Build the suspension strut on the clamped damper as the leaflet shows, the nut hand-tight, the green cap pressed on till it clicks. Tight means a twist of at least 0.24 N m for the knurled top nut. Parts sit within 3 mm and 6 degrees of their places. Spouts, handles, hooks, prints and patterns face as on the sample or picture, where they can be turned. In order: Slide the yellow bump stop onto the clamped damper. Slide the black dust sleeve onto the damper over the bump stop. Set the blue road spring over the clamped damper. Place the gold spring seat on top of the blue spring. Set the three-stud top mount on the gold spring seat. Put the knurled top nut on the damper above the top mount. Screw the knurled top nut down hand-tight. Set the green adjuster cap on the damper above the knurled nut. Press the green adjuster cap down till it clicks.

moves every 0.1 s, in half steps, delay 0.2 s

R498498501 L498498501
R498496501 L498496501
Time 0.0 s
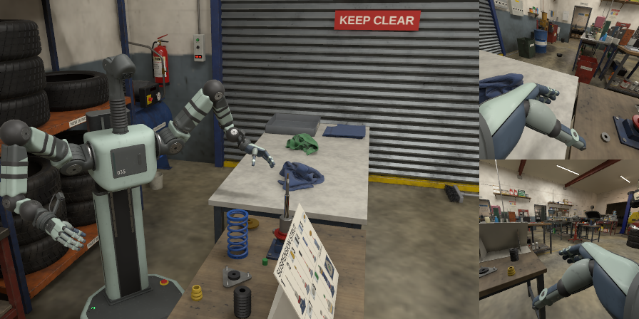C520 R375673547581557511531474408081t513490603i518589604m503590605r489590602e317598586 L527669698523558422407488464081t513510603i518411604m503411605r489410602e473586703

R499486503e500488500 L499486503e500488500
R499474503e499476498 L499474503e503474501
R499462503e501464497 L499462503e503462501
R498454501e503456501 L498454501e499456496
R498444501e503448508 L498444501e493452492
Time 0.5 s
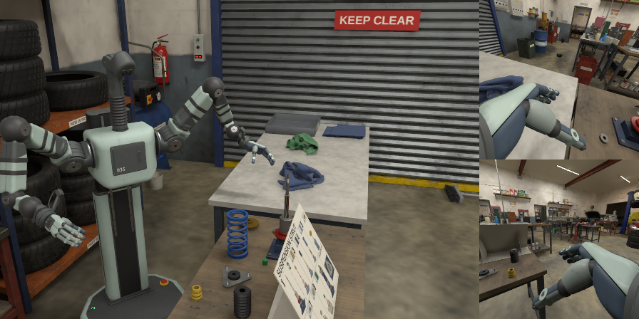C520 R375669547581557511531474408081t513490603i518589604m503590605r489590602e317595586 L527665698523558422407488464081t513510603i518411604m503411605r489410602e473583703

R498448501e502452506 L498448501e495454493
R499456503e502458499 L499456503e499458498
R499460503e501462497 L499460503e503460501
R499458503e501460497 L499458503e502460499
R498458501e499460498 L498458501e502458499
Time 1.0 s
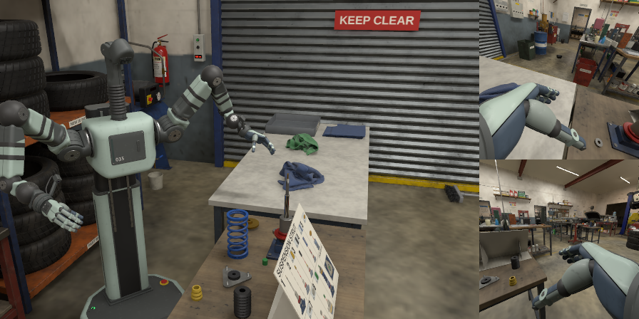C520 R375656547581557511531474408081t513490603i518589604m503590605r489590602e317582587 L527652698523558422407488464081t513510603i518411604m503411605r489410602e472571702

R498458501e499460498 L498458501e500458500
R498458501e501460497 L498458501e500460500
R499456503e502458499 L499456503e499460498
R499458503e502460499 L499458503e502460499
R499458503e499460498 L499458503e502460499
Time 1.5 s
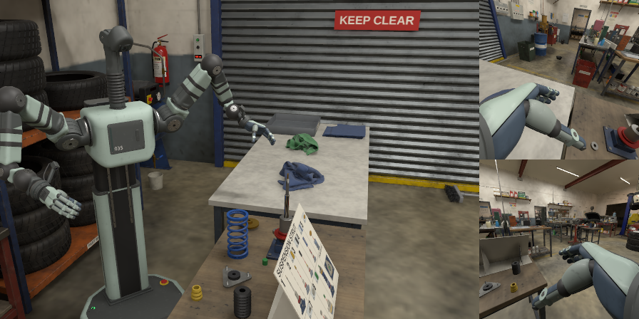C520 R375645546581557511531474408081t513490603i518589604m503590605r489590602e317571587 L527641698523558422407488464081t513510603i518411604m503411605r489410602e472560703

R498458501e499460498 L498458501e502458499
R498458501e501460497 L498458501e502458499
R498466501e500466494 L496466501e506464504
R499478503e499478492 L497478503e508474506
R499490503 L499490503
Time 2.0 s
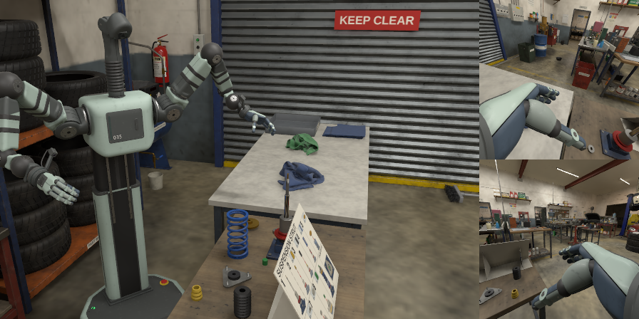C520 R375633546581557511531474408081t513490603i518589604m503590605r489590602e317558587 L527629698523558422407488464081t513510603i518411604m503411605r489410602e472546703

hold
hold
hold
hold
B500500502
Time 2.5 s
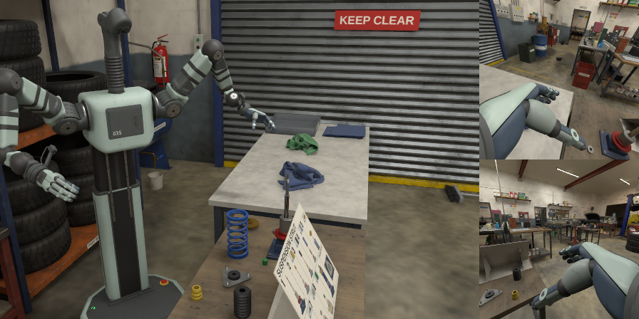C520 R375632546581557511531474408081t513490603i518589604m503590605r489590602e317557586 L527628698523558422408488464081t513510603i518411604m503411605r489410602e473545703

B501501508
B503502518
B504502527
B505503536
B506504544
B507504552
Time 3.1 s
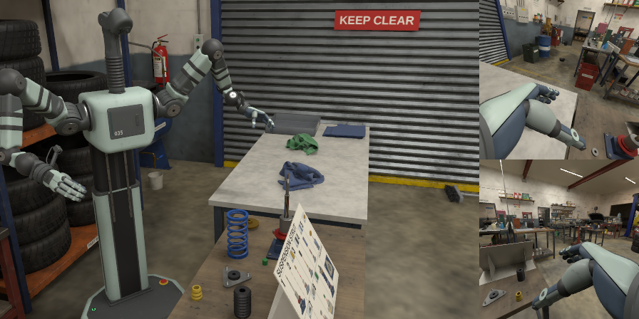C520 R382632546581557515535474410081t513490603i518589604m503590605r489590602e323557583 L527627705527558423409488459081t513510603i518411604m503411605r489410602e473545708

B508505559
B508506565
B509506570
B510506575
B511507578
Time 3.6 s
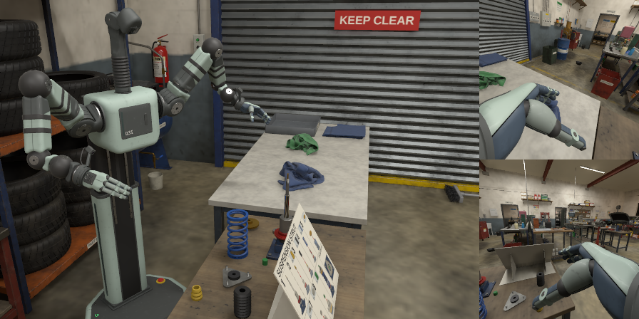C520 R419632551575557533555474420081t513490603i518589604m503590605r489590602e356557573 L524627739543558431421488440081t513510603i518411604m503411605r489410602e470545731

B511508580
B510507581
B510507581
B510507580
B511507578
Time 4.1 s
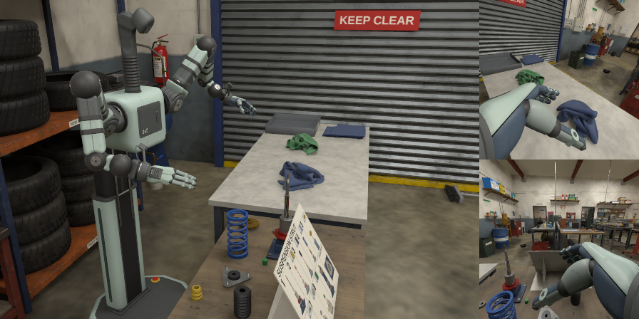C520 R460632567564557552574474438081t513490603i518589604m503590605r489590602e389557571 L511628776560558445440488421081t513510603i518411604m503411605r489410602e461545752

B510507575
B509506571
B509506565
B508505559
B507504552
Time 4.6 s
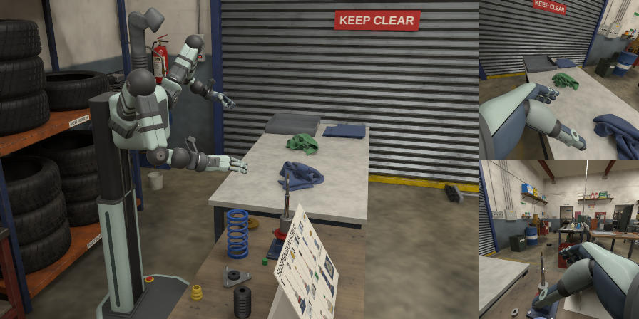C520 R499632599544557569590474464081t513490603i518589604m503590605r489590602e434557581 L482628813574558467467488406081t513510603i518411604m503411605r489410602e442545776

B506504544
B505503535
B503502527
B502501518
B501501509
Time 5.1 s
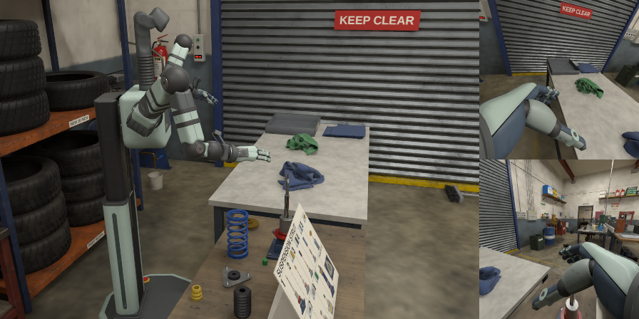C520 R516632621532557575594474480081t513490603i518589604m503590605r489590602e453557591 L463628829579558480484488402081t513510603i518411604m503411605r489410602e430545785

hold
hold
hold
hold
hold
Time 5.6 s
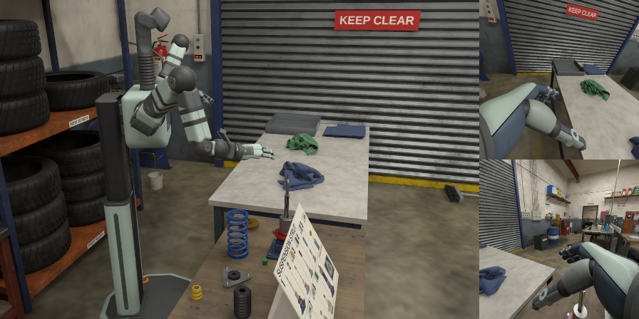C520 R518632624530557576595474482081t513490603i518589604m503590605r489590602e455557592 L459628831579558482486488402081t513510603i518411604m503411605r489410602e429545786

R502500482
R505502462499504504500
R509504442498512511500
R511504430495518517500
R512504428495522521500
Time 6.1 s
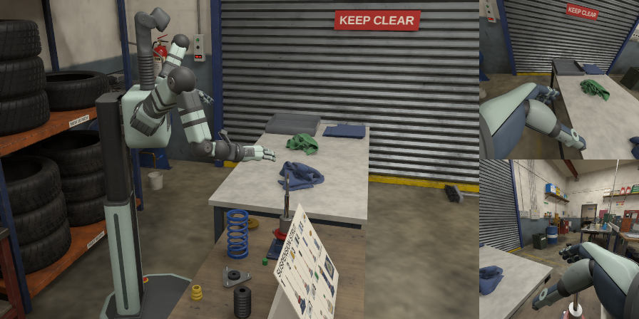C520 R519632618530558575595477480081t513490603i518589604m503590605r489590602e454557592 L460628831579558482486488402081t513510603i518411604m503411605r489410602e429545786

R513504429493524522500
R512504432491526522500
R512504432491526522500
R512504432492528520500
R512504432492528520500
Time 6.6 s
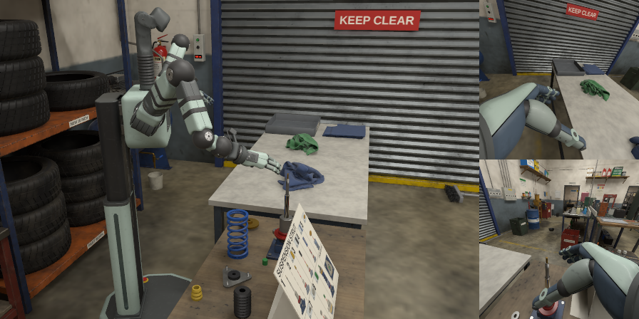C520 R523634597533570563591495458081t513490603i518589604m503590605r489590602e453551597 L460628831579558482486488402081t513510603i518411604m503411605r489410602e429545786

R512506432490528520500
R512506432490528519500
R512504434489528517500
R514504433489528517500
R514506433489528517500
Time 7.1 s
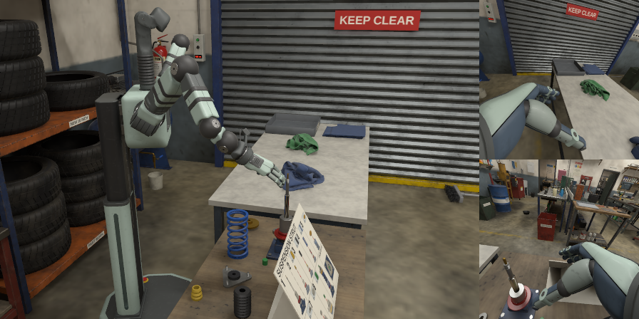C520 R526636578534581548576506436081t513490603i518589604m503590605r489590602e457550603 L460628831579558482486488402081t513510603i518411604m503411605r489410602e429545786

R512506432488528515500
R512506432486530515500
R512506432486530514500e535522519
R512504434487530511500e535528515
R512506432487530511500
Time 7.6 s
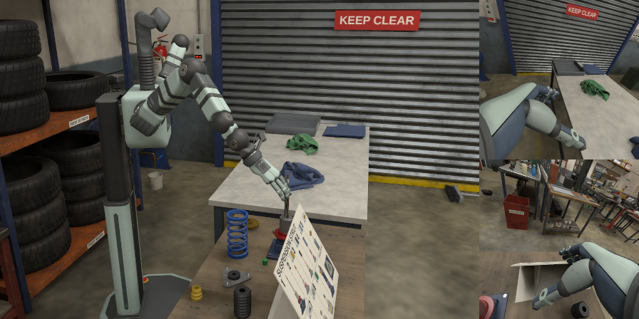C520 R530638560532589531557508418081t513490603i518589604m503590605r489590602e462552607 L460627831579558482486488402081t513510603i518411604m503411605r489410602e429545786

R511506430487530511500
R513506429486528509500
R511506430487522507500
R510506433491516505500
R506502447
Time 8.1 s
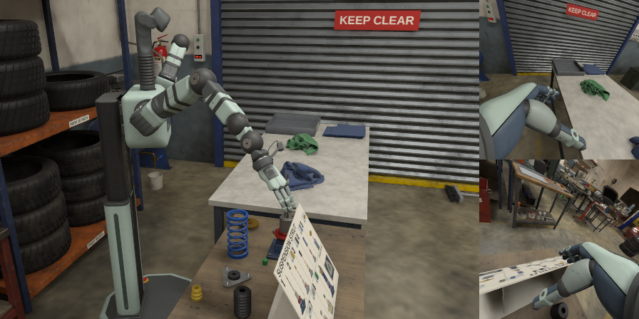C520 R534639541529595512533502406081t513490603i518589604m503590605r489590602e470561608 L460628831579558482486488402081t513510603i518411604m503411605r489410602e429545786

R504500463
R500500483
hold
R499498503
hold
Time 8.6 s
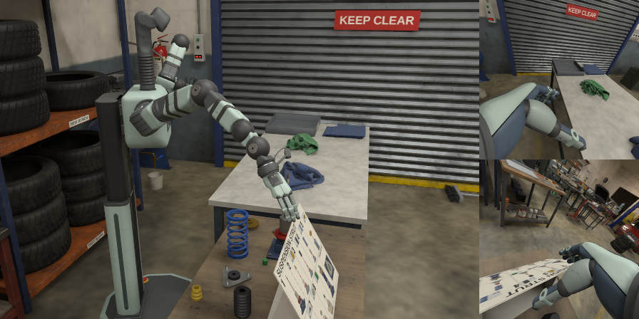C520 R535641530528596508528500404081t513490603i518589604m503590605r489590602e471569601 L460627831579558482486488402081t513510603i518411604m503411605r489410602e429545786

R498498501500502500500
Rr500499500
Ri501500500m501500500r500483501
Ri502500500r501456489
Rm502500500r502447464
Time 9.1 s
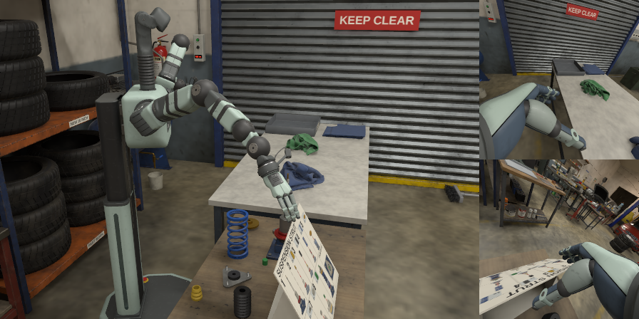C520 R535640530528596508527500404081t513490603i518589604m504590605r489586603e471569601 L460627831579558482486488402081t513510603i518411604m503411605r489410602e429545786

Rr502464455
Rr501487466
hold
Rr500500495
R494502500t500502501i500496501m500498500
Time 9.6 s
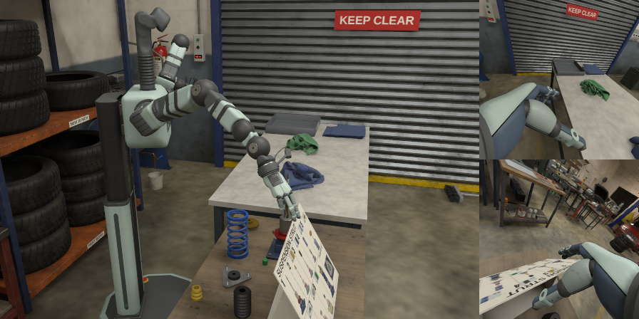C520 R535640530528596508527500404081t513489603i520589604m505590605r491533559e471569602 L460627831579558482486488402081t513510603i518411604m503411605r489410602e429545786

R482512502t500505501i500492501m500495500
R465524504t500508501i500490501m500492500
R444542505501502496500t500510501i500489500m500490500
R424556508502506493500t500510500i500496500m500489500
R414564509504508492500t500504500i500496500m500495500
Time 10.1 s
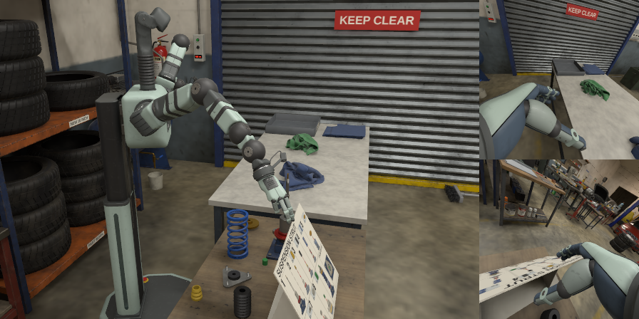C520 R529646531529595508527500404070t513497605i520578606m505582605r491533556e471567602 L460628831579558482486488402081t513510603i518411604m503411605r489410602e429545786

R414566509503508490500t500504500i500497500m500495500e496504489
R414568508501508491500t500504500i500498500m500498500
R412568508502508493500t501519499i500492500m500491499r500501498
R412568508503508490500t500501500i500499500m500498500r500501500
R412566508503508490500t500498500
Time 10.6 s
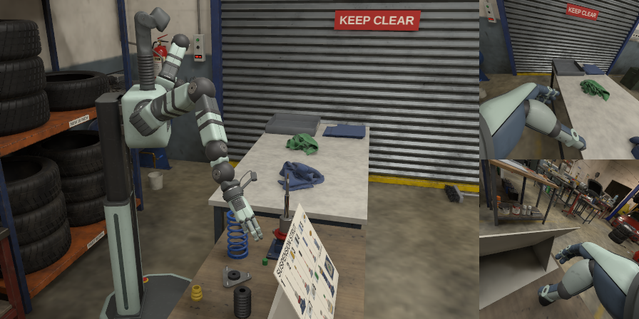C520 R506664534537593507519500402051t513508605i520572606m505572605r491534555e468568598 L460628831579558482486488402081t513510603i518411604m503411605r489410602e429545786

R412566508503508490500t499493500r500500501
R414566508501508491500
R414568509501508491500m500501500
R414568509501508491500
R414568509503508490500
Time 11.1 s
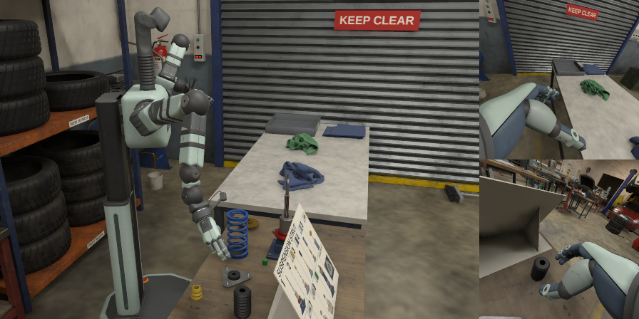C520 R486681536545589506513500401053t513507605i520572605m505572605r491534555e465575588 L460627831579558482486488402081t513510603i518411604m503411605r489410602e429545786

R416568509503508490500
R432568505502506493500
R452566502501504496500
R475552501499502498500
R490536501
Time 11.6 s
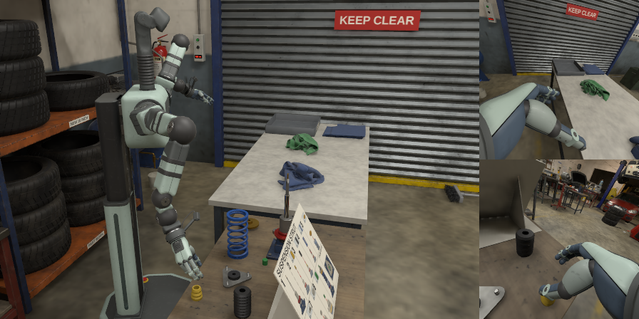C520 R466700539551586504506501400053t513506605i520572605m505573605r491534555e455593575 L459627831579558482486488402081t513510603i518411604m503411605r489410602e429545786

R497520503
R498508501
hold
hold
hold
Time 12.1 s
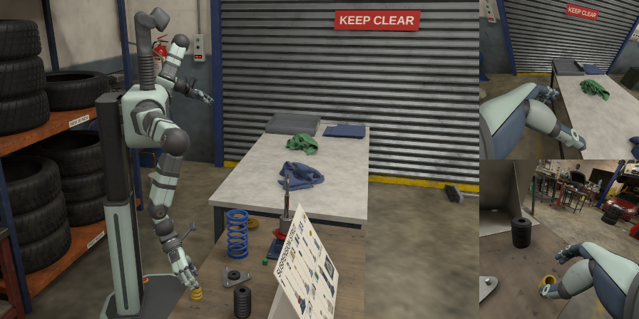C520 R464707539552585504506501400053t513506605i520572605m505573605r491534555e449602571 L460627831579558482486488402081t513510603i518411604m503411605r489410602e429545786

hold
hold
R499498503
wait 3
R496508501499500498500t500503500i500497500m500497500
R497520503497502499500t500505500i500496500m500495500
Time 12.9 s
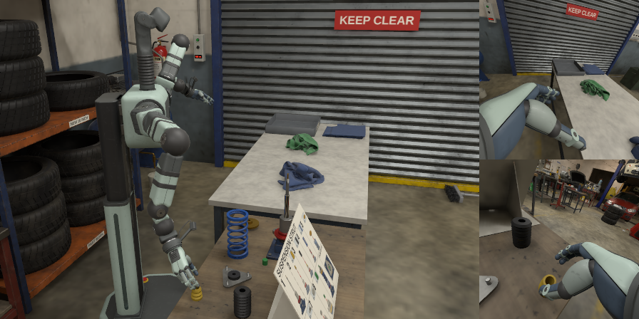C520 R464707539552586504506501400053t513506605i520572605m505573605r491534555e450601571 L460627831579558482486488402081t513510603i518411604m503411605r489410602e429545786

R496530501497502499500i500496500m500495500
R496534501497500499500t500504500i500495500m500495500
R496532501t500504500i500495500m500495500
R496528501t500504500i500495500m500495500
R498522501t500504500i500495500m500495500
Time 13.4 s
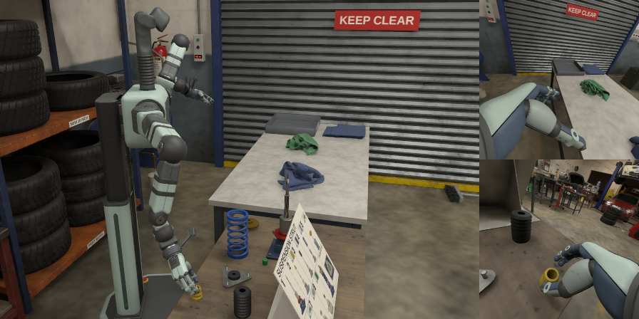C520 R463715540552585502506499400041t513512605i520566605m505566605r491534555e447609570 L460627831579558482486488402081t513510603i518411604m503411605r489410602e429545786

R498516501t500504500i500495500m500495500
Rt500504500i500495500m500495500
Rt500504500i500494500m500495500
Rt500502500i500494500m500495500
Ri500499499m500499499
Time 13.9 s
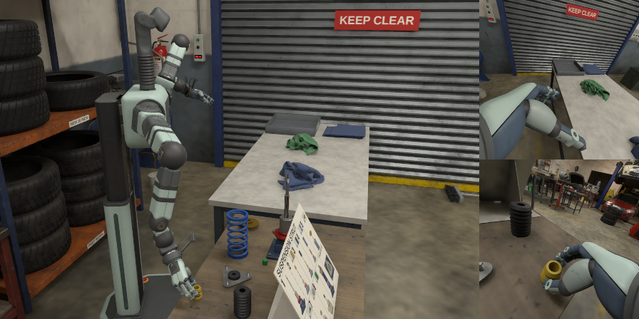C520 R463719540552585502506499400030t513517605i520559606m505559605r491534555e447613571 L460627831579558482486488402081t513510603i518411604m503411605r489410602e429545786

Rt500508499i500498499m500498499r500500498
Rt501510498
Ri500496499m500497499r500500498
Rm500496499r500500498
Ri499495499r500500498
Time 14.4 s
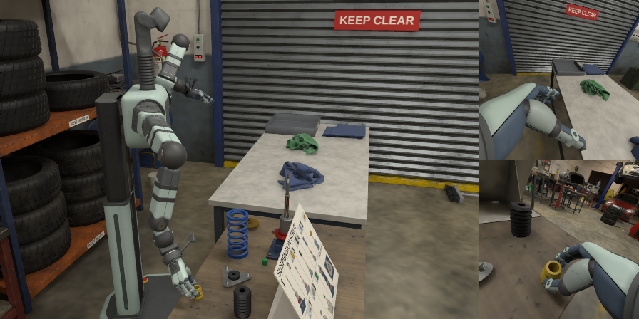C520 R463719540552585502506499400028t513518605i520558605m505558605r491534554e447613571 L460627831579558482486488402081t513510603i518411604m503411605r489410602e429545786

Rr500500498
hold
Rr500500498
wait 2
R500482500r500501498
R501460504
R508436512
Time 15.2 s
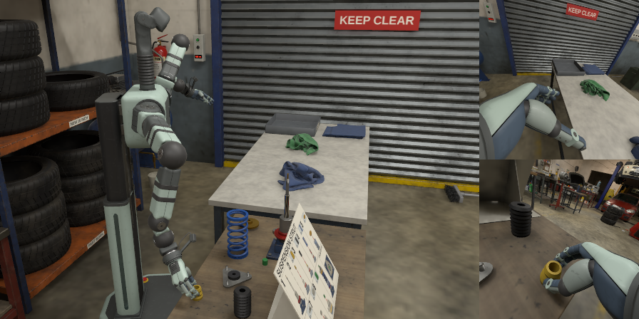C520 R463718540552585502506499400028t513518604i520558605m505558605r491534550e447613571 L460627831579558482486488402081t513510603i518411604m503411605r489410602e429545786

R521420522500498500500
R538420535500494500500
R555426546499492498500
R561430551499492498500e547428543
R561432552500492500500
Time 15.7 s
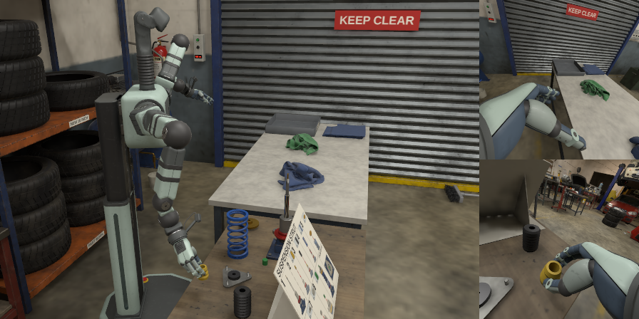C520 R469700545552585503508499400028t513518604i520558605m505558605r491535548e451596572 L459627831579558482486488402081t513510603i518411604m503411605r489410602e429545786

R559434553500490500500
R559434553498490501500
R560434555498490501500
R562434554500490500500
R562434554500492500500
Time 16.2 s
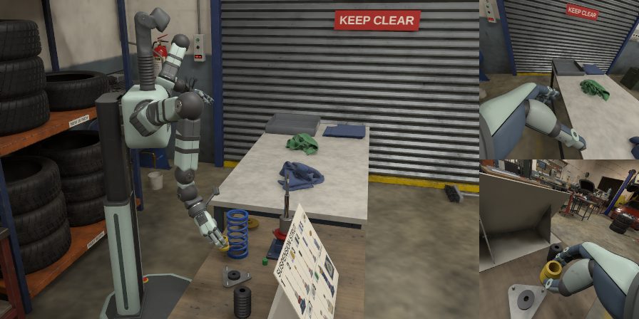C520 R488680561552585507517498402028t513518604i520558605m505558605r491535548e461572587 L460627831579558482486488402081t513510603i518411604m503411605r489410602e429545786

R562434554500492500500
R561434552500490500500e509444567
R559434553500490500500
R559434553500490500500
R559434553500492500500
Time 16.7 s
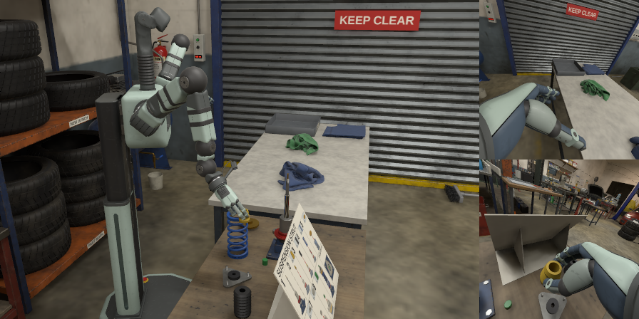C520 R504664574551585511525497403028t513518604i520558605m505558605r491535548e463558600 L460627831579558482486488402081t513510603i518411604m503411605r489410602e429545786

R561434552499492498500
R561436552500490500500
R559436553500490500500
R559434551500490500500
R561440552500492500500
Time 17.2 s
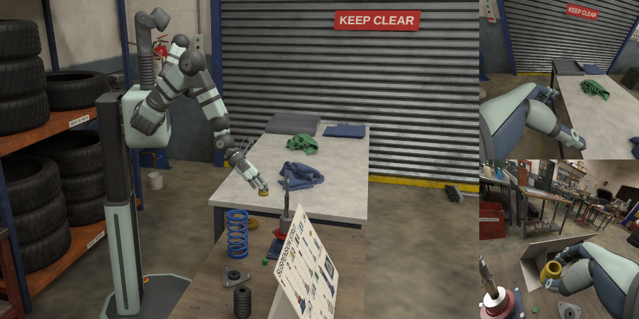C520 R521646588550585515533497405028t513518604i520558605m505558605r491535548e460546616 L460628831579558482486488402081t513510603i518411604m503411605r489410602e429545786

R564448554500492500500
R561468552
R555486546500496500500
R540500535
R525502523
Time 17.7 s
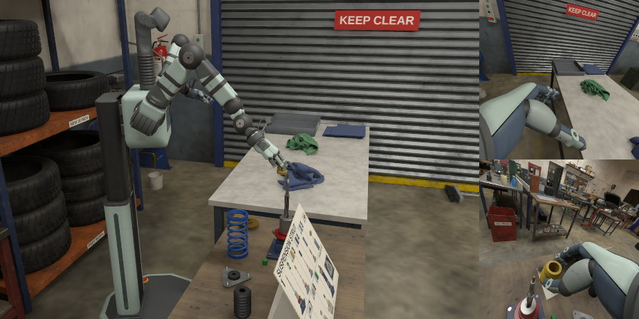C520 R538634603549586517539497408028t513518604i520558605m505558605r491535548e459542628 L460628831579558482486488402081t513510603i518411604m503411605r489410602e429545786

R510502511
R503500501
hold
hold
hold
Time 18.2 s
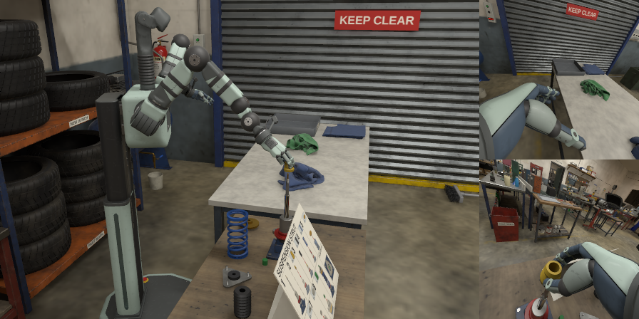C520 R543634607549586518539497408028t513518604i520558605m505558605r491535548e463545632 L459628831579558482486488402081t513510603i518411604m503411605r489410602e429545786

hold
hold
R496500495
hold
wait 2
R495502491501500502500t501514497i499493498m499493497
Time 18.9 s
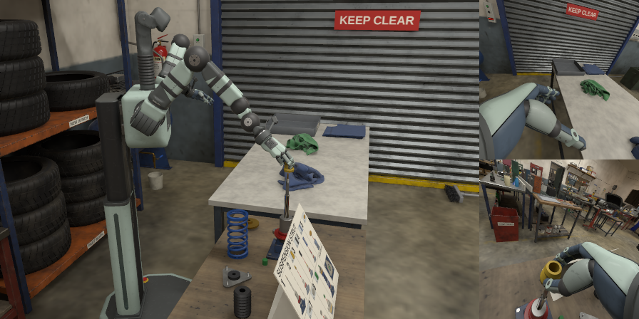C520 R543634607549586518539497408028t513518604i520558605m505558605r491535548e463545632 L460628831579558482486488402081t513510603i518411604m503411605r489410602e429545786

R492508488501500504500t502522494i499489497m499489496
R492520490501500504500t503525492i499487496m499488495
R496532495i499488497r500501499
R499550498
R499564498
R497566499t502524493i498487497
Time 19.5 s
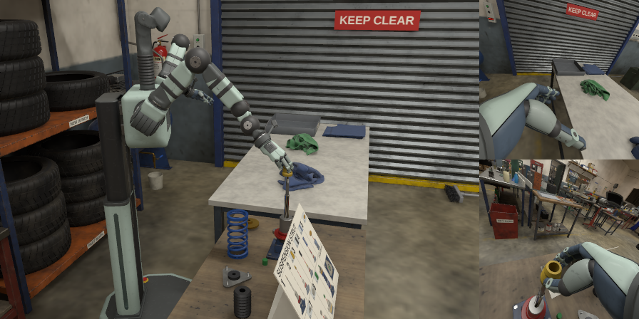C520 R542639605547587518539498408026t513519604i520558605m505557605r491535548e464547631 L459628831579558482486488402081t513510603i518411604m503411605r489410602e429545786

R497560499
R497548499
R497538497
R497536497
R497540499
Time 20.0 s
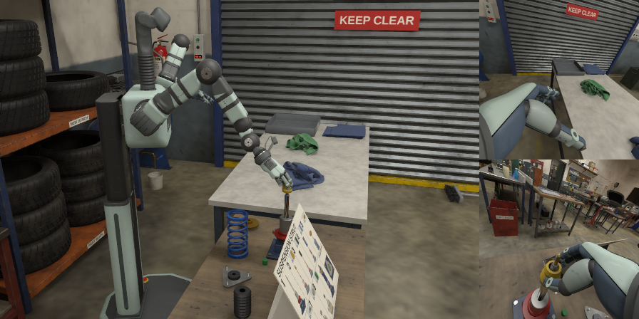C520 R542655605546587518540498408026t513519604i519558606m504557605r491536547e473557630 L460628831579558482486488402081t513510603i518411604m503411605r489410602e429545786

R497548499
R497560499t500524492i499487496
R499566498
R499566498
R497558499
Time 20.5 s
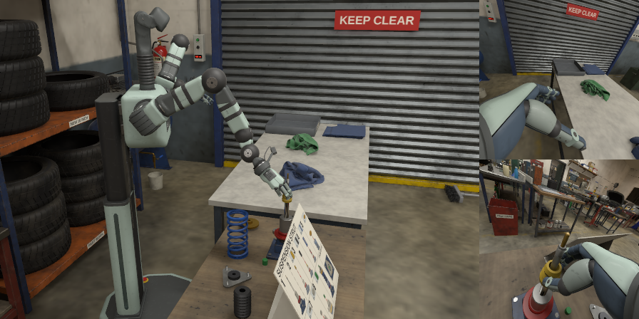C520 R542667606547586518540497408026t515519604i520558606m504557605r491536547e480568630 L459628831579558482486488402081t513510603i518411604m503411605r489410602e429545786

R497550497
R497542497
R497534499t499524492m501489496
R497528499
R497524499
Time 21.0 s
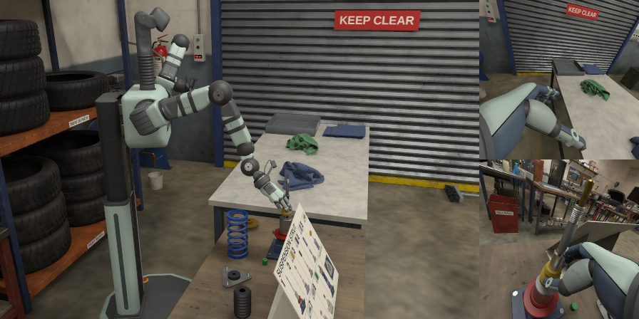C520 R543678606547586518540497408026t514518604i520557605m504557605r491536547e483576630 L459628831579558482486488402081t513510603i518411604m503411605r489410602e429545786

R497520497
hold
R497516499
hold
hold
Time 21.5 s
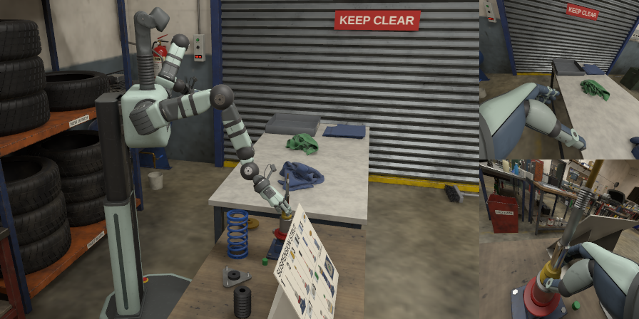C520 R543681606548586518540497408026t513518604i520557605m506557605r491536547e484579630 L459628831579558482486488402081t513510603i518411604m503411605r489410602e429545786

R497510499t500513497i499494498m499494498
R497506499t500501500i500500501m500499500
R497502497t500499500i500501500m500501500
R497496497
R497494499t499500500i500500499m500501500
R497494499t500499500i500501500m500502500
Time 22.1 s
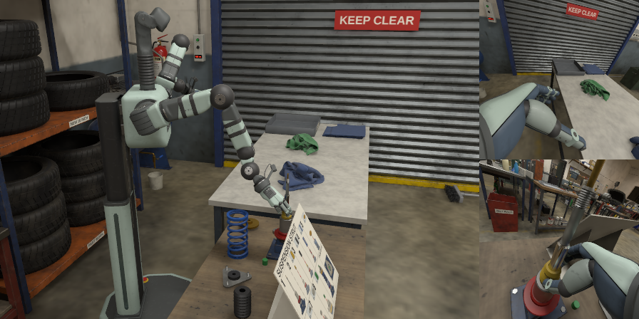C520 R543681605547587518540498408030t513516604i521559606m506558605r491536547e484578629 L460628831579558482486488402081t513510603i518411604m503411605r489410602e429545786

R497494499t500496500i500505500m500505500
R497494499t500493500i500509500m500509500r500499504
R497488499t500491500i500511500m499511500
R497478497t500490500i499512500m499511500r500499504
R487458492t500490500i499511500m499511500r500499504e486464503
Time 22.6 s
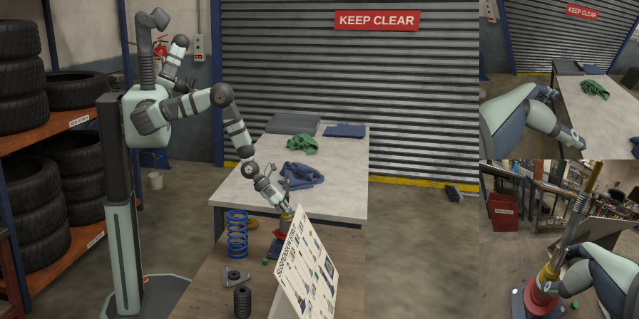C520 R542680606546587518540498408041t513511604i521565605m506565605r491535549e484577630 L460628831579558482486488402081t513510603i518411604m503411605r489410602e429545786

R469446485t500489500i500511500m500511500r500499504
R444454469t500490500i500510500m500510500
R423474451500502500500t500494500
R426494429502508499500
R443508412502516499500
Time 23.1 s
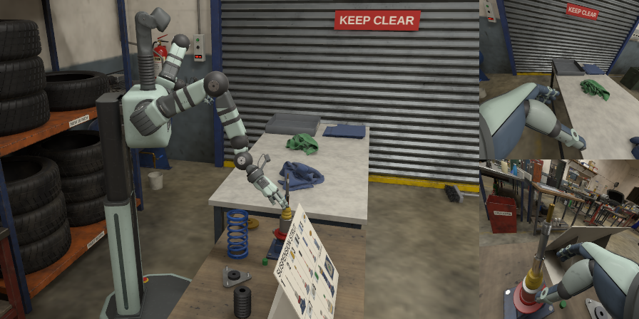C520 R531669600547587518539498408076t513495604i520584606m506583605r491534555e478565626 L459628831579558482486488402081t513510603i518411604m503411605r489410602e429545786

R456520405500522500500
R463524403499524498500
R465522402499526498500
R465522402501526497500
R463522403501526497500
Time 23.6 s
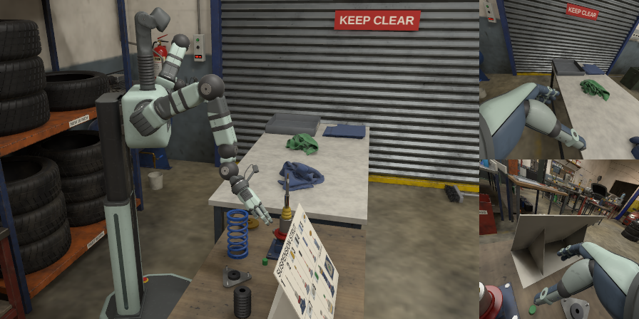C520 R520673577550586510523498403077t513494604i520584606m506584605r491534555e476567614 L460628831579558482486488402081t513510603i518411604m503411605r489410602e429545786

R465522402499526498500
R465522402499526498500e495534462
R465522402499526498500e493536462
R466522404500526500500e490536459
R466522404502526499500e487538458
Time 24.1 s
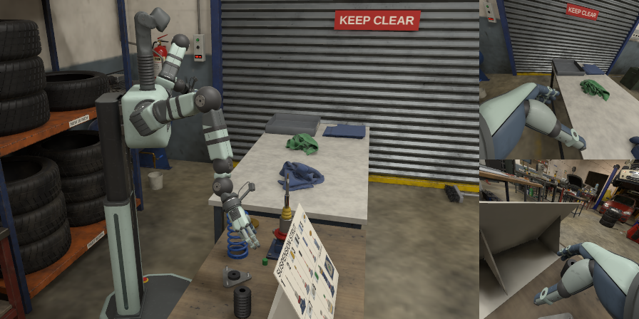C520 R510679551552585498499498400077t513494604i520584606m506584605r491534555e474575601 L460627831579558482486488402081t513510603i518411604m503411605r489410602e429545786

R466522404501526497500
R465526408499524498500
R471536425499518498500
R479544446499512498500
R488542472500506500500
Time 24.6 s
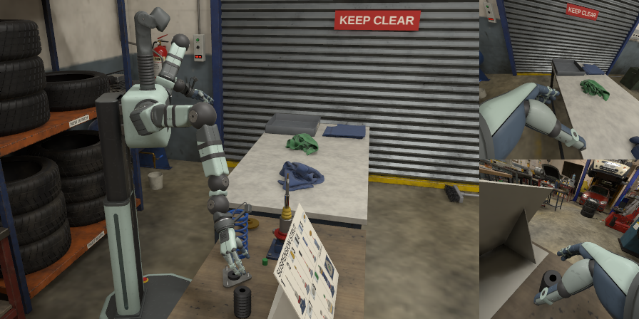C520 R501688524552584486475499403077t513494604i520584606m506584605r491534555e469589588 L460627831579558482486488402081t513510603i518411604m503411605r489410602e429545786

R495532491
R498518501
R499506503
R498500501
R498500501
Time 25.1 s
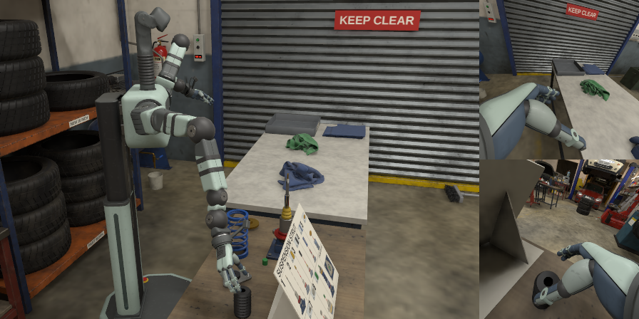C520 R500695520551585485472499404077t513494604i520584606m506584605r491534555e469597586 L460627831579558482486488402081t513510603i518411604m503411605r489410602e429545786

hold
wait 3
R499496503
hold
R499498503
hold
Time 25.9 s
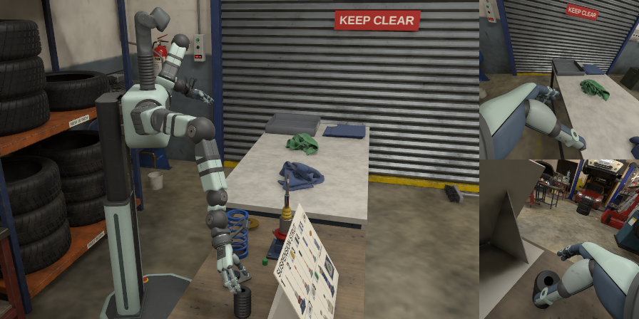C520 R500695520551585485473499404077t513494604i520584606m506584605r491534555e469597586 L460627831579558482486488402081t513510603i518411604m503411605r489410602e429545786

hold
hold
R498508501t500504500i500497500m500496500
R499518503499502498500t500505500i500496500m500495500
R499528503t500505500i500496500m500494500
R501534502t500504500i500496500m500495500
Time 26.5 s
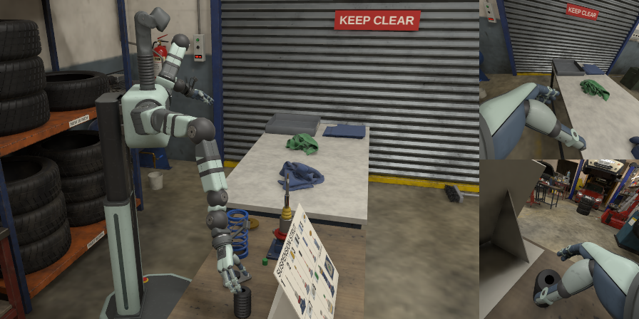C520 R500697521551584484472499404071t513498605i520581606m505581605r491534555e469599586 L460627831579558482486488402081t513510603i518411604m503411605r489410602e429545786

R500532500t500505500i500496500m500495500
R497528499t500505500i500496500m500495500
R496522501t500505500i500496500m500495500
R496516501t500504500i500496500m500495500
R498508501t500504500i500496500m500495500
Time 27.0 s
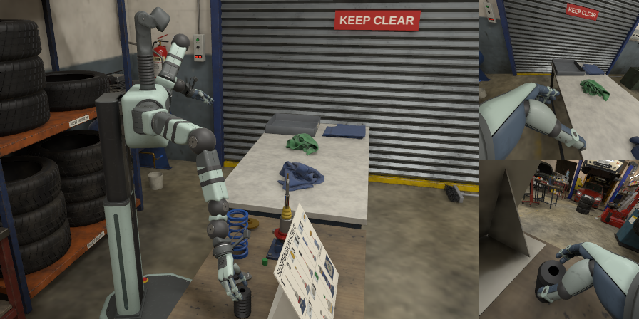C520 R501705521552584484472499404058t513504605i520576606m505574605r491534555e469606587 L460627831579558482486488402081t513510603i518411604m503411605r489410602e429545786

Rt500504500i500497500m500495500
Rt500501500i500496500m500500501
Rt500499500i500496500m500501500
Ri500496500
Ri500501500m500499500
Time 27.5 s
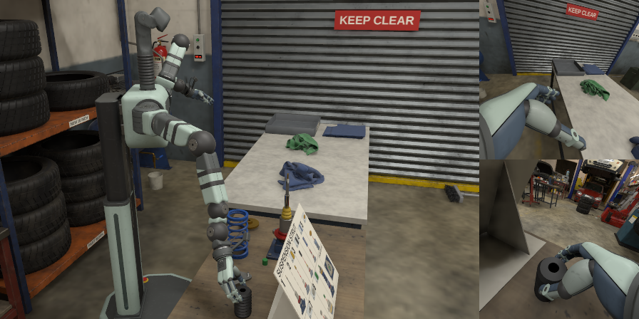C520 R501707521552584484472499404051t513506605i520570606m505570606r491534555e469609587 L460627831579558482486488402081t513510603i518411604m503411605r489410602e429545786

Rt500506500i500499500m500497500
Rt500510499i500497499m500495499r500500498
Rt500511499i500495499m500495499
Rt500511500i500494500m500494499r500500498
R498494501t500511500m500493499r500500498
R498478501i499494500r500500498
R499458503t501511499r500500498
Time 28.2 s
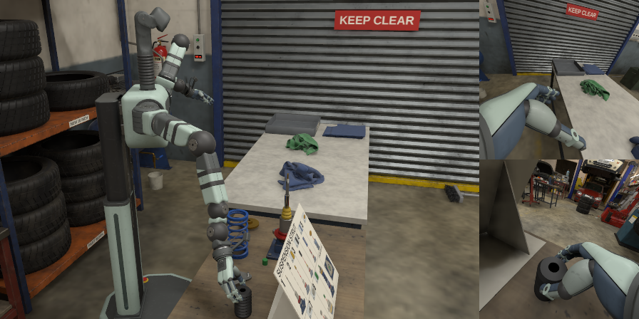C520 R501707521552584484472499404048t513508604i520569605m505569605r491534553e469609587 L460627831579558482486488402081t513510603i518411604m503411605r489410602e429545786

R505432515
R513414529m500494499r500500498e510412516
R522412549
R529418564
R534422571r500501498
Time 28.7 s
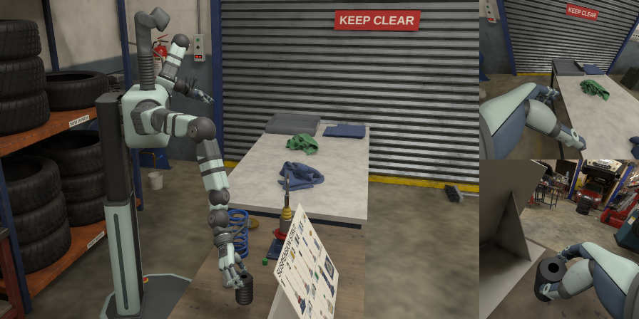C520 R502691525552584484472499404048t513508605i520568606m505568605r491534550e470590589 L460627831579558482486488402081t513510603i518411604m503411605r489410602e429545786

R533426573
R533428573
R532428571
R533426573r500501499
R533426573e498444560
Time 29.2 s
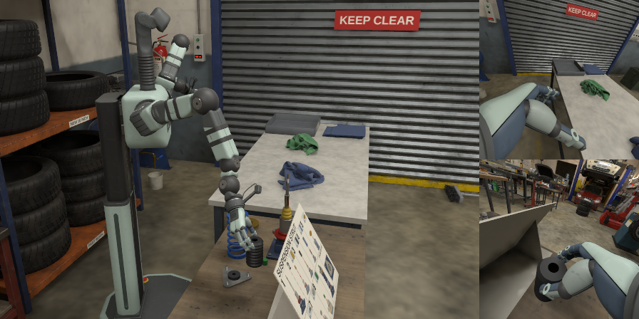C520 R511671544552584484471499404048t513508605i520568606m505568605r491535548e472570601 L460628831579558482486488402081t513510603i518411604m503411605r489410602e429545786

R533428573e496448561
R532428571e491452558
R532426571e486454556
R532426571e484458557
R534428571e484464555
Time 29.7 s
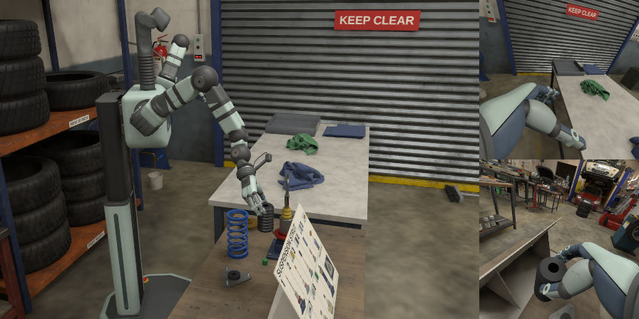C520 R520653562552584483471499404048t513508605i520568606m505568605r491536547e470558614 L460628831579558482486488402081t513510603i518411604m503411605r489410602e429545786

R534428571e484468555
R532426571e484472555
R532428571e484476555
R533436575e488486555
R536446576502498499500e494496555
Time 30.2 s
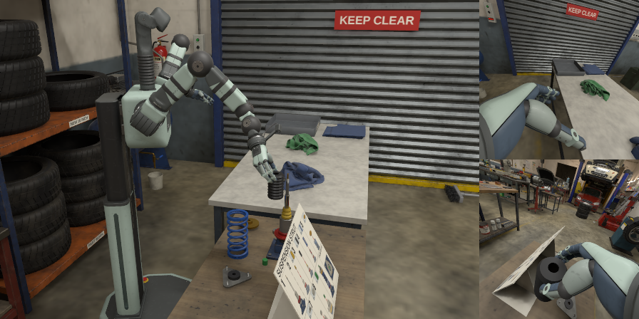C520 R530631583552584483471499404048t513508605i520568606m505568605r491536547e465547632 L460628831579558482486488402081t513510603i518411604m503411605r489410602e429545786

R535466574e506508551
R531488570
R523502553
R516504533
R507502514
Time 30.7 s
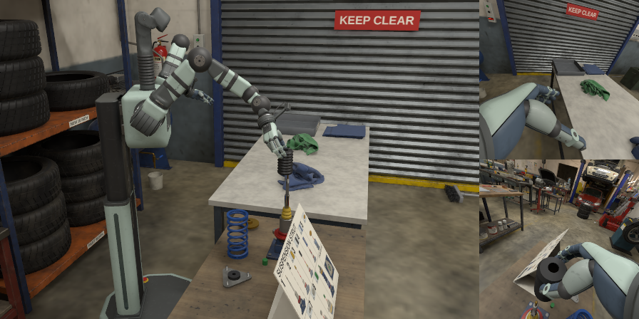C520 R540621603552584484471499404048t513508605i520568606m505568605r491536547e465548645 L460628831579558482486488402081t513510603i518411604m503411605r489410602e429545786

R501500504
hold
hold
hold
hold
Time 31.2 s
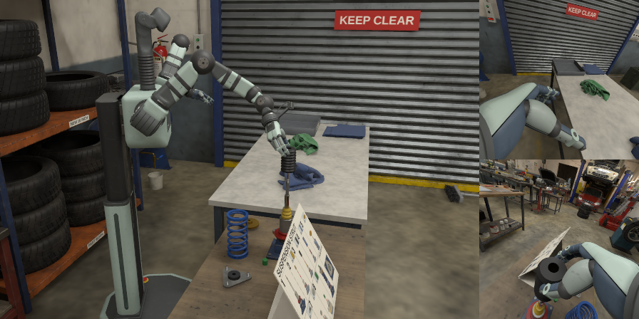C520 R542622607552584484471499404048t513508605i520568606m505568605r491536547e466549646 L460628831579558482486488402081t513510603i518411604m503411605r489410602e429545786

hold
R496500495
hold
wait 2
R498510494
R498522494501500502500
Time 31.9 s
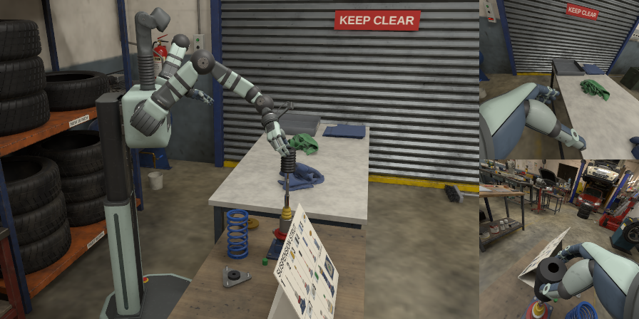C520 R542622607552584484472499404048t513508605i520568606m505568605r491536547e466549646 L460628831579558482486488402081t513510603i518411604m503411605r489410602e429545786

R496536495
R497548497
R499562496
R499572498
R497576499
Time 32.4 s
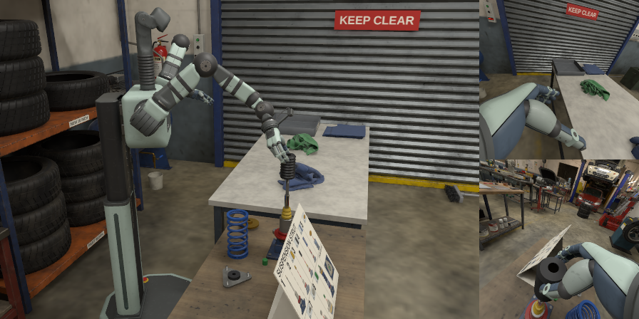C520 R542631606552584484472499404048t513508605i520568606m505568605r491536547e471554645 L460628831579558482486488402081t513510603i518411604m503411605r489410602e429545786

R497576499
R497576499
R497574499
R497570497
R499564496
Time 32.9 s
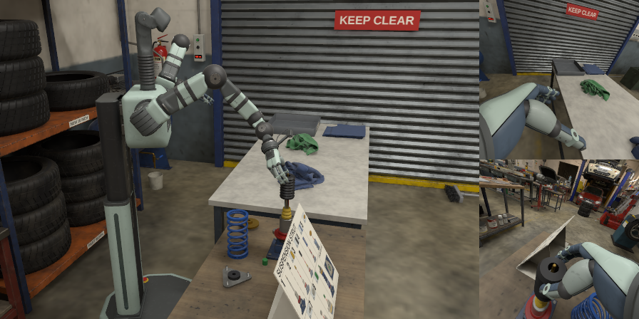C520 R542652606552584484472499404048t513508605i520568606m505568605r491536547e479567645 L460628831579558482486488402081t513510603i518411604m503411605r489410602e429545786

R499552496
R497538499t502511499
R496528499502500499500
R497522499
R499514496
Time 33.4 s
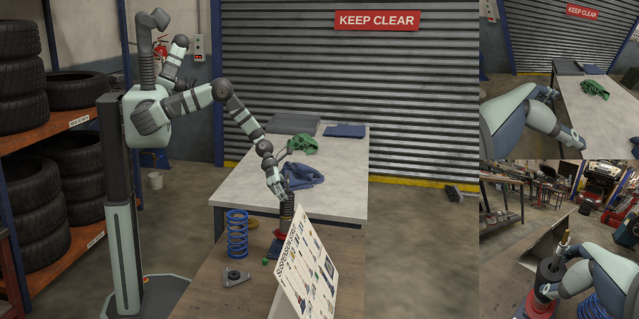C520 R543666606552584484472499404048t513508605i520568606m505568605r491536547e483577645 L460628831579558482486488402081t513510603i518411604m503411605r489410602e429545786

hold
R497502497
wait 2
R497500499t500509500i500496500m500497500
Rt500503500i500499500m500499500
R499498498t500499500i500501500m500501500
hold
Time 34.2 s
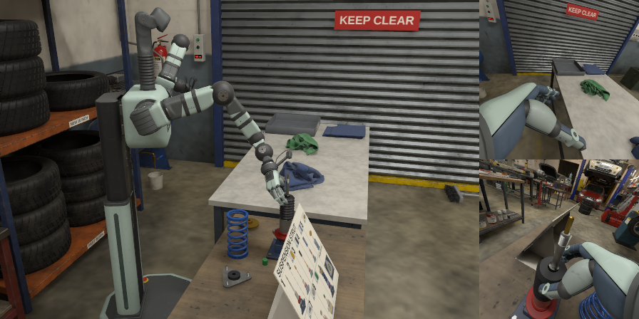C520 R543669606552584484472499404050t514506605i520569606m506569605r491536547e484578645 L460628831579558482486488402081t513510603i518411604m503411605r489410602e429545786

R497496497t500499500i500501500m500501500
R497496497t500499500i500501500m500501500
R499496498t500497500i500503500m500503500
R499496498t500494500i500507500m500508500r500499502
Rt499492500i500510500m500510500r500498505
R497496497t499494500m500508500r500498506
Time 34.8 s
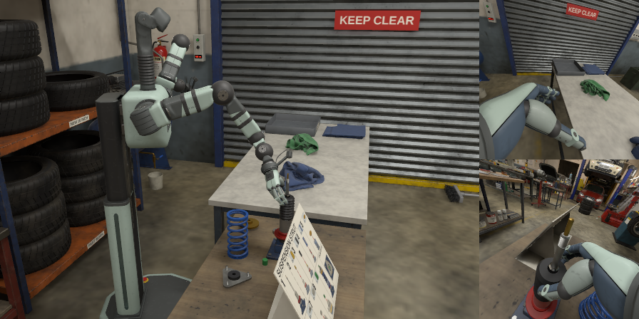C520 R543668606552584484472500404057t514503605i520573606m506572605r491536547e484577645 L460628831579558482486488402081t513510603i518411604m503411605r489410602e429545786

R497494499t499497500
R497488499r500500504
R497468499
R491450499t500501500
R462446507
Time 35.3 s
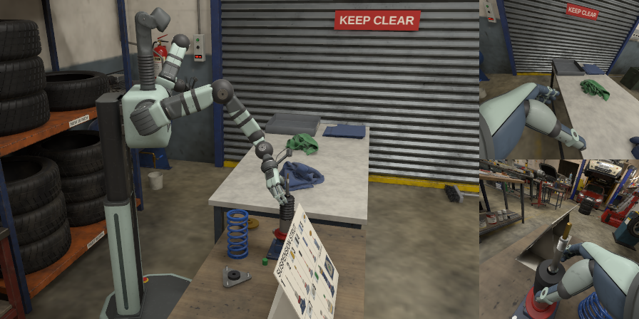C520 R543665606552584484472500404071t513497605i520580606m506580605r492534555e483575645 L460628831579558482486488402081t513510603i518411604m503411605r489410602e429545786

R433452515
R412472515499502503500
R403496507496506506500e478468516
R403518496495510510500
R407532489496512512500
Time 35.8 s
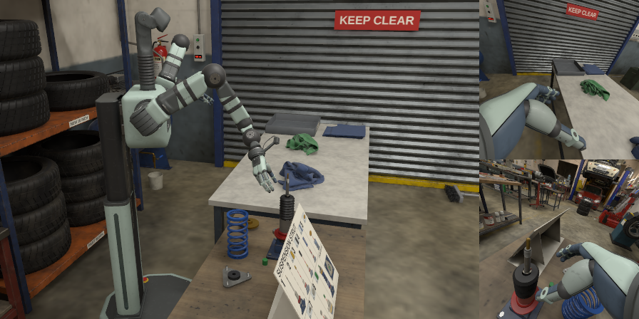C520 R527655609551585483471499404070t513498605i520580606m506580605r491534555e476562645 L459628831579558482486488402081t513510603i518411604m503411605r489410602e429545786

R408540482496512512500
R412544480495512510500
R431550484496510508500
R454554491498508507500
R477548495
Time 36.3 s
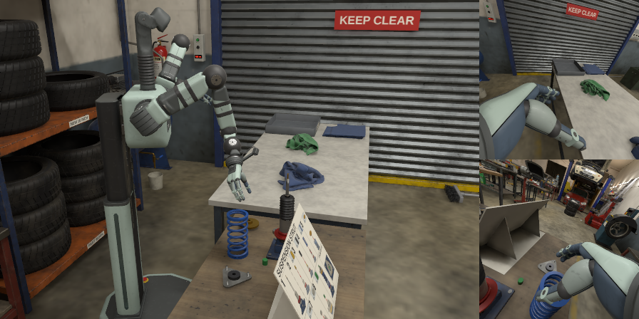C520 R501666606540588474461491409070t513498605i520580606m506580605r491534555e478566647 L460628831579558482486488402081t513510603i518411604m503411605r489410602e429545786

R492534496
R497518499500500500500
R497508499
hold
hold
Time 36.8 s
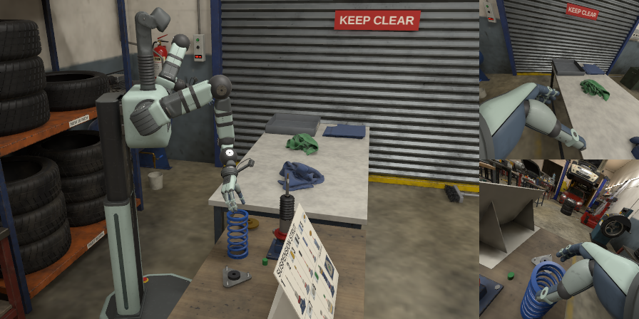C520 R499674605537589473459489409070t513498605i520580606m506580605r491534555e481573648 L460628831579558482486488402081t513510603i518411604m503411605r489410602e429545786

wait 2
Rt500499500i500502499m500501500
Rt500492498i499510496m499506498r500500505
Rt500482494i499520491m499516494r499506523
Rt498477489i498524488m498520492r498540541
Rt498479488i498520488m498520491r497564531
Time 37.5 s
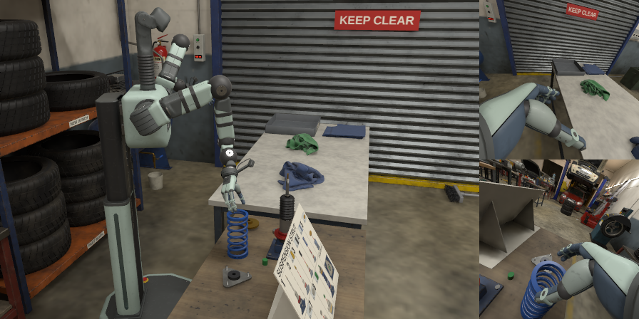C520 R499674605537589473459489409081t513490603i519590602m505587603r491534563e481573648 L460628831579558482486488402081t513510603i518411604m503411605r489410602e429545786

Rt499487490m499516490r499565510
Rt501494494
Rt501498497m500505496
Rr500509495
R499508496t500503502i500496503m500496503r500499503
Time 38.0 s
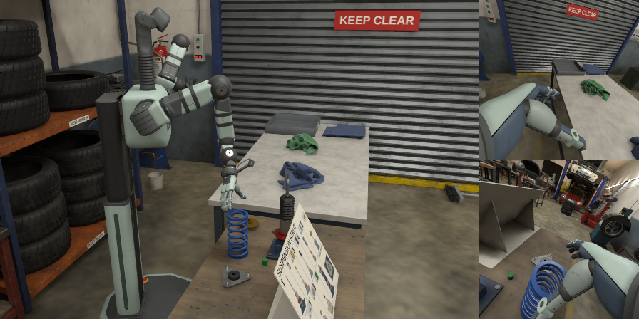C520 R499674605537589473459489409081t512469590i517610590m503609591r489604592e481573648 L460628831579558482486488402081t513510603i518411604m503411605r489410602e429545786

R499522496498500501500t500504504i500494505m500495504r500497503
R498534494t500504504r500495504
R499540496500502500500t500503503i500495504m500496504r500497502
R499538498t500502502i500496503m500496504
R499530498t500502501
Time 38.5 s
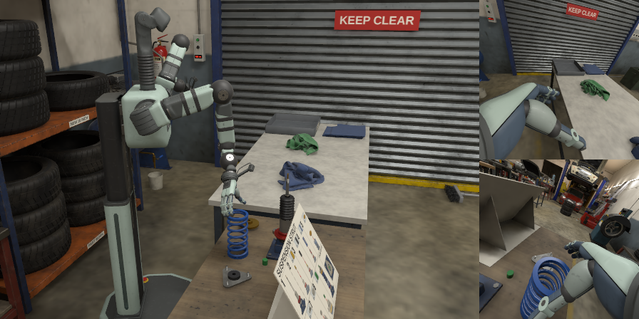C520 R499680605537588472459488410081t512473593i517605594m503606595r489604594e483577648 L460628831579558482486488402081t513510603i518411604m503411605r489410602e429545786

R497520499t500503502m500498501
Rt500502500i500498501m500498500
Rt501500500i501500500m500499500
Rt500501500
R499500496m500501500
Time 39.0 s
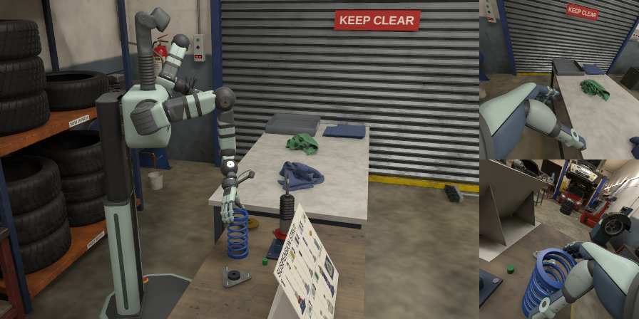C520 R499686605537589472459489410081t512477596i517600597m503601598r489603595e485584649 L460628831579558482486488402081t513510603i518411604m503411605r489410602e429545786

Rt500503502i500496502m500497502r500496503
Rt500506504i500492505m500494505r500493505
Rt500509506i500490507m500490506r500490506
Rt500510506i500489506m500489505r500489505
Rt500508504i500495502m500489503r500489503
Rt500507502i499500499m500489501r500489501
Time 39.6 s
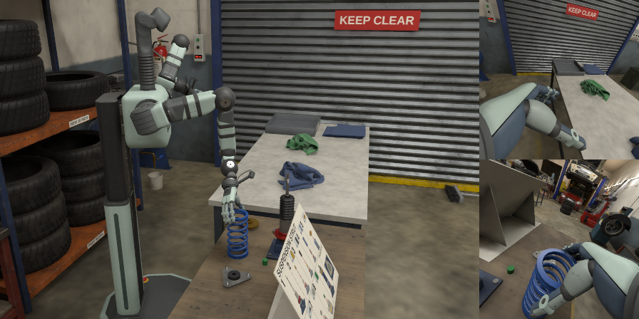C520 R499686605537588472459488410081t512485601i518594602m504592604r489593601e485584649 L460628831579558482486488402081t513510603i518411604m503411605r489410602e429545786

Rt500508502i499501499m500494501r500494500
Rt500509501m500495500r500495500
Rm500499500r500496500
Rr500499500
Rt500504501i500497501m500498500r500501500
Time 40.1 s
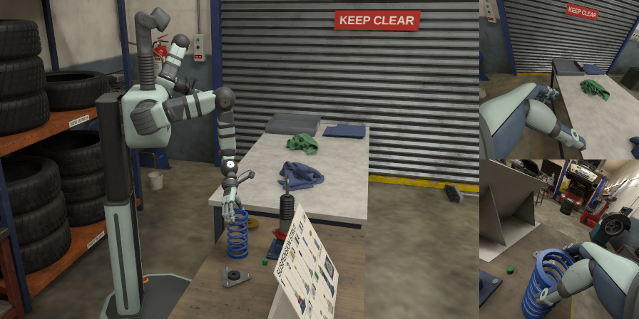C520 R499686605537589472459488410078t513498604i518594601m504584605r489582602e485584649 L460628831579558482486488402081t513510603i518411604m503411605r489410602e429545786

Rt500506501i500495502m500497500
Rt500507501i500494502m500496500r500499501
Rr500498501
Rt500507500i499494502m500495500
Rt500508500i499494502r500499500
Rt500509501i499493503m500495501
Rt500510501m500495501
Rt500511501i499491503m500494501r500498500
R498498501t500513500i499489503m500493500
R497492499t500514500r500498500
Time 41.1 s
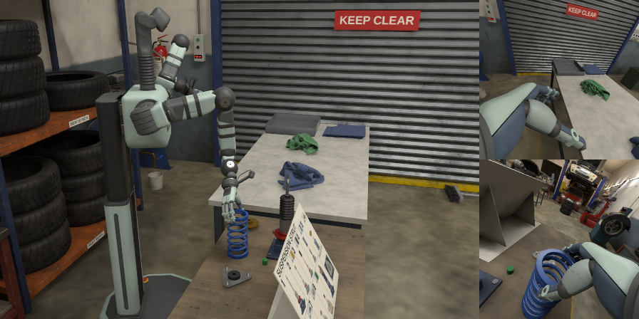C520 R499685605537588471459488410073t513502605i518593602m503583605r489582602e485584649 L460628831579558482486488402081t513510603i518411604m503411605r489410602e429545786

R499484498t500516499i499489503m500493500r500497500
R499474498500500500500t501518499
R497466497t503519499
R495466498t503520500i500490503m502493500r500499500
R495468498t503521499i499489503
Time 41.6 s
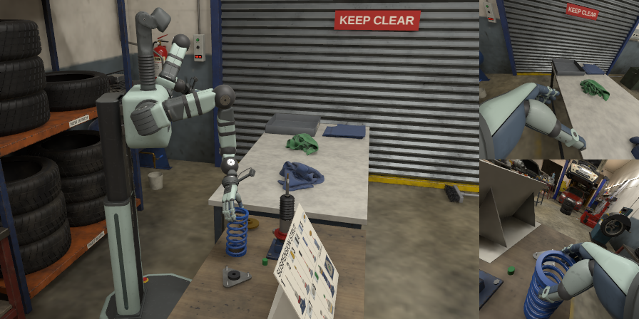C520 R499682605537589472459489410071t511502604i518590603m502581605r489580602e484580648 L460628831579558482486488402081t513510603i518411604m503411605r489410602e429545786

Rt503522499m502492500
R497490499t502524499i499488503
Rt502525498i499487503
Rt503526498m501491500
Rt503527498i499486504
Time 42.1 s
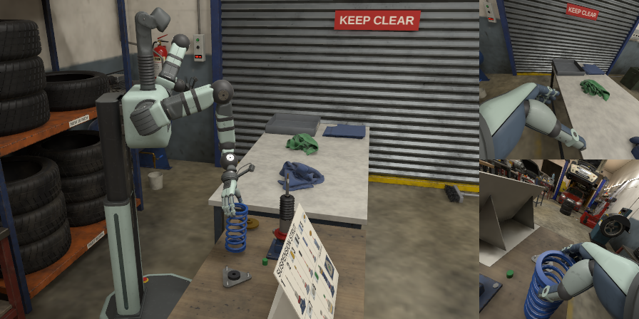C520 R499679605537589472459489410070t512503605i518590603m503581605r489580602e483577648 L460628831579558482486488402081t513510603i518411604m503411605r489410602e429545786

R496490499t503528498
R496476499m502491500
R497456499t502526498i499486503
R501434497500498500500t502525498
R506418498500496500500i498487503
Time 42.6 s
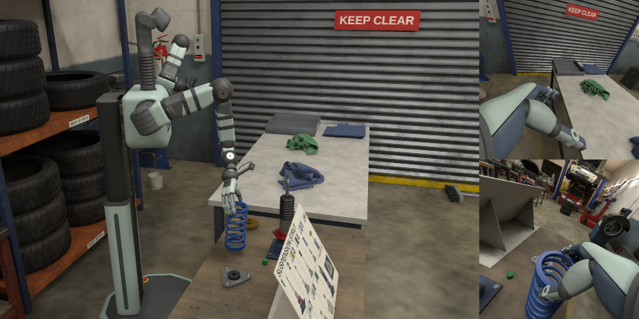C520 R499675605537589472459489410070t512503605i518591603m502581605r489581602e482573648 L460628831579558482486488402081t513510603i518411604m503411605r489410602e429545786

R513408500500492500500
R522404501499486498500t503526498
R529400503499484498500
R532398501499484498500
R534396501499482498500
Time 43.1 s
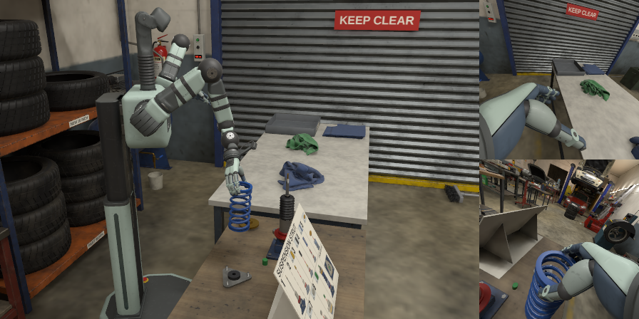C520 R504652605540588475467489406070t512503605i518590603m502581605r489581602e470553646 L460628831579558482486488402081t513510603i518411604m503411605r489410602e429545786

R533396499499482498500
R532398499499482496500
R532398501499484496500
R532396501499484498500
R534396501499482498500
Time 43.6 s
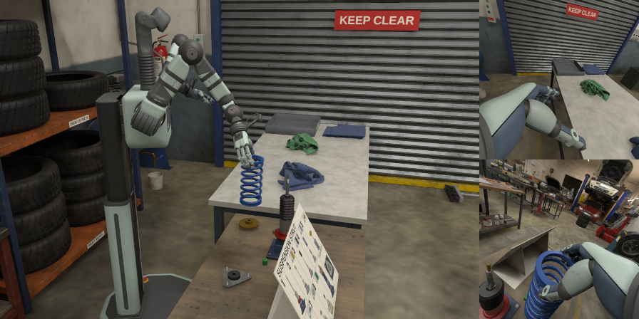C520 R513628606544588481481489402070t512503605i518590603m502581605r489581602e456540644 L460628831579558482486488402081t513510603i518411604m503411605r489410602e429545786

R534398501499482496500
R536402500499484496500
R552418503499484496500
R569438503497484499500
R573468503497488499500
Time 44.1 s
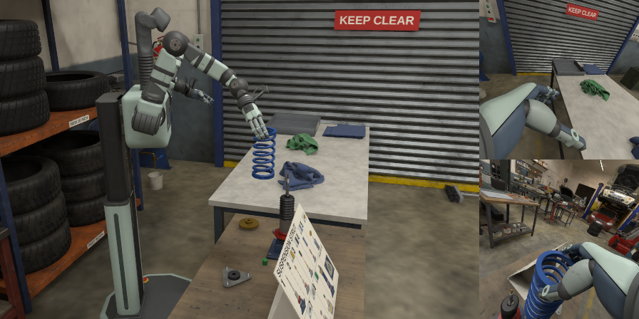C520 R525601606549586489497489401070t512503605i518590603m502581605r489581602e443533641 L459628831579558482486488402081t513510603i518411604m503411605r489410602e429545786

R570490505499492498500
R552498503
R530496502499498498500
R511494500
Rt501527498i499488503m503490500r499499501
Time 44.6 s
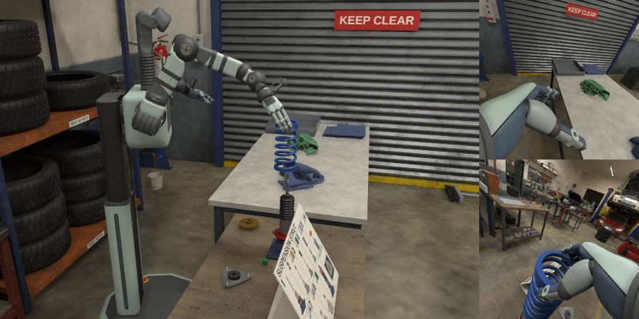C520 R543598607549586491504488401070t512503605i518590603m502581605r489581602e453538643 L460628831579559482486488402081t513510603i518411604m503411605r489410602e429545786

R496492499
Ri499489503r499497501
Rt503527498i498488503r500495501
Rt503528497
Rt503529497
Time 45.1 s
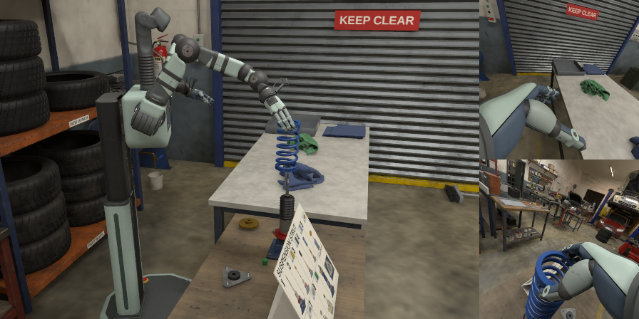C520 R543598608550586491504488401070t511503605i518590603m503581605r489581602e454539643 L460628831579558482486488402081t513510603i518411604m503411605r489410602e429545786

hold
R491490499
R491490499
hold
Rt503528498i498489503r499497500
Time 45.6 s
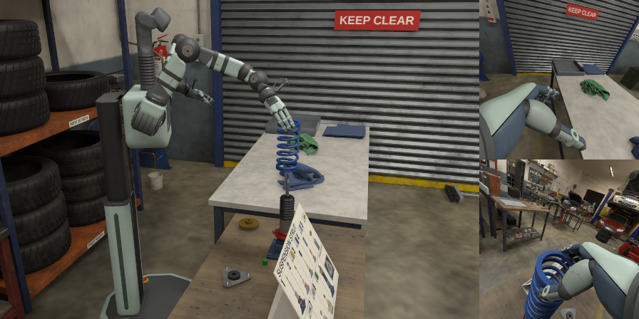C520 R543598608550586491504488401070t512503605i518590603m503581605r489580603e453538643 L460628831579558482486488402081t513510603i518411604m503411605r489410602e428545786

hold
hold
R496506499501500497500
R496518499t503533496i499485504m503488500r500496501
R497524499t503536495i499484504m503487500r500495501
R497526499499500498500t503537494i498483504
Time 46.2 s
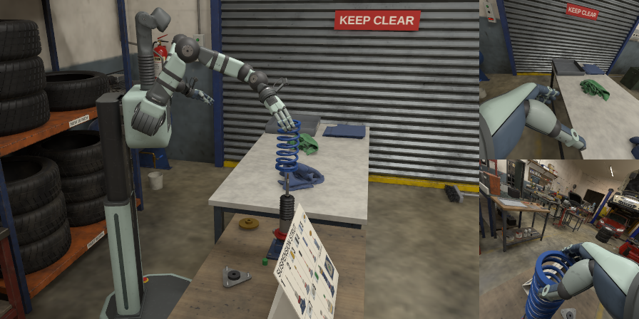C520 R543600608551586492504488401071t512503605i517591603m503581605r489581602e454539642 L460628831579558482486488402081t513510603i518411604m503411605r489410602e429545786

R496536499
R496548499
R495560498t502535495i498484504
R495566498t502533495i498485503
R496564499t502532496i498486504m503488500
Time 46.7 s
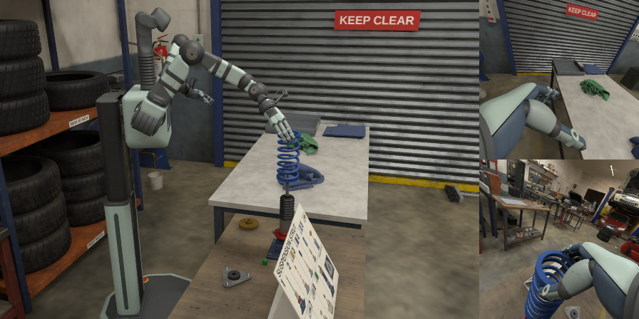C520 R544612608551585492504488401070t512504605i518591603m503582605r489580602e459542641 L460628831579558482486488402081t513510603i518411604m503411605r489410602e429545786

R496556499i498487503
R493550498t502531496
R493548498
R496556499
R496566499
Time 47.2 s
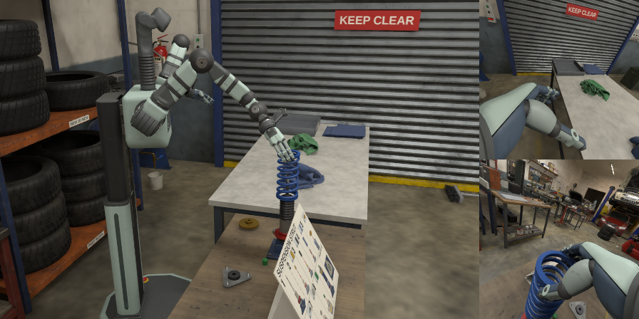C520 R544629608551585492504488401070t512504605i517591603m503582605r489580602e467550641 L460628831579558482486488402081t513510603i518411604m503411605r489410602e428545786

R496570499t502533496
R497566499
R496550499
R493532498
R493514498
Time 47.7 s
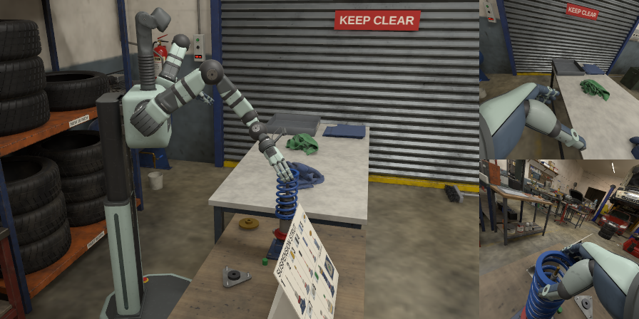C520 R544648608551585492505487401070t512504605i517591603m503582605r489581602e476561642 L460628831579558482486488402081t513510603i518411604m503411605r489410602e428545786

R495502498
hold
R496494499
hold
hold
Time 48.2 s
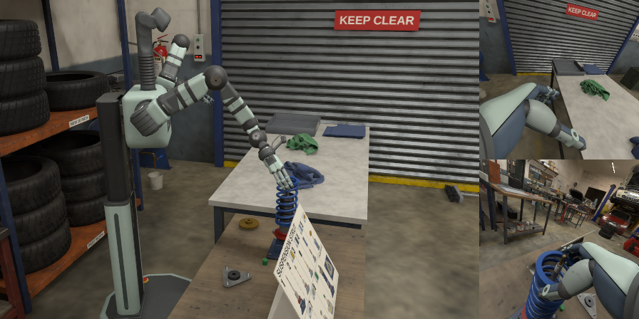C520 R544652608552585491505487401070t512504605i517591603m503582605r489581602e477563642 L460628831579558482486488402081t513510603i518411604m503411605r489410602e428545786

hold
hold
hold
R497492499
hold
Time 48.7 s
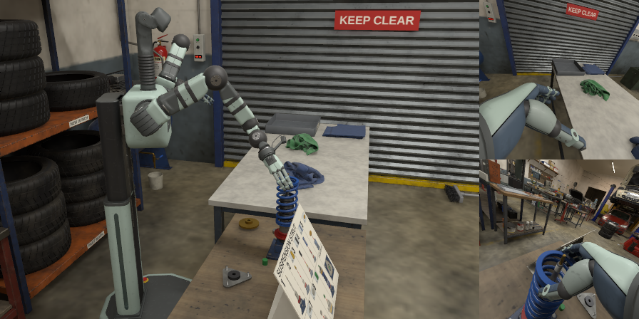C520 R544652608551585492505487401070t512504605i517591603m503582605r489581602e477563642 L460628831579558482486488402081t513510603i518411604m503411605r489410602e428545786

hold
R496494499
hold
R496500499
R494512500t502534495m503487499
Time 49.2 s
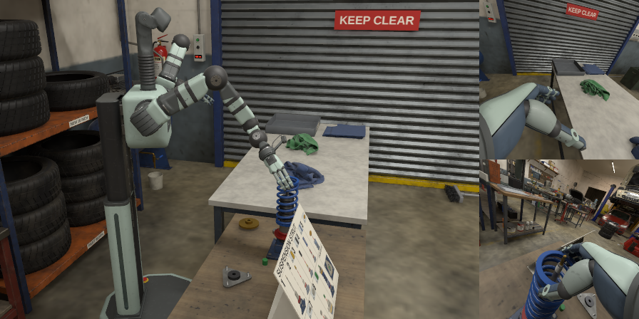C520 R544652608551585492505487401070t512504605i517591603m503582605r489581602e477563642 L460628831579558482486488402081t513510603i518411604m503411605r489410602e428545786

R494524500
R494530500
R496530499
R495522498t502532496i498488504
R495514498
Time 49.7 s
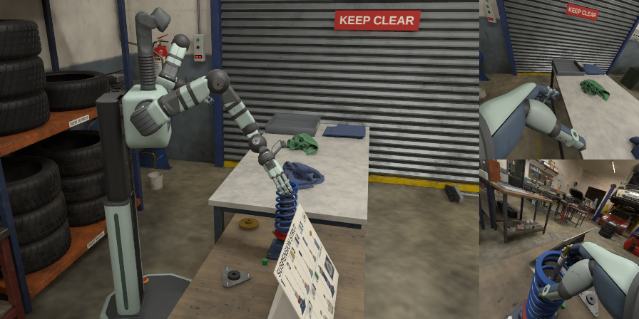C520 R544658608551585492505487401070t512504605i517591603m503582605r489581602e480567643 L460628831579558482486488402081t513510603i518411604m503411605r489410602e428545786

R495510498
R496506499t501529497i498489503m503488500
R496502499t501528497i498490503m503489500r500496500
Rt501526498
hold
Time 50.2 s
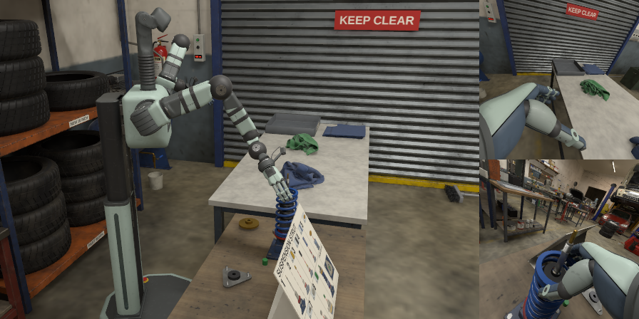C520 R544664608552585491505487401071t512504605i518592603m503582605r489581602e482572643 L460628831579558482486488402081t513510603i518411604m503411605r489410602e428545786

Rt501527498i498490503
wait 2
R497500499502500499500t500514500i499495502m502494500r500498500
Rt500501500i500501500m500499500r500500501
Rt500499500m500501500r500501500
hold
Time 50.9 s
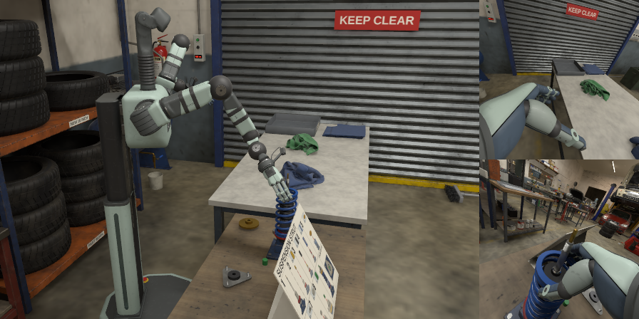C520 R544664608552585492505488401072t512503605i518593602m503583605r489581602e482572642 L460628831579558482486488402081t513510603i518411604m503411605r489410602e429545786

Rt501500500i500500499m501500500r500501500
Rt501500500i500501499m501500500r500501500
Rt500496500i499505496m501504500r500505500
Rt501488498i499508493m501509499r500508499
Rt501483496i499512490m501513496r500511498
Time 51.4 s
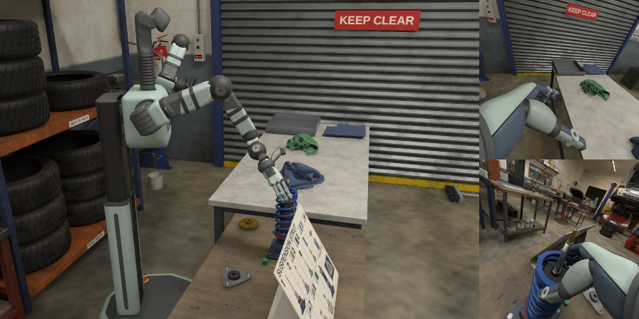C520 R544664608552585492505488401077t512501605i518595602m502585605r489583602e482572642 L460628831579558482486488402081t513510603i518411604m503411605r489410602e429545786

Rt501484494i500512488m501514493r501511496
Rt500487494i500510492m500511493r501510495
Rt499489493i500505496m500509493r500510493
Rm500505496
Rm500502498r500505496
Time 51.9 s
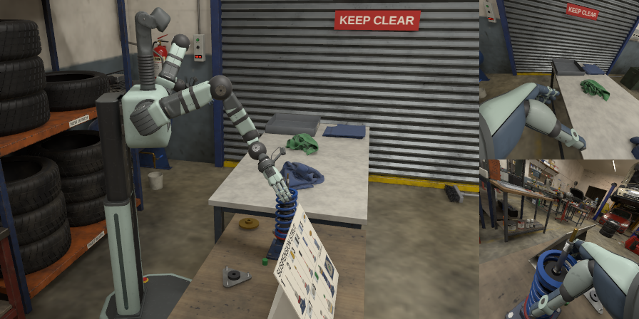C520 R544664608552585492505488401081t513478598i517610589m503604597r490600596e482572642 L460628831579558482486488402081t513510603i518411604m503411605r489410602e429545786

Rt500498498i500500501
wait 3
R497498499i500498501
R497496499
Ri500497502
R499494498i501497502
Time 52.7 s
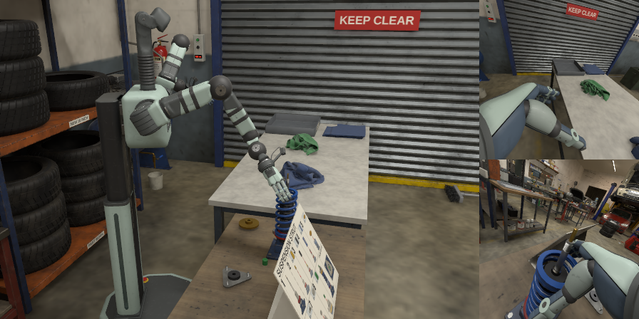C520 R544664608552585492505488401081t512474594i517609591m503606595r489605593e482572642 L460628831579558482486488402081t513510603i518411604m503411605r489410602e429545786

R499492498i501497502
R497490497i500497502
R497478497
R497452499
R497426499
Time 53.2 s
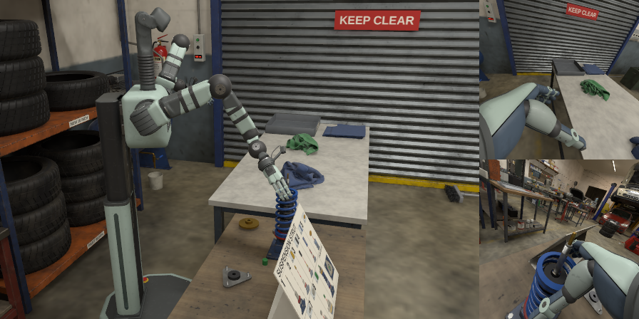C520 R544663608552585492505488401081t512474594i518605593m503606595r489605593e481571642 L460628831579558482486488402081t513510603i518411604m503411605r489410602e429545786

R496404499
R487404511501496502500
R472422534499492504500
R459464551498484507500
R454514561500474511500
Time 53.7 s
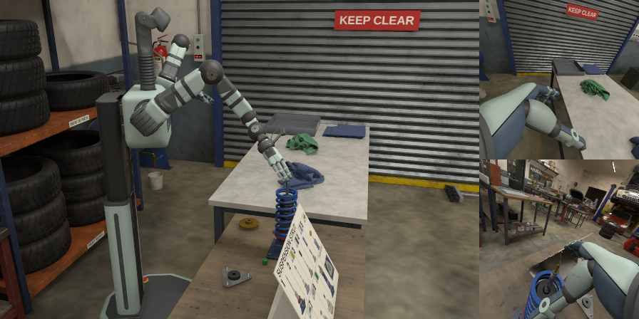C520 R543643609552585493506488401081t512474594i517604594m503606595r489605593e473556642 L460628831579558482486488402081t513510603i518411604m503411605r489410602e429545786

R454550561500468513500
R457564558499466515500
R457566558499466515500
R454566557498466513500
R454566557498466513500
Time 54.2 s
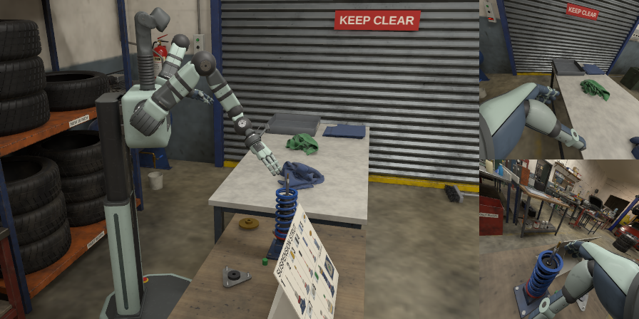C520 R531647626543590503530489405081t512474594i517604594m503606595r490605593e468551646 L460628831579558482486488402081t513510603i518411604m503411605r489410602e429545786

R455564559498466511500
R457566558498464511500
R458570555498464511500e526544518
R461574552498466511500e532554508
R466578546497466510500e534564507
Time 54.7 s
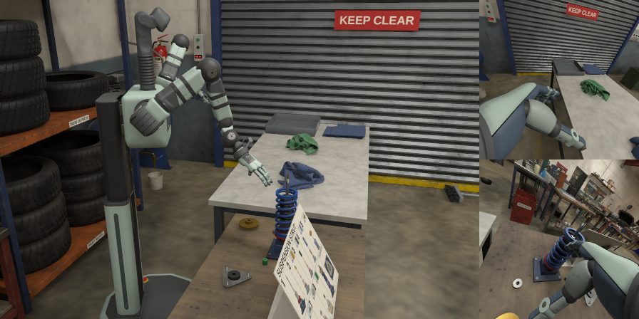C520 R519667644527595513563493423081t512474594i517604594m503606595r490605593e474561655 L460628831579558482486488402081t513510603i518411604m503411605r489410602e429545786

R471584538496464508500e538574495
R475590532496464508500e536582489
R482590521496470506500e528582501
R489586510497476503500
R493572505499484503500
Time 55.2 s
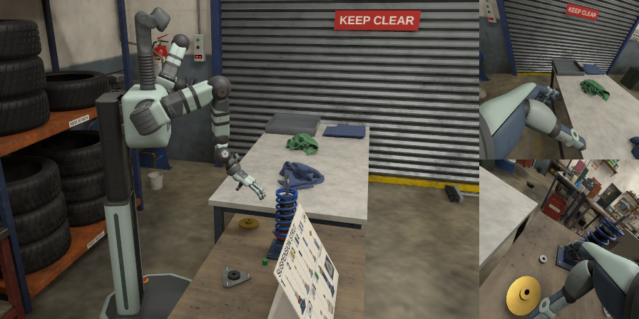C520 R511691655513598516585497447081t512474594i517604594m503606595r490605593e483581655 L460628831579558482486488402081t513510603i518411604m503411605r489410602e429545786

R496552501
R499530498
R499514496
R499504496
R499500498
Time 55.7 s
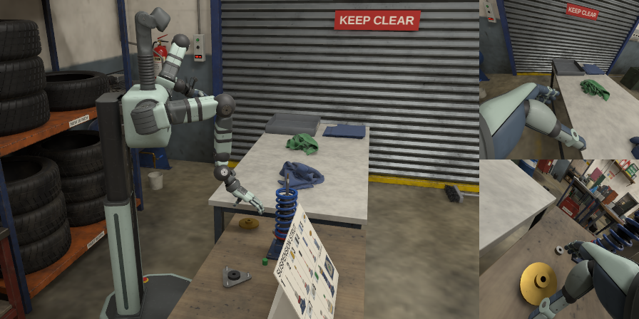C520 R510705657510598516590498456081t512474594i517604594m503606595r490605593e485593655 L460628831579558482486488402081t513510603i518411604m503411605r489410602e429545786

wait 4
R499500498
hold
hold
hold
Rt500501500i500500501
Rt500503503i501496504m500497502r500493503
Rt501509506i502490507m501492505r500465506
Rt500513508i502487508m502488508r501435485
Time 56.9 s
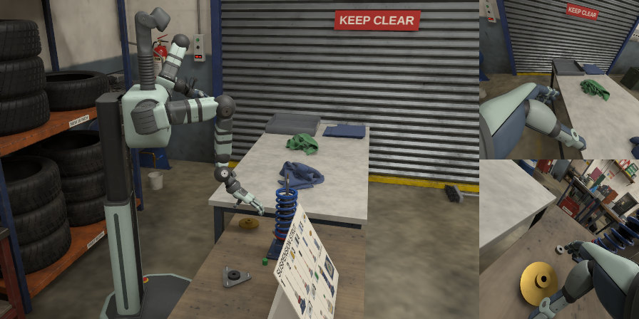C520 R510706657510598516590498456081t512474594i517604594m503606595r490605593e485593655 L460628831579558482486488402081t513510603i518411604m503411605r489410602e429545786

Rt502512507i501488507m502487508r502440465
Rt502508504i501493504m501491505r502466459
Rt500504502
hold
hold
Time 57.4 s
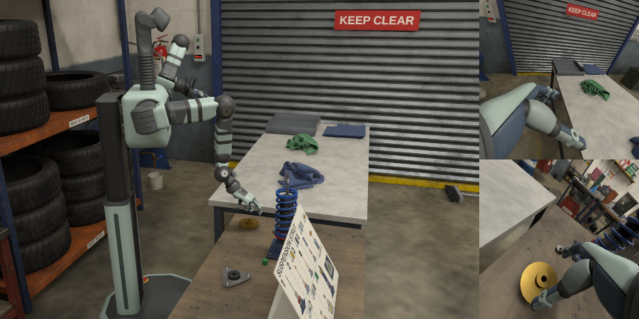C520 R510706657510598516590498456081t514489603i520590604m505590605r491534559e485593655 L460628831579558482486488402081t513510603i518411604m503411605r489410602e429545786

R499508496t499505501i500497501m500496500r500500499
R499516496501500502500t499506501i500495501m500495500
R497522497499500503500t500506501m500495500
R499526496i500495500m500494500
R497528497i500495500m500495500
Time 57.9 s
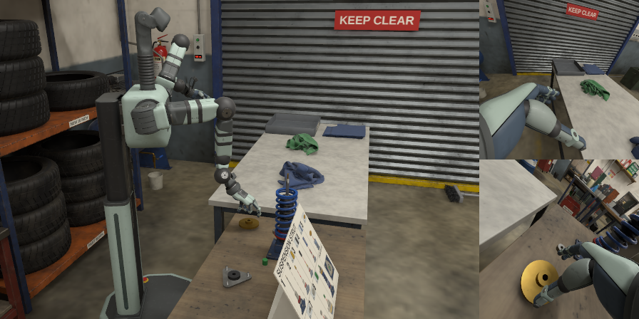C520 R510709656509598516590499456078t512494604i520584605m505585605r491534556e485596655 L460628831579558482486488402081t513510603i518411604m503411605r489410602e429545786

R499526496501502502500i500495500m500495500
R497524497i500495500m500495500
R497520497500500500500i500495500m500495500
R499516498t500495499i500495500m500495500
R500512500i500495500m500495500
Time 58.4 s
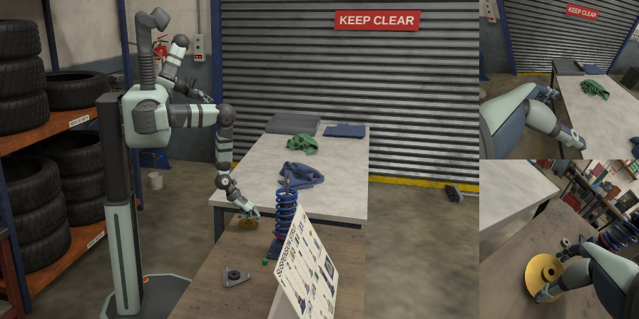C520 R510716656508598515590500455067t513497605i520576605m505577605r491534556e485603655 L460628831579558482486488402081t513510603i518411604m503411605r489410602e429545786

Ri500495500m500495500
Ri500495500m500495501
Ri500495500m500495501
Ri500495500m500495500
R496504499i500495500m500495500
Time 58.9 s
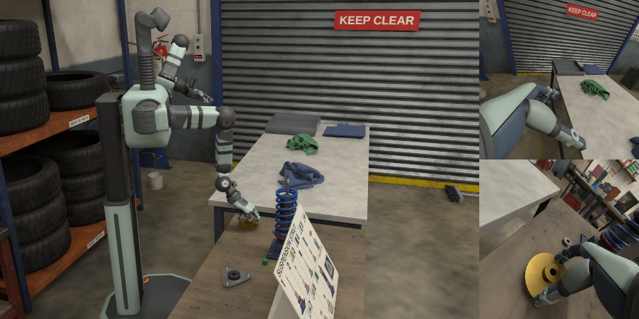C520 R511718656509598515590499456067t513491604i520570605m505572605r491534556e485604655 L460628831579558482486488402081t513510603i518411604m503411605r489410602e429545786

Ri500495500m500495500
Ri500495500m500495501
Ri500495500
Ri500495500m500495500
Ri500495500m499495500
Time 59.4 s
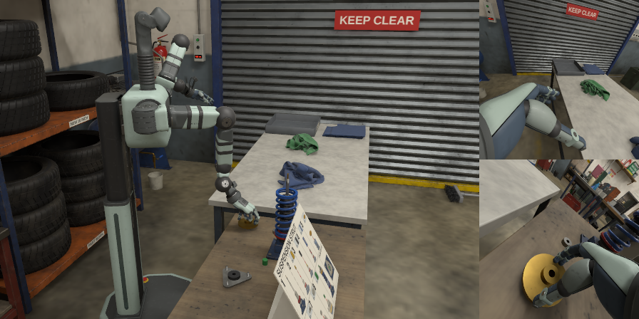C520 R511718656509598515590498456061t513491604i520561605m506568605r491534556e485604655 L460628831579558482486488402081t513510603i518411604m503411605r489410602e429545786

Ri500495500m499495500
Ri500495500m499495500
Ri500495500
Ri500494500m500496500
Ri500494500m500496501
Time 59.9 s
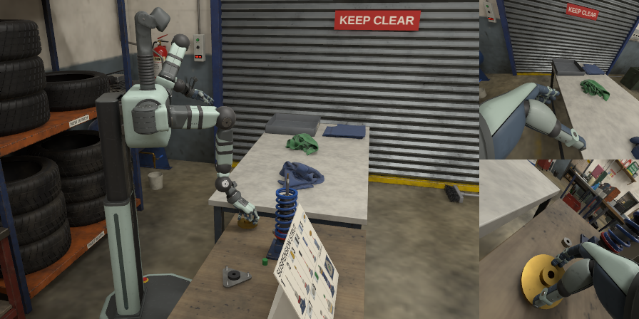C520 R511718656509598515590498456055t513491604i520554606m505563605r491534556e485604655 L460628831579558482486488402081t513510603i518411604m503411605r489410602e429545786

Ri500494500m500496501
Ri500494500m500496501
Ri500493499m500495500
Ri500499499m500495500
Rm500495500
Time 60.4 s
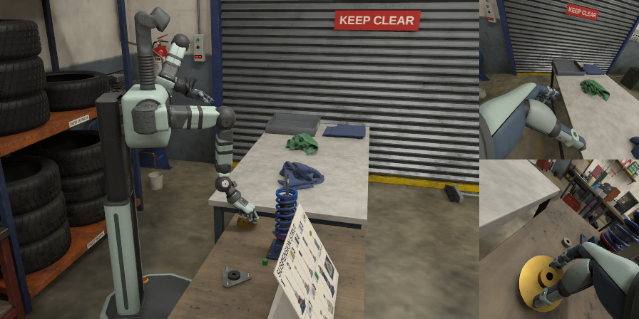C520 R511718656509598515590499456048t513491604i520546606m505559605r491534556e485604655 L460628831579558482486488402081t513510603i518411604m503411605r489410602e429545786

Rm500496501
Rm500496500
Rm500496500
Rm500496500
Rm500496501
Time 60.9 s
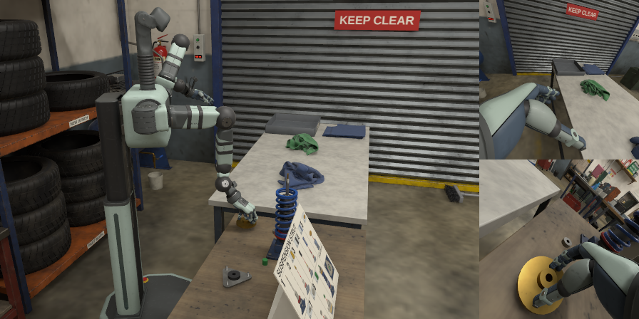C520 R511718656509598515590499456046t513492604i520546605m506553605r491534556e485604655 L460628831579558482486488402081t513510603i518411604m503411605r489410602e429545786

Rm500497501
Rm500496501
Rt499502501i500503501m500499501
Rt499516501i500521501m500523500
R494502500t500514500i500522500m500534498
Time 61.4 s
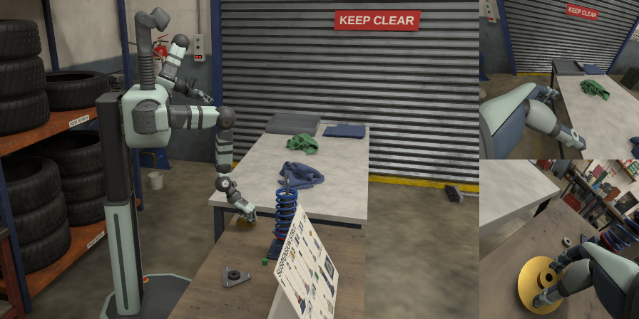C520 R511718656509598515590499456043t513492604i520546605m506548605r491534556e485604655 L460628831579558482486488402081t513510603i518411604m503411605r489410602e429545786

Ri499521499m499535497
R499500498t500502499m498526497
Rm499505500
Ri500502500m500492503
Rm501488503
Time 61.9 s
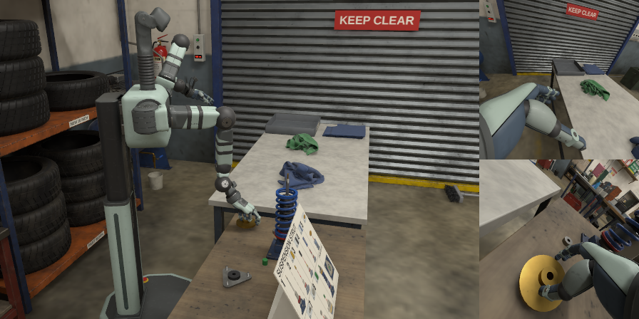C520 R510718656508598515590500456062t513505604i520572605m504585602r491534556e485604655 L460628831579558482486488402081t513510603i518411604m503411605r489410602e429545786

Rt500501501
R497496499
Rt500501500
R499490498
R499482498
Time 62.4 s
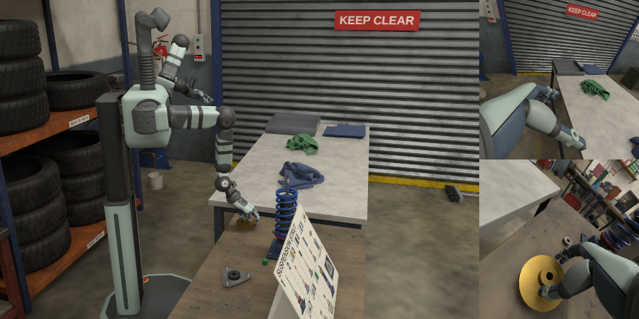C520 R510718656508598515590499456056t512505605i520573605m505574605r491534556e485604655 L460628831579558482486488402081t513510603i518411604m503411605r489410602e429545786

R499472498
R497462499
R497460499
R497466499
R499478498
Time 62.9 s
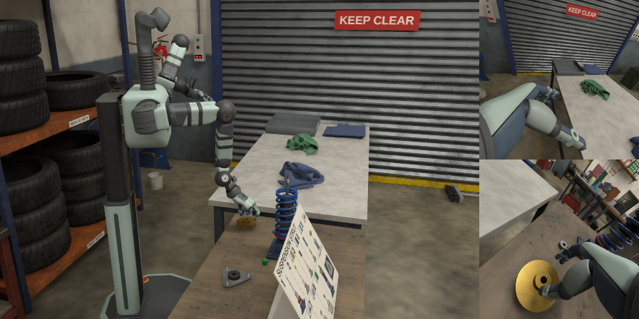C520 R510710656508598515590499455055t512506604i520573605m505574605r491534556e485596655 L460628831579558482486488402081t513510603i518411604m503411605r489410602e429545786

R499490498
hold
hold
R491496503
R484494508
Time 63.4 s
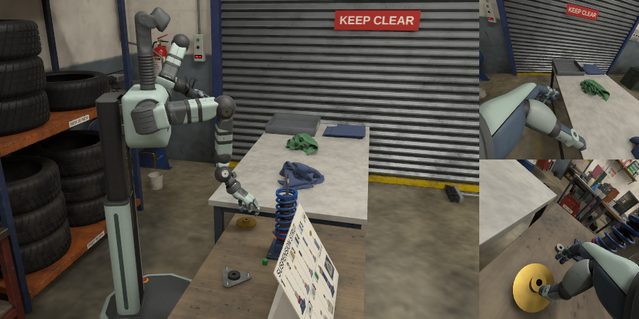C520 R510707656508598515589500455055t512506604i520573605m505574605r491534556e485593655 L460628831579558482486488402081t513510603i518411604m503411605r489410602e429545786

R486494507
R491496503e501504497
R494498502e505504483
R496500499e505504483
Re503504490
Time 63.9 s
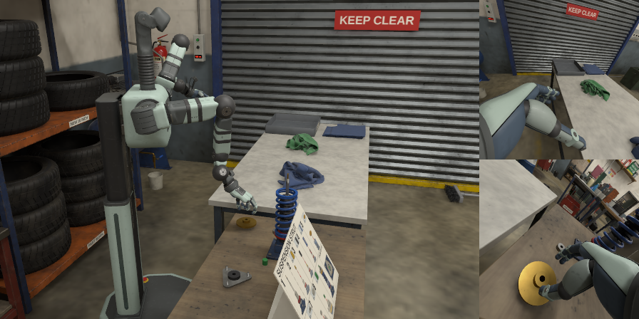C520 R508706658508598515590499455055t512506604i520573605m505574605r491534556e485593655 L460628831579558482486488402081t513510603i518411604m503411605r489410602e429545786

hold
hold
hold
R497508499t500504500i500496500m500497500
R497520499t500505500i500495500m500495500
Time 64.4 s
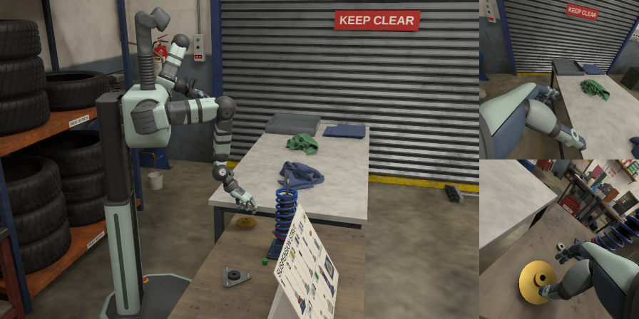C520 R507706658508598515590500455055t512506604i520573605m505574605r491534556e486594653 L460628831579558482486488402081t513510603i518411604m503411605r489410602e429545786

R499530498t500505500i500495500m500495500
R499536496t500505500i500495500m500495500
R499534498t500504500i500495500m500495500
R497528499t500504500i500495500m500495500
R497522499t500504500i500495500m500495500
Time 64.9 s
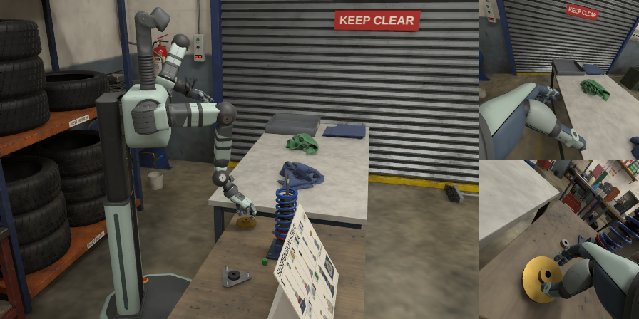C520 R507714658508598515590500456041t513512604i520566605m505567605r491534556e486602653 L460628831579558482486488402081t513510603i518411604m503411605r489410602e429545786

R497518499t500504500i500495500m500495500
Rt500504500i500495500m500495500
Rt500504500i500495500m500495500
R497502499t500504500i500495500m500496500
Rt500499500i500501500m500495500
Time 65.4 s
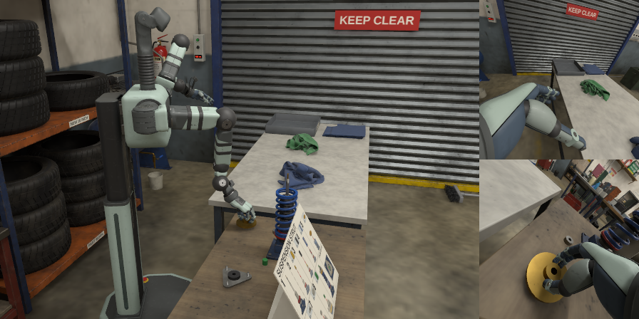C520 R508718658508598515590499456030t513517604i520559605m505560605r491534556e486605654 L460628831579558482486488402081t513510603i518411604m503411605r489410602e429545786

Ri500502500
Rt500502500i500498500m500501501
Rt500512498i500493499m500498499r500500499
Rt501521495i499489497m500495498r500500497
Rt502526492i499489496m500491496
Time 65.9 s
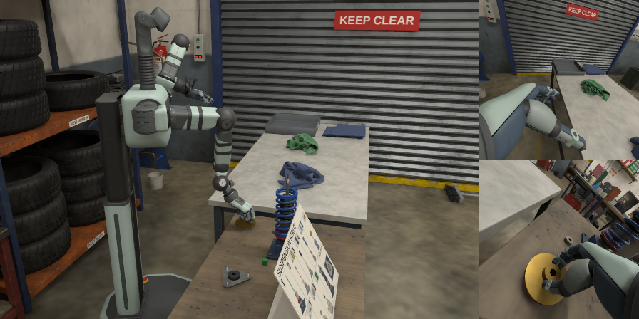C520 R507718658508598515590499456027t513516605i520556606m505556605r491534556e486605654 L460628831579558482486488402081t513510603i518411604m503411605r489410602e429545786

Rt502524493
R499496496i498488497m499491497r500500498
R497480497r500500498
R499458498r500500498
R500430500
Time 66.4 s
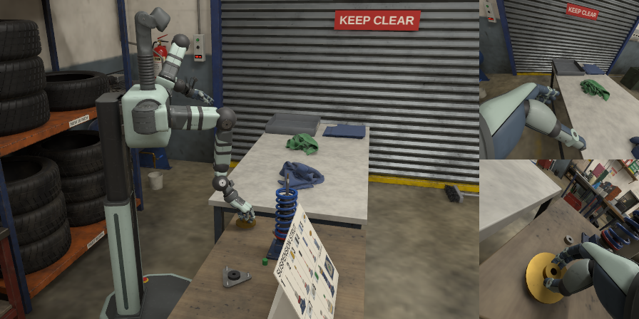C520 R507717658508599515590500456024t513519604i520556606m505556605r491534552e486604653 L460628831579558482486488402081t513510603i518411604m503411605r489410602e429545786

R497408499r500500498
R497396499
R497392499
R499392498i498487496r500501498
R499394498
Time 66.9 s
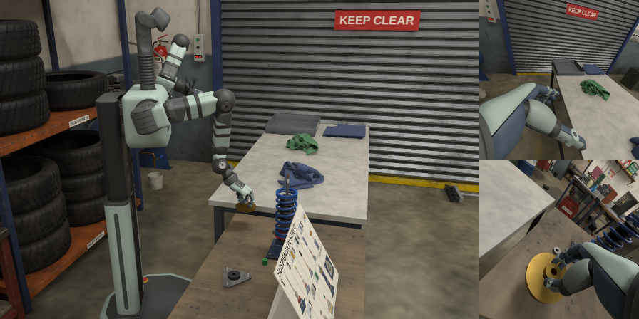C520 R507693658508598515589499455024t513519604i520556606m504556605r491534549e484581651 L460628831579558482486488402081t513510603i518411604m503411605r489410602e429545786

R497394499
R497392497
R497392497r500501499
R499392498
R499394498
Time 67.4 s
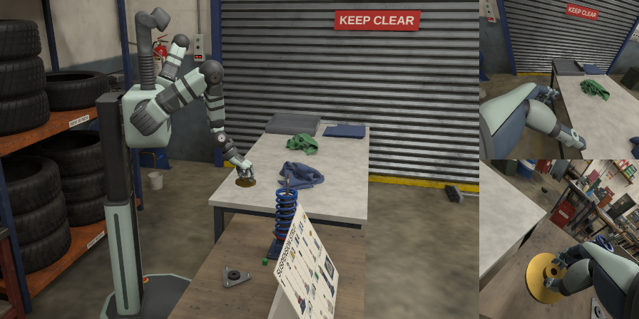C520 R507667658508598515589500455024t513519604i520556606m504556605r491535548e474559646 L460628831579558482486488402081t513510603i518411604m503411605r489410602e429545786

R497396499
R497406497
R499420498499500498500
R499440498
R499460498
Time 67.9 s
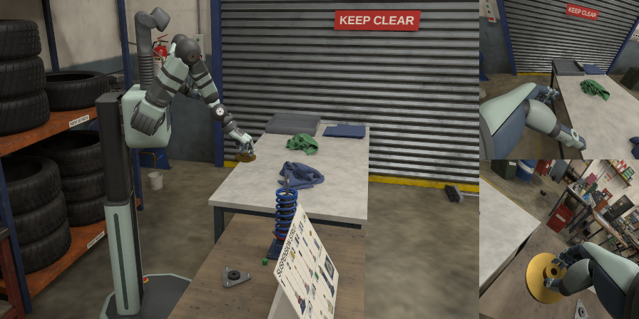C520 R506641658508598516589500455024t513519604i520556606m504556605r491536547e455539636 L460628831579558482486488402081t513510603i518411604m503411605r489410602e429545786

R499480498
hold
hold
hold
R497498497
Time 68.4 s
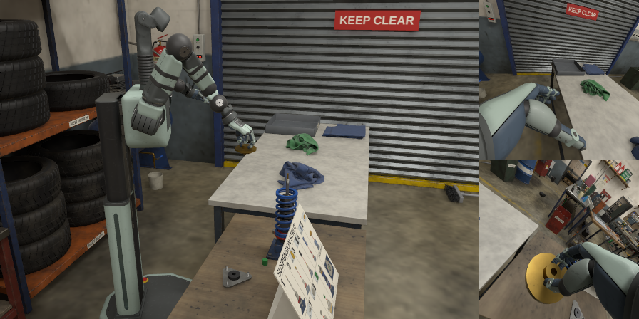C520 R507634658509598515589499455024t513519604i520556606m504556605r491536547e448535633 L460628831579558482486488402081t513510603i518411604m503411605r489410602e429545786

hold
B502496500
B508485501
B515471503
B520461504
B522459504
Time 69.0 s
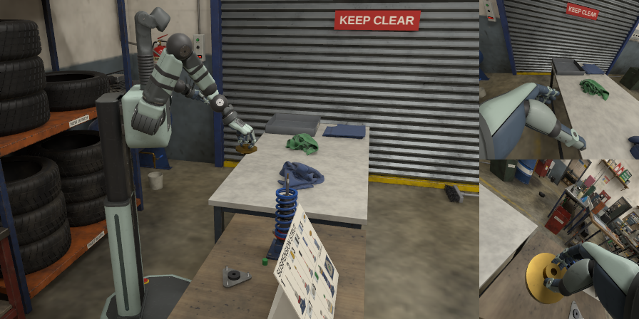C520 R508633656509598515589499455024t513519604i520556606m504556605r491536547e449535630 L461628829579558482486487402081t513510603i518411604m503411605r489410602e430545783

B518465503
R496496506500500500500 B511479502
hold
hold
hold
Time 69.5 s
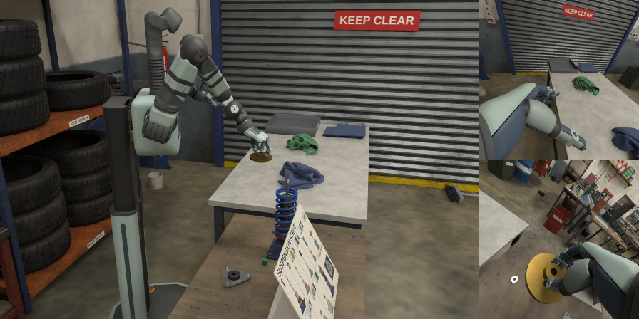C520 R520635637508598517590501456024t512519604i520556606m504556605r491536547e461535613 L471627809579559483488489401081t513510603i518411604m503411605r489410602e439545767

hold
hold
hold
hold
hold
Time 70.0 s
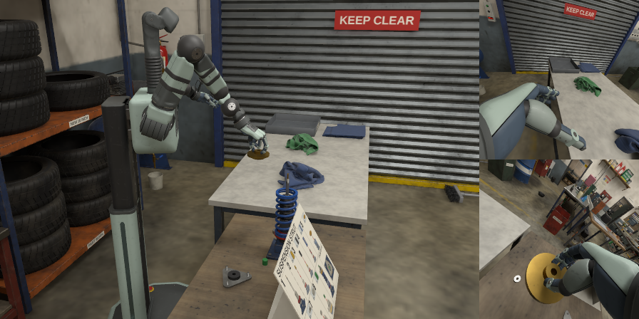C520 R519634640508598516590500456024t512519604i520556606m504556605r491536547e461535614 L470628812579558483488488401081t513510603i518411604m503411605r489410602e439545767

hold
hold
R509498484500504500500
R521500465500512500500
R528500454500522500500
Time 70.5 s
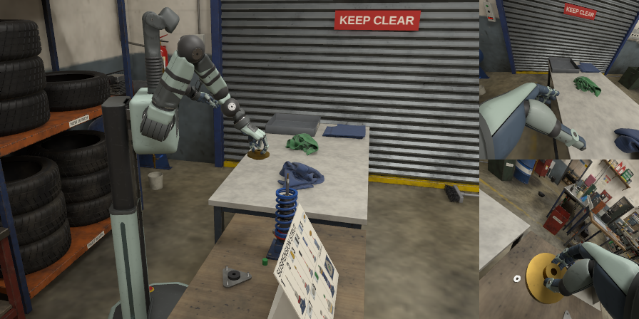C520 R519634640509598515589499455024t512519604i520556606m504556605r491536547e461535613 L469628813579558483488488402081t513510603i518411604m503411605r489410602e439545767

R531498451500530500500
R531496451500534500500
R533496450499536498500
R532496448499536498500
R534498447499536498500
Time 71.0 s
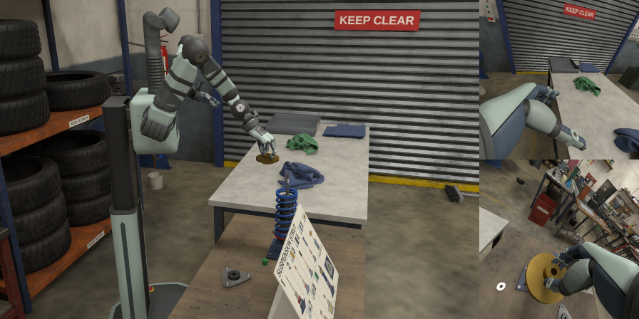C520 R528634627513598512574499432024t512519604i520556606m504556605r491536547e465537613 L470628812579558483488488402081t513510603i518411604m503411605r489410602e439545767

R534498445500536500500
R534498447500536500500
R531498451499532498500
R527498456499526498500
R521496465499518498500
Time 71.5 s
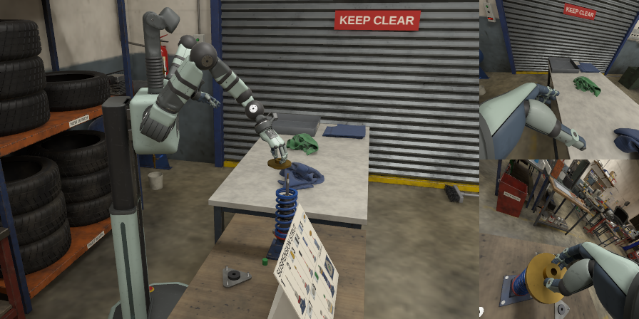C520 R537633614516598508550499413024t512519604i520556606m504556605r491536547e470541615 L470628812579558483488488401081t513510603i518411604m503411605r489410602e439545767

R517496471500508500500
R510498480500502500500
R502498489i498486495m501491497
hold
hold
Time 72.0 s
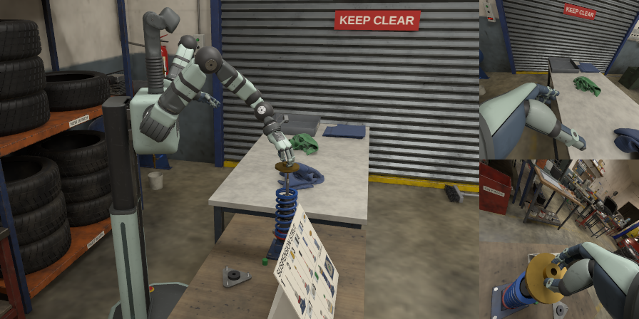C520 R543633607517598506540498408024t512519604i520556606m504556605r491536547e474544614 L470628812579558483488488402081t513510603i518411604m503411605r489410602e439545767

hold
R501508496
R502518495
R501524496
R499524496
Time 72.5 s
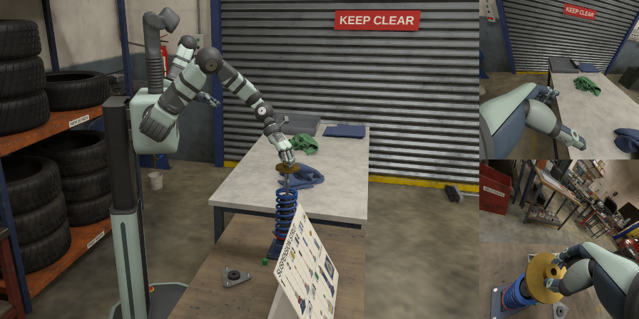C520 R543635606517598506540498409024t512519604i520555605m506556605r491536547e475544614 L470628812579558483488488402081t513510603i518411604m503411605r489410602e439545767

R497522497
R497516499
R497514499
R497510499
R497506497
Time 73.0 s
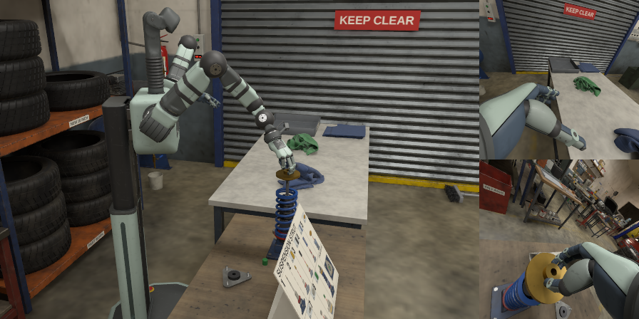C520 R543641606518598506540498409024t512519604i520555605m506556605r491536547e478548614 L470628812579558483488488402081t513510603i518411604m503411605r489410602e439545767

R497504497
hold
hold
hold
R497512499
R499528496
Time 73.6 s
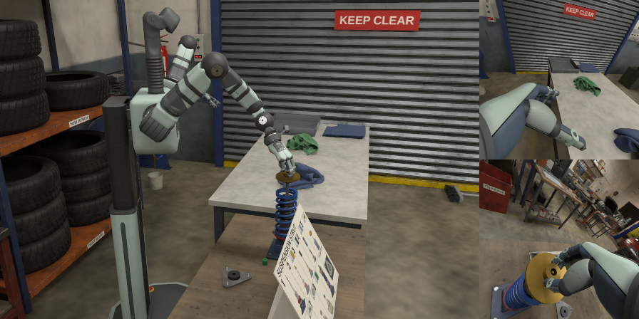C520 R543642606517598506540498409024t512519604i520555605m506556605r491536547e479548614 L470628812579558483488488402081t513510603i518411604m503411605r489410602e439545767

R499538496
R499540498t504523493
R497538499
R497534499
R497524499
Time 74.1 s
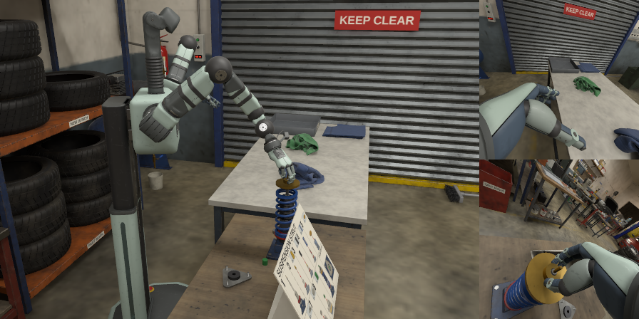C520 R544651606517598505540498409024t512519604i520555605m506556605r491536547e484554615 L470628812579558483488488402081t513510603i518411604m503411605r489410602e439545767

R497516499
R497508499
R498506501
R499502498
hold
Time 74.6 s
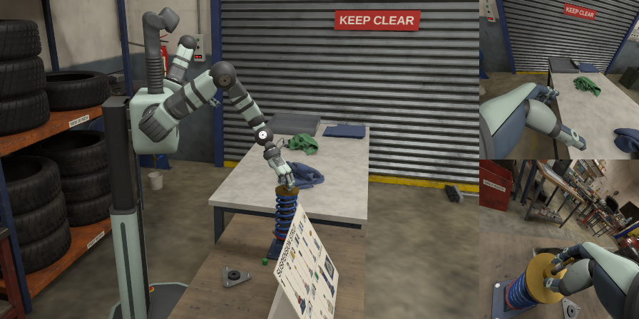C520 R543657606518598505541498409024t513519604i520556605m506556605r491536547e486557616 L470628812579558483488488402081t513510603i518411604m503411605r489410602e439545767

hold
Rt502512497i499493498m500495498
R499498498t499500500i500499500m500499500
Rt500499500i500501500m500501500
R500496500
Rt501500500i500501500m500501500
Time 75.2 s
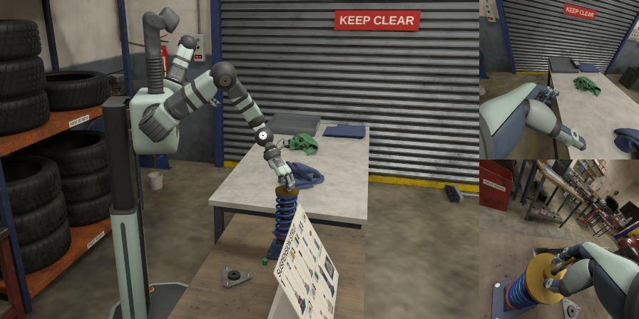C520 R543657606517598505541498409027t512517605i520557606m506557605r491536547e486557616 L470628812579558483488488402081t513510603i518411604m503411605r489410602e439545767

R497496499t501499500i500501500m500501500
R497496497t500496500i500505500m500504500
R497496497t500494500i500509500m500509500r500499504
R497494497t500492500i500511500m500511500
R497488497t500491500i500511500m500511500r500499504
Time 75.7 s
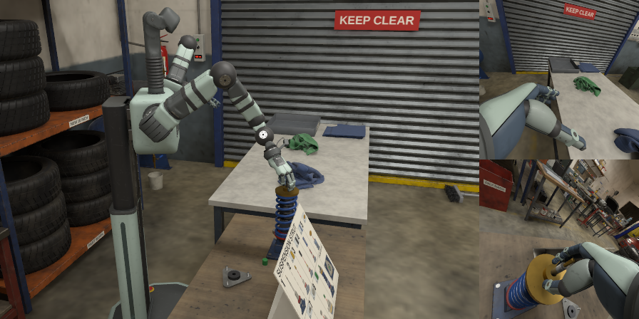C520 R544656606518598505541498409033t513515605i520560606m506561605r491536547e486556616 L470628812579558483488488402081t513510603i518411604m503411605r489410602e439545767

R497466497t500490500i500511500m500510500r500499504
R497442497t500493500r500499504
R492422494
R483422487501502502500r500500502
R465476468501506502500
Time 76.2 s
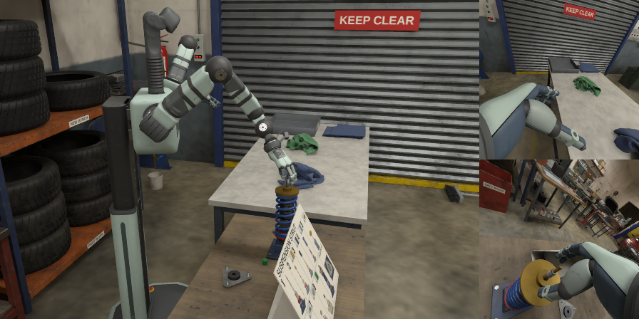C520 R543647606518598505541498409061t513503605i520576606m506576605r491534554e482552615 L470628812579558483488488402081t513510603i518411604m503411605r489410602e439545767

R449540452500508500500
R443574446500510500500
R442580444501512502500
R440578445501514502500e530538466
R439576448500514500500
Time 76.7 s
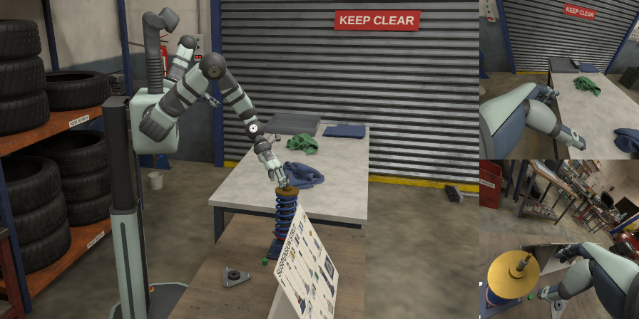C520 R532650596517598505534499406062t513502605i520576606m506576605r491534555e478548609 L470628812579558483488488402081t513510603i518411604m503411605r489410602e439545767

R439576448500512500500
R441576447501512502500
R441576447501514502500
R441578447500512500500
R441578447500512500500
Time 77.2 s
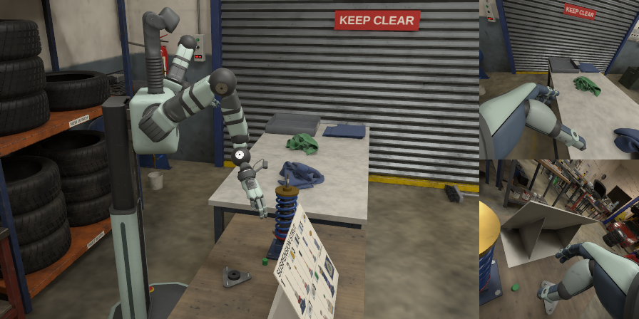C520 R514673581516599503521499402062t513502605i520576606m506576605r491534555e488563599 L470628812579558483488488402081t513510603i518411604m503411605r489410602e439545767

R441576447501514502500
R441576449501514502500
R442576451498512501500
R454576459498508501500
R468572471500506500500
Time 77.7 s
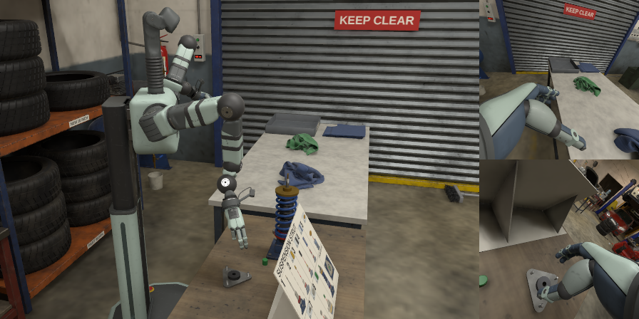C520 R498694567515599500510499400062t513502605i520576606m506576605r491534555e494583591 L470628812579558483488488402081t513510603i518411604m503411605r489410602e439545767

R484558485
R492540496
R498522501
hold
R497502499
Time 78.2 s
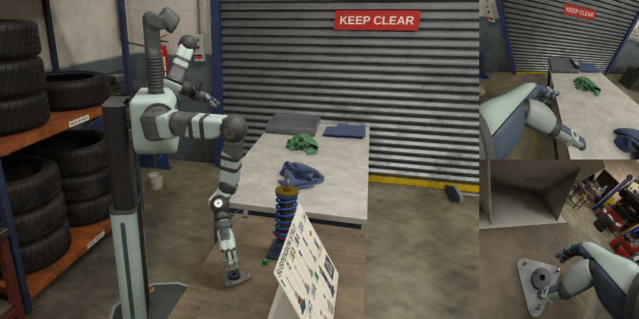C520 R494708564515599500507499400062t513502605i520576606m506576605r491534555e495596589 L470628812579558483488488401081t513510603i518411604m503411605r489410602e439545767

hold
hold
hold
R499512498t500503500i500498500m500497500
R499528498502502499500t500504500i500497500m500495500
R497538499t500504500i500496500
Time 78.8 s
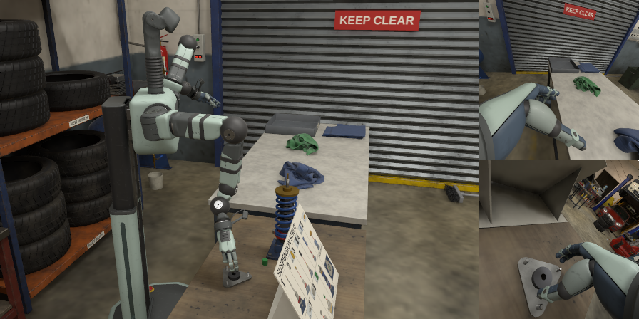C520 R494709563515599500507499400062t513502605i520576606m506576605r491534555e495598590 L470628812579558483488488401081t513510603i518411604m503411605r489410602e439545767

R497538499502500499500t500504500i500496500m500495500
R497532499t500504500i500496500m500495500
R497524499t500504500i500496500m500495500
R497514499t500504500i500496500m500495500
Rt500504500i500496500m500495500
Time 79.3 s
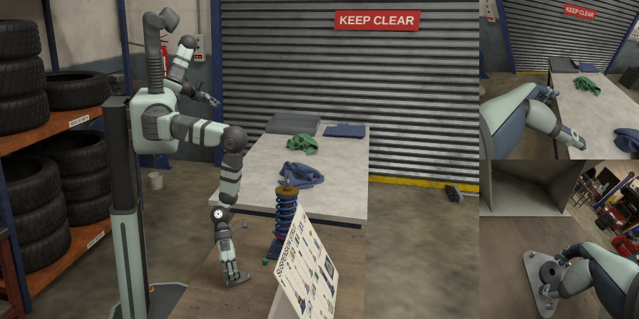C520 R494718563516599501507500400049t513508605i520571606m506569605r491534555e495606590 L470628812579558483488488401081t513510603i518411604m503411605r489410602e439545767

Rt500504500i500495500m499495500
Rt500504500i500494500m499495500
Rt500504500i500494500m499500500
Rt500503500i499498500m500498500
Rt501511499i499495499m500495499r500500499
Rt502519496i499491498m500490498r500500497
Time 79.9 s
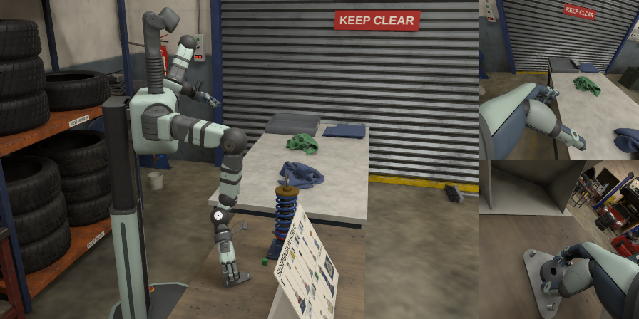C520 R494719563516599501507500400039t512512605i520564606m505565605r491534555e495608590 L470628812579558483488488401081t513510603i518411604m503411605r489410602e439545767

Rt502522495i499489497m500489497
Rt502522495i499488498m500488497
Rr500500498
Rt501520496m499490498r500500498
Rt501523494m499489497r500500498
Rr500500498
Rr500501498
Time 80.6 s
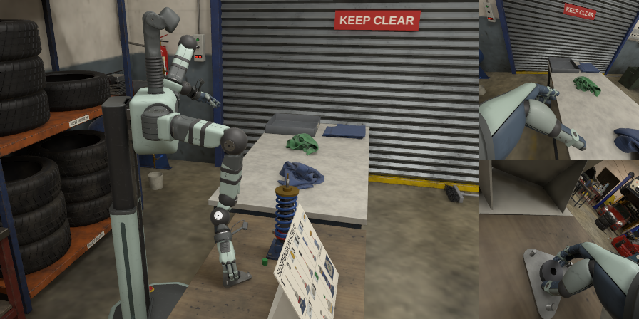C520 R494719563516599501507500400036t513514605i520563606m505562605r491534550e495608590 L470628812579558483488488402081t513510603i518411604m503411605r489410602e439545767

Rr500501498
hold
R499498498
R499482498r500501499
R500460500t501519496i499490498m500491498
R506432504500498500500t502521495i498488497m500490497r500501499
R510410511500494500500t501519496i498490498m500491498
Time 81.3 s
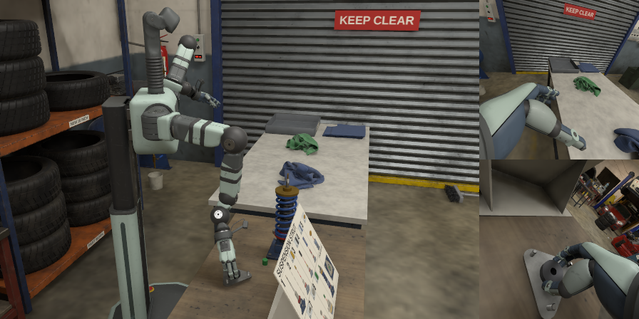C520 R494715563515599501507500400036t512514604i520563606m505563605r491536548e496604590 L470628812579558483488488401081t513510603i518411604m503411605r489410602e439545767

R520402520500486500500t502521495i498489497m500490497
R529404528500480500500t502522495i499488498m500489497
R537406531500478500500e477408508
R537408533500478500500e471410508
R537408533500476500500i499488497
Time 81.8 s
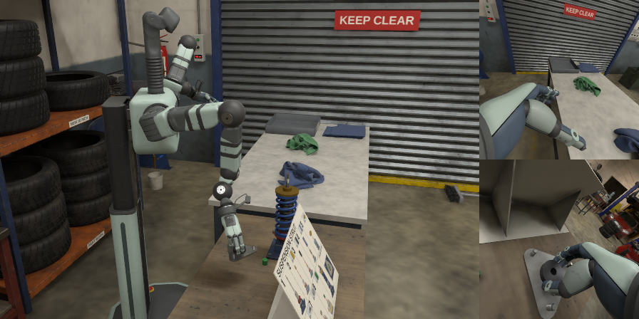C520 R500693568515599503518500402036t513514604i520563606m505563605r491536547e494584590 L470628812579558483488488401081t513510603i518411604m503411605r489410602e439545767

R537408533499476498500
R537408533499478498500
R537408533500478500500
R537408533500476500500
R537408533500476500500
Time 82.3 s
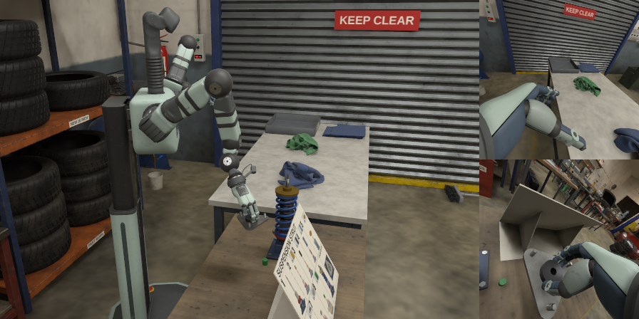C520 R510669578514599506538500408036t513514604i521563605m505563605r491536547e483559593 L470628812579558483488488401081t513510603i518411604m503411605r489410602e439545767

R537408533498476501500
R537408533500478500500
R541412536500478500500
R546420539500476500500
R558444549500476500500e492492513
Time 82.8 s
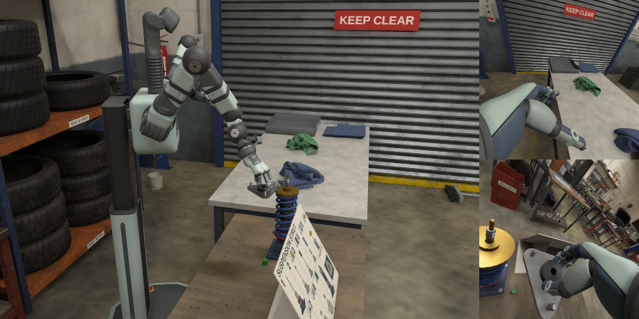C520 R522643588512599509559500419036t513514604i521563605m505563605r491536547e463540596 L470628812579558483488488401081t513510603i518411604m503411605r489410602e439545767

R568470559500478500500
R566492559500484500500
R556502550500490500500
R540502535
R525500521
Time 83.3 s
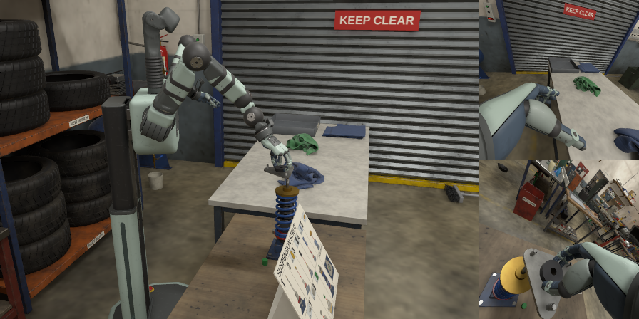C520 R538635602510599510572500430036t513514604i521563605m505563605r491536547e466539601 L470628812579558483488488401081t513510603i518411604m503411605r489410602e439545767

R510498511
hold
R499498498
hold
hold
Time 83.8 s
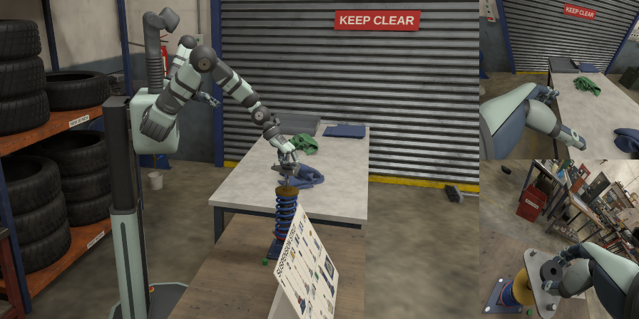C520 R543636606510599510572500431036t513514604i521563605m505563605r491536547e471542606 L470628812579558483488488402081t513510603i518411604m503411605r489410602e439545767

hold
R495506498
R495516498
R497522497
R499524498
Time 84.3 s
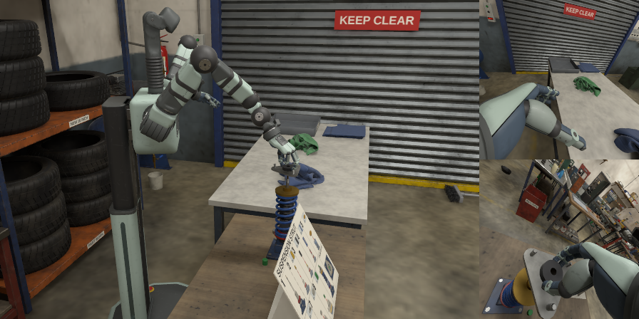C520 R543638606510599510572500431036t513514604i521563605m505563605r491536547e472543606 L470628812579558483488488402081t513510603i518411604m503411605r489410602e439545767

R497522499
R497516499500500500500
R497512499
R497510499
R497506497
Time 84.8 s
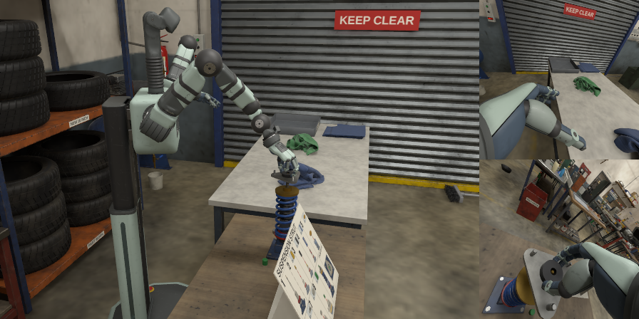C520 R543643606510599510572500431036t513514604i521563605m505563605r491536547e475545606 L470628812579558483488488401081t513510603i518411604m503411605r489410602e439545767

R497502497
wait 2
R497498499
hold
R497500499
R497510499
R499520498498500501500
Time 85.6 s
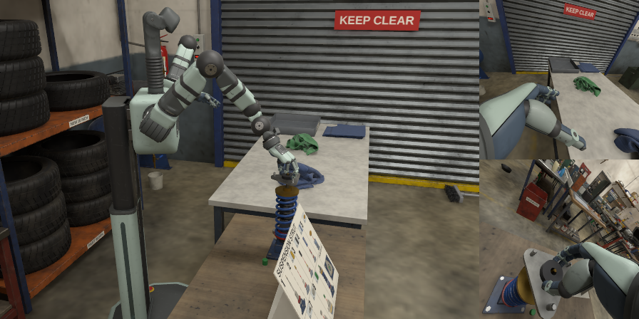C520 R543645606510599510572500431036t513514604i521563605m505563605r491536547e476546606 L470628812579558483488488402081t513510603i518411604m503411605r489410602e439545767

R499522496
R497520497
R497514499
R497510499
R497504497
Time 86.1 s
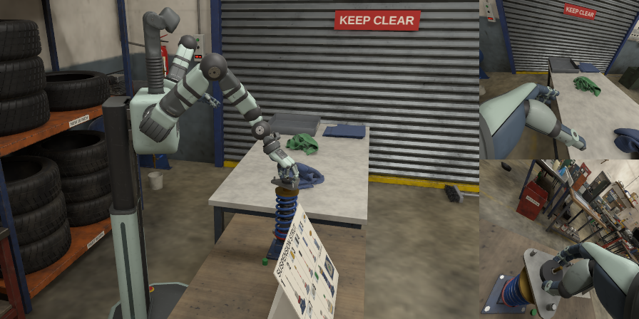C520 R543650606509599509573499431036t513514604i521563605m505563605r491536547e479549607 L470628812579558483488488402081t513510603i518411604m503411605r489410602e439545767

R497500497
hold
R497500499
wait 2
Rt501512498i499494499m500494498
Rt500499500i500499500m500499500
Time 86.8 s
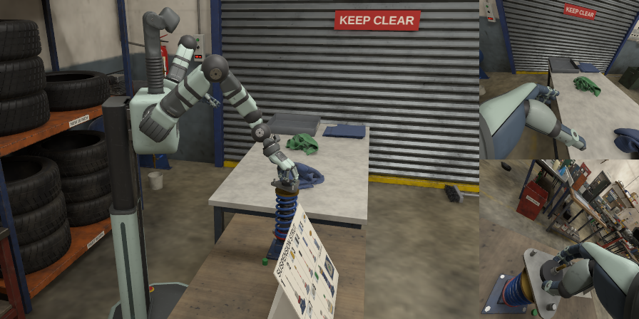C520 R543651606509599509572499431037t513513604i521563605m505563605r491536547e480550608 L470628812579558483488488402081t513510603i518411604m503411605r489410602e439545767

R497498497i500501500m500501500
R497496497
Rt500501500i500501500m500501500
R499496498t500499500i500501500m500501500
R499496498t500496500i500505500m500505500
R499494498t500493500i500508500m500508500r500499504
R497494499t500493500i499508500m500508500r500498505
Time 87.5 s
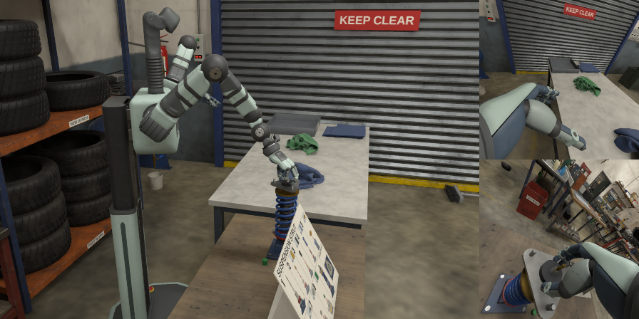C520 R543651606509599509572499431041t513511605i521565605m505565605r491536547e480550607 L470628812579558483488488402081t513510603i518411604m503411605r489410602e439545767

R497490499t500496500r500498506
R497470499t500499500r500499504
R497446503r500500503
R493426522501498502500t500501500r500500502
R489420546499494503500
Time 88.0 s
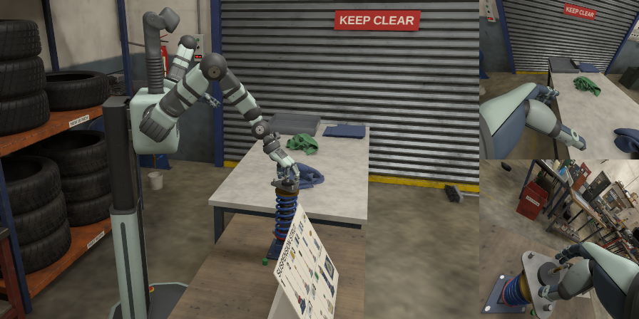C520 R543646606509599509572499431057t512504605i520574605m505573605r491534554e476546607 L470628812579558483488488402081t513510603i518411604m503411605r489410602e439545767

R484446574496488501500
R482482593496482501500
R484522597497478503500
R486552586497476503500
R488578566497476503500
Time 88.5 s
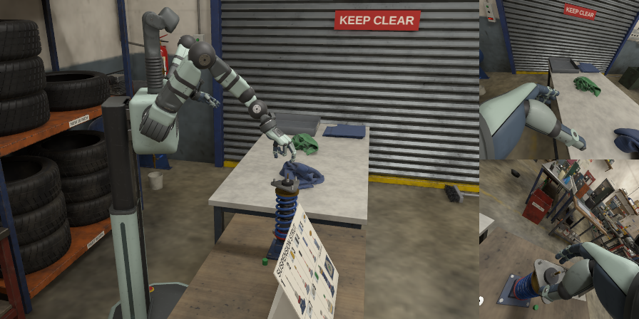C520 R541633622507599508578499437056t512505605i520574605m505574605r491534555e469540616 L469628812579558483488488401081t513510603i518411604m503411605r489410602e439545767

R490592548499478503500
R492600532498478501500
R494604524496478501500
R495606517496478501500
R497608514496476501500
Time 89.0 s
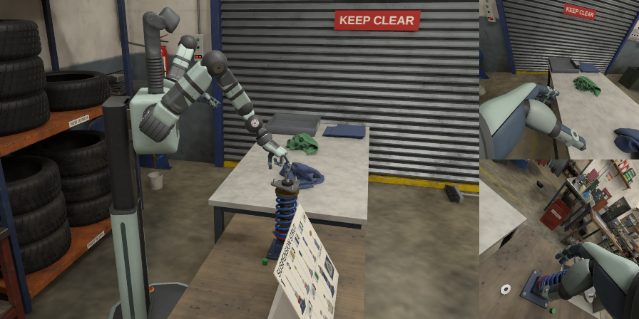C520 R538657639503600505591500458056t512505605i520574605m505574605r491534555e483554629 L470628812579558483488488401081t513510603i518411604m503411605r489410602e439545767

R496608508496476499500
R497608503496478499500
R498606501496478499500e537592504
R497606499497478499500
R497598497497484499500
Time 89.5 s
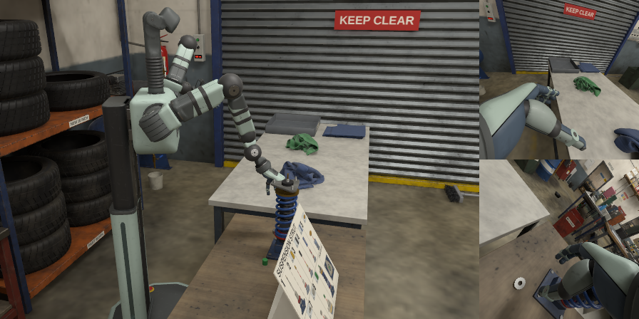C520 R538686642501600501598499478056t512505605i520574605m505574605r491534555e495577633 L470628812579558483488488402081t513510603i518411604m503411605r489410602e439545767

R497584499497490499500
R497560499
R497540499500498500500
R499520498
R499508498
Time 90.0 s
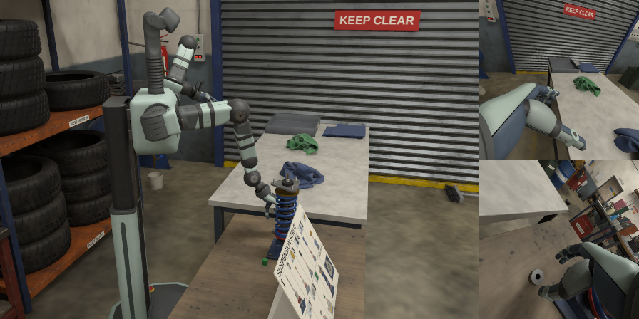C520 R538708643501600499599499490056t512505605i520574605m505574605r491534555e498594634 L470628812579558483488488402081t513510603i518411604m503411605r489410602e439545767

hold
hold
R499498498
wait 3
R499508496t500503500i500497500m500496500
R499518496t500505500i500496500m500495500
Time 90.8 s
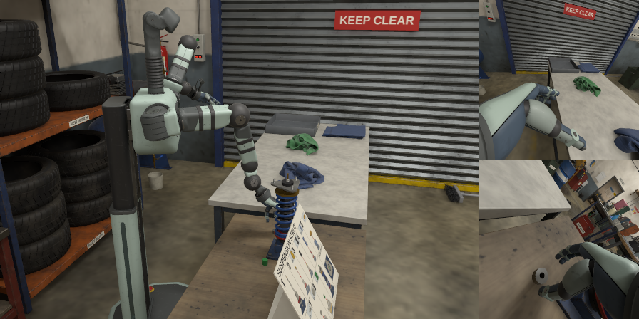C520 R538711643501600498600499490056t512505605i520574605m505574605r491534555e498597634 L470628812579558483488488402081t513510603i518411604m503411605r489410602e439545767

R501528496503500501500i500496500m500495500
R501532496t500504500i500495500m500495500
R501530496t500504500i500495500m500495500
R499528496t500504500i500495500m500495500
R497522499t500504500i500495500m500495500
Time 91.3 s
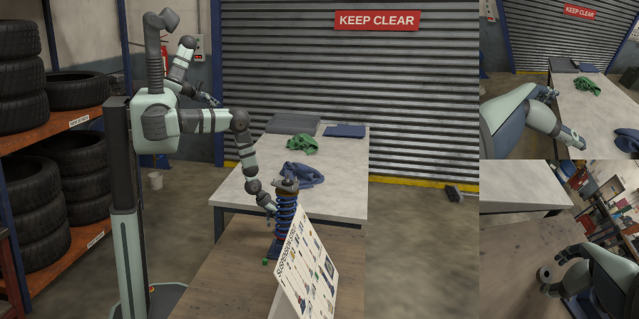C520 R539717642500600499600500490045t513510605i520568605m505567606r491534555e499603634 L470628812579558483488488402081t513510603i518411604m503411605r489410602e439545767

R497514499t500504500i500495500m500495500
R497506499t500504500i500495500m500494500
R497502499t500504500i500495500m500494500
Rt500504500i500495500m500494500
Rt500505500i500494500m500497500
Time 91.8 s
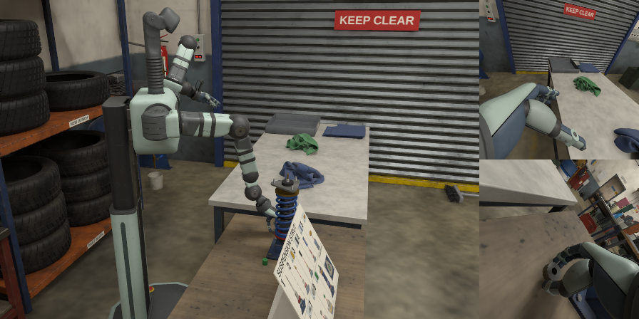C520 R539722642500600499600500490031t513516605i520560605m505559606r491534555e498607634 L470628812579558483488488402081t513510603i518411604m503411605r489410602e439545767

Rt500499500i500494500m500500499
Rt500504499i500498499m500497498
Rt501513497i499495498m500493497r500500499
Rt502519496i499494498m500491498r500500497
Rt501517496
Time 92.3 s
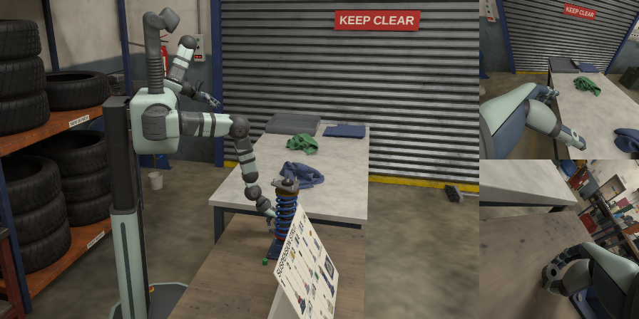C520 R539722642500600499600500490027t512516605i520556605m505556605r491534555e498607634 L470628812579558483488488402081t513510603i518411604m503411605r489410602e439545767

Ri499493498
R499496498m499492497r500500498
R499478498t501517496m499491497r500500498
R499456498i499492498m499491496r500500498
R499426498500496500500r500500498
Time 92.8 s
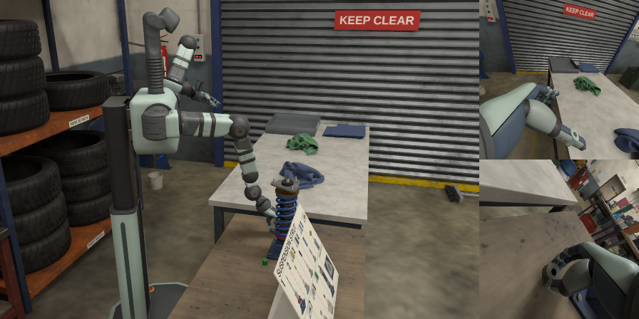C520 R539721642500600499600500490025t513518604i520556605m505556606r491534552e498607634 L470628812579558483488488402081t513510603i518411604m503411605r489410602e439545767

R497402499500488500500t502519495m500490496r500501498
R497390499500478500500t502521494i499491497r500501498
R499390496500470500500t502522494i498490497m500490496r500501498
R499390496500466500500
R499388496500464500500r500501499
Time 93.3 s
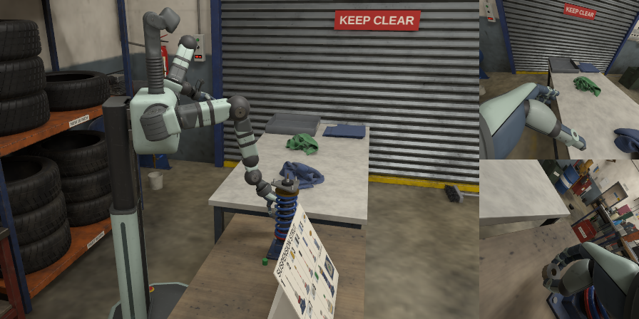C520 R538698642500600499600500502024t513518604i520555605m505555605r491535549e496581631 L470628812579558483488488402081t513510603i518411604m503411605r489410602e439545767

R497388499500464500500
R499388498502466499500
R499390496502466499500
R499390492500464500500
R500390487500464500500
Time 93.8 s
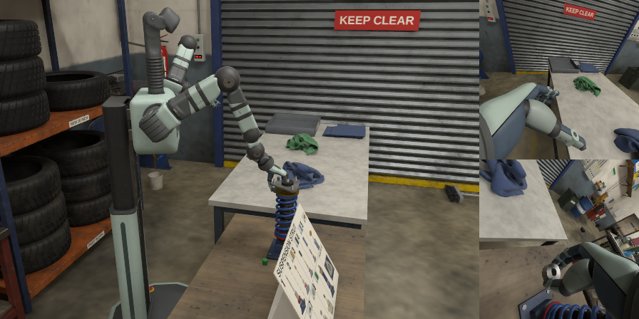C520 R538671642501600500595500530024t513518604i520556605m505555605r491536547e488560624 L470628812579558483488488402081t513510603i518411604m503411605r489410602e439545767

R503392478500464500500
R506402457500464500500
R509418437500466500500
R514452414500466500500
R517482400502466499500
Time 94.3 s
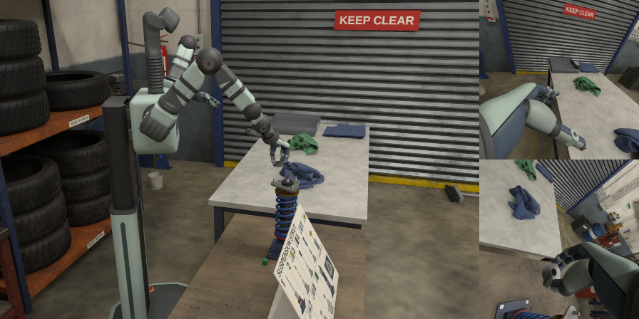C520 R539640636500600500578499563024t513518604i520556605m504555605r491536547e472543608 L470628812579558483488488402081t513510603i518411604m503411605r489410602e439545767

R517502398501472502500
R514508410500480500500
R509506435500490500500
R504504458
R501502478
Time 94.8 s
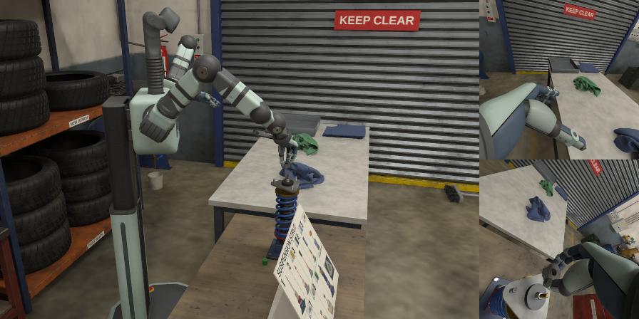C520 R543637613500600501560499580024t513518604i520556605m504555605r491536547e474549593 L470627812579558483488488401081t513510603i518411604m503411605r489410602e439545767

R499500492
hold
hold
R499506496498500501500
R499516496496500499500t501522494
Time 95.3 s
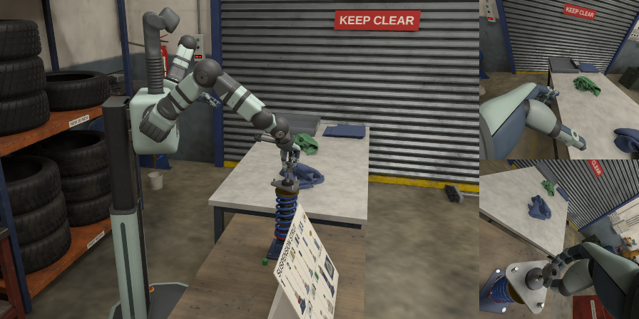C520 R544638608500600501559499580024t513518604i520556605m504555605r491536547e475551590 L470628812579558483488488402081t513510603i518411604m503411605r489410602e439545767

R499522496
R499524498
R497522499
R497518499
R497514499
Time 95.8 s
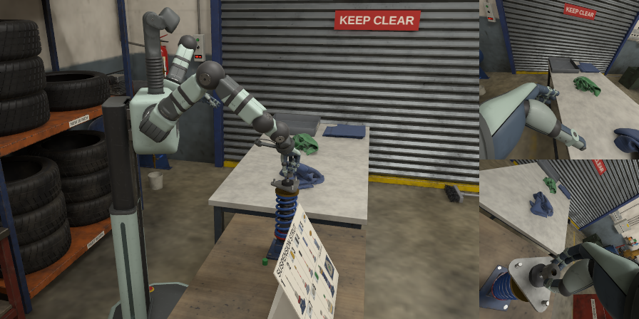C520 R544643607500600499559501580024t512518604i520556605m504555605r491536547e477553591 L470628812579558483488488401081t513510603i518411604m503411605r489410602e439545767

R497512499
R497508499
hold
R499502498
hold
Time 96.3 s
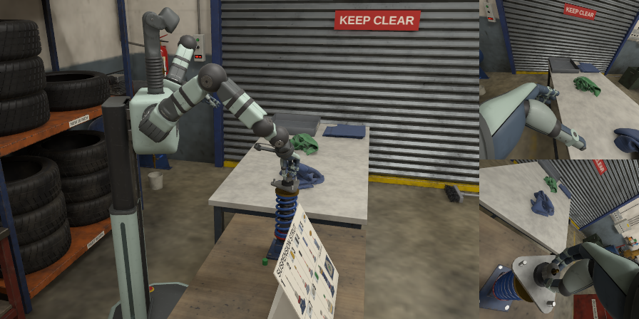C520 R544646607500600499559501580024t513519604i520556605m504555605r491536547e479555591 L469628812579558483488488401081t513510603i518411604m503411605r489410602e439545767

hold
R499502498500506500500
R497502497502514499500
R496502495502522499500
R496502495500532500500
R497502497500550500500
R497502497501568502500
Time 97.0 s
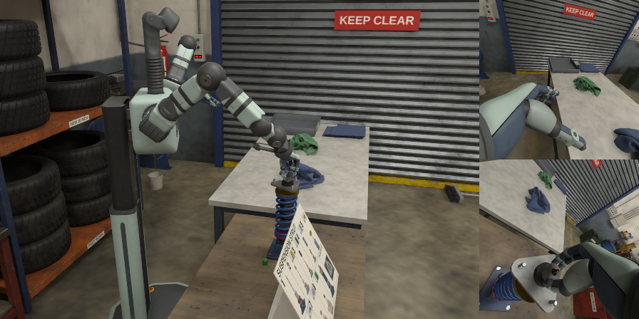C520 R544646607500600500567500575024t512519604i520556605m504555605r491536547e478553591 L470628812579558483488488401081t513510603i518411604m503411605r489410602e439545767

R497502497501586502500
R497502497501598502500
R497502497500604500500
R497502499500606500500
R497502499501606502500
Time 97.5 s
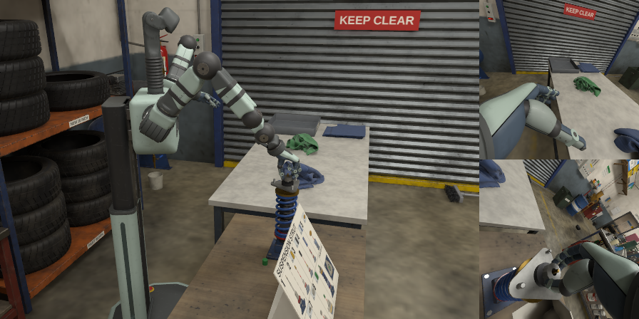C520 R544646607500600500600500507024t511519604i520556605m504555605r491536547e474545607 L470628812579558483488488401081t513510603i518411604m503411605r489410602e439545767

R497502499501606502500
R497502499500608500500
R497502499500608500500
R497502499500608500500
R497502499501608502500t505521494m501489496
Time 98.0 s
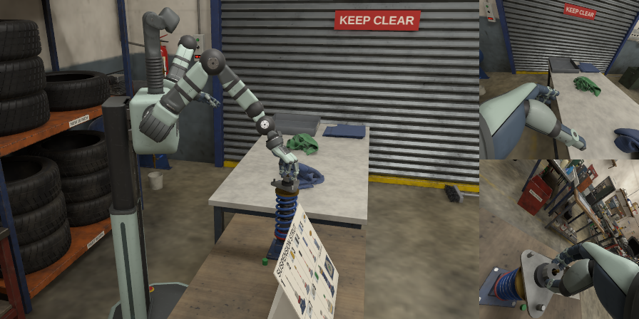C520 R544646606500600499561500421024t510519604i520556605m504555605r491536547e479550629 L470628812579558483488488402081t513510603i518411604m503411605r489410602e439545767

R499502498501608502500
R499502496501608502500
R499502496500608500500
R499504498500608500500
R500504500502608499500e539612501
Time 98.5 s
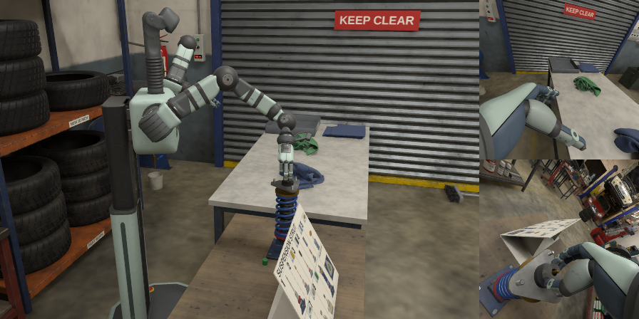C520 R544645606499600500467499405024t511518604i520555605m506555605r491536547e491571637 L469628813579558483488488402081t513510603i518411604m503411605r489410602e439545767

R501504502502606499500t507522494e531582468
R500504500501606502500e526556437
R501504497501606502500e521538422
R501504496500608500500e515524416
R501504496500608500500t504520494i498488496e507508423
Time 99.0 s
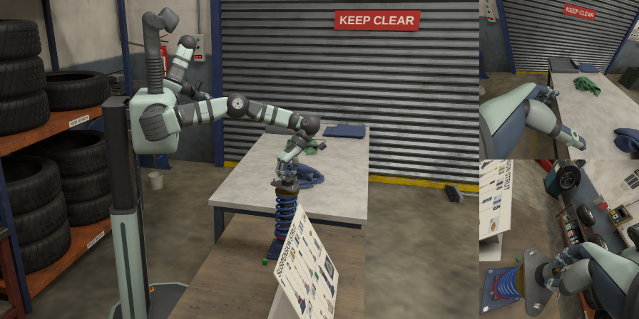C520 R544645607500600500406500466024t512519604i520556605m506556605r491536547e498588631 L469627812579558483488488402081t513510603i518411604m503411605r489410602e439545767

R501504496501608502500e499498432
R500504494501604502500
R498504494500590500500
R498502494500572500500e494492466
R498502494500546500500
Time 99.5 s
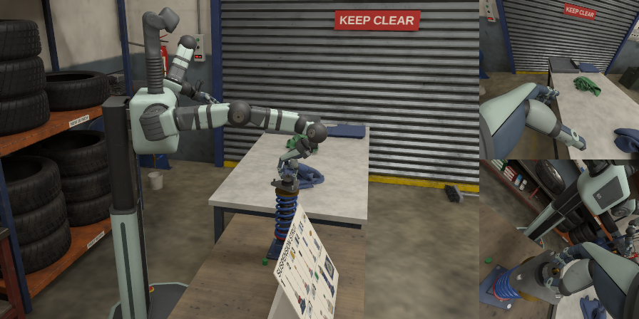C520 R544646608499600500419500559024t513520604i520557605m506556605r491536547e500590612 L469628812579558483488488402081t513510603i518411604m503411605r489410602e439545767

R498502494500526500500
R498502494500512500500
hold
hold
R496504495500496500500t502510498i499494499m500494498
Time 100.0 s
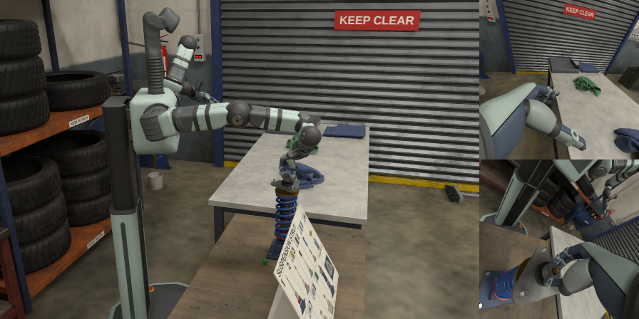C520 R544646608500600500447500585024t513520604i520557605m506556605r491536547e499589607 L470628812579558483488488402081t513510603i518411604m503411605r489410602e439545767

R496504495500490500500t499500500i500499500m500499500
R498502494500472500500t500499500i500501500m500501500
R498504494500452500500
R497504497499430498500t500499500i500501500m500501500
R497502497499412498500
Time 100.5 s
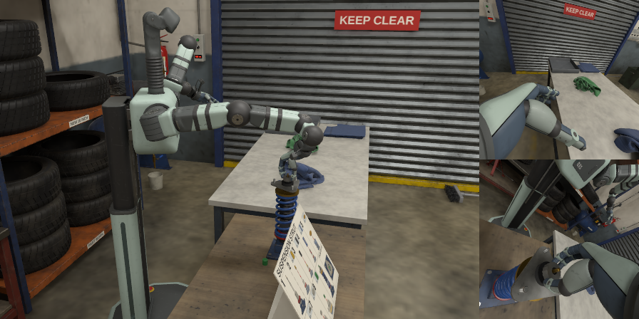C520 R544646607499600500432499573028t513518604i521559605m505558606r491536547e499588609 L470628812579558483488488402081t513510603i518411604m503411605r489410602e439545767

R497498497499404498500t500495500i500504500m500504500
R497498497499402498500i499506499m500507499r500499504
R497498499501402497500t500497500i499505500m500507499
R497498499502404499500i500502500m500503500r500499505
R497498499500404500500m500499500r500499504
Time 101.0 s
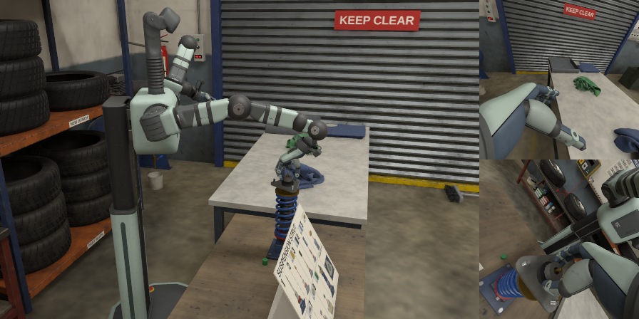C520 R544647607500600500400500504037t513514604i520564605m505564605r491535549e499585618 L470628812579558483488488402081t513510603i518411604m503411605r489410602e439545767

R497498499499406498500i500499500m500498500r500499504
R497498499499420498500
R497498497500438500500
R497500497500460500500
R499500496499478498500
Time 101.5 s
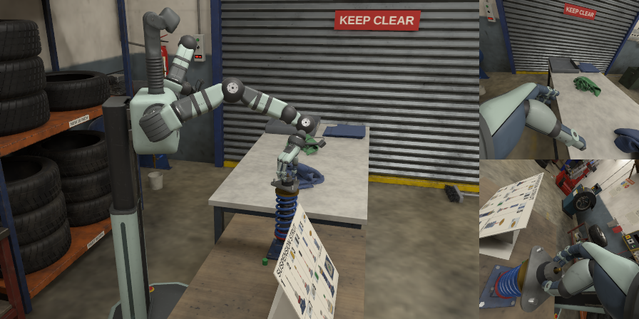C520 R544646607499600500433500426038t513514604i520564605m505564605r492534555e492572637 L470628813579558483488488402081t513510603i518411604m503411605r489410602e439545767

hold
R497498497500498500500
hold
hold
R497500499
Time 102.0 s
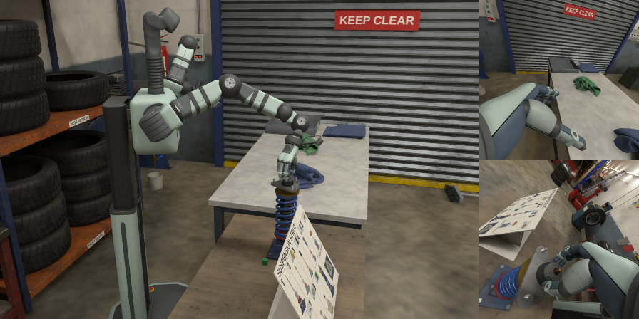C520 R544646606500600500441499419038t513514604i520564605m505564605r492534555e490570640 L470628812579558483488488401081t513510603i518411604m503411605r489410602e439545767

hold
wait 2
R499498496e508514493
Re512520492
hold
Re511524496
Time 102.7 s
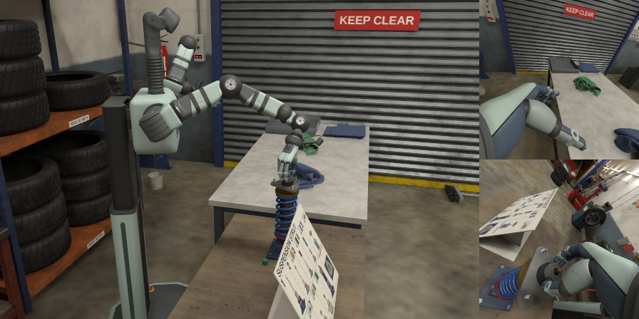C520 R544646607500600500441500419038t513514604i520564605m505564605r492534555e491571639 L470628812579558483488488402081t513510603i518411604m503411605r489410602e439545767

Re512526498
R495500498e512530498
Re511530500
R496500495e510534499
R496498495500496500500e506520500
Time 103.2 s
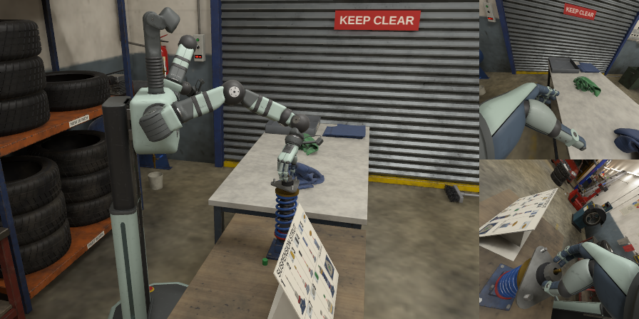C520 R544646607500600500441500419038t513514604i520564605m505564605r492534555e494577638 L470628812579558483488488402081t513510603i518411604m503411605r489410602e439545767

R495498498500486500500
R497494497500468500500
R496494495500448500500
R496496495499426498500
R497498499499406498500
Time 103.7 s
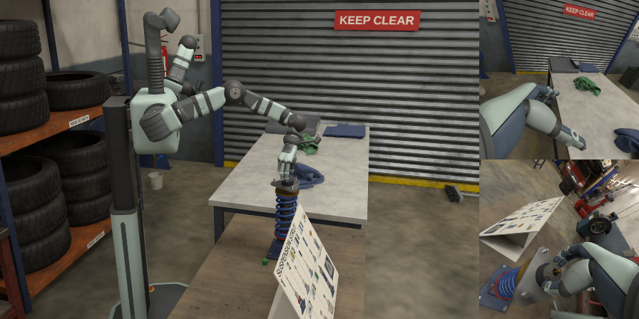C520 R544646606499600500456500410038t513514604i520564605m505564605r492534555e493576636 L470628812579558483488488402081t513510603i518411604m503411605r489410602e439545767

R500498500501394497500
R500498500501392497500e454426459
R498498501501392497500
R497498499499394498500
R499498496499394498500
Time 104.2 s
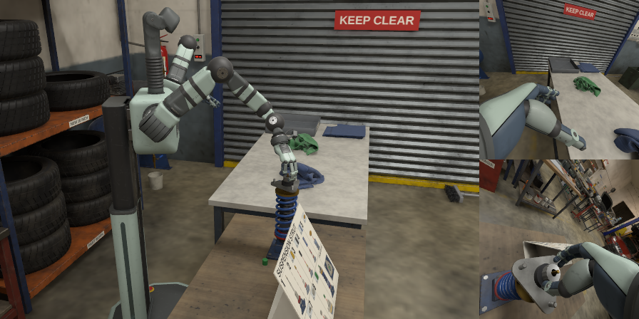C520 R544646606499600500553500415038t513514604i520564605m505564605r492534555e481550622 L470628812579558483488488402081t513510603i518411604m503411605r489410602e439545767

R501498496499394498500
R501500496499394498500
R499500496499394498500
R499500496500394500500
R499500496500392500500
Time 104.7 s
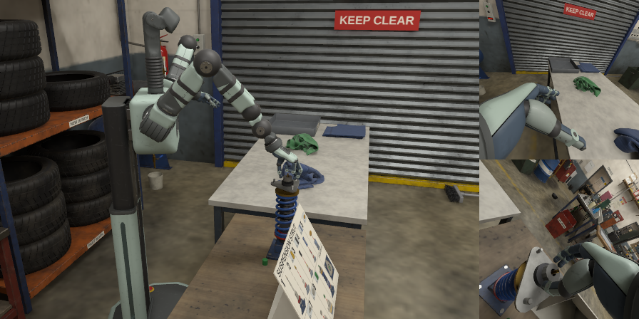C520 R544646607500600499599500488038t513514604i520564605m505564605r492534555e474545604 L470628812579558483488488402081t513510603i518411604m503411605r489410602e439545767

R499500498499392498500e509544431
R499500498499392498500
R499500498500392500500
R497502499500392500500
R496502501500394500500
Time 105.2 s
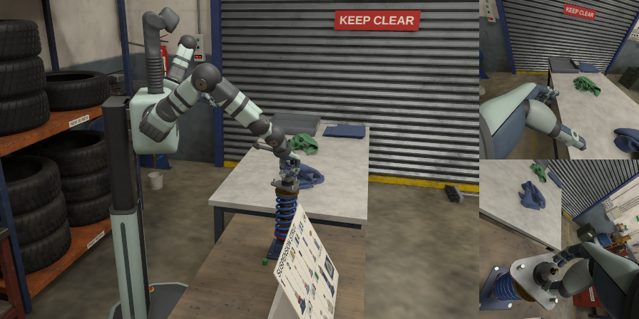C520 R544646607500600500563500577038t513514604i520564605m505564605r492534555e474554584 L470627812579558483488488401081t513510603i518411604m503411605r489410602e439545767

R497502503500394500500
R497500503500394500500
R496500501500394500500
R496500499500394500500e546590533
R495500498500396500500
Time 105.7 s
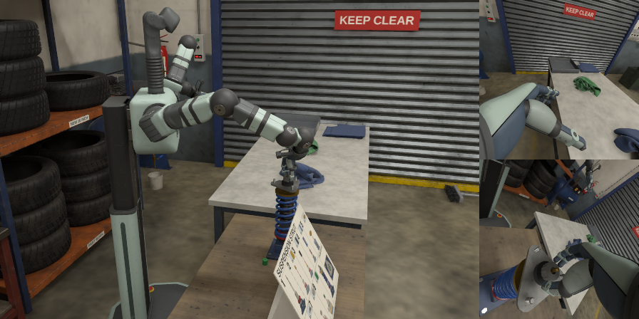C520 R544647608500600500458500591038t513514604i520564605m505564605r492534555e490579586 L470628812579558483488488401081t513510603i518411604m503411605r489410602e439545767

R493498498499396498500e533556563
R493498498499394498500e526526572
R496496499499392498500e519498576
R496496499499392498500e512486570
R495496498499402498500
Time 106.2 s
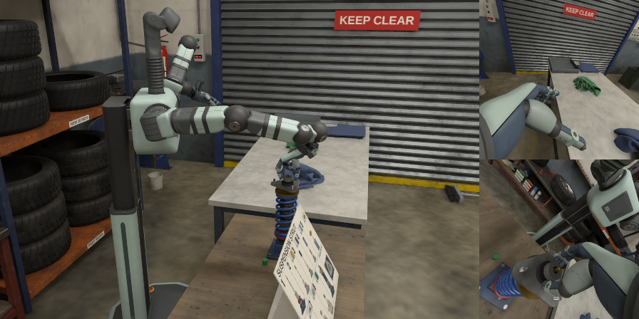C520 R544647607500600501401500515038t513514604i520564605m505564605r492534555e498589602 L470628812579558483488488401081t513510603i518411604m503411605r489410602e439545767

R497498497500422500500
R497500497500446500500e501490532
R497500497500468500500
R497498497500484500500
hold
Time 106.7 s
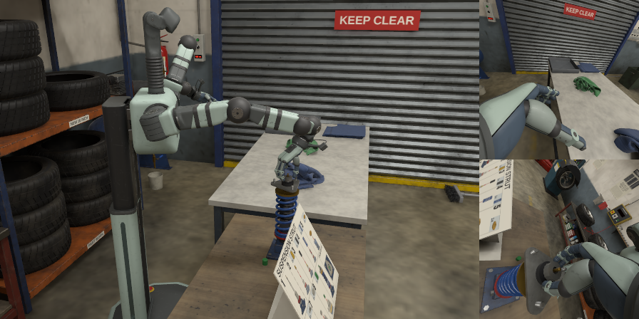C520 R544646607499600500411499454038t513514604i520564605m505564605r492534555e499586611 L470628812579558483488488401081t513510603i518411604m503411605r489410602e439545767

hold
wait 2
R495500498
R494500496
hold
hold
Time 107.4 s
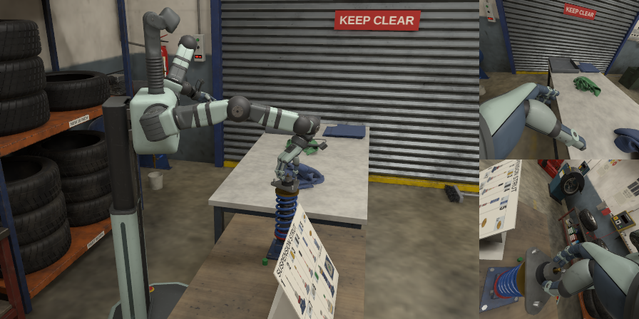C520 R544646607499600500413499451038t513514604i520564605m505564605r492534555e499585612 L470628812579558483488488402081t513510603i518411604m503411605r489410602e439545767

R497498499499502498500
R497498499499510498500t500504500i500496500m500496500
R497498497500520500500t500505500i500495500m500495500
R497498497501540502500t500505500i500495500m500495500
R495498498500562500500t500504500i500495500m500495500
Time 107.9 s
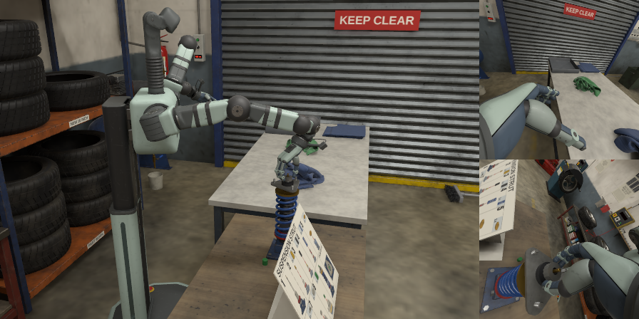C520 R544646607500600500411500455034t513515604i520562605m505562605r492534555e499585612 L470628812579558483488488402081t513510603i518411604m503411605r489410602e439545767

R495498498500584500500t500504500i500495500m500498500
R497498497502598499500t500499500i500499500m500499500
R497500497502604499500t501508499i499497499m500496499r500500499
R497500499501606502500t502515496i499493498m500492497r500500497
R497498499501606502500
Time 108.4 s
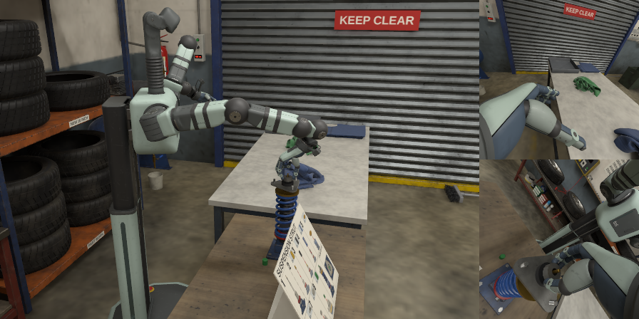C520 R544646607500600500403500524028t512518605i520558606m505560606r492534555e498585603 L470628812579558483488488402081t513510603i518411604m503411605r489410602e439545767

R497498499500606500500t501515496i499491498m499491497
R497498499500606500500t501515496m499490497r500500498
R500498500500606500500t501517495i498489497r500500498
R500498500500606500500t501514496i499491498m500491497r500500498
R499498498500606500500t501515496r500500498e435474430
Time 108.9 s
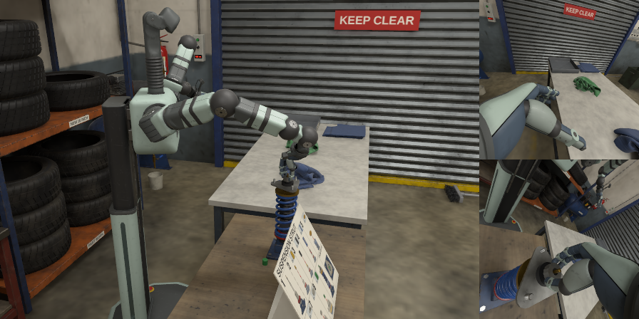C520 R543647607499600500478500597025t512521604i520557605m505559605r492534551e485572581 L470628812579558483488488402081t513510603i518411604m503411605r489410602e439545767

R501498497499606498500t501514496r500501498
R501498497499604498500i498492498r500501498
R501498497499606498500t502516496i498491498m499490497r500501498
R501498497500606500500t502519494i498490497m499489496
R501498496502606499500t502517496i498491498m499490497r500501499
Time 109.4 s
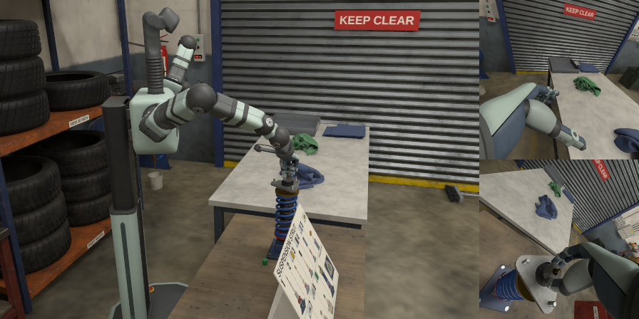C520 R543647608500600500562500579025t512521604i521557605m506559605r492535548e471567568 L470628812579558483488488401081t513510603i518411604m503411605r489410602e439545767

R501498496501606497500t502519495i498490497r500501499
R501498496500608500500t502521494i498489497m499488496
R499498496500608500500e552468592
R499498496500606500500m500489496
R498498494500606500500t500517495i499490497m500491496
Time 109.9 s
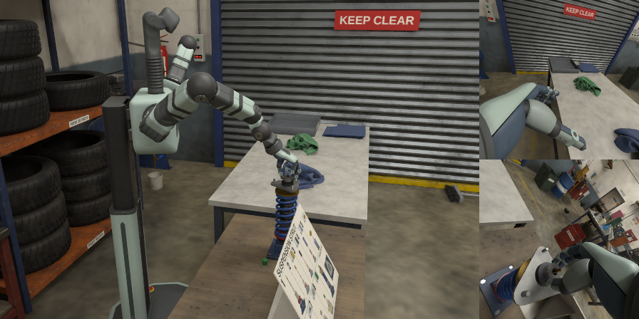C520 R543647607499600500600501491024t513521604i520557606m505558605r491536547e471559574 L470628812579558483488488401081t513510603i518411604m503411605r489410602e439545767

R498498494500608500500t500514496i499492498m500492497
R498500494501608502500e549520614
R496500495501608502500t500515496e538522624
R495500493501608502500e528528632
R495500493500608500500t501517496e526548627
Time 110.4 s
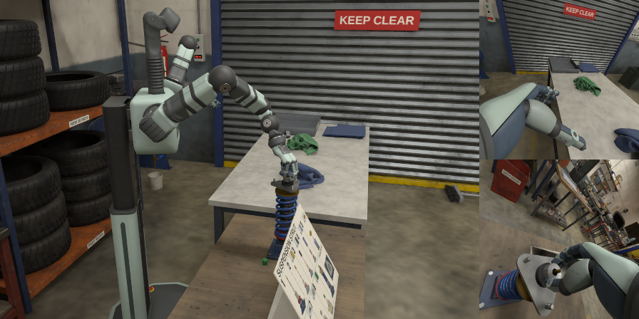C520 R544647607499600500537500407025t512520604i520556605m505558605r491536547e488559610 L470628812579558483488488402081t513510603i518411604m503411605r489410602e439545767

R495498493498604501500t501519495i499492498e528574607
R494498494499592503500t502522494i498491498m500491497e528594584
R494500496503578501500t502523493i498491497e524596561
R497500497502572499500e517588541
R496498499502584499500t503520494i499492498e519582512
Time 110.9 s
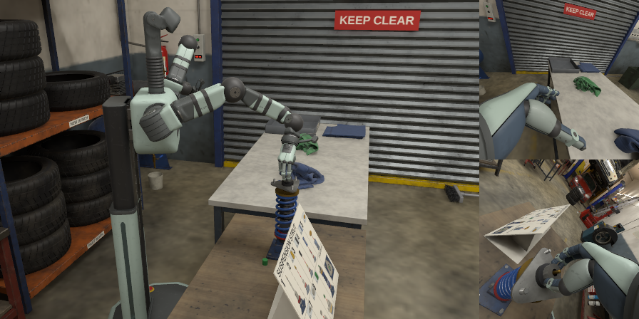C520 R544646606500600499450499413024t511520604i520556605m506558605r491536547e494577636 L470628812579558483488488402081t513510603i518411604m503411605r489410602e439545767

R494498500501598502500t504518495i499493498m499491497e521562471
R495500498501606502500t503515496i499493498m499492497e522538437
R495498498501608502500t502515496i499492498m499491497e519524417
R495498498501606502500t502517495i498490497m500490496e512506415
R495498498500602500500i498491498m500490497e507498423
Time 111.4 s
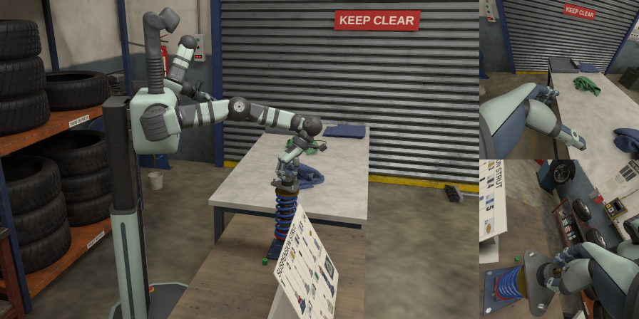C520 R544646607500600500403500474025t512521604i520557605m505559605r491536547e498590631 L470628812579558483488488402081t513510603i518411604m503411605r489410602e439545767

R495498498500590500500t502514496i499492498m500491497
R497498499500572500500i499492498e500506460
R497498499500548500500
R497498499500528500500t502515496i498491498e496494484
R497498499t501514497i498492498
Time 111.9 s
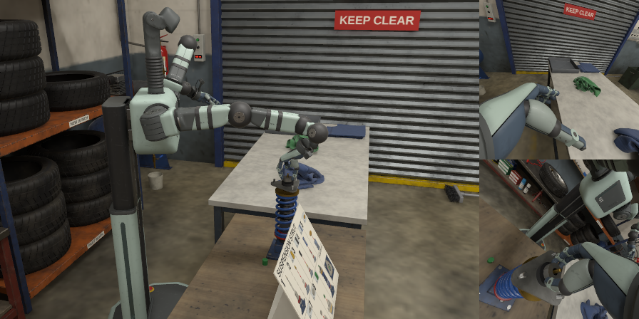C520 R544646607499600500416499554025t512521604i521557605m506559605r491536547e500590613 L470628812579558483488488402081t513510603i518411604m503411605r489410602e439545767

Rt501515496
R497498499499500498500t502517495i499490497m499490496
Rt502520494i499489497m499489496
Rm499488496
Rt502517496i498491498m500491497
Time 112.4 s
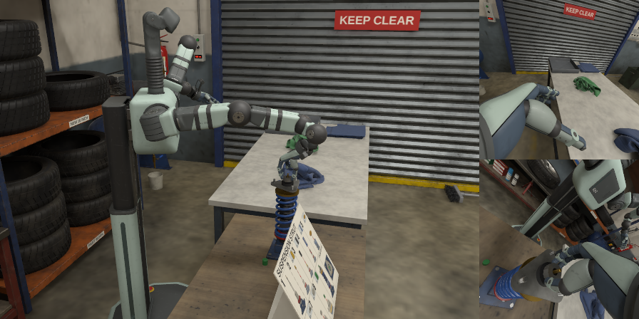C520 R544646607500600500419500558024t512521604i521557605m505559605r491536547e500589612 L470628812579558483488488401081t513510603i518411604m503411605r489410602e439545767

R497498499500496500500t501506499i499497499m500496499
R497498499500490500500t500499500i500501500m500501500
R497498499499476498500
R497498499501462497500t500499500m500501500
R497500499500442500500i500500499
R497500497500424500500t500497500i500502500m500502500
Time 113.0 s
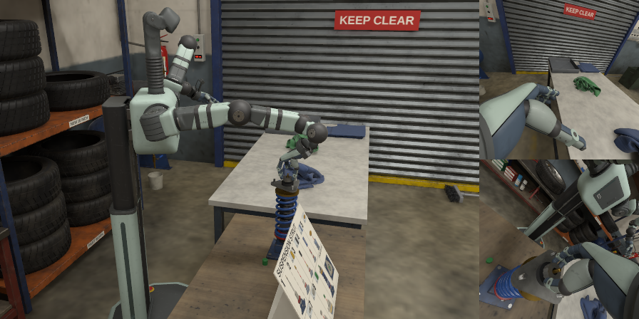C520 R544646607500600500412500548028t513519604i521560606m505560606r491536547e500589613 L470628812579558483488488401081t513510603i518411604m503411605r489410602e439545767

R497498499499408498500t500495500i500506500m500505500r500499502
R496498499499400498500t500496500i499505500m500505499r500498505
R496498499500396500500m500502500r500498506
R495498498500394500500r500499505
R497498497499394498500m500499500r500500504
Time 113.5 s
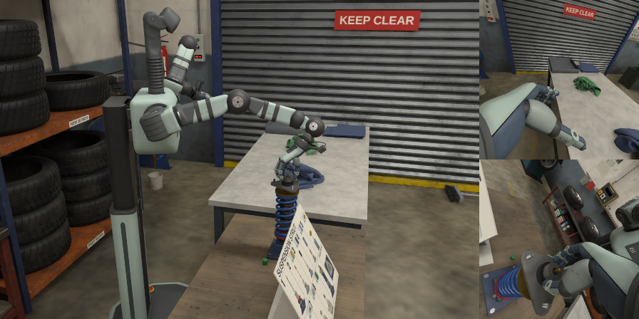C520 R544646607500600500404500471037t513515605i520564605m505565605r492534550e498582624 L470628812579558483488488401081t513510603i518411604m503411605r489410602e439545767

R497498497501394497500
R497500497500418500500i500499500
R497500497500460500500
hold
R501500496
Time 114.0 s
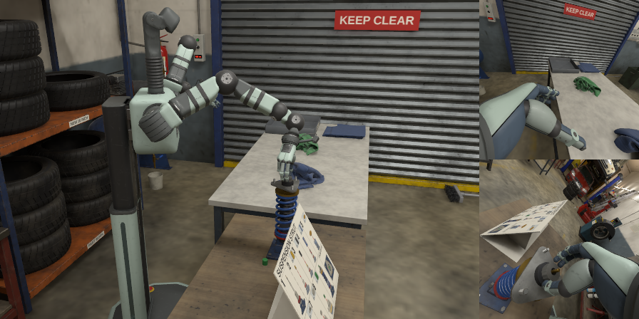C520 R543645606499600500461500408037t513514605i520564605m505564605r492534555e487567644 L469628813579558483488488402081t513510603i518411604m503411605r489410602e439545767

hold
hold
hold
hold
hold
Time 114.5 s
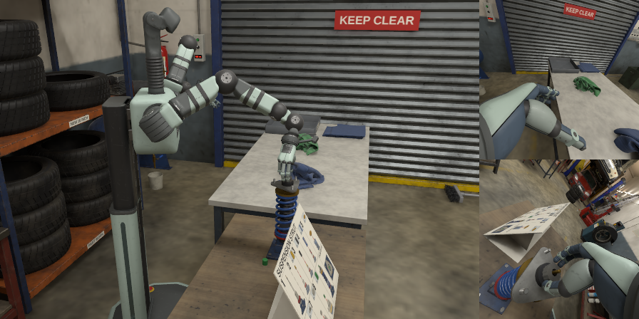C520 R544645606500600500461500408037t513514605i520564605m505564605r492534555e487567644 L470628812579558483488488402081t513510603i518411604m503411605r489410602e439545767

R499498498
hold
hold
hold
hold
hold
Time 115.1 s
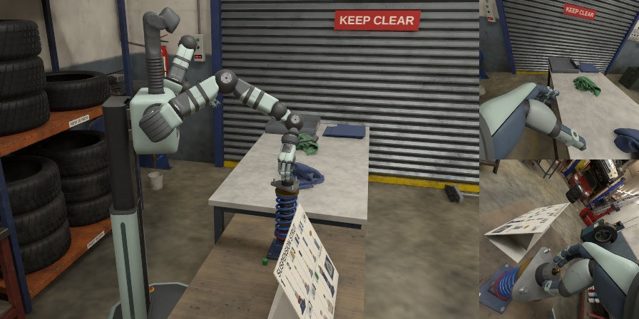C520 R544645606500600500461500408037t513514605i520564605m505564605r492534555e487567644 L470628812579558483488488402081t513510603i518411604m503411605r489410602e439545767

Re507502489
Re508502482
Re510504481
Re511508483
R497498497e514512485
Re512514485
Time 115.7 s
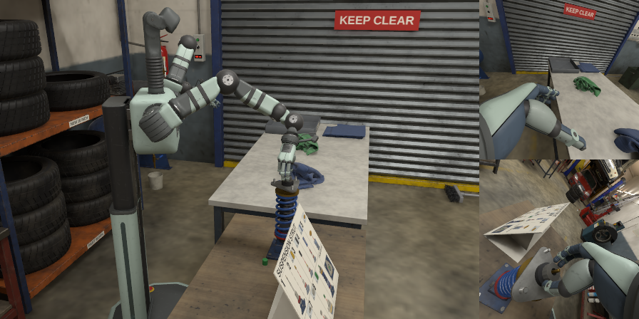C520 R544645606499600500461500408037t513514605i520564605m505564605r492534555e488567641 L470628812579558483488488402081t513510603i518411604m503411605r489410602e439545767

Re514516486
Re514520486
Re514522486
R496500495e514522486
R496498495499494498500e509506488
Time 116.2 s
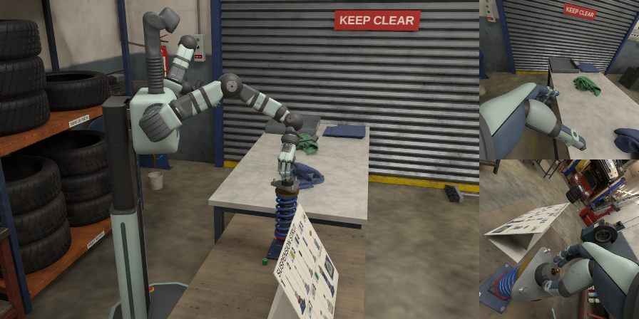C520 R544645607499600500461500408037t513514605i520564605m505564605r492534555e491569636 L470628812579558483488488402081t513510603i518411604m503411605r489410602e439545767

R496498495499486498500
R497498497500478500500
R497498497500468500500
R497498499499448498500
R497498499501430497500
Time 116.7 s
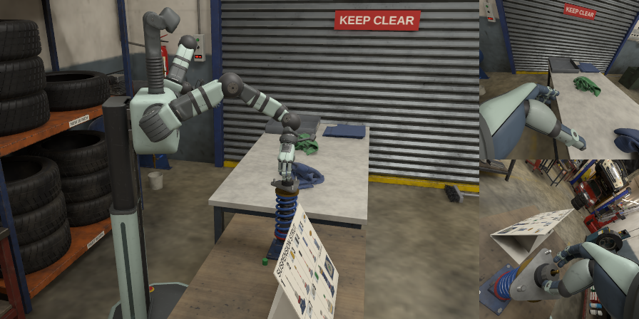C520 R544645606499600500477500403037t513514605i520564605m505564605r492534555e491566631 L470628812579558483488488402081t513510603i518411604m503411605r489410602e439545767

R499498498501410497500
R499498498499396498500
R497498499499390498500
R497498497499390498500
R499498496501390497500
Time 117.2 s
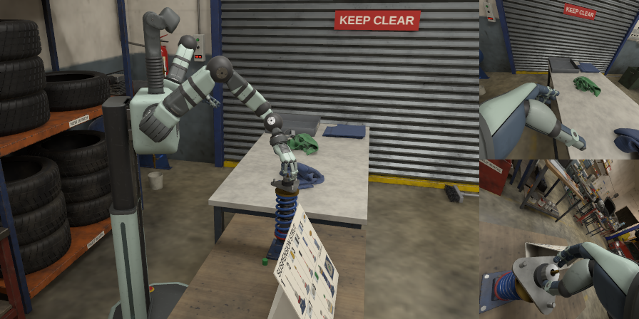C520 R544646606500600500549500413037t513514605i520564605m505564605r492534555e483553622 L470628812579558483488488402081t513510603i518411604m503411605r489410602e439545767

R501498496500390500500
R501500496500390500500
R499500496499390498500
R499500496499388498500
R499500498499388498500
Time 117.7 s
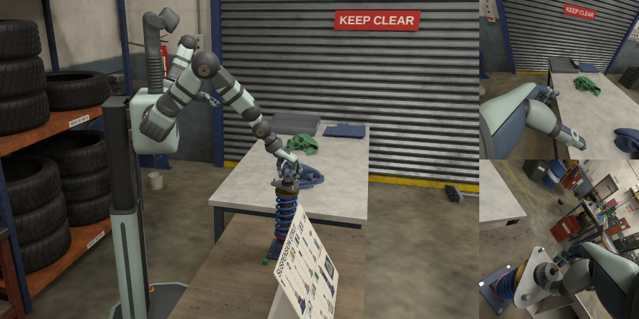C520 R543646606499600500600501498037t513514605i520564605m505564605r492534555e473546598 L470628812579558483488488402081t513510603i518411604m503411605r489410602e439545767

R499500498499388498500
R499500498500388500500
R498502501500388500500
R498502501500388500500
R496502501500390500500
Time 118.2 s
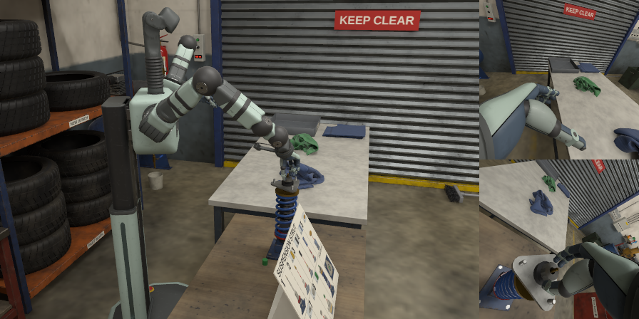C520 R544646607500600500543500590037t513514605i520564605m505564605r492534555e478559582 L470628812579558483488488401081t513510603i518411604m503411605r489410602e439545767

R494502502500390500500
R495500504500390500500
R496500501499390498500e550594537
R497500497499392498500
R495498498500390500500e537562568
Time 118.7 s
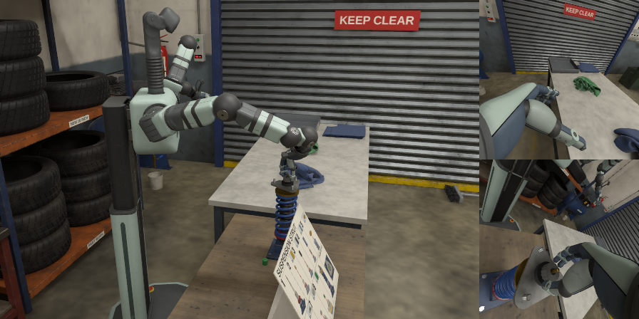C520 R544647607500600500452500588037t513514605i520564605m505564605r492534555e490578586 L470628812579558483488488401081t513510603i518411604m503411605r489410602e439545767

R495498498500390500500e528532573
R494496500499390498500e517498572
R494496500497388499500e512482574
R495496498497390499500
R497496497499406498500
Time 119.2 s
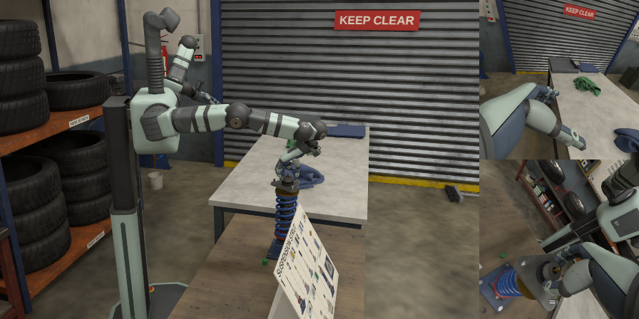C520 R544647607500600500400500503037t513514605i520564605m505564605r492534555e498589602 L470628812579558483488488401081t513510603i518411604m503411605r489410602e439545767

R497498497502428499500e501488538
R497500497500454500500
R497500497500476500500
R497500497500490500500
hold
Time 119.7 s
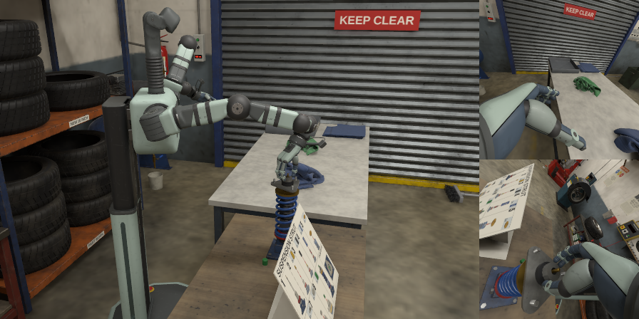C520 R544646607500600499420500440037t513514605i520564605m505564605r492534555e499584614 L470628812579558483488488402081t513510603i518411604m503411605r489410602e439545767

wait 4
R497500497
hold
hold
R495500498500508500500t500504500i500497500m500497500
R495502498500522500500t500505500i500495500m500495500
R497500497500544500500t500505500i500495500m500495500
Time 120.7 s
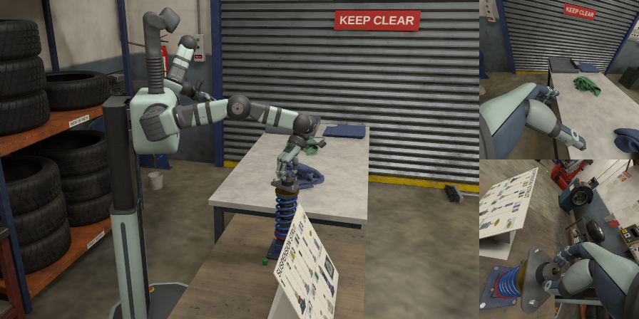C520 R544646607500600500420499439036t513515605i520563605m505564605r492534555e499585614 L470628812579558483488488402081t513510603i518411604m503411605r489410602e439545767

R497500497500564500500t500504500i500495500m500495500
R496500495500586500500t500499500i500495500m500495500
R496500495500604500500t500503499i500499499m500498499
R497500497500610500500t501512497i499496499m500495498r500500499
R497500499500610500500t502521494i499493498m500492496r500500497
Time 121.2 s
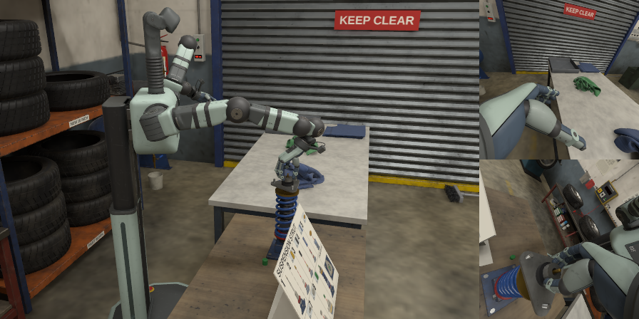C520 R544647607500600499400500491028t512518605i520558606m505559606r492534555e499585608 L470628812579558483488488402081t513510603i518411604m503411605r489410602e439545767

R497498499500610500500t503521494i499491498m500490496
R497498499502612499500t503520494i499490497m499489496
R497498499502612499500r500500498
R497498499500610500500r500500498
R497498499500610500500r500500498
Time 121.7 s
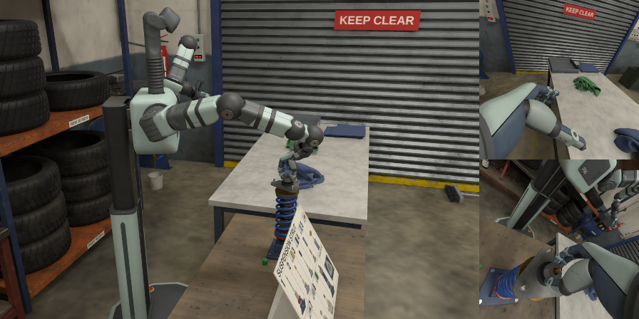C520 R543647607500600500443500582024t513521604i521558605m505559605r492534552e492578591 L470628812579558483488488402081t513510603i518411604m503411605r489410602e439545767

R499498498500610500500e433470426
R499498498500610500500r500501498
R499498498500610500500
R499498498502612499500
R499498498499612498500r500501498
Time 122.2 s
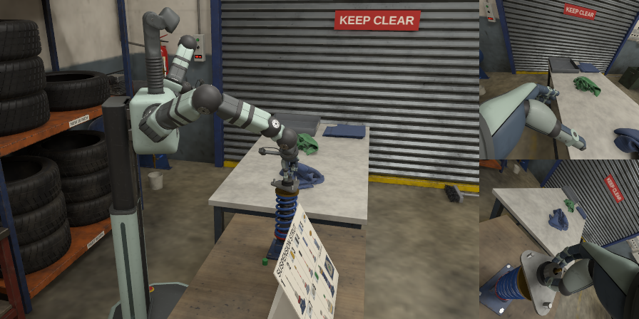C520 R543648607499600500550501587024t513521604i521558605m504559605r492535549e472567569 L470628812579558483488488401081t513510603i518411604m503411605r489410602e439545767

R499498498499610498500
R499498498500610500500e515472535
R499498496502608499500
R499498496502608499500
R499498496500608500500
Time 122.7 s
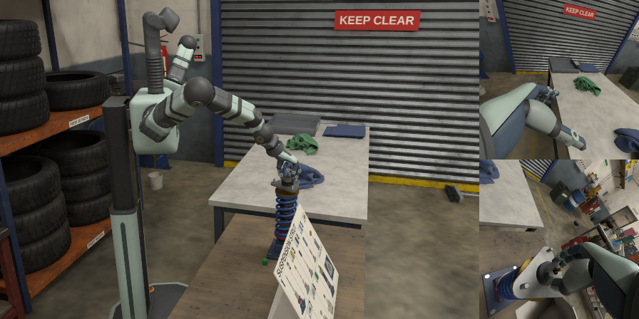C520 R543648608499600500599501512024t513522604i521558605m504559605r492536547e469562570 L470628812579558483488488401081t513510603i518411604m503411605r489410602e439545767

R499498496500610500500
R499498496500612500500
R498500494501614502500t500519494i498489497e551522618
R498500494501614502500e542528623
R495500493501610502500e531534627
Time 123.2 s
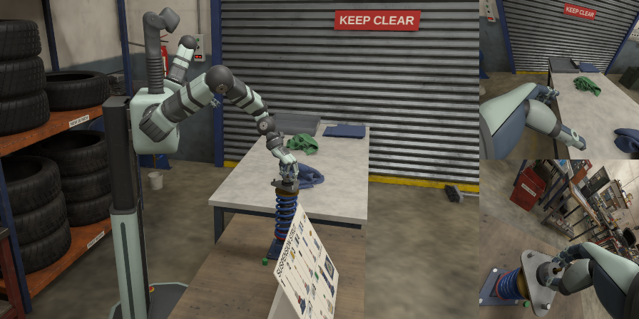C520 R544648607499600500553500415024t514521604i521557605m504558605r492536547e486559604 L470628813579558483488488402081t513510603i518411604m503411605r489410602e439545767

R496500495500594500500e523540611
R496498495500576500500e518546585
R496498495500550500500
R495498498500526500500e507526531
R495498498500512500500
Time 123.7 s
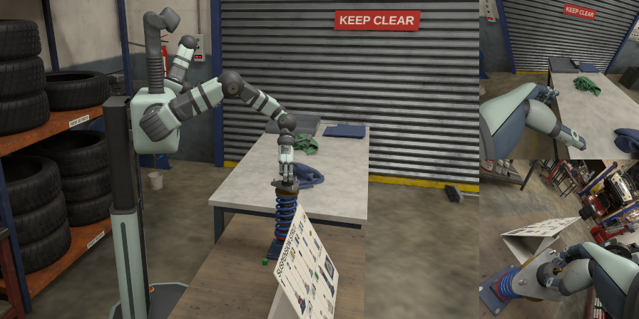C520 R544647607500600500480500402024t513520604i521557605m504557605r492536547e492566627 L470628812579558483488488402081t513510603i518411604m503411605r489410602e439545767

hold
hold
R495498498500494500500t501517496i498493499m501493498
R495498498500488500500t500506499i499497500m500497500
R496496495500470500500t500499500i500500499m499500500
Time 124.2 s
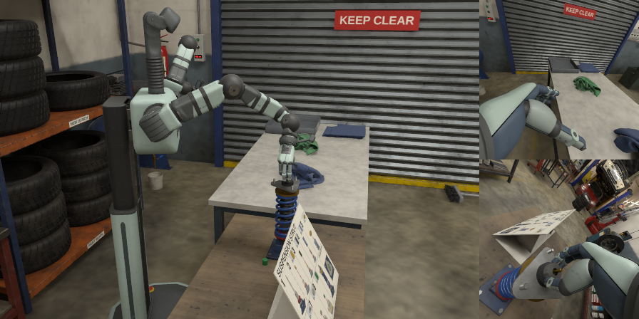C520 R544647607500600499474500404024t513520604i520557605m505558605r492536547e492569630 L470628812579558483488488402081t513510603i518411604m503411605r489410602e439545767

R496496495502448499500i500500499m499500500
R497498497502424499500i500501499m500501499
R497498499499404498500t499500499i500501500m500502499
R497500499499396498500t499498500i500503501m500503500
R497500499501396497500t499496500i500505501m500505501r500499502
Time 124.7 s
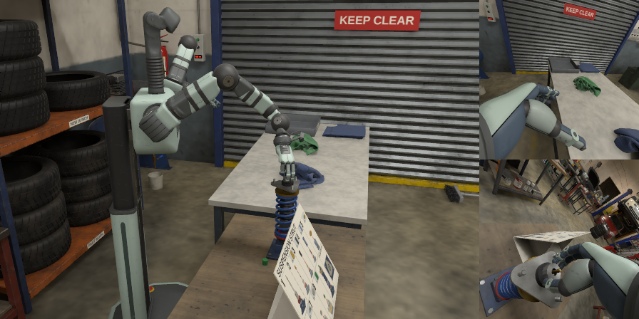C520 R544647606500600500520500402028t514518604i520559604m504559605r492536547e488559624 L470628812579558483488488402081t513510603i518411604m503411605r489410602e439545767

R499500496501396497500i500505500m501504500r500499504
R499498496499396498500t500498500i500503500m501503500r500499504
R499498498499396498500r500499505
R499500498500396500500r500499504
R499500496500396500500r500499504
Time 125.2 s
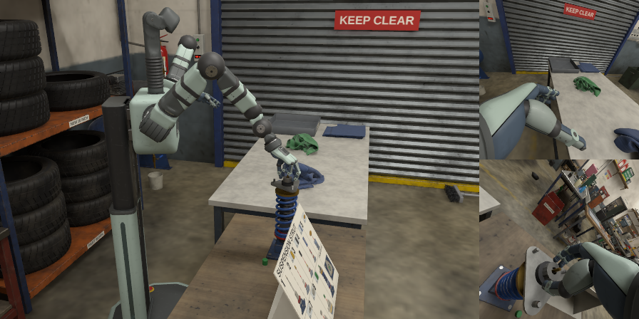C520 R543648607500600500596500471037t513514604i520564605m505564605r492534551e475547600 L470628812579558483488488402081t513510603i518411604m503411605r489410602e439545767

R499498498499396498500
R499498498499394498500
R499500498499394498500
R499500498499394498500
R498500501500396500500
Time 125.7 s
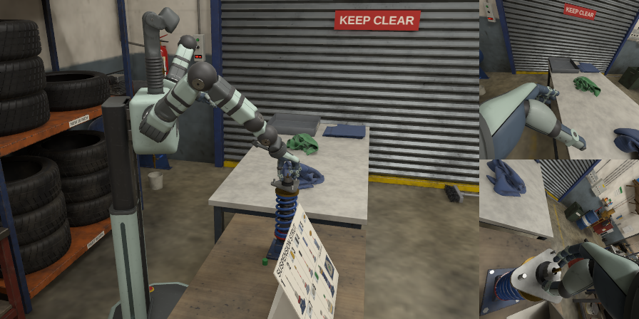C520 R543648607500600500578500563037t513514604i520564605m505564605r492533555e472554581 L470627812579558483488488401081t513510603i518411604m503411605r489410602e439545767

R498498501500396500500
R496498499500396500500
R496500499500396500500
R496500499500396500500
R496498499499396498500
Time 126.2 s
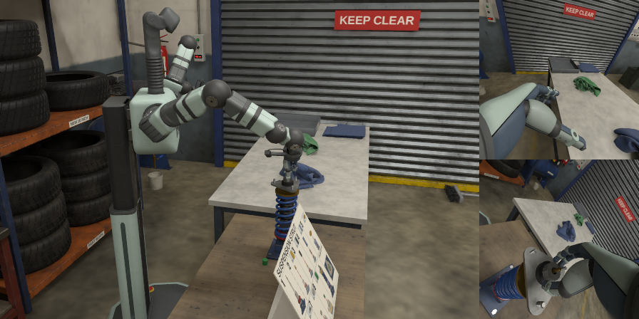C520 R543647607500600500500500600037t513514604i520564605m505564605r492533555e482566582 L470628812579558483488488401081t513510603i518411604m503411605r489410602e439545767

R497498499499396498500e546578545
R496498499500398500500
R496498499498398501500e534558566
R496500499497396499500e525528570
R496498499499394498500e515494571
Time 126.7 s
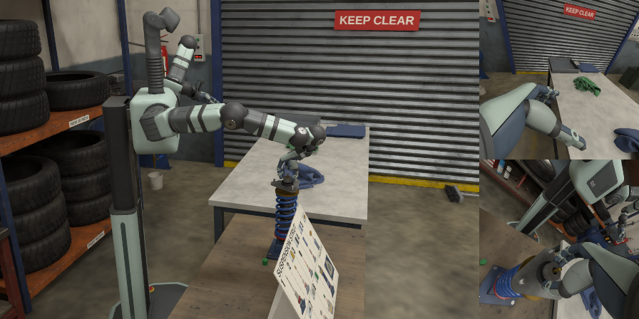C520 R544647607500600500412500547037t513514604i520564605m505564605r492533555e496589595 L470628812579558483488488401081t513510603i518411604m503411605r489410602e439545767

R496496499499394498500
R495496498499398498500
R495498498500414500500e502486546
R497500497500432500500
R497498497500456500500
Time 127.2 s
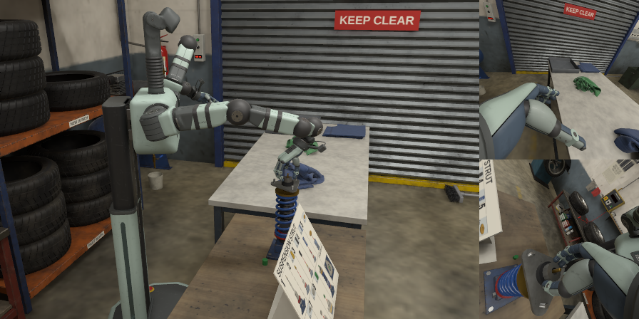C520 R544647607500600500409500458037t513514604i520564605m505564605r492533555e499586611 L470628812579558483488488402081t513510603i518411604m503411605r489410602e439545767

R497500497500476500500
R497500497
hold
hold
R497498499500508500500t500503500i499497500m500497500
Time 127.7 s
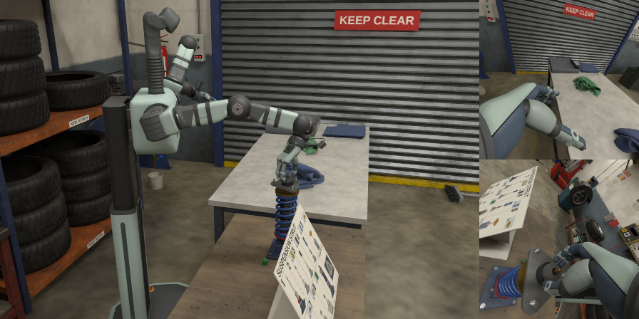C520 R544647607500600500421500438037t513514604i520564605m505564605r492533555e499585614 L470628812579558483488488402081t513510603i518411604m503411605r489410602e439545767

R497500499500522500500t500505500i499495500m500496500
R497500497500544500500i500495500m500496500
R497500497500564500500t500504500i500495500m500496500
R497500497500586500500t500503500i500495500m500496500
R497500497500604500500t500503500i499500500m500496500
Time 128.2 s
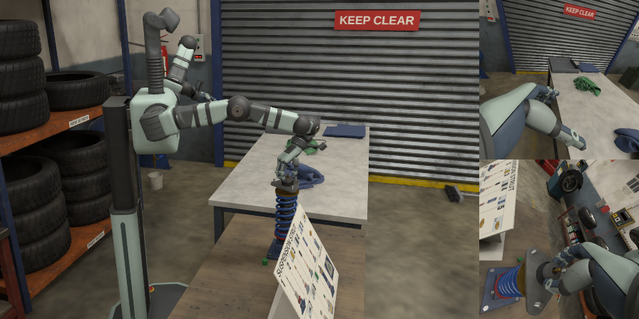C520 R544647607500600499406500465029t513519604i520560605m505560605r492533555e499585610 L470628812579558483488488402081t513510603i518411604m503411605r489410602e439545767

R497500497500612500500i499498499m500499499
R497498499500612500500t501512497i499494498m500495498r500501498
R497498499500610500500t502519495i499489498m500491497r500500497
R497498499502610499500t503520494i499489498m500490497
R497498499502610499500i499488497m500489496r500500498
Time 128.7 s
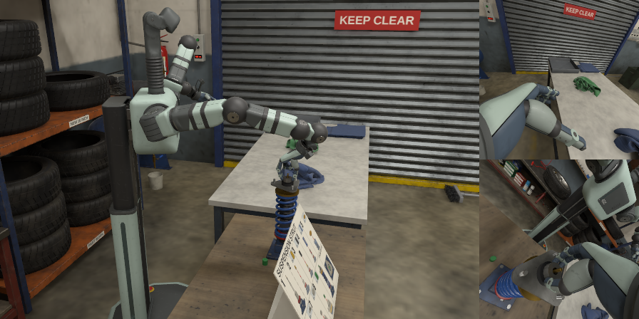C520 R544648607500600499421500561025t512521604i520559605m505559605r492534554e495581595 L470628812579558483488488402081t513510603i518411604m503411605r489410602e439545767

R497498499501610502500t502519494r500500498
R497498499500610500500r500500498
R498498501500610500500t503520494r500500498e433468426
R498498501500612500500
R499498498500610500500r500501498
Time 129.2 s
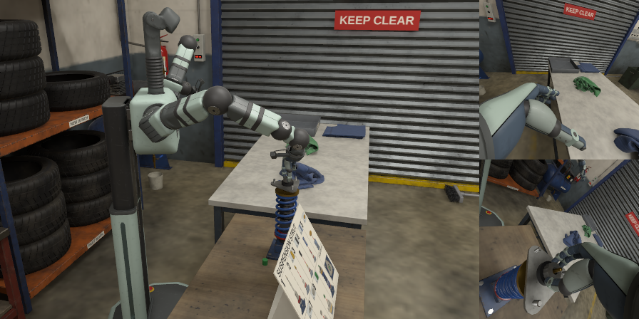C520 R543648607499600500502500600024t512521604i521558605m505558605r492534551e483570579 L470628812579558483488488402081t513510603i518411604m503411605r489410602e439545767

R500498500499610498500
R498498501499612498500
R498498501502612499500m500490497r500501498
R500498500502610499500
R499498498500608500500
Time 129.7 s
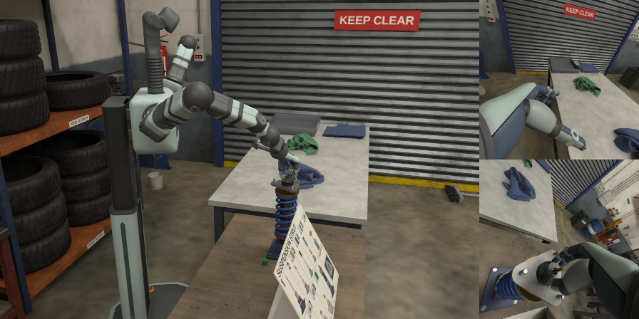C520 R543649608499600500592501539024t512521604i521558605m505558605r492535548e468564568 L470627812579558483488488401081t513510603i518411604m503411605r489410602e439545767

R500498500500606500500e552470592
R500498500500608500500
R499498498502612499500
R499498498502612499500
R499500498501612502500e550520622
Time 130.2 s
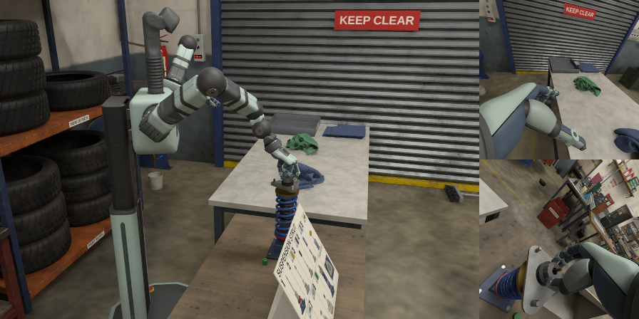C520 R543648607499600500588501452024t513521604i521557605m506558605r492536547e478557586 L470628812579558483488488401081t513510603i518411604m503411605r489410602e439545767

R499500498501614502500e540524634
R499500496501612502500e530536636
R499500496501596502500t504521493r500501500e521546613
R499498498500576500500e518550585
R499498498500550500500
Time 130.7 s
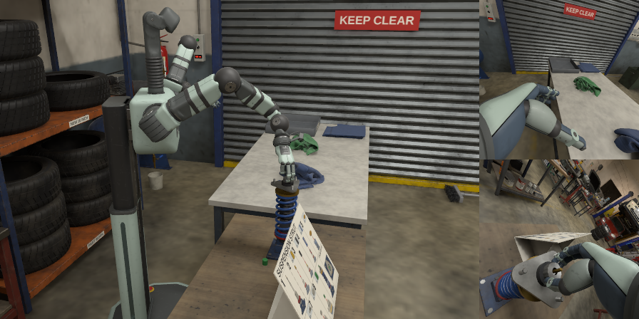C520 R544647607500600500496500400024t513521604i521557605m506557605r492536547e491564624 L470628813579558483488488402081t513510603i518411604m503411605r489410602e439545767

R499498496502528499500
R499498496502512499500
hold
hold
R499498498500496500500t502512497i498494499m499495498
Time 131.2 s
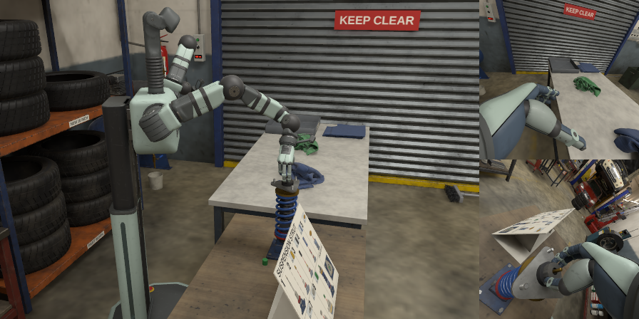C520 R544647607500600500471500404024t513521604i521557605m506558605r492536547e493570630 L470628812579558483488488401081t513510603i518411604m503411605r489410602e439545767

R499498498500488500500t500501500i500499500m500499500
R499498496502468499500t500499500i500501500m500501500
R499498496502448499500
R499498496500424500500t500499500i500501500m501501500
R497500497499404498500
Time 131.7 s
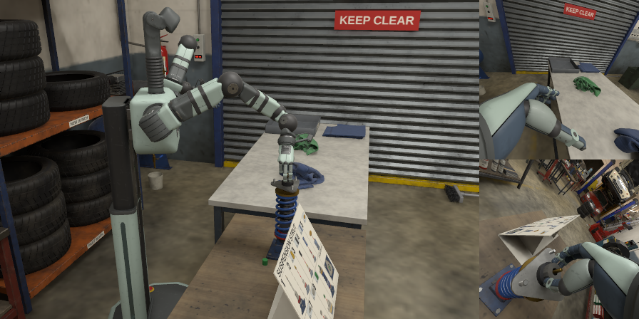C520 R544647607500600500493500400028t513519604i521558605m505560606r492536547e490564627 L470628812579558483488488402081t513510603i518411604m503411605r489410602e439545767

R496500499501396497500t499496500i500505500m500504500
R495500498502394499500t499495500i500505500m500505500r500499504
R497500497499396498500t500496500i499504500r500498505
R499500496499396498500t500499500r500498506
R499498498499396498500r500499504
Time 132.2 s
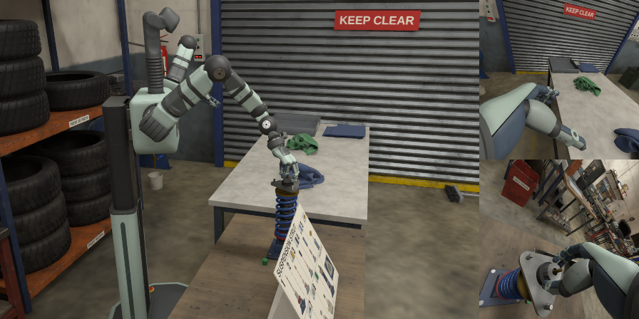C520 R543648606500600500576500436037t513514605i521563605m506564606r492535550e480549610 L469628812579558483488488402081t513510603i518411604m503411605r489410602e439545767

R499498498499396498500r500499503
R497500499500396500500
R497500497500394500500
R499498498499394498500r500500501
R499498498499394498500
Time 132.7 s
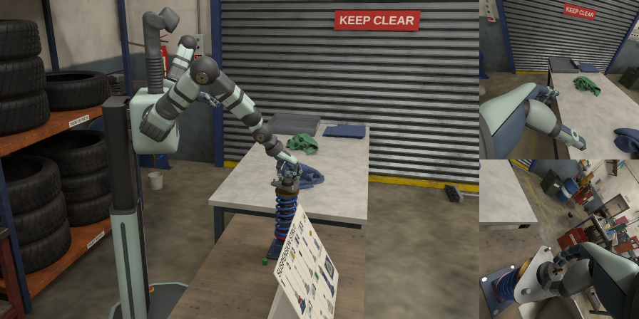C520 R543648607499600500598501517038t513514605i520564605m506565606r492534555e473549589 L470628812579558483488488402081t513510603i518411604m503411605r489410602e439545767

R499498498500394500500
R500500500500394500500
R498500501499394498500
R496500501500396500500
R496498499500396500500
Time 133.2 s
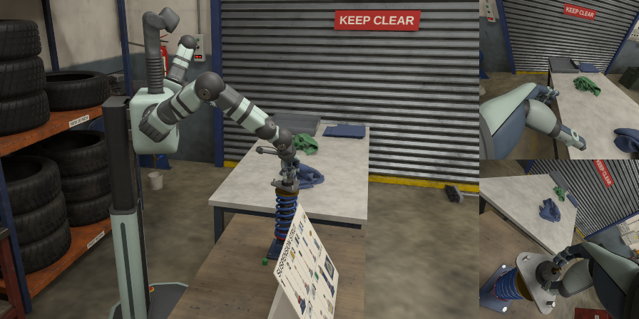C520 R544648607500600500530500596038t513514605i520564605m506565606r492534555e479563581 L470628812579558483488488401081t513510603i518411604m503411605r489410602e439545767

R496498499500396500500
R496500499500396500500
R496500499500396500500
R497498497500396500500
R497498497499396498500e532550567
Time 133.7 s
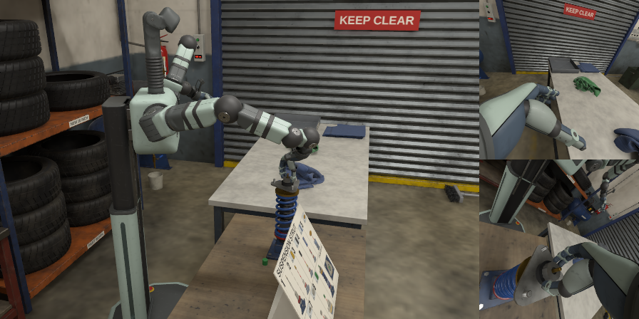C520 R544648607500600500436500577038t513514605i520564605m506565606r492534555e493584589 L470628812579558483488488401081t513510603i518411604m503411605r489410602e439545767

R496498499499396498500e522512573
R494496500497396499500e516492573
R494496500497394499500
R497496499499398498500e506494553
R497500497500412500500e502488546
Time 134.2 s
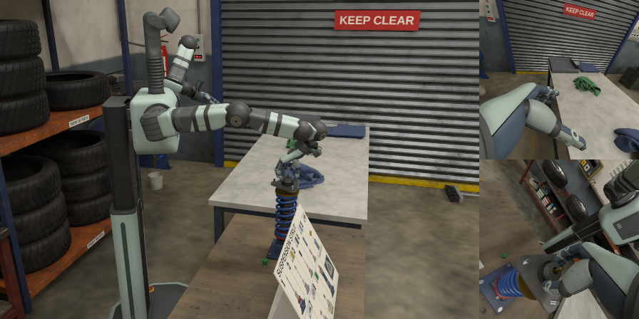C520 R544647607500600500400500500038t513514605i520564605m506565606r492534555e498588603 L470628812579558483488488401081t513510603i518411604m503411605r489410602e439545767

R497498497500432500500
R497498497502456499500
R495500498502476499500
R495500498
R497500499500498500500
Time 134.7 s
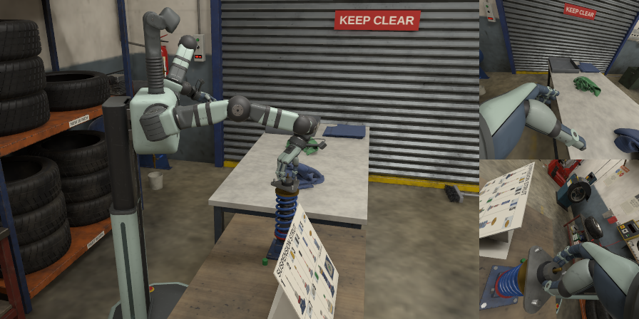C520 R544647607500600500421500439038t513514605i520564605m506565606r492534555e499585614 L470628812579558483488488402081t513510603i518411604m503411605r489410602e439545767

hold
hold
R497498497500510500500t500502500i500498500m500498500
R497498497500520500500t500505500i500495500m500494500
R496498495500540500500t500505500i500495500
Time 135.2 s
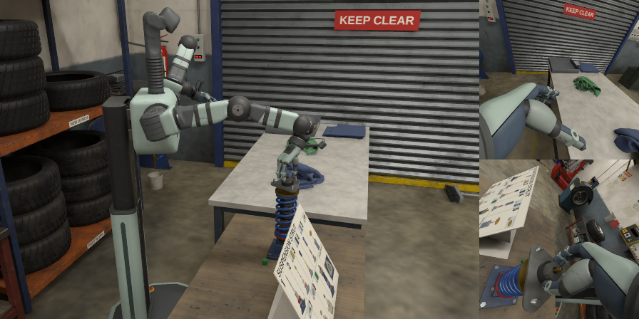C520 R544647607500600500421500438038t513514605i520564605m506565606r492534555e499586614 L470628812579558483488488402081t513510603i518411604m503411605r489410602e439545767

R494500496500560500500t500505500i500494500m500494500
R497500497500580500500t500505500i500500499m499500500
R497500499500594500500t500502500i500501500
R497500499500600500500t501507498i499495499m499495498r500500499
R497498497501602502500t502514496i499489498m500490497r500500498
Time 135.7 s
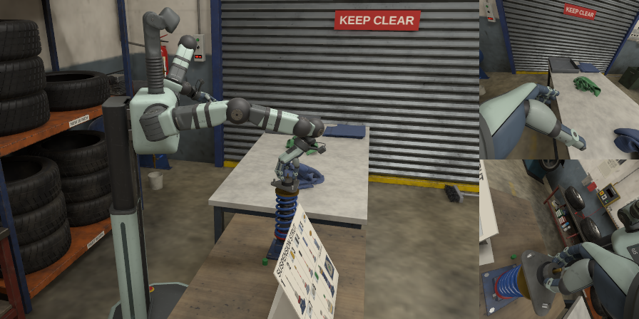C520 R544647607500600500400500496028t512520605i520560605m505561606r492534555e498586606 L470628812579558483488488402081t513510603i518411604m503411605r489410602e439545767

R497498497501602502500t503520494i498486497m500488496r500500497
R497498497500600500500
R497498497500600500500t503520494m500489496r500500498
R497498499500600500500r500500498
R497498499500600500500r500500498
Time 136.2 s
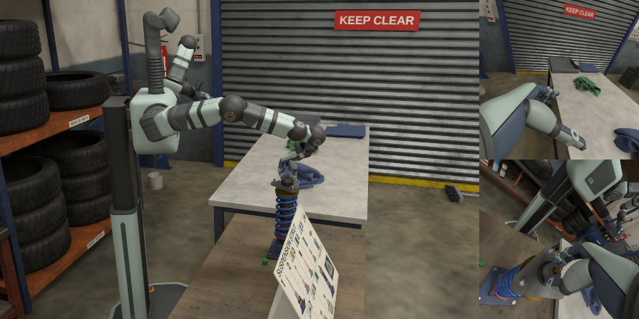C520 R544648607500600500432500573024t512521604i520558605m505558605r492534553e494581593 L470628812579558483488488402081t513510603i518411604m503411605r489410602e439545767

R497498499500602500500r500500498
R497498499500602500500e438470433
R497498499500600500500r500501498
R497498499499600498500
R497498499499602498500
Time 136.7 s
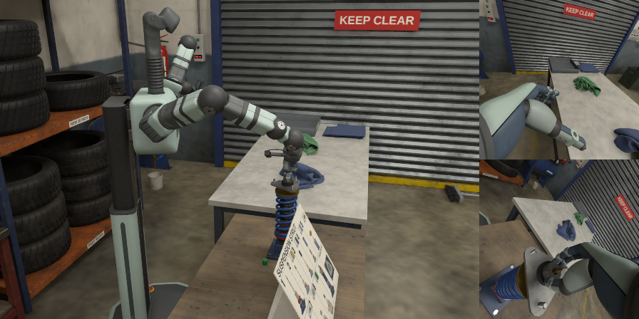C520 R543648607499600500529500596024t512521604i520557605m505558605r492534549e476568572 L470628812579558483488488401081t513510603i518411604m503411605r489410602e439545767

R497498499500602500500t504521493r500501498
R500498500502598499500
R500498500501584497500
R500498500499566498500e511486519
R500498500500542500500
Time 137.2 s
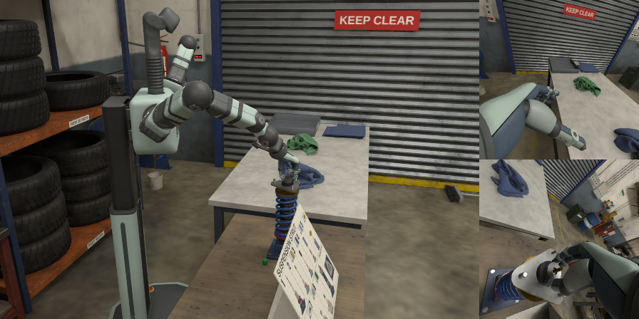C520 R543649607500600500590500543024t512521604i520558606m505558605r492535547e468564567 L470627812579558483488488401081t513510603i518411604m503411605r489410602e439545767

R500498500500524500500
hold
hold
hold
R497498499502532499500t506531487i498483494m499486494r500501500
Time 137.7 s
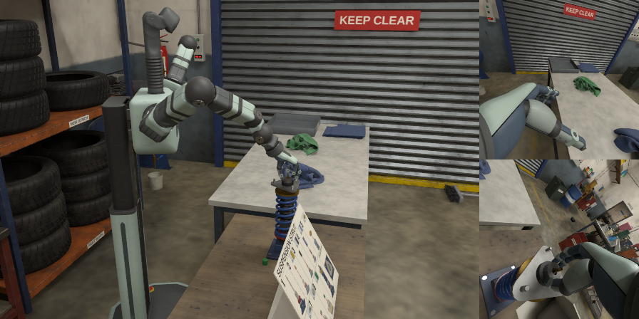C520 R543649607500600500599500515024t512521604i520557606m505557605r492535547e470562571 L470628812579558483488488401081t513510603i518411604m503411605r489410602e439545767

R497498499502558499500t507537482i497480492m499482492
R500498500500542500500t506539481i496478491m499481491
R500496500m500481492
hold
hold
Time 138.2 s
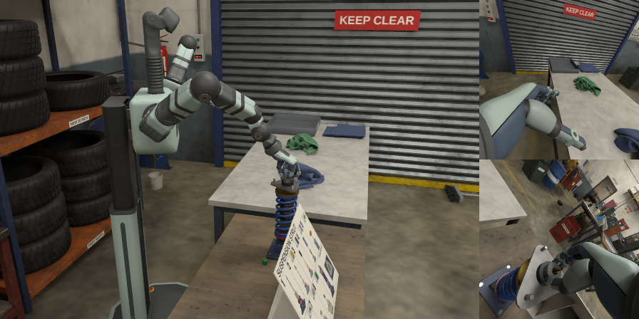C520 R543649607500600500599500488023t513521604i518557605m503556605r492536547e474559577 L470628813579558483488488402081t513510603i518411604m503411605r489410602e439545767

R497498499502532499500
R498498501500558500500
R498498501500542500500
R498498501500516500500
Rt503540480i500478492m501483492
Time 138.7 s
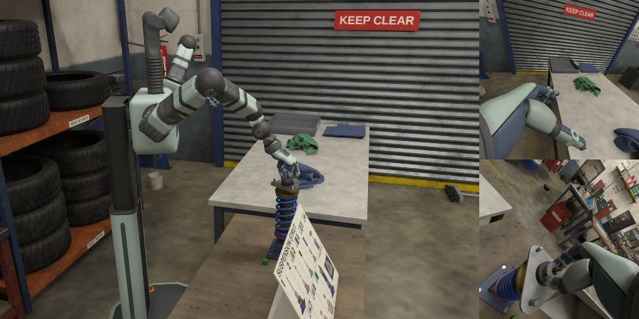C520 R543649607500600499593500463023t515521604i517557605m504555605r492536547e477557584 L470627812579558483488488401081t513510603i518411604m503411605r489410602e439545767

hold
R498498501502504499500
R500498500502530499500
R498498501502552499500
R498498501500540500500
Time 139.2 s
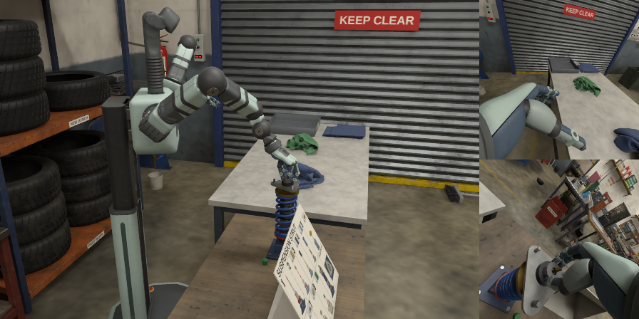C520 R543649607500600500590500456023t513521604i521556605m506556606r492536547e478557587 L470627812579558483488488401081t513510603i518411604m503411605r489410602e439545767

R498498501500516500500
Ri496480492m498480491
hold
hold
hold
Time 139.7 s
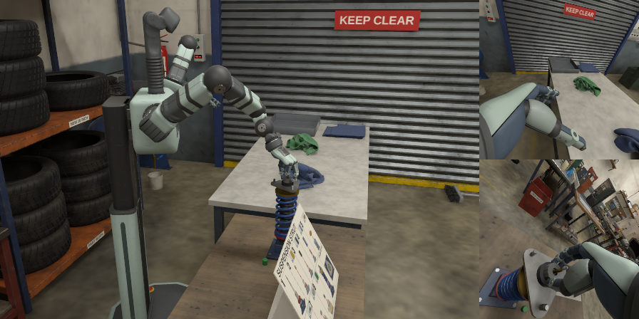C520 R544648607501600500577500437023t509521604i520556605m504557606r492536547e482557595 L470628812579558483488488401081t513510603i518411604m503411605r489410602e439545767

R497498497501532502500
R497498497501558502500
R497498499500542500500
R497498497500516500500t511539480i498479492
hold
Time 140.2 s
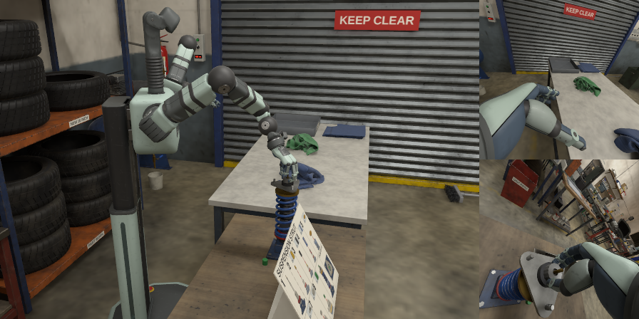C520 R544648607500600500559500420022t507521604i519556605m503557606r492536547e485558601 L470628812579558483488488401081t513510603i518411604m503411605r489410602e439545767

hold
hold
hold
R499498498501532502500t511539480
R499498498501556502500e520514567
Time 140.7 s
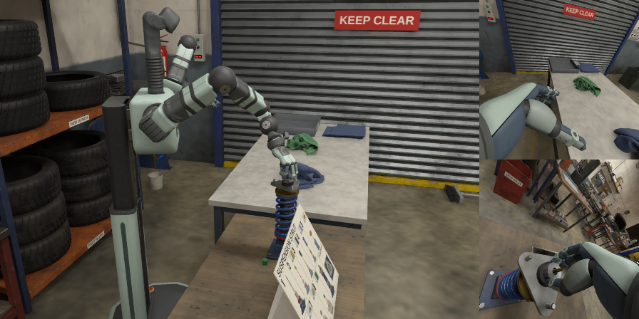C520 R544648607500600500557500418022t509522604i523555605m503556606r492536547e486559603 L470628812579558483488488402081t513510603i518411604m503411605r489410602e439545767

R498498501500542500500
Rt514539480i494480491
R497498497502504499500
Rt517539480i494479491
R495498498500506500500e503502514
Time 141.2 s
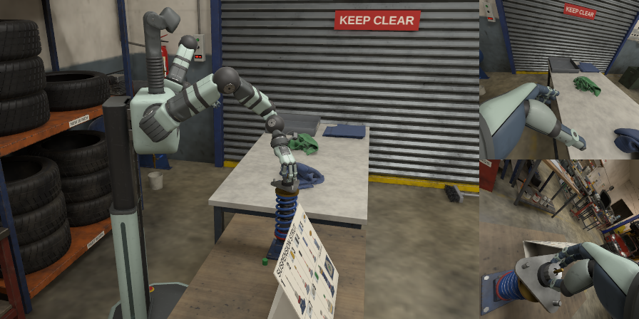C520 R544648607500600500533500406021t506522604i521555605m503557606r492536547e489560611 L470628812579558483488488402081t513510603i518411604m503411605r489410602e439545767

R495498498501532502500e508510546
R497498499501556502500t516540479i501478491m502482491e512522568
R501498502500542500500
R505498502501516497500m500485492
hold
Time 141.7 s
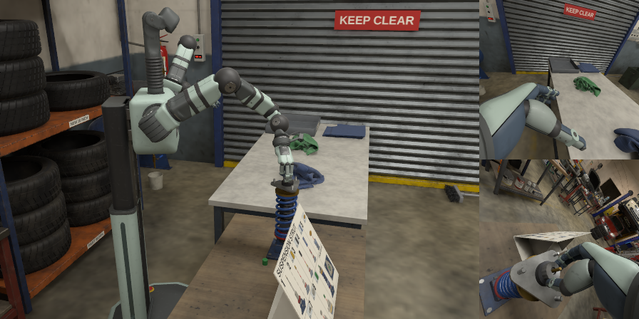C520 R543648606499600499508499400022t509522604i516557605m505554605r492536547e490562619 L469628812579558483488488402081t513510603i518411604m503411605r489410602e439545767

Rt514538480i498476490m498483492
Rt511530488i499481494m500489496
R509498501500496500500t504511498i501493499m501497499
R509498501500488500500t500499500i501500500m501501500
R509498501501472497500i501500500m501501500
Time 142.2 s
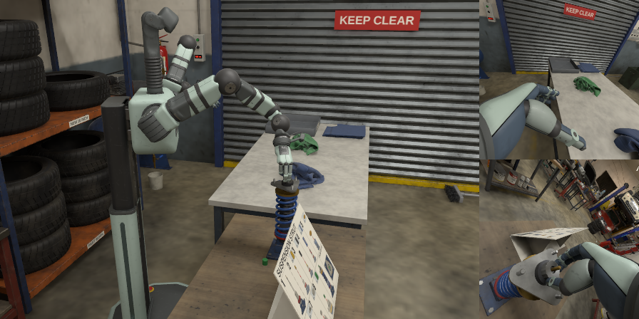C520 R543648607500600500505500400021t510522604i517558605m504553604r492536547e490563621 L469628812579558483488488402081t513510603i518411604m503411605r489410602e440545767

R509498501501452497500t501499500i501500500m501501500
R504498501501428497500i501500500
R500498500501412497500t502499500i500503500m500500499
R496498499501404497500t503495499i500506499m500504499r500499502
R495500498499404498500t503493499i501507499m500507499r500499504
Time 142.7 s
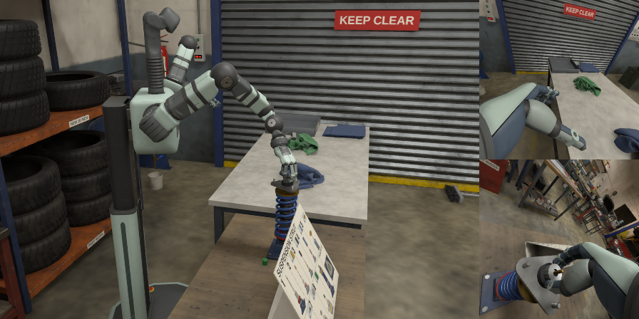C520 R544648607500600500554500416029t510518605i519560606m505559606r492536547e485555612 L470628812579558483488488402081t513510603i518411604m503411605r489410602e439545767

R497500497499406498500i501504500m501508500r500499504
R497500497500408500500t501499500i501501500m500503500r500499505
R497498497500420500500i501498500r500499504
R499498498499438498500t500502501r500499504
R499498498499460498500
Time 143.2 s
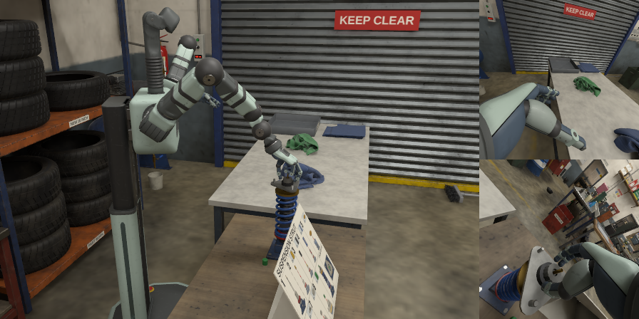C520 R543648607500600500597500478041t513512604i520566605m505566605r492535552e476550593 L470628812579558483488488402081t513510603i518411604m503411605r489410602e439545767

R497500499500478500500
R498500501500490500500
hold
R497498499
hold
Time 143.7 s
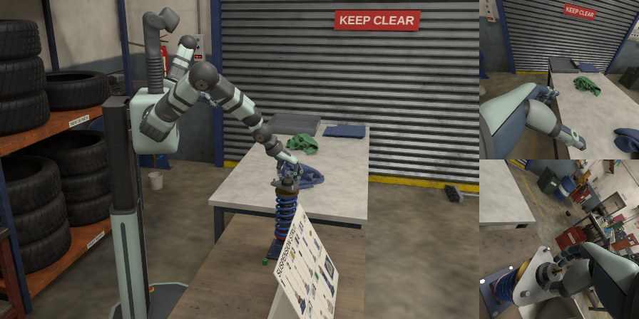C520 R544648607500600500600500505038t513514605i520564605m505565605r492534555e472552584 L470628812579558483488488402081t513510603i518411604m503411605r489410602e439545767

Rt500502500i500499500m500499500
Rt500505500i500495500m500496500
R496500499500502500500
R495500498500504500500t500505500i500495500m500496501
R495498498500506500500t500505500i500495500m501496501
R497498499500508500500t500505500i500495500m501496500
R497498499500508500500t500499500i499500500
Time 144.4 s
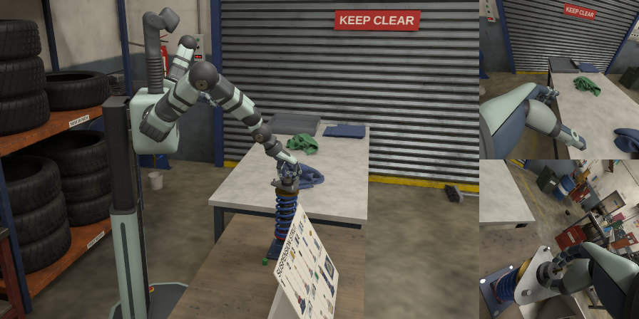C520 R543649607500600500600500503029t513519605i520559605m505561605r492534555e472552584 L470628812579558483488488401081t513510603i518411604m503411605r489410602e439545767

Rt501515496i499493498m499493497r500500499
R497500499500502500500t503530488i498486495m499486494r500500497
Rt504535485i498483494m499484493
Rt503528489i498486496m500487495
Rt503527490r500500498
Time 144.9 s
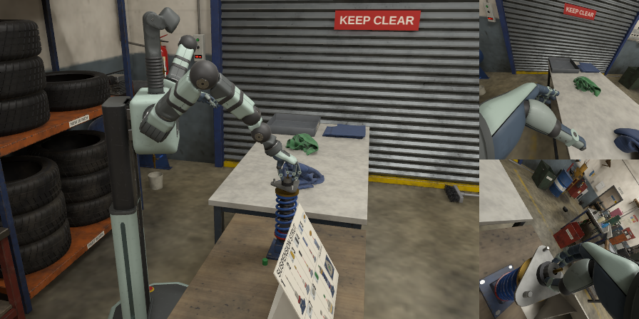C520 R543649607500600500600500498024t512521604i520557605m505558605r492534553e472551585 L470628812579558483488488401081t513510603i518411604m503411605r489410602e439545767

Rr500500498
Rr500500498
hold
R499498498r500500498
R500498500
hold
Rt504531487i497485495m499486495r500501498
Rt505534484i497483494m499484493
Rt505537481i497481493m500482492
R499498498500516500500r500501499
R499496498502546499500
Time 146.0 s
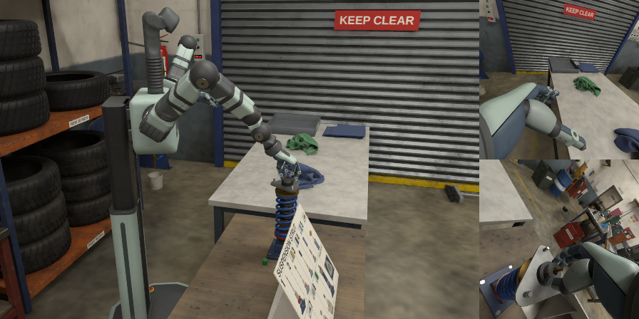C520 R543649607500600500600500498023t512522604i520557605m504558605r492535547e473552585 L470628812579558483488488401081t513510603i518411604m503411605r489410602e439545767

R500496500502552499500t505534484i497482494m499484493
R499496498500528500500t508535483m498482492r500501500
R499496496500508500500t512537482m498481492
hold
Rt514537482i496483494
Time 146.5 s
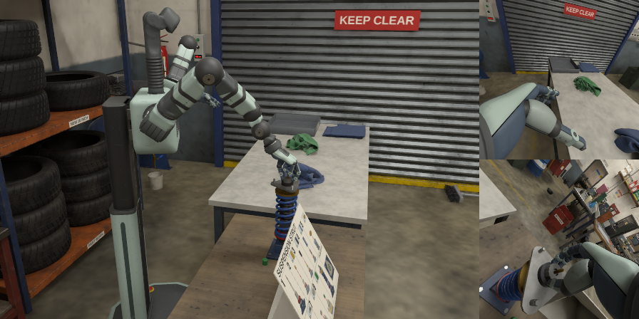C520 R543648607500600500596500471022t506522604i521555605m506559605r492536547e476550593 L470628813579558483488488402081t513510603i518411604m503411605r489410602e439545767

R499498496500518500500
R499498496500548500500t514537481i496482493
R499498496500552500500
R498498494498530501500t519537481i497483493m497480491
hold
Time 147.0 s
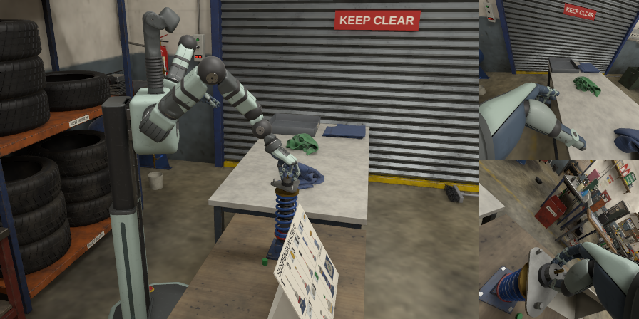C520 R544648608501600500586500449021t503523603i520554605m507559605r492537547e479550601 L470628813579558483488488402081t513510603i518411604m503411605r489410602e439545767

Rt523537481
hold
R497496492t512521494i497492498m501490497
Rt498500500i499499500m501501501
R500494500i499498500m501503501
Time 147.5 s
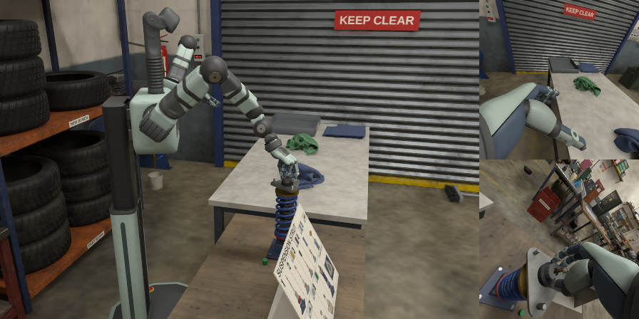C520 R543648607500600500584500446021t506523603i523555605m502557605r492537547e479550602 L470628812579558483488488401081t513510603i518411604m503411605r489410602e439545767

Rt496500499i500498499m500503500
R497496499t498500499i500499499m500503500
R497496499i500500499
R497494497t501496500i500504500m500505500
R497492497t506491500i500509500m501508500r500499504
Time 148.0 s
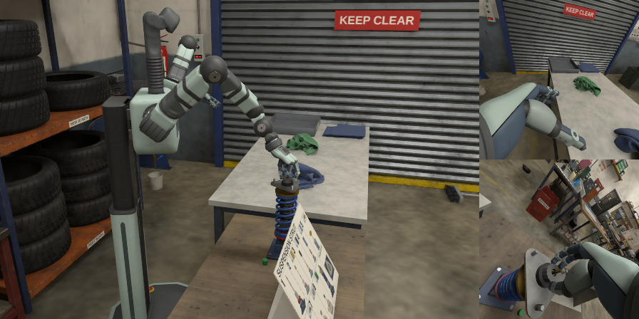C520 R544647607500600500584499445026t502520603i522557605m503560605r492537547e479550602 L470628812579558483488488402081t513510603i518411604m503411605r489410602e439545767

R497476497t508490501i498511501m501510500
R497452497t507494501i498507501m502506500r500499504
R481444483502502499500t505498501i498503500m501502500r500499504
R454456455502504499500m501499500r500499504
R436484434504506499500m500498500r500499504
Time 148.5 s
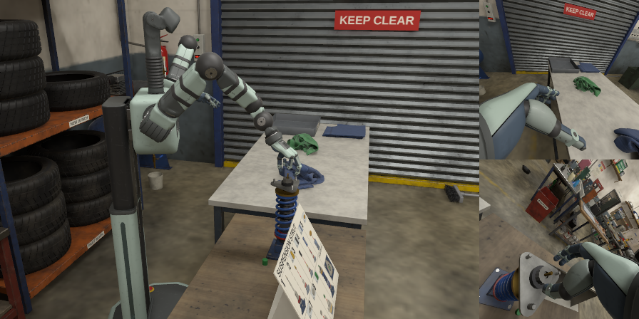C520 R543640606501600500584499445046t510510604i521567606m505570605r492535551e476547602 L470628812579558483488488402081t513510603i518411604m503411605r489410602e439545767

R431512425504508499500m500498500r500499502e457498428
R440546432504510499500t501500500
R455576450504510499500
R470596468504510499500
R480602480504510499500
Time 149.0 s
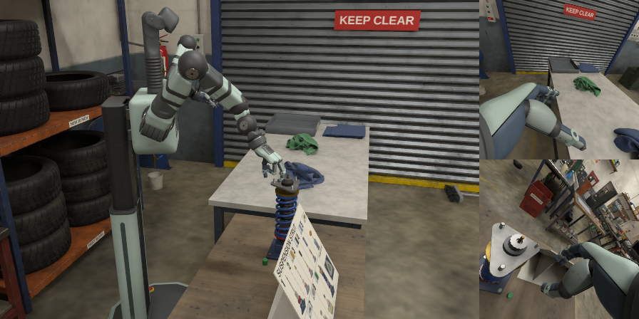C520 R526646590502600504579501439045t512511604i520567605m505568605r492534555e466546584 L469627812579558483488488401081t513510603i518411604m503411605r489410602e439545767

R484604485503510497500
R487606488505510496500
R488608490505510496500e560584496
R491608493503510497500e558590501
R497608497503510497500
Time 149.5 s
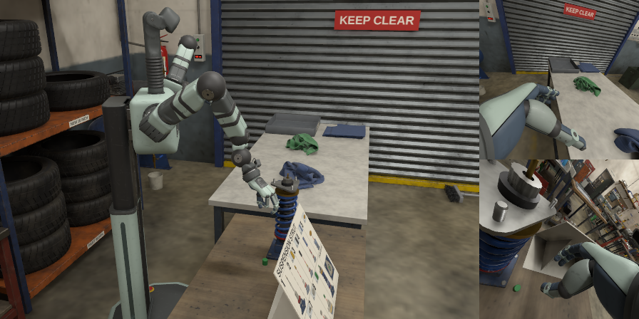C520 R523671586504600507573501432045t512511604i520567605m505568605r492534555e478560582 L470628812579558483488488402081t513510603i518411604m503411605r489410602e439545767

R497606499503508497500
R498600501503508497500
R497590499503506497500
R497572499
R496550499
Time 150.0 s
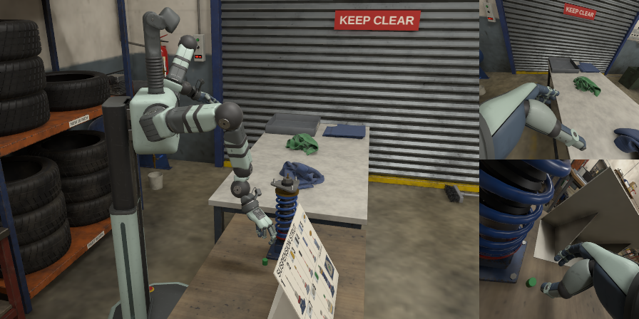C520 R523700586508599508568501426045t512511604i520567605m505568605r492534555e491584585 L470628812579558483488488401081t513510603i518411604m503411605r489410602e439545767

R497530499
R497514499
R497504499500502500500
hold
R500500500500500500500
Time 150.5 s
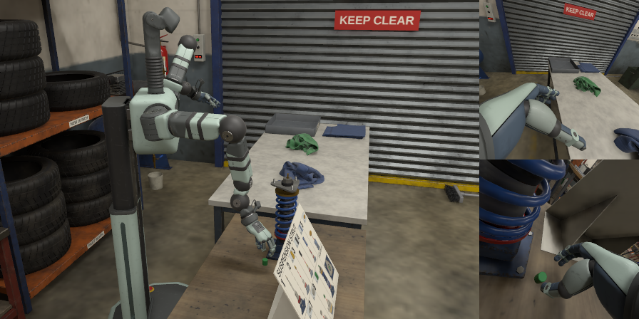C520 R522710586508599509568501426045t512511604i520567605m505568605r492534555e494596587 L470628812579558483488488401081t513510603i518411604m503411605r489410602e439545767

hold
R497498499
R497504499t500503500i500497500m500496500
R497514499t500505500i500495500m500495500
R498524501499498498500m500495500
R498530501t500505500i500496500m500495500
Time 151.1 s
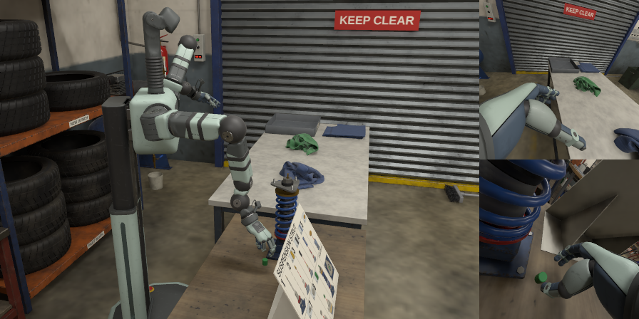C520 R523711586508599509567501426042t513512605i520566605m505566605r492534555e495598587 L470628812579558483488488401081t513510603i518411604m503411605r489410602e439545767

R498532501499498498500t500504500i500496500m500495500
R498530501t500504500i500496500m500495500
R498524501t500504500i500496500m500495500
R497518499t500504500i500496500m500495500
R497512499t500504500i500496500m500495500
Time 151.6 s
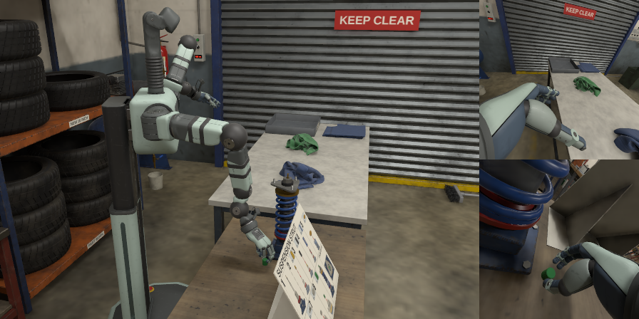C520 R523719586509599508568500427028t513518605i520559605m505558605r492534555e495605590 L470628812579558483488488401081t513510603i518411604m503411605r489410602e439545767

Rt500505500i500496500m500495500
Rt500505500i500496500m500495500
Rt500505500i500496500m500494500
Rt500503500i500496500m500499500
Rt500500499i500496500
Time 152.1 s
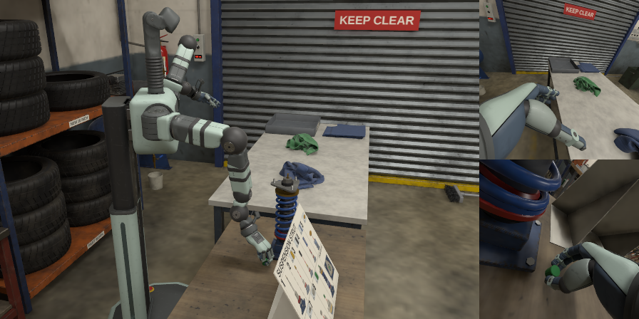C520 R523721586509599508568500427016t513524605i520553605m505551606r492534555e495607590 L470628812579558483488488401081t513510603i518411604m503411605r489410602e439545767

Rt500504499i500499500m500497499
R499500498t500509498i499498499m500494498r500500499
Rt501511498i499498499r500500497
Ri499497499
Rm500495498
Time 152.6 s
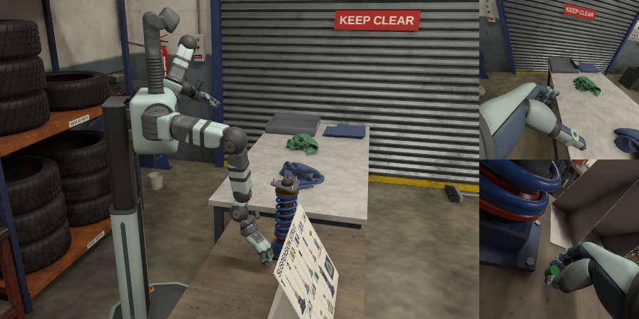C520 R523721586509599508568500427014t513524605i520552605m505550606r492534555e495607590 L470628812579558483488488401081t513510603i518411604m503411605r489410602e439545767

R497490499i500496499r500500498
R497472499t500510497r500500498
R499448498r500500498
R499424498m500494497r500500498
R497406499i499495498r500500498
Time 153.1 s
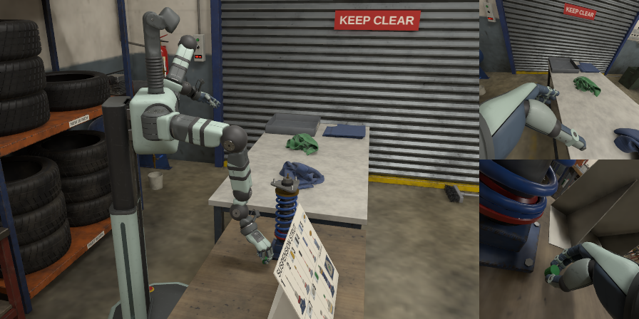C520 R523717586509599508568500427013t513526605i520552605m505550606r492534551e495601588 L470628812579558483488488401081t513510603i518411604m503411605r489410602e439545767

R498400501r500501498
R497398499t500511496r500501498
R497398499t500513496m499493497
R497398499r500501499e460418483
R499398498e452418485
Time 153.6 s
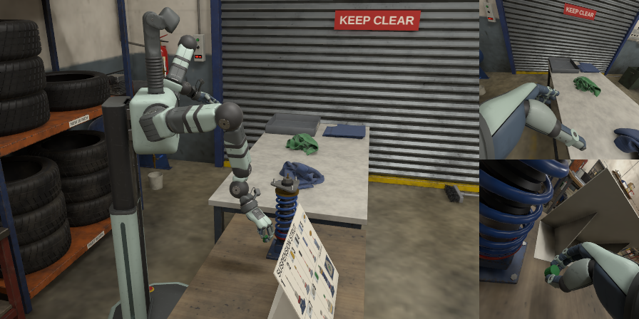C520 R522692586509599508568500427012t513526604i520551605m506550606r492535548e489577583 L470628812579558483488488401081t513510603i518411604m503411605r489410602e439545767

R500398500r500501499e450422490
R500398500e445426494
R503398503e442430499
R507398508e445436507
R517402517499500498500e453444517
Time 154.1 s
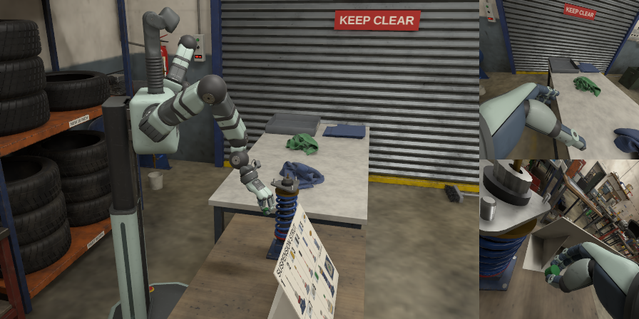C520 R522664586509599509568500426012t513526604i520552605m505550606r492536547e474556581 L470628812579558483488488401081t513510603i518411604m503411605r489410602e439545767

R527408528
R540422541
R553442553
R558466560
R554486557
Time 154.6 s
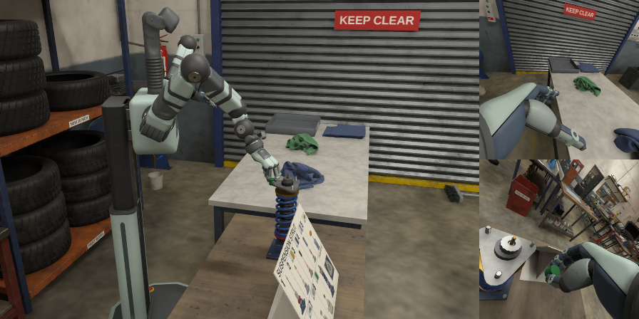C520 R529642592510599508568499426012t513526604i520552605m505550606r492536547e466546586 L469627812579558483488488401081t513510603i518411604m503411605r489410602e439545767

R543496544
R527500528
R514500514
R506498504
R502498499
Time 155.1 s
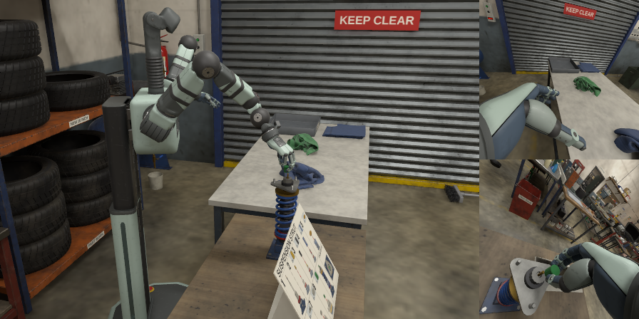C520 R542638606510599508568499426012t513526604i520552605m505550606r492536547e474546600 L470628812579558483488488402081t513510603i518411604m503411605r489410602e439545767

hold
hold
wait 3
Rt501512497i499494498
R497500497
hold
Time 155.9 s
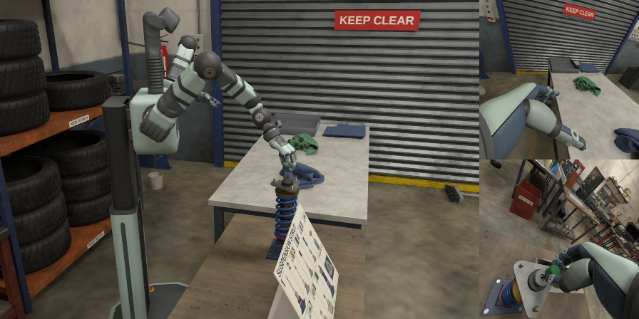C520 R543638606510599508568499426012t513526604i520552605m505550606r492536547e474546601 L470628812579558483488488402081t513510603i518411604m503411605r489410602e439545767

hold
R497498497
R497500497
R497504499499500503500
R498510501495500504500
R498516501
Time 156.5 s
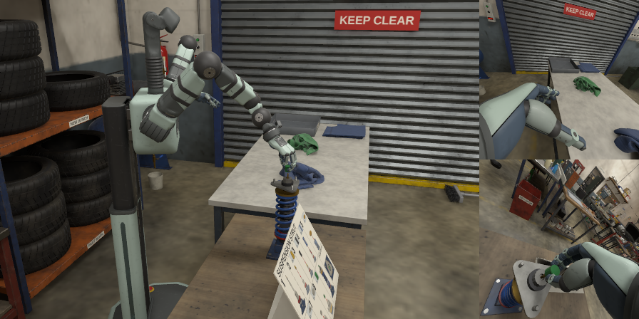C520 R543638606510599508568499426012t513526605i520551605m505550606r492536547e474546600 L470628812579558483488488402081t513510603i518411604m503411605r489410602e439545767

R497518499
R499512496
R497506497t501510497i499496499m500494498
Rt501508498m500495498
hold
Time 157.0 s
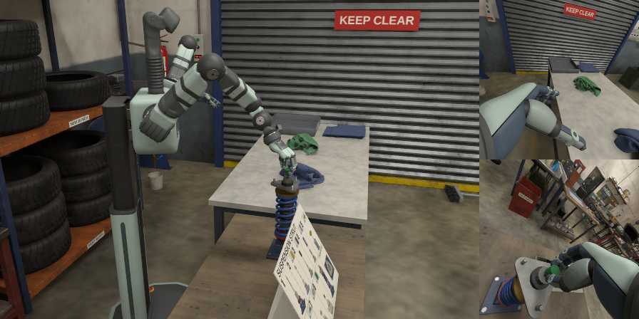C520 R543641606509599506568498426012t513526605i520552605m505550606r492536547e477548602 L470628812579558483488488402081t513510603i518411604m503411605r489410602e439545767

hold
R497508499t500514496i499493498m500492497r500500501
R497516497t501520493i498490497m499489495
R499516496
R499514498t501520492i498489496m499489494
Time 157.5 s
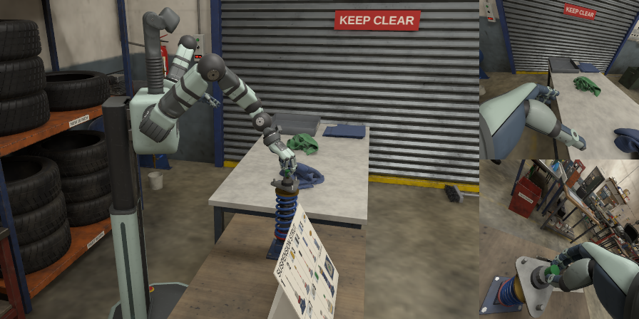C520 R543643606509599506568498426012t514526605i520552605m505549606r492536547e478549602 L470628812579558483488488402081t513510603i518411604m503411605r489410602e439545767

R497518499t502523491i498489496m500488494r500500499
R497522497t502526489i498487495m500487494
R497526499t502528488i498486495m500486493
R497530499
Ri498487495
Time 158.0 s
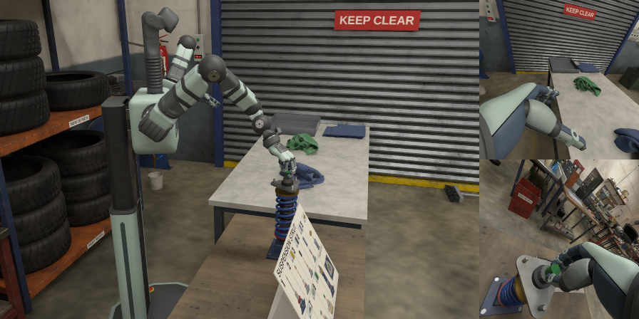C520 R543645606510599505568497426010t514527604i520551605m505548605r492536547e479550603 L469628812580558483488488402081t513510603i518411604m503411605r489410602e440545767

R500520500
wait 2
R501512502
R501506502
R501500502
R501494502
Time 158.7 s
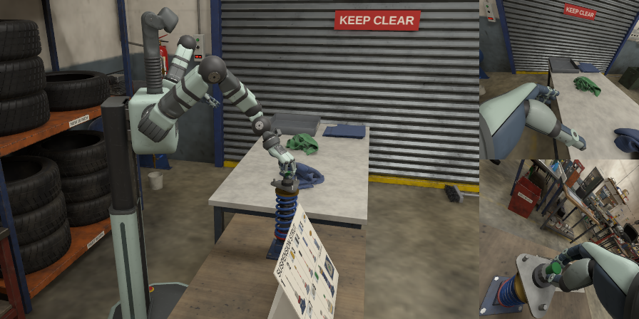C520 R543645606509599505567498426010t513526605i520551605m507547604r492536547e479550603 L469628812579558483488488402081t513510603i518411604m503411605r489410602e440545767

R501494502
R499494503
hold
hold
hold
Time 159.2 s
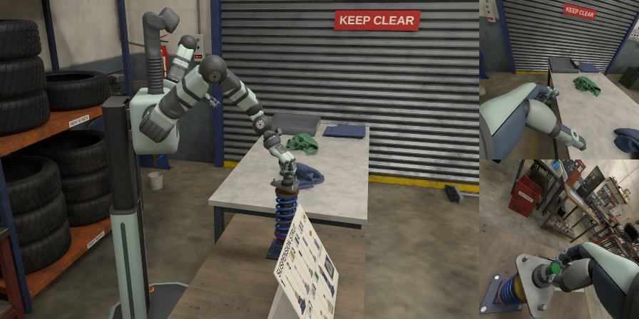C520 R543645606508600505568498426010t512527605i520551605m508548605r492536547e478550603 L470628812579558483488488401081t513510603i518411604m503411605r489410602e439545767

R501502502t505528487
R501504502
hold
hold
R501502502t502515495i499494498m498493497
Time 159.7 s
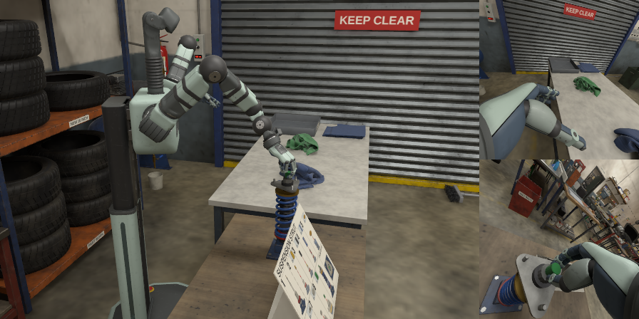C520 R543645606508600505568498426010t512527604i520551605m508548605r492536547e479550603 L470627812579558483488488401081t513510603i518411604m503411605r489410602e439545767

Rt499500500i500499500m500499500
Rt500499500i500501500m500501500
hold
Rt500500499i500501500m500501500
R498500501i500501500m501501500
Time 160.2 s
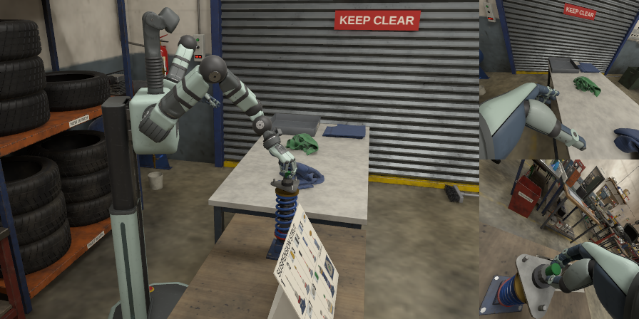C520 R543645606509599505568498426014t512524605i520552605m507549605r492536547e479550603 L470628812579558483488488401081t513510603i518411604m503411605r489410602e439545767

Rt501496500i500505500m501505500
Rt501493500i500508500m500512499r500499504
Rt501494500m498512499r500499505
Rt500498500i500503500m498507500r500500506
Rm498500501r500499505
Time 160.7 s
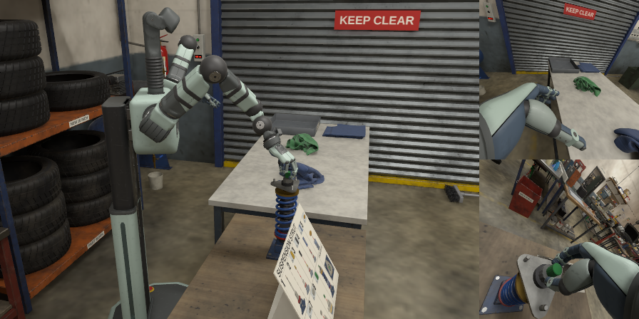C520 R543645606509599506568498426026t513520604i520558605m508557605r492535549e479550603 L470628812579558483488488402081t513510603i518411604m503411605r489410602e439545767

Rr500499504
Rt500501500
hold
hold
R497488499
R497474499
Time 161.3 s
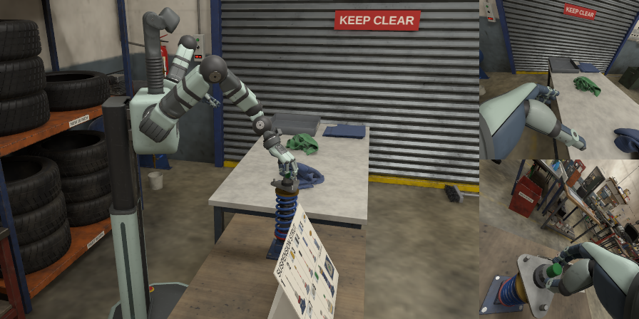C520 R543645606509599506568498426028t513519604i520560605m506560605r492534555e479550603 L470628812579558483488488402081t513510603i518411604m503411605r489410602e439545767

R497468499
R497470499499500503500
R499480498494498508500
R500490500491498512500
R500498500491498512500
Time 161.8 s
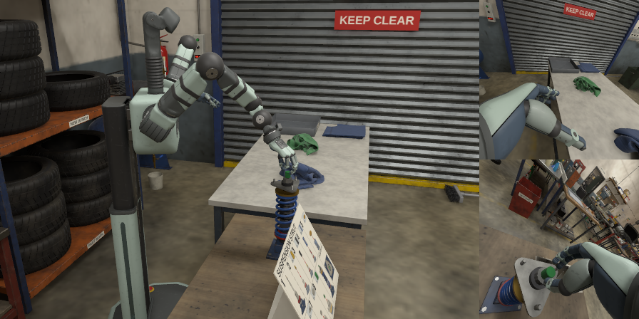C520 R543639606507600505568499427028t513519604i520560605m506559605r492534555e476547604 L470628812579558483488488402081t513510603i518411604m503411605r489410602e439545767

R501500502494498508500
hold
hold
hold
Rt500503500i500497500m500496500
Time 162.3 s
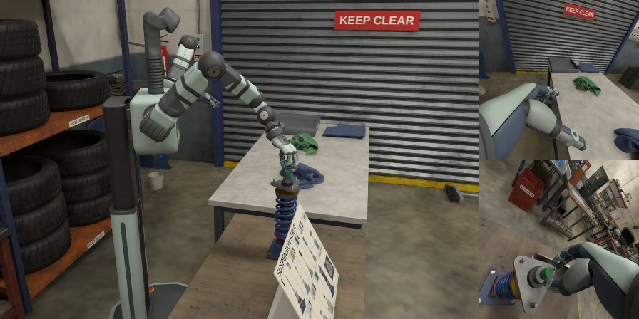C520 R543638607500600500569500428028t513519604i520560605m506559605r492534555e477547607 L470628812579558483488488402081t513510603i518411604m503411605r489410602e439545767

Rt500504500i500496500m500495500
Rt500504500i500496500m500495500
Rt500504500i500496500m500495500
Rt500503500i500496500m500495500
Rt500503500i500495500m500494500
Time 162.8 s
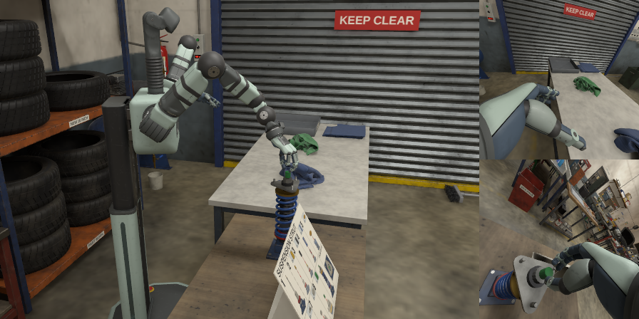C520 R543638607500600500569500428020t513523604i520556605m506554605r492534555e477547607 L470628812579558483488488402081t513510603i518411604m503411605r489410602e439545767

Rt500503500i500495500m500494500
Rt500504500i499495500m500494500
Rt500504500i499495500m500494500
Rt500504500i500495500m500495499
Rt500504500i500495500
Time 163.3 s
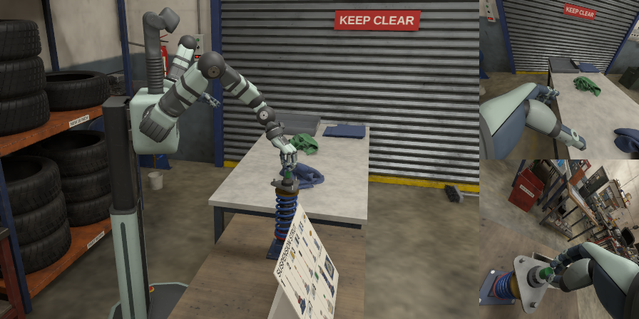C520 R543638607500600500569500428007t513528604i520549605m506546606r492534555e477547607 L470628812579558483488488402081t513510603i518411604m503411605r489410602e439545767

Rt500504500i500495500
Rt500504500m500499500
Rt499504500
Rt500502500i500498499
Rt500508497i499495498m499496498r500500499
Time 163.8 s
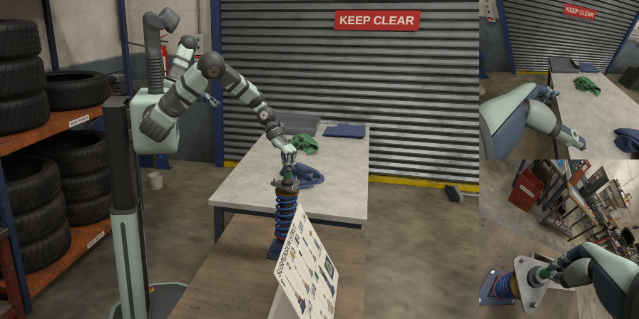C520 R543638607500600500569500428000t513533604i520543606m506542605r492534555e477547607 L470628812579558483488488402081t513510603i518411604m503411605r489410602e439545767

Rt501510496i498495498m499495498r500500497
R497502497t500504498i499498499m499498499
R497510497t500503499
R497514499m500499499r500500498
R499516498r500501498
R497520499t502513495i498494498m500494497
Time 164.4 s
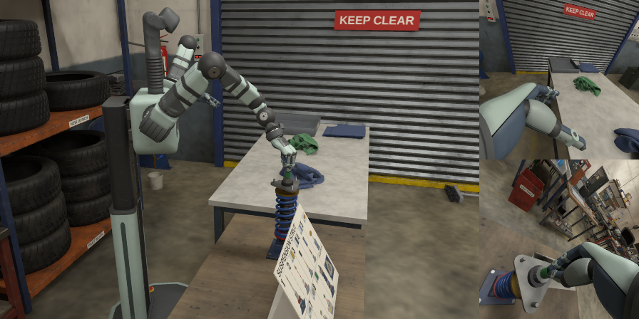C520 R543639607500600500569500428000t512534604i520541605m505541605r492534552e477547607 L470628812579558483488488402081t513510603i518411604m503411605r489410602e439545767

R499526496t503522489i497489495m499490494
R499530496t504526487i496487494m499488493r500501498
hold
Rr500500498
Ri496490495r500501498
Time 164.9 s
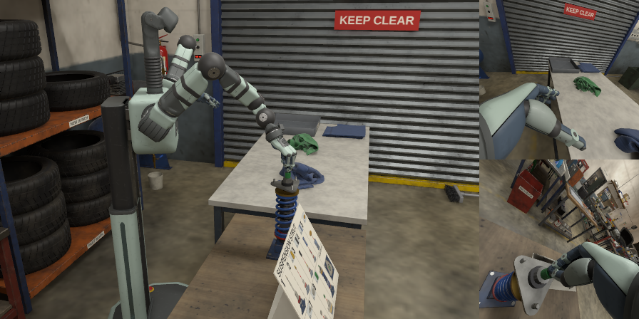C520 R543640606502600499569498427000t512538603i520539604m504539604r492536549e478548607 L469628813580558483488488402081t513510603i518411604m503411605r489410602e440545767

hold
R496528501
R496532501
R496534499m500490494
hold
hold
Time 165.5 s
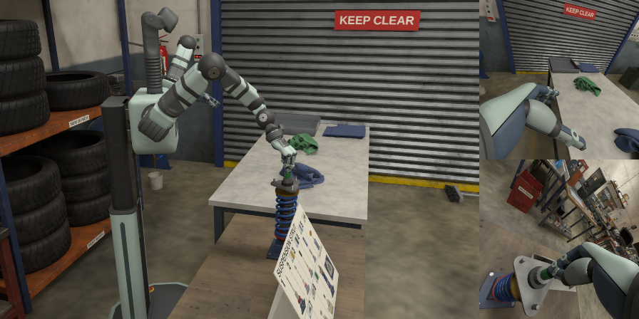C520 R543640606502600499569498427000t512540603i520538604m504539604r492537547e479549607 L469628812580558483488488402081t513510603i518411604m503411605r489410602e440545767

hold
R496538501
R496540501
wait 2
R496546501500498506500
R497548499
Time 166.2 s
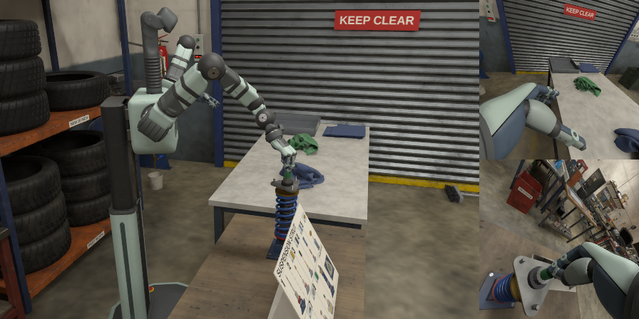C520 R543640606503600499569497427000t512540603i520538604m504539604r492537547e479549607 L469628812580558483488488402081t513510603i518411604m503411605r489410602e440545767

hold
hold
hold
R497552499
R497556499
R509506495501500502500
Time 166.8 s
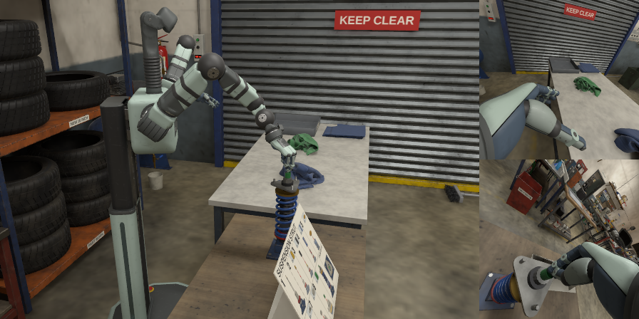C520 R543640606503600498569497428000t512540603i520538604m504539604r492537547e479549607 L468628813580558483488488402081t513510603i518411604m503411605r489410602e440545767

R509506495501500502500
hold
hold
hold
R492498503501500502500
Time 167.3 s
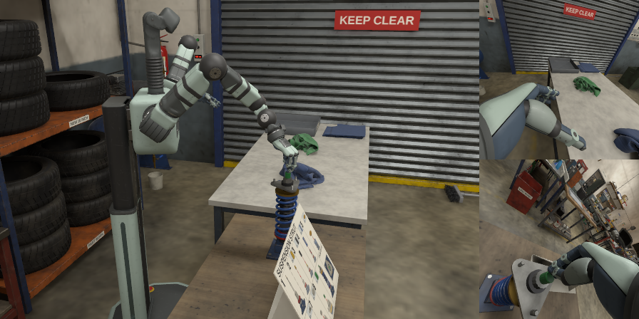C520 R545640606503600498569497428000t512540602i520539604m504539604r492537547e478549608 L470628812579558483488488402081t513510603i518411604m503411605r489410602e440545766

R489492506501498504500
R489486504501498504500
R490484501
R492490501503500501500
R496496499
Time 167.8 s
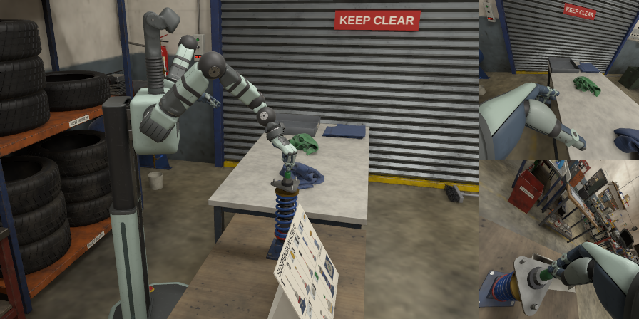C520 R543638607500600499570499428000t513540602i520539604m504539604r492537547e477547608 L470628812579558483488488402081t513510603i518411604m503411605r489410602e439545767

hold
hold
Rt502514493i497493497m500493496r499501498
Rt501506497i499498499m500497498
R497500499t500497500i500501500m501501500
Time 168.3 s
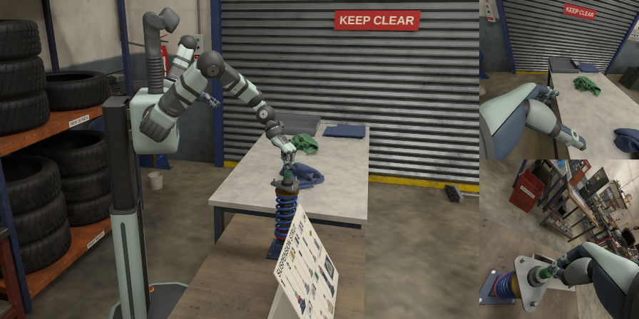C520 R543637607500600500570500428000t512540602i520539605m504539604r492537547e476546607 L470628812579558483488488402081t513510603i518411604m503411605r489410602e439545767

Rt500498500i501501500m501502501r500499501
R497500499t499499500r501499503
Rr501498504
hold
R499496498t500500499i501502501m499501501r500499502
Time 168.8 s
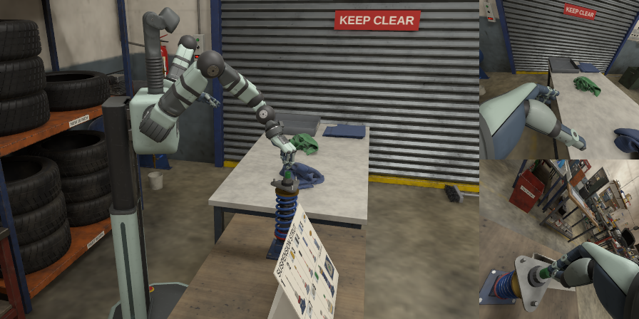C520 R543637608500600500570500428000t512537603i520540605m504540604r492536548e476546607 L470628812579558483488488402081t513510603i518411604m503411605r489410602e439545767

R497480499t500494500i503507502m500507502r500499502
R495460498t499482501i503518503m500517502r500499504
R480436497506500494500t499475501i501524501m499525502r500499505
R459426498514500486500m500521500
R427442498520500480500i499514499m501512499
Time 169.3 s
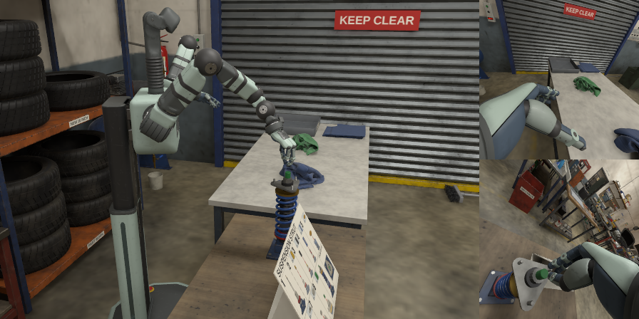C520 R542632608501600500570500428011t512527604i523549607m504551606r492534552e474544607 L470628812579558483488488402081t513510603i518411604m503411605r489410602e439545767

R404468500524500477500t501496500i498507498
R403482503522500479500
R416488503517500483500i499500499e439506424
R439492503509500490500t501501501i499499500m501499500e471522430
R462494501i499499500e491522452
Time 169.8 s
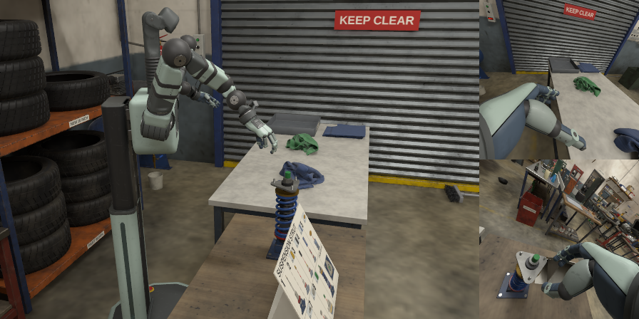C520 R520620610521596520570500428043t512511604i521567606m505567606r492534555e449536587 L469627812579558483488488402081t513510603i518411604m503411605r489410602e439545767

R483498500e501512478
Rm500500499
R496500499
hold
hold
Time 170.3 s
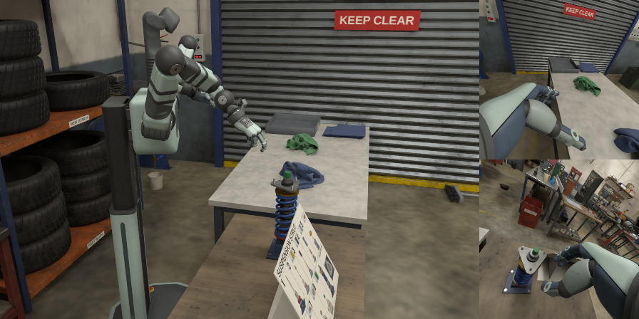C520 R515620610522595521570500428041t513512605i520566606m506566605r492534555e448539580 L470628812579558483488488401081t513510603i518411604m503411605r489410602e440545767

hold
hold
hold
hold
hold
hold
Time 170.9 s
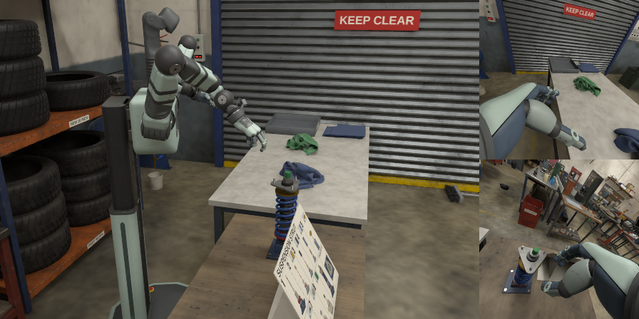C520 R515620610521595521570500428041t513512605i520566606m506567605r492534555e447539580 L470628812579558483488488401081t513510603i518411604m503411605r489410602e440545767

hold
hold
hold
hold
hold
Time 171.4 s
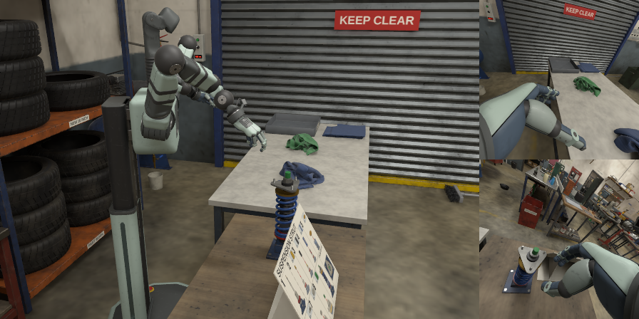C520 R515620610521595521570500428041t513512605i520566606m505567605r492534555e447539580 L470628812579558483488488401081t513510603i518411604m503411605r489410602e440545767

hold
hold
hold
hold
hold
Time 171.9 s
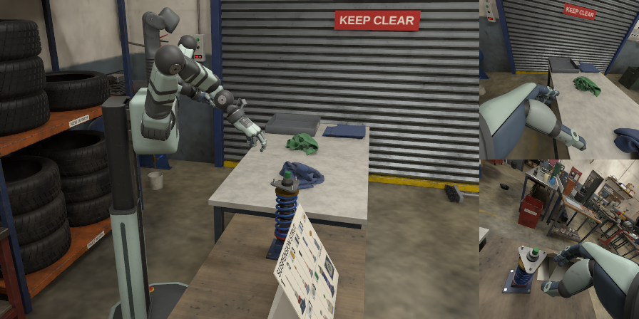C520 R515620610521595521570500428041t513512605i520566606m505567605r492534555e447539580 L470628812579558483488488401081t513510603i518411604m503411605r489410602e440545767

done
